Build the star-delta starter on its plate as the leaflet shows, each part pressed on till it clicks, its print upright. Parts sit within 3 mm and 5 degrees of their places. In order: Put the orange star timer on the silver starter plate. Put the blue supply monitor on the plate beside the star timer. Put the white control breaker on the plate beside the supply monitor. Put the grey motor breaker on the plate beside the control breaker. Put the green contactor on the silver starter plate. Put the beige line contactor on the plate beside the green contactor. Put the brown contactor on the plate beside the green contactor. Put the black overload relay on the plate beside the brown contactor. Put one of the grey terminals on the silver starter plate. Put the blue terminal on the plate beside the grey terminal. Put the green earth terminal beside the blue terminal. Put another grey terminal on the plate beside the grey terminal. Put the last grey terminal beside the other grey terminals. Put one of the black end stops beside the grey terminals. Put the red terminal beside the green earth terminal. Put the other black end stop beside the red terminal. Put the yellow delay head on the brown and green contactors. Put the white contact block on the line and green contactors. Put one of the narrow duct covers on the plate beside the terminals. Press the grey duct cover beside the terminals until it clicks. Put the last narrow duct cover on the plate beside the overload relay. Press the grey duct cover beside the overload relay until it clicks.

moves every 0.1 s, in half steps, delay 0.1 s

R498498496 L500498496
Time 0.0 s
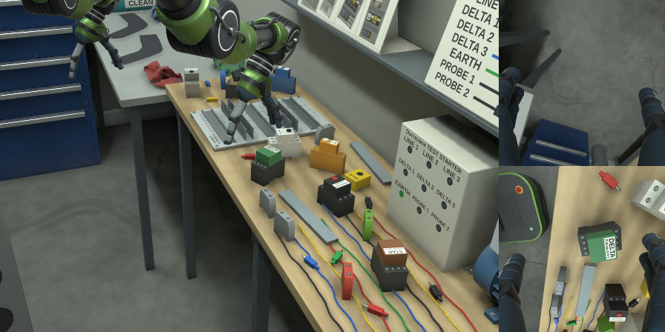C531 R504658550500600500577500564126t500425646i512574647m488574647e480576487 L389657643500600500423500436126t500575645i512426647m488426647e389583570

R490502498504494498500 L500494494500508500500
R478510502510484492500 L500490490500518498500
R464518496518468484500 L502482482498536496500
R450520483526454476500 L504472472498554494500
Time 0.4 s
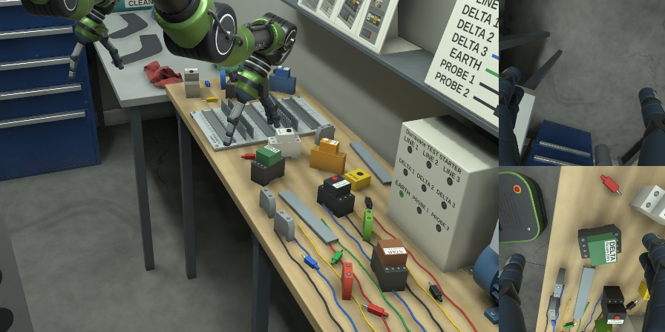C531 R503658551502600503574497567126t500425646i512574647m488574647e478577486 L390657643500600500420500440126t500575645i512426647m488426647e389584570

R448516461528442470500 L508460458498568492500
R451506438528436464500 L513448444498576492500
R465492414524432462500 L519440432498580492500
R481478396518430458500 L523436424498582492500
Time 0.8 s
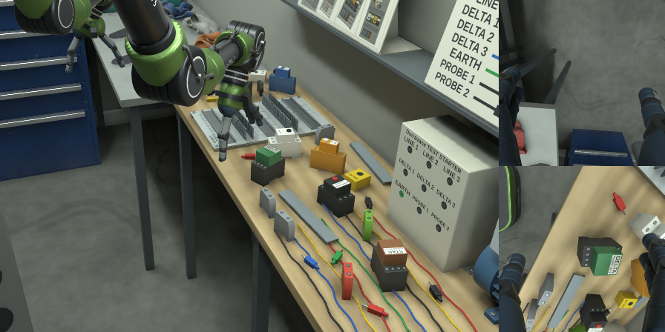C531 R495661545515597520548476584126t500425646i512574647m488574647e466591471 L391651637504600497404504472126t500575645i512426647m488426647e388590560

R501464382508428458500 L525438422498584492500
R515454374496426458500 L525442422498584490500
R525444368484426462500 L523450426500582490500
R529438366474428466500 L521456430500582490500
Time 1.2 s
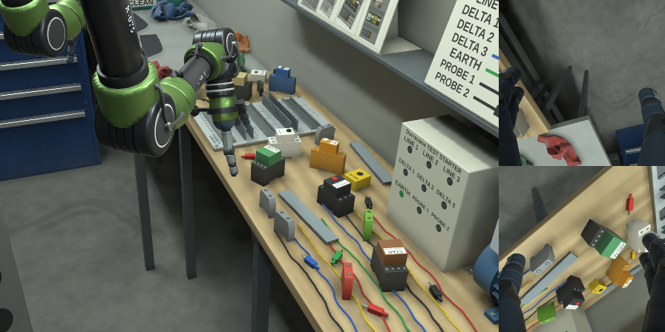C531 R495656528525591532505465594126t500425646i512574647m488574647e455601447 L395641625507600494402508518126t500575645i512426647m488426647e387597544

R531434370464430472500 L517464432500582490500
R531432374456432478500 L517470432500582490500
R529434380450434485500 L515474428502580488500
R525436386446436491500 L515476424502578488500
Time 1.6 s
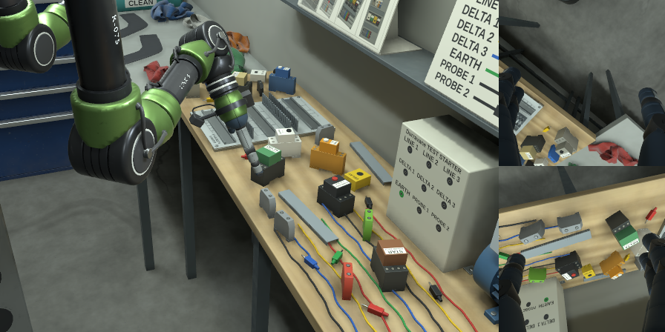C531 R500645507527593526464485592126t500425646i512574647m488574647e450603430 L398636614509599490420513558126t500575645i512426647m488426647e384601531

R517440386442438497500 L515478426502568490500
R509446382440438503500 L513482430502554492500
R501456374448448505500 L509486448500536494500
R495466364464464504500 L506492468
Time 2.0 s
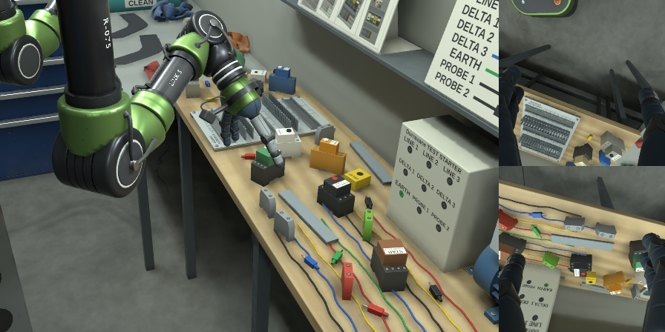C531 R503636489524597505435512575126t500425646i512574647m488574647e447603422 L401633603510599488447516583126t500575645i512426647m488426647e380603518

R493478372480482504500
R495486392
R497492426496498500500
R500496458
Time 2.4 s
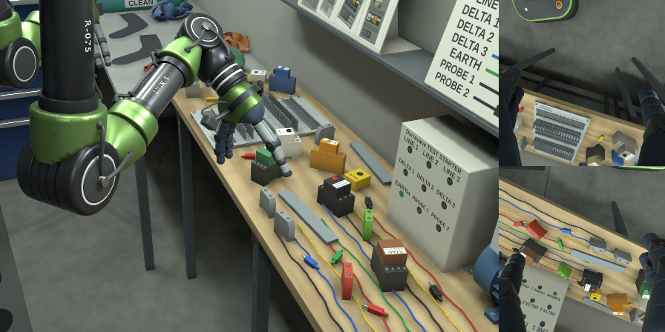C531 R502633469521598496426518565126t500425646i512574647m488574647e440600409 L402632600511598487452517586126t500575645i512426647m488426647e379603515

hold
hold
hold
hold
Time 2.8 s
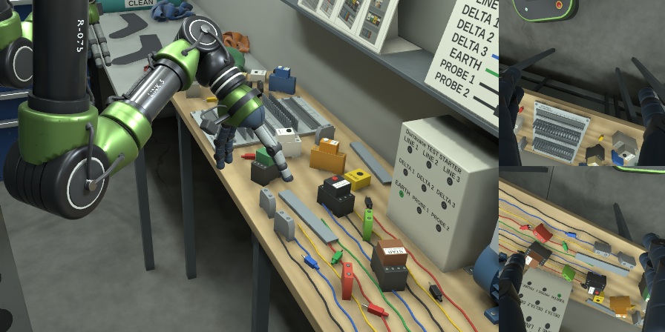C531 R502632466522598496426519564126t500425646i512574647m488574647e437599406 L402632600511598486452517586126t500575645i512426647m488426647e379603515

hold
hold
R498498496 L498498496
L498498496
hold
L498498496
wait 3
B502503499
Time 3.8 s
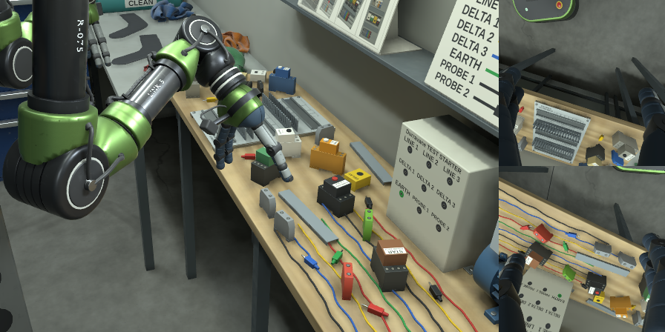C531 R502632466522597496426519565126t500425646i512574647m488574647e437599405 L401632600511598486451517586126t500575645i512426647m488426647e379603515

B507509497
B514519493
B521529489
B528537486
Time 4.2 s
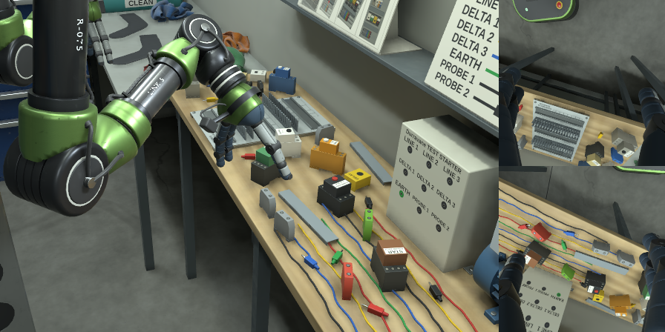C531 R502632469522598496427519566126t500425646i512574647m488574647e436599409 L403631604511599487453516586126t500575645i512426647m488426647e380603519

B534544484
B538550482
B541554480
B542555479
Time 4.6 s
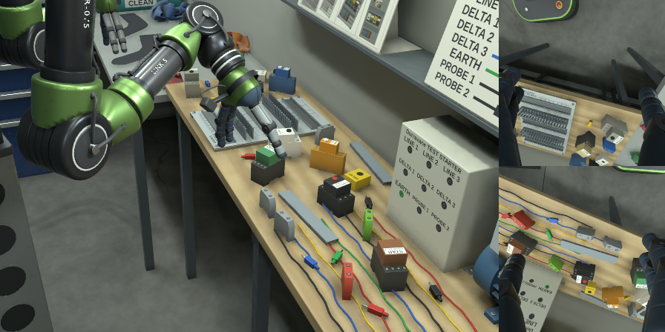C531 R502632489522597494430519569126t500425646i512574647m488574647e433599429 L409632629510598486457517589126t500575645i512426647m488426647e382603542

B542555479
B541553480
B538550481
B534545483
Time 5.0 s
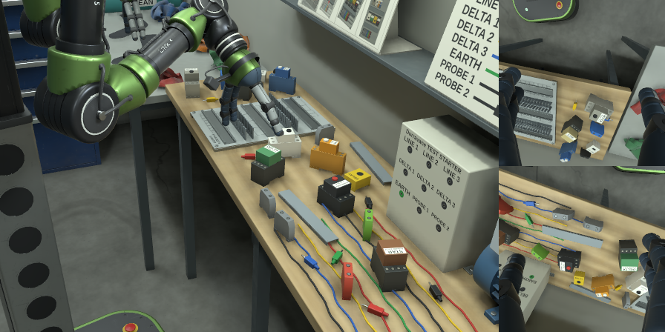C531 R503632511521597493434520573126t500425646i512574647m488574647e431599456 L418632656509598485462517591126t500575645i512426647m488426647e386603571

B529538486
B523530489
B516521492
B509512495
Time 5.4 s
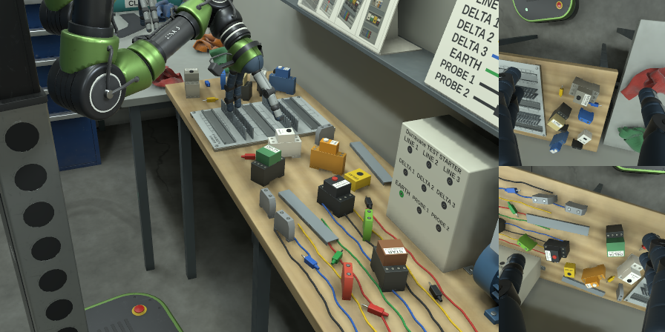C531 R504632527521597492437520575126t500425646i512574647m488574647e430599475 L426632675509598485466518592126t500575645i512426647m488426647e390603592

hold
hold
hold
hold
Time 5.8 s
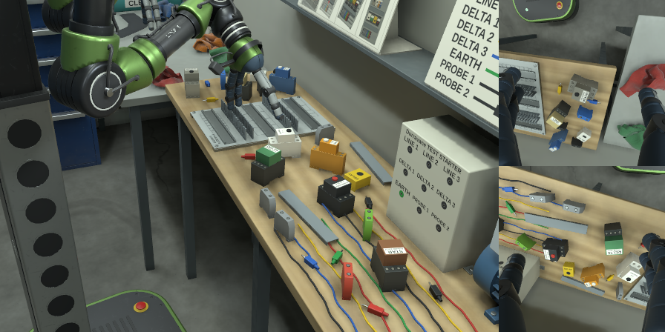C531 R504632527521598492438519576126t500425646i512574647m488574647e429599478 L426632676509598485466517593126t500575645i512426647m488426647e391603595

R500500504
hold
hold
hold
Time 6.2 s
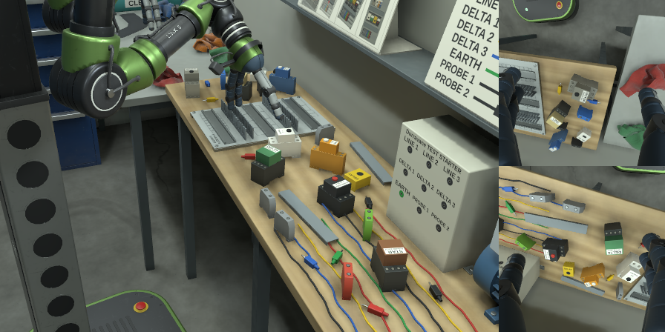C531 R504632528521597492438519576126t500425646i512574647m488574647e430599478 L427632676509598485466517592126t500575645i512426647m488426647e391603596

hold
hold
R498502498 L498502496
R500514500e500514500 L500514498e500514500
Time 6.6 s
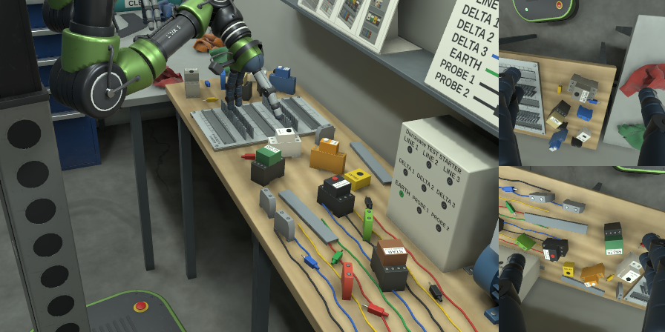C531 R504632527521598492438519576126t500425646i512574647m488574647e430599478 L427632676509598485466517593126t500575645i512426647m488426647e391603596

R500530500e500532500 L498530500e500532500
R500550500e500548500 L498550500e500548500
R498564498e498554498 L498564500e498556498
R498566498e498556498 L500566498e498556498
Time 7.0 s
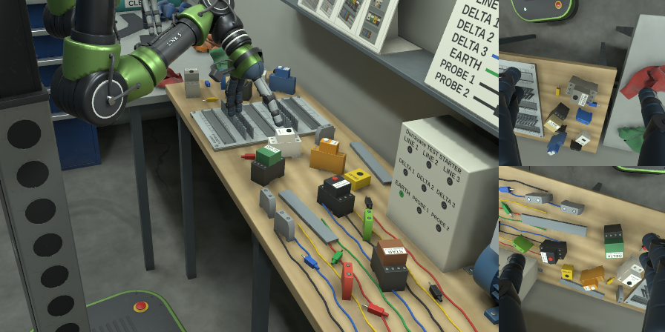C531 R504637528521597492438519576126t500425646i512574647m488574647e430603478 L427637676509598485466517593126t500575645i512426647m488426647e391606596

R498562498e498556498 L498562498e498556498
R498556498e500556500 L498556498e500556500
R498556498e500556500 L498554498e500556500
R498554498e500556500 L498554498e500556500
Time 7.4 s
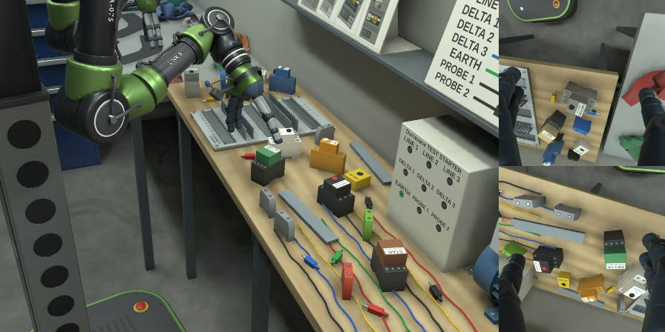C531 R504648527521597492438519576126t500425646i512574647m488574647e430612478 L427647676509598485466517593126t500575645i512426647m488426647e391615595

R498554498e500556500 L500554498e500556500
R498552498e500556500 L500552498e500556500
R498546498e502556502 L500544498e502556504
R500532498e502546502 L498530498e502546504
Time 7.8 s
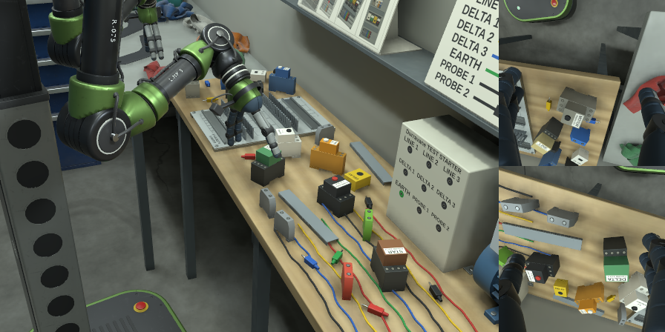C531 R504656527521598492438519576126t500425646i512574647m488574647e430620478 L427656676509598485466517592126t500575645i512426647m488426647e391624595

hold
hold
R498500498
hold
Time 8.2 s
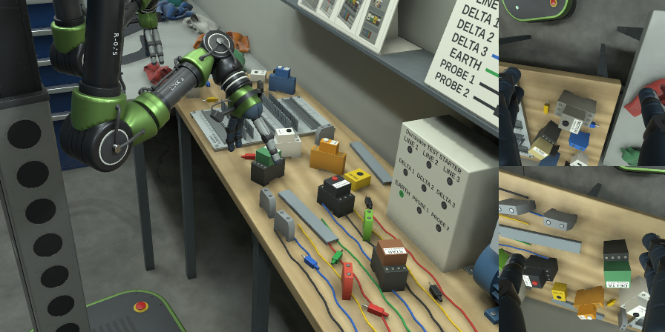C531 R504659527521597492438519576126t500425646i512574647m488574647e430626479 L427659676509598485466517592126t500575645i512426647m488426647e391630596

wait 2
R518496514t500505500i500495500m500495500 L520498500514508502500t500495500i500505500m500505500
R538494530500498502500t500512500i500488500m500488500 L546494500528516502500t500488500i500512500m500512500
R569490555498492504500t500512500i500489500m500489500 L578490499548530502500t500488500i500512500m500512500
R593490573498486506500t500511499i500490499m500490499 L602486499562538501500t500489500i500511500m500511500
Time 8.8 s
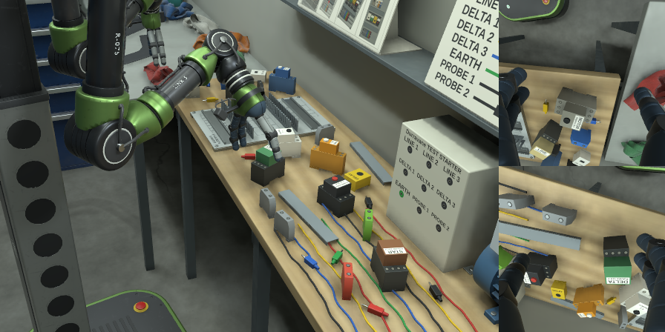C531 R507659530520598492437519575114t500433646i512565647m488565647e431627481 L430659676507599493470509595115t500567646i512435647m488435647e390630594

R613490587496478510500t500511499i500489499m500489499 L616486501574548499500t500489500i500511500m500511500
R625494593496474510500t500511500i500489500m500489500 L622484501578552499500t500489500i500511500m500511500
R631496593496470508500t500512500i500488500m500488500 L622484503578558497500t500489500i500511500m500511500
R631500591496468506500t500513500i500487500m500487500 L620484503576562495500t500489500i500511500m500511500
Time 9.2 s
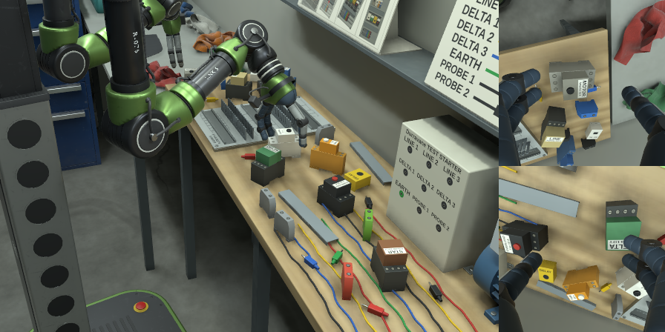C531 R525658544516598492428517567088t500447645i512552647m488552647e444630497 L448656678508595529495471596088t500553646i512448647m488448647e384630588

R629506585496468504500t500512500i500488500m500488500 L618486505574566495500t500489500i500511500m500511500
R619514577494468500500t500505500i500496500m500496500 L618488505572570495500t500494500i500505500m500505500
R595526561494470498500t500519497i500485499m500485499 L620490507566574497500t500489498i500508499m500508499
R566534541496474496500t500504500i500497500m500497500 L620490509562576499500t500498500i500503500m500503500
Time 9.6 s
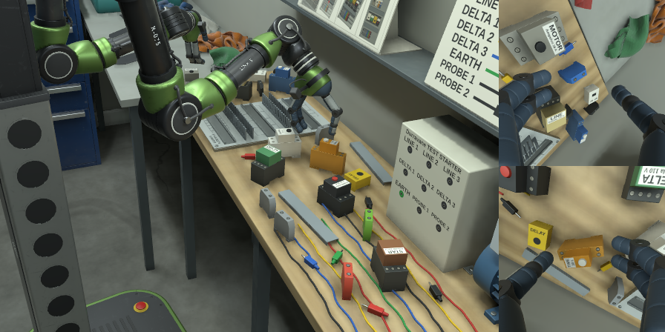C531 R545659557514599491417517553064t500459645i512541647m488541647e460628512 L467654680525577559524436573067t500542646i512458647m488458647e378629586

R536528524t500520496i500484498m500484498 L620492511554578505500t500490498i500509499m500509499
Rt500494501i500503500m500503500 L620490513548578510500t500500501i500502500m500502500
R502506502500496498500 L616492515540578518500
R498502500i500507501m500507501 L614494519532576522500t500503501
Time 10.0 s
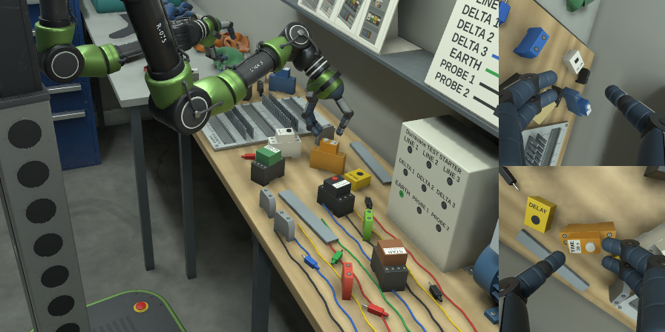C531 R552663561517598491413519545045t500470644i512532646m488532646e464626516 L488652682549560563550421536054t500536645i512465646m488465646e381629588

L610498521526574530500
L608502521520572538500
L604506517514570546500
L600508513511568552500
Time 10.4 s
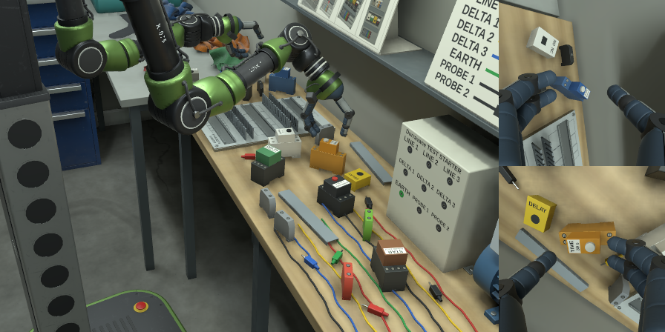C531 R552663561517598491413519545057t500462645i512537647m488537647e464626516 L506651685563560549569428499057t500538646i512464646m488464646e393630597

L592516507505564560500
L586522503499558564500
L578532499493550566500
L568538497489542568500
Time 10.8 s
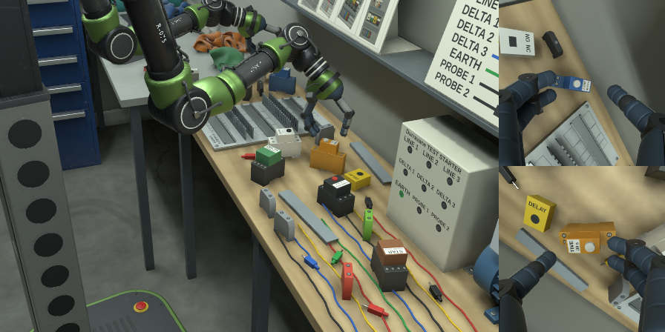C531 R551663561517598491413519545057t500462645i512537647m488537647e464627516 L521655686555578531583453471057t500538646i512464646m488464646e410626613

L552538495487532560500
L536532496486524548500
L518522496488514532500
hold
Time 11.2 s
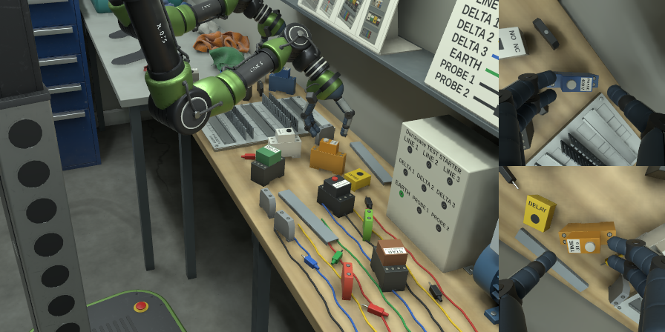C531 R552663562517598491413519545057t500462645i512537647m488537647e464627516 L530662685532593517588478458057t500538646i512464646m488464646e428616627

hold
hold
L500498498
hold
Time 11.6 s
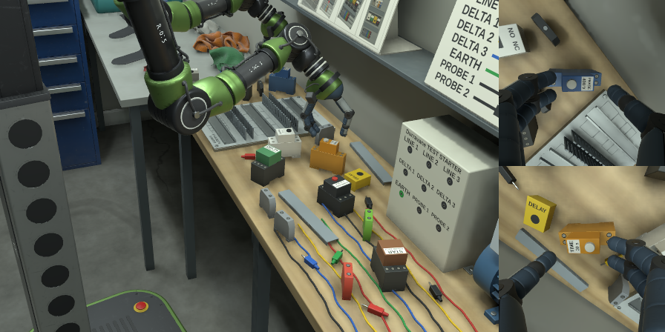C531 R551663561517598491413519545057t500462645i512537647m488537647e464627516 L530663685527595514588481457057t500538646i512464646m488464646e432612629

hold
hold
R502504498
R506512496
R506526496
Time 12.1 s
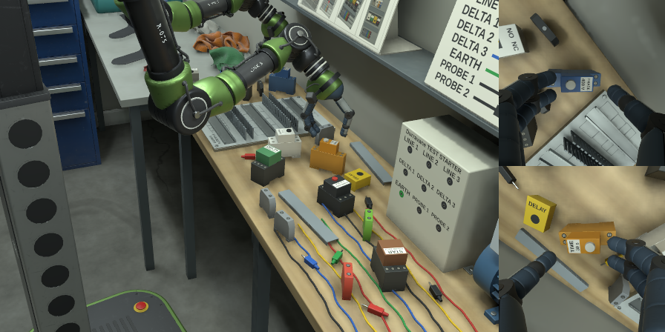C531 R552664561517598491413519545057t500462645i512537647m488537647e464627516 L530663685527595514588481457057t500538646i512464646m488464646e433612629

R504536496
R500544498
R498544498
R498530498
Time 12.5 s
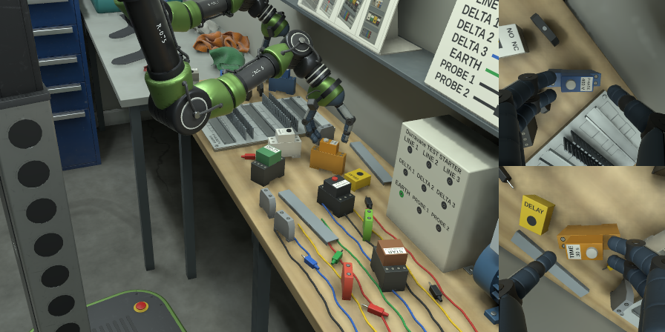C531 R553669561517598491413519545057t500462645i512537647m488537647e464627516 L530663685527595514588481457057t500538646i512464646m488464646e433612629

R498516498
hold
hold
hold
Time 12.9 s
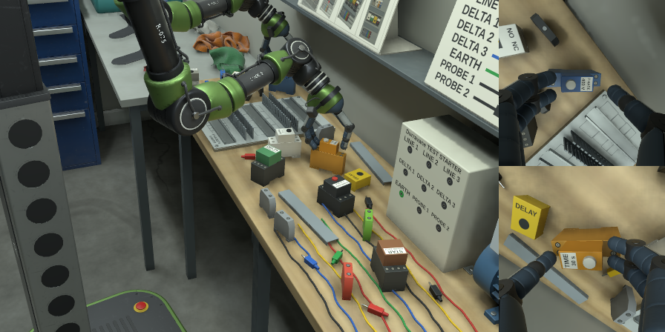C531 R552672561517598491413519545057t500462645i512537647m488537647e464627516 L530663685527595514588481457057t500538646i512464646m488464646e433612629

Rt500508500i500492500m500492500
Rt500512500i500488500m500488500
Rt500502500i500499500m500499500
Rt500511497i500491498m500491498
Rt500527490i500480494m500480494
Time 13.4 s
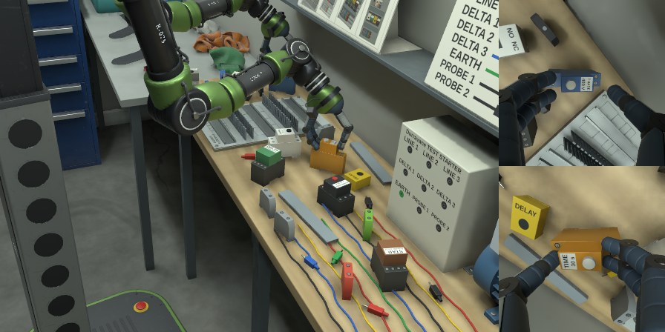C531 R552673561517598491413519545044t500469646i512530647m488530647e464627515 L530663685527595514588481457057t500538646i512464646m488464646e433612629

Rt500540480i500468488m500468488
Rt500539480i500467487m500467487
Ri500465486m500465486
R500488504
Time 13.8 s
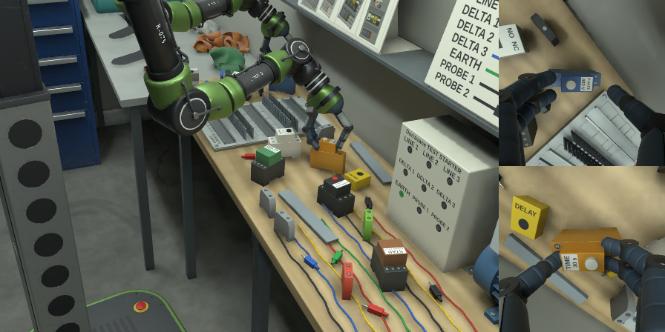C531 R552672561517598491413519545039t500473643i512530646m488529646e464627515 L530663685527595514588481457057t500538646i512464646m488464646e433612629

R500468514
R498444538500496496500
R497424568502486490500
R493418600502476482500
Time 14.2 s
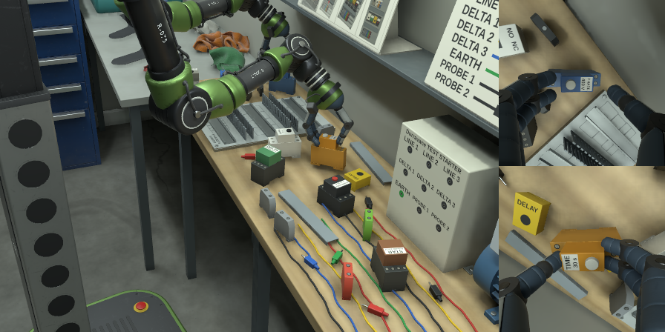C531 R553669563517598491412519544039t500474643i512529646m488529646e465626517 L530663685527595514588481457057t500538646i512464646m488464646e433612629

R487422624502466476500
R481436642500458474500
R478454650498450476500
R478476656496446482500
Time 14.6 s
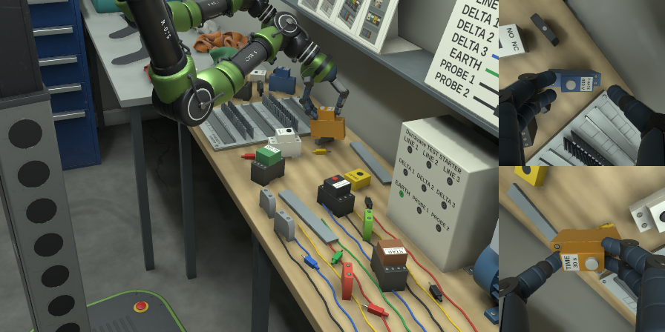C531 R552657581529596495409529531039t500474643i512529646m488529646e465625523 L530663685527595514588481457057t500538646i512464646m488464646e433612629

R482498656494446490500
R486514658492448498500
R486528656492448508500
R482536652492450516500
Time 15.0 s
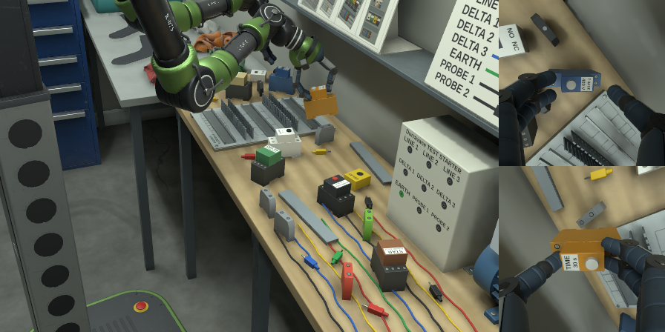C531 R549655606536593501407536503039t500474643i512529646m488529646e467621533 L530663685527595514588481457057t500538646i512464646m488464646e433612629

R471540642494452522500
R467540620496458524500
R467536592498464522500
R477526560498476518500
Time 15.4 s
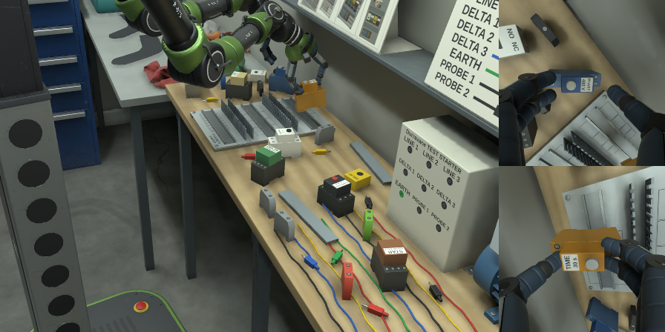C531 R545661630526596505407527476039t500474643i512529646m488529646e472613547 L530663685527595514588481457057t500538646i512464646m488464646e432612629

R486514530500486510500
hold
hold
Rt500537483i500464486
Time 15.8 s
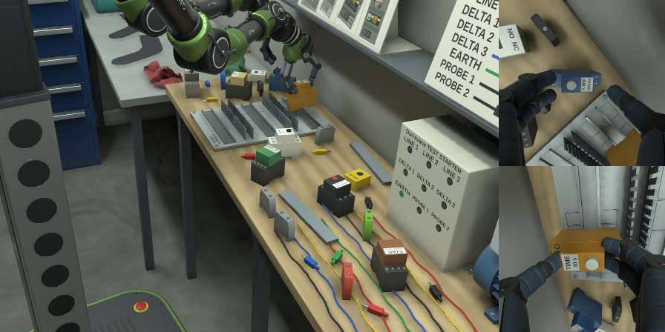C531 R542665638519598506408520466039t500474643i512529646m488529646e474609552 L530663685527595514588481457057t500538646i512464646m488464646e432612629

hold
hold
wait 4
R504506498498498508500 L500516496
R506514498496498514500 L500534494
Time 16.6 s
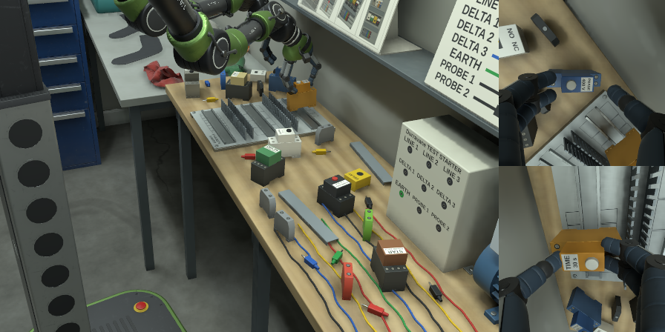C531 R542665638518598507408520466039t500473643i512529646m488529646e474609552 L530663685527595514588481457057t500538646i512464646m488464646e432612629

R506518498496498514500 L500550494
R502520496 L500550496
R500522498 L498536496
R498526496 L498518496502500500500
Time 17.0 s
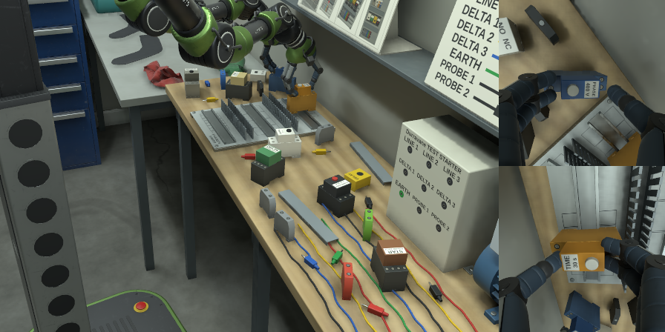C531 R543668638512599505407513465039t500473643i512529646m488529646e477606554 L530670685527595514588481457057t500538646i512464646m488464646e433612629

R498534496
R498542494
R500542494t500538480i500466487m500466487
R500534496498500500500
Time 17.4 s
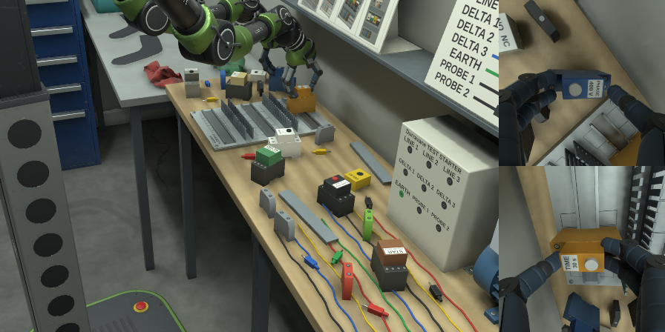C531 R543670638512599505407513465039t500474643i512529646m488529646e477605555 L530672684527595515588481457057t500538646i512464646m488464646e433612629

R500518496
R498502494
R498494494
R496490494 L500500500
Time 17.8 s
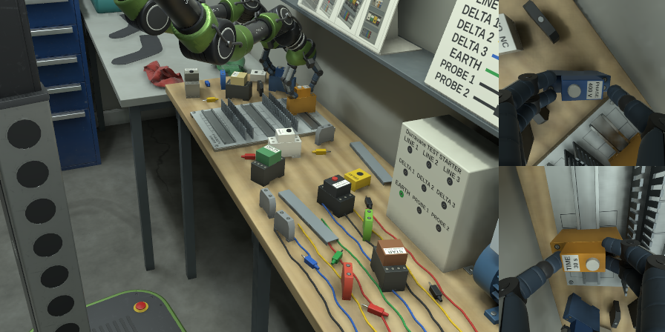C531 R543670638511599504407512465039t500474643i512530646m488530646e478604555 L530672685527595515588482457057t500538646i512464646m488464646e433612630

R496490496
R496490496 L496498496500500500500m500499501
hold
Lm500498501
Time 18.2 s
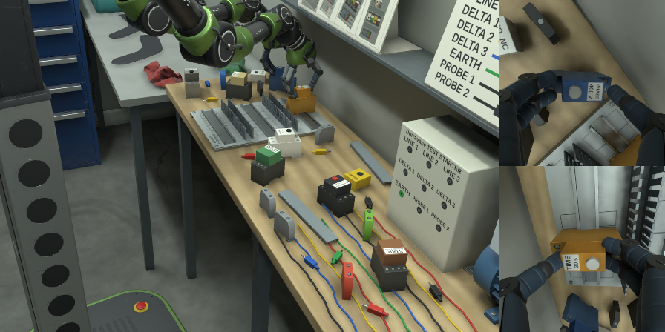C531 R543669638511599504407512465039t500474643i512530646m488530646e477606554 L530672685527595514588482457057t500538646i512464646m488464646e433612630

hold
hold
R500494498t500520493i500481495m500481495 Lt500491500i500508500m500508500
R500498498500500500500t500499500i500499500m500499500 Lt500496499i500503500m500503500
R498498496t500498500i500501500m500501500 Lt500482495i500514497m500514497
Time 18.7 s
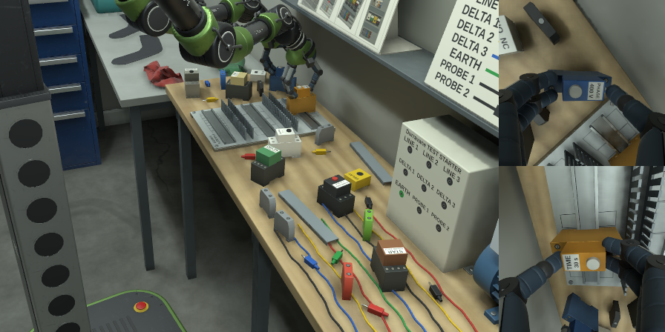C531 R543669638512599504407512465040t500474643i512531646m488531646e477606554 L530672685526595514588482457050t500534646i512467646m488467647e433612629

R496496496t500498500i500502500m500502500 Lt500467487i500526492m500526492
R496482490t500497500i500503500m500503500 Lt500459480i500533488m500534487
R494466484t500494501i500505500m500505500 L500496498502500498500t500463481
R488456466t500492502i500504500m500504500 L500486494506500490500t500463482i500534488m500535487
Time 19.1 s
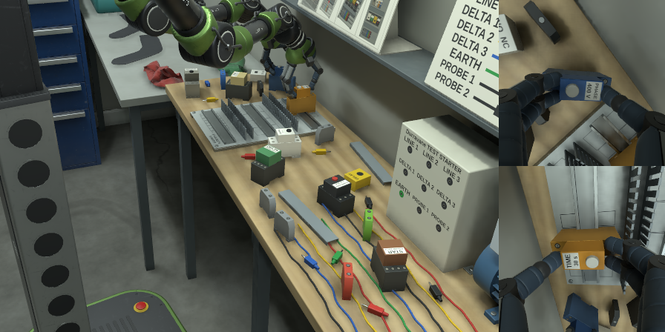C531 R542668637512599504407512465047t500470643i512534647m488534647e477606554 L530672685527595514588482457039t500526643i512471645m488471646e433612629

R479454444500502502500t500493502 L498472488510496478500
R469460410498504504500 L494462478514490458500i500534487
R461472380498508506500 L488454468517484442500
R457486356496512508500 L483450450519476430500
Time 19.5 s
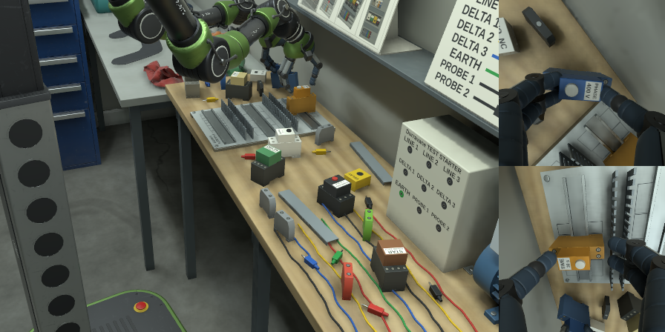C531 R539661629511599504407511466057t500462645i512537647m488537647e474612547 L530668684538590520586472458038t500526643i512471646m488471646e428616626

R456496344496516508500 L481446432517468426500
R460504338496518510500 L481444414513458428500
R462510342496518510500 L479446406507452434500
R471512374496516510500 L481460422502456452500
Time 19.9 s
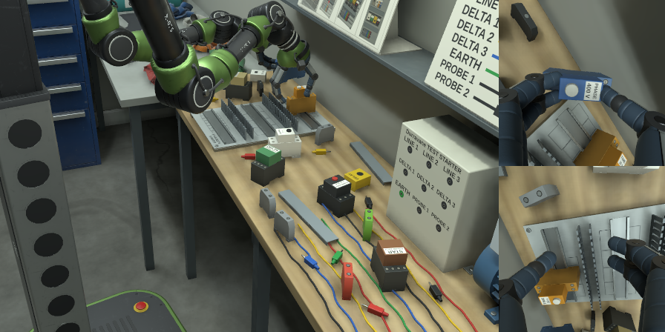C531 R533660605507600502404507473058t500462645i512537647m488537647e466622531 L529659673565567536576443468038t500526643i512471646m488471646e411626610

R479510412 L483474444498466470500
R485508444498508506500 L488484466496476484500
R488510458 L492488476496480490500
R490508464500506504500 L494486478496482492500
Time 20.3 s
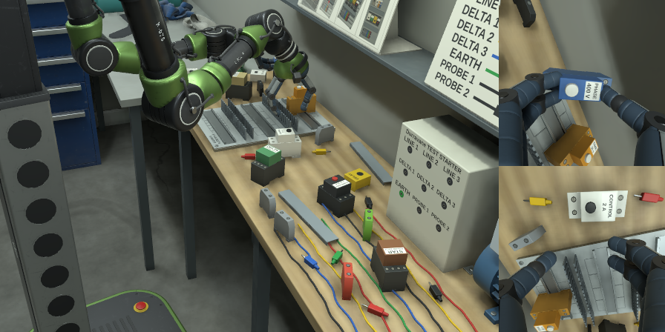C531 R529662590503600500402503479058t500462645i512537647m488537647e461626519 L527655665568556548570430483038t500526643i512471646m488471646e401629600

R488508462 L496480478496482490500
R488506462500504502500 L494480476496482492500
R488512458500504502500 L490480468490476496500
R486520456498506502500 L486470456480464500500
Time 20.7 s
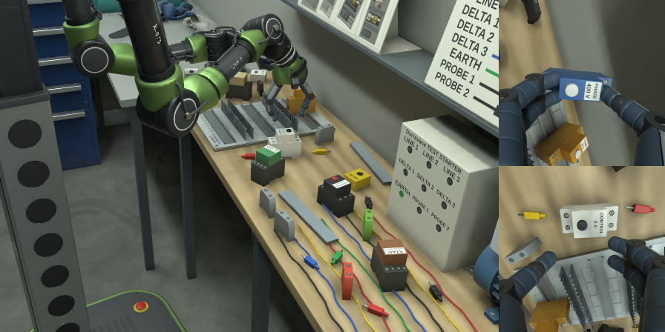C531 R528663585501600501402501482058t500462645i512537647m488537647e458628515 L526653662565554554568427491038t500526643i512471646m488471646e399629598

R488524458500506502500 L483450440468456506500
R490518470500504502500 L485422414458462512500t500465483i500535486m500535486
L493410388454476520500
L511412366456496526500
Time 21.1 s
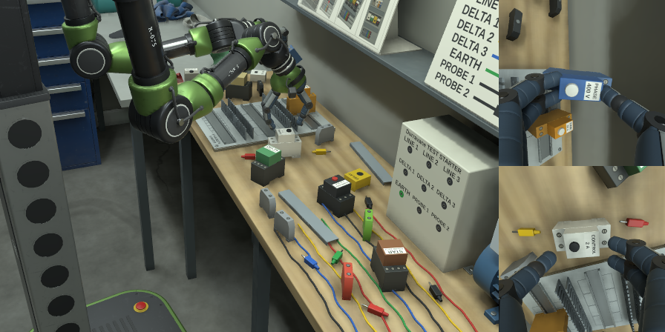C531 R526667579500600500401500484058t500462645i512537647m488537647e455629511 L524644653551565556569430518038t500526643i512471646m488471646e399629597

L533436368460508530500
L557480391468514536500
L569520425474514540500
L568548457482510538500
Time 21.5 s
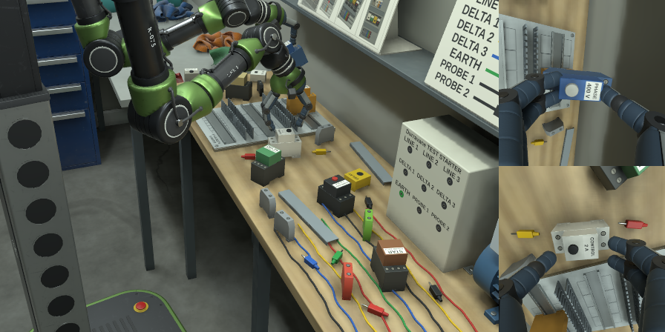C531 R526667579500600500401500484058t500462645i512537647m488537647e455629510 L529636633540582540580447529038t500526643i512471646m488471646e409628597

L560554477486506534500
L548554490490504530500
L540550498492502526500
L536552502494502526500
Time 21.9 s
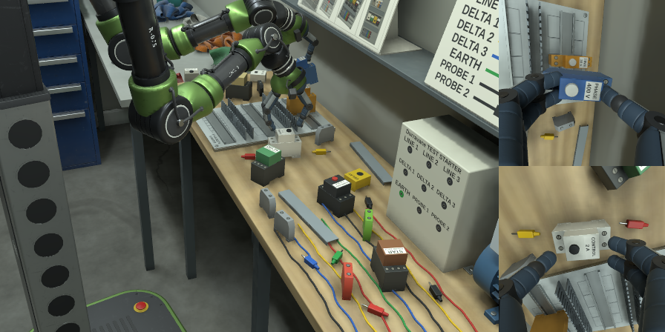C531 R526667579500600500401500484058t500462645i512537647m488537647e455629510 L538646629524592532589466530038t500526643i512471646m488471646e425623598

L534554504494502524500
L526562502496500520500
L518566502496500514500
L506570500
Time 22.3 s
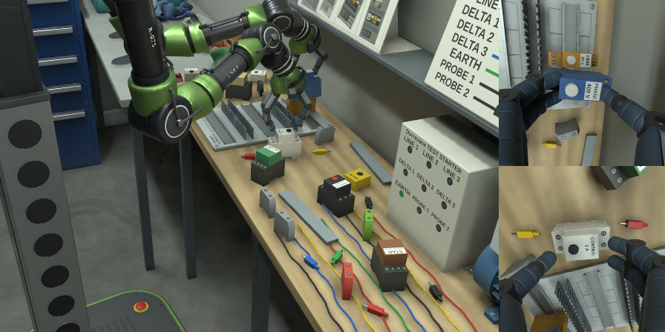C531 R526667579500600500401500484058t500462645i512537647m488537647e455629510 L543655630512595530593479530038t500526643i512471646m488471646e434619599

L502560500
L496540500
hold
hold
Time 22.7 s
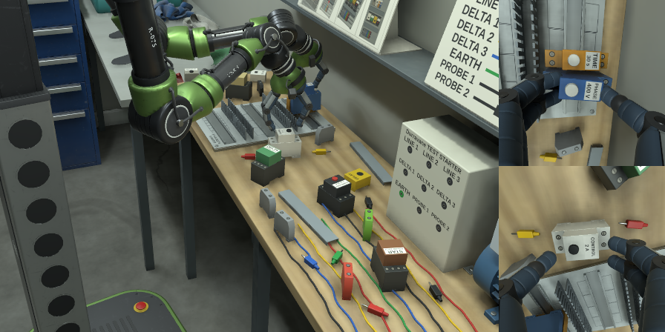C531 R526667579500600500401500484058t500462645i512537647m488537647e455629510 L544664630510595529594481530038t500526643i512471646m488471646e436618599

Lt500465485m500535486
hold
hold
hold
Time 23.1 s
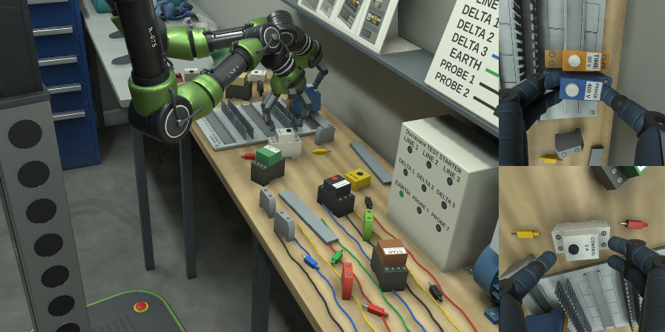C531 R526667579500600500401500484058t500462645i512537647m488537647e455629510 L544664630510595529593481530038t500527643i512472646m488472646e436618599

hold
R496500502 L498496500
hold
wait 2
R498498500 L498498500
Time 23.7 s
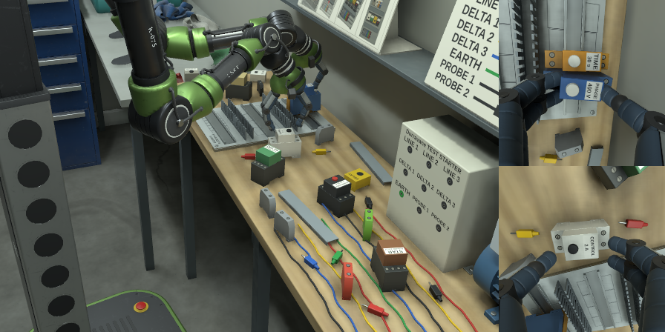C531 R526667579500600500401500484058t500462645i512537647m488537647e455629510 L544664630510595529593481530038t500527643i512472646m488472646e436618599

hold
hold
R498510498 L500504504496492506500
R500524498 L504512510492484512500
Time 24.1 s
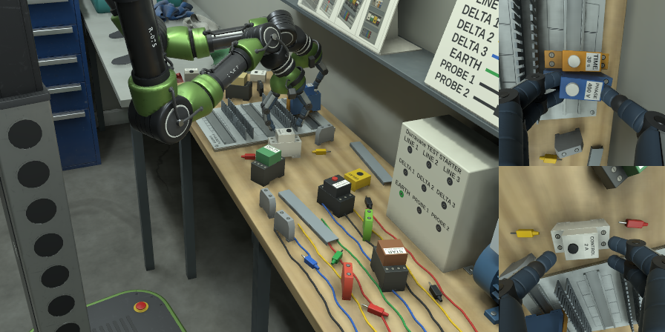C531 R526667579500600500401500484058t500462645i512537647m488537647e455629510 L544664630510595529593481530037t500527643i512472646m488473646e436618599

R500536498498500500500 L504514510492482512500
R500540500 L502514508
R500530500 L498512502
L496512500
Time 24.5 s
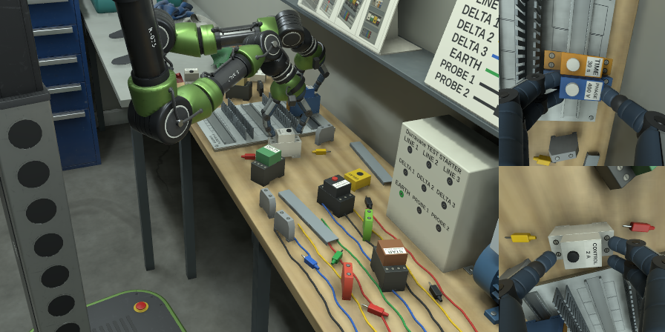C531 R526673579500600500401500484058t500462645i512537647m488537647e455629510 L545667631502597526592488538037t500527643i512472646m488473646e441615600

L496514500
L498520500
L498528504
R498500500 L498538504
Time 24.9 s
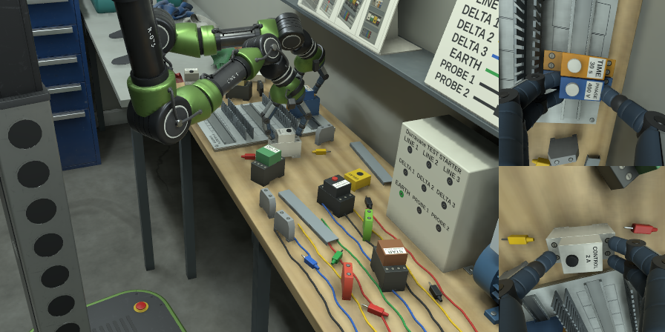C531 R526674579500600500401500484058t500462645i512537647m488537647e454629510 L545668631502597526591488539037t500527643i512472646m488473646e441615600

L498540506
L496538506t500463481i500532488m500532488
L498524504
L498508502
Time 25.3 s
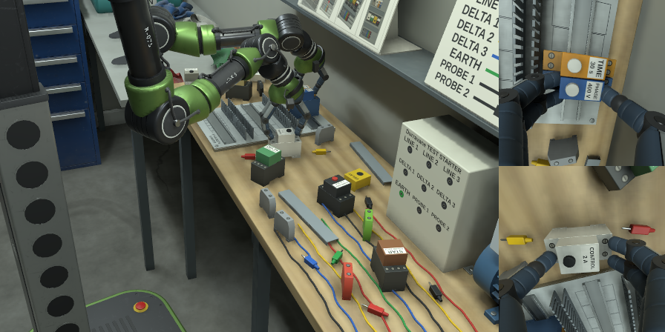C531 R525674578500600500401500484058t500462645i512537647m488537647e455629510 L545669631503597526591487539037t500526643i512471646m488473645e443614601

L496498500
L496492500
hold
hold
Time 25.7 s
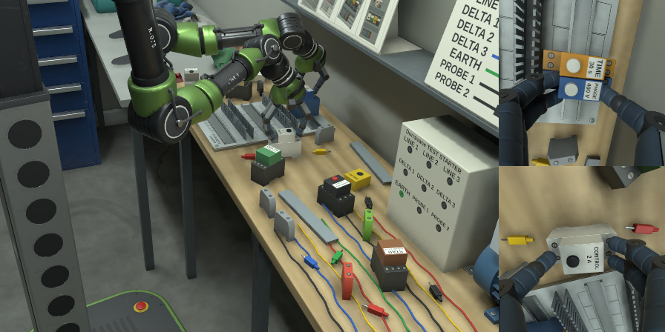C531 R526674579500600499401499484058t500462645i512537647m488537647e455629510 L545669631501597525591489539037t500526643i512471646m488472646e442614600

hold
hold
hold
Rt500502500i500497500m500497500 L498496500t500468486i500529490m500528490
Rt500511500i500489500m500489500 L498498500500500500500t500486496i500513497m500512497
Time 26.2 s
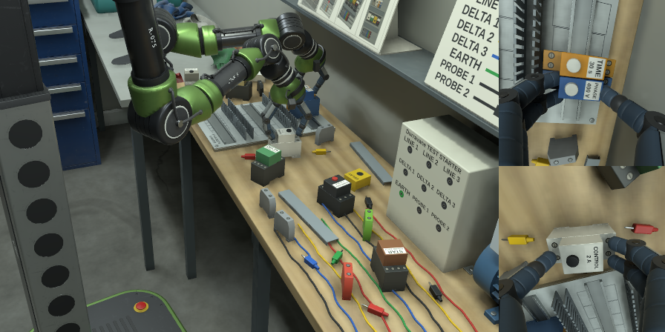C531 R526674579500600500401500484057t500462645i512537647m488537647e454629510 L545669631501597525591488539037t500526643i512471646m488472646e442615600

Rt500512500i500488500m500488500 Lt500501500i500499500m500499500
Rt500511498i500492499m500492499 L496496500t500502500i500498500m500498500
Rt500524492i500482495m500482495 L492482500t500502500i500497500m500497500
R498498500502500498500t500537482i500471489m500471489 L484464502500500498500t500503500i500497500m500497500
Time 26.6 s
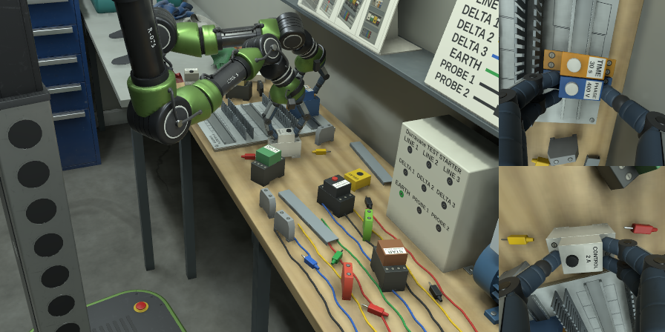C531 R526674579500600500401500484041t500471645i512529647m488529647e454629510 L545668631501597525591489539043t500529643i512469646m488470646e442614600

R498488500506498488500t500540479i500467487m500467487 L460450510498488492500t500507501i500495500m500493500
R496480500510492476500t500540479i500465486m500465486 L434446523496476484500t500508501
R492478500516482456500 L402454543494460476500t500506501
R490482500519472440500 L379466561492452470500t500503501
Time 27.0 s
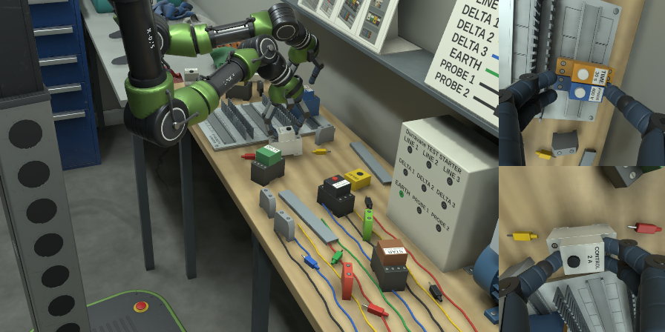C531 R526673579507600503402507482038t500473644i512528646m488528646e453629508 L539661633504597524588485546055t500536644i512464646m488464646e437617600

R490488498521460430500 L365480579490446468500
R492490498519452426500 L361490587490446470500
R494492498515442428500 L361494591488446472500
R496496498513438432500 L365496587488448474500
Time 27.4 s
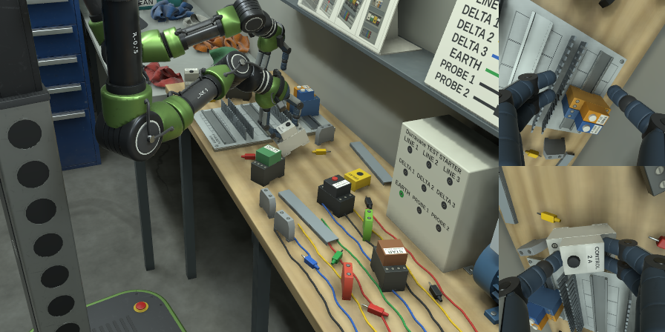C531 R526670579540590518417544466038t500473644i512528646m488528646e442630494 L519658645515597521568475569058t500538645i512464646m488463646e419625601

R496500498507444446500 L383496573490456478500
R494502498504452462500 L407496557492466484500
R494500498502460472500 L424496543494472488500
R496498498502466478500 L434498537494476490500
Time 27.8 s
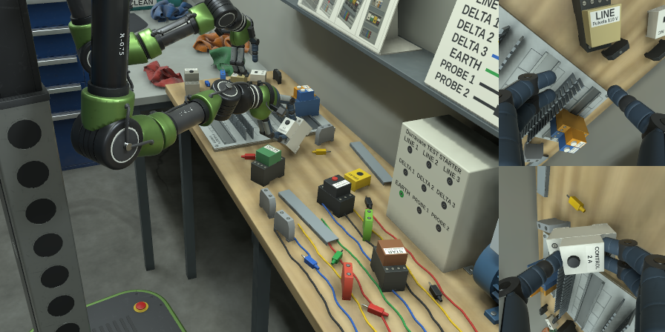C531 R526670580556575536446566448038t500473644i512528646m488528646e434628483 L501657657521596520546472584058t500538645i512464646m488463646e404629600

R498500498498466480500 L430498539494474488500
R498500498496460480500 L418496543492470488500
R498500498492454478500 L404496549492466486500
R498498498490444480500 L389498555488460484500
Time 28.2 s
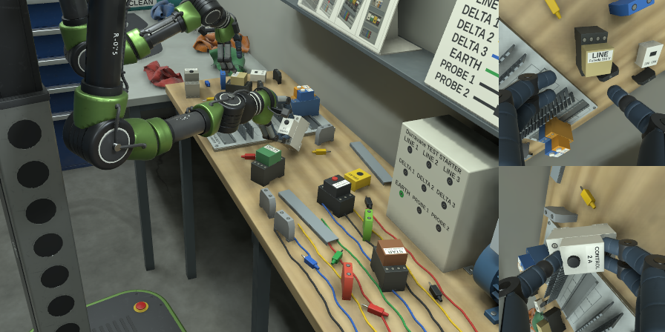C531 R526670580556569547465570438038t500473644i512528646m488528646e430627482 L490657663525595519532473591058t500538645i512464646m488463646e397630598

R500498498482436480500 L373504561486454482500
R500498498472430484500 L365514565484448480500
R500500498464426488500 L365524565484446480500
R500500498456426494500 L385532557486450482500
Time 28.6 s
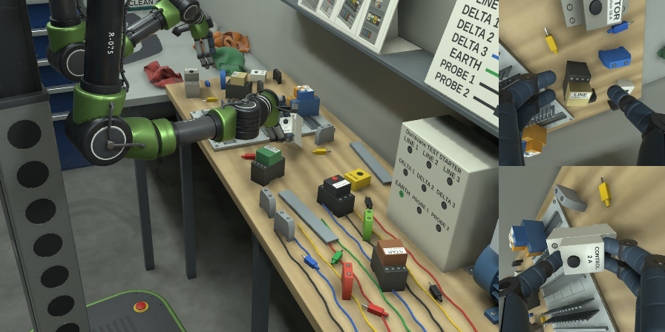C531 R526670580545568557497565424038t500473644i512528646m488528646e429628487 L470658673530594518505479598058t500538645i512464646m488463646e389630593

R502500498450428499500 L410536545488460486500
R502500498446432501500t500538480i500465485m500464485 L442530529492472492500
R502498500442434503500 L468520514
R502496500440438505500
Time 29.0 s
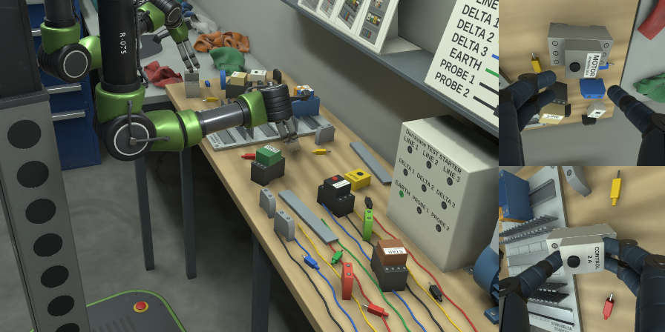C531 R526670580525582551529543415038t500473644i512528646m488528646e439630495 L457663680533592519483486598058t500538645i512464646m488463646e385630589

R502496504436442509500 L494502500
R502496506436446511500
R502498508436452513500
R502500508444460515500
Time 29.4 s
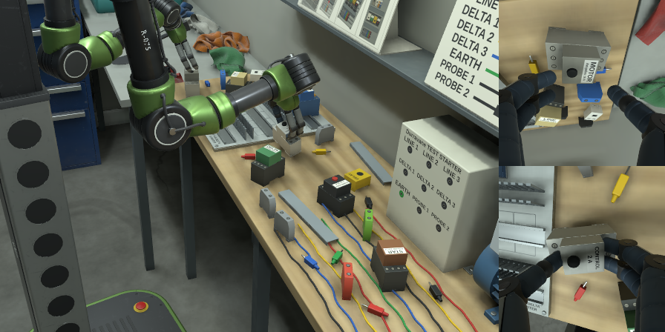C531 R526671580509596525555516418038t500473644i512528646m488528646e456629505 L456664680533593519481487597058t500538645i512464646m488463646e385630588

R502500506454470512500
R500504504470482510500
R500512502
R498514500494496502500
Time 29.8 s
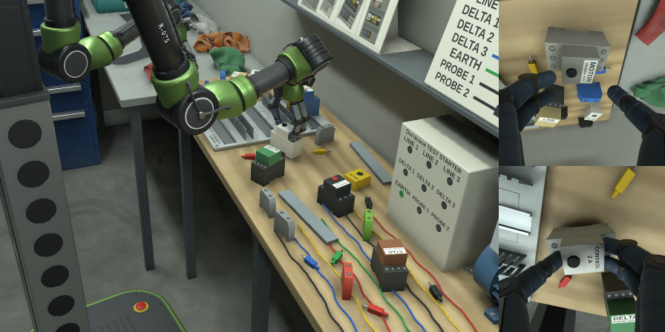C531 R527672581501600502567501426038t500473644i512528646m488528646e468626515 L456664681533593519481487597058t500538645i512464646m488463646e385630588

hold
hold
R498500498500500500500
hold
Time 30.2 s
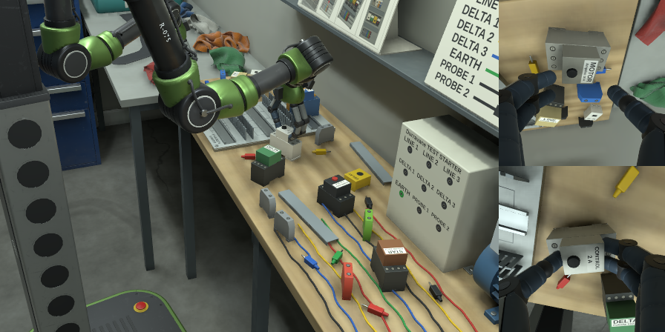C531 R527674581500600500568500427038t500473644i512528646m488528646e469625516 L456664680533593519481487597058t500538645i512464646m488463646e385630588

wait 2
Rt500537483i500466486m500466486
Rt500519494i500483495m500483495
R498498500t500499500i500500501m500500501
Rt500499500i500502500m500501500
Rt500498500i500503500m500503500
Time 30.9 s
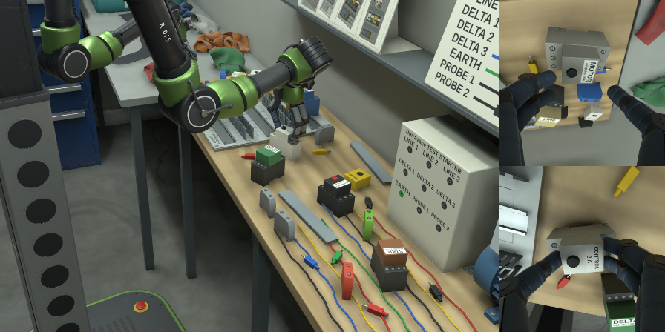C531 R527674581500600500568500427041t500471644i512529647m488529647e469625516 L456664681533593519481487597058t500538645i512464646m488463646e385630588

R500498498t500498500i500504500m500504500
R500494498t500493500i500506500m500507500
R500480496506502494500t500493501
R500462496514506488500
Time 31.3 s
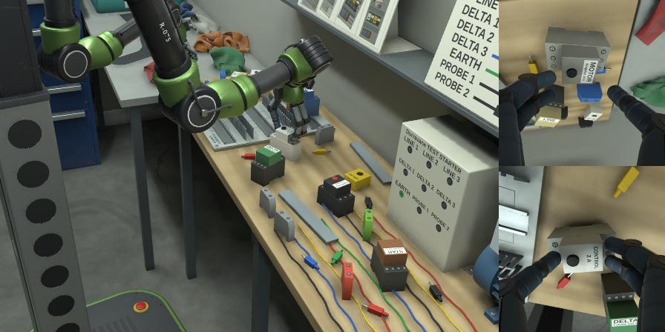C531 R527673581500600500568500427051t500466644i512534647m488535647e469625516 L456664681533593519481487597058t500538645i512464646m488463646e385630588

R502454494526516482500
R502452494540530478500
R502456492552544479500t500499500
R500460490560554481500
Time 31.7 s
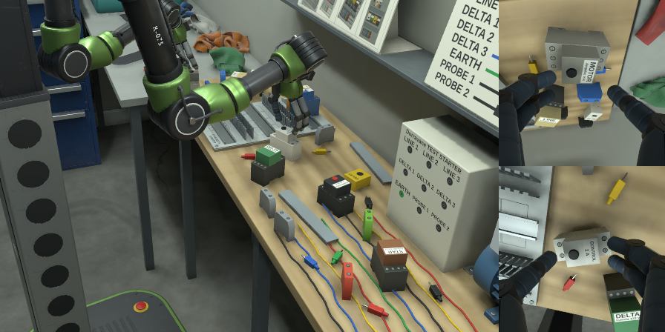C531 R528667581510598514561505421057t500463645i512536647m488537647e464627512 L456664681533593519482487597058t500538645i512464646m488463646e385630588

R502462490562560487500
R500468490564564491500
R500474494562566497500
R498480494562568501500
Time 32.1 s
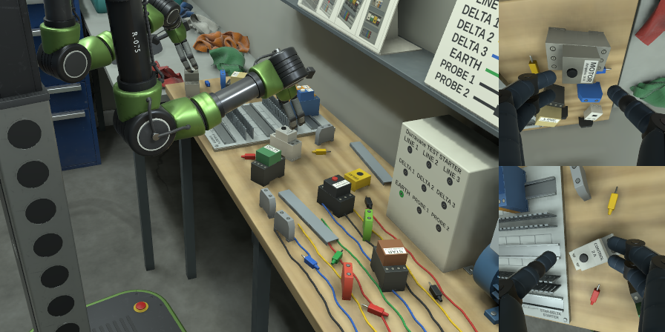C531 R528661580526588540534531411057t500462645i512536647m488537647e448630500 L456664680533593519481487597058t500538645i512464646m488463646e385630588

R498486496560570507500
R498490496558572511500
R498494496554572515500
R496496496552574517500
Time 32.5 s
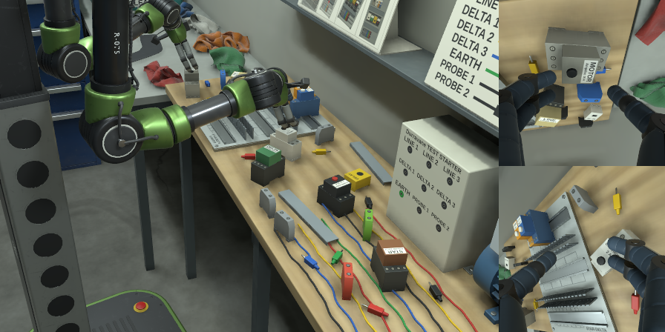C531 R528658581540574554499559419057t500462645i512536647m488537647e434629492 L456664680533593519481487597058t500538645i512464646m488463646e385630588

R496498496550574521500
R496500496548574524500
R496500496544574528500
R496500498540574532500
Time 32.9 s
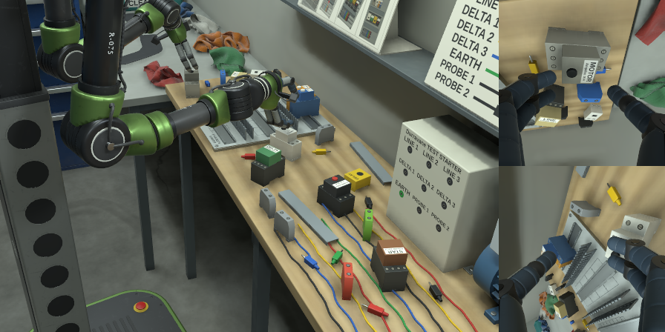C531 R528658581554565554463576446057t500462645i512536647m488537647e428627484 L456664681533593519481487597058t500538645i512464646m488463646e385630588

R496500500536574534500
R498502500532574538500
R496504500528574540500
R496504500526574544500
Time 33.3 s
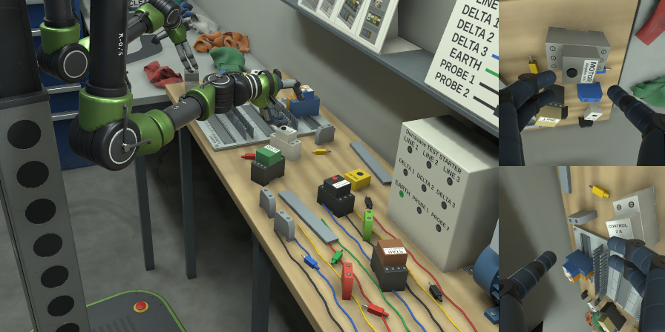C531 R528658581561565544435573482057t500462645i512536647m488537647e433627481 L456664680533593519481487597058t500538645i512464646m488463646e385630588

R494504500522574546500
R494504502518572548500
R494506502515572550500
R494508502513570552500
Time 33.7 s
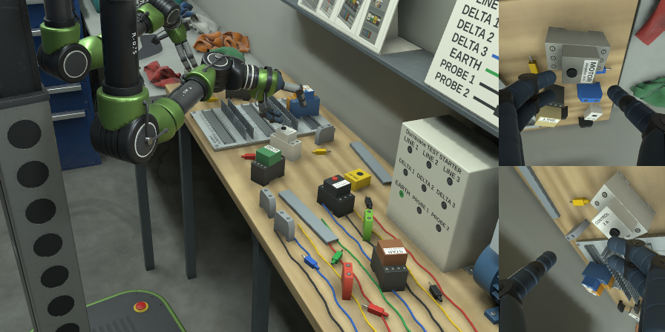C531 R528659581559575530419555520057t500462645i512536647m488537647e441629489 L456664681533593519481487597058t500538645i512464646m488463646e385630588

R496512500507570554500
R496514500503568554500
R496518500497566556500
R496520500493562554500
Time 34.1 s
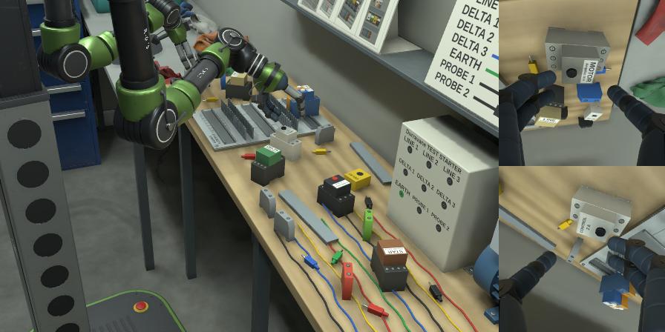C531 R527662581543589514421530553057t500462645i512536647m488537647e449630505 L456664681533593519481487597058t500538645i512464646m488463646e385630588

R496520500488550546500
R498516500488536536500
R498510498492522522500
R498504498
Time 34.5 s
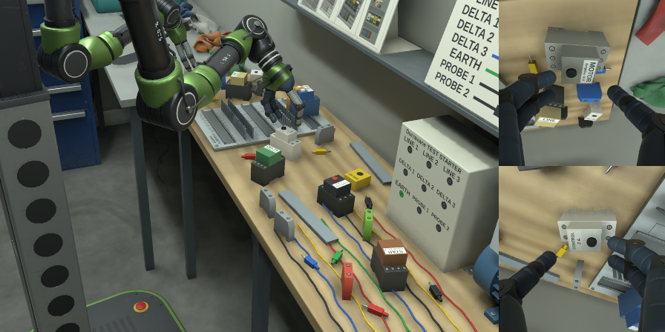C531 R526665581522598500432515572057t500462645i512536647m488537647e458627519 L456664681533593519481487597058t500538645i512464646m488463646e385630588

R498500496498504504500
hold
hold
hold
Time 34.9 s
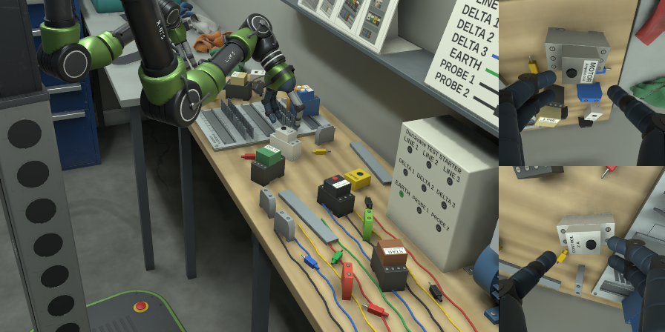C531 R526665581519598498434514574057t500462645i512536647m488537647e460626522 L456664681533593519481487597058t500538645i512464646m488463646e385630588

hold
hold
R500500498
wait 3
R500516498
R500534498500502500500
R500548498
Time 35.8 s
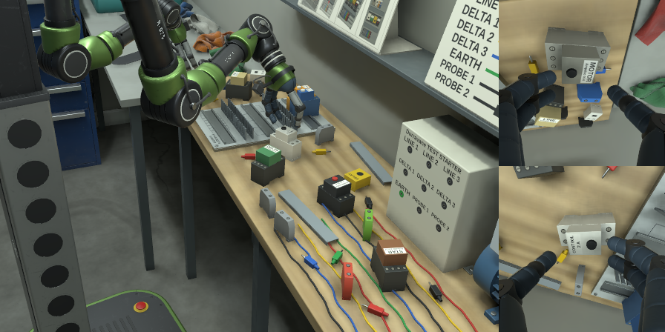C531 R526666581519598498434514574057t500462645i512536647m488537647e460626522 L456664681533593519481487597058t500538645i512464646m488463646e385630588

R500548498
R500534498
hold
hold
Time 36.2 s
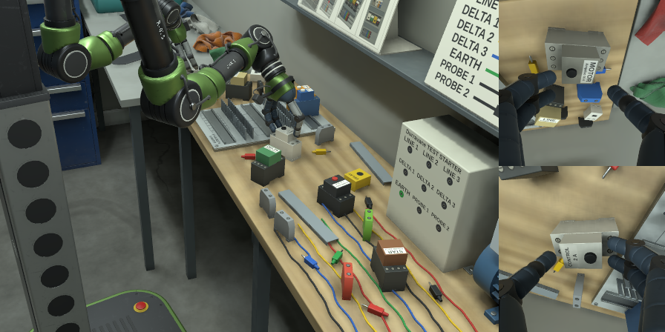C531 R527673581518598498434514574057t500462645i512536647m488537647e460626522 L456664681533593519481487597058t500538645i512464646m488463646e385630588

hold
Rt500504500i500496500m500496500
Rt500512500i500488500m500488500
Rm500488500
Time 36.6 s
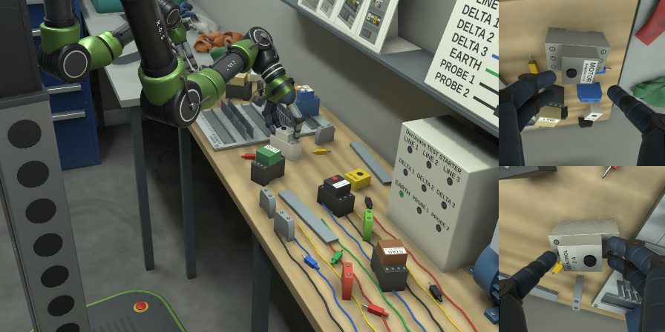C531 R527674581518598498435514574054t500464645i512535647m488535647e460626522 L456664681533593519481487597058t500538645i512464646m488463646e385630588

Rt500511498i500491498m500491498
Rt500524491i500481494m500482494
Rt500538481i500470488m500470488
Rt500540479i500467487m500468487
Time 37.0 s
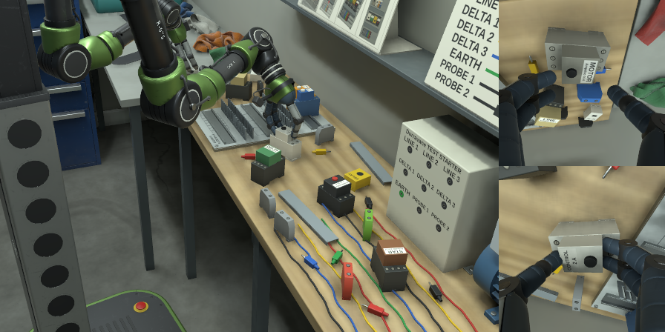C531 R527674581518598498435514574040t500472645i512529646m488529646e460626522 L456664681533593519481487597058t500538645i512464646m488463646e385630588

Rt500540479i500465486m500466486
R498496500502500500500t500539480m500465486
R500478506508496496500
R500456518514490492500
R498434542522470490500
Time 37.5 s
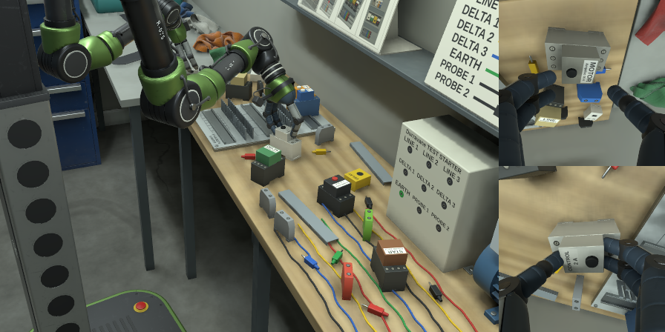C531 R527674581518598499434513574038t500473644i512529646m488529646e459626521 L456664681533593519481487597058t500538645i512464646m488463646e385630588

R497420566526450488500
R493414592526434486500
R493410612524424484500
R491412628520422482500
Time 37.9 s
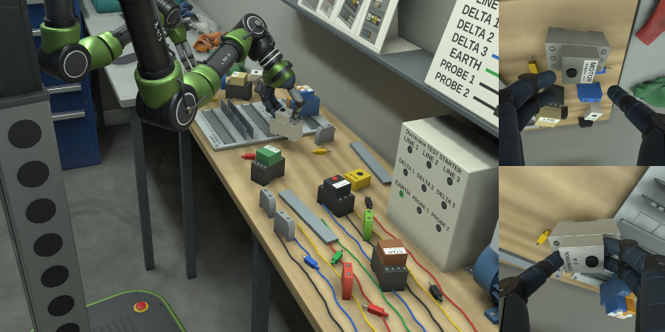C531 R527663590523596515420509560038t500473644i512529646m488529646e457627519 L456664681533593519481487597058t500538645i512464646m488463646e385630588

R489416638516422478500
R485428646512424476500
R486438652508426476500
R492460656500428478500
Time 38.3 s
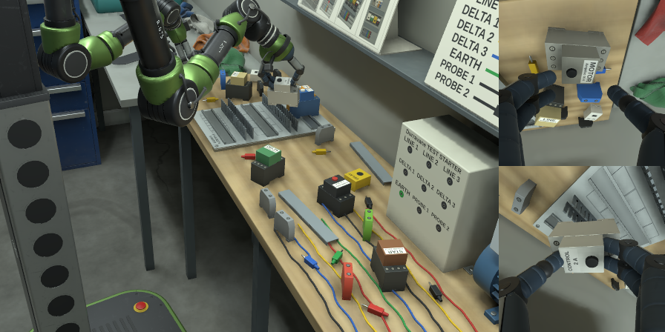C531 R525650612522592533404515523038t500473644i512529646m488529646e458626524 L456664681533593519481487597058t500538645i512464646m488463646e385630588

R506484654494432478500
R533526636484442484500
R557564607476454492500
R571590571468468500500 L500498498
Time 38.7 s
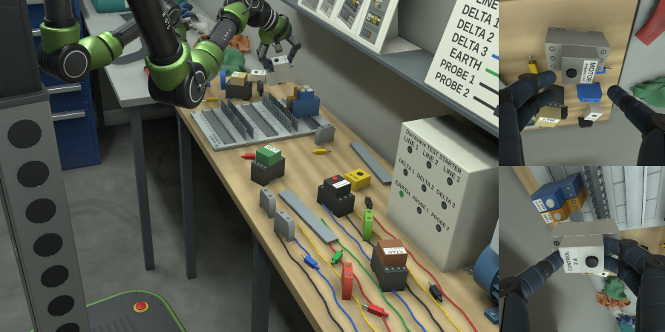C531 R525646637519590538404526486038t500473644i512529646m488529646e463621536 L456664681533593519481487597058t500538645i512464646m488463646e385630588

R570600539466480506500
R556588515468492510500
R540568500474498512500
R524540494482502508500
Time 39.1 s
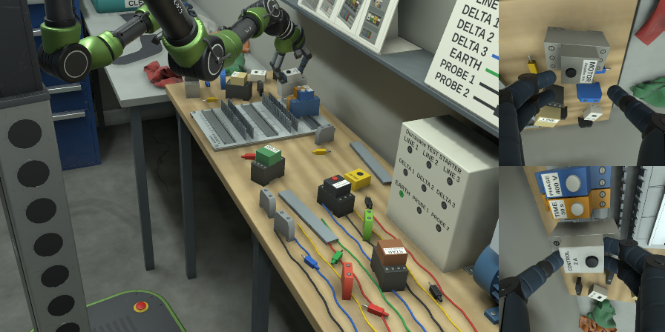C531 R536661646512596524408520468038t500473644i512529646m488529646e472610550 L456664681533593519481487597058t500538645i512464646m488463646e385630588

hold
hold
hold
R500498496
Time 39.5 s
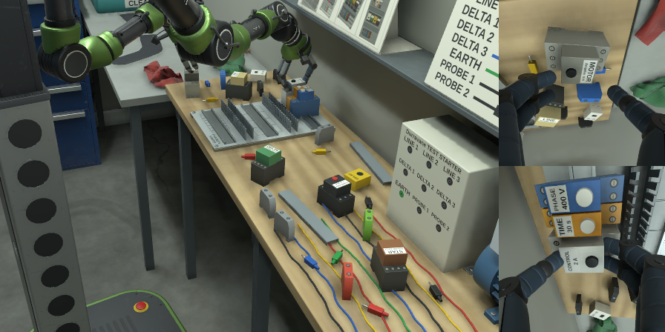C531 R539667646509598516407514467038t500473644i512529646m488529646e476605555 L456664681533593519481487597058t500538645i512464646m488463646e385630588

hold
R502502494500500502500 L500508498
R506506492496500506500 L500526496500498498500
R508512490496500508500 L500544496
R506512492 L500554494
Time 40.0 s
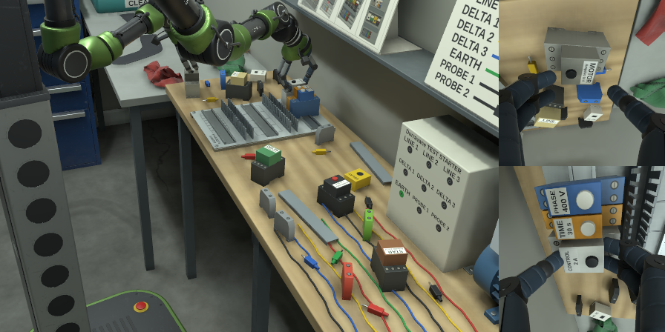C531 R539667646508598516407513467038t500473644i512529646m488529646e476605555 L456665681533593519481487597058t500538645i512464646m488463646e385630588

R502512492 L500548496
R498510496
R498512496
R498518498 L498502498
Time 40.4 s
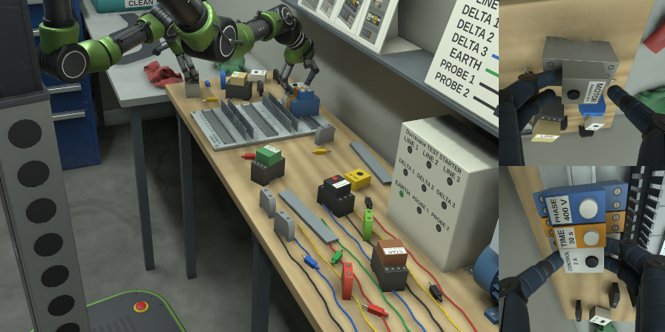C531 R540670645505599514406510467038t500473644i512529646m488529646e478603556 L456673680533592519481487597058t500538645i512464646m488463646e384629587

R500524500
R500534500
R500540498 Li500499501
Li500498501
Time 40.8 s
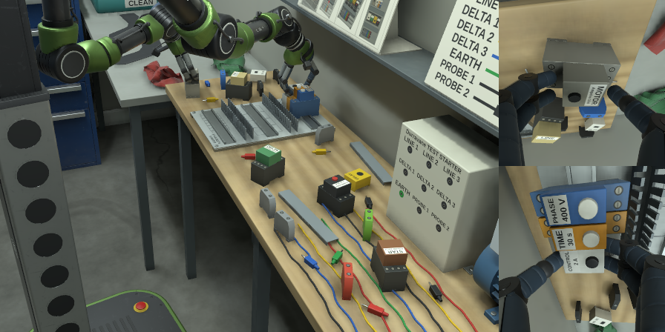C531 R540671645506599515406510467038t500473644i512529646m488529646e479602557 L455673680534592519480487597057t500538645i512464646m488463646e384629587

R500528496
R498512496498500500500
R498502496
R498494496
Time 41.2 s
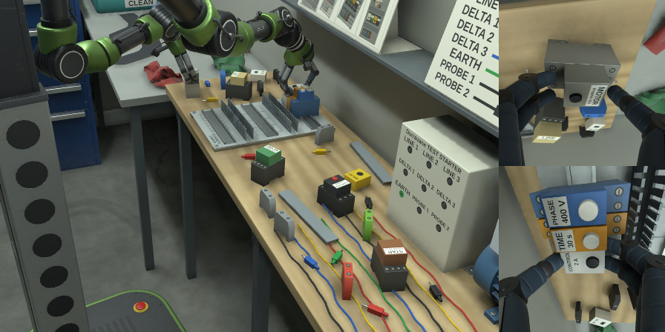C531 R540671645505599515406510467038t500474643i512529646m488529646e479601558 L455673680534592519481487597058t500538645i512463647m488463646e384629587

R498492496 L502502500500500500500
hold
hold
hold
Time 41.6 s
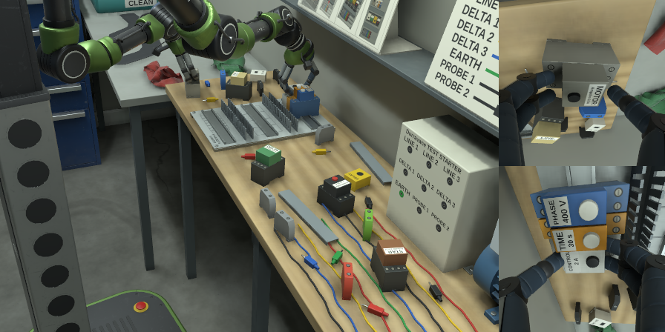C531 R540671645505599514406509467038t500474643i512529646m488529646e478603557 L456673680533593518481488597058t500538645i512462646m488463646e384630588

hold
R498496498500500500500t500521492i500481495m500481495 Lt500492500i500508500m500508500
R498498498t500501500i500499500m500499500 Lt500488500i500512500m500512500
Rt500499500i500501500m500501500 Li500512500m500511500
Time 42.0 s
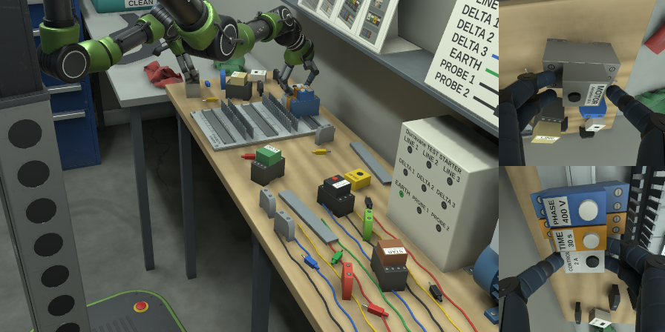C531 R540671645505599514406509467039t500473644i512530646m488530646e478603557 L456673680533593518481488597052t500534645i512464647m488466646e384629587

R498498496502500500500t500498500i500502500m500502500 Lt500501500i500505500m500504500
R494486496508500496500 Lt500499500m500501500
R490472492518498490500 L500496498t500482495i500512497m500512497
R476462482532496476500 L504480496506502496500t500465486i500524492m500524492
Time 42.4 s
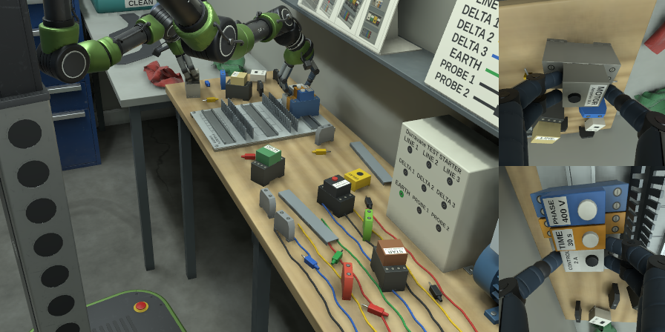C531 R540670645506599516406511467045t500470644i512532647m488532647e478603556 L456674680533592519481487597043t500532646i512471647m488471646e384629587

R464460466546494462500t500501500i500499500 L512458494512504492500t500457477i500533487m500533487
R451464440555488449500t500499501 L528432488530508486500t500460478
R445466415561484445500t500498501i500499500 L542414480544514480500i500535486m500535486
R447472387557476445500t500497501i500501500 L554410473554520475500t500462480
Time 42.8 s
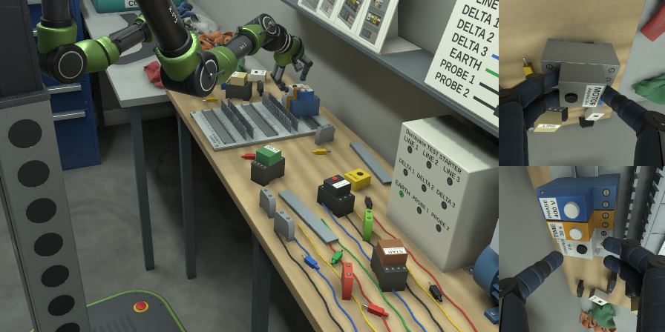C531 R535664641524589538412537469045t500470644i512531647m488532647e468617540 L458668680538589525482480596038t500526643i512471647m488471646e383629586

R455480368551470447500i500501500 L564410471558526473500t500462481i500536485m500536485
R465488378536470460500 L560428475550524477500
R475496404522476474500 L548450482536522484500
R483500432512482486500 L536470488524516488500
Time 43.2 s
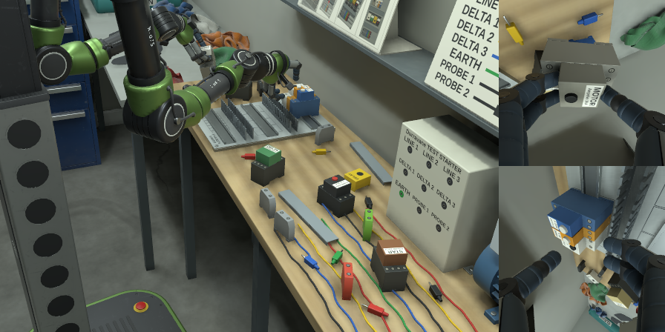C531 R529660623537568564430566471047t500468645i512532646m488532647e453629511 L468654677552573544490454588038t500526644i512471647m488471646e375628582

R489502448506486490500 L528480492518514492500
R494500452504488492500 L524482492516512492500
R494498452504488492500 L522480490514512492500
R493500450502488494500 L522480490514512492500
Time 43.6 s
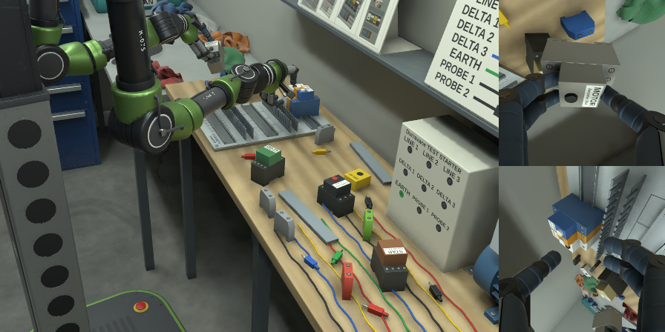C531 R527660614536563569437571468047t500468645i512532646m488532647e447630501 L473651676559566547494446584038t500526644i512471647m488471646e374627581

R494498452502488494500 L522480490514514492500
R498494458502492494500 L522484490514512494500
R498494466502492496500 L520488492512512496500
R498496470500494498500 L518490494510510496500
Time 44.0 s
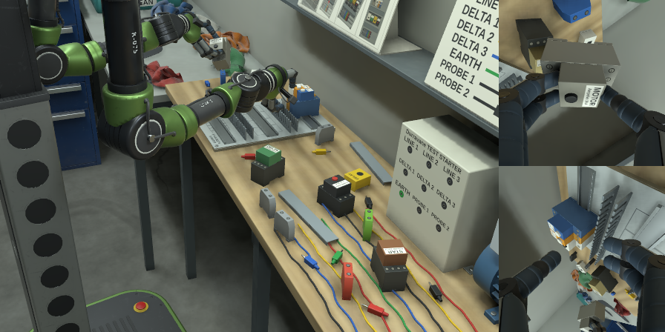C531 R527660607534561572441573466047t500468645i512532646m488532647e443630495 L477648674565560547497440580038t500526644i512471647m488471646e373627581

R496498472498494498500 L518492494508510496500
R496498472498494500500 L516492494508510496500
R496496472496494500500 L516492494508510498500
R496498472496494500500 L516490494508510498500
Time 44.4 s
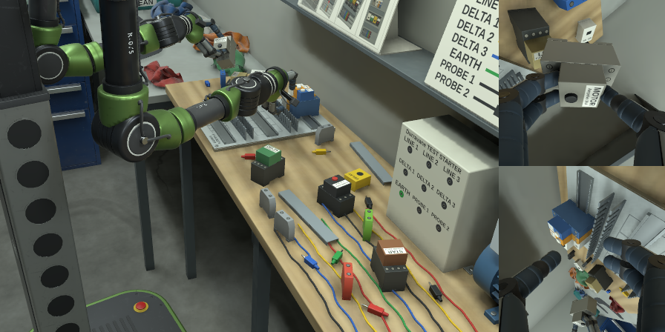C531 R526660603532561573443574464047t500468645i512532646m488532647e440630493 L480647674568557546501437577038t500526644i512471647m488471646e373627582

R496498472496494500500 L518490494508510498500
R494498472498494500500 L518492494506510496500
R496496472498494500500 L518492494506510496500
R496496472498494498500 L516492494508510496500
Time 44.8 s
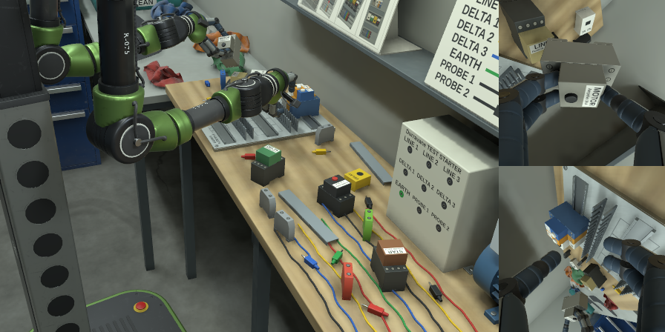C531 R526660599529562573444573460047t500468645i512532646m488532647e438629491 L483646673571554544504434575038t500526644i512471647m488471646e374628582

R496496472498494498500 L516492494508510498500
R492494454494490500500 L532494492510520498500
R487490428486486504500 L556498487514532500500
R483490404478482508500 L580498483516544502500
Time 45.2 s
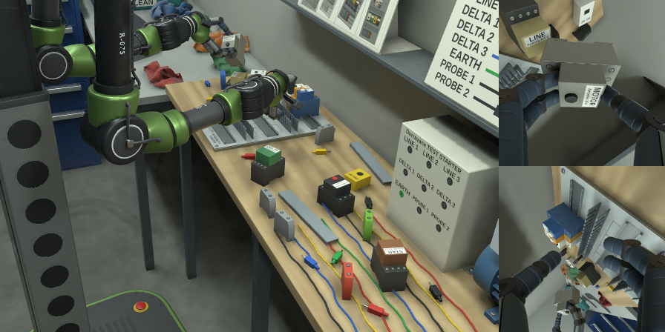C531 R525659594527563573446572457047t500468645i512532646m488532647e436629490 L487645672575551541509430571038t500526644i512471647m488471646e375628583

R481494398472484512500 L586506481514548506500t500463482m500537484
R481496404468486516500 L582514483508548510500
R481498414468490518500 L576522483504544514500
R481498416466492518500 L576526485500544518500
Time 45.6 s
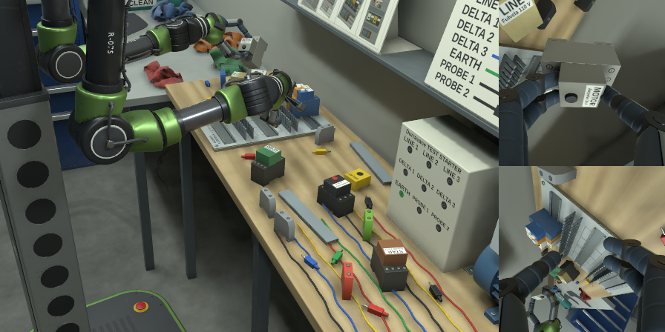C531 R522658579516575565447562442047t500468645i512532646m488532647e429628489 L501647669582551525528426561038t500526644i512471647m488471646e383629588

R477504408456498526500 L590536479496548530500
R473512394446502535500 L606544475490556542500
R473524394440508543500 L612552469485556556500
R475532402440512547500 L610556465481550566500
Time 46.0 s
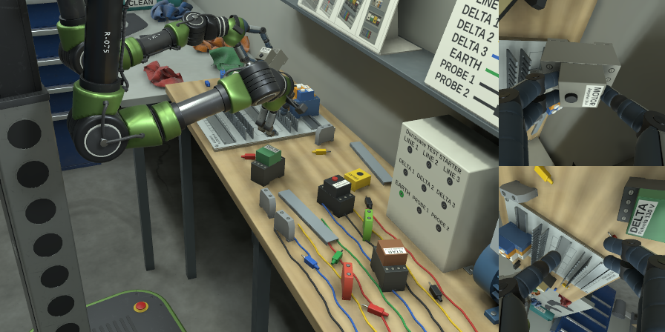C531 R518660564503589545441538429047t500468645i512532646m488532647e428628491 L516653665576565501555434551038t500526644i512471647m488471646e395630598

R479534426448514541500 L596554463479540572500
R485530448460512532500 L580548461479530572500
R490520470474508520500 L558534463481520564500
R494510484 L540522470487512552500
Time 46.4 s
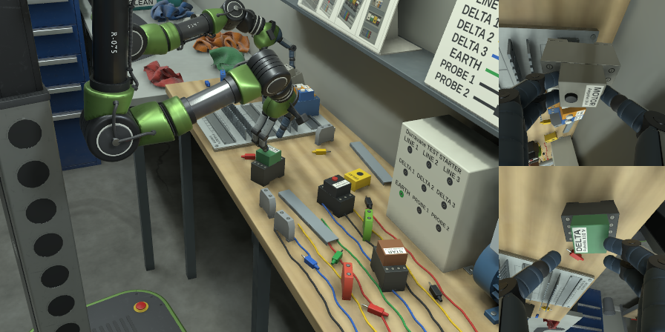C531 R515665551485597521431505428047t500468645i512532646m488532647e432629493 L531664659544587478585467541038t500526644i512471647m488471646e417624614

L522510480492506534500
hold
hold
hold
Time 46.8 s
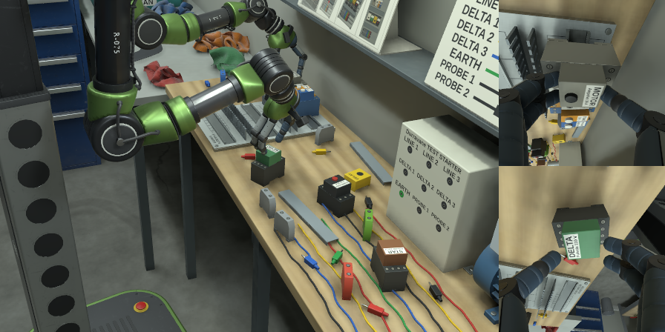C531 R514666550483597517430500429047t500468645i512532646m488532647e434629494 L535666656526592472591486539038t500526644i512471647m488471646e430617619

hold
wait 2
R496506500t500494500i500505500m500505500 L504502496496504508500
R494512500 L508508494492506514500
R492524500 L508512494492506514500
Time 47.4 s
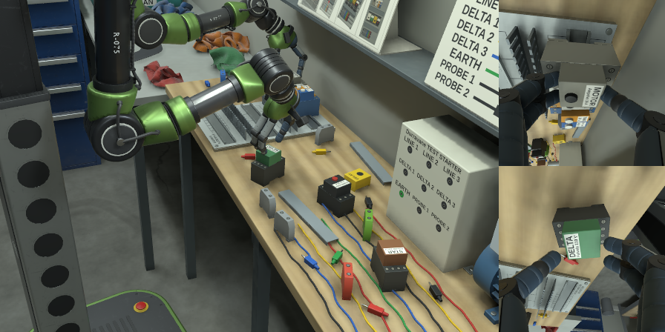C531 R515666550483597517430500429049t500466645i512533646m488533647e434629494 L535666656525593472591487539038t500526644i512471647m488471646e431617619

R496532500 L504512496
R496536498 L500510498t500463483i500536484
R496534498 L498510498
R496524498 L498514498
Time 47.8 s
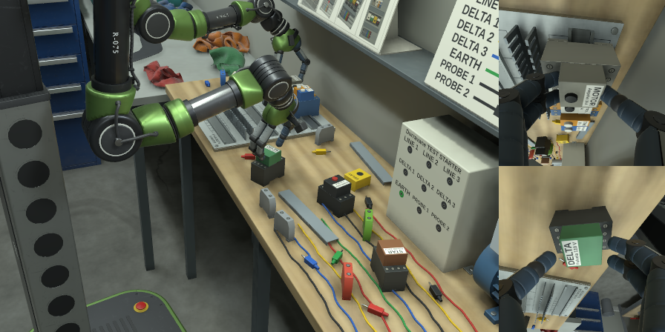C531 R514671550482597517430500429057t500462645i512537646m488537647e433629493 L536669655519593468593494537038t500527644i512471647m488471646e435614622

L498520496
L500528494
L500538492
R502500500 L500538492
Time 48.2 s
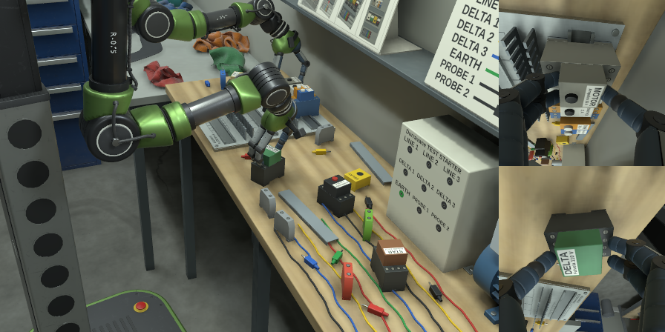C531 R513674550483597517430500429058t500462645i512537646m488537647e432629493 L536670655519593468593494537038t500527644i512471646m488471646e435614622

L498534494t500461479i500534487m500534487
L496520496
L496506500
L494498500
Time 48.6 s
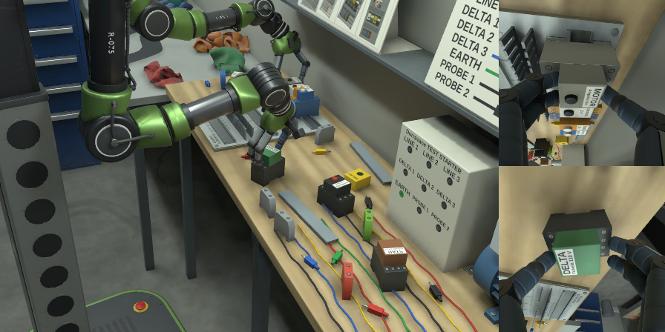C531 R513674550483597517430500429058t500462645i512537646m488537647e433629493 L536670655519593468593493537038t500526643i512471645m488471646e436613622

L494492500
hold
L496492498
hold
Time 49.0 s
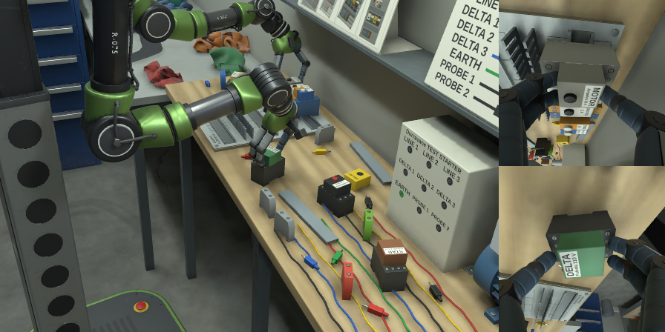C531 R514674550483597517430500429058t500462645i512537646m488537647e433629493 L536670655518593468593495537038t500526643i512470646m488470646e435614622

hold
hold
hold
hold
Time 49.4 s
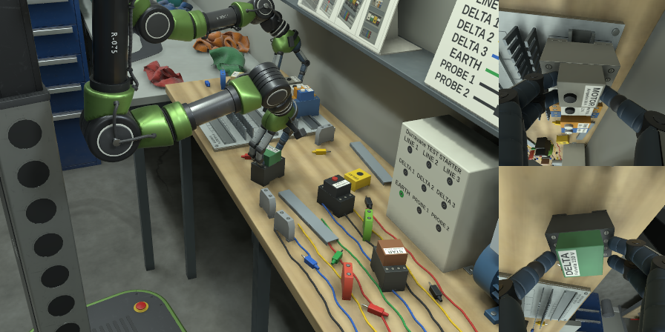C531 R514674550483597517430500429058t500462645i512537646m488537647e432629493 L536669655519593468593494537038t500526643i512470646m488470646e435614622

L498486504
L496478508498502500500
L496476508
hold
hold
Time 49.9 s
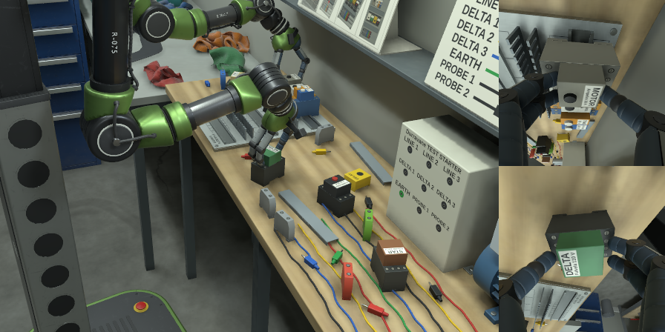C531 R514674550483597517430500429058t500462645i512537646m488537647e432629493 L536667656518593467593494536038t500526643i512470646m488470646e435614622

hold
hold
L500500494
L500506492
L500510490
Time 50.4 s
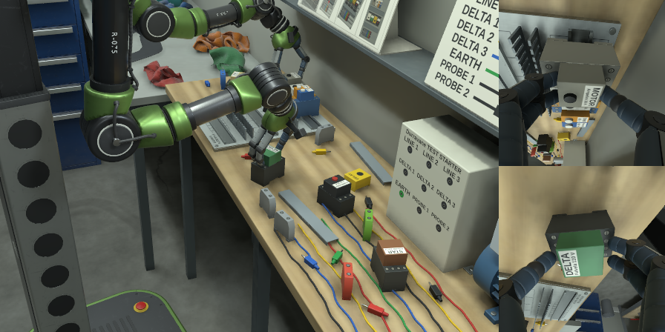C531 R514674550483597517430500429058t500462645i512537646m488537647e432629493 L536667656518593467593495536038t500526643i512470646m488470646e435614623

L500510494
L500510496
L500510498
L498514498
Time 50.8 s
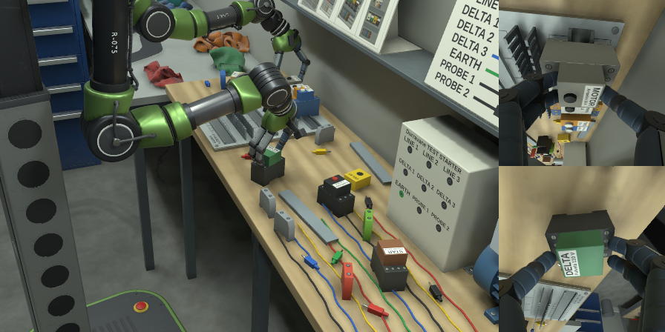C531 R514674550483597517430500429058t500462645i512537646m488537647e432629493 L536669655518593467593495536038t500526643i512470646m488470646e436614622

L498522496
L500532494
L500546492t500463481i500536486m500536486
L500548492
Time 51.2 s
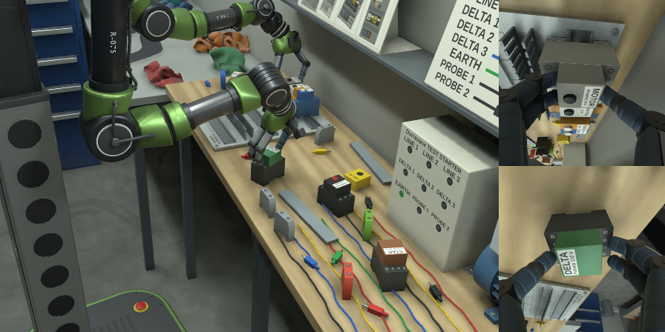C531 R513674550483597517430500429058t500462645i512537646m488537647e432629493 L536670655519593467593494536038t500525643i512470646m488470646e436613622

L500544494
L498524496
L496504498
L496496500
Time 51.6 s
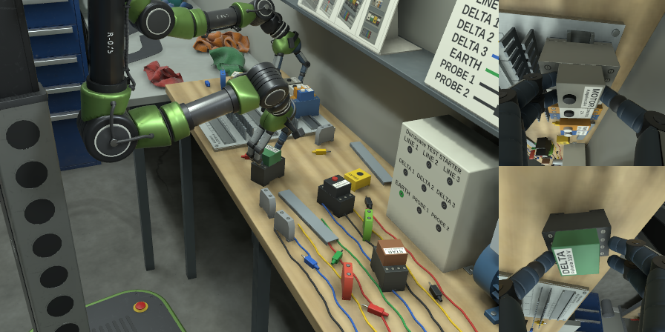C531 R513674550483597517430500429058t500462645i512537646m488537647e433629493 L536671655519593467593494536038t500525643i512470646m488470646e437612623

L496492500
L496492498
hold
L498492498
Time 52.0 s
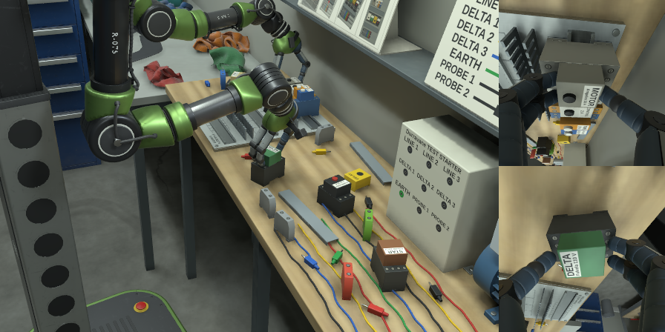C531 R514674550483597517430500429058t500462645i512537646m488537647e433629493 L536670655518593467593495536038t500525643i512470646m488470646e436613622

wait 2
Rt500508500i500492500m500492500 L498496498t500480493i500519495m500519495
Rt500512500i500488500m500488500 L498498498t500500499i500501500m500501500
Rt500508500i500493500m500493500 L496498498500500500500t500501500i500499500m500499500
Rt500511498i500492498m500492498 L494496498500500498500t500502500i500498500m500498500
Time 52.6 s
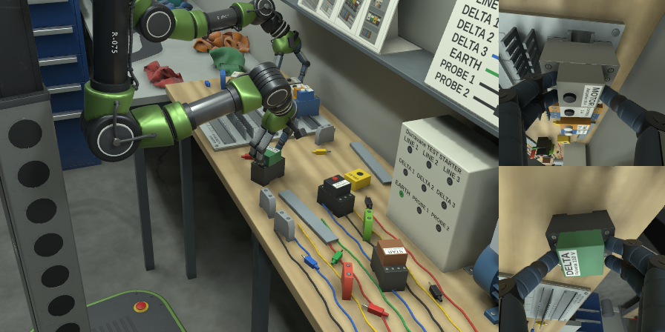C531 R514674550483597517430500429046t500468645i512531647m488531647e432629493 L536670655518593467593495536040t500526643i512469646m488469647e436614622

Rt500526491i500481494m500481494 L488482498504498492500t500502500i500497500m500497500
Rt500539480i500470488m500469488 L482466500508496482500t500507501i500494500m500495500
Rt500540479i500468487m500468487 L470460502510488466500t500509502i500496500
Rt500540479i500466486m500466486 L458464502507478450500t500508502
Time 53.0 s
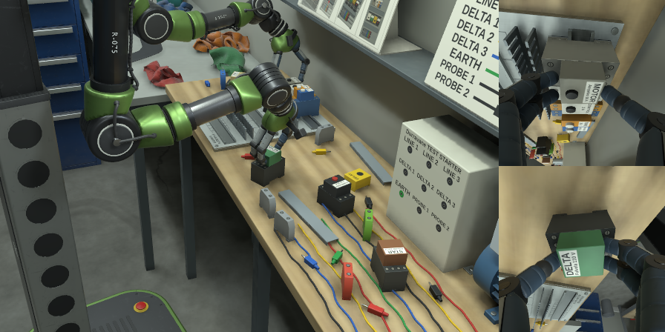C531 R514674550483597517430500429038t500472644i512528646m488528646e432629493 L535668655522592469593491537048t500531643i512465647m488466647e433615621

Rt500539480 L446470503503466436500t500504501m500499500
L438474503497456428500
L434478505493448426500
R500496500502500498500 L434482507489440430500
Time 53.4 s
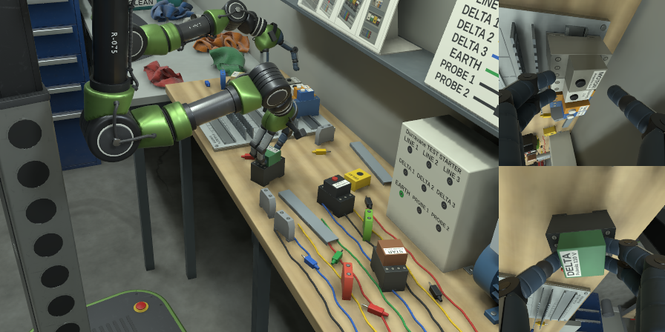C531 R514674550483597517430500429038t500473644i512528646m488528646e433629493 L529663656552582477579463549058t500538645i512463646m488463647e415625611

R500482510506498494500 L438486511485434438500
R502466520512494486500 L444486511481432444500
R504452540528492476500 L450490513477430450500
R503446558546490464500 L452492512474428456500
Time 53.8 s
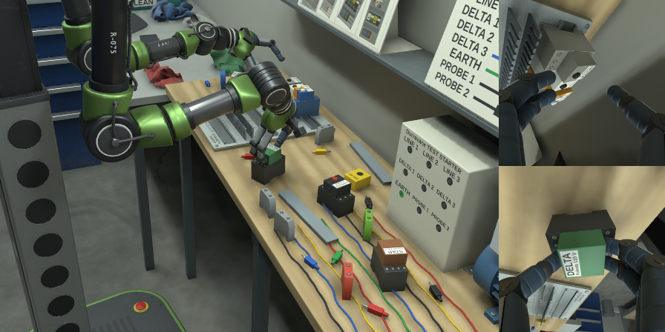C531 R514672551485597519431503428038t500473644i512528646m488528646e432629493 L521659658582557495542445572058t500538645i512463646m488463647e397630599

R501448580562494455500 L454496514470426464500
R497456596572500451500 L454500516466424472500
R493466606572510457500 L458502516462426480500
R489478610568518463500 L462504516460430486500
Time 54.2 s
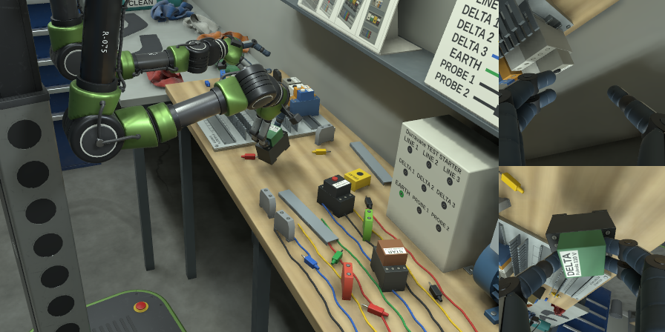C531 R515664564503589545439537431038t500473644i512528646m488528646e425627489 L514657661589539522498453588058t500538645i512463646m488463647e389630594

R489488594552522475500 L468504514464442492500
R489496568534520486500 L478506510472458496500
R490500544518516494500 L484504506480470498500
R488500534512512498500 L488500504486478500500
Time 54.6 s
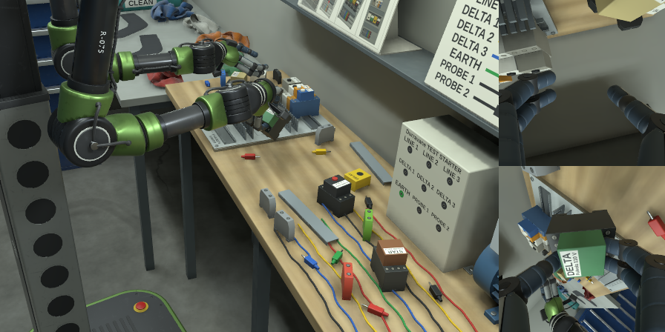C531 R514661580522569569442566452038t500473644i512528646m488528646e423625482 L509658664581540544466472590058t500538645i512463646m488463647e389630594

R488496532508510500500 L490498502486482500500
R490496530508508500500 L490498504488484500500
R490494532508508500500 L490500504488484500500
R492490532510508498500 L490500504488484500500
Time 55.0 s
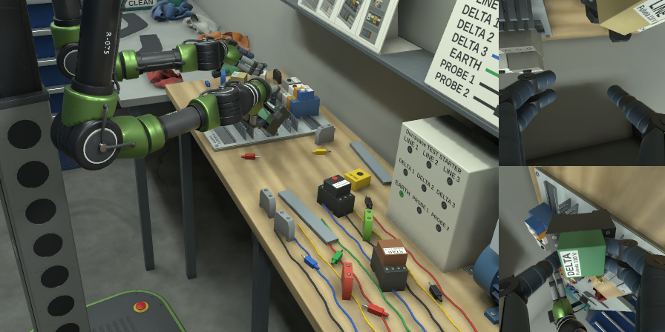C531 R513661586527565571439569460038t500473644i512528646m488528646e426626479 L507658665576543549456479587058t500538645i512463646m488463647e391630595

R490492534508510500500 L490500504486482500500
R483494558504516508500 L484502508474472500500
R475494588500526516500 L478506512460458502500
R469494614490532530500 L472508516450448505500
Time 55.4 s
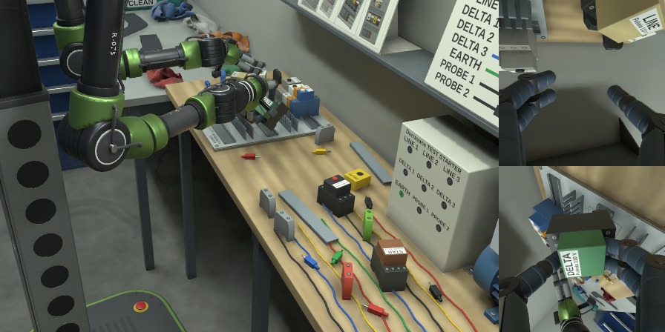C531 R512660591531562572437570466038t500473644i512528646m488528646e429626479 L506659666570547553447486584058t500538645i512463646m488463647e393630595

R463500628478532544500 L472510516444446509500
R465506626465526554500 L470512518442448513500
R471510622455518560500 L470514518438448515500
R479514614447510563500 L468514518436450517500
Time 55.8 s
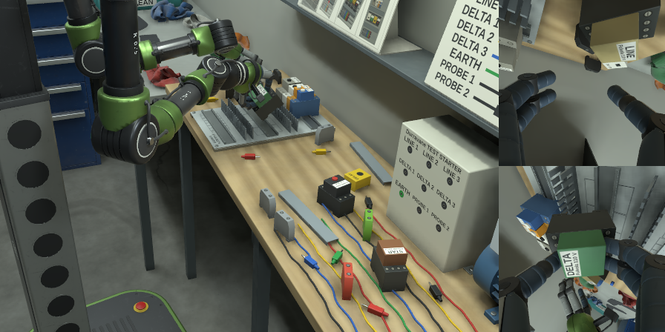C531 R509660610530573561420554474038t500473644i512528646m488528646e443630492 L501661669553565555425505566058t500538645i512463646m488463647e403629599

R493518604443502563500 L470516518436454519500
R503518584449498555500 L476514516442462519500
R511516564456496544500 L482512512452470518500
R510508538472496528500 L488506506466480514500
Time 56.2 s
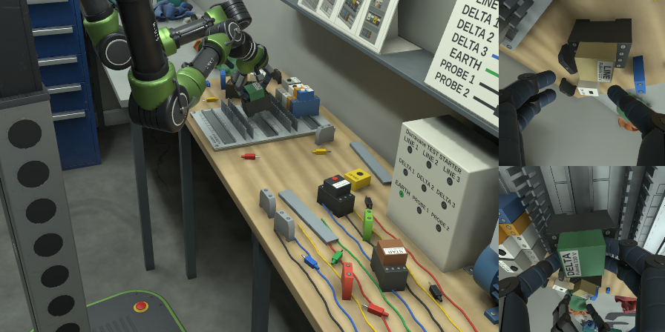C531 R506665627504593535407517467038t500473644i512528646m488528646e455627522 L496664672534585540410517541058t500538645i512463646m488463647e415626606

R506502518484498516500
hold
hold
R500496496
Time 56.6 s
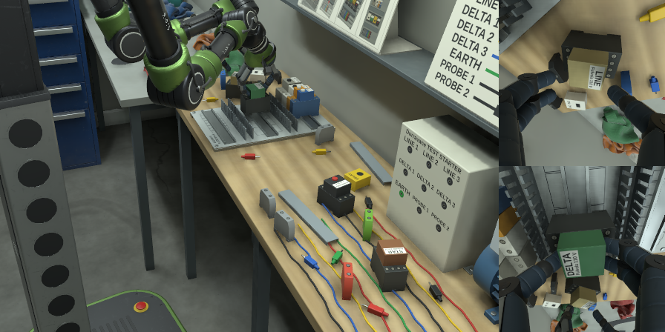C531 R507666632491597523406500465038t500473644i512528646m488528646e461622534 L495666672526592530406516531058t500538645i512463646m488463647e421623610

L500498500
hold
hold
L500500498
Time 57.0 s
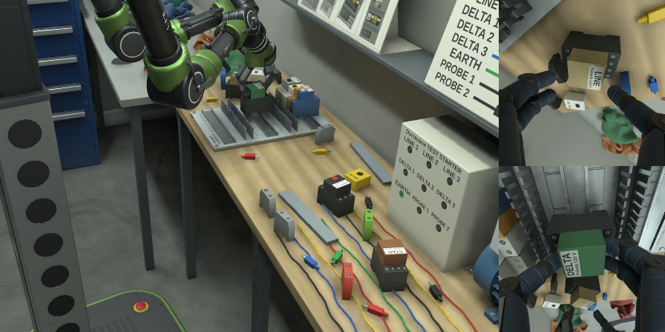C531 R507666632491597523406500465038t500473644i512528646m488528646e461622534 L495666672525592529406516531058t500538645i512463646m488463647e421623610

L500500498
hold
L500498498
hold
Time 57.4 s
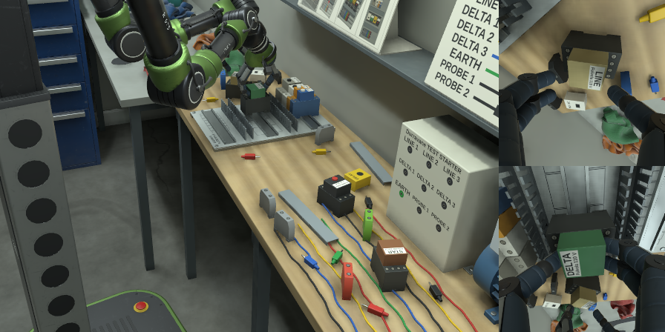C531 R507666632491597523406500465038t500473644i512528646m488528646e461622534 L495666673525592530406516531058t500538645i512463646m488463647e421623611

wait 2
R500504498498498502500 L498514496
R502512498 L496530496
R502518500 L496544496
R502520500 L496544498
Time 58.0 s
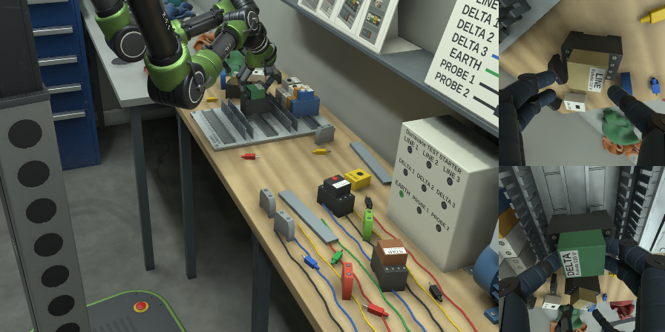C531 R508667632490597522407499464038t500473644i512528646m488528646e461622534 L495668672525592530406516531058t500538645i512463646m488463647e421623610

R500520500500500502500t500538481i500465486m500465486 L498530498
R498522500 L498516498
R496528500
R496536500
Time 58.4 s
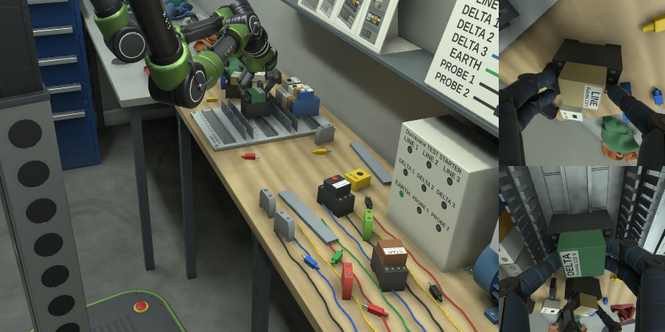C531 R508670632490597522407498464038t500473644i512528646m488528646e462621535 L494673672525592530406516531058t500538645i512463646m488463647e420624610

R496538498
R496534500t500538480i500466487m500466487
R498518498
R498504496
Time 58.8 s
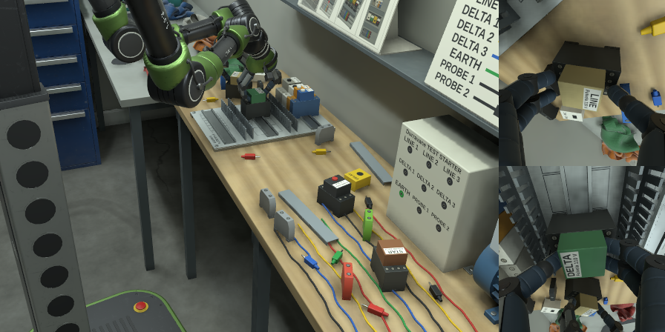C531 R508671632490597523407499464038t500474643i512529646m488529646e462621535 L494673672526592530406516531058t500538645i512463646m488463647e421623610

R498496496
R498490496
Lt500501501
hold
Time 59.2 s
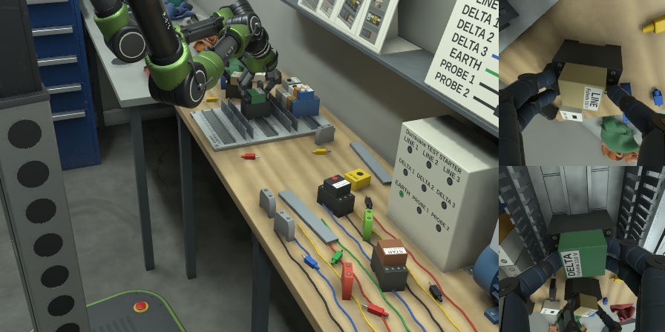C531 R508670632489597522407497464038t500474643i512529646m488529646e462621535 L495674672525592530406516530057t500538645i512463646m488463647e421624610

hold
hold
R498496498t500521492i500482495m500481495 Lt500492500i500508500m500508500
R498498498500500500500t500501500i500499500m500499500 Lt500488500i500512500m500512500
Rt500499500i500501500m500501500 Lt500498500i500501500m500501500
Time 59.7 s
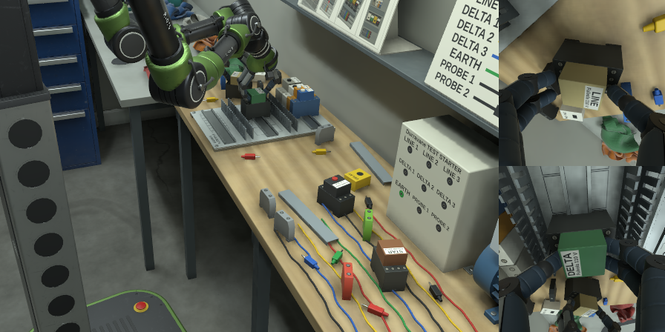C531 R508670632489597522407497464038t500474643i512529646m488529646e462622535 L495673673525592530406516531055t500537646i512464647m488465647e420624610

R496496496t500498500i500503500m500503500 Lt500489497i500508498m500508498
R498482488t500498500i500503500m500503500 Lt500474490i500520494m500520494
R502466478t500494500i500506500m500506500 L498498496502502498500t500461480i500532488m500532488
R510454458498506502500t500492501i500505500 L496488494510504492500t500461480i500532488m500533488
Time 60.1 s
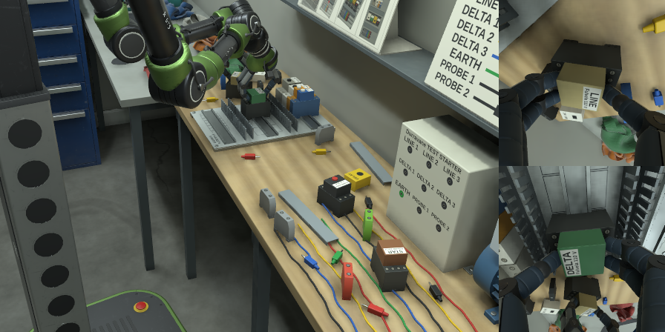C531 R508670632489597522407497464045t500470644i512532646m488532647e462622534 L495674672525592530406516531040t500528645i512471646m488471646e420624610

R517446436498512502500t500493501 L494478488520510486500t500461480i500534487m500534487
R529444404496524504500t500496501 L490472484536520480500
R539444378494534504500 L488472478550532477500
R547452358492540506500 L484474474560542475500
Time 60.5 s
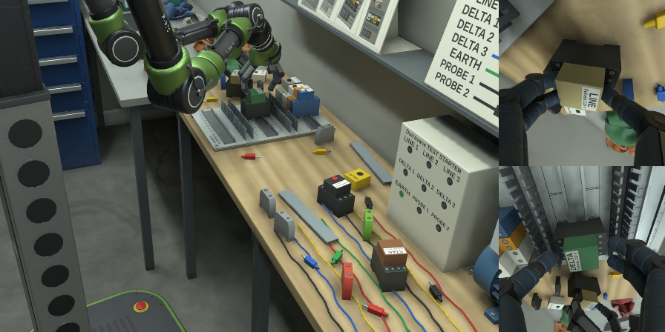C531 R510662624489597522405496469057t500462645i512536646m488537647e461623530 L494672672532588536409519536039t500527644i512471646m488471646e415626607

R552460349492544508500 L484476472566550477500
R556472345490548508500 L486478472566554481500
R560484343490550508500 L488482472566558483500
R562494343490550506500 L490484472562562487500
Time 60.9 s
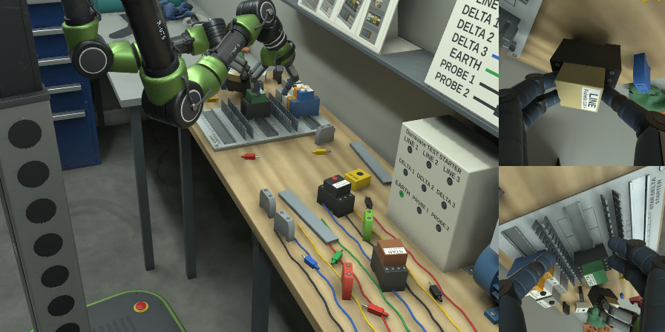C531 R518655601490597521401492492058t500462645i512537646m488537647e460626520 L492668669552568552423512563039t500527644i512471646m488471646e396630597

R562500343490550506500 L492486472560566489500
R562504343490550506500 L494488472556570493500
R562508341490550506500 L494488472552572497500
R562510341490550506500 L496490470546574504500
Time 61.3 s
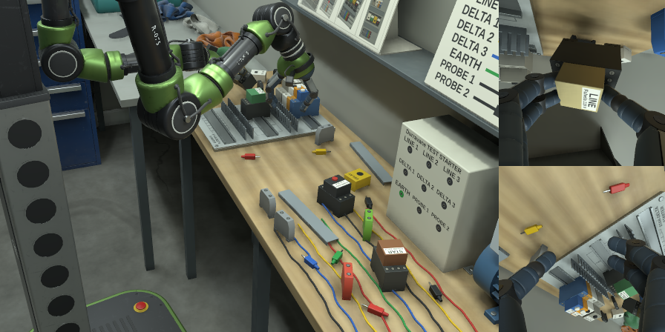C531 R529654577492598518403488519058t500462645i512537646m488537647e459628512 L492665665573547549449491586039t500527644i512471646m488471646e380629590

R560510341490548504500 L498492470542576508500
R560508343490548504500 L500490468538578514500
R560506341490546504500 L502490470534580520500
R558506341490546504500 L504488470528580530500
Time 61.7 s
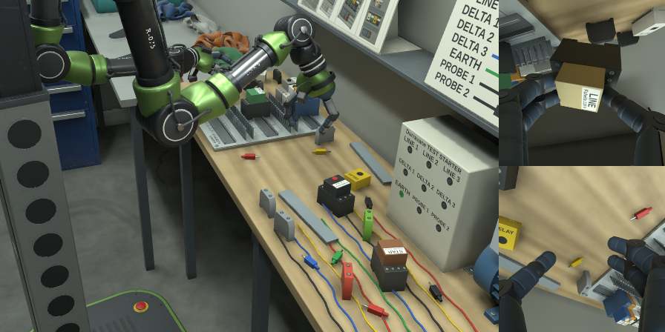C531 R539656552493599516412487545058t500462645i512537646m488537647e459629507 L492664660588541526487467594039t500527644i512471646m488471646e374628584

R556506341490544502500 L504488472524580538500
R556506341490544502500 L506488472520578544500
R556506341490544500500 L508488474519576550500t500462481m500535486
R554506341490544500500 L512490474517572556500
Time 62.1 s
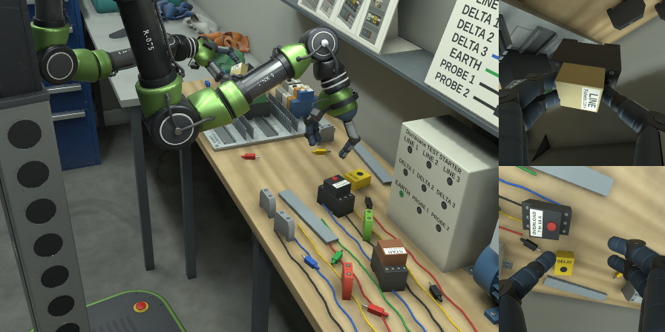C531 R548657527495599513426487566058t500462645i512537646m488537647e461628504 L493662655584555494534456583039t500527644i512471646m488471646e379629584

R552508341490544500500 L514492474515570562500
R550508339488544500500 L520498474511564568500
R550510339490546500500 L526502472507560570500
R546514340490548500500 L534508470503554574500
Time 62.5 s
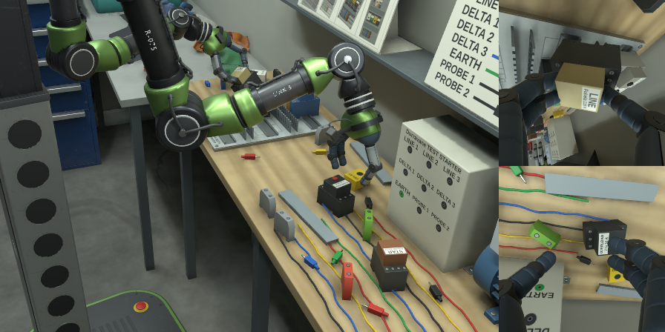C531 R557658502497600509444490582058t500462645i512537646m488537647e467627502 L495662650555579472575469559039t500527644i512471646m488471646e390630594

R544518340490550500500 L540512470499548572500
R540526344488550498500 L542512474497538564500
R535530356488548498500 L536510478497526550500
R527532382490544498500 L524504486496516530500
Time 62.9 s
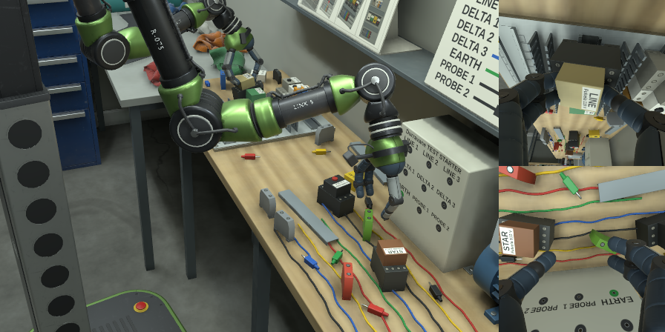C531 R565661477498600505467495594058t500462645i512537646m488537647e476625497 L500665646512592463594502535039t500527644i512471646m488471646e409627609

R519530412492536498500
R509520448
R502510474496512498500
L496496500500500500500
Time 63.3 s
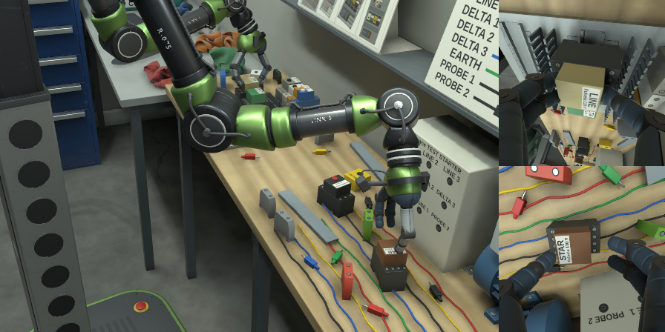C531 R569666461499600501488499599058t500462645i512537646m488537647e483622492 L503666644497592461595515528039t500527644i512471646m488471646e417624613

hold
L498498500
hold
hold
hold
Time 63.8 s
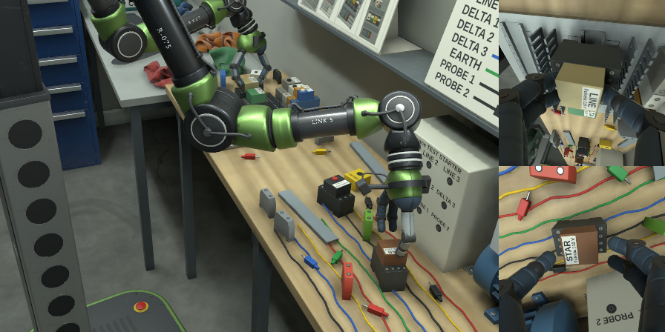C531 R569667459500600500490500600058t500462645i512537646m488537647e483622492 L503666644496592461595516528039t500527644i512471646m488471646e417624613

R496498502 L496496500
L494496500
R496498502
hold
hold
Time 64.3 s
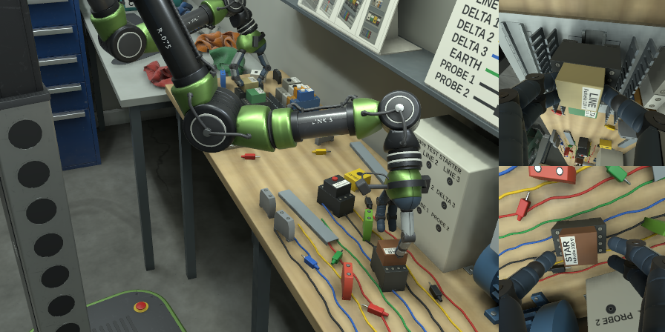C531 R569667460500600500490500599058t500462645i512537646m488537647e483622492 L503666644496592461595516528039t500527644i512471646m488471646e417624612

R498510498 L502504498
R500524496 L506510496
R500536496 L506514496500500502500t500463482i500535486
R500536498 L502512496
R498526498 L498510498
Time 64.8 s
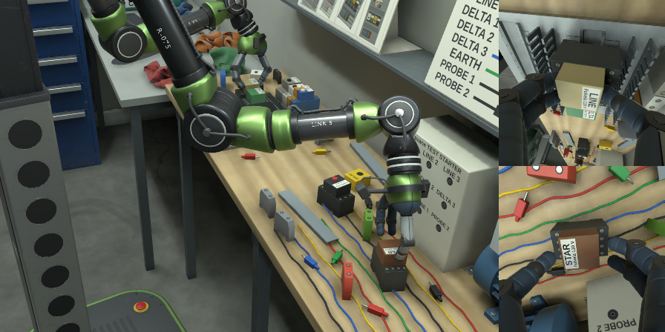C531 R569670459500600500490500599058t500462645i512537646m488537647e483622492 L504668643496592461595516528039t500527644i512471646m488471646e417624612

L498510500
L496516500
L496522498
L496528494
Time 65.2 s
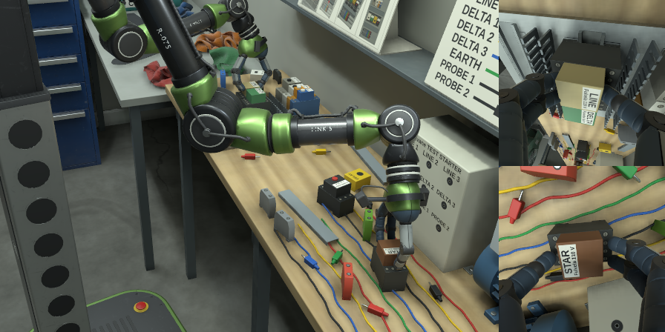C531 R569673459500600500490500599058t500462645i512537646m488537647e483622492 L504670643496592461594517528039t500527644i512471646m488471646e417624612

L496538492
L496538494500500500500t500462480i500534487m500534487
L496534494
L496518496
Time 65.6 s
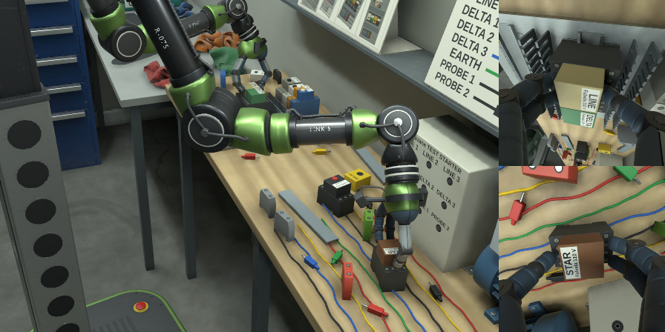C531 R569673459500600500490500599058t500462645i512537646m488537647e483622492 L504671643497592461595515529038t500526643i512471645m488471646e418624613

L494502498
L494494500
L494490500
L496490500
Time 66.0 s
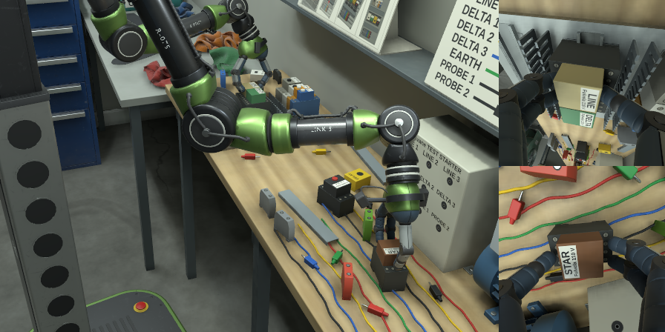C531 R569674459500600500490500599058t500462645i512537646m488537647e483622492 L504671643496592461594516528038t500525643i512470646m488470646e418624613

hold
hold
hold
hold
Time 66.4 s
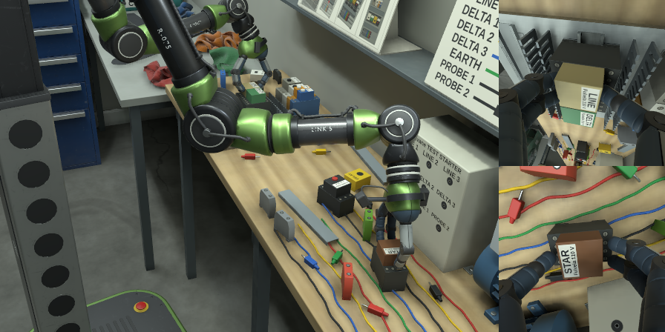C531 R569673459500600500490500599058t500462645i512537646m488537647e482622492 L504670643496592461594516528038t500526643i512471646m488471646e417624612

Rt500504500i500496500m500496500 L498496500t500470487i500526492m500526492
Rt500512500i500488500m500488500 L498498498t500489497i500509498m500509498
Lt500501500i500499500m500499500
Rt500510499i500492499m500492499 L494496498502500498500t500502500i500498500m500498500
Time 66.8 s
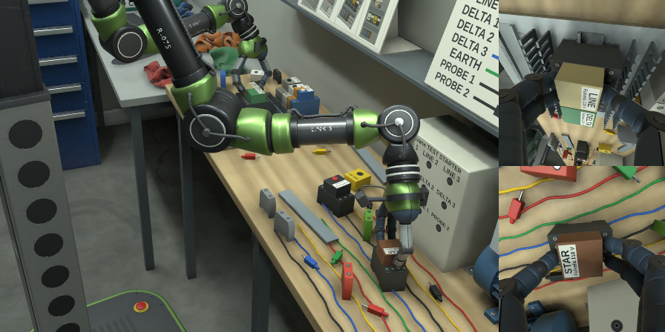C531 R569673459500600500490500599045t500468645i512530646m488530647e482622492 L504670643496592461595516529040t500527644i512470646m488470646e417624612

Rt500523492i500483495m500483495 L490482502504500492500t500502500i500497500m500497500
R496496502t500537482i500471489m500471489 L486468506508498484500t500503500i500496500m500496500
R490478510t500540479i500468487m500468487 L478462512514496468500t500513501i500489500m500489500
R478454524t500540479i500466486m500466486 L468466518518492452500t500516501
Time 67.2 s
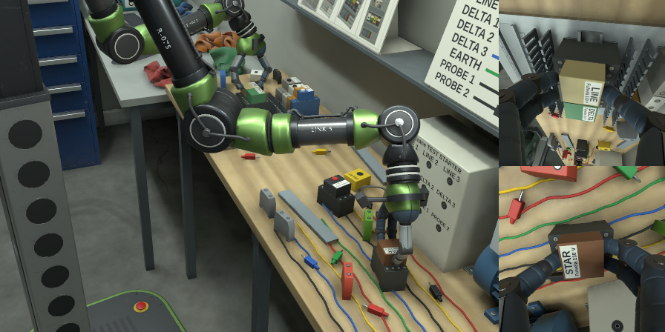C531 R569673459500600500490500599038t500473644i512528646m488528646e482622492 L503667644501593464595510529048t500531644i512466646m488466646e415625611

R461428550500492500500 L458472526521486436500t500511501
R443410577500482500500t500539480 L448478537523478424500
R429406603500472502500 L444486547525466422500
R425410619498466502500 L445494555527454426500
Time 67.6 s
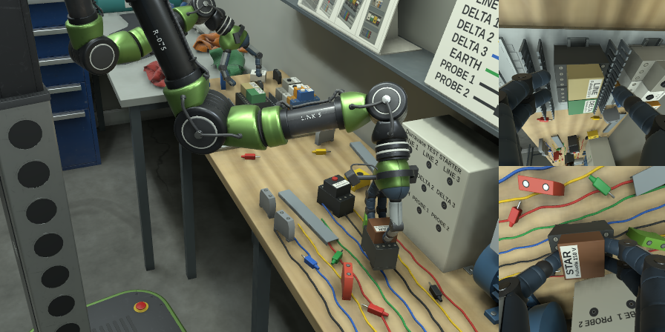C531 R563663467500600500485500599038t500473644i512528646m488528646e478624494 L498663648535591476590475535070t500544645i512458646m488458646e400629602

R425422631498462504500 L447502563527442434500
R429434641498458504500 L449508569527432442500
R438448651500456504500 L449514573524422456500
R446460651500454504500 L451512572522418466500
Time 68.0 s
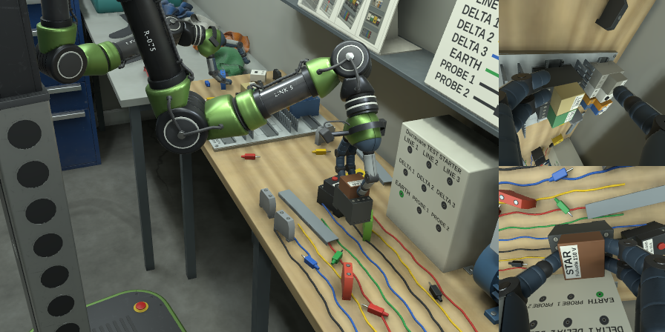C531 R552651487499600498465501594038t500473644i512528646m488528646e468627500 L492662658569573504561440552070t500545645i512457646m488458646e383629587

R457474628502460504500 L459510558514430480500
R469484598502470504500 L466508542508446490500i500500501
R479492574502476504500 L476506528502460498500
R485494562502480502500 L480506520500466504500
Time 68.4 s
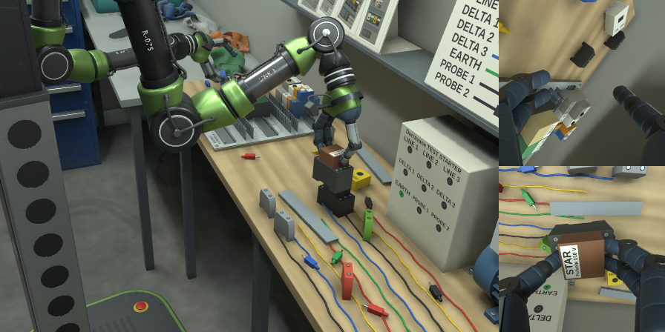C531 R546648507497600498447500585038t500473644i512528646m488528646e462628503 L486663668570563535531430564070t500545645i512457646m488458646e376628582

R487496558500482502500 L484504516498468504500
R483496566500478502500 L480500522498466504500
R477496598502468502500 L474494532492452506500
R469498630502458502500 L466488544484438512500
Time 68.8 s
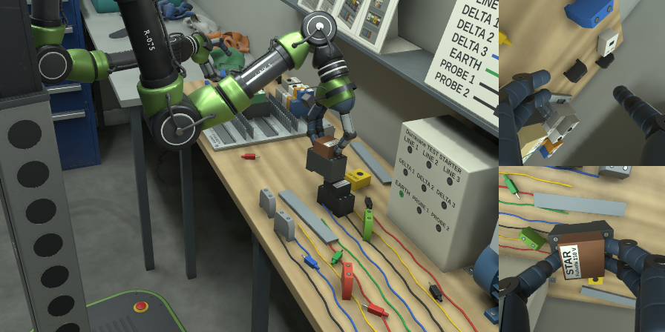C531 R544647517496600497437499578038t500473644i512528646m488528646e462628505 L483664671561564546521431569070t500545645i512457647m488458646e375628583

R464500654502450502500 L461486550472428518500
R460500662502444502500 L459488552460428522500
R456502664504442502500 L457486552450432523500
R452502662504442502500 L455482554444436523500
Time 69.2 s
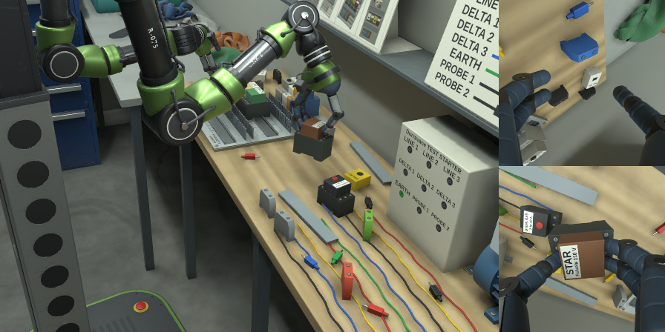C531 R538648540496600497419498558038t500473644i512528646m488528646e461628509 L476662680536576554498443582070t500545645i512457647m488458646e381629589

R448504663504442502500 L451480558436442523500
R446504661506442500500 L449476563432448523500
R444508661506442500500 L449474567430456521500
R442514661506442498500 L449472565432464519500
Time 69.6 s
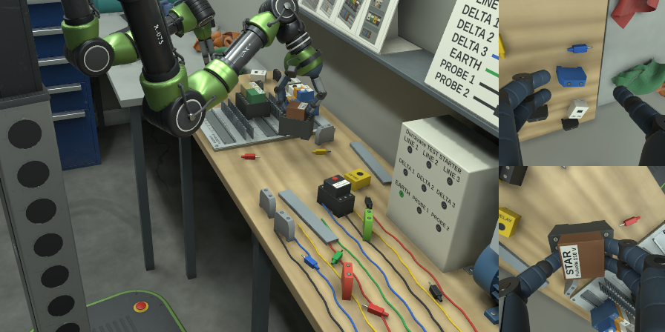C531 R530649566496600497405497530038t500473644i512528646m488528646e461627515 L468660689511594533475471592070t500545645i512457647m488458646e398629600

R442520659506444498500 L455476556442472515500
R442528657506444498500 L464480542456480510500
R442536655504446498500 L476486524
R445544647504448498500
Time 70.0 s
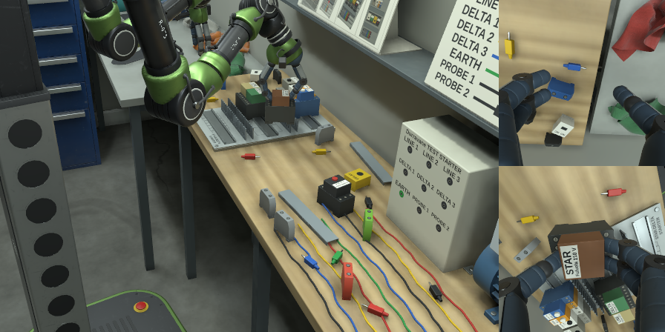C531 R522653591498600498400498500038t500473644i512528646m488528646e461626522 L462657697501600503462498592070t500545645i512457647m488458646e411625616

R449550637504452496500 L494494502
R457554618506458496500
R467550594504466498500 L500498498500500500500
R477544568504474498500
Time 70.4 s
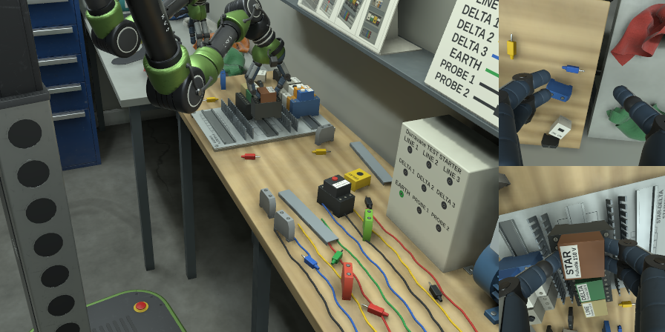C531 R514661613500600499403499474038t500473644i512528646m488528646e461623531 L461656698500600500461500592070t500545645i512457647m488458646e412624619

R488526540
hold
hold
hold
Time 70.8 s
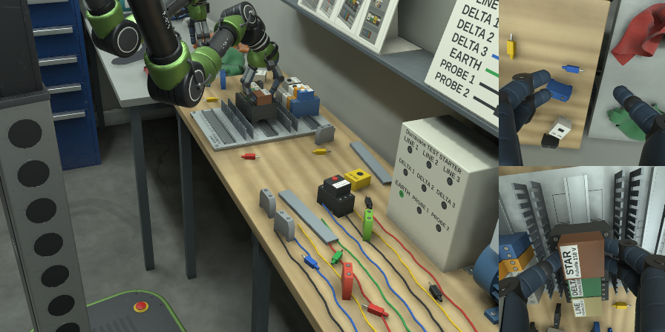C531 R512666620500600500406500466038t500473644i512528646m488528646e461621535 L461657698501600500461500592070t500545645i512457647m488458646e412624619

hold
hold
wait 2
R502496494 L500498496
hold
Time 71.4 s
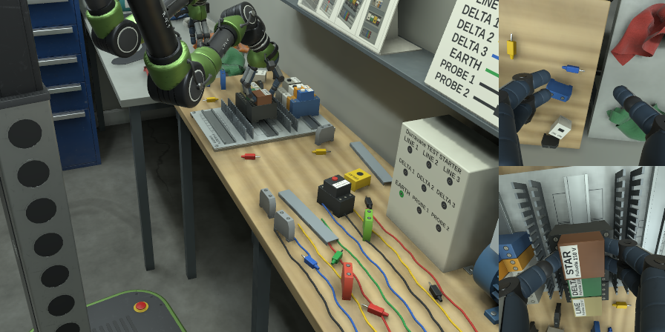C531 R512666620500600500406500466038t500473644i512528646m488528646e461621535 L461657698501600500461500592070t500545645i512457647m488458646e412624619

hold
hold
hold
R498504502498498504500t500538481i500465485m500465485
R498510506498498506500
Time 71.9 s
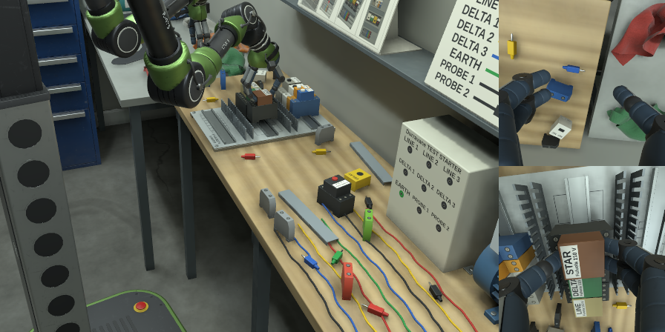C531 R512666620500600500406500466038t500473644i512528646m488528646e461622535 L461657698501600500461500592070t500545645i512457647m488458646e412624619

R498514506498498506500
R500512504
R500512500
R498510498
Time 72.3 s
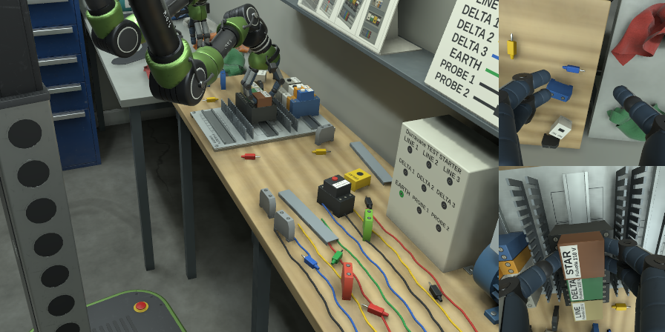C531 R512668621498600499406497465038t500473644i512528646m488528646e462621536 L461657698501600500461500592070t500545645i512457647m488458646e412624619

R498514496
R498520496
R498528496
R498538496
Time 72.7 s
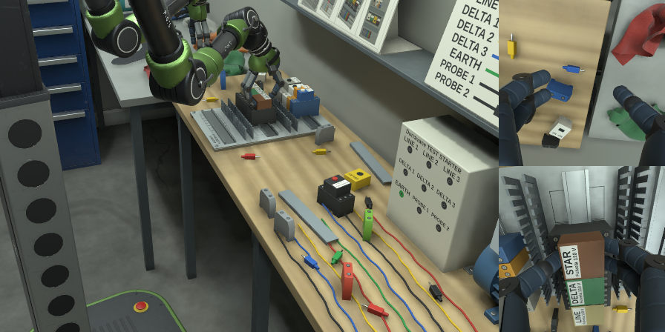C531 R512670621498600499406497465038t500473644i512528646m488528646e462621536 L461657698501600500461500592070t500545645i512457647m488458646e412624619

R498538494t500539480i500466487m500466487
R498534494
R498518496
R498504496
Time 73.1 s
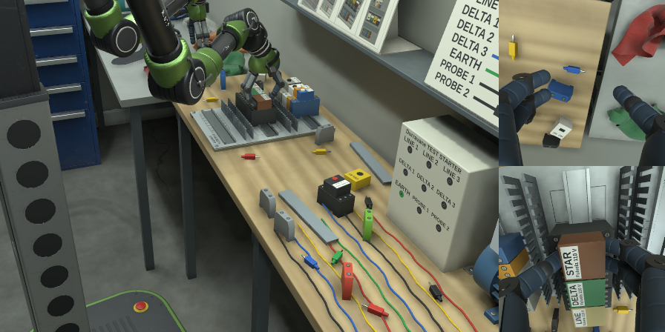C531 R512670621498600500406498465038t500474643i512528645m488528646e462620537 L460656697501600500461500592070t500545645i512457647m488458646e412624619

R498496496
R498492496
R496490496
hold
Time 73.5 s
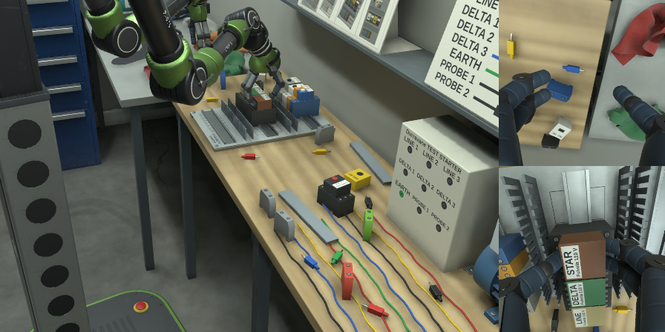C531 R512670621497600499406497465038t500474643i512529646m488529646e462621537 L461657698500600500461500592070t500545645i512457647m488458646e412624619

hold
hold
hold
R498496498t500531487i500473491m500473491
R498498498t500511497i500491498m500491498
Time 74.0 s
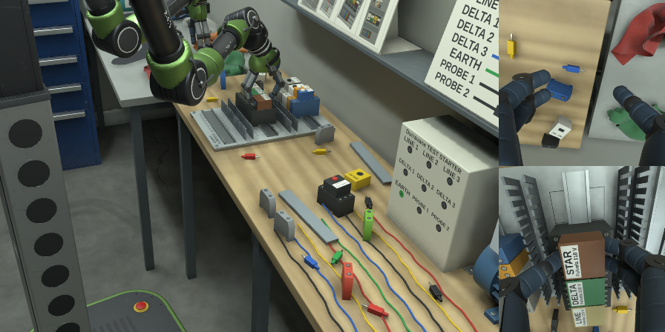C531 R512670621497600499406497465038t500473644i512528646m488528646e462621536 L461657698501600500461500592070t500545645i512457647m488458646e412624619

Rt500499500i500501500m500501500
R498494496t500498500i500502500m500502500
R500480494t500498500i500503500m500503500
R502460486500502500500t500497500i500504500m500504500
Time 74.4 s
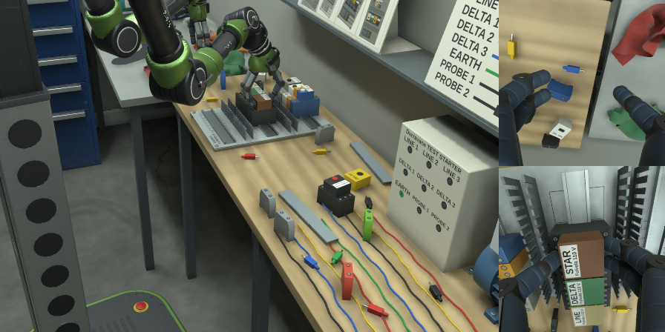C531 R512670621498600499407497465043t500470644i512530646m488530647e462621536 L461657698501600500461500592070t500545645i512457647m488458646e412624619

R512442460500512500500t500493501i500506500m500506500
R521434428500528500500t500493501
R537444390500544500500
R551458361500558500500
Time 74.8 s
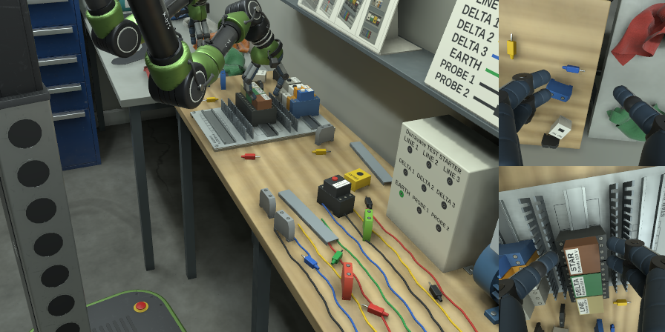C531 R514661615498600499404497472055t500463645i512536646m488536647e462622534 L461657698501600500461500592070t500545645i512457647m488458646e412624619

R560476343500564500500
R566488337500564500500
R566496337498562500500
R566502337498560500500
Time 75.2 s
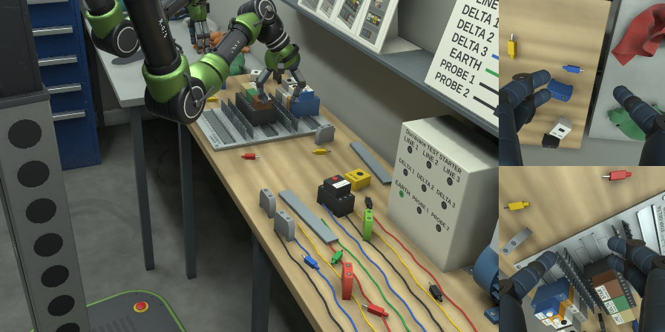C531 R523657591497600501400497505057t500462645i512536646m488536647e461625524 L461657698501600500461500592070t500545645i512457647m488458646e412624619

R566506337498556498500
R566510335498554498500
R566512335498552498500
R564514335498552498500
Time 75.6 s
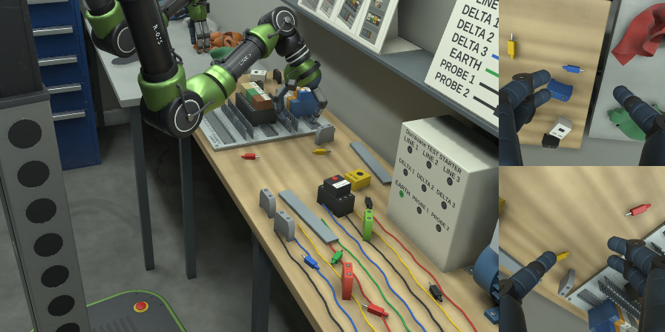C531 R534658566498600501406498535057t500462645i512536646m488536647e460628514 L461657698501600500461500592070t500545645i512457647m488458646e412624619

R564518335498554498500
R562522337496554498500
R558526341496558498500
R553532351496558498500
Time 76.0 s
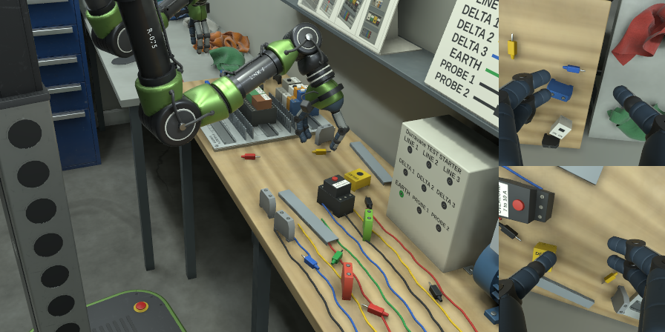C531 R545661540499600501421498561057t500462645i512536646m488536647e460628508 L461657698501600500461500592070t500545645i512457647m488458646e412624619

R543536378498552498500
R531536408498544498500
R517526444498528498500
hold
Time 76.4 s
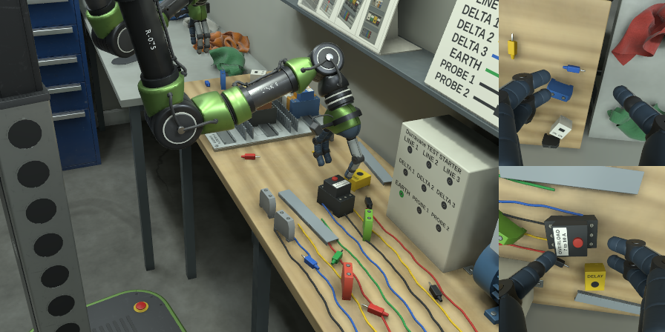C531 R552667522500600501441499580057t500462645i512536646m488536647e462628505 L461657698501600500461500592070t500545645i512457647m488458646e412624619

hold
hold
hold
hold
hold
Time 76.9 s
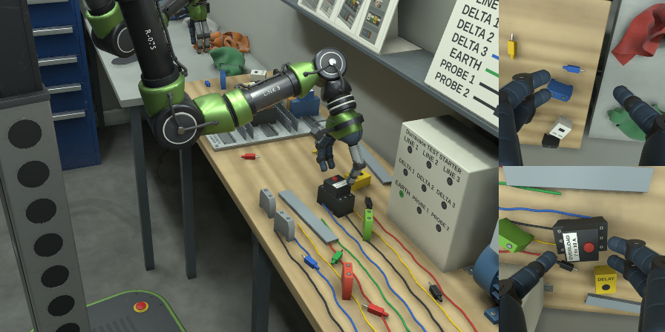C531 R552668520500600500444500583057t500462645i512536646m488536647e462628505 L461657698501600500461500592070t500545645i512457647m488458646e412624619

hold
R498500500
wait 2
R496514498500502500500
R496528496
R496540496
R498540496
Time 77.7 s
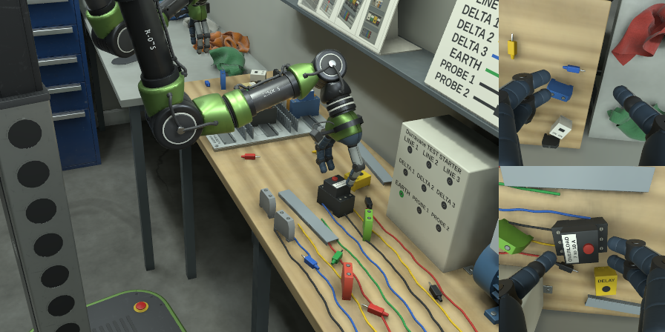C531 R552670520500600500444500583057t500462645i512536646m488536647e462628505 L461657698501600500461500592070t500545645i512457647m488458646e412624619

R498530498
hold
hold
hold
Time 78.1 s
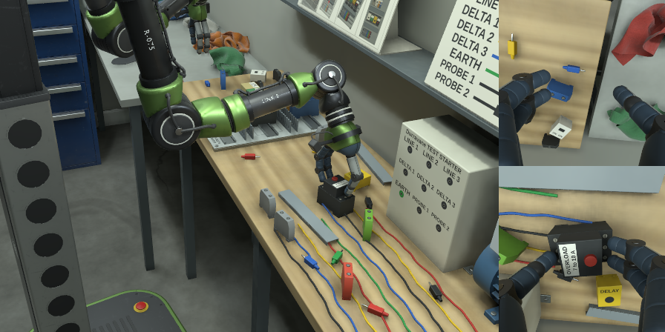C531 R552675519500600500445500583057t500462645i512536646m488536647e461628505 L461657698501600500461500592070t500545645i512457647m488458646e412624619

hold
Rt500504500i500496500m500496500
Rt500512500i500488500m500488500
Rt500502500i500499500m500499500
Rt500511498i500491499m500491499
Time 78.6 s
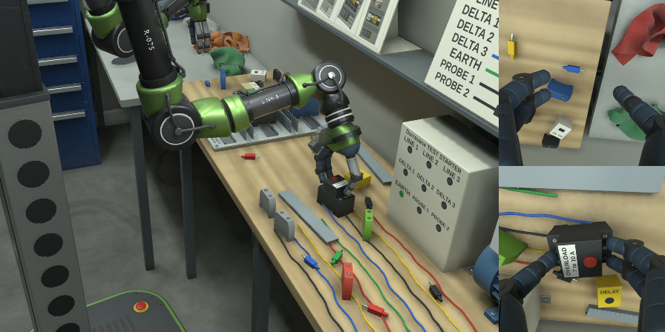C531 R552675519500600500445500583049t500466645i512533647m488533647e461629505 L461657698501600500461500592070t500545645i512457647m488458646e412624619

Rt500524491i500481494m500481494
Rt500540481i500468488m500467488
Rt500539480i500467487m500467487
Ri500466487m500466487
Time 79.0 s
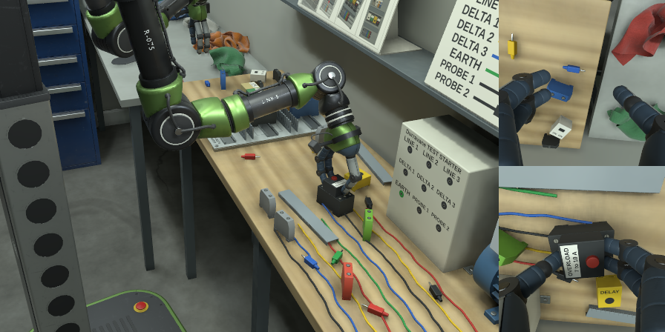C531 R552675519500600500445500583038t500473644i512529646m488528646e461629505 L461657698501600500461500592070t500545645i512457647m488458646e412624619

R498496500
R494480512m500466486
R488462530500494500500
R475446564500480500500
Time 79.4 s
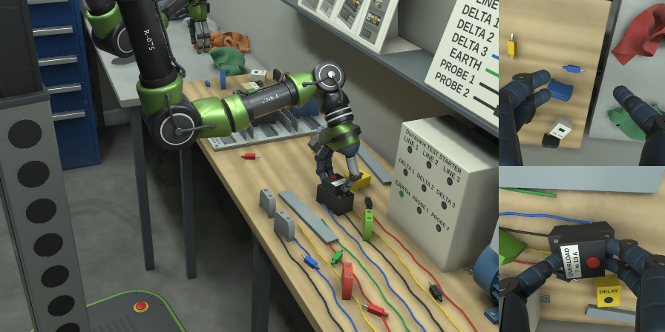C531 R551674520500600500445500583038t500473643i512529646m488528646e461629505 L461657698500600500461500592070t500545645i512457647m488458646e412624619

R461442598500466500500
R449450627498452502500
R441462643498444502500
R437476649498438502500
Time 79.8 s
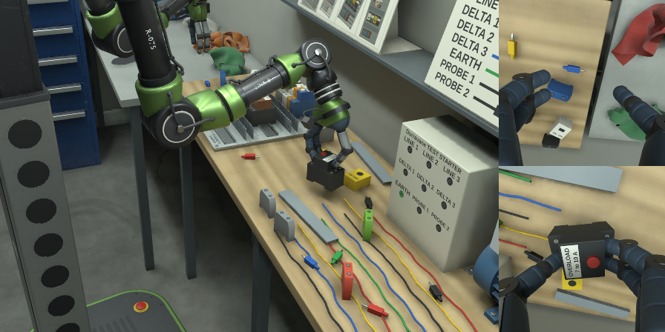C531 R546666535500600499430501572038t500473643i512529646m488528646e460629506 L461657698500600500461500592070t500545645i512457647m488458646e412624619

R436486653500434502500
R434492653500432502500
R432494653502430504500
R430496651502430502500
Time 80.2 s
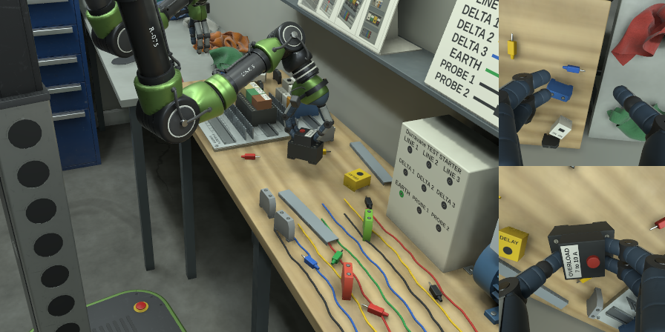C531 R536664559500600497410501543038t500473643i512529646m488528646e459628510 L461657698500600500461500592070t500545645i512457647m488458646e412624619

R430498651504430502500
R430502651504430502500
R433504649504430502500
R441510643504432500500
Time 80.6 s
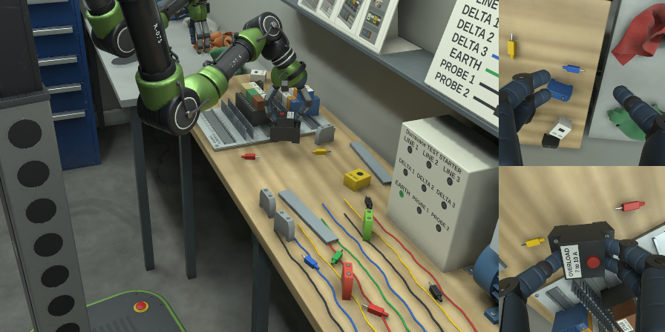C531 R525664584499600498400499506038t500473643i512528646m488528646e459627516 L461657698500600500461500592070t500545645i512457647m488458646e412624619

R451514630506438500500
R463518608506448500500
R473518584504460500500
R485512552504474500500
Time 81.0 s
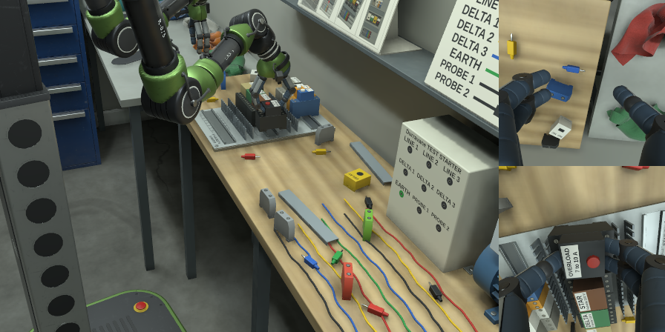C531 R517666604500600499404499473038t500473643i512528646m488528646e459626524 L461657698501600500461500592070t500545645i512457647m488458646e412624619

hold
hold
hold
hold
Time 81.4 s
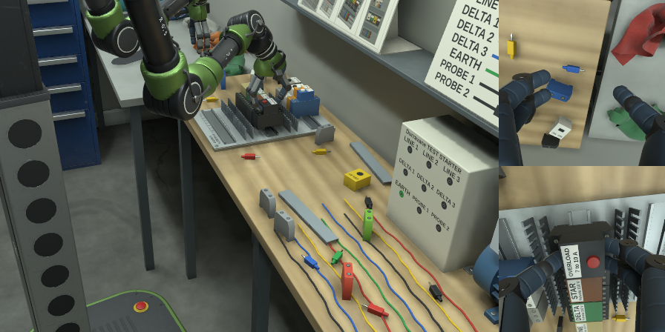C531 R516668609500600500406500465038t500473643i512528646m488528646e460625527 L461657698501600500461500592070t500545645i512457647m488458646e412624619

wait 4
R500496496
hold
hold
hold
R500506502498500502500
R500514508496498504500
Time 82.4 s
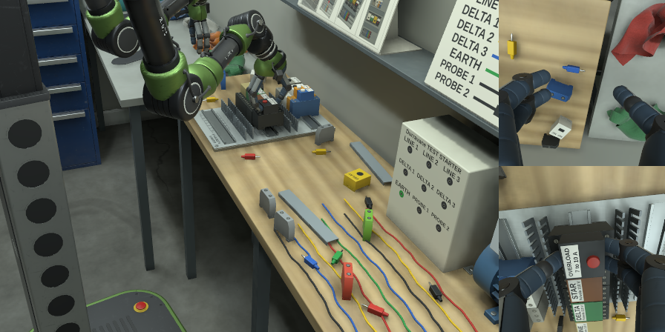C531 R516668609500600500406500465038t500473643i512528646m488528646e460625526 L461657698501600500461500592070t500545645i512457647m488458646e412624619

R500516508
R498514504
R498512500t500537482i500466486m500465486
R498512498
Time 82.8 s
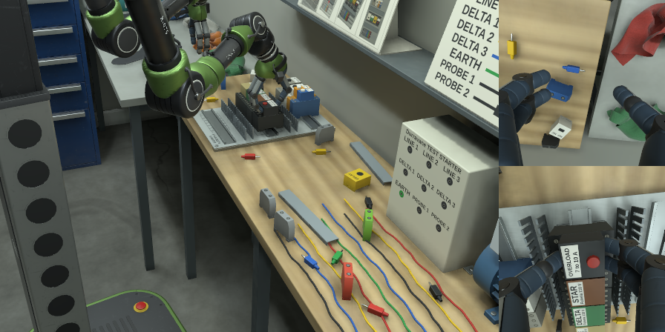C531 R516670610498600498407497465038t500473643i512528646m488528646e461624528 L461657698501600500461500592070t500545645i512457647m488458646e412624619

R498518496
R500526496
R500536496
R500544494
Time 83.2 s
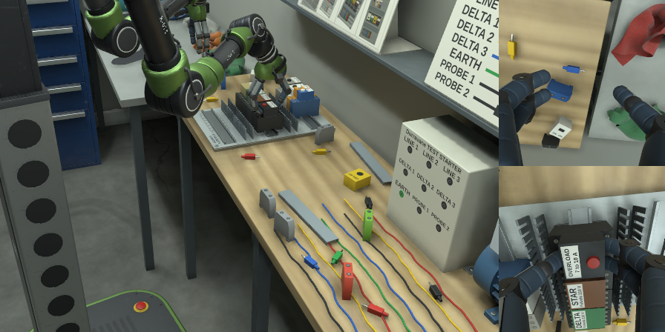C531 R516671610498600499407498464038t500473643i512528646m488528646e461624528 L461656698501600500461500592070t500545645i512457647m488458646e412624619

R498542494t500538481i500467488m500466487
R498534496
R498520496
R498504496
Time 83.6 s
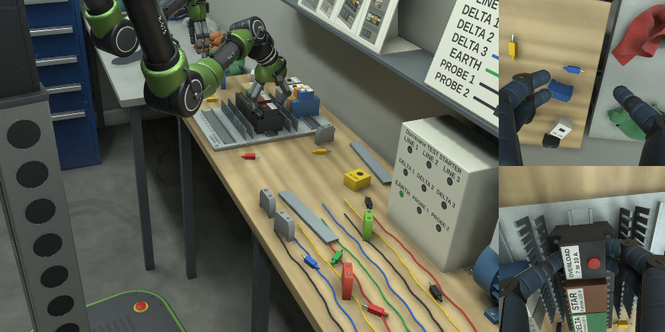C531 R516672610498600499407498465038t500474643i512529645m488529646e461624529 L460656697501600500461500592070t500545645i512457647m488458646e412624619

R498496496
R498492496
hold
hold
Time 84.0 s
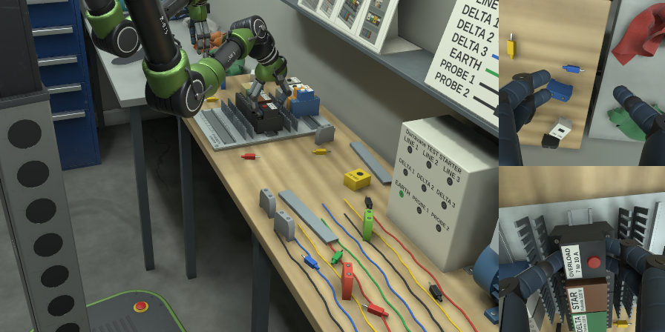C531 R516672610497600498407497465038t500474643i512529646m488529646e461624528 L461657698500600500461500592070t500545645i512457647m488458646e412624619

hold
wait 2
R498496498t500530487i500474491m500474491
R500498498t500511497i500491498m500491498
R498498496t500499500i500501500m500501500
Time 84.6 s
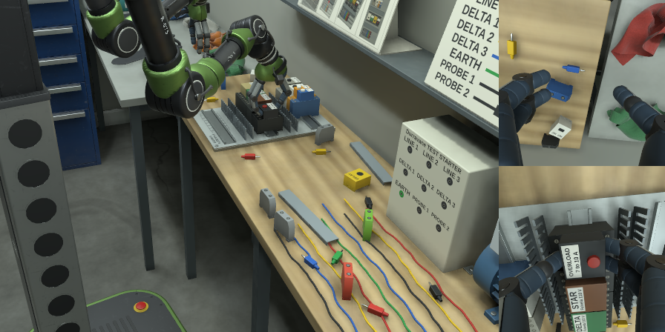C531 R516672610498600498407497465038t500474643i512529646m488529646e461624528 L461657698501600500461500592070t500545645i512457647m488458646e412624619

R498496496t500498500i500502500m500502500
R496482496t500497500i500503500m500503500
R500464494t500497500i500504500m500504500
R508444488t500487501i500511500m500511500
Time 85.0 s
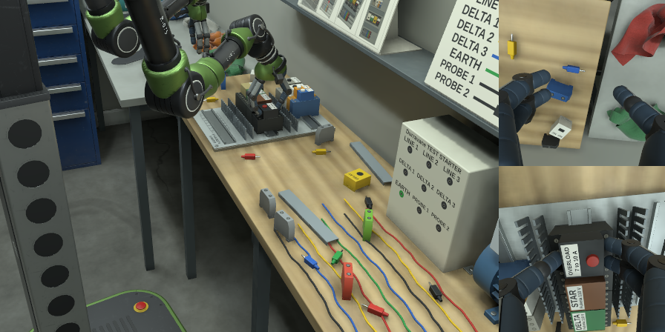C531 R516671610498600498407497465045t500470643i512532646m488532646e461624528 L461657698501600500461500592070t500545645i512457647m488458646e412624619

R526434480502498498500t500485501
R562444471504498496500t500489501m500508500
R600464465508498494500t500496501
R630494463510498490500
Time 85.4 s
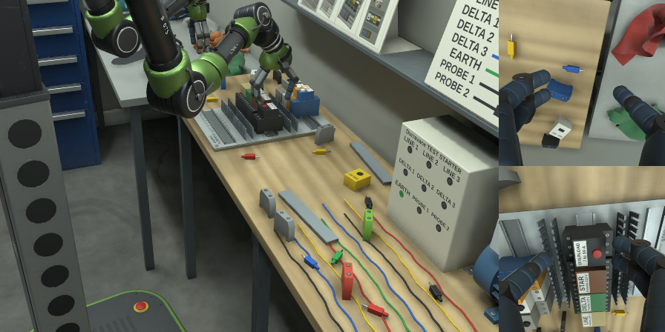C531 R521662607499600500407499464069t500456645i512542646m488542646e462624528 L461657698501600500461500592070t500545645i512457647m488458646e412624619

R640520463510498486500
R634540463510498482500
R620552465510498480500
R594552471510498480500
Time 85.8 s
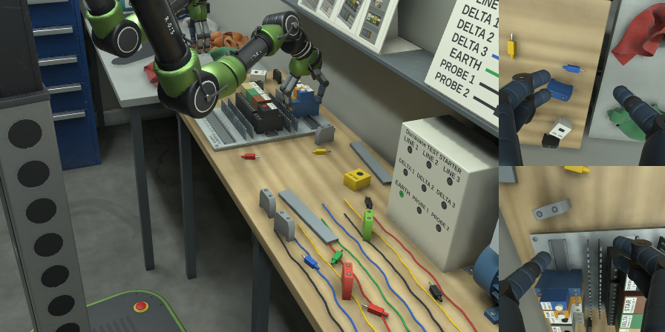C531 R543665602506600505407507463069t500456645i512542646m488543646e468623527 L461657698501600500461500592070t500545645i512457647m488458646e412624619

R566546479508498482500
R538532488
hold
hold
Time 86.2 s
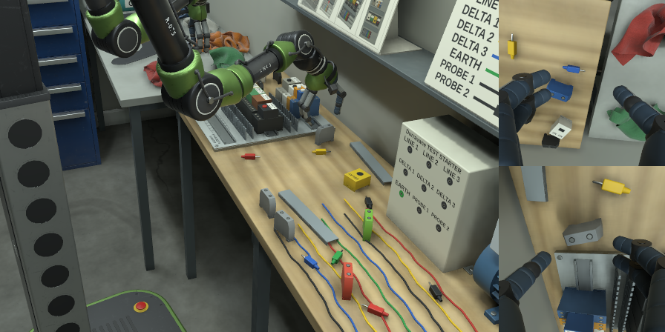C531 R554671599514599509409516462069t500456645i512542646m488543646e470623525 L461657698501600500461500592070t500545645i512457647m488458646e412624619

hold
hold
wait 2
R500518498
R500538498502498500500
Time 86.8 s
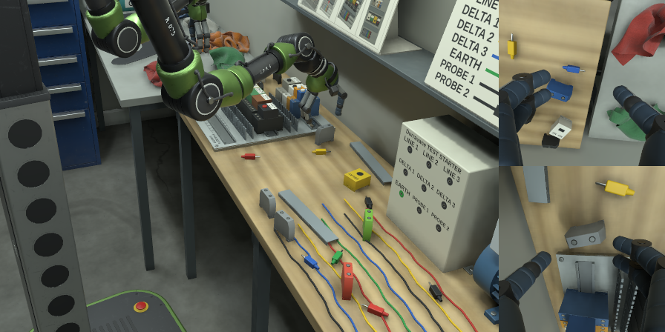C531 R554672599515598509409517463069t500456645i512542646m488543646e470623525 L461657698501600500461500592070t500545645i512457647m488458646e412624619

R500554498
R500554498
R500538498
R500520498
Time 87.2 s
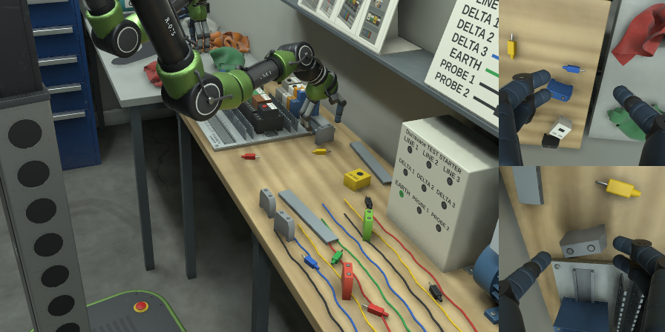C531 R554679599515598510409517462069t500456645i512542646m488543646e470623525 L461657698501600500461500592070t500545645i512457647m488458646e412624619

hold
R498500498
hold
hold
hold
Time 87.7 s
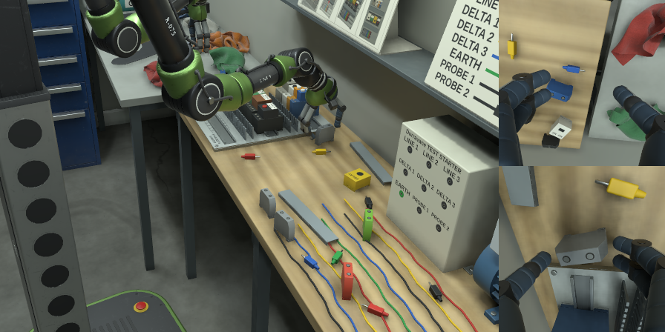C531 R554682599515598510409517462069t500456645i512542646m488543646e470623525 L461657698501600500461500592070t500545645i512457647m488458646e412624619

Rt500504500i500496500m500496500
Rt500512500i500488500m500488500
Rt500512500m500488500
Rt500512500i500488500m500488500
Rt500499500i500501500m500488500
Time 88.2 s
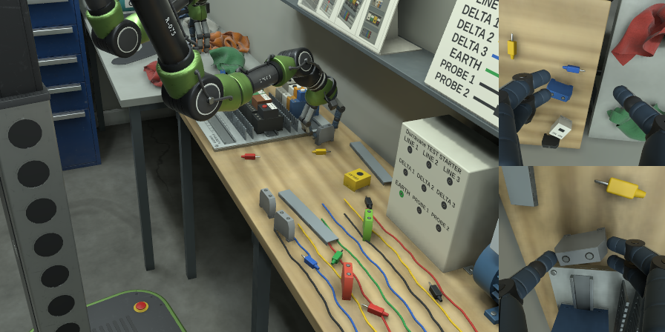C531 R554682600515598510409517462052t500465646i512534646m488534646e470623525 L461657698501600500461500592070t500545645i512457647m488458646e412624619

Rm500488500
Rt500509498i500494499m500496499
Rt500527492i500480496m500487495
Rt500540482i500468490m500477489
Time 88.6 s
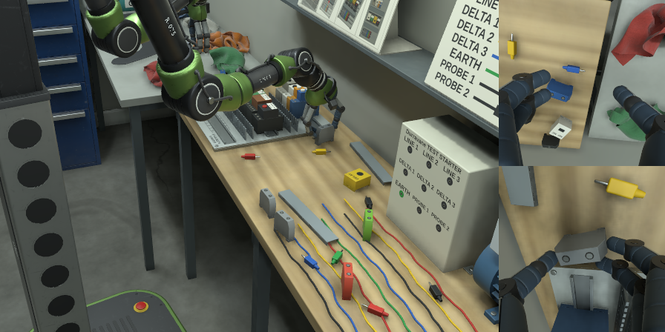C531 R554682599515598510409517462046t500465645i512535646m488522646e470623525 L461657698501600500461500592070t500545645i512457647m488458646e412624619

Rt500541480i500462487m500476489
Rt500537482i500455484m500483492
Rt500532485i500450483m500493498
Rt500530486m500499501
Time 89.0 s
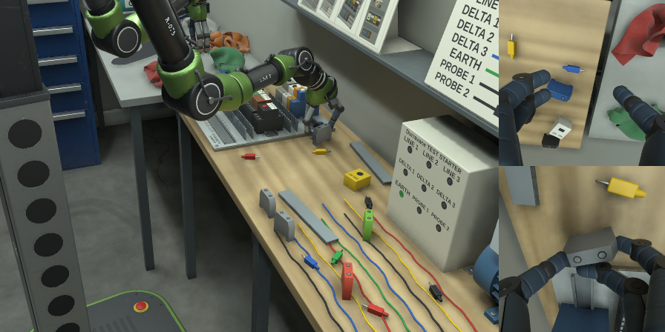C531 R554681600515598510409517462025t500478642i512543647m488499635e470623525 L461657698501600500461500592070t500545645i512457647m488458646e412624619

Rm500501502
R498500498
R490480498
R478456500
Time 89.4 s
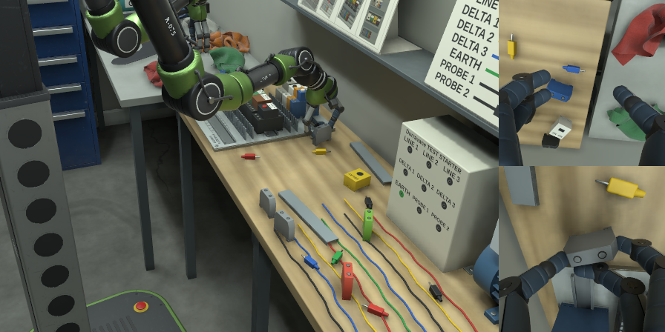C531 R554681600515598510409517462025t500478642i512542647m488498637e471623525 L461657698501600500461500592070t500545645i512457647m488458646e412624619

R450426505502502502500
R420406509502504504500
R394396511504506508500
R376396511504508510500
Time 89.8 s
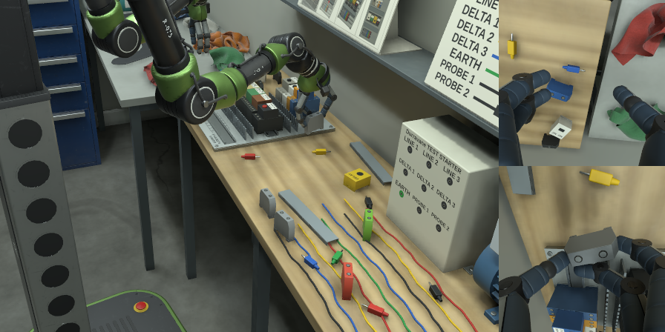C531 R546670601514599510409517463025t500479642i512543647m488498637e467624523 L461657698500600500461500592070t500545645i512457647m488458646e412624619

R364406513504512510500
R354420515502514512500
R346444522500514510500
R340470526500514508500t500529487i500448482m500499500
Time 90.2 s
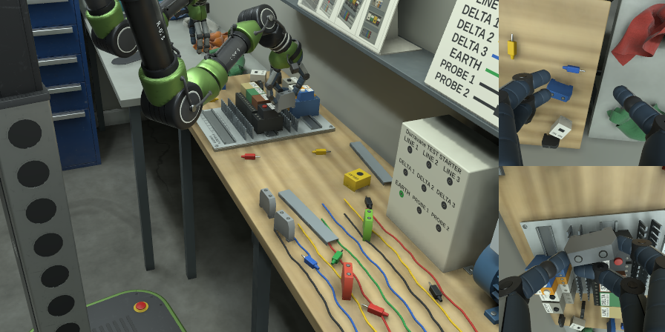C531 R525656603509599512406513469025t500479642i512543647m488498637e460626521 L461657698501600500461500592070t500545645i512457647m488458646e412624619

R338496534498514504500
R338518542496514502500
R349540554496512500500
R363560561494512498500
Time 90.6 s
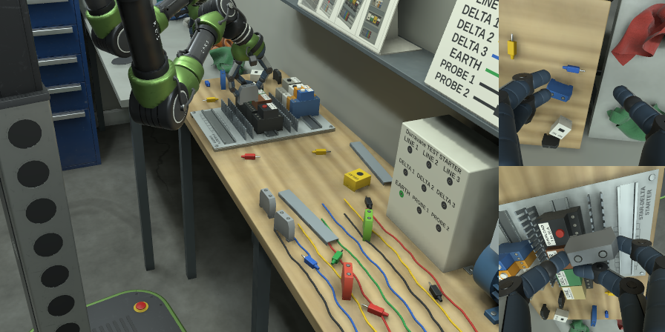C531 R500655609508599510403511476024t500478642i512543647m488497637e453627520 L461657698501600500461500592070t500545645i512457647m488458646e412624619

R387578571494510498500
R411588575494510496500
R439580569496508496500
R461564554496506496500
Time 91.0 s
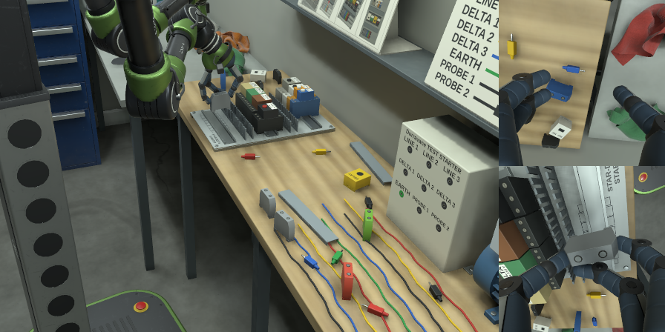C531 R483668620511599506402512481024t500478642i512543647m488497637e449626527 L461657698501600500461500592070t500545645i512457647m488458646e412624619

R478538534498504498500
hold
hold
hold
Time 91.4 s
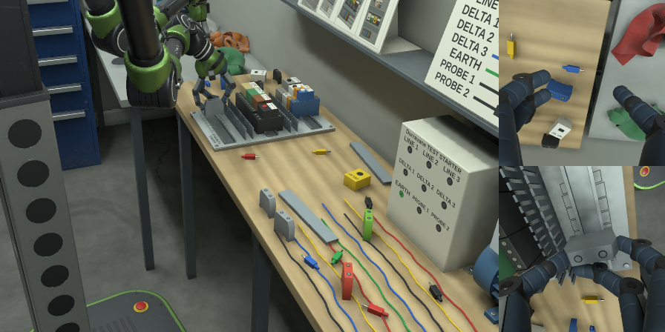C531 R479674626512599504402513484024t500478642i512543647m488497637e448623534 L461657698501600500461500592070t500545645i512457647m488458646e412624619

Rt500528487i500449481
hold
R500502498500500502500
R500510500496500504500
R500516500496500506500
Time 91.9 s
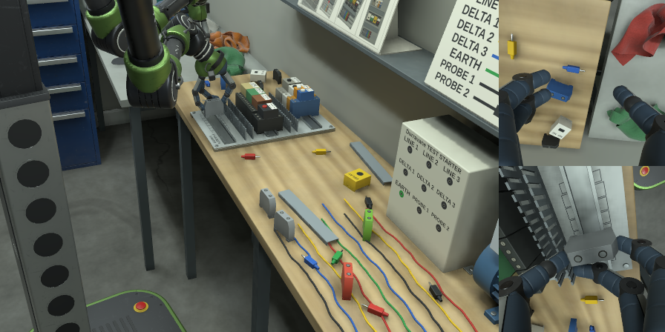C531 R479674626512599504402512484024t500478642i512543647m488497637e448623534 L461657698501600500461500592070t500545645i512457647m488458646e412624619

R500518500
R500520498
R500522498
R500528498t500528488
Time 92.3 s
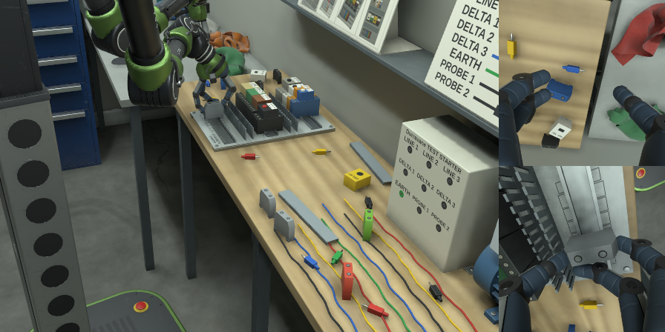C531 R479677626509600502402510483024t500478642i512543647m488497637e449622536 L461657698501600500461500592070t500545645i512457647m488458646e412624619

R500534496
R500540496
R502538494498500500500t500533482i500452486
R500526496
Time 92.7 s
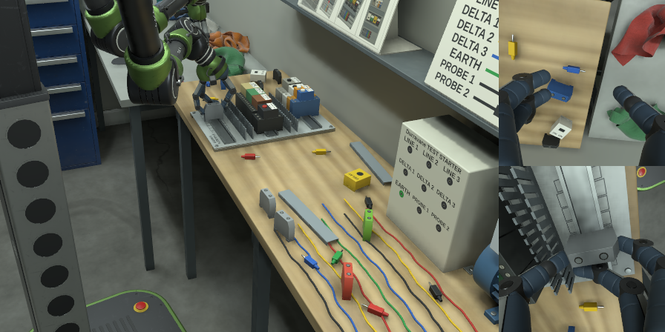C531 R479678627509600503402510483025t500479642i512544646m488497637e449622537 L460656698501600500461500592070t500545645i512457647m488458646e412624619

R498510496
R496498494
R494492494t500530485i500450487
R494490494
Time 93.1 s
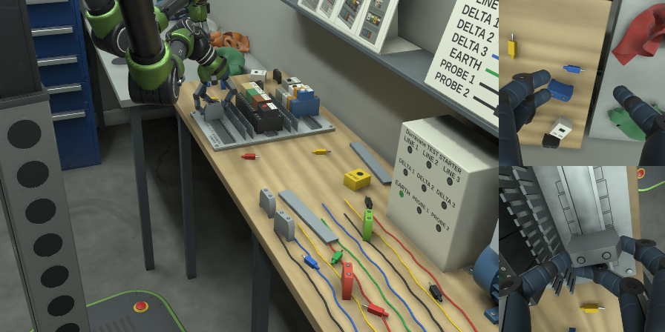C531 R479678627509600502402509483023t500481641i512546646m488497637e449622537 L461657698500600500461500592070t500545645i512457647m488458646e412624619

R494490496
Rt500531483i500449485m500499499
hold
hold
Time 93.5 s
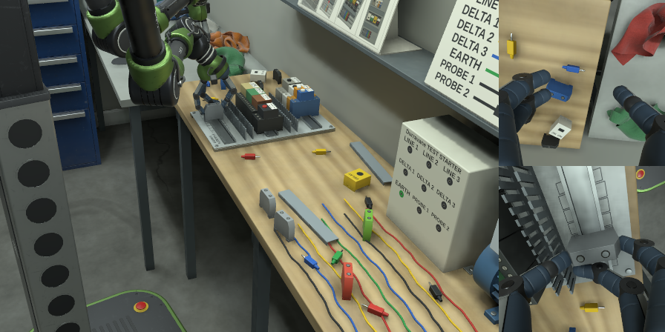C531 R479678626509600502402509484023t500481641i512545647m488497636e449622536 L461657698501600500461500592070t500545645i512457647m488458646e412624619

R498496498t500524488i500461492
R498498498t500509497i500486499
R488500496500500500500t500499500i500501500m500501500
R476498492t500498500i500502500m500503501
R476488484t500498500i500503500m500504501
R482480470t500499499i500505500m500505501 L502500498
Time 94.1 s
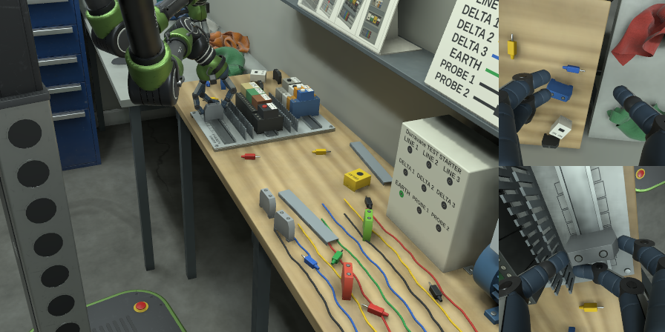C531 R478678626509600502402509484029t500476643i512546647m488497636e449622536 L461657698501600500461500592070t500545645i512457647m488458646e412624619

R491474450t500494501m500521507 L516506494502502502500
R499476426500502500500t500493502i500501500m500530509 L534514490504506502500
R507484394498510502500t500492502i500497500m500535508 L562530487510512504500
R519498352494520502500t500495502i500495500m500536506 L582542483516516504500
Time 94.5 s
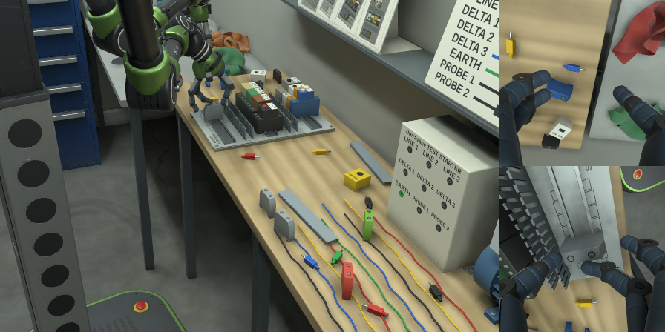C531 R476674624509599504402510483045t500467644i512550647m488509641e448624531 L463658698500600501462499592070t500545645i512457647m488458646e413624619

R530506304488528504500t500498501i500494500m500538504 L594548475522520504500
R496494486502496500500t500501500i500493500m500537502 L474472482498496498500 B500500500
Ri500493500m500532500
Rt500501500i500492500m500506500
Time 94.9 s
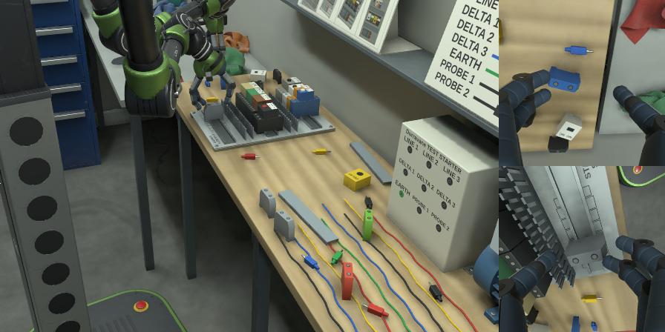C531 R477673619509599505401509489062t500463646i512544647m488540647e448626526 L474665697498600508469492595070t500545645i512457647m488458646e416623618

Ri500493500m500488500 L472492510
Rm500484501
R504502508498500500500m500488500
R502500498
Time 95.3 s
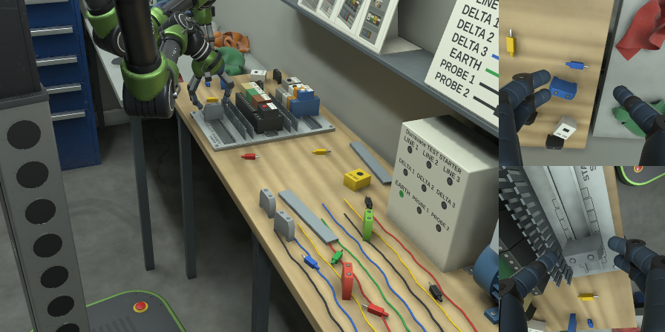C531 R476671621509599509401510486058t500464646i512536647m488542647e448625528 L465659697500600502463498593070t500545645i512457647m488458646e414624619

hold
hold
hold
hold
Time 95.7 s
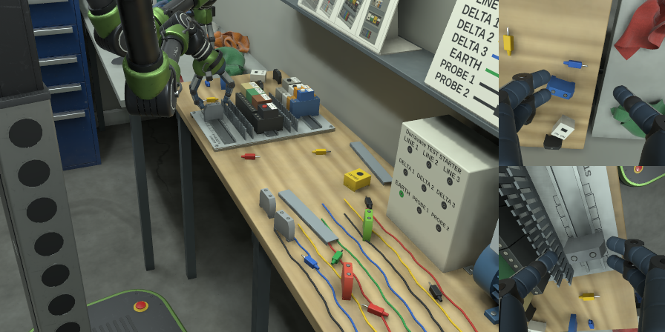C531 R477672622509599508401510486055t500464646i512535647m488536647e448625529 L465659698499600502463498593070t500545645i512457647m488458646e413624619

hold
R510482486500502500500t500499500 L510490498
R522466466500506500500 L522484494504504502500
R545454434500518502500 L548500488510508502500
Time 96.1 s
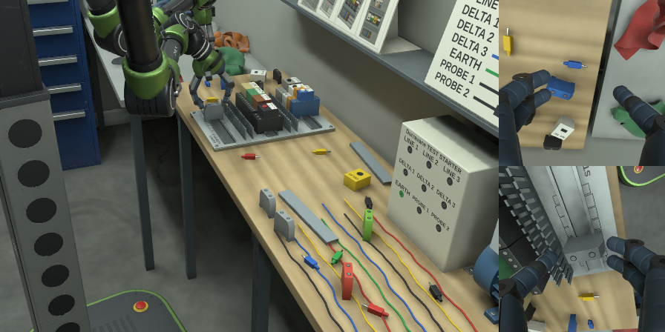C531 R477671622509599508401510486055t500464646i512535647m488536647e448625529 L465659698499600502463498593070t500545645i512457647m488458646e414624619

R565454405498532504500 L568528483514514504500
R585462383498542504500 L582558479518516504500
R593472371496550504500 L580572481520516502500
R597482365496552502500 L566568485518512500500
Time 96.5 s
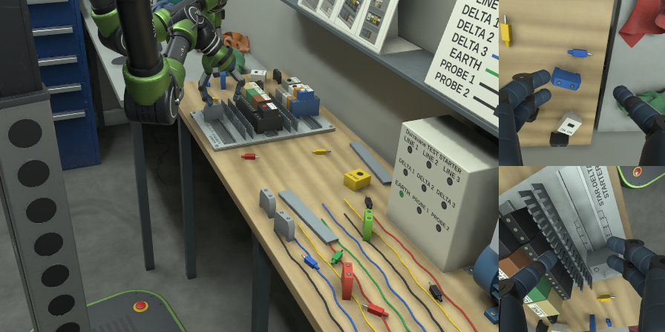C531 R486664610508599507400508500056t500463646i512535647m488536647e450627522 L474662697498600508469492595070t500545645i512457647m488458646e417623619

R597488361496554502500 L548554490514510500500
R597494361496554500500 L528532494
R597498359494556500500 L512516496
R597502359494556500500
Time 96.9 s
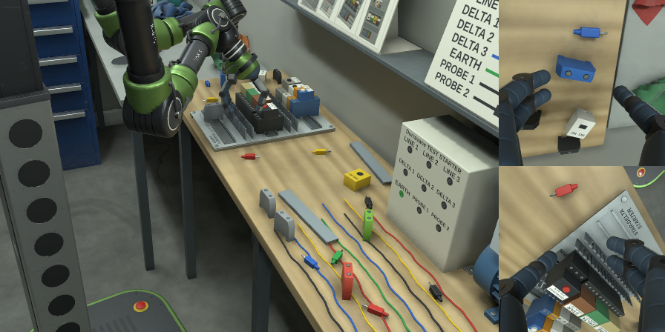C531 R501662588508600503404507528056t500463646i512535647m488536647e451629513 L483672695498599516475484595070t500545645i512457647m488458646e420622617

R597504359494554500500
R595506359494554498500
R595506359494552498500
R595506359494552496500
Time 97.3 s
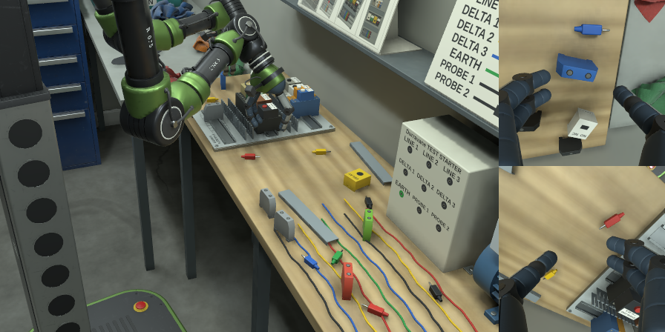C531 R517663567507600498417507555056t500463646i512535647m488536647e451629508 L484672695498599517475483595070t500545645i512457647m488458646e420622617

R595506359494550496500
R595508359494550494500
R595508359494550494500
R595510357494550494500
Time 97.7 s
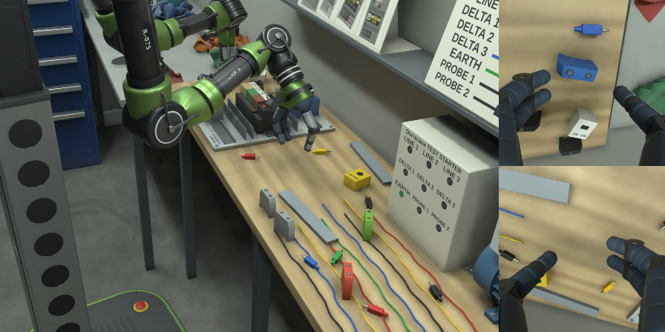C531 R532664545507600493435510575056t500463646i512535647m488536647e453629506 L483672695498599517475483595070t500545645i512457647m488458646e420622617

R593510357494552494500
R593512357494554492500
R591516357494556490500
R587520361494558490500
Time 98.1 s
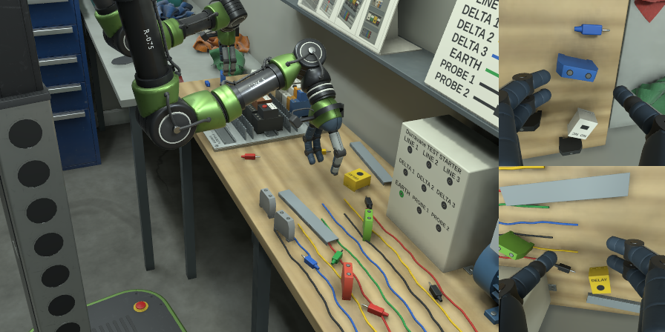C531 R546665522507599489459513590056t500463646i512535647m488536647e459629506 L484672695498599517475483595070t500545645i512457647m488458646e420622617

R581526369494558488500
R565528391494552490500
R549528418494542490500
R529520450496526494500
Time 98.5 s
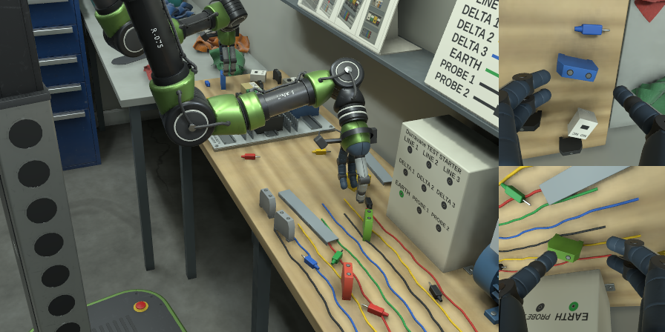C531 R560669502508598484489517598056t500463646i512535647m488536647e470627506 L484672695498599517475483595070t500545645i512457647m488458646e420622617

R514510476496514496500
hold
hold
hold
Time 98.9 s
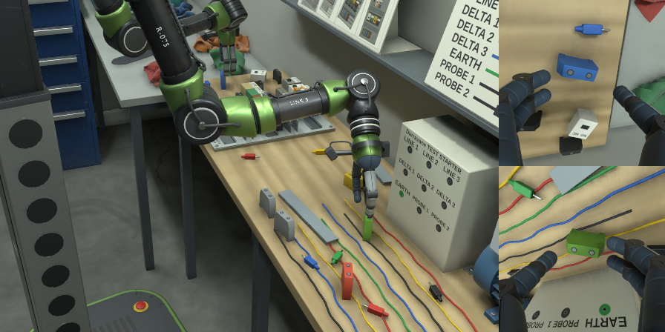C531 R564672495508598481501519598056t500463646i512535647m488536647e474625505 L484672695498599517475483595070t500545645i512457647m488458646e420622617

hold
hold
R498500500
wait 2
L498518498500500498500
L496536498
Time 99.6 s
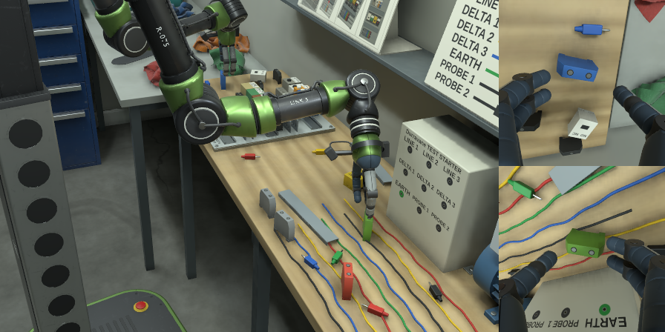C531 R564672495509598481501519598056t500463646i512535647m488536647e474625506 L484672695498599517475483595070t500545645i512457647m488458646e420622617

L496552496
L496552498
L498538498
hold
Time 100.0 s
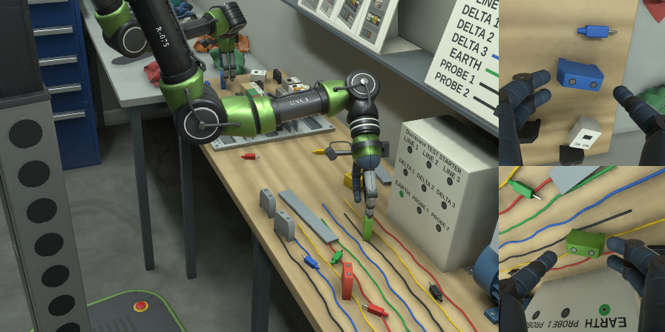C531 R564672495509598481501519598056t500463646i512535647m488536647e474625506 L483679695499599517475483595070t500545645i512457647m488458646e419623617

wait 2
L498500500
hold
Lt500491501i500508500m500509501
Lt500487501i500512500m500512501
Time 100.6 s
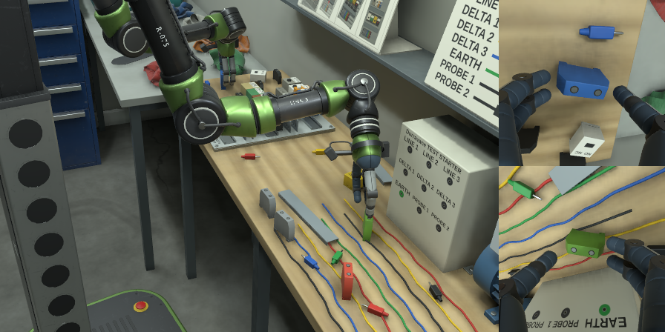C531 R564672495509598481501519598056t500463646i512535647m488536647e474625506 L483682695499599517475483595070t500545645i512457647m488458646e419622617

Lt500488500i500512499m500512500
Lt500488500i500512500m500512500
L498498498t500500499i500500499m500513500
Lt500499499i500502499m500505500
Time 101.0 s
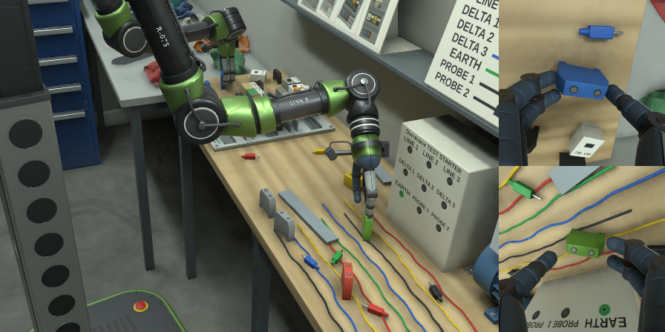C531 R564672495509598481501519598056t500463646i512535647m488536647e474625506 L483682695499599517475483595049t500534646i512465647m488470647e419622617

Lt500482495i500515497m500509497
Lt500466487i500528492m500519491
Lt500457479i500538487m500527487
Lt500462481i500541485m500520490
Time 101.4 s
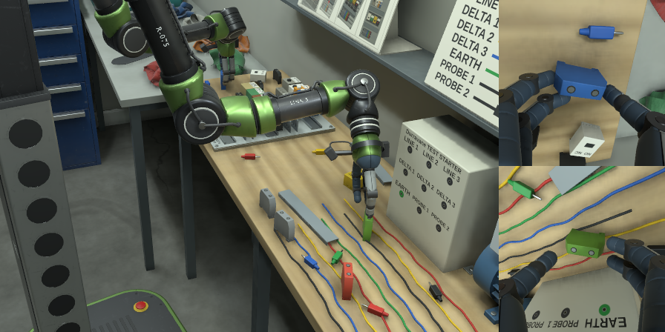C531 R564672495509598481501519598056t500463646i512535647m488536647e474625506 L483682695499599517475483595039t500529644i512463647m488484644e419623617

Lt500466484i500548483m500511496
Lt500469486i500552483m500502501
Lt500470486i500552482
hold
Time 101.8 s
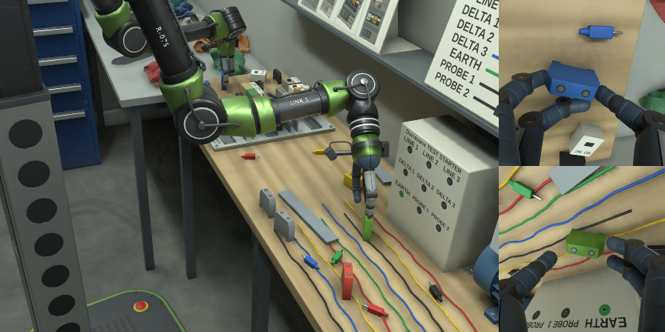C531 R563672495509598481501519598056t500463646i512535647m488536647e474625506 L483681695499599517475483595025t500522642i512457647m488503636e419622617

L498492494
L500472482500504500500
L502452458498516500500
L503436424496534500500
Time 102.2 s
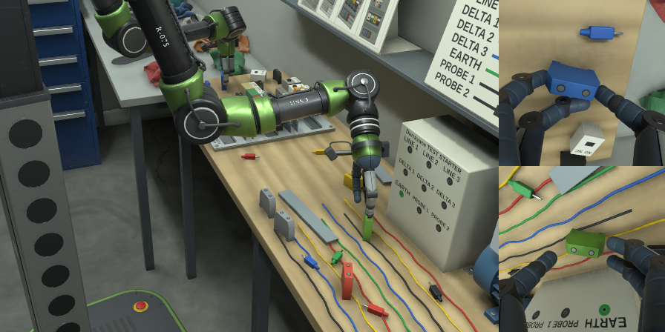C531 R564672496509598481501519598056t500463646i512535647m488536647e474625506 L483680694499599517475483595025t500522642i512457647m488502637e419623616

L501434390494546502500
L503436366492554502500
L503442352492556502500
L502450346492556500500
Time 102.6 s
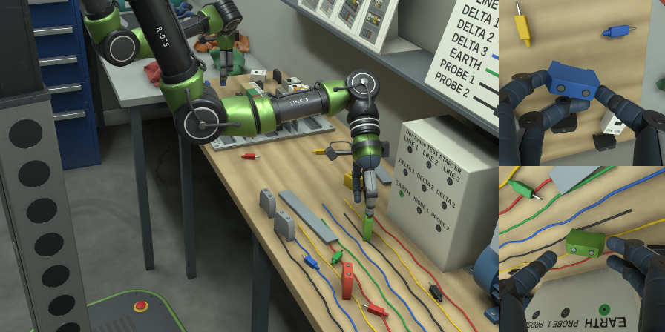C531 R563672495509598481501519598056t500463646i512535647m488536647e474625506 L484671680501599514495486599025t500522642i512457647m488502637e412626608

L502456344494556500500
L502458342494558500500
L502462342496558500500
L502468340496560500500t500471487
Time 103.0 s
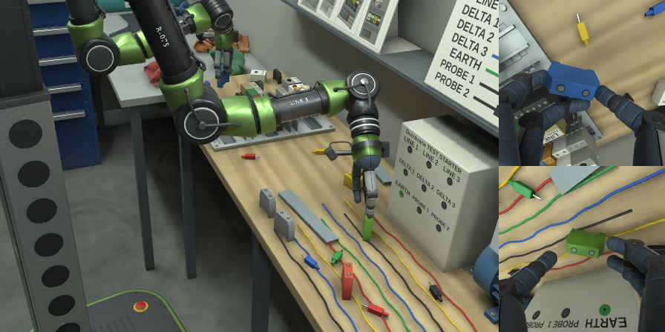C531 R564672495509598481501519598056t500463646i512535647m488536647e474625506 L485663655505599510526489596025t500522642i512457647m488502637e401629599

L500480340496564498500
L496498340498570498500
L489526360500572498500
L479562392502572496500
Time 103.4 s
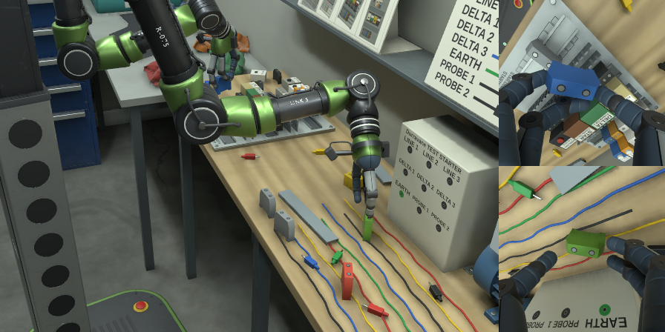C531 R564672495509598481501519598056t500463646i512535647m488536647e474625506 L486659630508599507556490582025t500522642i512457647m488502637e390630595

L475580436502560496500
L476582478500546496500
L482562504500528498500
hold
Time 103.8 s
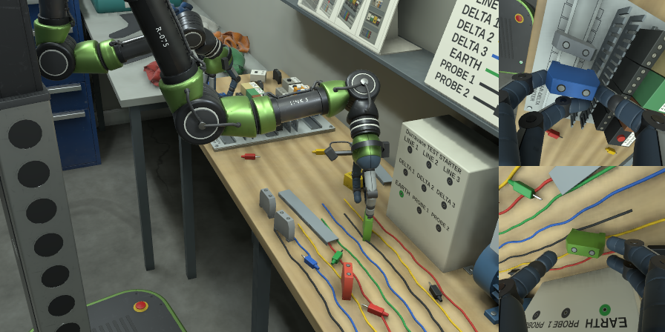C531 R563672495509598481501519598056t500463646i512535647m488536647e474625506 L483669617511599506581487557025t500522642i512457647m488502637e378629593

L494516506
hold
hold
R496498500
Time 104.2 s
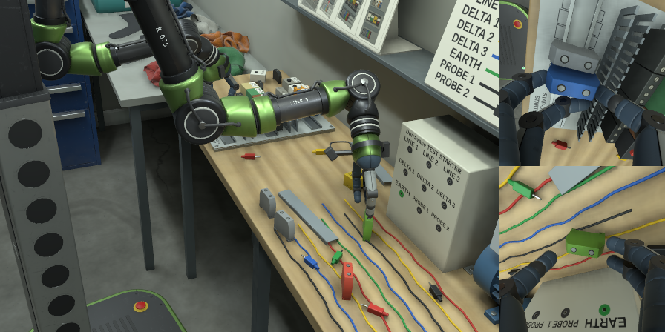C531 R564672495509598481501519598056t500463646i512535647m488536647e474625506 L482674618512599505584487552025t500522642i512457647m488502637e375629592

Rt500496500i500504500m500504500 L496500500
Rt500493500i500508500m500507500 L494506504500502504500
R498500500 L492512506502502508500
R498506496 L492516506502502508500
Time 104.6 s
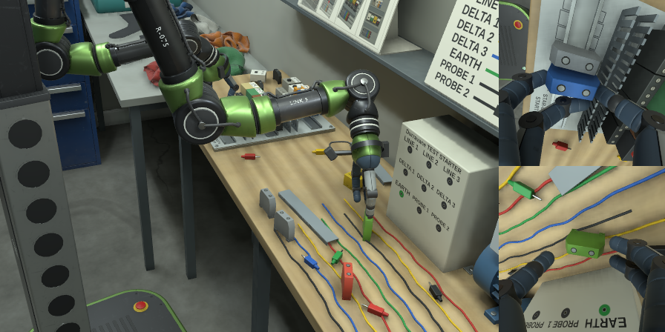C531 R563672495509598481501519598065t500458646i512540647m488540647e474625506 L482675618511599505584488552025t500522642i512457647m488502637e375629592

R500514494 L496516504
R498526494 L496514502t500471488i500551481
R498536496502500498500 L498512500
R498544498 L498516500
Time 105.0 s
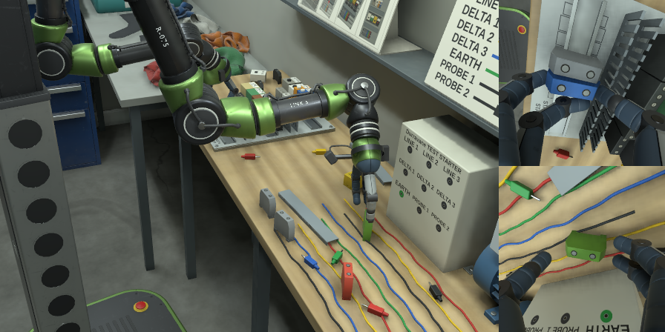C531 R564675495508598481501519598069t500456646i512543647m488542647e474625505 L481677619508600505585490552025t500522643i512457647m488502637e376629592

R498544498 L498522500t500470486i500552480m500502499
R498532500500500500500 L498530500
L498540502
R500506502 L496540502t500465481i500549486
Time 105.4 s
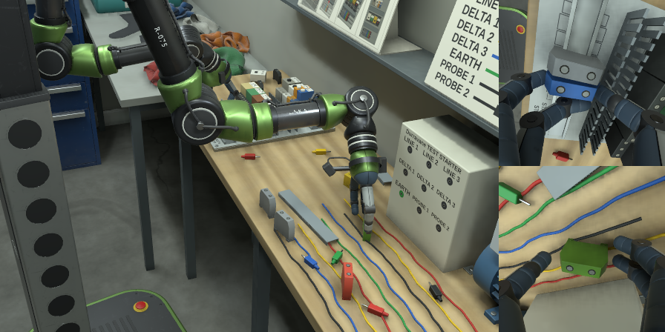C531 R563681494509598481501519598069t500456646i512543647m488542647e474625505 L481678619509599506585490551025t500522643i512456646m488504636e377629593

L496534500
L494518498
L492502498
L492494498t500469483
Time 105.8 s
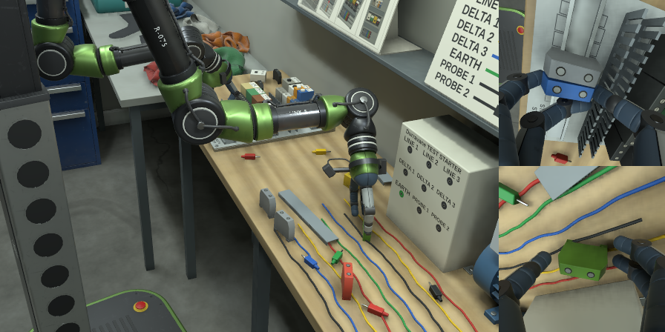C531 R563682495509598481501519598069t500456646i512543647m488542647e474625505 L482679619508600506585491552023t500519641i512454646m488504636e378629593

L492492496
L492492496
hold
hold
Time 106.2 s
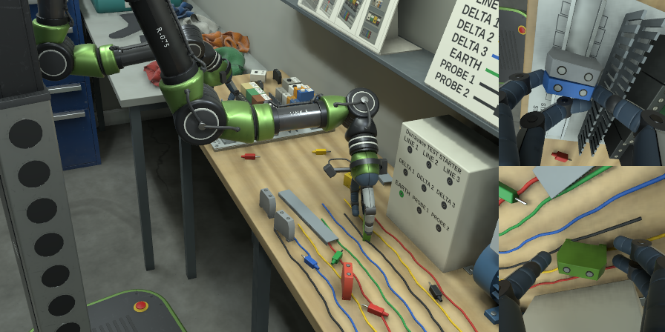C531 R564682495509598481501519598069t500456646i512543647m488542647e474626505 L482678619507600505585491552023t500519641i512455647m488504636e377629593

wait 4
R496498498
hold
hold
hold
Rt500504500i500496500m500496500 L496498498t500475488i500540491
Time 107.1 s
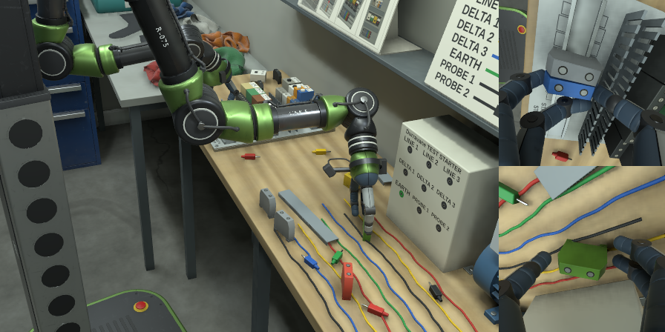C531 R563682495509598481501519598069t500456646i512543647m488542647e474626505 L482678619508600505585491552023t500520642i512455647m488504636e377629592

Rt500512500i500488500m500488500 Lt500491497i500514499
Rm500488500 L488500494t500501500i500499500m500499500
Rt500512500i500488500m500488500 L480498488t500502500i500498500m500498500
Rt500500499i500487500m500500499 L478482488t500502500i500497500m500496501
R498498500i500487500 L482462492500498500500t500501499i500495500m500495501
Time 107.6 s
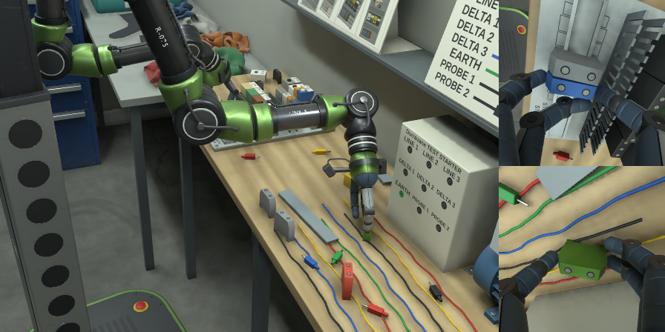C531 R563682495509598481501519598050t500466646i512532647m488534647e474625505 L481678619508599505585490552029t500525643i512454647m488503636e376629592

Rt500509498i500496499m500492499 L484438502500488496500t500505501m500479507
Rt500528492i500487494m500479495 L482420520500476492500t500508502i500499500m500470509
Rt500541483i500477489m500467490 L475422562500460486500i500503500m500472508
Rt500541479i500476488m500461486 L469436608498448482500i500505499m500481504
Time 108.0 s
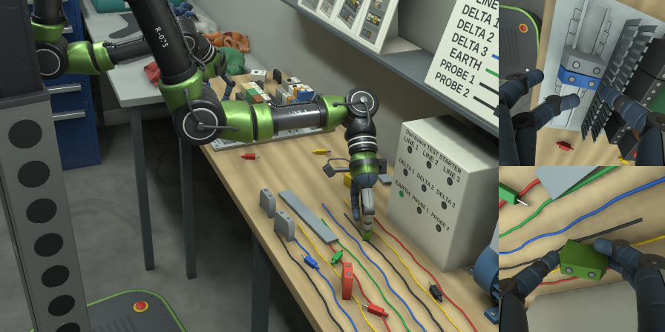C531 R563682494509598481501519598042t500469645i512520645m488536647e474625505 L478670619510599506582489556047t500532644i512450647m488486642e374628592

Rt500537482i500483493m500454484 L463454644498442480500i500506499m500490501
R496498502t500532484i500494498m500449482 L464466664500442480500i500507500m500494501
R490482514500498500500t500530486i500499501 L464474670500444480500i500507500
R478460530500494502500 L464478672502444478500i500507500
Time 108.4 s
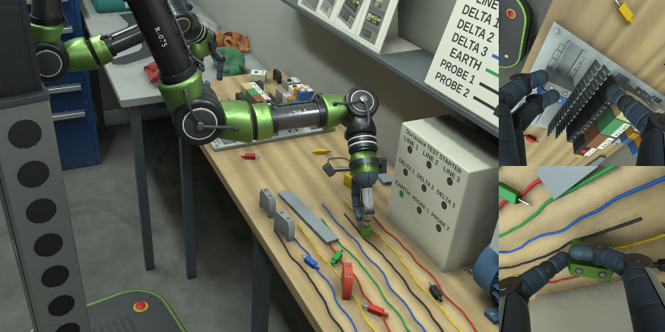C531 R563681494509598481501519598024t500478642i512497635m488543647e474625505 L474662638518598508562482577057t500536645i512456646m488467646e374628589

R457442560500478504500 L462482672502442476500i500506500
R433436593502460506500 L458486674504440472500
R413444617502446508500 L456490674504440470500
R403456631504436508500 L454492672504440470500
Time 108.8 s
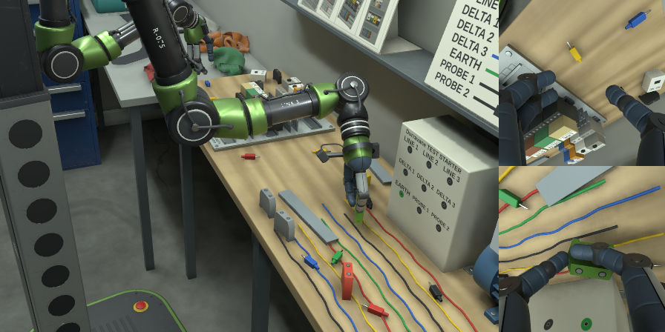C531 R558674502509598482492518598025t500478642i512497636m488543647e469627506 L469659665526595515533477592055t500536645i512463647m488465647e382629588

R397470637504432510500 L454492668504444470500
R395482641506428510500 L456494658504448472500
R393490641506424510500 L461494632502460476500
R391494639506422508500 L469494602502470482500
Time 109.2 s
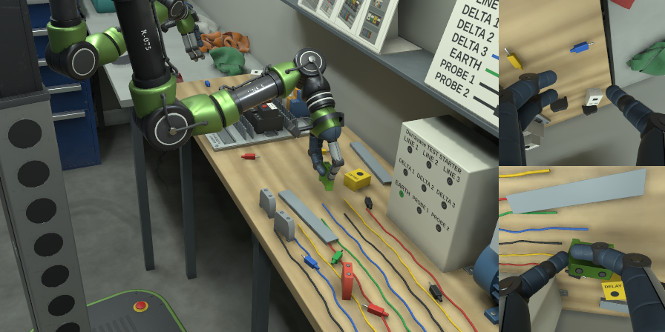C531 R543669524510599487457516589025t500478642i512497636m488543647e455629505 L462657692535590525499473596054t500536645i512464647m488465647e390630594

R387496637506422506500 L479494562502482488500
R385494635506422506500
R383490631506422506500
R383488631506420504500
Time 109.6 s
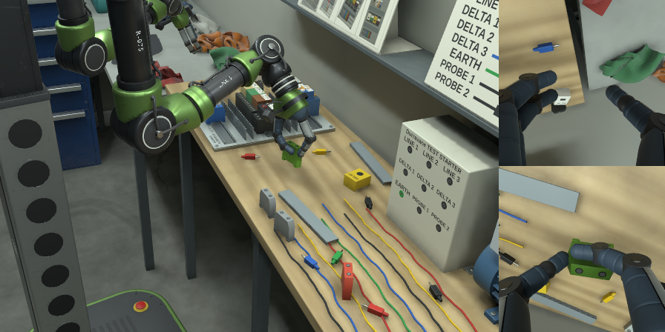C531 R526668546510599494424512564025t500478642i512497636m488543647e447630500 L458657705539587531484474595054t500536645i512464647m488465647e393630599

R381488629508420504500t500529487 L500498500
R383488633508420502500
R385490635508422502500
R391496639508422500500
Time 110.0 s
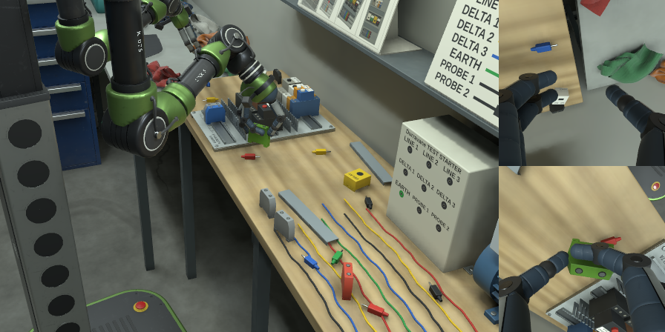C531 R508666567510599501404509526025t500478642i512497636m488543647e444630497 L458657705539587531484473595054t500536645i512464647m488465647e393630600

R401508645508422498500
R412520651508424496500
R426532653508426496500
R439540647508432496500
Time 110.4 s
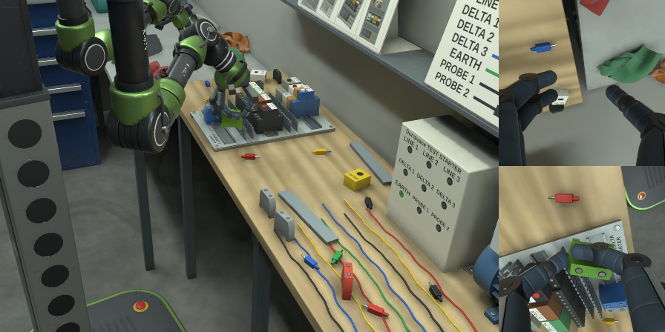C531 R492666589510599508402511485025t500478642i512497636m488543647e446630501 L458657705539587531484473595054t500536645i512464647m488465647e393630600

R457542624508440496500
R473536594508452496500
R487524558506470498500
R494512528
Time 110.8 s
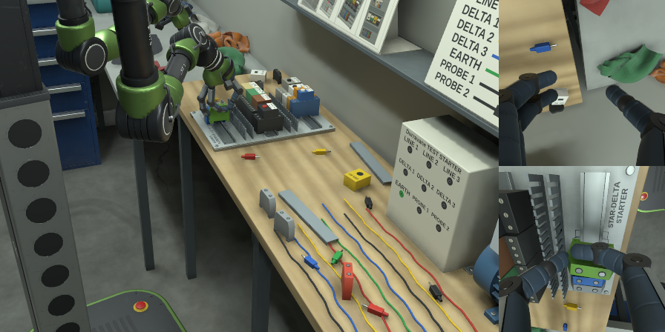C531 R484672610509599513413514453025t500478642i512497636m488543647e448629510 L458657706539587531484473595054t500536645i512464647m488465647e393630600

hold
R500500500502498500500
hold
hold
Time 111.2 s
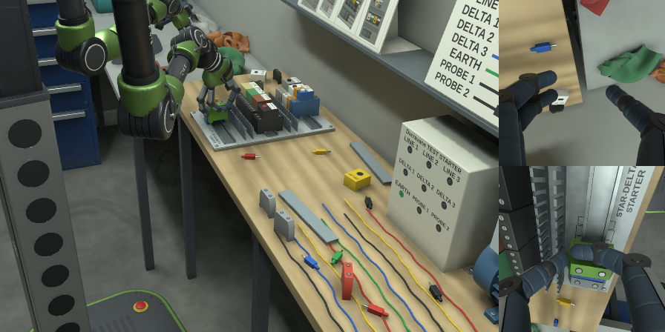C531 R483674614508598516416515448025t500478642i512497636m488543647e448629511 L458657705539587531484473595054t500536645i512464647m488465647e393630600

hold
Rt500529488m500449481
hold
R500500498 L500496496
hold
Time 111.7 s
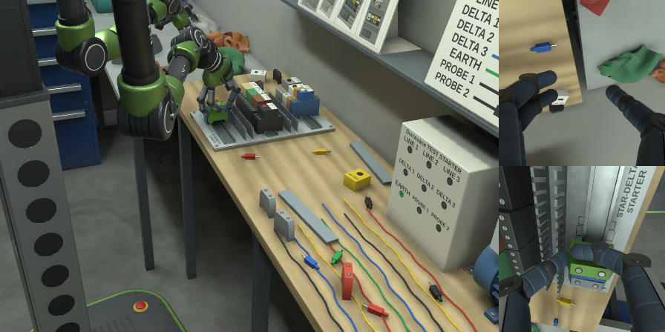C531 R483674614508598516416515448025t500478643i512497636m488543647e448629511 L458657705539587531484473595054t500536645i512464647m488465647e393630600

Rt500530486i500499500m500448480
L500498496
hold
R500498496
hold
R500500498500500502500
R498506504502500504500
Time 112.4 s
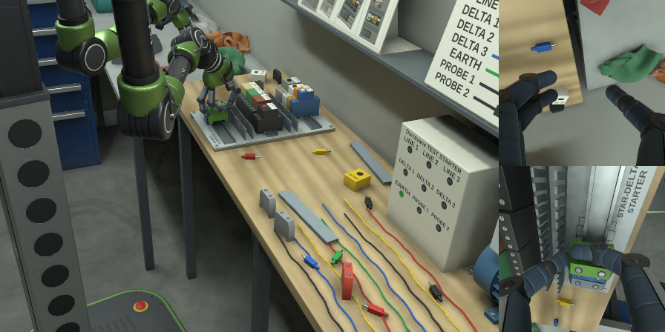C531 R483674614508598516416515448024t500478643i512497636m488543647e448629511 L458657705539587531484473595054t500536645i512464647m488465647e393630600

R496510506
R496512504
R498512500
R498512498
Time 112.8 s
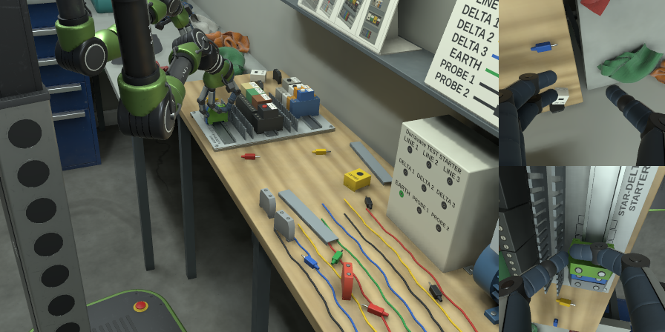C531 R483676615506598517416514448024t500478643i512496636m488543647e448629512 L458657705539587531484473595054t500536645i512464647m488465647e393630599

R500516498
R500520498
R500526500
R500534498
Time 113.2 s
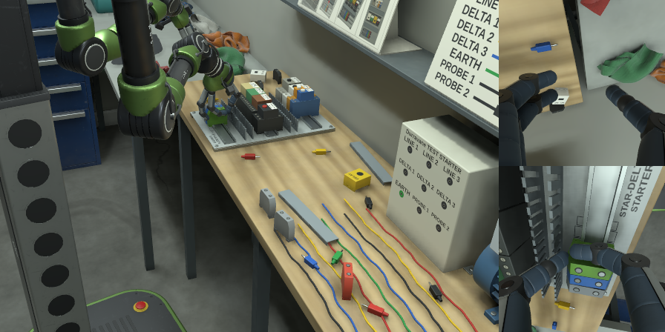C531 R483678615506598517416514448024t500478643i512496636m488543647e448629512 L458657705539587531484473595054t500536645i512464647m488465647e393630599

R500540498
Rt500534481m500451486
R498526498
R498510496
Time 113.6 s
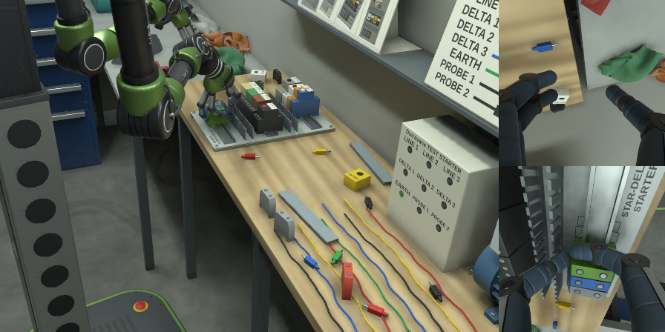C531 R483679615506598518416515448024t500480642i512496636m488545646e448629512 L458656704539586531484473595054t500536645i512464647m488465647e393630600

R496498494
R496492492
R494490494
hold
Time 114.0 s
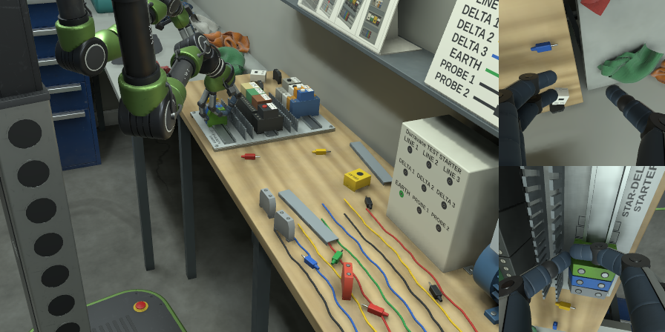C531 R484678615505598517416513448023t500481641i512496636m488546646e448629512 L458657705539587531484473595054t500536645i512464647m488465647e393630600

R496492494
hold
R496492494502500500500
hold
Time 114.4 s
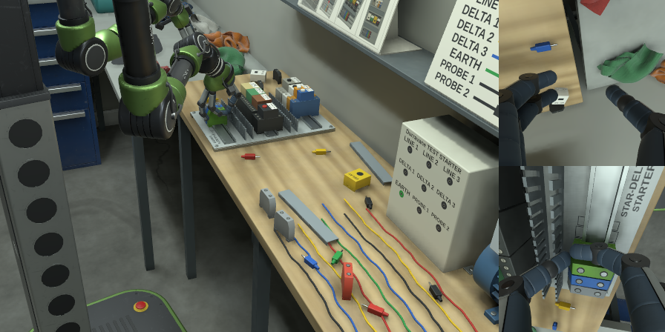C531 R483678615506599516416513448023t500480642i512496636m488545647e448629512 L458657705539587531484473595054t500536645i512464647m488465647e393630599

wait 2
R498496496t500525488m500461492
R498498496t500509497m500486499
R490498490500500500500t500499500i500501500m500501500
R482498484t500498500i500502500m500502500
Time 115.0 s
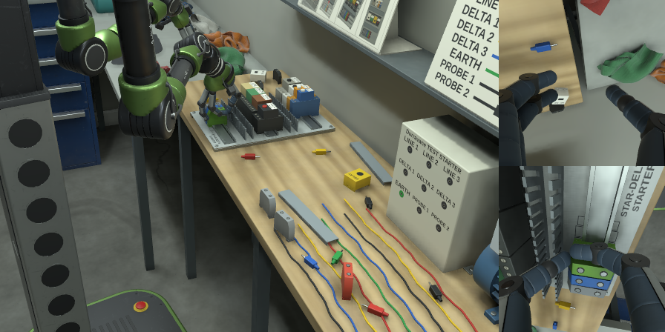C531 R483678615505598517416513448024t500480642i512496636m488545647e448629512 L458657705539587531484473595054t500536645i512464647m488465647e393630599

R482484478t500498500i500504501m500503500
R488468468500502500500t500499499i500505501m500505500
R499456442500514502500t500495501i500521507
R511452412498532504500t500492501i500530508m500501499
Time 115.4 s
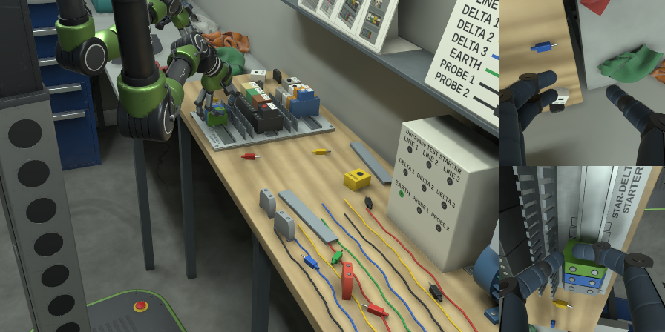C531 R482676613505598517416513448035t500472643i512500637m488548647e448629509 L458657705539587531484473595054t500536645i512464647m488465647e393630599

R527460378498552504500t500491502i500528507m500498499
R541466356498568504500t500495501i500519504m500495500
R548474344496580504500i500510502m500494500
R556478341496586504500i500505501m500493500
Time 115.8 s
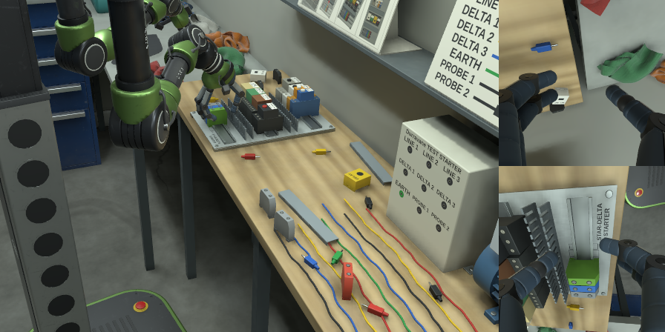C531 R485669597507599515406511468058t500464645i512530646m488547647e446630499 L458657705539587531484473595054t500536645i512464647m488465647e393630599

R558482341496590504500m500493500
R562484341496590502500i500502500m500493500
R562486339496590500500m500494500
R562490337496588498500
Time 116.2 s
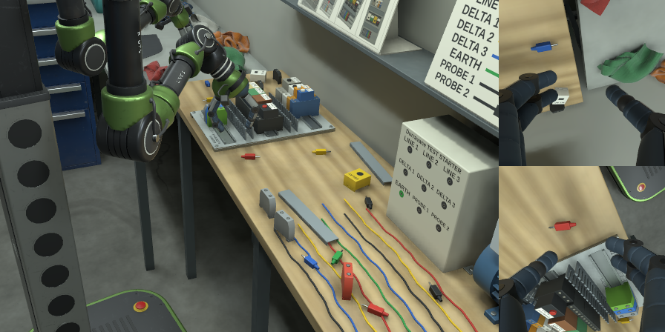C531 R494666572510599510401508514056t500464645i512534646m488539647e442629489 L458657705539587531484473595054t500536645i512464647m488465647e393630600

R560494335496588498500
R558498335496588496500
R554504337496588494500
R552512343496590492500
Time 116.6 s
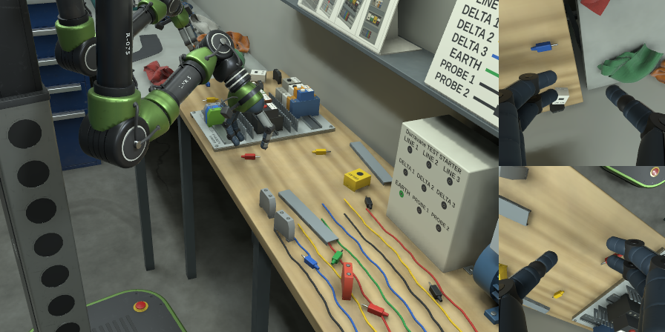C531 R504665547513599503419509558055t500464645i512535646m488536647e436628484 L458657705539587531484473595054t500536645i512464647m488465647e393630600

R545520358496588492500
R537528376496584490500
R527532406496570490500
R519530434496554492500
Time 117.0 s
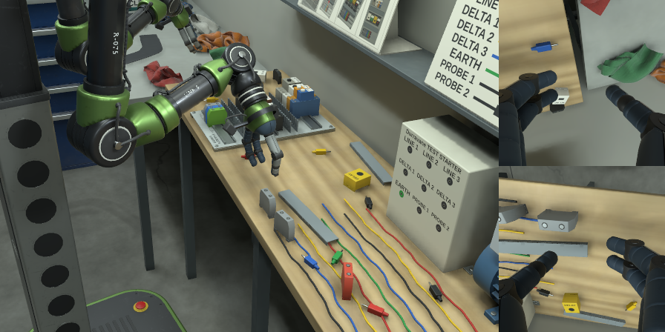C531 R512668524516599495454512588055t500464645i512535646m488536647e430628486 L458657705539587531484473595054t500536645i512464647m488465647e393630600

R512522462496534494500
hold
R500504492
hold
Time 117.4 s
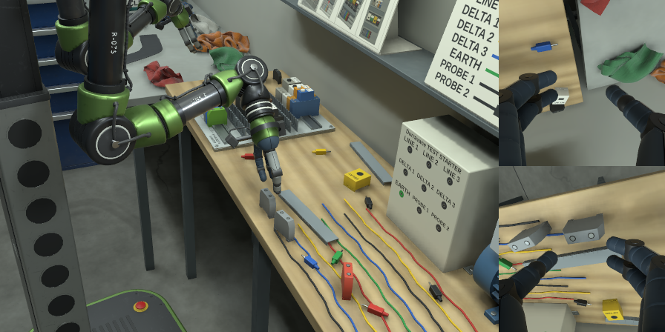C531 R514672515518598489477515596055t500464645i512535646m488536647e430628489 L458657705539587531484473595054t500536645i512464647m488465647e393630600

hold
hold
hold
R498500500
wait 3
Rt500495500i500505500m500504500
Rt500492500i500508500m500507500
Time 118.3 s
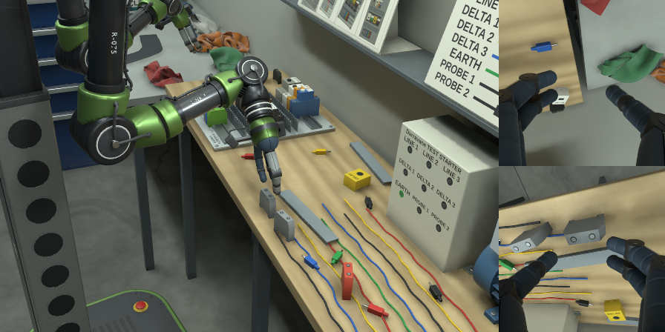C531 R514672515518598488478515596055t500464645i512535646m488536647e431628488 L458657705539587531484473595054t500536645i512464647m488465647e393630600

hold
Ri500504500
hold
hold
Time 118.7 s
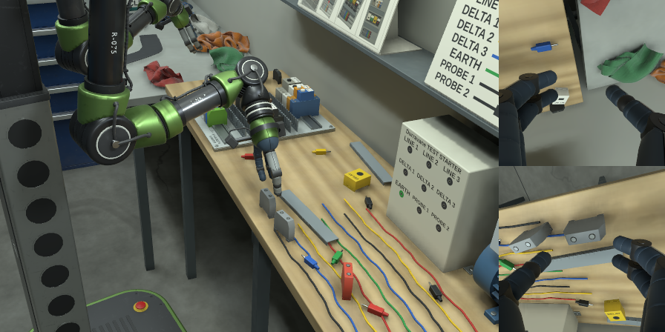C531 R514672515518598488478515596069t500456645i512543646m488542647e431628488 L458657705539587531484473595054t500536645i512464647m488465647e393630600

hold
R498508498
R496516498502500500500
R496530498
R496540498
R498544498
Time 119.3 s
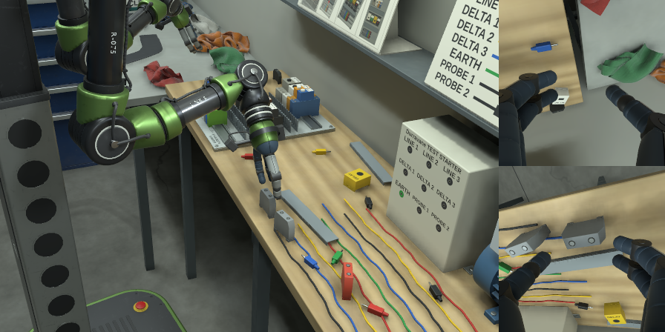C531 R514675515518598489478515596069t500456645i512543646m488542647e430628488 L458657705539587531484473595054t500536645i512464647m488465647e393630600

R498542498
R498530498
hold
hold
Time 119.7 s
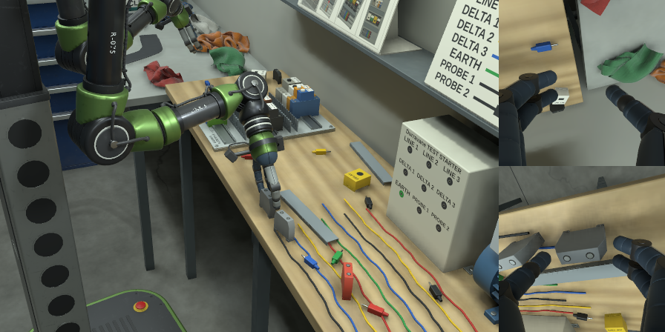C531 R514681515518598489478515596069t500456645i512543646m488542647e430628488 L458657705539587531484473595054t500536645i512464647m488465647e393630600

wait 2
Rt500509500i500491500m500492500
Rt500513500i500488500m500488500
Rt500512500i500488500m500488500
Rt500512500i500488500m500488500
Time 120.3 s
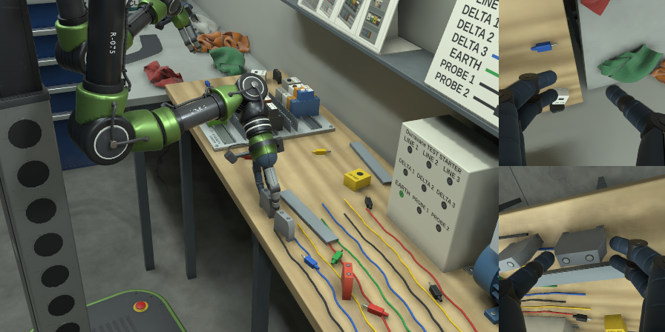C531 R514681515518598489478515596057t500463645i512536647m488537647e430628488 L458657705539587531484473595054t500536645i512464647m488465647e393630600

Rt500499500i500501500m500488500
Rt500501500i500499500
Rt500517496i500486497m500491497
Rt500534487i500472492m500482492
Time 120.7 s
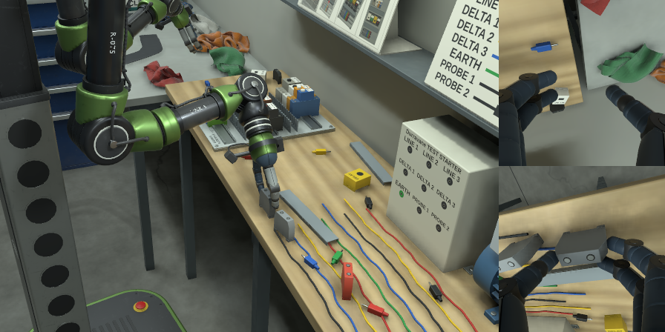C531 R514681515518598489478515596047t500465646i512535647m488523647e430628488 L458657705539587531484473595054t500536645i512464647m488465647e393630600

Rt500543478i500462486m500474487
Rt500538481i500460486m500480491
Rt500534483i500452483
Rt500531486m500498500
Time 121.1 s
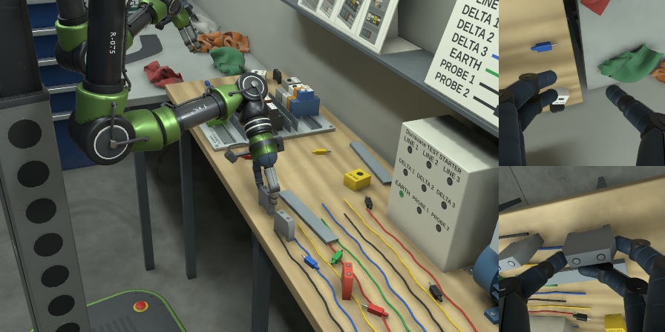C531 R514681515518598489478514596026t500478642i512542647m488500636e430628488 L458657705539587531484473595054t500536645i512464647m488465647e393630600

Rt500530486i500449482
hold
R498492506
R494472516500498500500
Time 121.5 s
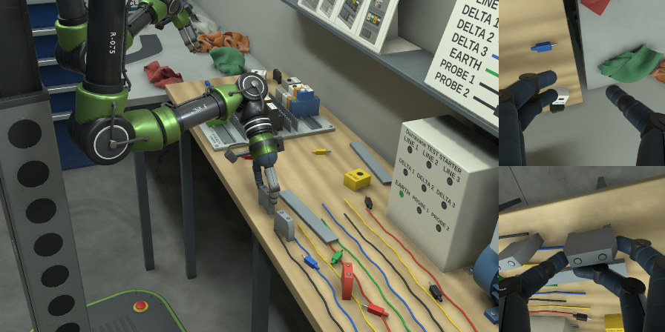C531 R514681515518598490478514596025t500478642i512542647m488497636e430628488 L458657705539587531484473595054t500536645i512464647m488465647e393630600

R488452544500488502500
R481436580502472504500
R471436614504458506500
R465442638504448506500
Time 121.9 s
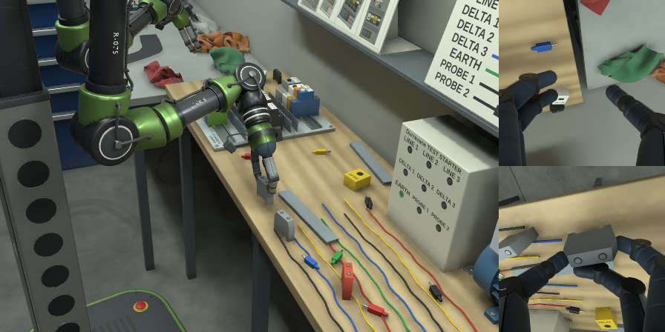C531 R513675521518598490473514595025t500478642i512542647m488497636e432628488 L458657705539587531484473595054t500536645i512464647m488465647e393630600

R460450650504442506500
R458456656506440506500
R456462658506440506500
R456466660506442504500
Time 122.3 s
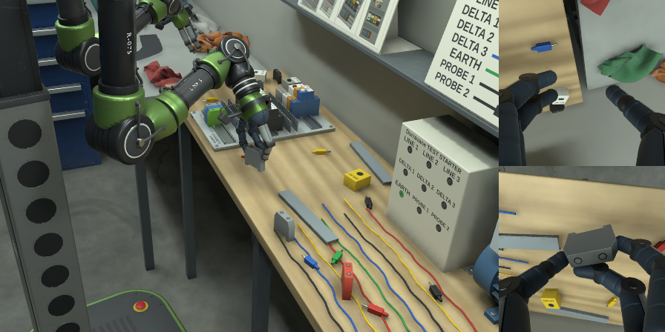C531 R507667543516599497446512583025t500478642i512542647m488497636e440629490 L458657705539587531484473595054t500536645i512464647m488465647e393630600

R454470660504444502500t500529487
R452472660504446502500
R452474660504448502500
R450474661504450502500
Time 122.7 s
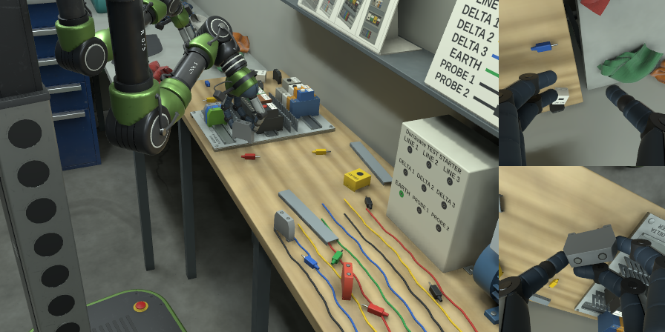C531 R500662569515599504423509563025t500478642i512542647m488497636e446630501 L458657705539587531484473595054t500536645i512464647m488465647e393630600

R450476661504452502500
R448480659504452500500
R446484659504452500500
R444488657502452500500
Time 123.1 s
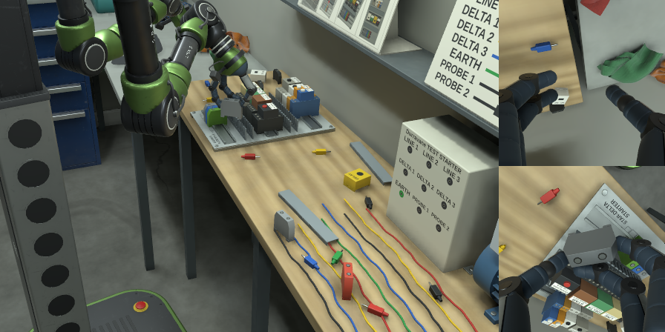C531 R492659595512599508409508540025t500478642i512542647m488497636e450628516 L458657705539587531484473595054t500536645i512464647m488465647e393630600

R444496657502450498500
R442508655502446498500
R443534633504444498500
R451564598504444498500
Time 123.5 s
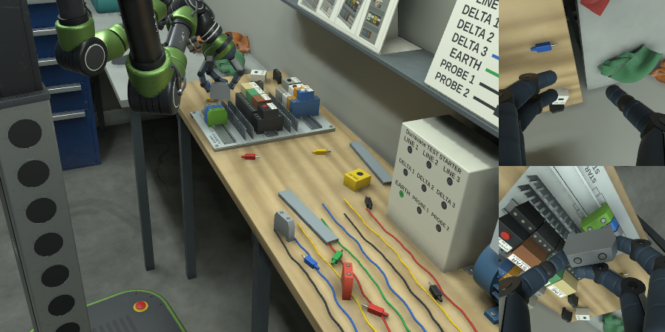C531 R483658620511599512401509514025t500478642i512542647m488497636e450624532 L458657705539587531484473595054t500536645i512464647m488465647e393630599

R465584552504452498500
R482584512502464498500
R494566490502478500500
R500540484
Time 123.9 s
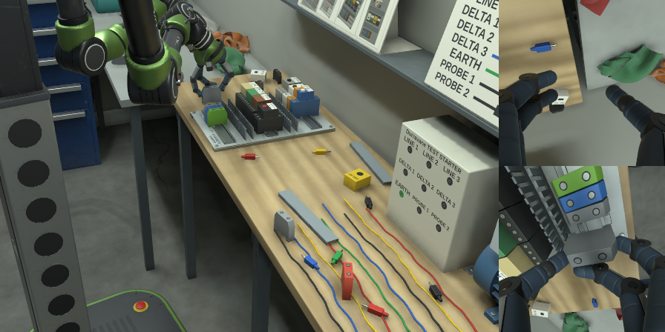C531 R477669633508599515401510487025t500478642i512542647m488497636e448622536 L458657705539587531484473595054t500536645i512464647m488465647e393630599

hold
Rt500529488i500449481
hold
R500498498
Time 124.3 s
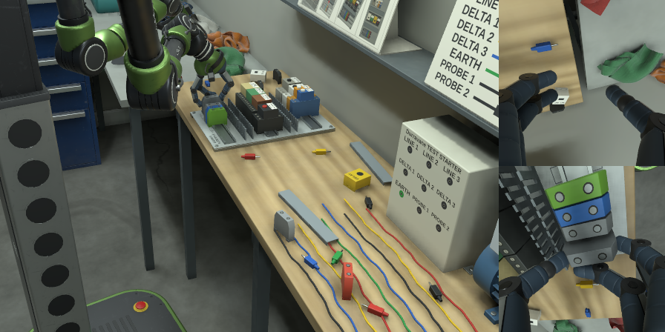C531 R477674631507599516402510483025t500478642i512542647m488497636e448624533 L458657705539587531484473595054t500536645i512464647m488465647e393630599

hold
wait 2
R502496496
hold
hold
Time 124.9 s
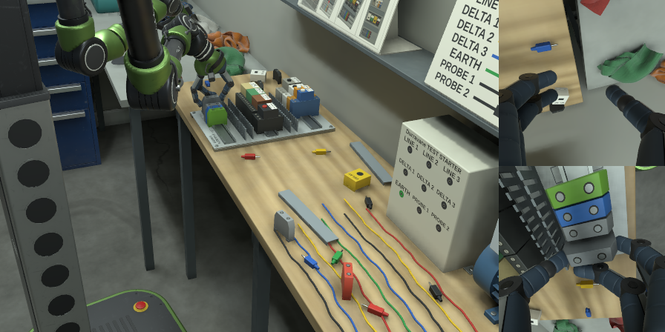C531 R477674631507598516402510483025t500478643i512542647m488497636e449624533 L458657705539587531484473595054t500536645i512464647m488465647e393630599

hold
R498506494498500500500
R498512490494498498500
R498514490
R500514492
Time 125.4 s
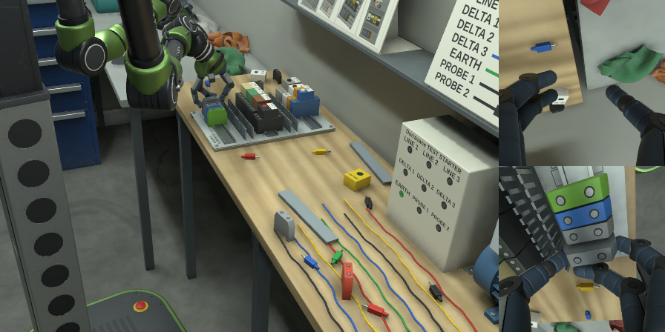C531 R477675630507599514402510482025t500478643i512542647m488497636e449624533 L458657705539587531484473595054t500536645i512464647m488465647e393630599

R500512496498500500500
R500514496
R500516498
R500522498
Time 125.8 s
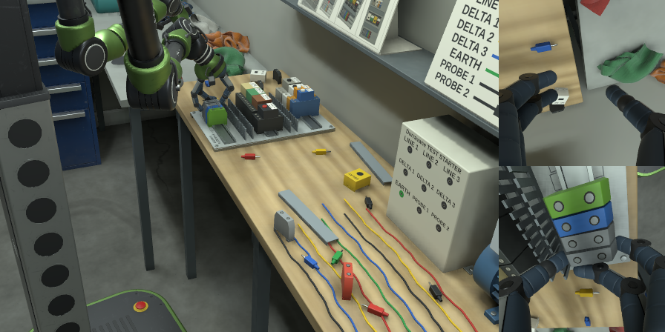C531 R477677630508599513402510482025t500478643i512542647m488497636e449624533 L458657705539587531484473595054t500536645i512464647m488465647e393630599

R500530498
R500538498
R502538496t500534482i500453486
R500534496
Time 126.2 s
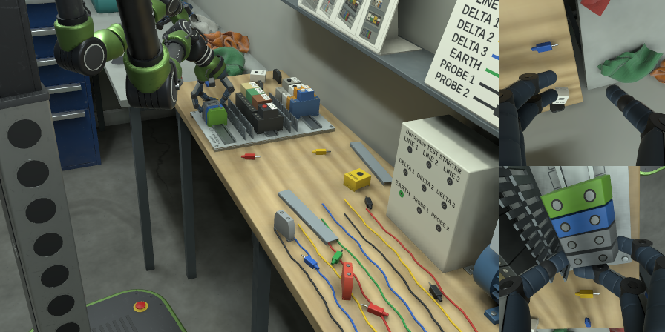C531 R477678630508599513402510482025t500478642i512543646m488497636e449623534 L457656705539586531484473595054t500536645i512464647m488465647e393630599

R498520494
R496504494
R496496492
R494492494
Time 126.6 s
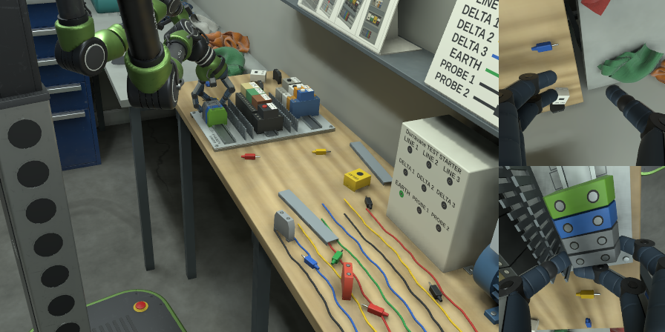C531 R478678630507599513402509482024t500480641i512545646m488497636e449623534 L458657705539587531484473595054t500536645i512464647m488465647e393630600

R494492494
hold
Ri500450485m500499500
hold
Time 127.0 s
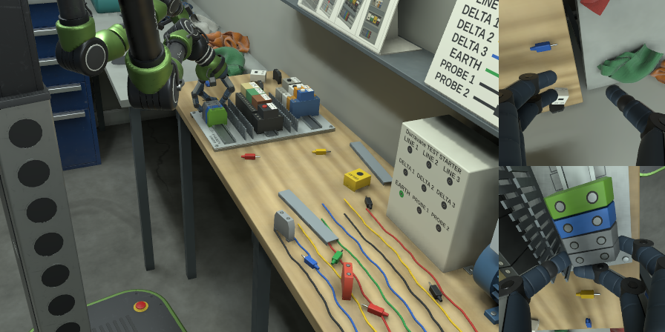C531 R478678630507599512402509482024t500480642i512544647m488497636e449624534 L458657705539587531484473595054t500536645i512464647m488465647e393630599

hold
R498496496t500525488i500461492
R498498496t500509497i500486499
R488500496t500499500i500501500m500501500
R480498494t500498500i500502500m500503501
R478484492t500498500i500503500m500504501
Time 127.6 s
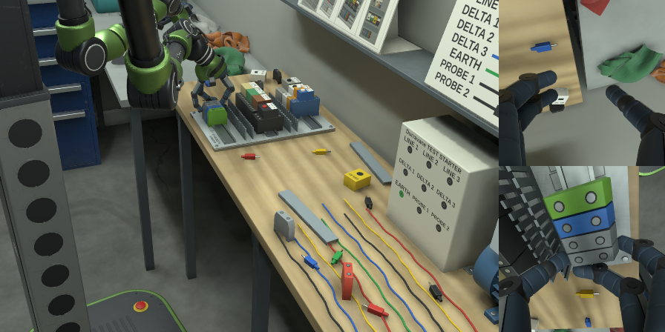C531 R477678630507599513402510482027t500476643i512545647m488497636e449623534 L458657705539587531484473595054t500536645i512464647m488465647e393630599

R484464490t500499499i500505500m500505501
R494440482500502500500t500494501m500522507
R502424466498506502500t500491502i500501500m500530509
R519426430496518504500i500497500m500528507
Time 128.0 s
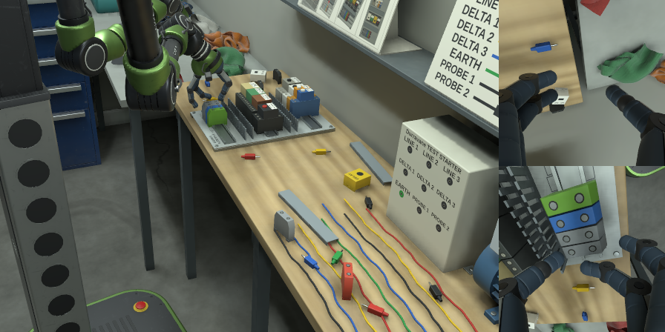C531 R475672629508599513402510482043t500470644i512549647m488510641e448624533 L458657705539587531484473595054t500536645i512464647m488465647e393630599

R535440392494530504500t500496501i500495499m500518503
R549462360492540506500i500494500m500509502
R556480343492546504500i500493500m500505501
R562490337490548504500i500493500
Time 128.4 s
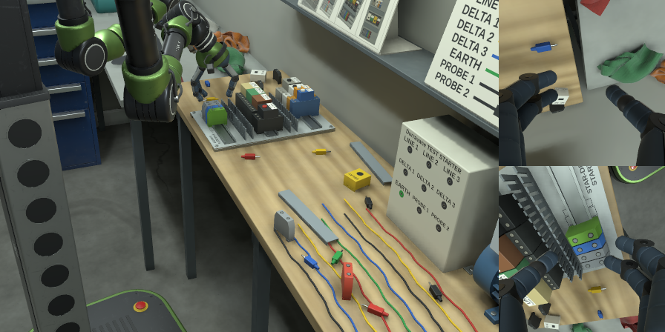C531 R480663613507599509400507498058t500464645i512544647m488533646e449626525 L458657705539587531484473595054t500536645i512464647m488465647e393630599

R564494335490548504500i500493500
R566494335490548504500i500495500m500501500
R566494335490546502500
R566496335490546502500i500498500
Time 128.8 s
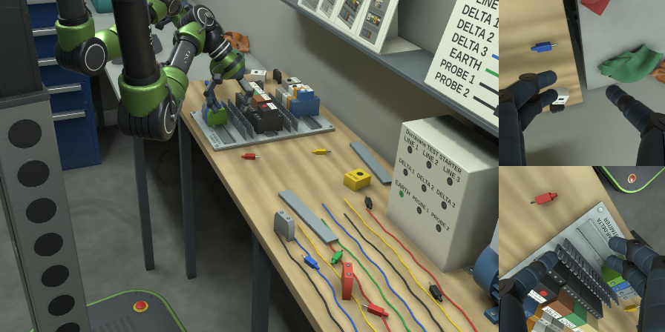C531 R491662587506600503403505523055t500464645i512537647m488535647e449629511 L458657705539587531484473595054t500536645i512464647m488465647e393630599

R566498335490544502500
R564500333490544500500
R562502333490544500500
R560504331490544500500
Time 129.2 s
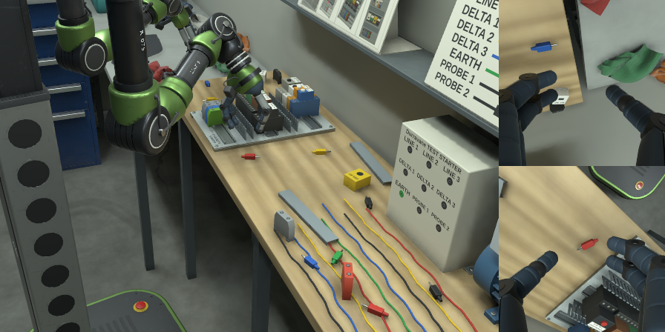C531 R501661562504600497411505545054t500464645i512536647m488535647e446630499 L458657705539587531484473595054t500536645i512464647m488465647e393630600

R558506331490542500500
R558510331490544498500
R556512331488544498500
R554516331488546496500
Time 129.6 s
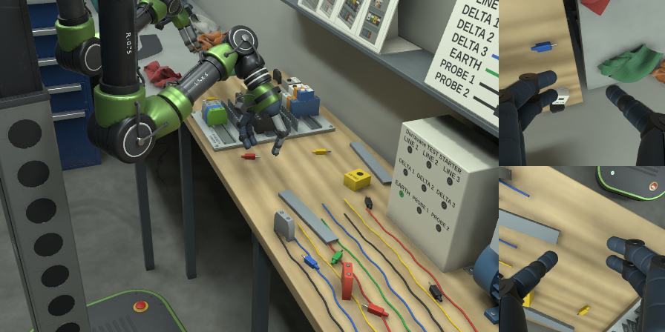C531 R511662536502600492424507564054t500464645i512536647m488535647e439629492 L458657705539587531484473595054t500536645i512464647m488465647e393630600

R550520331486548496500
R546528338486552496500
R540536346486554496500
R533540374486550496500
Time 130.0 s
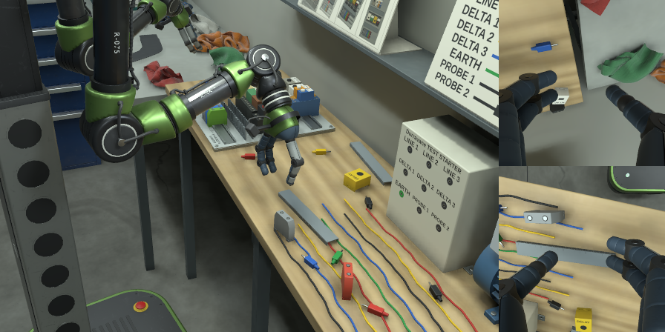C531 R519666510501599486443512581054t500464645i512536647m488535647e434629492 L458657705539587531484473595054t500536645i512464647m488465647e393630600

R523540404488542496500
R513530442490528496500
hold
R502506488
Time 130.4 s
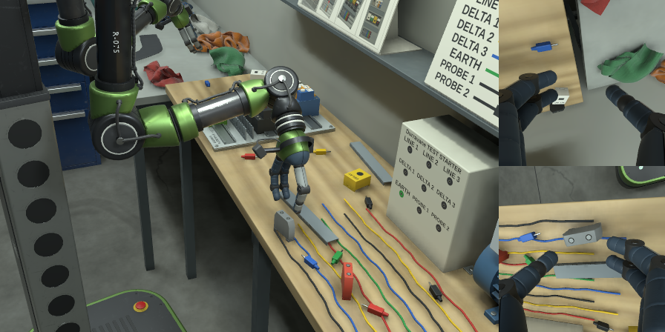C531 R523671495498598480462518591054t500464645i512536647m488535647e435629496 L458657705539587531484473595054t500536645i512464647m488465647e393630600

hold
hold
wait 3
R498502500
hold
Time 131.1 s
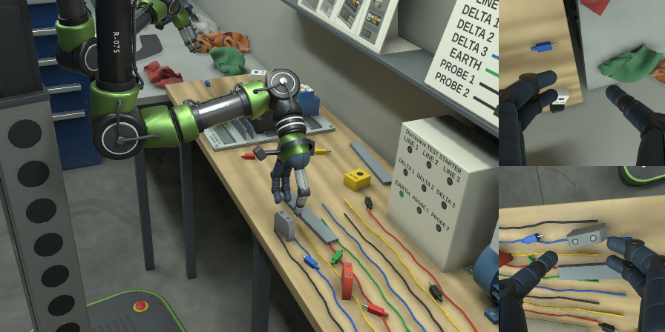C531 R523672495499598479464519591054t500464645i512536647m488535647e436629496 L458657705539587531484473595054t500536645i512464647m488465647e393630600

hold
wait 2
Rt500492500i500507500m500508500
hold
hold
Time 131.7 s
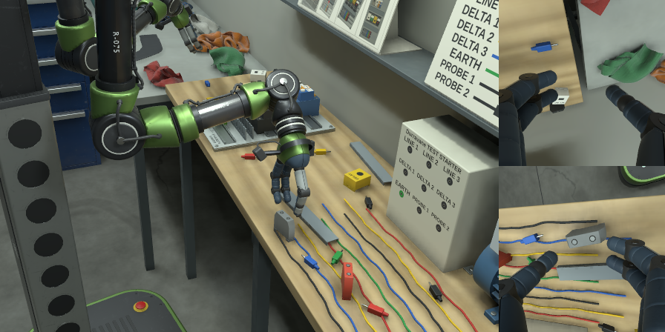C531 R523672495499598479464519591057t500462645i512537647m488536647e436629496 L458657705539587531484473595054t500536645i512464647m488465647e393630600

hold
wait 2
R496502498
R494508496
R494520496
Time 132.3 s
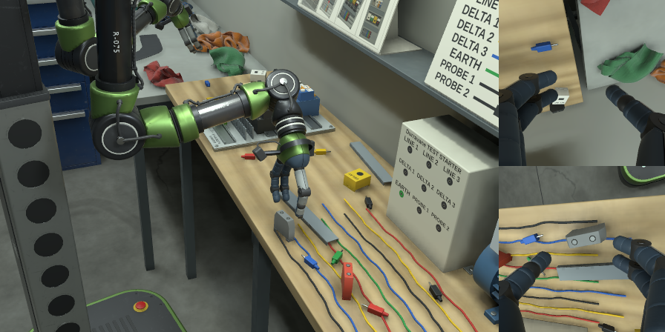C531 R523672495499598479464519591069t500456645i512542647m488543646e436629496 L458657705539587531484473595054t500536645i512464647m488465647e393630600

R494534496
R496544498
R498548498
R498540498
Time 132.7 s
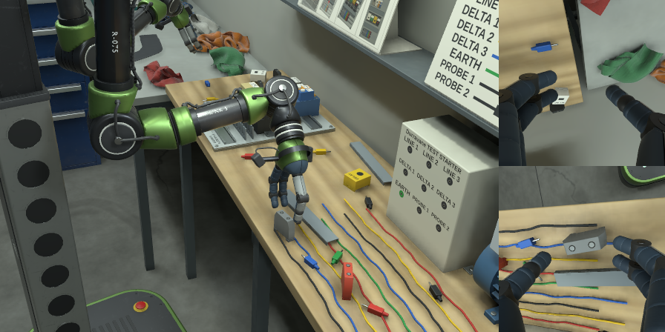C531 R522676494498598479464519591069t500456645i512542647m488543646e435629496 L458657705539587531484473595054t500536645i512464647m488465647e393630600

R500526498
hold
hold
hold
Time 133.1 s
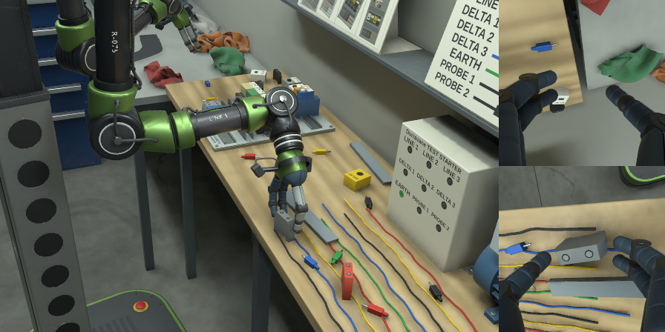C531 R522682494498598479464519591069t500456645i512542647m488543646e434629496 L458657705539587531484473595054t500536645i512464647m488465647e393630600

hold
Rt500509500i500492500m500492500
Rt500512500i500488500m500488500
Rt500512500i500488500m500488500
Rt500512500i500488500m500488500
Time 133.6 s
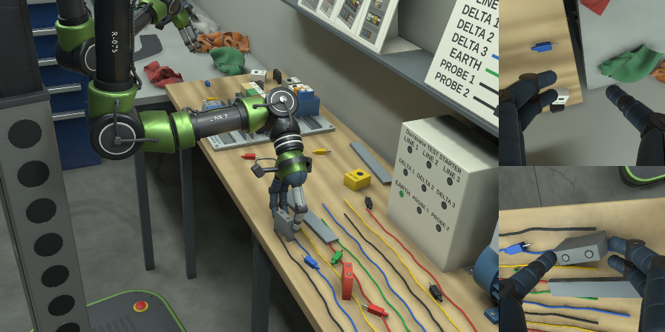C531 R522682494499598479464519591053t500465645i512535647m488535647e434629496 L458657705539587531484473595054t500536645i512464647m488465647e393630600

Rt500499500i500501500m500488500
Rm500488500
Rt500517495i500486496m500491497
Rt500534487i500472492m500482492
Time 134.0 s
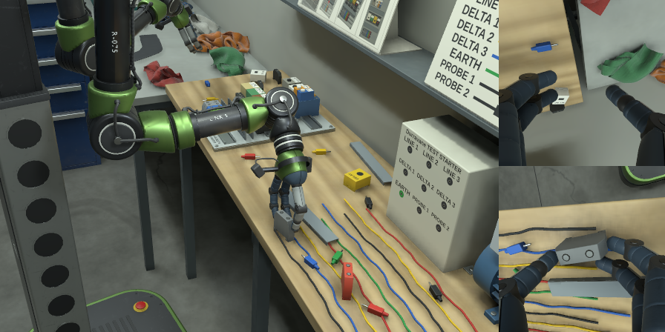C531 R522682494499598479464519591046t500465645i512535647m488521647e434629496 L458657705539587531484473595054t500536645i512464647m488465647e393630600

Rt500544479i500462487m500475488
Rt500539481i500459486m500481491
Rt500535483i500453483m500489495
Rt500531485i500449482m500498500
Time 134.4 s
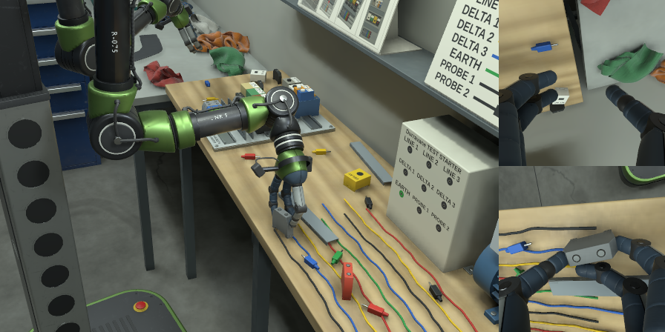C531 R522681494499598479464519591026t500478642i512542647m488498636e434629496 L458657705539587531484473595054t500536645i512464647m488465647e393630600

hold
Rt500531486
R494492506
R490472518
R478452546502492500500
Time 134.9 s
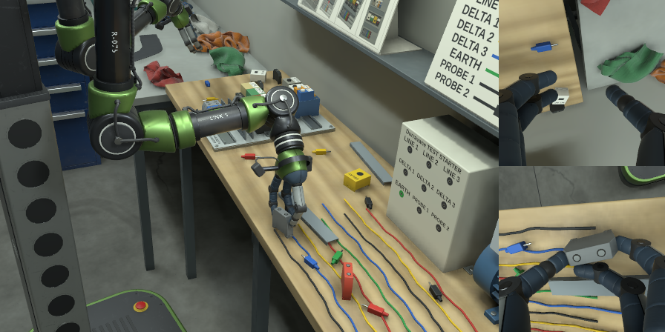C531 R522681495498598479464519591025t500478642i512542647m488498636e435629496 L458657705539587531484473595054t500536645i512464647m488465647e393630600

R467440582504480502500
R457440616506468504500
R451446640508462506500
R452452652508458506500
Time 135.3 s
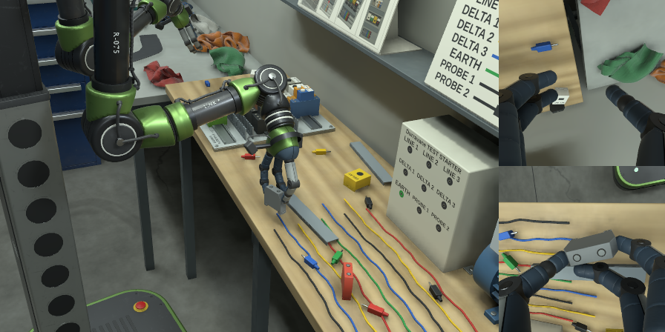C531 R518672508500598481454517587025t500478642i512542647m488498636e434629494 L458657705539587531484473595054t500536645i512464647m488465647e393630600

R454458658510456506500
R458464662510454504500
R458468664510454504500
R458470666508452504500
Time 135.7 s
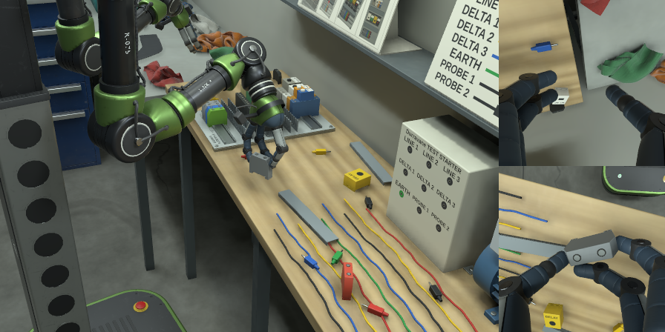C531 R511666533502599485434513574025t500478642i512542647m488498636e439629492 L458657705539587531484473595054t500536645i512464647m488465647e393630600

R456474666508452502500
R456478668506452502500
R454480666506452500500
R452482666504452500500
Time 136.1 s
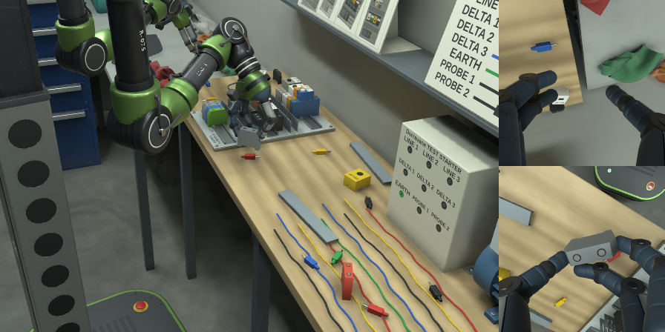C531 R504662559504599488417510555025t500478642i512542647m488498636e446630500 L458657705539587531484473595054t500536645i512464647m488465647e393630600

R450482667504452500500t500530486
R448480667502452498500
R448474665502454498500
R448468663500456498500
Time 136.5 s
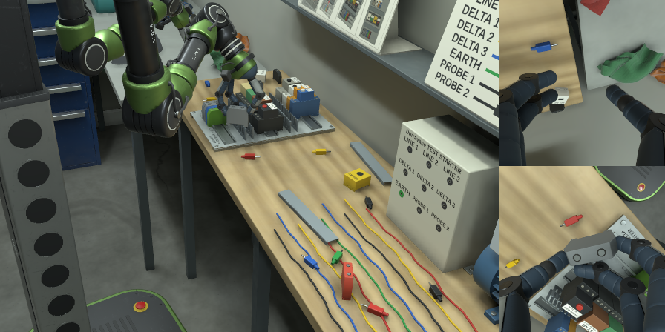C531 R496659585508599491406510532025t500478642i512542647m488498636e451629514 L458657705539587531484473595054t500536645i512464647m488465647e393630600

R450460661500458498500
R450456659500460496500
R448456659500462496500
R444478651498464496500
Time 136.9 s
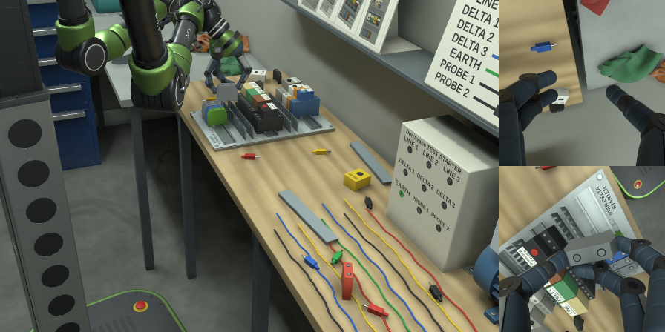C531 R489654611512599492401512510025t500478642i512542647m488498636e452624532 L458657705539587531484473595054t500536645i512464647m488465647e393630599

R441516639498464496500
R445554609498470496500t500529487i500449481
R455580570500476498500
R466588536500484500500
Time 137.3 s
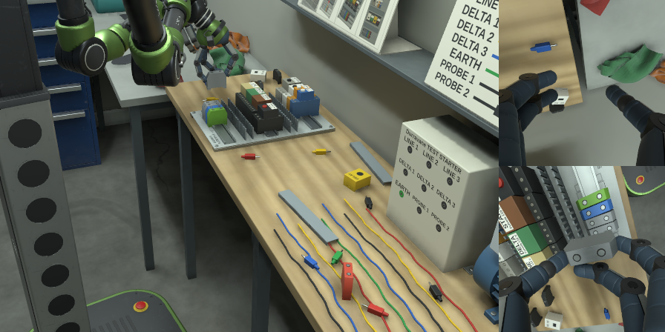C531 R480656633515598492401515491025t500478643i512542647m488498636e449616549 L458657705539587531484473595054t500536645i512464647m488465647e393630599

R476586512500490500500
R484576500500494500500
R488564496502496500500
R492546496502496500500
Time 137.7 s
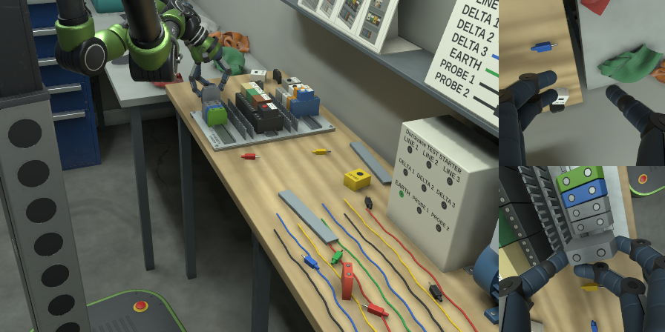C531 R476670636516598492402515485025t500478643i512542647m488498636e447615551 L458657705539587531484473595054t500536645i512464647m488465647e393630599

R494526496
hold
hold
hold
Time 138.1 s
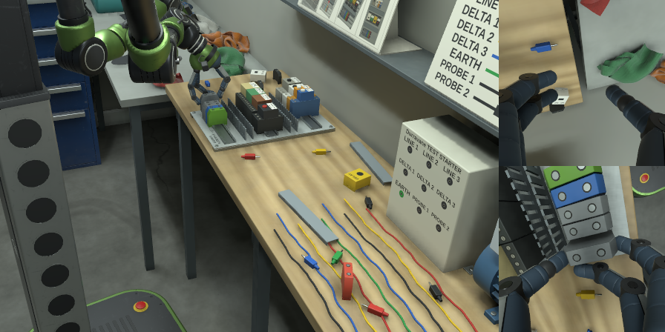C531 R475674636516598493402515484025t500478643i512542647m488498636e447615550 L458657705539587531484473595054t500536645i512464647m488465647e393630599

hold
hold
hold
R500498496
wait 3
R500502492492498504500t500529488
R502508488484498508500
R502512490484498508500
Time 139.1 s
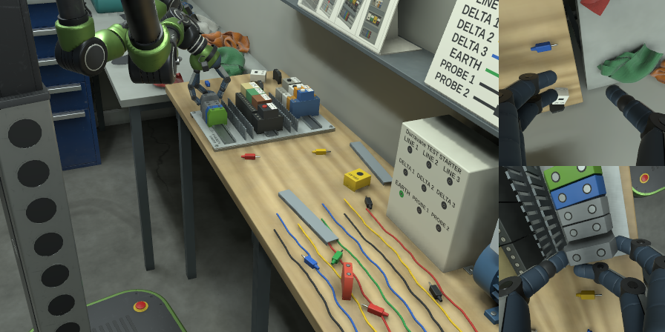C531 R475674635516598493402515484025t500477643i512542647m488498636e447615550 L458657705539587531484473595054t500536645i512464647m488465647e393630599

R502512492t500530487i500448480m500498500
R500510496
R500512496
R500516496
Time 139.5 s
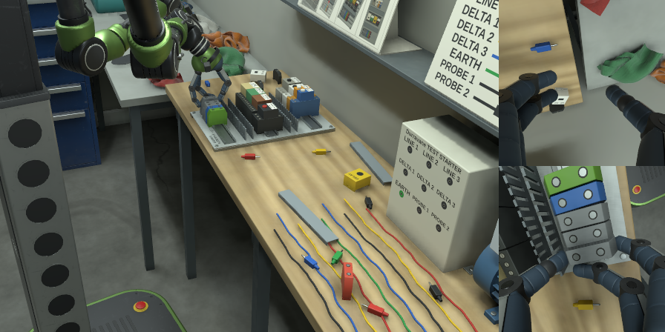C531 R475677634512598486402510482025t500477643i512542647m488496637e448613553 L458657705539587531484473595054t500536645i512464647m488465647e393630599

R500526494
R500536492
R502546492t500535480i500451484
hold
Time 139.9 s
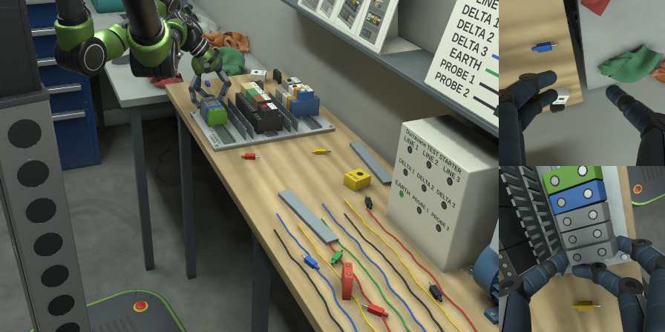C531 R476677634513598487402511482024t500478643i512543647m488496636e448613553 L457656705539586531484473595054t500536645i512464647m488465647e393630599

hold
R494514492t500532483i500448486
R492498492
R492490492
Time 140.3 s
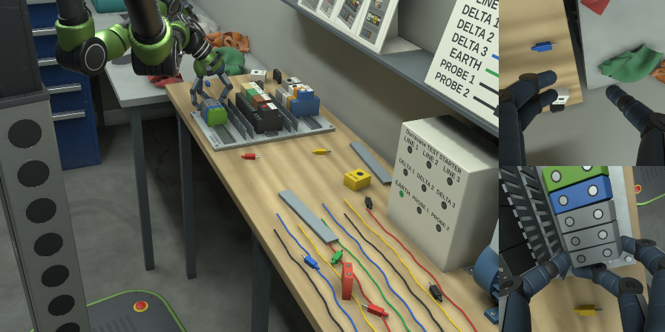C531 R477679635511598486402509482023t500481641i512546646m488496636e448612554 L458657705539587531484473595054t500536645i512464647m488465647e393630600

R492486494
R492486494
hold
hold
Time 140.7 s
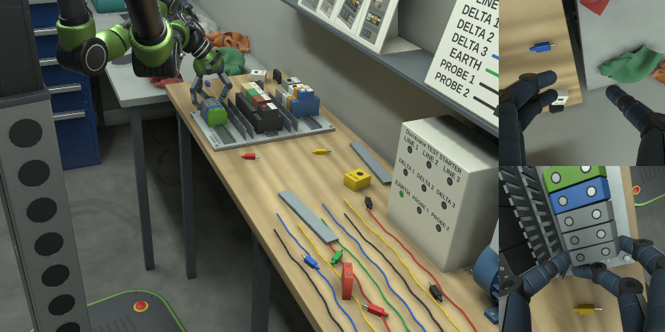C531 R476679635512598486402509482023t500480642i512545647m488496636e448613553 L458657706539587531484473595054t500536645i512464647m488465647e393630599

R494490494500498498500
hold
hold
hold
R498494496500500500500t500518493i500473496 Lt500506500i500495500m500494500
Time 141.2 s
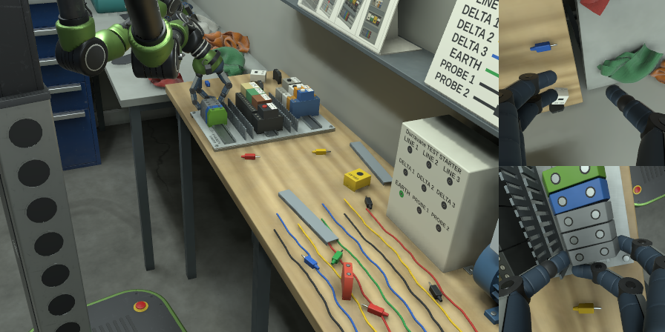C531 R476678634512598486402510482024t500479642i512544648m488496636e448613553 L458657705539587531484473595054t500536645i512464647m488465647e393630599

R498496496t500501500i500500501
R490498494t500499500i500501500m500502500
R480496492t500498500i500502500m500503501
R480484492t500497500i500503500m500505501
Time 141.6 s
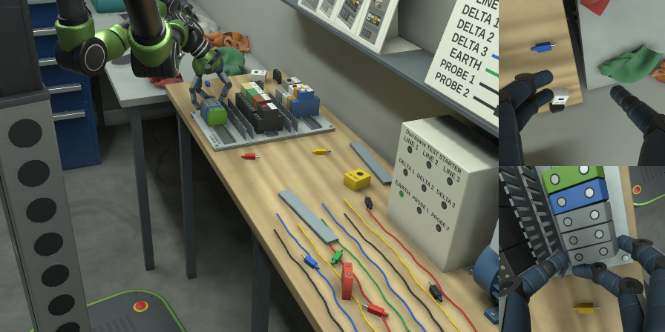C531 R476678634512598486402510482028t500476643i512546648m488496636e448613553 L458657705539587531484473595065t500542645i512460647m488460647e393630599

R488470490t500493500i500506499m500514504
R496458488t500492501i500504499m500527508
R506450482t500491501i500501499m500530508 L502498498
R518442470t500495501i500497499m500524505 L522500500
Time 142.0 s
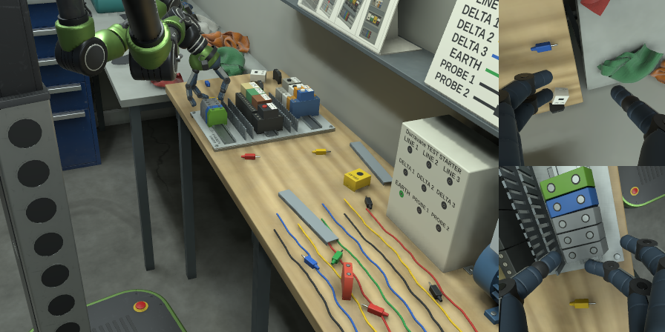C531 R474674633512598486402510482049t500466644i512550647m488515643e447614552 L458657705539587531484473595065t500542645i512460647m488460647e393630599

R532438452i500495499m500514502 L548502502
R551438423500504500500t500500501i500494500m500507501 L584506505
R569444397500508500500i500494500m500504501 L614512507500500502500
R585456375500514498500i500493500 L636516509
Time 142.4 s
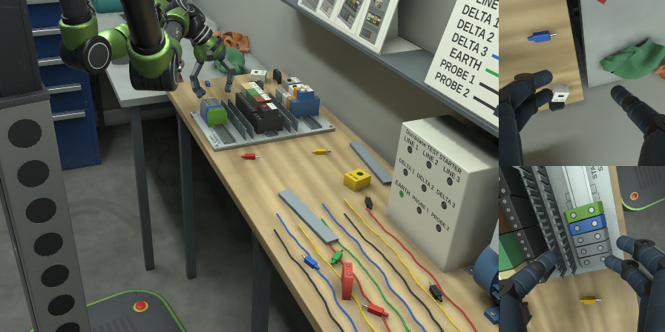C531 R479664626512598486402510483059t500463645i512545647m488534646e449618546 L466658706539587531484473595065t500542645i512460647m488460647e395629602

R591470363500518498500i500493500 L650518504
R593484355500520498500i500493500 L654520502
R591494353500520498500 L656524498
R589502353500522498500 L654528496
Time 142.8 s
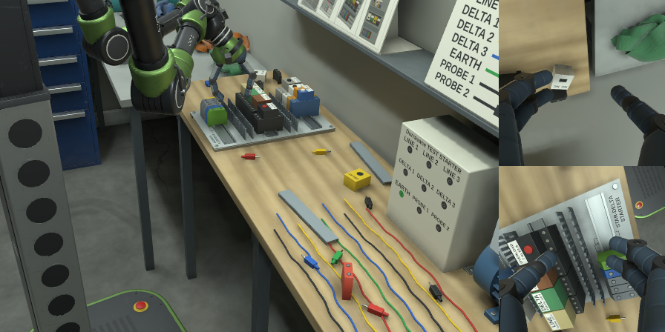C531 R494660605511598486401510492056t500463646i512537647m488535647e452624531 L489661708538587531484473595065t500542645i512460647m488460647e407627612

R587506351500524496500i500499500 L652534492
R582508349500530496500 L644540489
R576508345502536496500 L632544487
R566504341502544496500 L606542489500502498500
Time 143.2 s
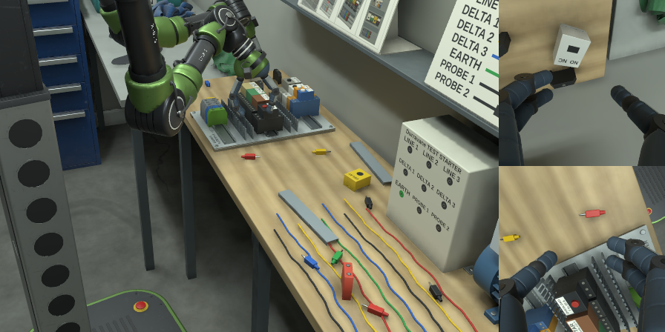C531 R508661581510598485401511506055t500463646i512536647m488535647e452628515 L513667707538587531484473595065t500542645i512460647m488460647e423620620

R554500337502554494500 L576536491
R542494336502562494500 L542524494
R532492334502566492500
R532492332502564492500
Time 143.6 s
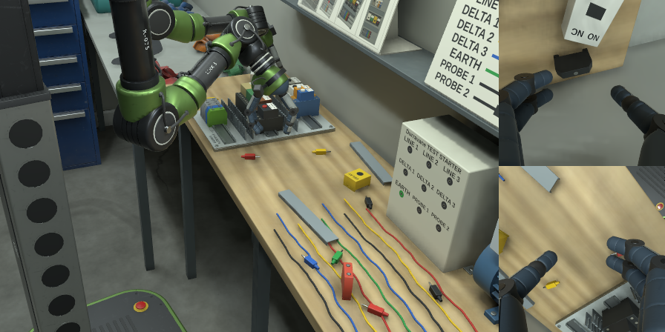C531 R517661556508598484407513534055t500463646i512536647m488535647e448630503 L526673706539587531484473595065t500542645i512460647m488460647e435613625

R534496332500560494500
R540500334500554494500
R544504334500548496500
R548506336500544494500
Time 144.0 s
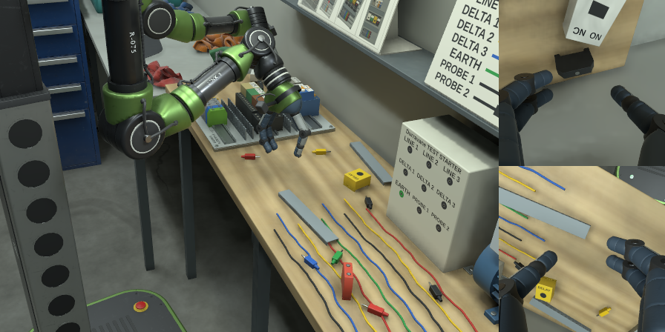C531 R523660530506598483423515562055t500463646i512536647m488535647e443630496 L526673706539587531484473595065t500542645i512460647m488460647e436612625

R550508335500542496500
R552508337498542496500
R554510337498540496500
R554512337498540494500
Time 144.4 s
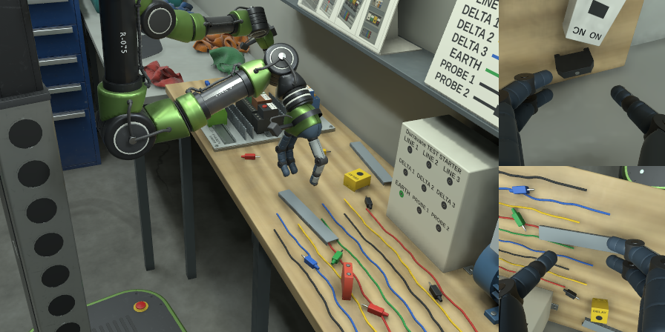C531 R531662504503599483440515578055t500463646i512536647m488535647e439630497 L526673706539587531484473595065t500542645i512460647m488460647e436612625

R552514335500540494500
R550518335500544494500
R548520336500546496500
R542526340498550496500
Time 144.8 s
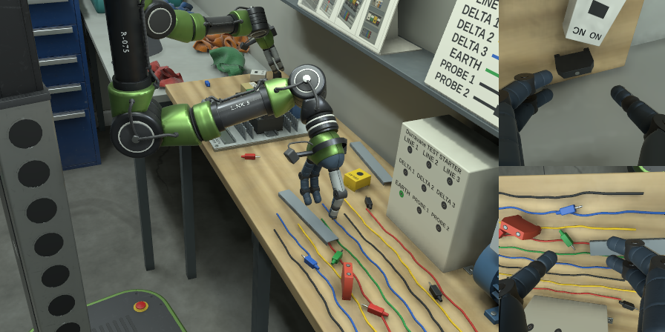C531 R539664479502599483459516590055t500463646i512536647m488535647e445630499 L526673706539587531484473595065t500542645i512460647m488460647e436612625

R536532350498552496500
R527536376498548496500
R519534406498540496500 L498498500
R511524444
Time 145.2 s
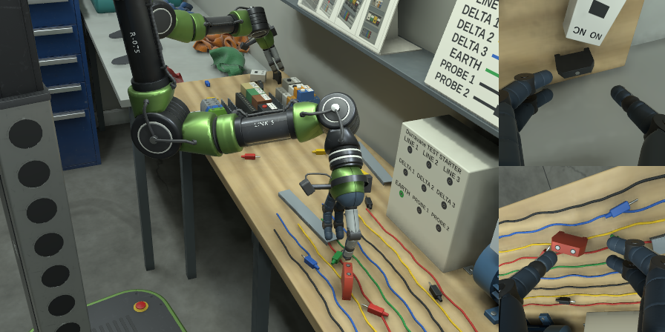C531 R544669456499599483485516598055t500463646i512536647m488535647e457629498 L526673706539587531484473595065t500542645i512460647m488460647e436612625

hold
R500504492498504498500
R498500498
hold
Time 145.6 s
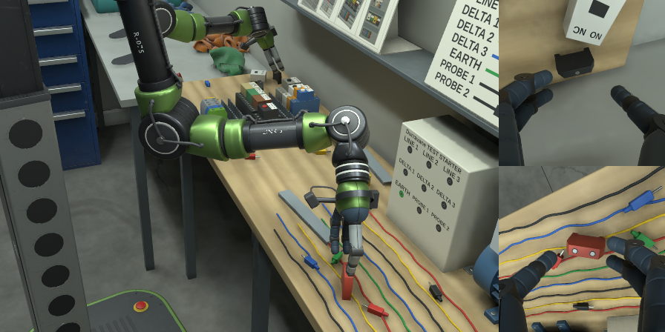C531 R546672451498599483493517598055t500463646i512536647m488535647e461629496 L526673706539587531484473595065t500542645i512460647m488460647e436612625

hold
hold
hold
R498500502 L496500502
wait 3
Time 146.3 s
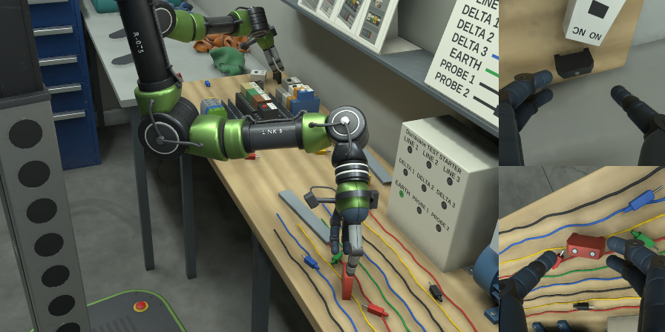C531 R546672451498598483493517598055t500463646i512536647m488535647e461629496 L526673706539587531484473595065t500542645i512460647m488460647e436612625

hold
L498512500
L498528500500498500500
L498542500
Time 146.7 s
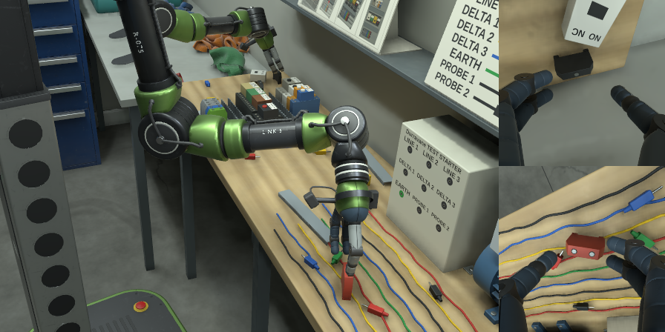C531 R546672451498598483493517598055t500463646i512536647m488535647e461629496 L526674706539587531484473595065t500542645i512460647m488460647e436612625

L498550500
L496550500
L498544500
R496498500 L496530498
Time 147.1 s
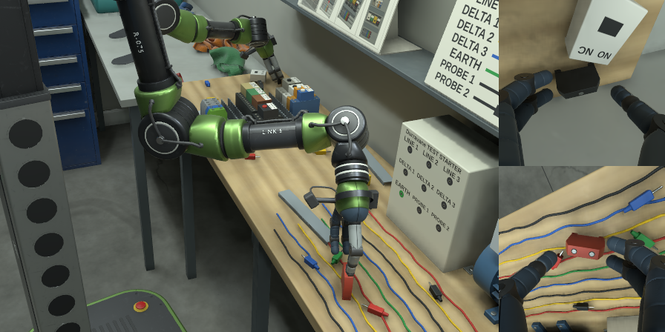C531 R546672451498598483493517598055t500463646i512536647m488535647e461629496 L526682706539587531484473595065t500542645i512460647m488460647e438610627

hold
L496506498
Li500498501
Li500497501
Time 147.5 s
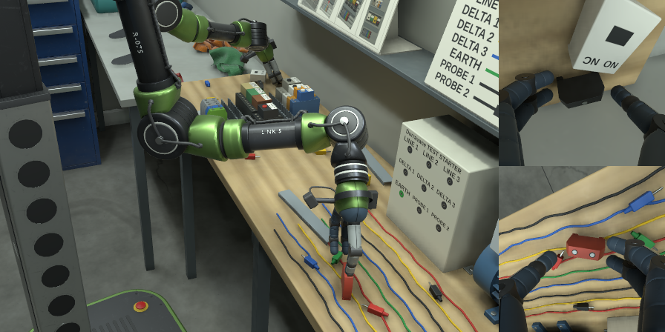C531 R545672451499598483493517598055t500463646i512536647m488535647e461629496 L526684706539587531484473595064t500542645i512461646m488460647e440608628

hold
Lt500491500i500508501m500508500
Lt500488500i500512501m500512500
L496504500502500500500t500488500m500512499
Lt500488500i500512500m500512500
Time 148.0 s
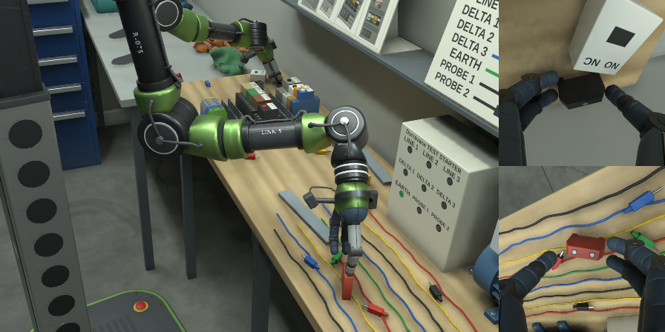C531 R545672451498598483493517598055t500463646i512536647m488535647e461629496 L526685706539587531484474595048t500533645i512469647m488467647e440608628

Lt500501500i500512500m500500499
Lt500493498i500505498m500507498
Lt500476491i500514494m500521494
L496500500t500461482i500523489m500532489
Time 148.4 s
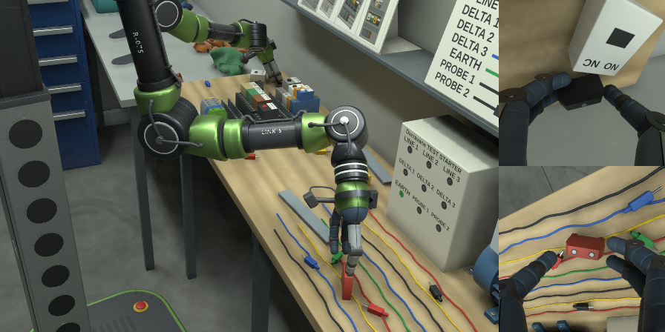C531 R545672451499598483493517598055t500463646i512536647m488535647e461629496 L526685706539587531484473595041t500532645i512480646m488468646e440608628

Lt500459479i500524489m500537487
Lt500462481m500542485
Lt500467485i500507498m500548483
Lt500470486i500501501m500550482
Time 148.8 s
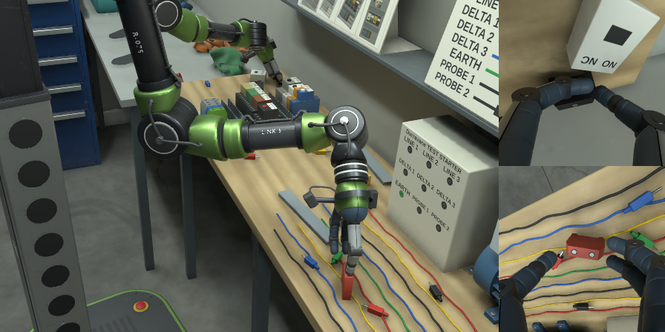C531 R545672451499598483493517598055t500463646i512536647m488535647e461629496 L526684707539586531483473595022t500521642i512504635m488460647e440608628

L494496496502500498500i500499502
L494480494508502490500
L486462482518510480500
L476440468530524468500
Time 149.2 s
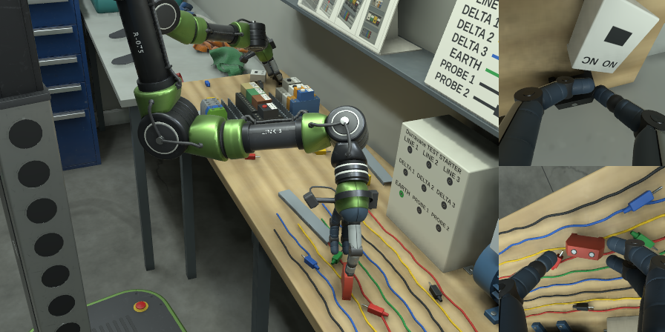C531 R546672451498598482493517598055t500463646i512536647m488535647e461629496 L526683706542585533483472595022t500521642i512504636m488460647e439610627

L455430448538542462500
L435426431544556462500
L417432413544566470500i500501499m500552479
L401442399542574480500
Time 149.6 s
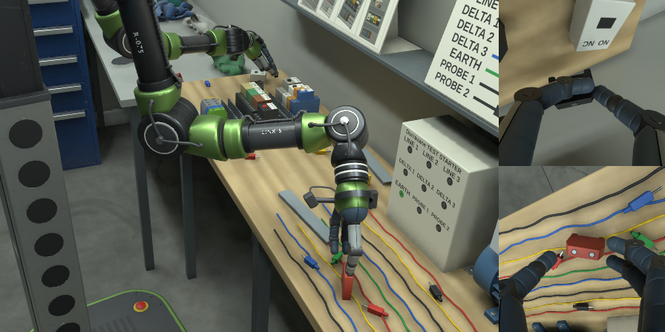C531 R545672451499598483493517598055t500463646i512536647m488535647e461629496 L520673699564568536497456590022t500521642i512504636m488460647e420623616

L397456399536572490500m500550481
L405474409526562498500
L415484419518552504500
L421492425512546510500
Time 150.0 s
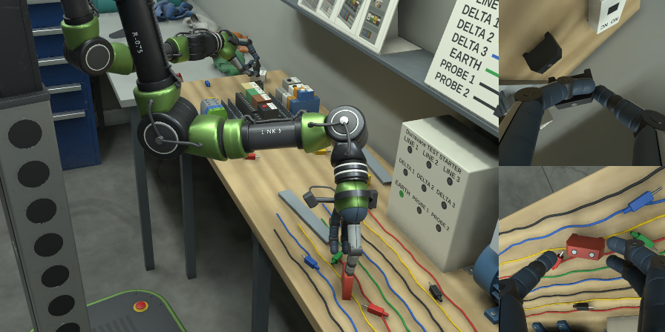C531 R545672451499598483493517598055t500463646i512536647m488535647e461629496 L506667683578559522524439576021t500520642i512504636m488460647e397629601

L413502417508550516500t500472487i500499501
L401512405506556522500
L391520393502562530500
L391526387498564538500t500470486i500501499m500551479
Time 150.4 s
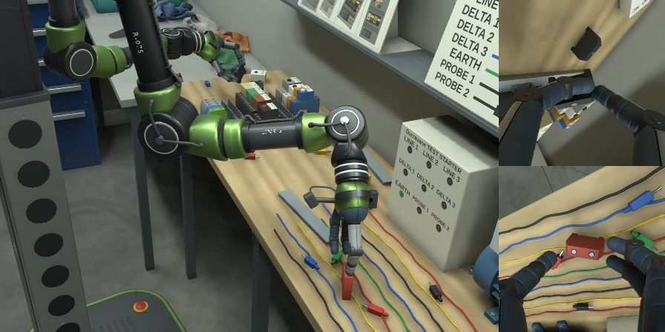C531 R545672451498598482493517598055t500463646i512536647m488535647e461629496 L492667670576565504549439563022t500521642i512504636m488460647e388630592

L403528389494566544500
L419530393492568548500
L443530405490568548500
L463528414490566546500
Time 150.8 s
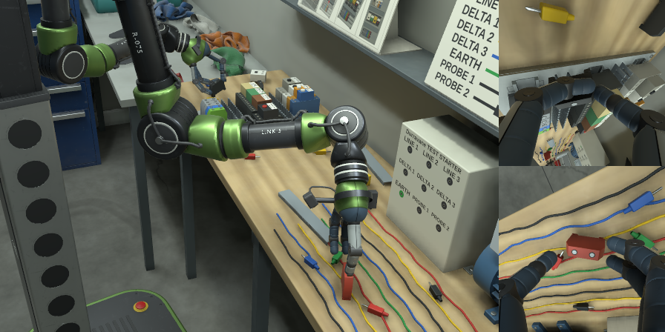C531 R545672451499598483493517598055t500463646i512536647m488535647e461629496 L477672651556580478580456541021t500521642i512505635m488460647e384629585

L485522430492556538500
L497518446492544528500
L504510466496528516500
hold
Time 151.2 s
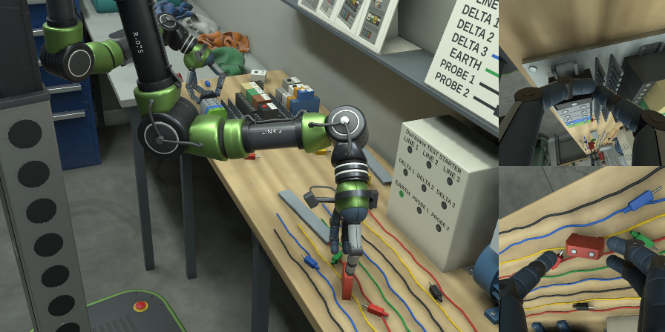C531 R546672451498598482493517598055t500463646i512536647m488535647e461629496 L474676640530588462595475516021t500521642i512505635m488460647e386630590

hold
hold
Lt500471487i500500501
L500498500498500500500
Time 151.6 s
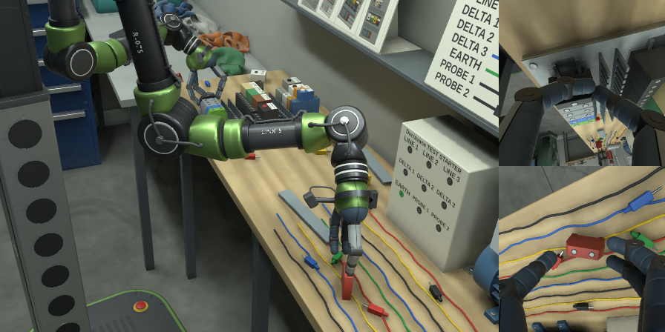C531 R545672451499598483493517598055t500463646i512536647m488535647e461629496 L474676639526588460597477512021t500521643i512505635m488460647e388630592

hold
hold
L498500500
Rt500493500i500507500m500508500 L496504498
L496510492500498500500
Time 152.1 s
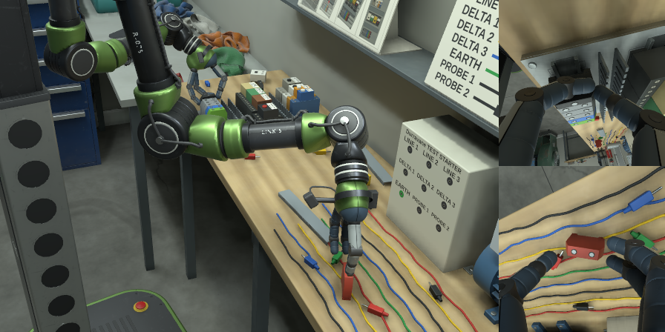C531 R545672451498598482493517598055t500463646i512536647m488535647e461629496 L474676639526588460597477513021t500521643i512505636m488460647e388630592

R498502498 L496514490
R500508496500502500500 L498516492
R500520494 L498514496500498500500
R500534496 L498514498
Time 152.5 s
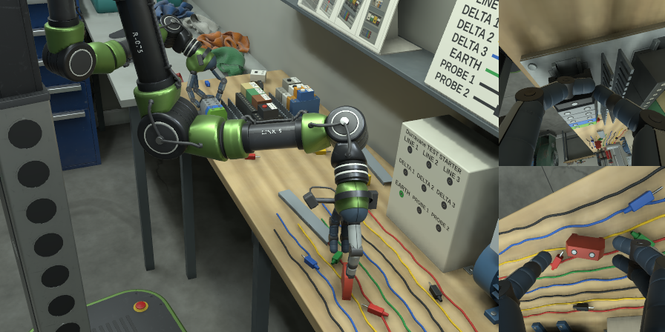C531 R545673451498598483493517598069t500456646i512542647m488542647e461629496 L474678638526588460596477513021t500521643i512505636m488460647e387630591

R500542498 L498516498
R498546500 L500522496
R498538500 L502528494
R498524500 L502536492
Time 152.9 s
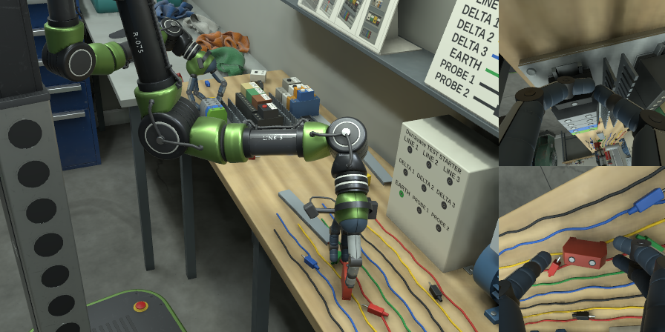C531 R546678451498598482494517598069t500456646i512542647m488543647e461629496 L474680638527588460596477514021t500521643i512505636m488460647e387630591

L502540492t500466480i500501499m500548484
L500540492
L498528494
L496510496
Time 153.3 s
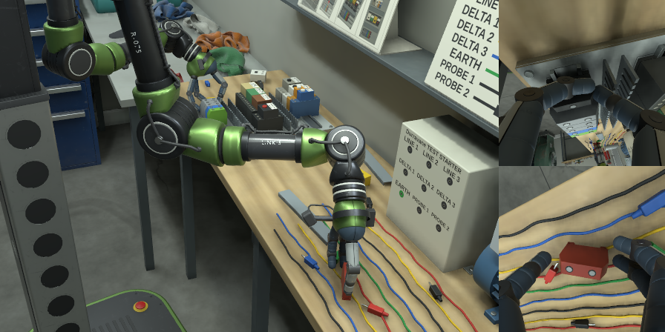C531 R545682450498598483494517598069t500456646i512542647m488543647e461628496 L475681637527587460596477515021t500519642i512504636m488458646e388630592

L494498498t500468482m500549485
L494492500
L494492500
L494492500
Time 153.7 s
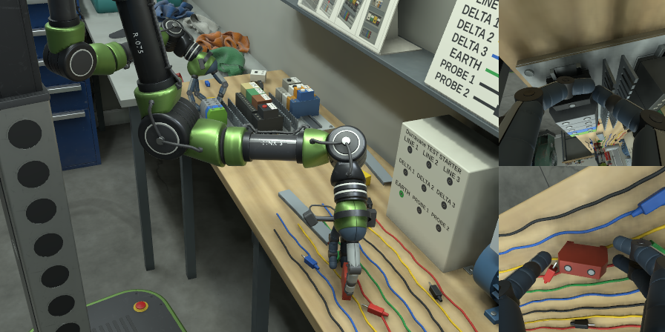C531 R546682451498598483494517598069t500456646i512542647m488543647e461629496 L475681637526588460597478514021t500519641i512504636m488458647e388630592

hold
hold
hold
hold
hold
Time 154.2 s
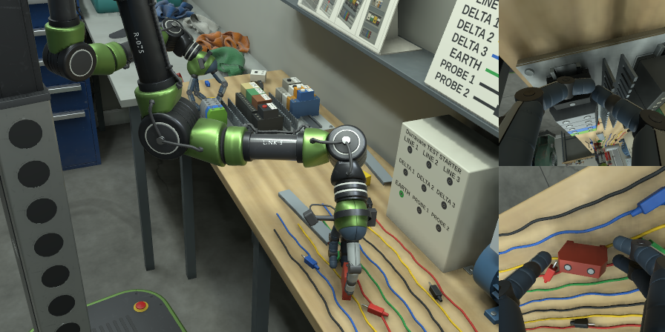C531 R546682451498598483494517598069t500456646i512542647m488543647e461629496 L475681637526588460596478514020t500518641i512505636m488458647e387630591

hold
R496498500
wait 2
Rt500504500i500496500m500496500 L496498500t500476489m500539491
Rt500512500i500488500m500488500 L496500500t500492497m500514499
Ri500488500m500488500 L488502498t500501500i500499500m500499500
Rt500512500i500488500m500488500 L478500496502500500500t500502500i500497501m500498500
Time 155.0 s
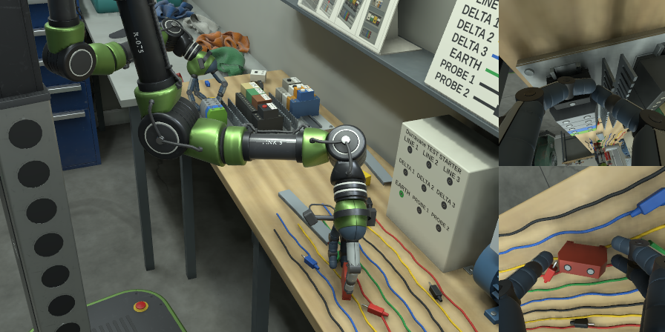C531 R546681451498598483494517598061t500460646i512539647m488539647e461629496 L475681638527588460596477514020t500519642i512505636m488457647e387630591

Rt500500499i500488500m500500499 L478486498506500498500t500502500i500496501m500497500
Ri500488500 L484466500510500494500t500501500i500495501m500495500
Rt500510498i500496499m500492499 L490446512514496490500t500508501i500476507m500493500
Rt500528491i500487494m500478495 L496434526516490484500t500513502i500468509m500496499
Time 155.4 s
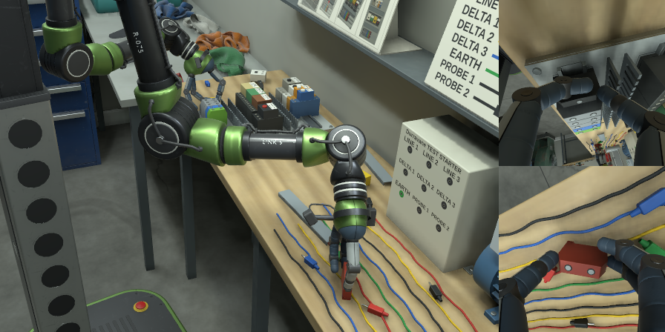C531 R546682451498598482494517598047t500465645i512524647m488535647e461629496 L472679638527588462596476514030t500525643i512502636m488454647e386630589

Rt500541482i500477489m500466490 L504442548518474472500t500511502i500470508m500501499
R498500500t500541480i500476489m500461486 L515456566518456460500i500481504m500504499
Rt500536483m500454484 L533474586518440452500t500502501i500490502m500506500
R496498502t500532485i500494498m500450482 L549484600517430448500i500494500m500506500
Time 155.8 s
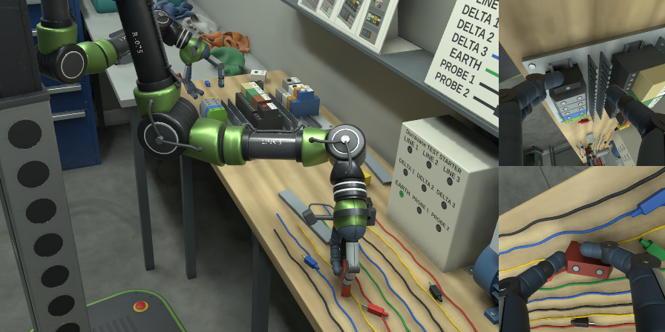C531 R546681451498598483494517598028t500477642i512503638m488541647e461629496 L473670644542587474590463521058t500537645i512470646m488453646e383629585

R494478508i500499501 L565492607518424452500i500497500m500507500
R490454522500498502500i500501502 L575494607518420456500i500498500m500507500
R479434556504484506500 L573494597514418466500
R465428594506470510500 L567492585508416474500
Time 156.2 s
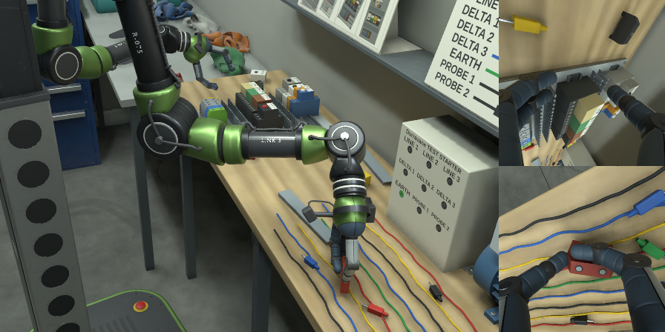C531 R545679452498598483494517598025t500478642i512498636m488542647e461629496 L484667660569573503563438547058t500538645i512464646m488460646e381629583

R451438630510454514500 L551492567500418484500
R446454651512448516500 L539490554494420492500m500501500
R442470661512444516500 L528488540486422500500
R440482665514442516500 L522486532476422508500
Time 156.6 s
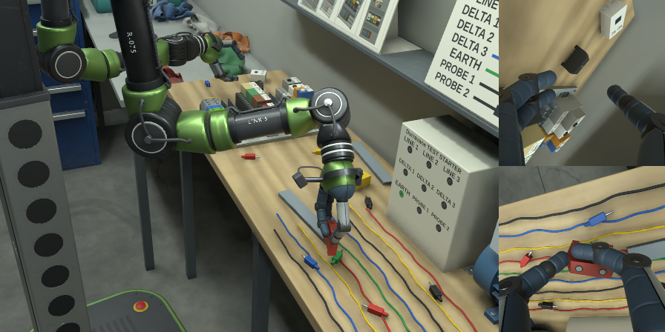C531 R539669469495599486474512596025t500478642i512498637m488542647e452630499 L493666674568564536530431566057t500538646i512464646m488463647e383629589

R440490665514442514500 L520484530468424512500
R438494665516442514500t500530486i500499499 L520482530460426516500
R438496665516442512500 L524480536452428520500
R434498665516442510500 L530474540448432523500
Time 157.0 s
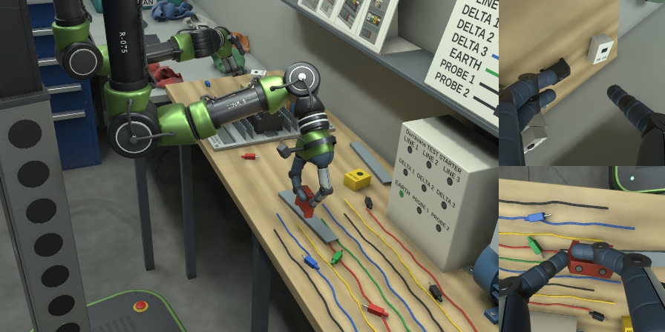C531 R530666495491599490445504583025t500478642i512498637m488542647e442630499 L496664680547573550501442582057t500538646i512464646m488463647e394630597

R432498665516440508500 L534470544444440525500
R430498665516440504500 L534466544446448527500
R426498663516438502500 L528466538452458522500
R424498661516436500500 L520468530462470518500
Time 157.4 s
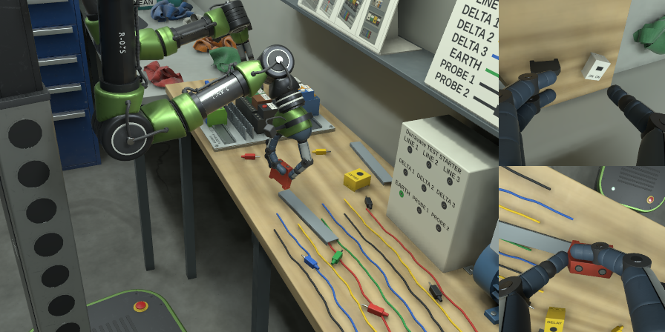C531 R520666521489599494421495561025t500478642i512497636m488542647e438629495 L501660687521590539477466591057t500538646i512464646m488463647e417625609

R422498661516436498500 L508478518476482512500
R420498661516434496500 L502486508
R420500661514436492500
R422502661512436490500t500529487m500449481
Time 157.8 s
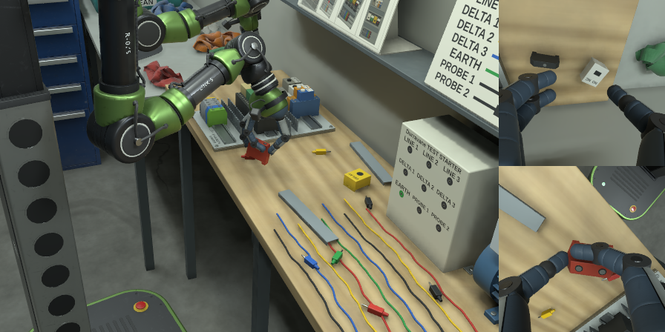C531 R508666546492600498405493530025t500478642i512497636m488542647e438629491 L504657690509596525467479592057t500538646i512464646m488463647e430618617

R426506663510436488500
R432512667508438486500
R436518669508440486500
R442522669506442484500
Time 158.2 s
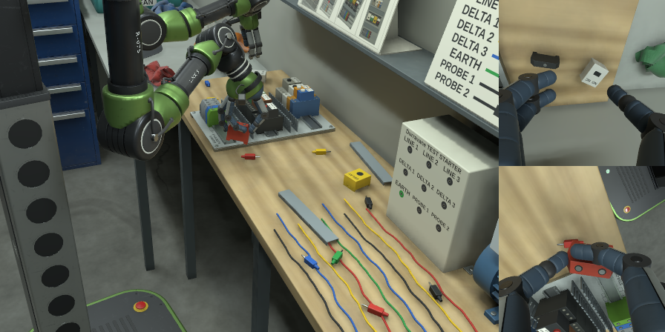C531 R497667572498600500400498495025t500478642i512497636m488542647e444630495 L504656690508597524467480592057t500538646i512464646m488463647e431618618

R446526665504442484500 L498498500
R452528654502444484500
R457528630502450486500
R467524598502460488500
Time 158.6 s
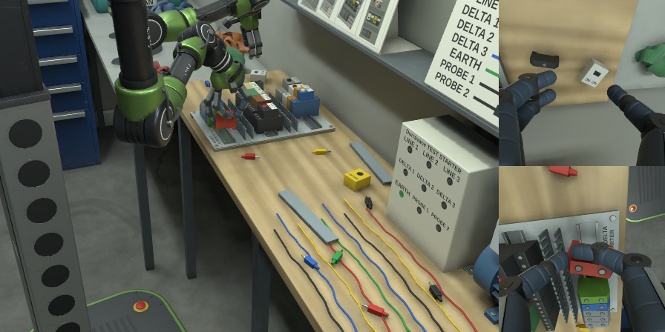C531 R488671597507600502407507465025t500478642i512497636m488542647e448630507 L504657690508597525467479592057t500538646i512464646m488463647e430618618

R479516560502474492500
hold
R496502510502494498500
hold
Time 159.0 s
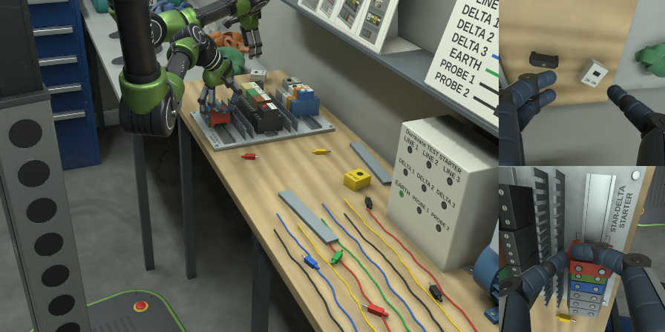C531 R484674610512599504415512449025t500478642i512497636m488542647e448629514 L504657691508597524467480592057t500538646i512464646m488463647e430618618

hold
hold
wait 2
R502498496 L500498496
Rt500529488
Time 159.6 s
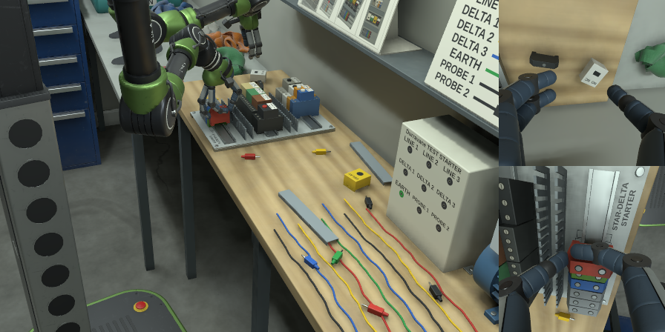C531 R484674611512599505416513448025t500478642i512497636m488542647e448629514 L504657690508597524467480592057t500538646i512464646m488463647e430618618

hold
hold
Rt500530487i500499500m500448480
hold
hold
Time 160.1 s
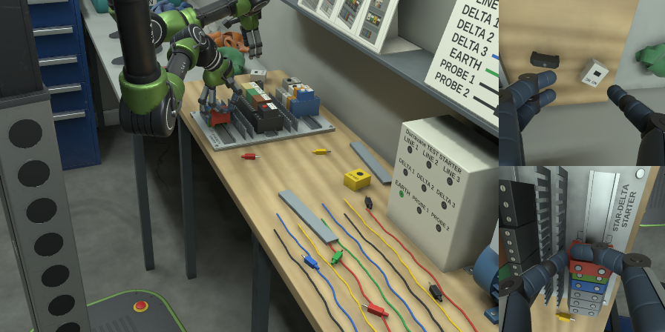C531 R485674610512599505415513448025t500478643i512497636m488542647e448629514 L504657690508597524467480592057t500538646i512464646m488463647e430618618

R496504502502500502500
R494510504504500502500
R494512504
R496512502
R498512500
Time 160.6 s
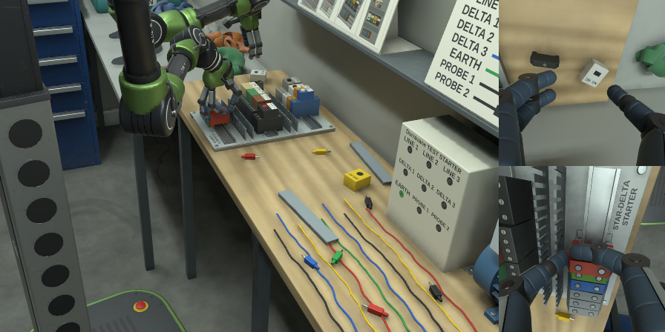C531 R484675611511599506415512448024t500478643i512496636m488542647e448629514 L504657690508597524467480592057t500538646i512464646m488463647e430618618

R500512498
R500518498
R500522498
R500530498
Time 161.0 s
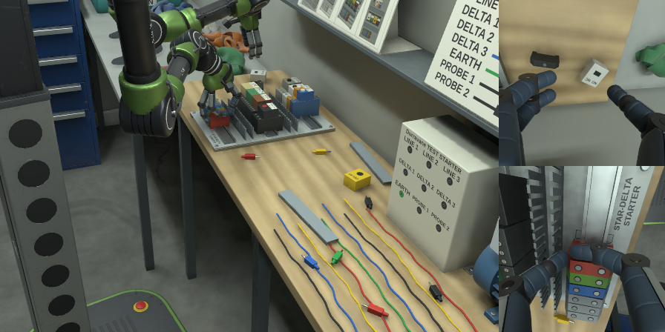C531 R484677611511599506415513448024t500478643i512496636m488542647e448629514 L504657690508597524467480592057t500538646i512464646m488463647e430618618

R500540498
R500540496t500535480m500451485
R500534496
R498520496
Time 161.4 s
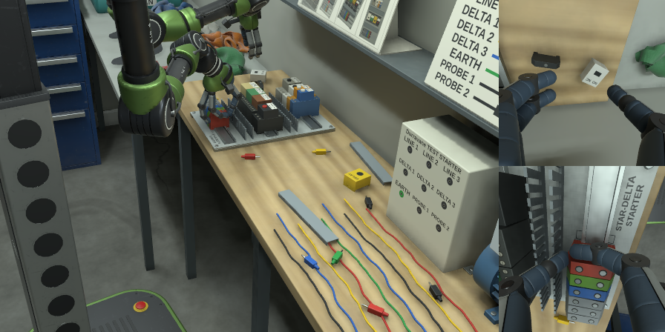C531 R484678612511599507416513448024t500479642i512496636m488544646e448629514 L504656690508597525467479592057t500538646i512464646m488463647e431617618

R494504494
R494496494t500531483m500448486
R494492494
R494492494500500498500
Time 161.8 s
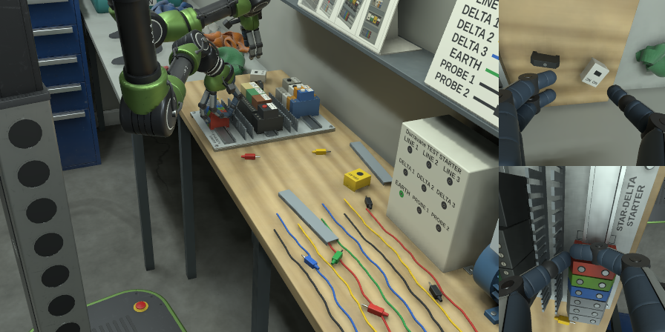C531 R485678612510599506415512448023t500481641i512496636m488545646e449629514 L504657690508597524467479592057t500538646i512464646m488463647e431618618

hold
hold
hold
hold
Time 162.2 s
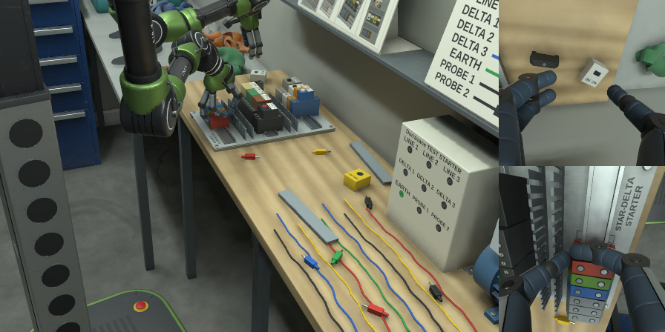C531 R485678611510599506415512448023t500480642i512496636m488544647e448629514 L504657690508597524467480592057t500538646i512464646m488463647e430618618

R498496498t500518493m500473497 Lt500504500i500495500m500496500
R498498498500500500500t500501500m500500501
R490500492t500499500i500502500m500501500 Lt500504500
R482500486t500498500i500503501m500502500 L500500494
R484488476t500497500i500505501m500503500 L510516486
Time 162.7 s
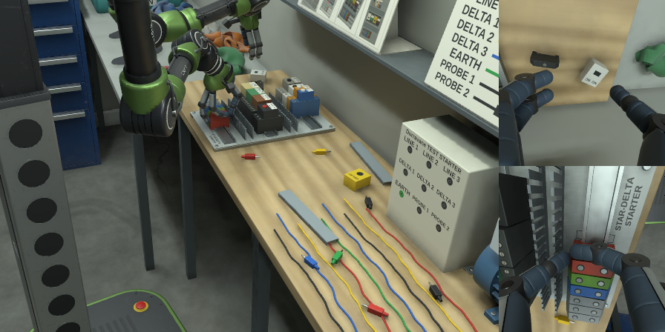C531 R484678611510599506415512448027t500478643i512497636m488546647e448629514 L504656690508597524467480592064t500541646i512460646m488460647e430618618

R496474466500502500500t500493501i500515505m500506500 L524536474
R515466440500510500500t500492501i500528508m500503500 L538564460498498500500
R537468412502520502500t500491501i500529507m500499499 L547582450
R565476387504532502500t500494501i500523505m500496499 L548584452
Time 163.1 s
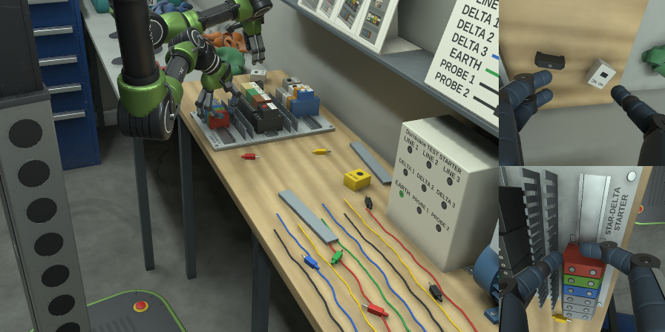C531 R483675607510599506415512449045t500469644i512511641m488550647e448629510 L507661687508597524467480592066t500542646i512459646m488460647e432617617

R587484373504544504500m500495500 L540572462500500500500
R609488375504556502500t500500501i500507502m500494500 L526546478
R625488385504564502500i500504501m500493500
R639488401504570502500m500493500 L502506496
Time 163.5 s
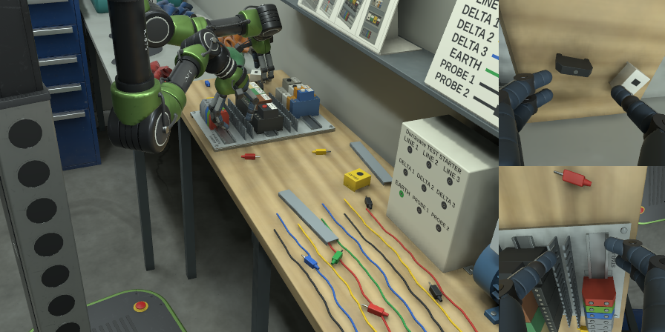C531 R496672589509599506406511468059t500463645i512533646m488545647e446630499 L514673681508597524466480592066t500542646i512459646m488459647e437615616

R649488412504572502500m500493500
R655490418504574500500
R655494418502572498500
R653496412502572498500
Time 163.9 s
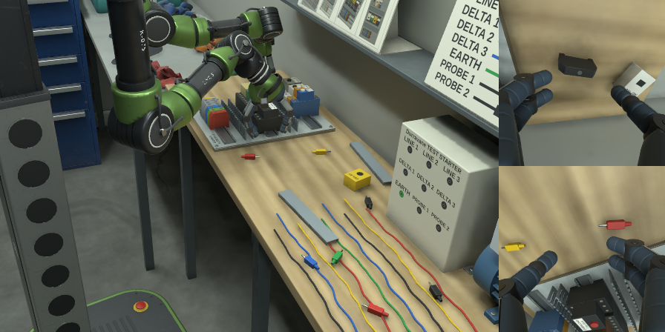C531 R518670574510599505401509506056t500463646i512535647m488537647e447630502 L514674681508597524466480592066t500542646i512459646m488459647e437615616

R651500408502570496500
R649504402502570496500
R645510403502572494500
R639518405502574494500
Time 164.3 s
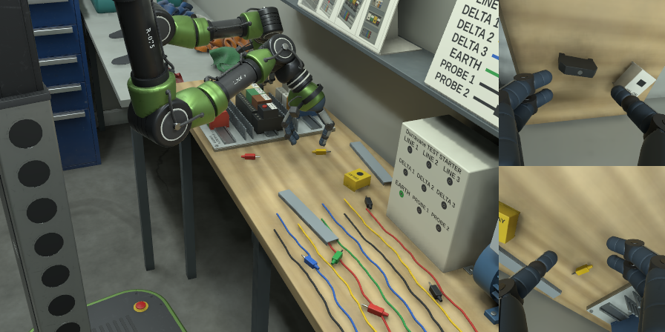C531 R542670560512599503410509543055t500463646i512536647m488536647e456629509 L514674681508597524466480592066t500542646i512459646m488459647e437615616

R627528413502576492500
R601532431502566492500
R574534451500554492500
R542524472500534494500
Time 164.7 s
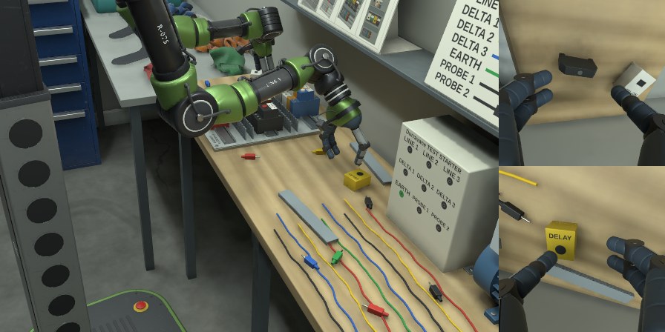C531 R563674547515599499434510575055t500463646i512536647m488536647e469626514 L514674681508597524466480592066t500542646i512459646m488459647e437615616

hold
hold
hold
hold
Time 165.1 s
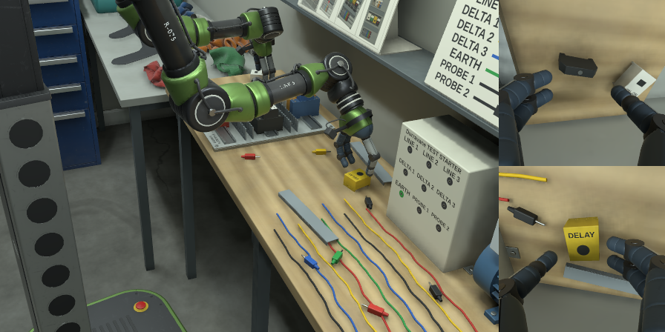C531 R568677543517599497446512584055t500463646i512536647m488536647e474624516 L514674681508597524466480592066t500542646i512459646m488459647e437615616

hold
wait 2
R496498502 L498500500
hold
hold
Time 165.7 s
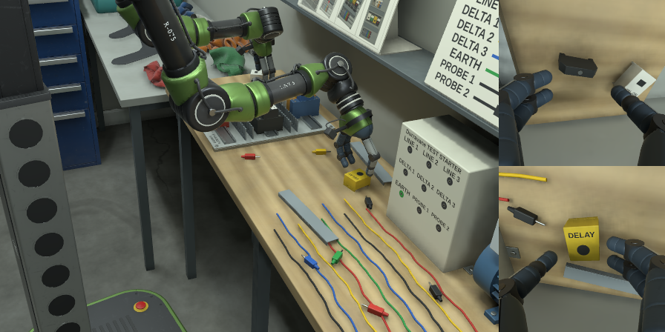C531 R568677543517598497446512584055t500463646i512536647m488536647e474624516 L514674681508597524466480592066t500542646i512459646m488459647e437615616

L498498500
hold
hold
L498516500
L498536500
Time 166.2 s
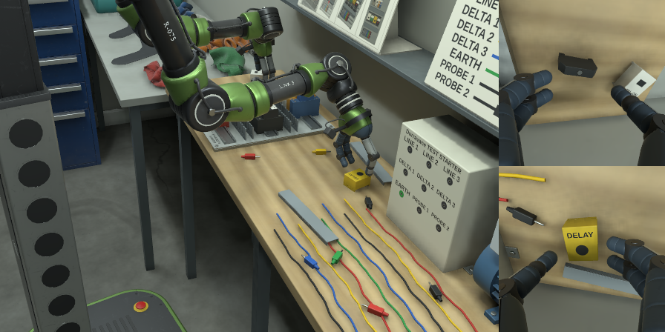C531 R568677543517598497446512584055t500463646i512536647m488536647e474624516 L514675681508597524466480592066t500542646i512459646m488459647e437615616

L496552500
L498552500
L498538500
hold
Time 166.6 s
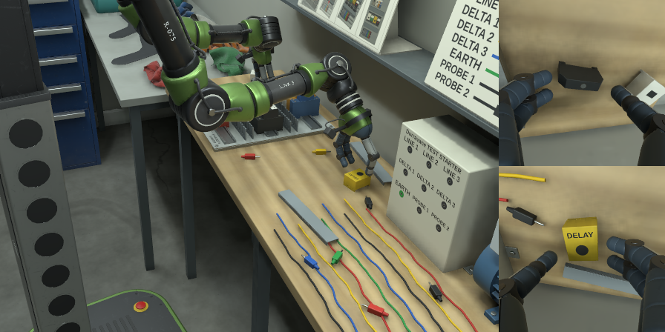C531 R568677543517598497446512584055t500463646i512536647m488536647e474624516 L514682681508597524466480592066t500542646i512459646m488459647e438614616

hold
hold
hold
Lt500492500i500508500m500508500
Lt500488500i500512500m500512500
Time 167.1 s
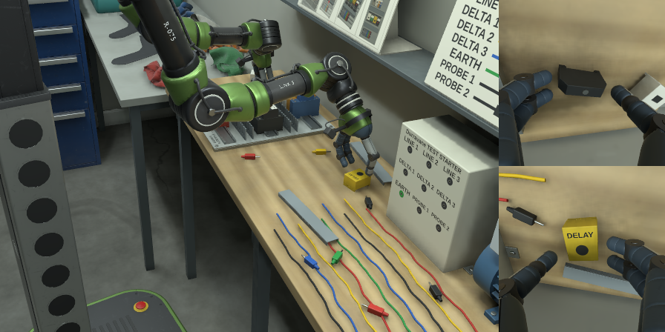C531 R568677543517598497446512584055t500463646i512536647m488536647e474624516 L514684681508597524466480592065t500542646i512459646m488460647e439613617

Lt500488500i500512500m500512500
Lt500488500i500512500m500512500
Lt500501500i500499500m500512500
Lm500512500
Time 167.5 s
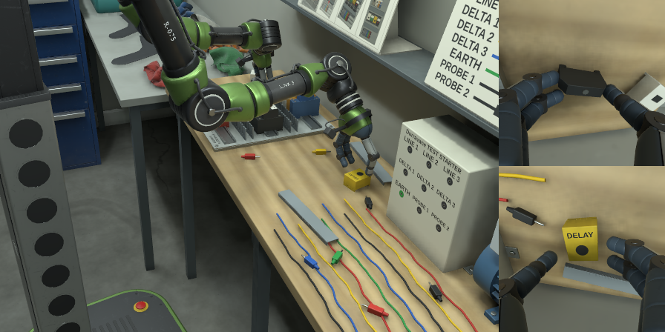C531 R568677543517598497446512584055t500463646i512536647m488536647e474624516 L514684681508597524466480592044t500532646i512467647m488474647e439613617

Lt500482495i500514497m500509497
Lt500465486i500528492m500518492
Lt500456477i500537486m500524487
Lt500461480i500540485m500519490
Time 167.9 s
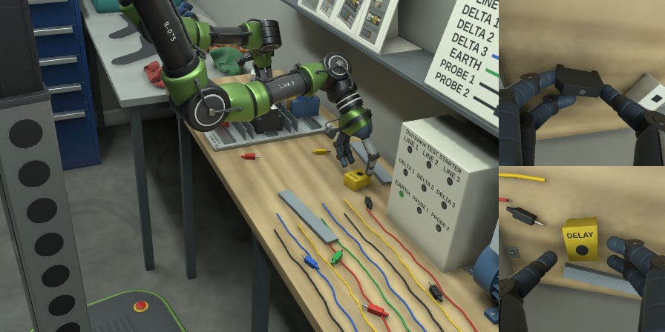C531 R568677543517598497446512584055t500463646i512536647m488536647e474624516 L514684681508597524466480592031t500526644i512464647m488491642e439613617

Lt500466483i500548482m500510495
Lt500470485m500502500
L496504498502502500500m500499502
hold
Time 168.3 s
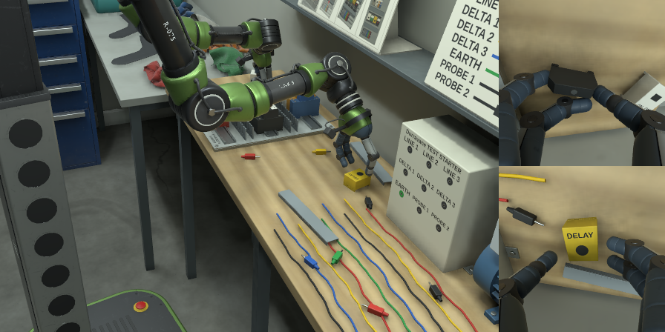C531 R568677543517598497446512584055t500463646i512536647m488536647e474624516 L514683681508597524466480592021t500520642i512459647m488504635e439613617

L494490494
L492464488500504500500
L484430474498512502500
L476392452494528504500t500471486i500551481m500501499
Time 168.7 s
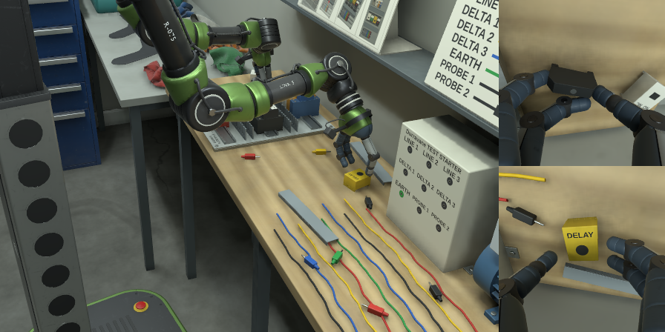C531 R568677543517598497446512584055t500463646i512536647m488536647e474624516 L514681680508597524468480592021t500519642i512459647m488503637e437614616

L463376426492544504500
L455372400490558506500
L449390379490566506500
L449412359490570504500
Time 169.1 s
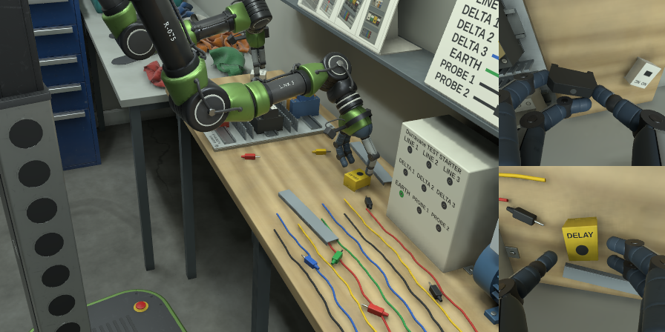C531 R568677543517598497446512584055t500463646i512536647m488536647e474624516 L509663669511598518490483598021t500519642i512458647m488504636e427621610

L448442345490572504500
L450468334492570502500
L452494330492568500500t500472487
L452512328494564500500
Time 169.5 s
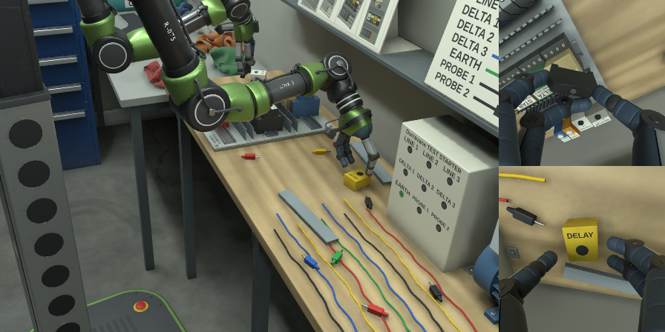C531 R568677543517598497446512584055t500463646i512536647m488536647e474624516 L501653644514599509528488595021t500519642i512459647m488504636e412627601

L452532330496564498500
L452548332496564498500t500471486i500552480
L448570351496566496500
L447592381498570494500
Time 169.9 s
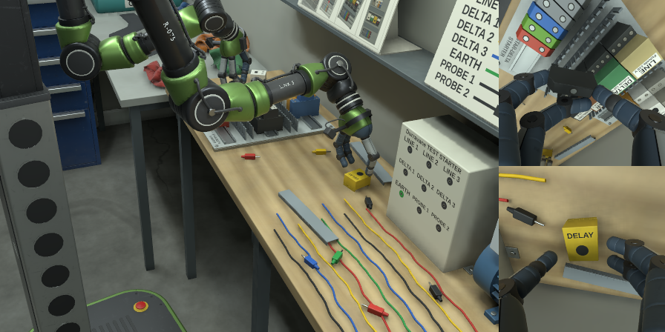C531 R568677543517598497446512584055t500463646i512536647m488536647e474624516 L494658618516599502558489580021t500520642i512459647m488504636e395630595

L449602423498564494500
L458596468498550494500
L470572496498534494500
L484542508
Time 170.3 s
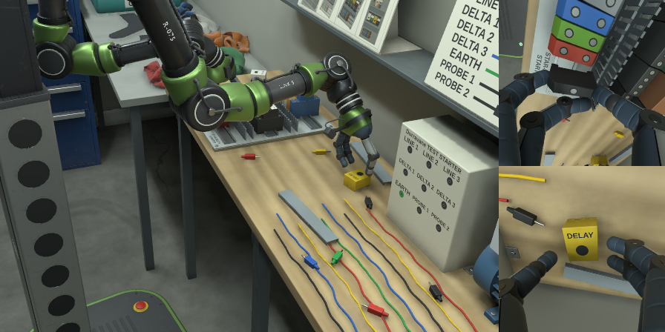C531 R568677543517598497446512584055t500463646i512536647m488536647e474624516 L487673606518598496581487557021t500520642i512459647m488504636e378629594

hold
hold
hold
Lt500472487
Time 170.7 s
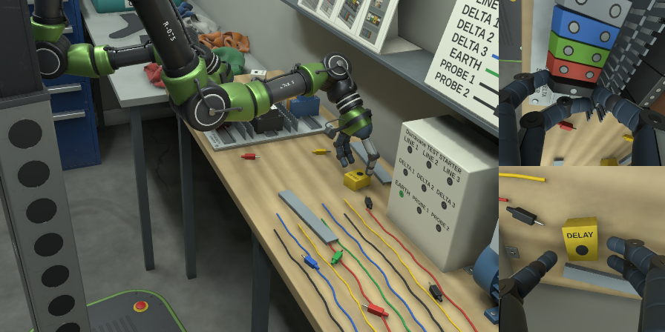C531 R568677543517598497446512584055t500463646i512536647m488536647e474624516 L486676607520598494584486553021t500520642i512459647m488504636e374629593

hold
hold
L496500500
hold
hold
L498500498
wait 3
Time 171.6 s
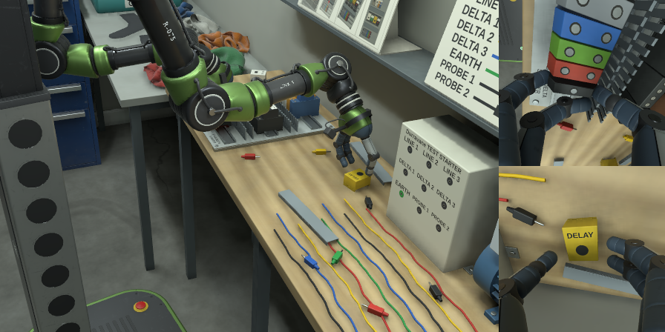C531 R568677543517598497446512584055t500463646i512536647m488536647e474624516 L486677607520598494584486553021t500520643i512459647m488504636e374629593

R500516498 L496502504506500504500
R500532496 L494506506510500508500
R500544496 L494510506
R500546496 L496512504
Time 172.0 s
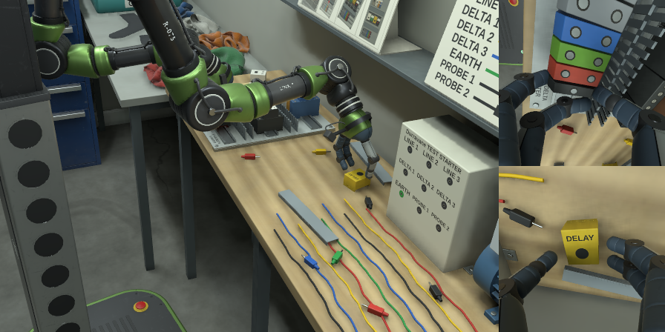C531 R568680543517598497446512583055t500463646i512536647m488536647e475624516 L485677608517598497584487553021t500520643i512459647m488504636e374629594

R500532498 L498512500
R498518498500500500500 L498512500
L500516498t500472488i500552479m500501500
L500524500
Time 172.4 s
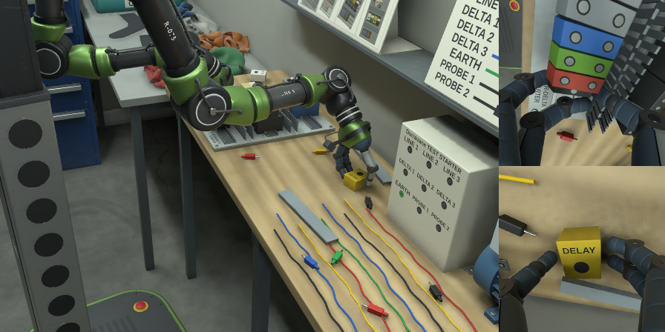C531 R569686543517599497446512584055t500463646i512536647m488536647e475624516 L485679608516599498584487552021t500520643i512459647m488504636e375629594

L500530500
L500538500
L498538500t500466480i500549485
R502500502 L498534500
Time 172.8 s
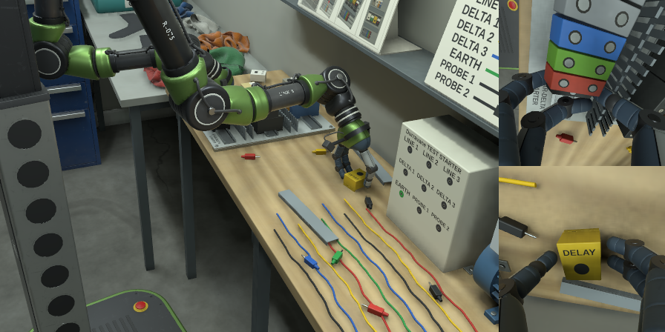C531 R568685542517598497446512583055t500463646i512536647m488536647e475624516 L486681608517599499584486552021t500520643i512458646m488505636e376629594

L496518500
L492502498
L490494498t500470483
L490490496
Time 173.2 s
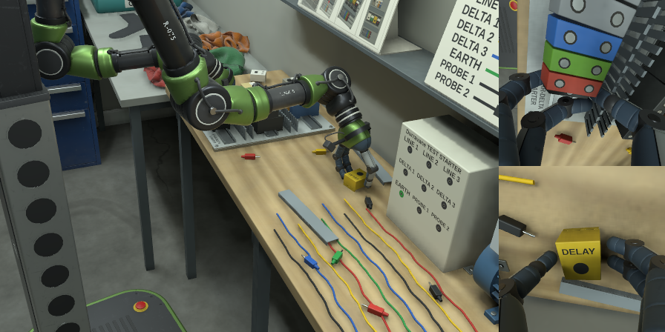C531 R569686543517599497446512583055t500463646i512536647m488536647e475624517 L486681608515599498584488553020t500517641i512455646m488505636e377629594

hold
hold
L494494498
hold
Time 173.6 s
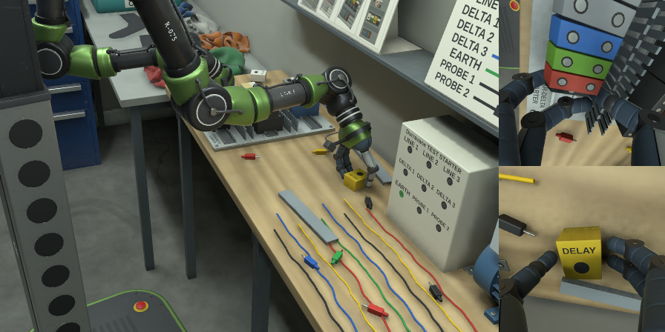C531 R569686543517599497446512584055t500463646i512536647m488536647e475624516 L486680608516599498584487553019t500517641i512457648m488505636e375629594

hold
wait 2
Rt500509500i500491500m500492500 L496498498t500484493i500527496
Rt500512500i500488500m500488500 L496500498t500501500i500501500
Rt500502500i500499500m500499500 L486502492t500501500i500499500m500498500
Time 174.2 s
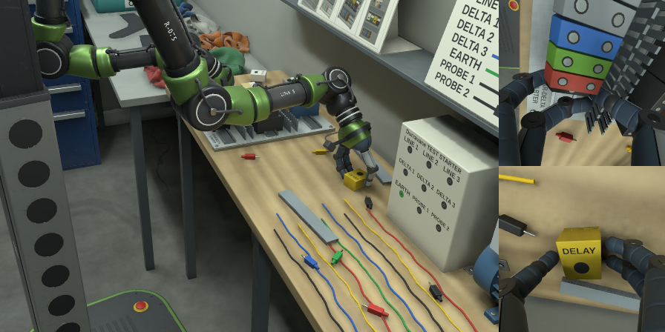C531 R569686543517599497446512583048t500467646i512532647m488533647e475624516 L486680608516599498584487553020t500517641i512456648m488505636e375629594

Rt500512497i500490498m500490498 L478498488t500502500i500498500m500497501
Rt500527489i500479493m500479493 L478482486t500502500i500496500m500495501
R498496500500498500500t500540479i500467487m500467487 L482464488500498500500t500508501i500493500m500485505
R496486502500490500500t500539478i500466485m500466486 L488450492500482498500t500509502i500496499m500472508
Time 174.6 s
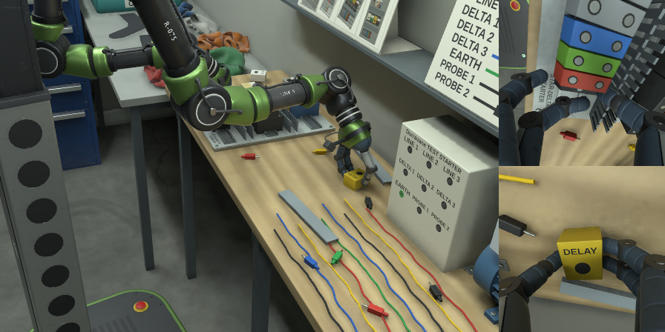C531 R569686543517599497446512583036t500474644i512528646m488528646e475624516 L484679607517599498584487552031t500525643i512453648m488501637e373628594

R492474506500478502500t500538480i500465486m500465486 L490446496500462494500t500511502i500500499m500471508
R486466514500458502500i500464485 L494448504498440488500t500507502i500503499m500477506
R482468520500440504500 L496454512496424484500i500505499m500486503
R476472528502426502500 L498460522494416480500i500506499
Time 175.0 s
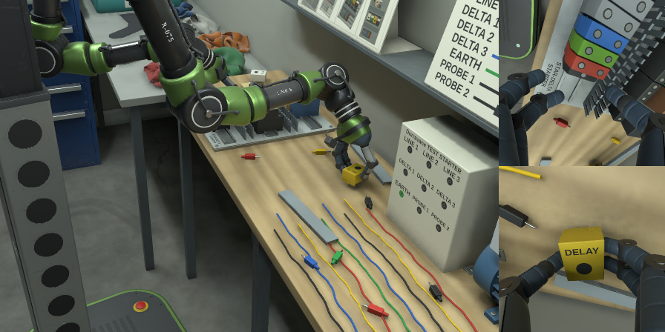C531 R567682544516599499435511575035t500476643i512528646m488528646e473625515 L482671606520598501571485569057t500536645i512453647m488471646e373628595

R474476534502418502500 L498464532494414478500i500507500m500496500
R470484540502414500500 L498470542492412476500i500507500m500498500
R468490544502412500500 L501476552490412476500i500507500
R466498548502412498500 L503482562486412474500i500506500
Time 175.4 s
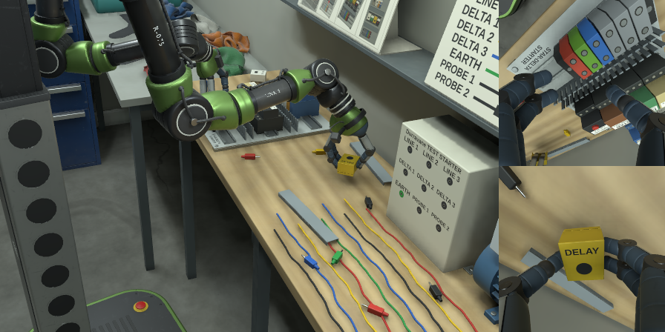C531 R563679550513599506409510540035t500476643i512528646m488528646e466627511 L482665612529595509530482594056t500536645i512460647m488466646e375629596

R466504548502412498500 L503486570484414474500
R468512548502416496500 L503488576482414472500
R470518544502420496500 L503490582480416472500
R476522536502434496500 L505494586478416470500
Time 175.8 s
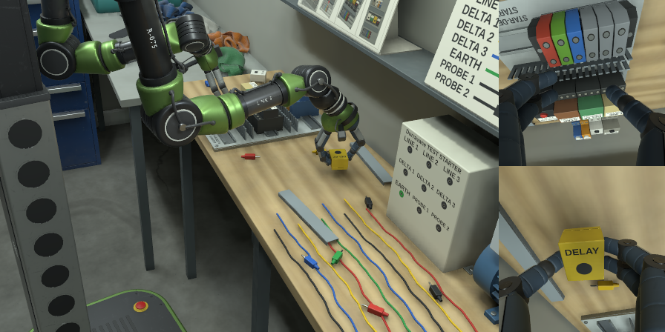C531 R558680558509599512401510494035t500476643i512528646m488528646e461628508 L483663623537592516482490598054t500536645i512465647m488466646e380629595

R482522526502450498500 L507496588478418470500
R488524514502470498500 L509498590476418470500
R492522506 L509500590474418470500
R496516502 L511500590470418470500
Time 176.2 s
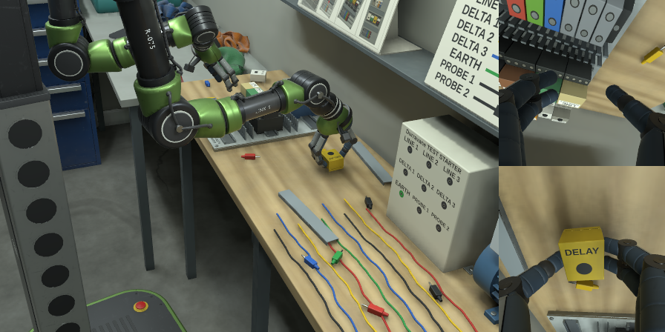C531 R556684562507599515406512468035t500476643i512528646m488528646e459629507 L485662637543587522440509580054t500536645i512465647m488466646e387630594

R496508500500498500500 L511502588470420470500
L513502588468420470500
Rt500536481m500465485 L513504586468422470500
L517504584466422468500
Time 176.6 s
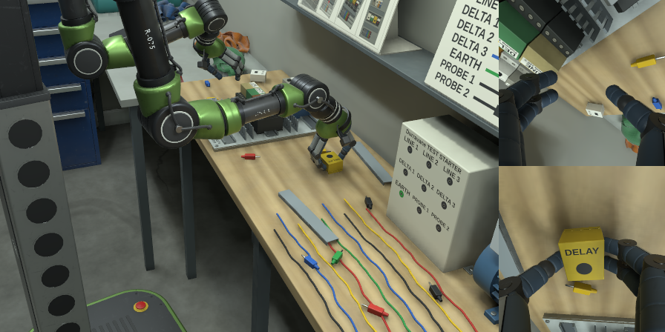C531 R555686562507599515406512467035t500476643i512528646m488528646e459629507 L487663651546584528416532544054t500536645i512465647m488466646e396630597

L519504580464422468500
L521504576464422468500
L521506572462422470500
L521506568462422472500
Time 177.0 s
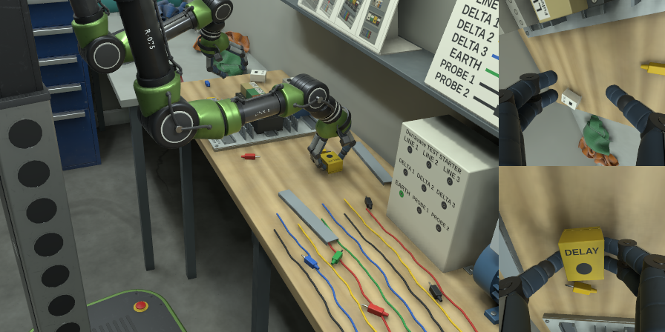C531 R555685563507599515406512467035t500476643i512528646m488528646e459629507 L490664664548582532414551498054t500536645i512465647m488466646e405628603

L523506566460424472500
L525506562460424472500
L525508560460422472500
L525508556462422472500
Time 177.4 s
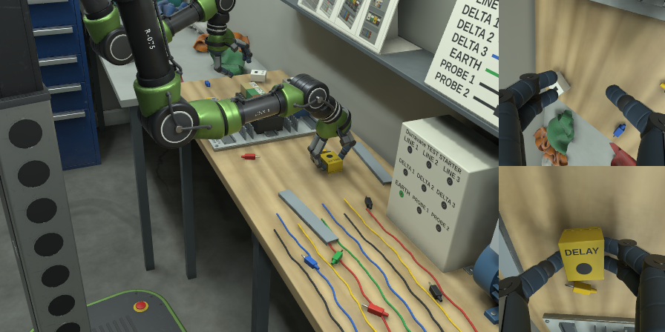C531 R555685563507599515406512467035t500476643i512528646m488528646e459629507 L494665675547582534433558453054t500536645i512465647m488466646e412626611

L527508556462422474500
L527510552462422474500
L527510552460420476500
L526510548462420476500
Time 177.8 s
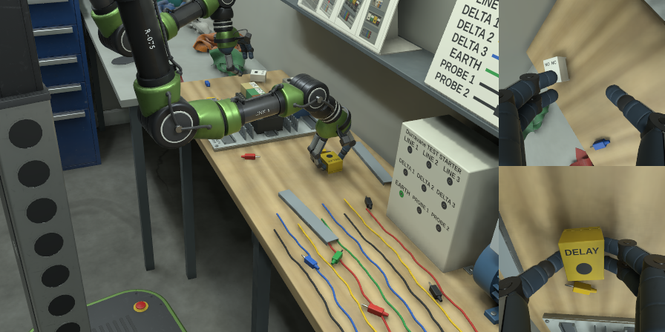C531 R555685563507599515406512467035t500476643i512528646m488528646e459629507 L499667684543583536469551420054t500536645i512465647m488466646e416623619

L526510548462420476500
L524512546464420476500
L524510546464418478500
L522512544466418480500
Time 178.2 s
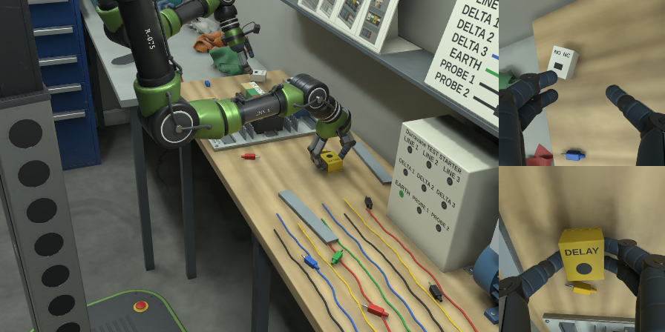C531 R555685563507599515406512467035t500476643i512528646m488528646e459629507 L503669691538585536514534407054t500536645i512465647m488466646e419620625

Rt500536482i500464484 L522510544466418480500
R500500498 L520514540468416480500
L520512540470416480500
L518516538472414482500
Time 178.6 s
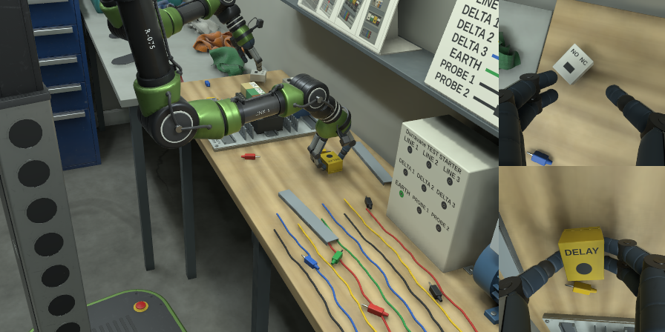C531 R555686563507599515406512467035t500476643i512528646m488528646e459629507 L507671699530589536557513419054t500536645i512465647m488466646e421618629

R498498498 L518516538474416484500
L516516536478416484500
L516516532480420486500
L512516524484432488500
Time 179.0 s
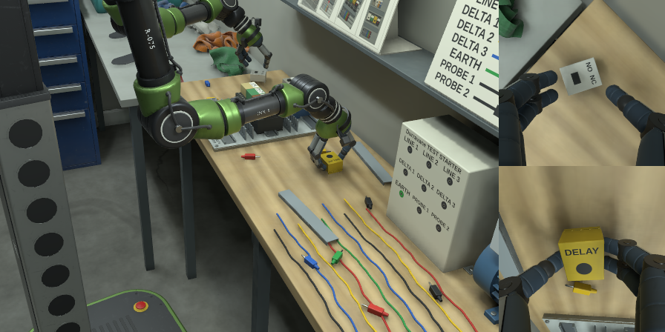C531 R555686562507599515406512467035t500476643i512528646m488528646e459629507 L509674705521591534588497453054t500536645i512465647m488466646e423616631

L510514516488448490500
L506508508494468494500
hold
hold
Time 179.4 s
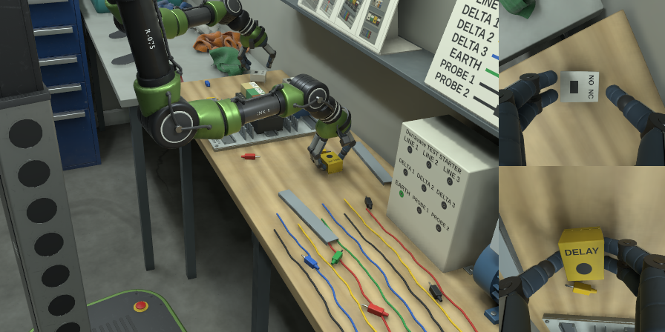C531 R555686563507599515406512467035t500476643i512528646m488528646e459629507 L511677708516593533597491479054t500536645i512465647m488466646e425615631

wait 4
R500498498
L498496498
Rt500535483m500464484
hold
hold
Rt500528489i500472489m500472490
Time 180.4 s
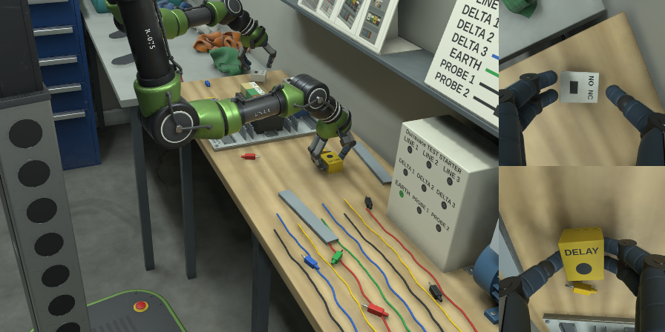C531 R556686562507599515406512467035t500475644i512528646m488528646e459629507 L511677708516593534598491480054t500536645i512465647m488466646e425615631

R498498498t500510498i500490498m500490498
Rt500499500i500501500m500501500
R496498496t500499499i500502500m500502500
Rt500498499i500503500m500503500
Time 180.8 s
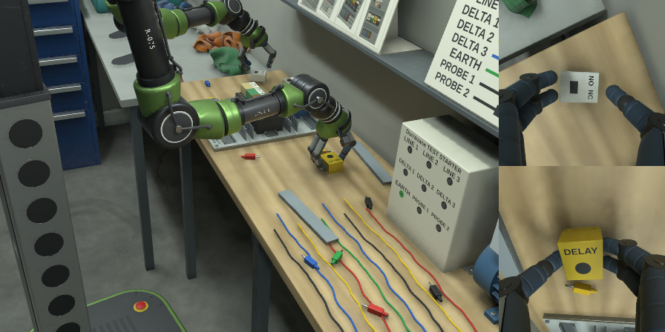C531 R555686562507599515406512467039t500473644i512529647m488529646e459629507 L511677708516593534598491480054t500536645i512465647m488466646e425615631

R496496498t500497500i500504500m500504500
R496480498500502500500t500486501i500511500m500511500
R496464500500508502500
R496458498500526504500t500490501m500507500
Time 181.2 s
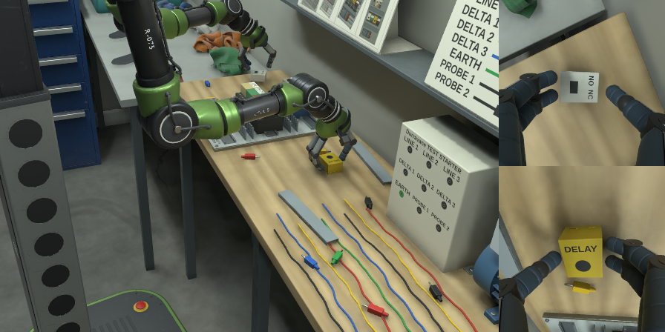C531 R555684562507599515406512467054t500465645i512536647m488536647e458629506 L511677708516593534598491480054t500536645i512465647m488466646e425615631

R496464498502546508500
R496474498502568512500
R498484500502580512500
R500488500500588512500
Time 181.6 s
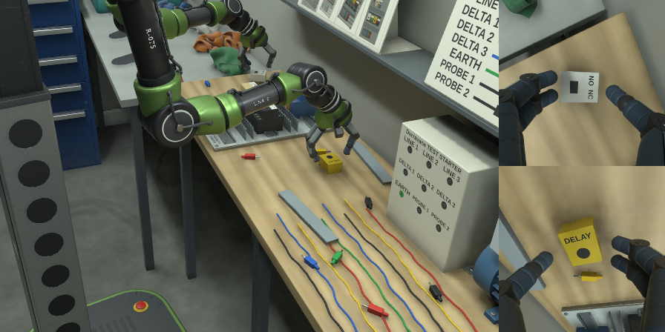C531 R554679562506599515401507491065t500458645i512541647m488541647e459629507 L511677708516593534598491480054t500536645i512465647m488466646e425615631

R502492500500590510500
R504492500500592508500
R502496502500592508500
R502496500498592506500
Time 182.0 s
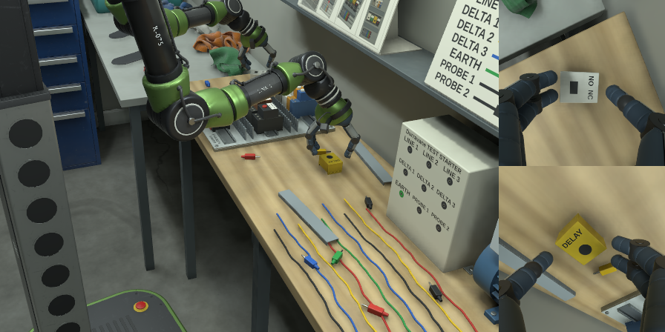C531 R555678562507599512408501539065t500458645i512541647m488541647e463627512 L511677708516593534598491480054t500536645i512465647m488466646e425615631

R500498502498592504500
R502498500498590502500
R500500500500584500500
R502500500500570500500
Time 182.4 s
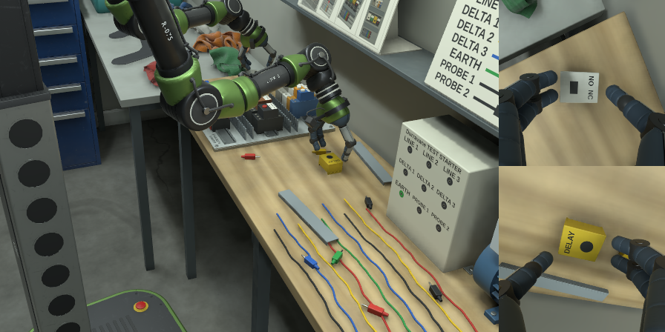C531 R555678562509599507438500579065t500458645i512541647m488541647e470625518 L511677708516593534598491480054t500536645i512465647m488466646e425615631

R502500500500556500500
R502498498500534500500
hold
R498498498500506500500
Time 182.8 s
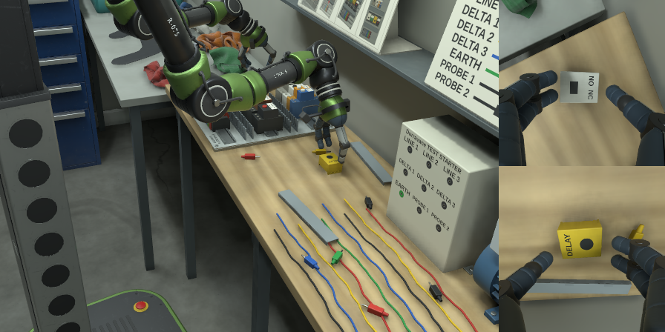C531 R556678563511599505464500593065t500458645i512541647m488541647e475622522 L511677708516593534598491480054t500536645i512465647m488466646e425615631

hold
hold
hold
R496514498
R494530496
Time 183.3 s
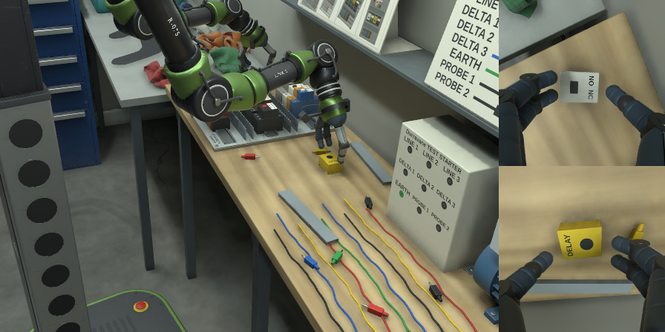C531 R555678563511599504465500594065t500458645i512541647m488541647e475622523 L511677708516593534598491480054t500536645i512465647m488466646e425615631

R494542496
R494544496
R496530498
R498516498
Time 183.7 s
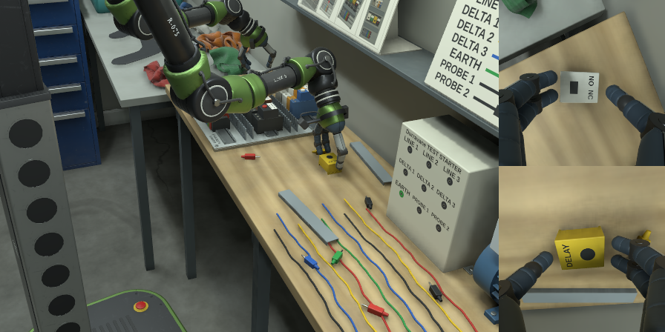C531 R555684562511599504465500594065t500458645i512541647m488541647e475622523 L511677708516593534598491480054t500536645i512465647m488466646e425615631

hold
hold
hold
Rt500504500i500496500m500496500
Rt500512500i500488500m500488500
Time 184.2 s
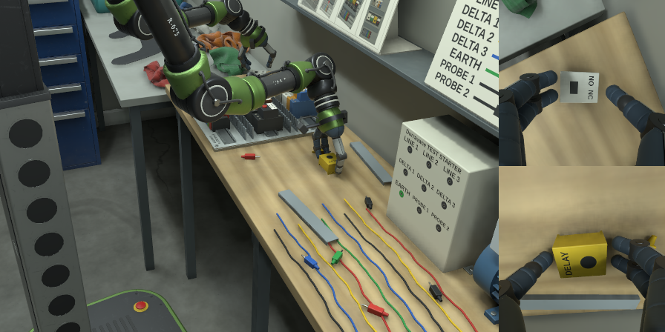C531 R555686562511599504465500594065t500458645i512541647m488541647e475622523 L511677708516593534598491480054t500536645i512465647m488466646e425615631

Rt500508500i500492500m500493500
Rt500511498i500491499m500491499
Rt500526492i500480495m500480495
Rt500539482i500468489m500468489
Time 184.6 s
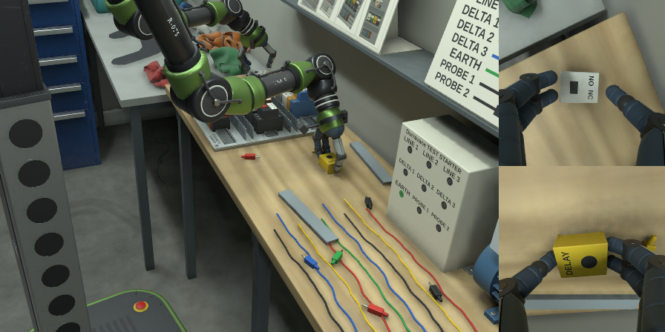C531 R555686562511599504465500594049t500467645i512533647m488533647e475622523 L511677708516593534598491480054t500536645i512465647m488466646e425615631

Rt500540481i500466488m500466488
Rt500540481i500464487m500464487
R498496500
R492478506500492500500t500539482
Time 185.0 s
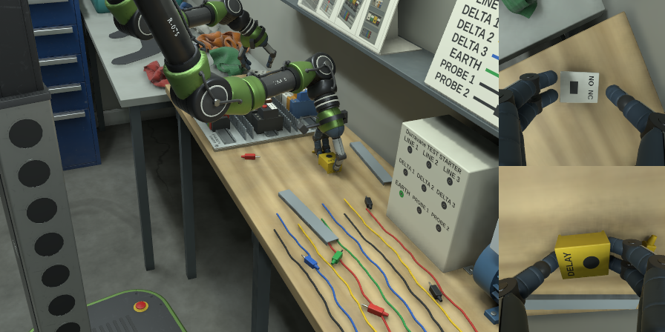C531 R555686562511599504465500594045t500470644i512532646m488532646e475622523 L511677708516593534598491480054t500536645i512465647m488466646e425615631

R484458520500482500500
R466436542500462500500
R451424566500442500500
R435418589500426502500t500538482i500465487
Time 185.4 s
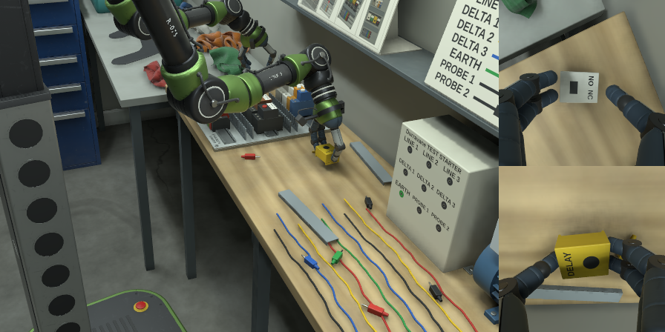C531 R552679566511599506454500589045t500470644i512532646m488532646e473623522 L511677708516593534598491480054t500536645i512465647m488466646e425615631

R425416607500418502500
R419418617500414500500
R415424621500412500500
R411432621500412500500
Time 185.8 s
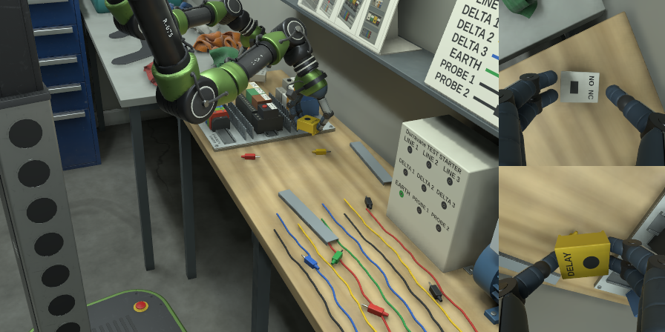C531 R541666583507599509421500561045t500470644i512532646m488532646e467624524 L511677708516593534598491480054t500536645i512465647m488466646e425615631

R411438621502412500500
R409450617502412500500
R411464615502412500500
R413486607502416500500
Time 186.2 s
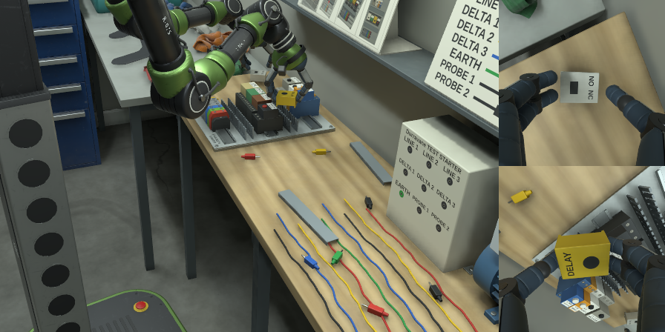C531 R526657603502599511401500517045t500470644i512532646m488532646e464624528 L511677708516593534598491480054t500536645i512465647m488466646e425615631

R419504597502420500500
R433520577502434500500
R451524554502448500500
R470518530502468500500
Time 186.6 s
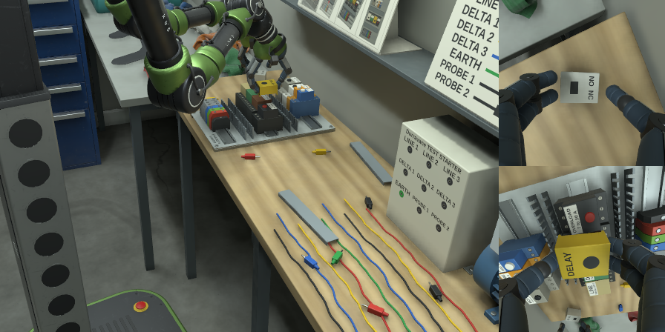C531 R514658618498599511403500475045t500470644i512532646m488532646e462623532 L511677708516593534598491480054t500536645i512465647m488466646e425615631

hold
hold
hold
R500500498502500502500
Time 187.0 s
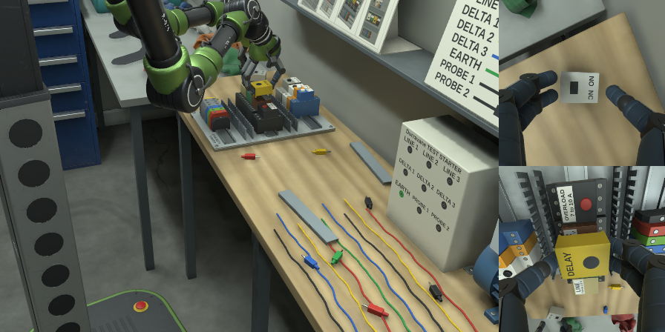C531 R511660621496599511406500465045t500470644i512532646m488532646e461623532 L511677708516593534598491480054t500536645i512465647m488466646e425615631

hold
hold
hold
R502506498498500504500 Lt500506500i500494500m500493500
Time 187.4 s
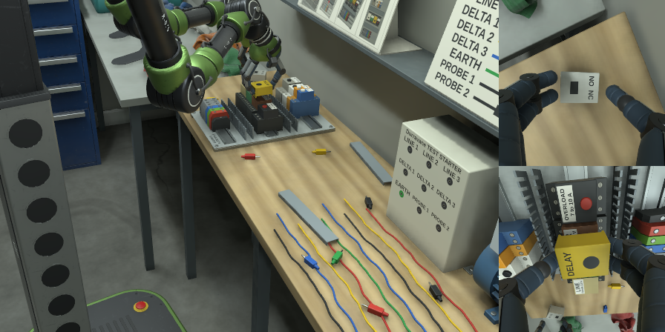C531 R512660621496599511406500465045t500470644i512532646m488532646e461623532 L511677708516593534598491480054t500536645i512465647m488466646e425615631

R504514498496500506500 L500498496
R504520498 L500504494500498500500
R502520498 L500514494m500498500
R500522498t500538483 L500526494
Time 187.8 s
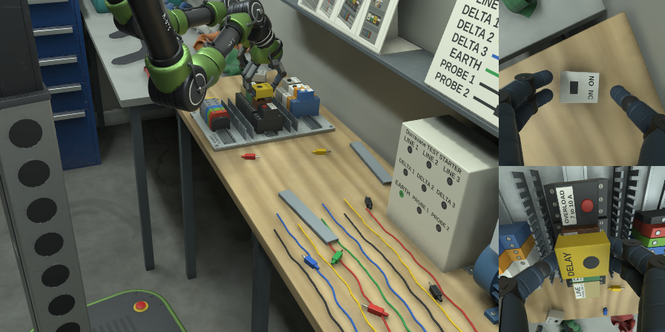C531 R512662621493599510406497465045t500470644i512532646m488532646e462622533 L511677708516593534598491481065t500542645i512460647m488459646e425615631

R498526498 L498538496
R498536498 L500544496
R498544498 L500544498
R498542496t500539481i500466488m500465488 L502532498
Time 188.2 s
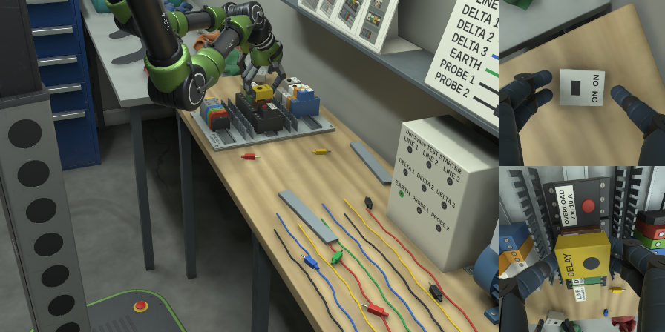C531 R512664621493599510406497465045t500470644i512532646m488532646e462622533 L511683707515593534598491481065t500542645i512459647m488459646e426615631

R498534496 L502518500
R498520496498500502500 L502508500
R498504494
R498496494
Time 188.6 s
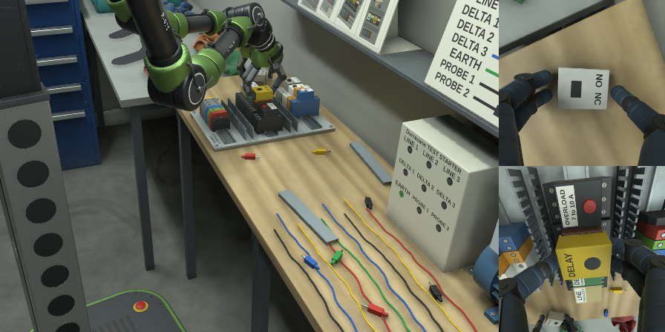C531 R512664621493599511407497465045t500472643i512533646m488533646e462622533 L511686707515593534598491481066t500542645i512459647m488459646e427614632

R498492494 L500502500500500498500
R498492494
Lm500500501
hold
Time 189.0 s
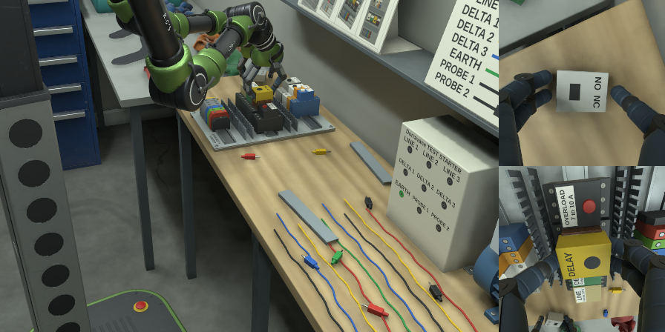C531 R512664621492599510407496465045t500471643i512533646m488533646e462622533 L511686708515593534598491482066t500542645i512459647m488459646e427614632

hold
R498496496t500521493i500481496m500481496 Lt500491500i500508500m500509501
R500498498t500501500i500500501m500500501 Lt500496500i500503500m500503500
R498498498t500499500i500501500m500501500 Lt500482496i500514498m500515498
R496496496t500498500i500503500m500503500 Lt500467489i500526494m500528494
R496482492506500498500 Lt500458481i500535489m500536489
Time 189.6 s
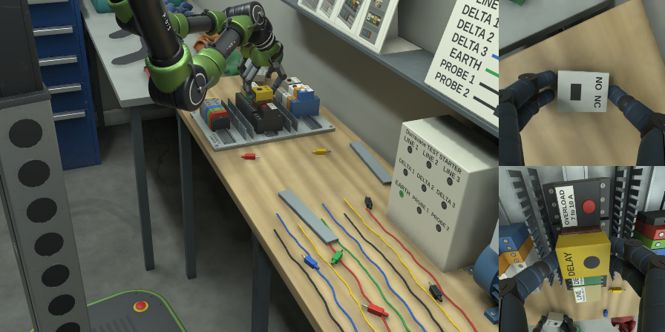C531 R512664621492599510407496465049t500469644i512535647m488535647e462622533 L511686708515593534598491481053t500534645i512465646m488464646e426614632

R494466484512500494500 L498498496502500498500t500462483
R492458474522502484500i500499500m500499500 L498486492508498490500t500462482i500536488m500536489
R490458458528504474500m500499500 L496472486514498480500
R491468436536506458500 L494458470524494464500
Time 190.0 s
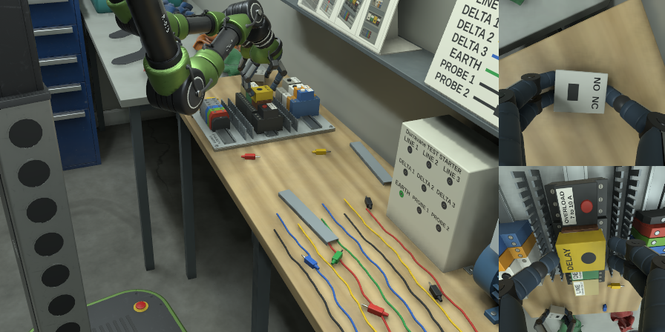C531 R512660620495599515406501465053t500466644i512536646m488536647e460624529 L511686707516592535598490481045t500529643i512467646m488467646e426615631

R499478412539506444500t500499501 L492446454529488448500m500535488
R517496390539504434500t500497501 L487444428535478438500
R539514374533500428500t500496501 L487440406535470434500
R561532369525494432500t500497501i500501500 L483442384531460442500
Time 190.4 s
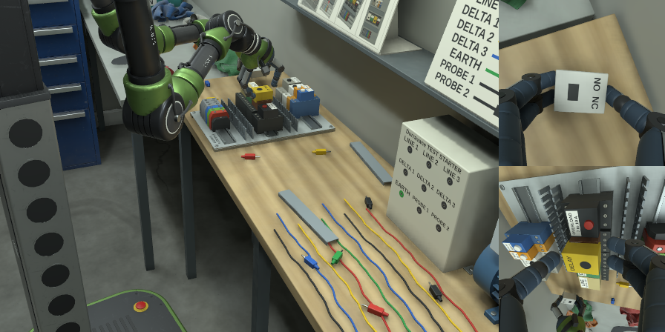C531 R512656609521592533410532471052t500466644i512535646m488536647e450629508 L511679702535581548594469484045t500530643i512467646m488467646e414624618

R571544375515490438500 L485442376523454450500
R559542403506490456500 L485450398514460464500
R539534436500492474500 L489464428506472480500
R526522460498494486500e478496484 L492476454500482492500e478504478
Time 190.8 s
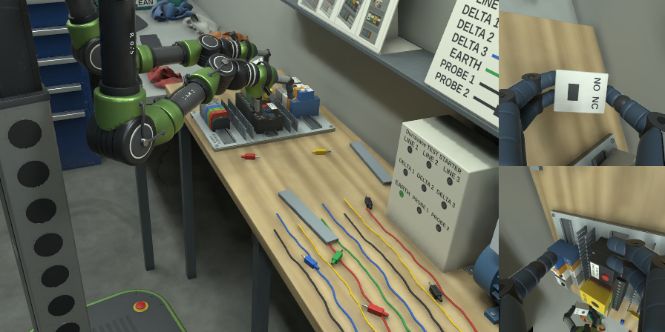C531 R523661590549575544427563474055t500463645i512536646m488536647e438629487 L510670685543561567583445497045t500530643i512467646m488467646e400629601

R520514472498496490500 L494480466498488498500
R520514474498496492500 L494486468496490500500
R518510474500496492500 L496482468496490500500
R520510472500498492500 L496482468496490498500
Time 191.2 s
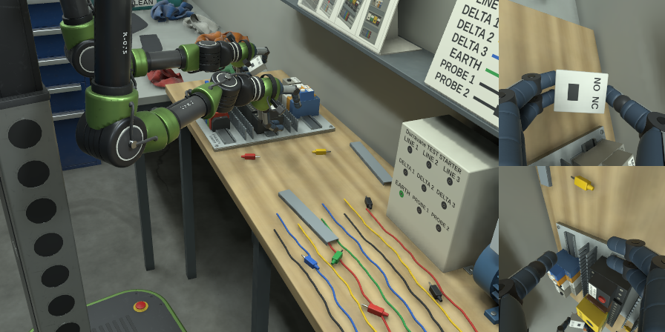C531 R527664585553572545432568471056t500463645i512536646m488536647e435628485 L508667679539559571581441504045t500530643i512467646m488467646e397630598

R518510472500498494500 L496482468496490498500
R518510474498498494500 L496484470496490498500
R524514468496496494500 L496478464494488500500
R535520450494494492500 L493466448488484502500
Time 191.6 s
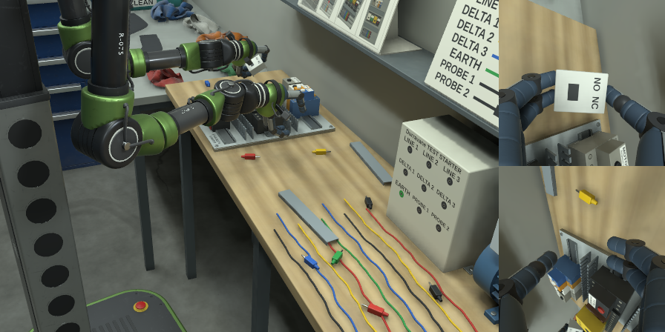C531 R531666580554570546435570470056t500463645i512536646m488536647e433628484 L508664674536560571580441510045t500530643i512467646m488467646e396630597

R551526429492492492500 L491456428480480506500
R557528415490490494500 L491454418472482512500
R557526411488490498500 L491464418468486520500
R551524411484490502500 L491474424466492524500
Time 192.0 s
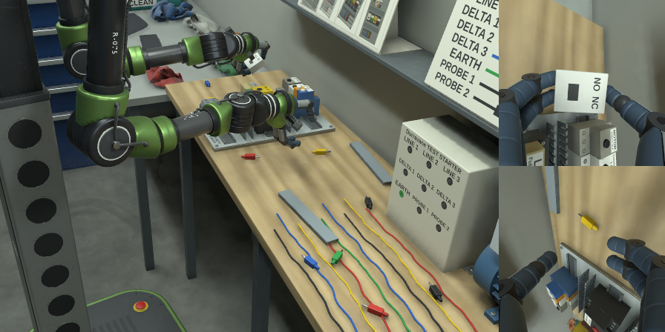C531 R538670571555570545439571464056t500463645i512536646m488536647e430628487 L507658665527567569580444523045t500530643i512467646m488467646e395630596

R547524412482492506500 L491482428466496528500
R547524392476494512500 L489494428462504534500
R547522364470494520500 L489508424458510542500
R534516338466498528500 L489518430460514544500
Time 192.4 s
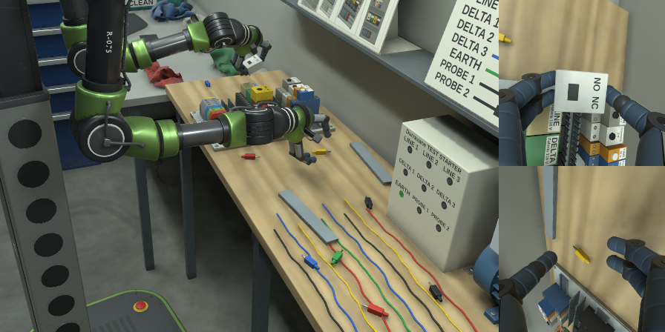C531 R546674557552575542440566455056t500463645i512536646m488536647e429628492 L505656653514582556586461534045t500530643i512467646m488467646e399630597

R516514322462504536500 L489524444468516538500
R494510316462512542500 L494518464480512526500
R476508316462520546500
R464510322465526550500
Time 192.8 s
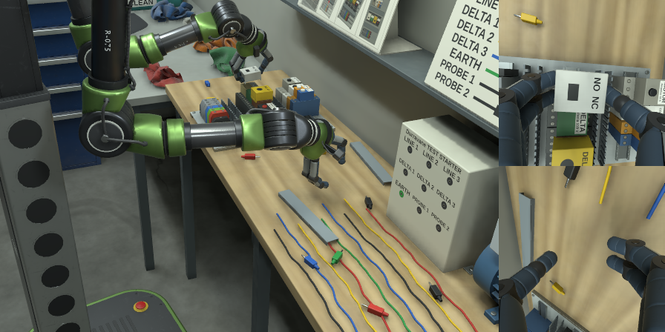C531 R550677531538589527431546445056t500463645i512536646m488536647e431629498 L504659643499592539594487532045t500530643i512467646m488467646e405629598

R456518330467530552500 L496500498498500502500t500462483i500536487m500536487
R461528358473528550500
R469532392478522544500
R479528434486514532500
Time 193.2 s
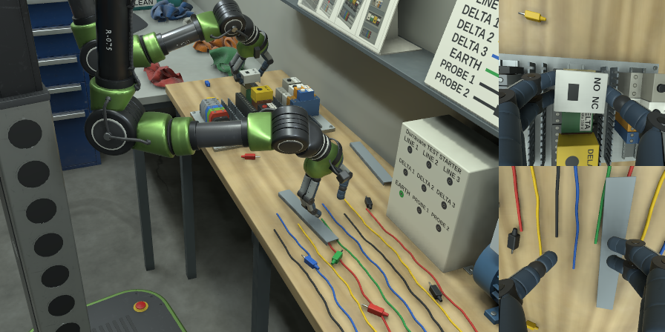C531 R544680503514599506414515451056t500463645i512536646m488536647e435629501 L503660642497593538594490531045t500530643i512467646m488467646e406629598

hold
R494506488
hold
hold
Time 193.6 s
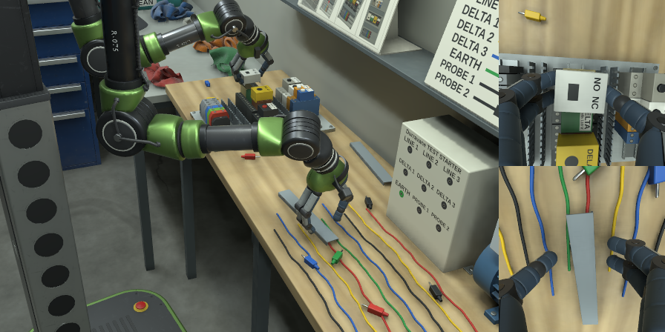C531 R541683495500600500410500456056t500463645i512536646m488536647e440630501 L504660642497593537594490532045t500530643i512467646m488467646e406629598

R498498502500500500500
hold
hold
hold
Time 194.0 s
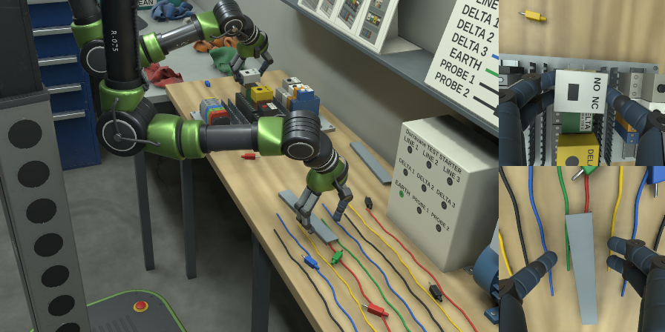C531 R541683495500600500410500456056t500463645i512536646m488536647e440630500 L503660642497593537594490532045t500530643i512467646m488467646e406629598

hold
L498500502
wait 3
R496510500 L500508502496496502500
R496522498 L500516504494494506500
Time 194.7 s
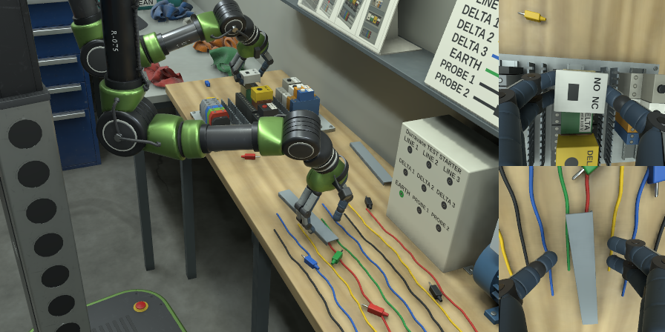C531 R541683495500600500410500456056t500463645i512536646m488536647e440630500 L503660642497593537594490532045t500530643i512467646m488467646e406629598

R494530498 L500520504t500463484
R496530500 L500520502
R498522500 L498522502
L498526502
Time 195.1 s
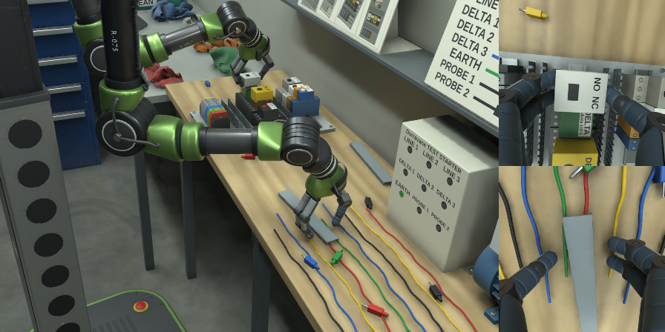C531 R541687495500600500410500456056t500463645i512536646m488536647e440630501 L504663643494593535594494534045t500530643i512468646m488467646e408628599

L496532504
Rm500501500 L496540506
L496540506t500461482i500535488m500535488
Ri500501501m500502501 L496536506
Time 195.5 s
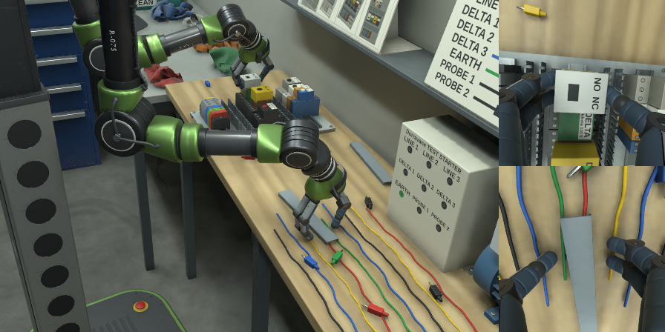C531 R541688494500600500410500456055t500463645i512535646m488535646e440630500 L504664642494593536594493534045t500530643i512468646m488467646e408628599

L496522506
L496506502
L498498502
Ri500501501m500502501 L498494500
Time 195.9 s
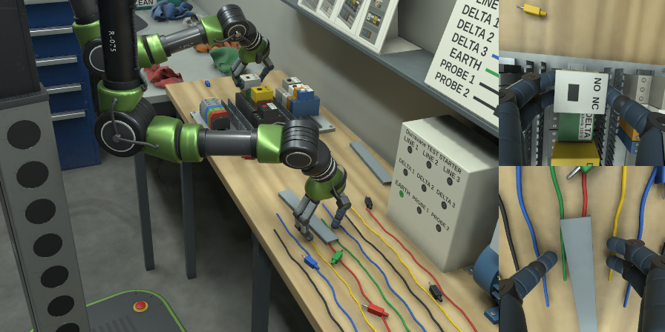C531 R541688494500600500410500456055t500463645i512536646m488535646e440630500 L504664642494593535594493534045t500530643i512468646m488467646e408628599

L498494500
hold
hold
hold
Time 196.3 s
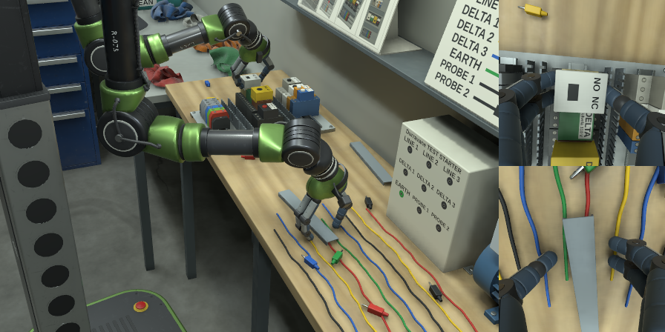C531 R541688495499600500410499456057t500463645i512538647m488537647e440630500 L504664642493594535594494534045t500529643i512467646m488467646e408628599

Rt500508500i500491500m500492500 L498496500t500479493i500519496m500519496
Rt500512500i500488500m500488500 L498498500t500499500i500501500m500501500
Rt500512500i500488500m500488500 L496498500t500501500i500499500m500499500
Rt500512500i500487499m500487499 L496496500t500502500i500498500m500498500
R498506502t500505500i500487499m500487499 L492482502
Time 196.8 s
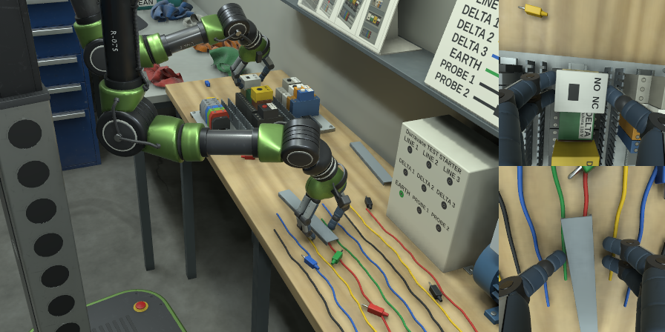C531 R541688494499600500410499456038t500475645i512530647m488529647e440630500 L504664642493594535594494534050t500532644i512466647m488465646e408628599

Rt500505500i500489500m500495500 L488462506500498500500i500499500m500499500
Rt500499500i500499500m500501500 L474442522498494500500m500500499
Rt500516494i500490496m500489496 L462432544498488502500m500500499
Rt500530484i500478491m500477491 L457434584498478502500t500499500m500501500
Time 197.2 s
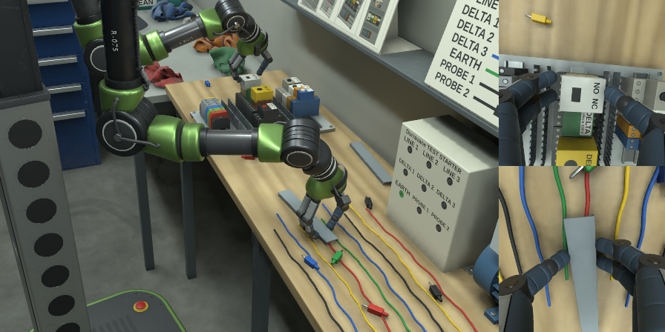C531 R541688495500600500410500456028t500478645i512523647m488523646e440630501 L502658644493594534593494536052t500533644i512465646m488465646e408628599

Rt500540475i500468485m500467485 L459444620498470502500t500502501m500500501
Rt500537477 L465456642500464500500t500503501m500499501
R498500504 L469466646502464500500t500503501
R498482512500496494500 L473474626502472500500t500502501
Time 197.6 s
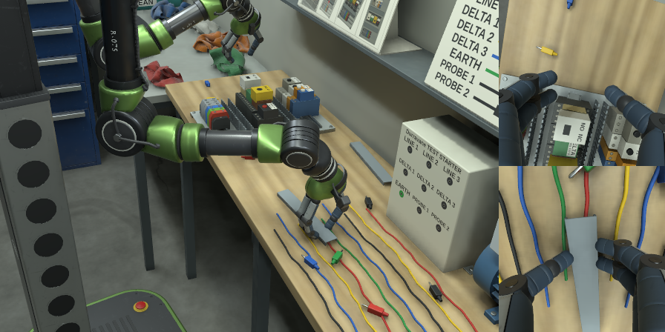C531 R541688495500600500410500456023t500482643i512523646m488522646e440630500 L495650662487594532587495550053t500535644i512465646m488464646e411627603

R500460528498492488500t500535479 L479480598504480500500
R503436564498480482500 L487486560t500501501
R503424602498470480500
R503428636500458482500
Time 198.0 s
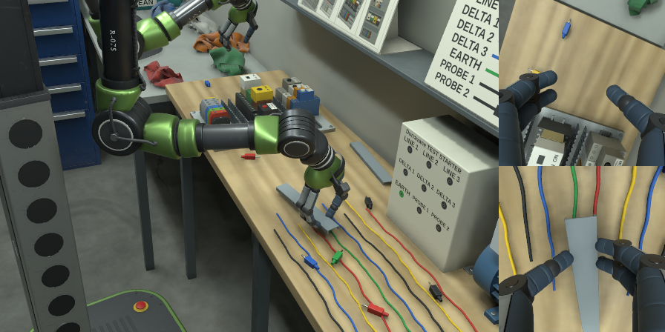C531 R542682500506600499413505450023t500482643i512522646m488522646e437630501 L493647677484594531580494559055t500537645i512465646m488464647e416625609

R504436656504454482500
R504450666514454474500
R502460672526458464500
R492468674540464454500
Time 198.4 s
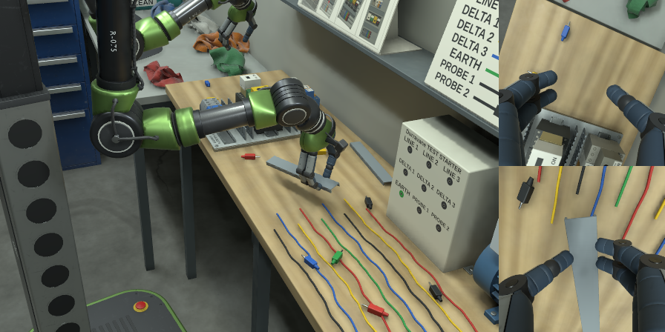C531 R543672525518598504429515432023t500482643i512522646m488522646e436629498 L492646678484593532580494559056t500537646i512465646m488464647e417625610

R480472672551474447500
R460476664559486449500
R444480653562500453500
R425488631554512467500
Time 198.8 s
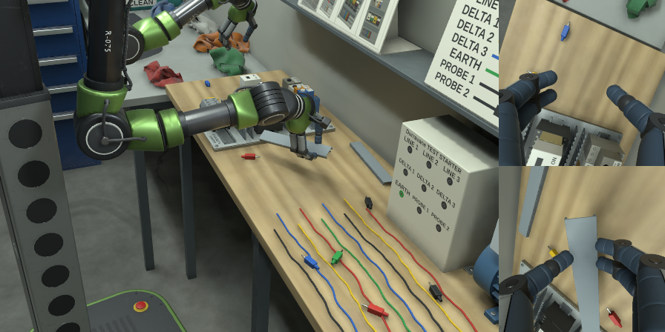C531 R540668553540586532448550431023t500482643i512522646m488522646e429628494 L492646678484593532580494559056t500537646i512465646m488464647e417625610

R415492609546518480500
R417496585534520490500
R429498563522518498500
R442500545512514504500
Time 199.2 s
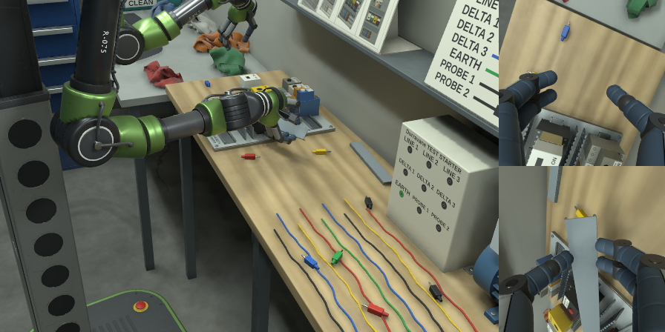C531 R528666571554570547451571450023t500482643i512522646m488522646e424626483 L492646678484593532580494559056t500537646i512465646m488464647e417625610

R450500534506512508500
R454500532504510510500
R450500536502514514500
R438502549496520522500
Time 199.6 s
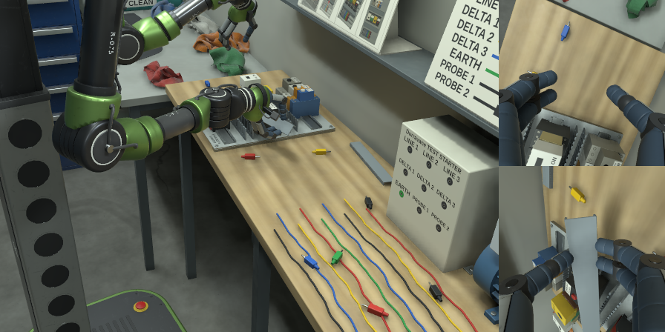C531 R521666577555570546445572457023t500482643i512522646m488522646e427625477 L492646678484593532580494559056t500537646i512465646m488464647e417625610

R429506559488526536500
R427514563479530550500
R433518563471530560500
R445520559465528564500
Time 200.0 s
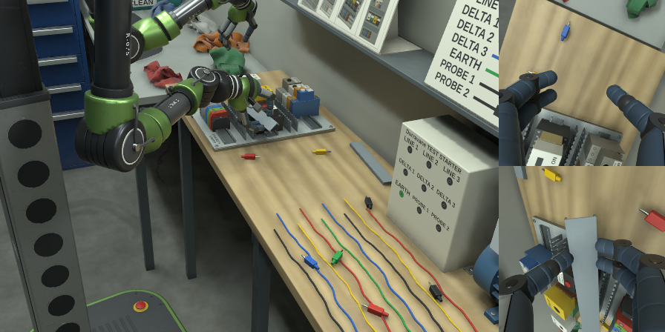C531 R511667585547581535427558463023t500482643i512522646m488522646e436627479 L492646678484593532580494559056t500537646i512465646m488464647e417625610

R457518552463522566500
R468516544461516564500
R478512534465510558500
R486508524470504546500
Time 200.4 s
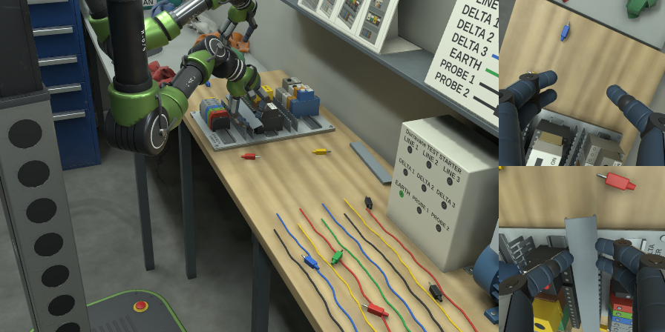C531 R504671593518598512409521465023t500482643i512522646m488522646e445630498 L492647678484593532580494559056t500537646i512465646m488464647e417625610

R492504516478502532500
R496502508488500518500
R498500502
hold
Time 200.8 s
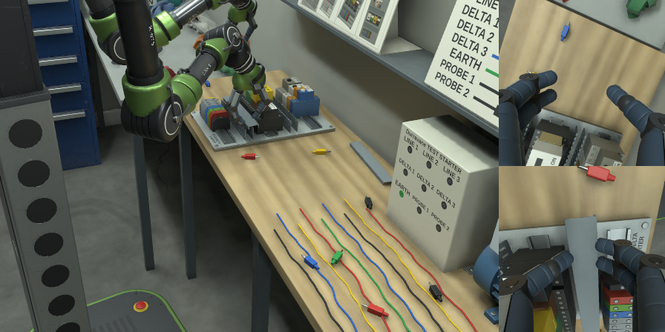C531 R502672596501600500406501465023t500482643i512522646m488522646e451629511 L492647678484593532580494559056t500537646i512465646m488464647e416625610

hold
Rt500534480i500467485m500467484
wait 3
R500500496 L500498496
hold
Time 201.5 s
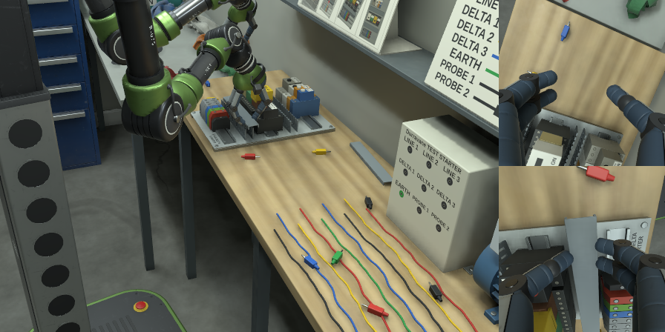C531 R502672596500600500406500465023t500482643i512522646m488522646e451629511 L492647678484593532580494559056t500537646i512465646m488464647e417625610

hold
L500498498
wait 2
R504508500500500506500
R506518500500502512500
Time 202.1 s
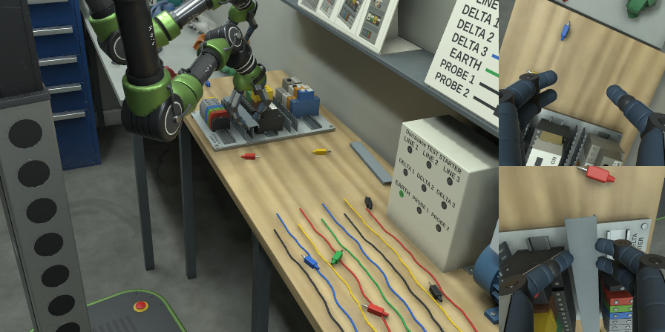C531 R502672596500600500406500465023t500482643i512522646m488522646e451629511 L493647678484593532580494559056t500537646i512465646m488464647e417625610

R506526500
R502528500
R500522500
R498516500
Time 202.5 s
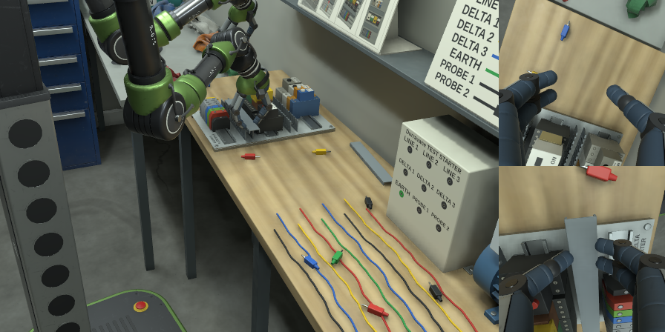C531 R503676596495600500406495466023t500482643i512522646m488522646e452629512 L493647678484593532580494559056t500537646i512465646m488464647e417625610

R498508498
hold
hold
R500500498
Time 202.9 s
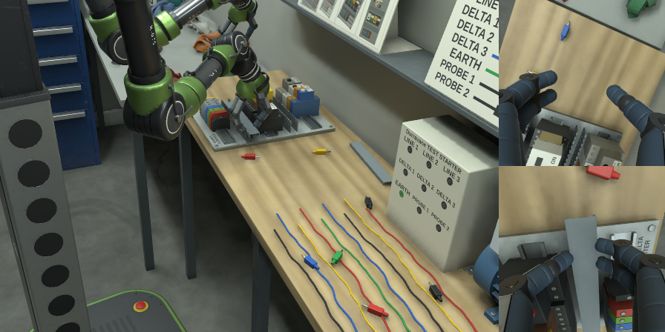C531 R503678596495600500406495466023t500482643i512522646m488522646e452629512 L492646678484593532580494559056t500537646i512465646m488464647e417625610

hold
hold
Rt500518493i500482494m500482494
Rt500499500i500499500m500499500
R496498498t500499500i500501500m500501500
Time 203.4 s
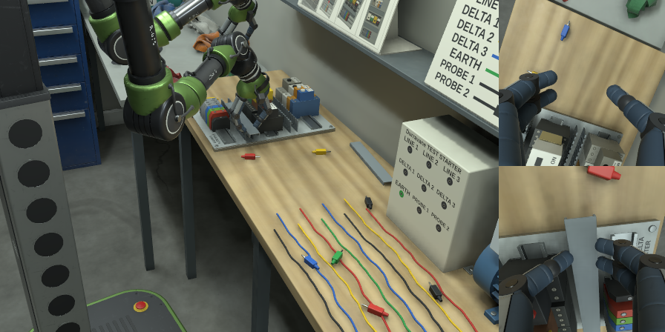C531 R503678596495600500406495466024t500482643i512522646m488523646e452629512 L493647678484593532580494559056t500537646i512465646m488464647e417625610

R498498494t500498500i500503500m500503500
R504498476t500498500i500503500m500503500
R514498454t500494500i500504500m500504500
R521498432t500492501
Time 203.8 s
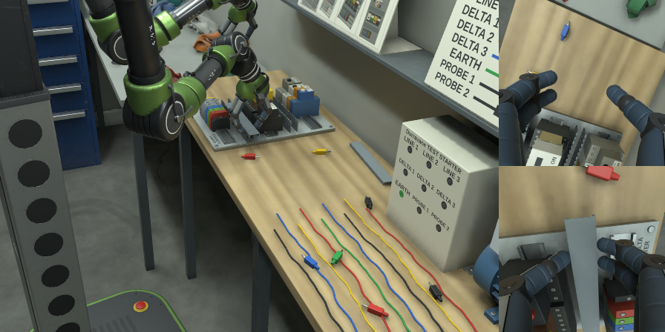C531 R503678595495600500406495466030t500478644i512525646m488525646e452629512 L493647678484593532580494559056t500537646i512465646m488464647e417625610

R527498422t500494501
R533500428
R535504446
R530506478t500499500
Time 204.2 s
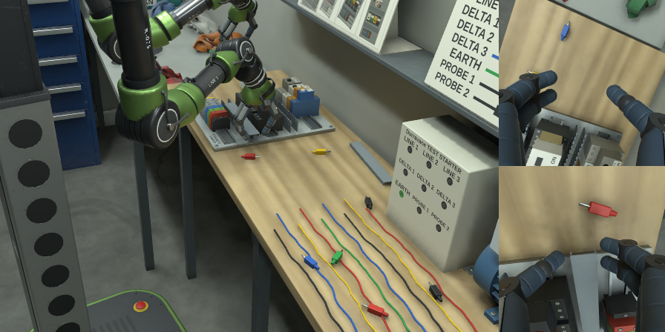C531 R507678585495600500406495466040t500471645i512528646m488528646e449630505 L493646678484593532580494559056t500537646i512465646m488464647e417625610

R520504510
R504502534
R490500546
R482500548
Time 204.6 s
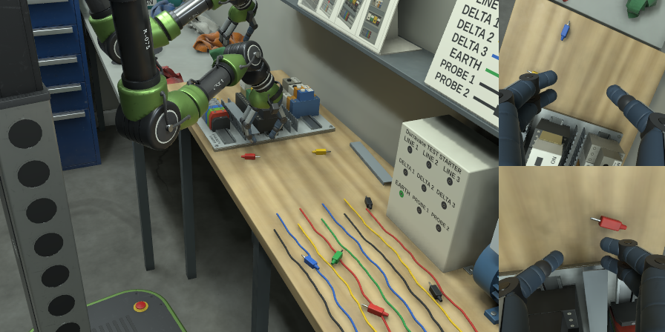C531 R511679583495600500406495466041t500470645i512528646m488529646e450630506 L493647678484593532580494559056t500537646i512465646m488464647e417625610

R480498546
R486498532
hold
R498496502
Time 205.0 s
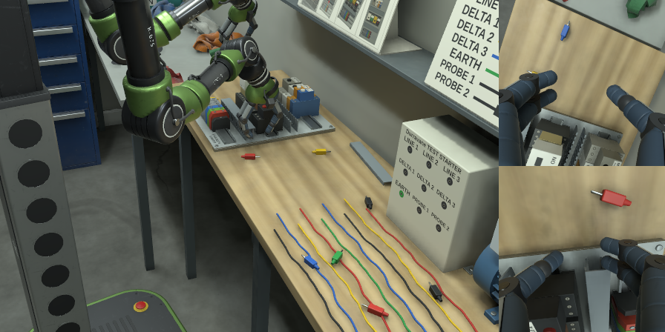C531 R509679591495600500406495466041t500470645i512528646m488529646e452629510 L493646678484593532580494559056t500537646i512465646m488464647e417625610

R498490494
R492476490500498500500
R480462492500492498500
R452454506500480494500
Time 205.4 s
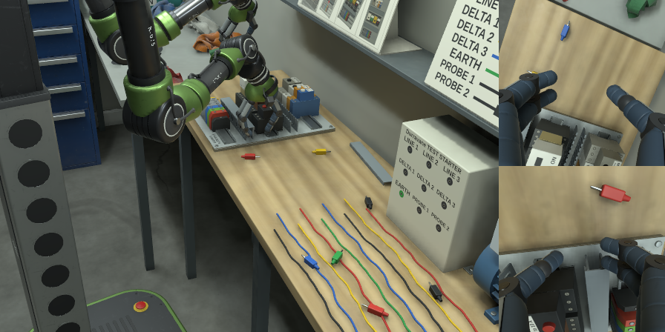C531 R508678591495600500406495466041t500470645i512528646m488529646e452629510 L493647678484593532580494559056t500537646i512465646m488464647e417625610

R426454527502468492500
R413472551502458492500
R415492567502454494500
R437510569500460496500
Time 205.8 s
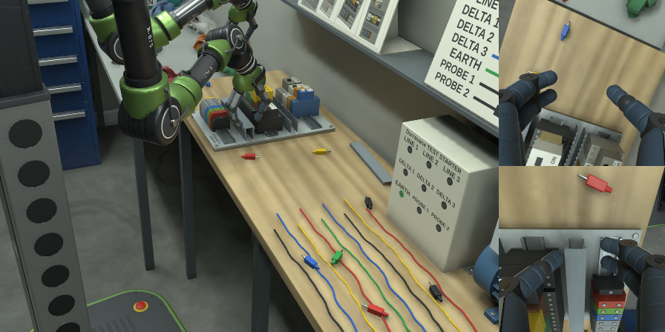C531 R499671594499600500412499453041t500470645i512528646m488529646e450629508 L493646678484593532580494559056t500537646i512465646m488464647e417625610

R463516560500470500500
R482512540500482500500
hold
hold
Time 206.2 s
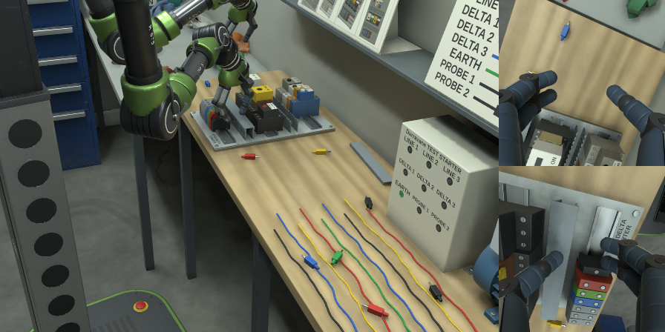C531 R492673604500600499422500437041t500470645i512528646m488529646e450629512 L493647678484593532580494559056t500537646i512465646m488464647e417625610

hold
hold
hold
R500508500
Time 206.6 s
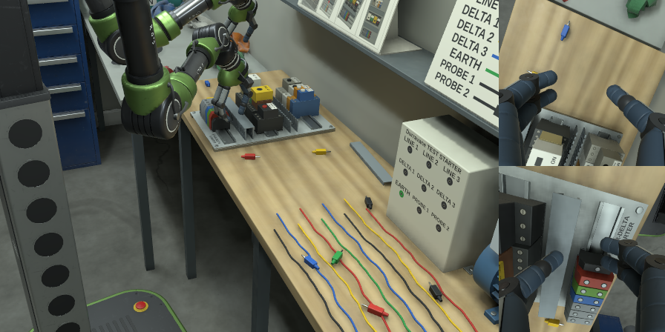C531 R491673605500600500423500436041t500470645i512528646m488529646e450629513 L493646678484593532580494559056t500537646i512465646m488464647e417625610

R500518500502498500500
R500526498
R500530498
R500532498
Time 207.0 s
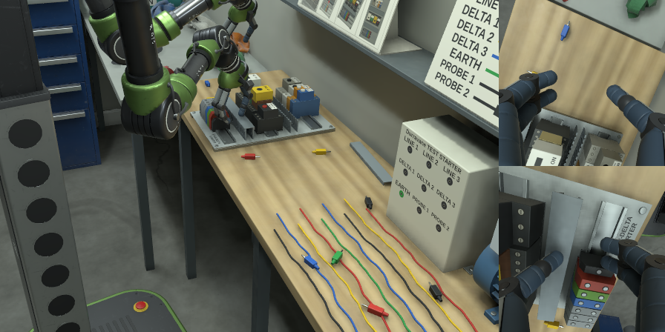C531 R491675605500600500424500435041t500470645i512528646m488529646e450629512 L493647678484593532580494559056t500537646i512465646m488464647e417625610

R498542496t500498501
R496542494t500496502
Rt500495503
Rt500493504
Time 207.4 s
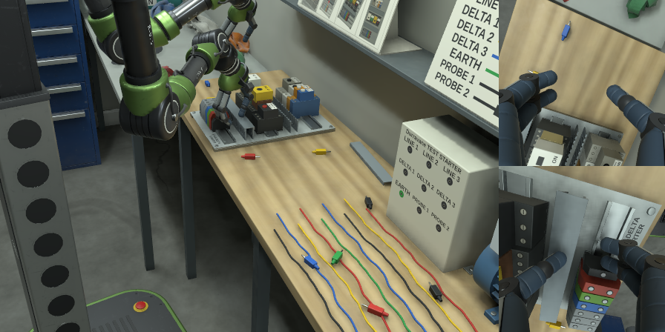C531 R492676606503600503424504435037t500474642i512528646m488529646e450629512 L492646677484593532580494559056t500537646i512465646m488464647e417625610

R494536492t500492505
R492522492t500491505
R492508490t500489505
R494506490t500488505
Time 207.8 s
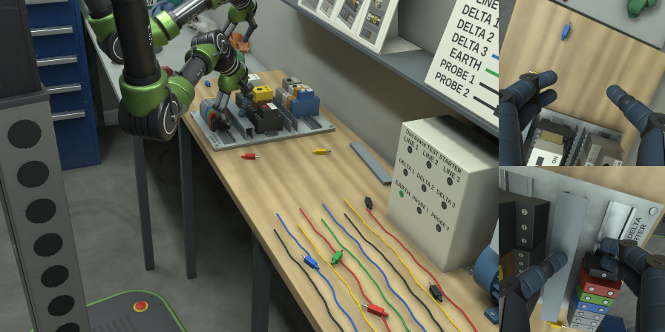C531 R492676606504600504424505436037t500475643i512528646m488529646e450629511 L492646677484593532580494559056t500537646i512465646m488464647e417625610

R498506490
R502508488t500490503
R502510488
R504512488
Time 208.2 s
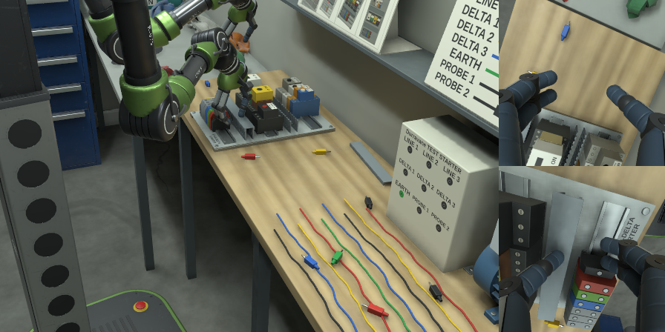C531 R491675605502600502424503435041t500471646i512528646m488529646e450629511 L492647678484593532580494559056t500537646i512465646m488464647e417625610

hold
R504512490
hold
hold
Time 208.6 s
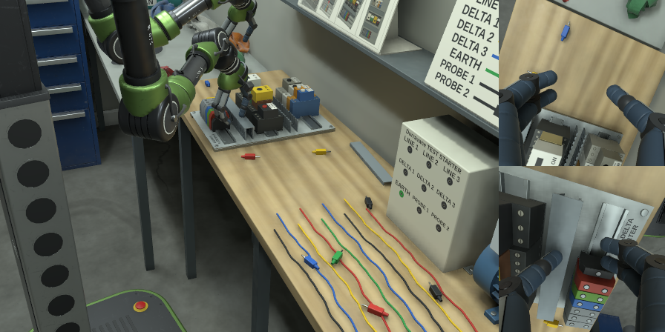C531 R491675605501600502424502435043t500469647i512528646m488529646e450629511 L492646678484593532580494559056t500537646i512465646m488464647e417625610

R500504496498500502500t500493500
R500494496500500500500t500494500
R504482484500502500500
R514470464500504498500t500497500
R539468436500510494500t500504499
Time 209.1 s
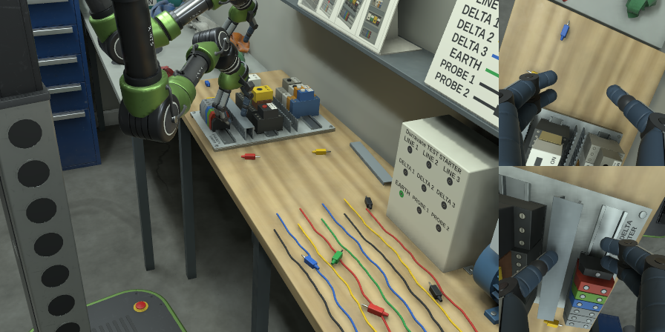C531 R492674604501600502424502435048t500463647i512528646m488529646e450629510 L493647678484593532580494559056t500537646i512465646m488464647e417625610

R567474413500514490500t500506498
R599484407500516488500t500506499
R623492413500518490500
R639498423500518490500
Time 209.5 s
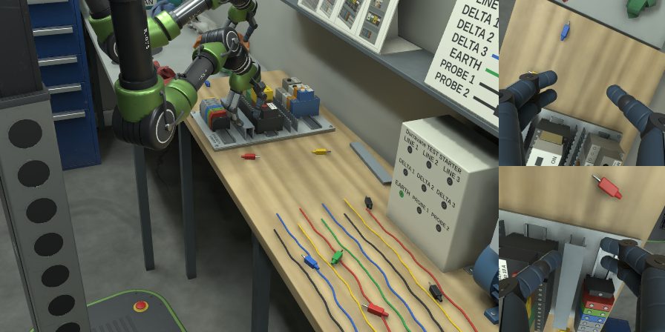C531 R503670591506600502420506440043t500469646i512528646m488529646e448630504 L492646678484593532580494559056t500537646i512465646m488464647e417625610

R645504431500518492500
R649508436500518492500
R649512438502518494500
R649516434502520496500
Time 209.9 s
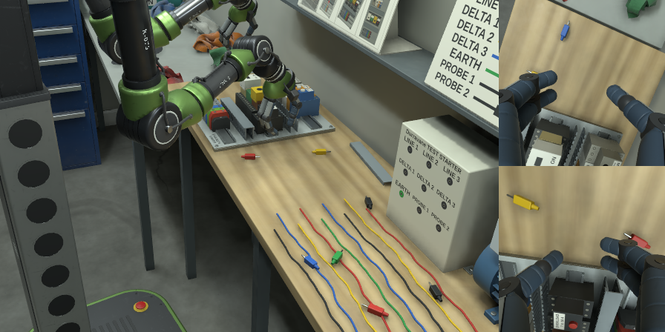C531 R526671581510600502415509448042t500470646i512528646m488529646e450630505 L493646678484593532580494559056t500537646i512465646m488464647e417625610

R647520433502522498500
R645526429500522502500
R643532427500522504500
R641534427500522508500
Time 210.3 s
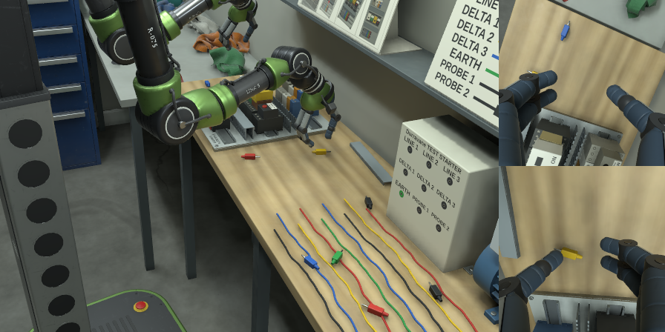C531 R550674570509600501409509459042t500470646i512528646m488529646e458629509 L493646678484593532580494559056t500537646i512465646m488464647e417625610

R641534427500522510500
R637532431500520510500
R631530437500518510500
R610524451498514508500
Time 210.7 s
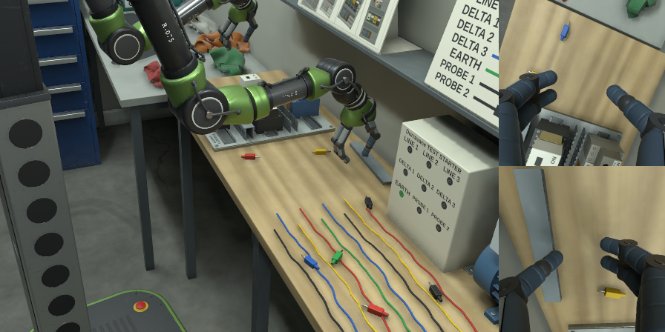C531 R572680559504600501405504469042t500470646i512528646m488529646e474625514 L493646678484593532580494559056t500537646i512465646m488464647e417625610

R586516465500512506500
R552508481
R524502490500504502500
hold
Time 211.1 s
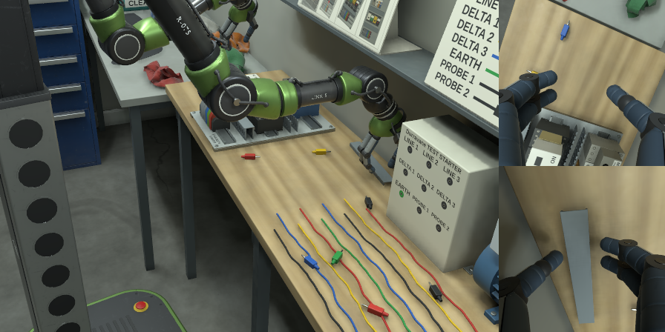C531 R586683554500600501403500475042t500470646i512528646m488529646e488618517 L493646678484593532580494559056t500537646i512465646m488464647e417625610

hold
hold
hold
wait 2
R498498502
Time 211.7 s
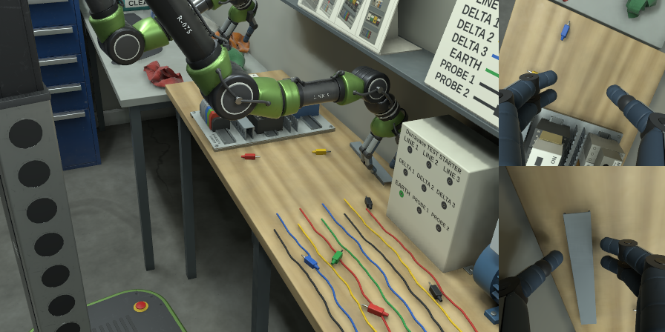C531 R586683554499600500403500476042t500470646i512528646m488529646e489617517 L493646678484593532580494559056t500537646i512465646m488464647e417625610

hold
hold
hold
hold
R500508498t500504499i500498500m500498500
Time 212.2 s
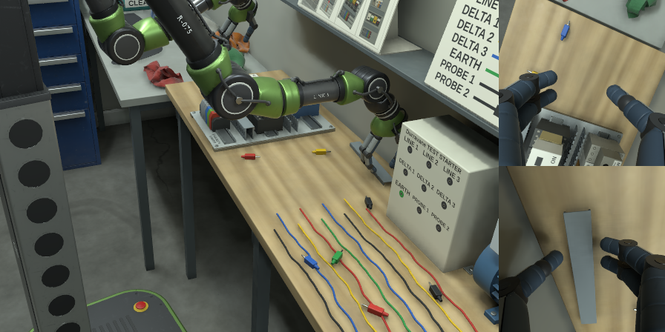C531 R586683554499600500403500476042t500470646i512528646m488529646e489617517 L493646678484593532580494559056t500537646i512465646m488464647e417625610

R500520496t500513496i500491498m500491498
R500528496500500498500t500505499i500497500m500497500
R500528496t500513496i500490498m500490498
R498520498t500494502i500503501m500503501
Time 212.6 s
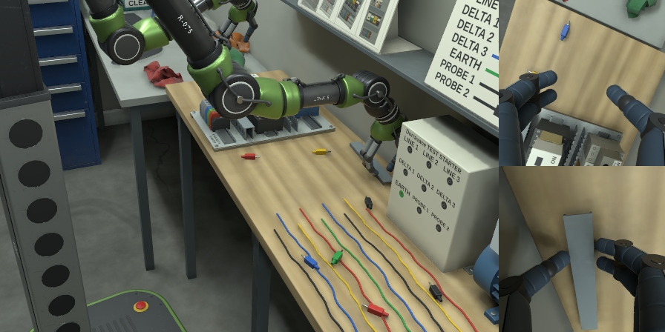C531 R586686554500600500403500476029t500478644i512524645m488524646e490617517 L493646678484593532580494559056t500537646i512465646m488464647e417625610

hold
Rt500491503i500505501m500505501
Ri500503501m500503501
Rt500496501
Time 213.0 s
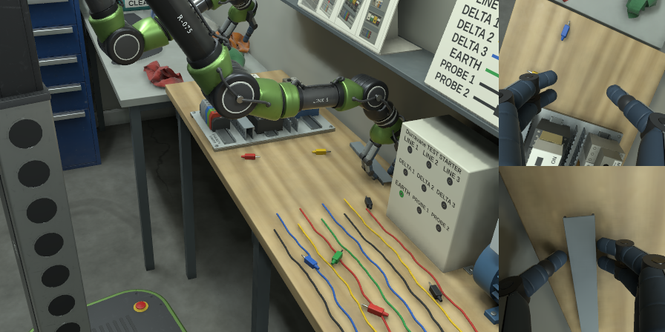C531 R587688554501600500403501476035t500473645i512526646m488526646e490617517 L493646678484593532580494559056t500537646i512465646m488464647e417625610

Ri500502501
Rt500504500i500496500m500496500
hold
Rt500505500i500495500m500495500
Rt500505500i500496500m500496500
Rt500505500i500496500m500496500
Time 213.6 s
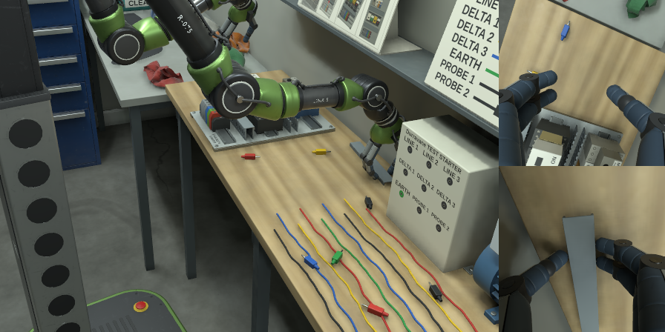C531 R587688554501600500403501476030t500475646i512523646m488523646e490617517 L493646678484593532580494559056t500537646i512465646m488464647e417625610

Rt500501500i500499500m500498500
Rt500516494i500489496m500488496
Rt500531484i500477490m500477490
Rt500540475i500468485m500468485
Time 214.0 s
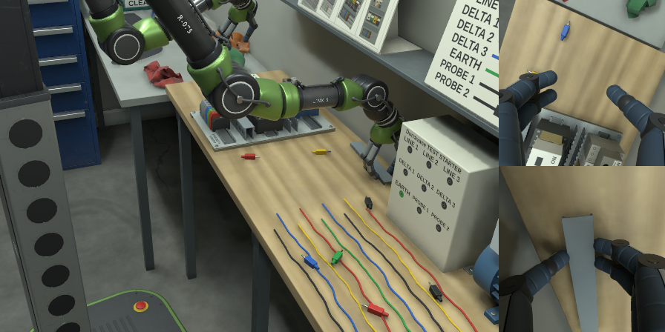C531 R587688554501600500403501476025t500478645i512521646m488521646e490617517 L493646678484593532580494559056t500537646i512465646m488464647e417625610

hold
Rt500537478i500468485m500468485
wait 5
R486494502
R468478510
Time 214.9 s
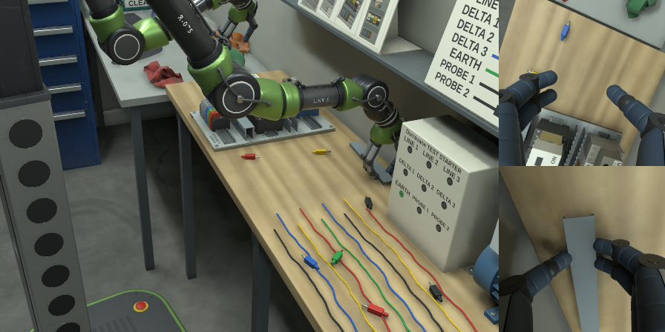C531 R587688554500600500403500476023t500480644i512521646m488521646e490617517 L493646678484593532580494559056t500537646i512465646m488464647e417625610

R438462525502498500500
R404448543506498500500
R379444563510496500500
R365442581512494498500
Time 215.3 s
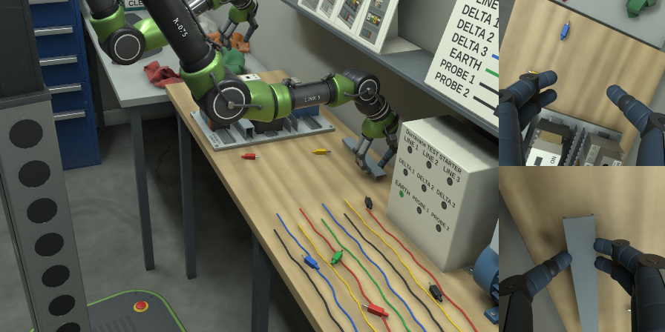C531 R579684557500600501403501475023t500480644i512521646m488521646e483621516 L493646678484593532580494559056t500537646i512465646m488464647e417625610

R367440595512492498500
R371438605510490500500
R377440613504490500500
R381444619498490502500
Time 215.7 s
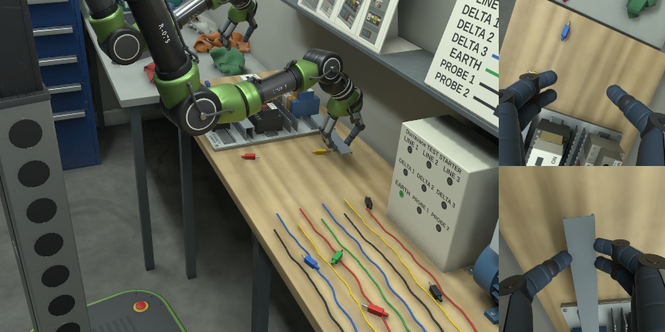C531 R559675571502600507404504472023t500480644i512521646m488521646e469626514 L492646678484593532580494559056t500537646i512465646m488464647e417625610

R391462627492492502500
R409486635490494502500t500536480i500467484m500467484
R431512627490494502500
R453526606490496502500
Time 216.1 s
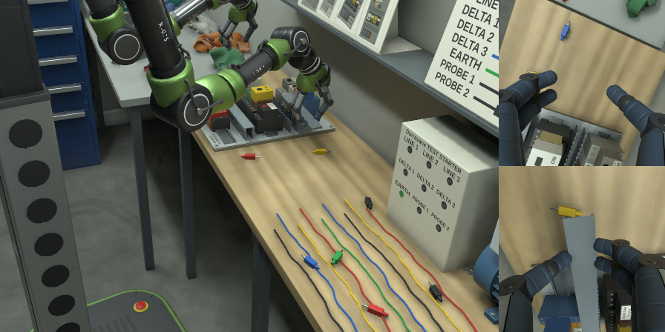C531 R541668590501600505406502467023t500480644i512521646m488521646e465626520 L493646678484593532580494559056t500537646i512465646m488464647e417625610

R471526572
R484518540
hold
hold
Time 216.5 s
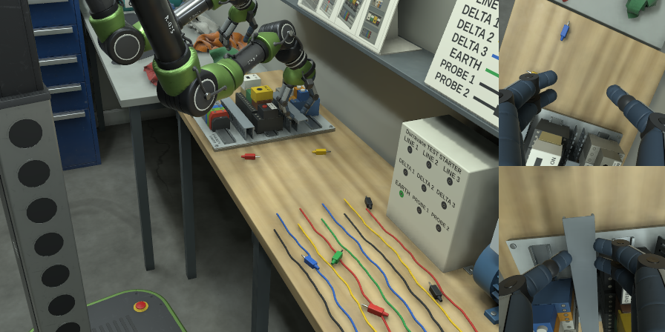C531 R535672605500600500406500465023t500480644i512521646m488521646e467623529 L493647678484593532580494559056t500537646i512465646m488464647e417625610

R498498498
hold
hold
hold
hold
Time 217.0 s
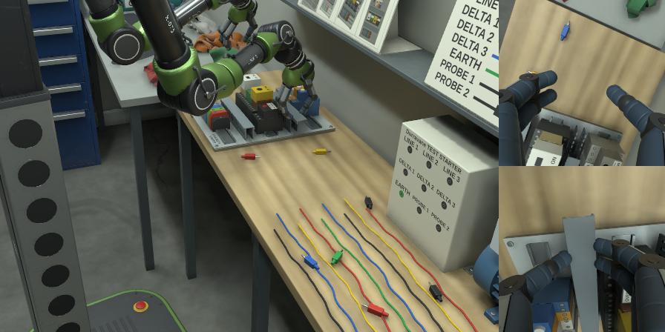C531 R535672605500600500406500465023t500480644i512521646m488521646e467623529 L493647678484593532580494559056t500537646i512465646m488464647e417625610

R500498496
hold
hold
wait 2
R502508498500498506500
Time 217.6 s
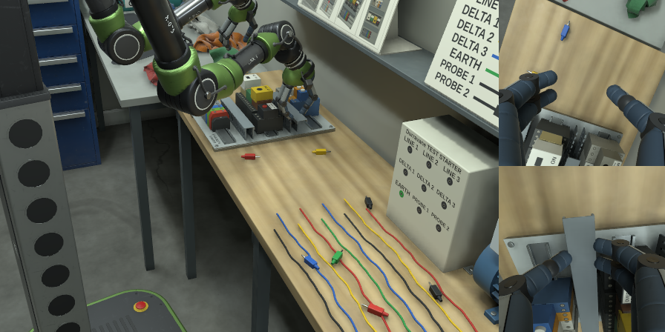C531 R535672605500600500406500465023t500480644i512521646m488521646e467623529 L493646678484593532580494559056t500537646i512465646m488464647e417625610

R504518500500498512500
R504524498502498514500
R500526500
R498522498502500504500
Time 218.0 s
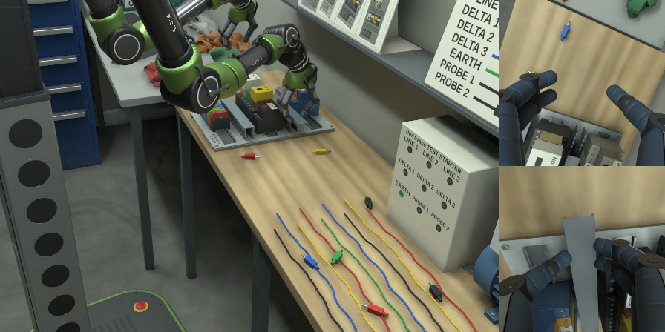C531 R536675605494600500407495464023t500480644i512521646m488521646e469622530 L493647678484593532580494559056t500537646i512465646m488464647e417625610

R498516498t500535481m500466483
hold
R498504498
hold
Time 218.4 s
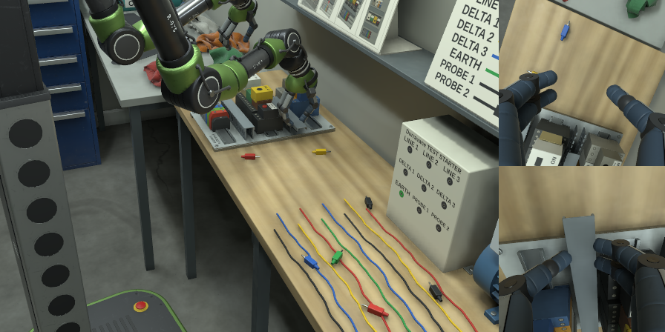C531 R536678605494600501407494464023t500480644i512521646m488520646e469622530 L493646678484593532580494559056t500537646i512465646m488464647e417625610

hold
R500500498
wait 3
Rt500519492i500482493m500482493
Rt500500499i500499500m500499500
Rt500499500i500501500m500501500
R500498494t500498500i500502500m500502500
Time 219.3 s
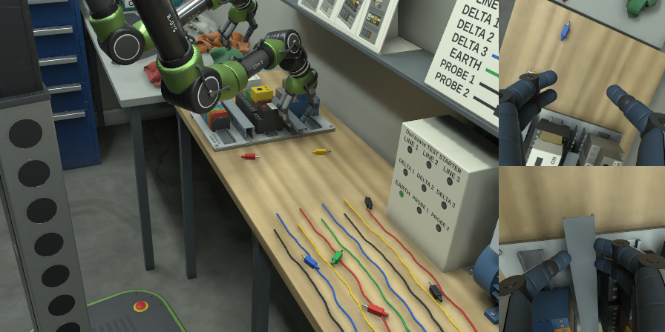C531 R536678605494600501407494464025t500479644i512521646m488521646e469622530 L493646678484593532580494559056t500537646i512465646m488464647e417625610

R506498478t500497500i500503500m500503500
R514498456t500494501i500505500m500506500
R521498436t500494501i500505500
R525498424
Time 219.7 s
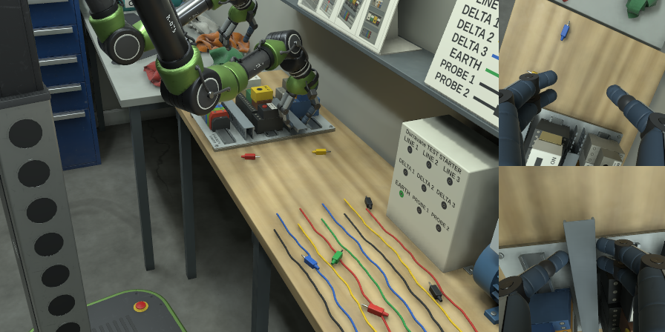C531 R536678603494600501407494465033t500475644i512525646m488525647e469622528 L493647678484593532580494559056t500537646i512465646m488464647e417625610

R531500428
R533502440
R532504472
R524506502
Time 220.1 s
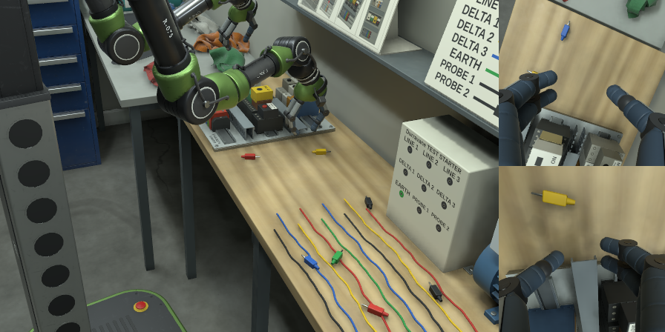C531 R541678592494600501407494464041t500471645i512528646m488529647e468624523 L493646678484593532580494559056t500537646i512465646m488464647e417625610

R508504528
R494502540
R484498546t500499500
R480498548
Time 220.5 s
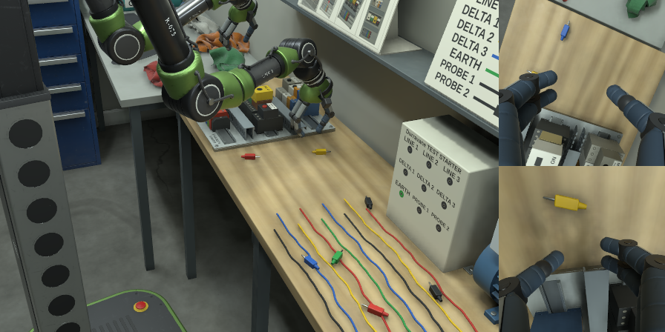C531 R544679594493600501407494464041t500471645i512529646m488529647e471623525 L493647678484593532580494559056t500537646i512465646m488464647e417625610

R480498548
R482498544
R486500530
hold
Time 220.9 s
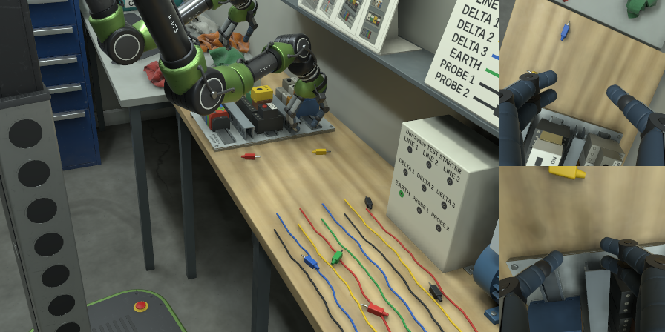C531 R541679601494600501407494464042t500470645i512529646m488529647e471621529 L493646678484593532580494559056t500537646i512465646m488464647e417625610

R498496502
R500488494
R502470496
R502454508
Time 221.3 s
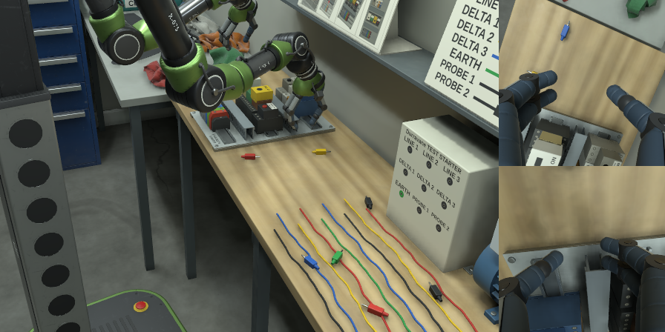C531 R541679603494600501407494464042t500470645i512529646m488529647e472621530 L493647678484593532580494559056t500537646i512465646m488464647e417625610

R498450540500500496500
R493458572498500492500
R485482582498500490500
R481502572498500490500
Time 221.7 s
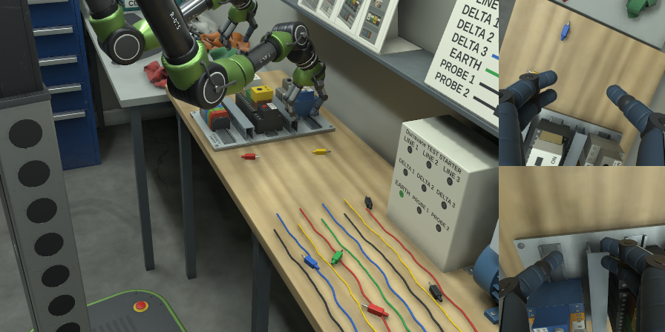C531 R541672608495600501407496464042t500470645i512529646m488529647e473619533 L493646678484593532580494559056t500537646i512465646m488464647e417625610

R484510544500500492500
hold
R496502506
hold
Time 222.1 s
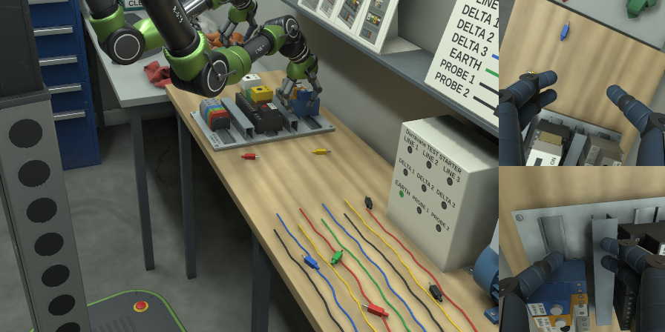C531 R538673617500600500407500464042t500470645i512529646m488529647e473617539 L493647678484593532580494559056t500537646i512465646m488464647e417625610

hold
hold
R498508498
R498516496
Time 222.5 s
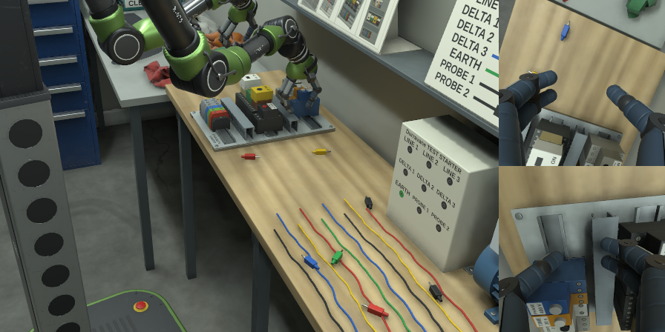C531 R538673618500600500407500464042t500470645i512529646m488529647e473617540 L493647678484593532580494559056t500537646i512465646m488464647e417625610

R498524496
R500528496
R500532496
R498540496t500500501
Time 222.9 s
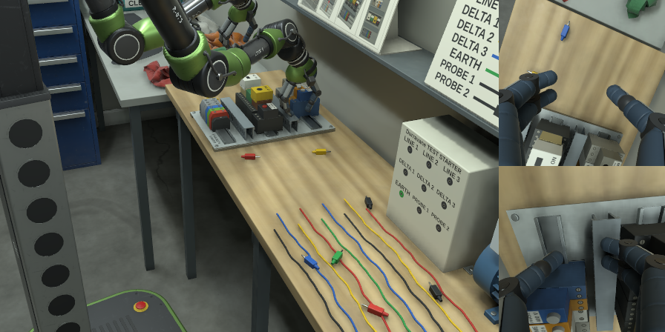C531 R538675618500600500407500464042t500470645i512529646m488530646e473617540 L492646678484593532580494559056t500537646i512465646m488464647e417625610

R498542496i500500501
Ri500500502
Rm500500503
R500536496i500501503
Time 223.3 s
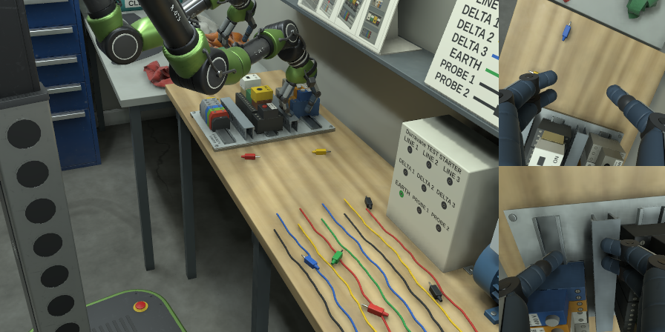C531 R538676617499600500407499464042t500470646i512529644m488529644e474615541 L492646677484593532580494559056t500537646i512465646m488464647e417625610

R500522496i500501504
R500508496m500499504
R500506492
R500506490i500500503
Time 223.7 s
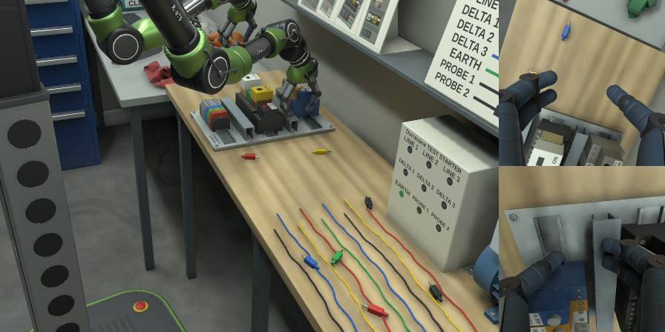C531 R539676618498600500407498464042t500470646i512529646m488530646e474615541 L492646678484593532580494559056t500537646i512465646m488464647e417625610

R498508488
R498510486
R500510486m500498500
Ri500500501
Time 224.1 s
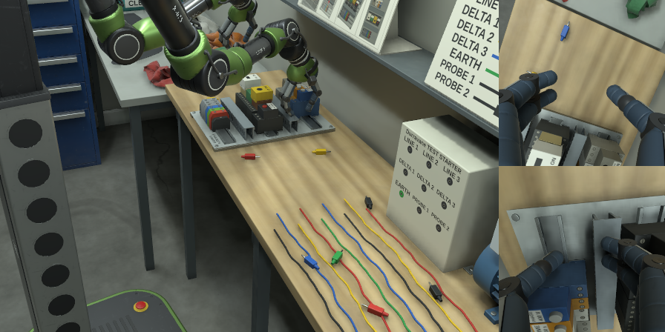C531 R539675618499600500406499465042t500470646i512529648m488530648e474616540 L492647678484593532580494559056t500537646i512465646m488464647e417625610

Ri500501500
hold
Ri500500499m500499499
hold
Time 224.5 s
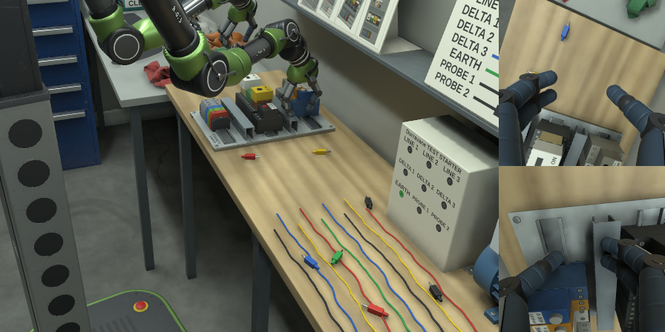C531 R539675617499600500406499465042t500470646i512529648m488529648e473617539 L492646678484593532580494559056t500537646i512465646m488464647e417625610

R498506494
R498498496
R500482492500500500500i500501500
R502462480500502500500
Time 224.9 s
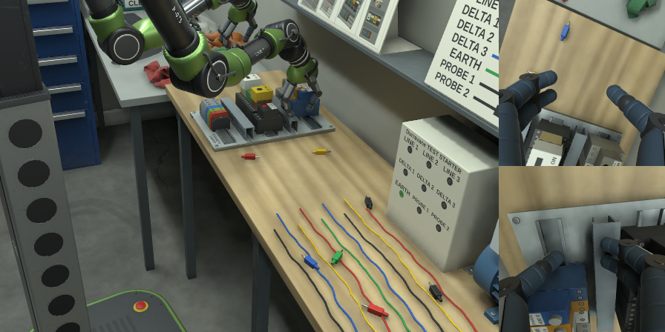C531 R539675616499600500406499465041t500470646i512529647m488528647e473617539 L492647678484593532580494559056t500537646i512465646m488464647e417625610

R504436454500506500500m500501500
R501420420500514500500
R499412388498522500500
R495412364498530500500i500499500
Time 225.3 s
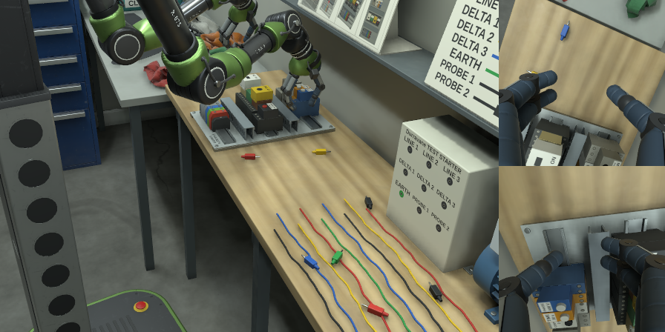C531 R540666609499600500405500469042t500470646i512530647m488529647e472619535 L493646678484593532580494559056t500537646i512465646m488464647e417625610

R495416356498534500500
R495422354500536500500
R497432368500532500500
R497444392500524500500
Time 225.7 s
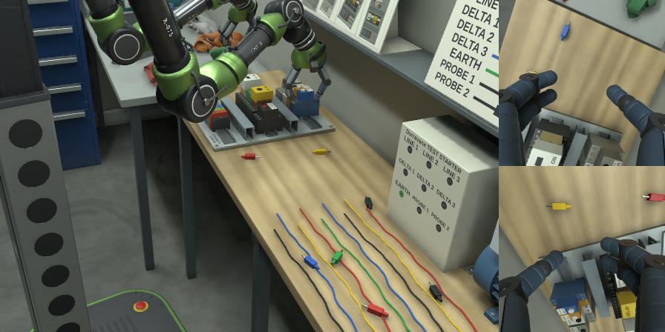C531 R539653587500600501401500486042t500470646i512529647m488529647e468624525 L493646678484593532580494559056t500537646i512465646m488464647e417625610

R495460426498516500500
R496476458
R498488482
hold
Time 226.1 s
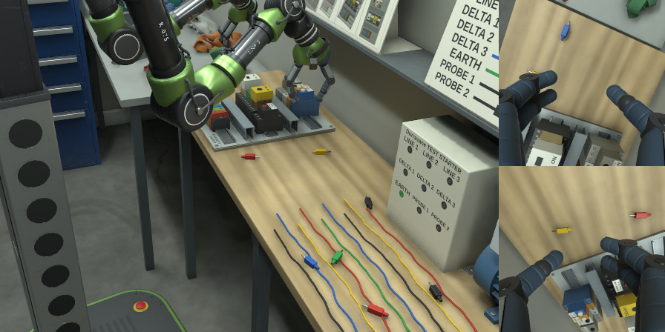C531 R539647576500600500400500495042t500470646i512529647m488529647e465626519 L493646678484593532580494559056t500537646i512465646m488464647e417625610

hold
hold
hold
hold
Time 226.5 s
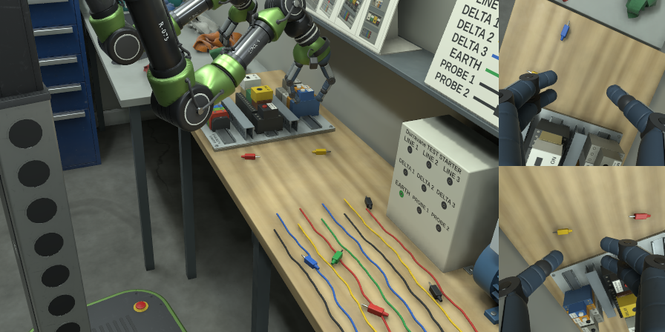C531 R539646575500600500400500495042t500470646i512529647m488529647e465626519 L493646678484593532580494559056t500537646i512465646m488464647e417625610

hold
hold
hold
hold
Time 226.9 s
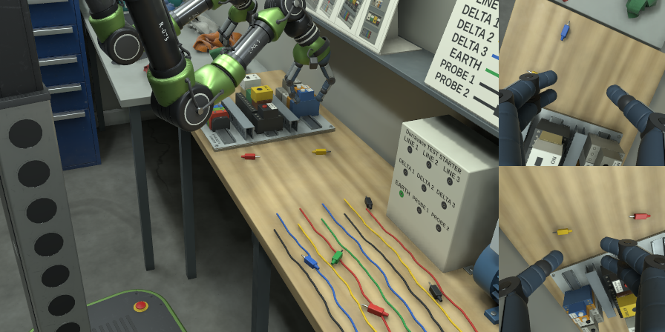C531 R539646575500600500400500495042t500470646i512529647m488529647e465626519 L493646678484593532580494559056t500537646i512465646m488464647e417625610

hold
hold
hold
hold
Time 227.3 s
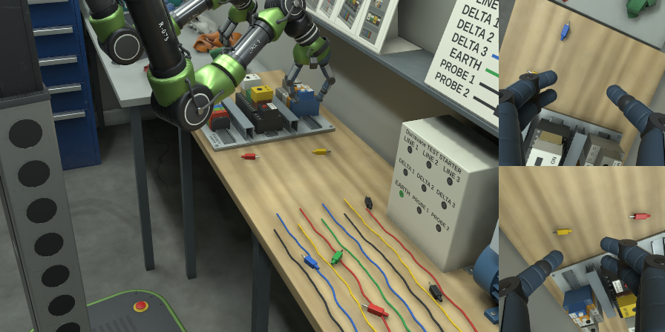C531 R539646575500600500400500495042t500470646i512529647m488529647e465626519 L493646678484593532580494559056t500537646i512465646m488464647e417625610

done
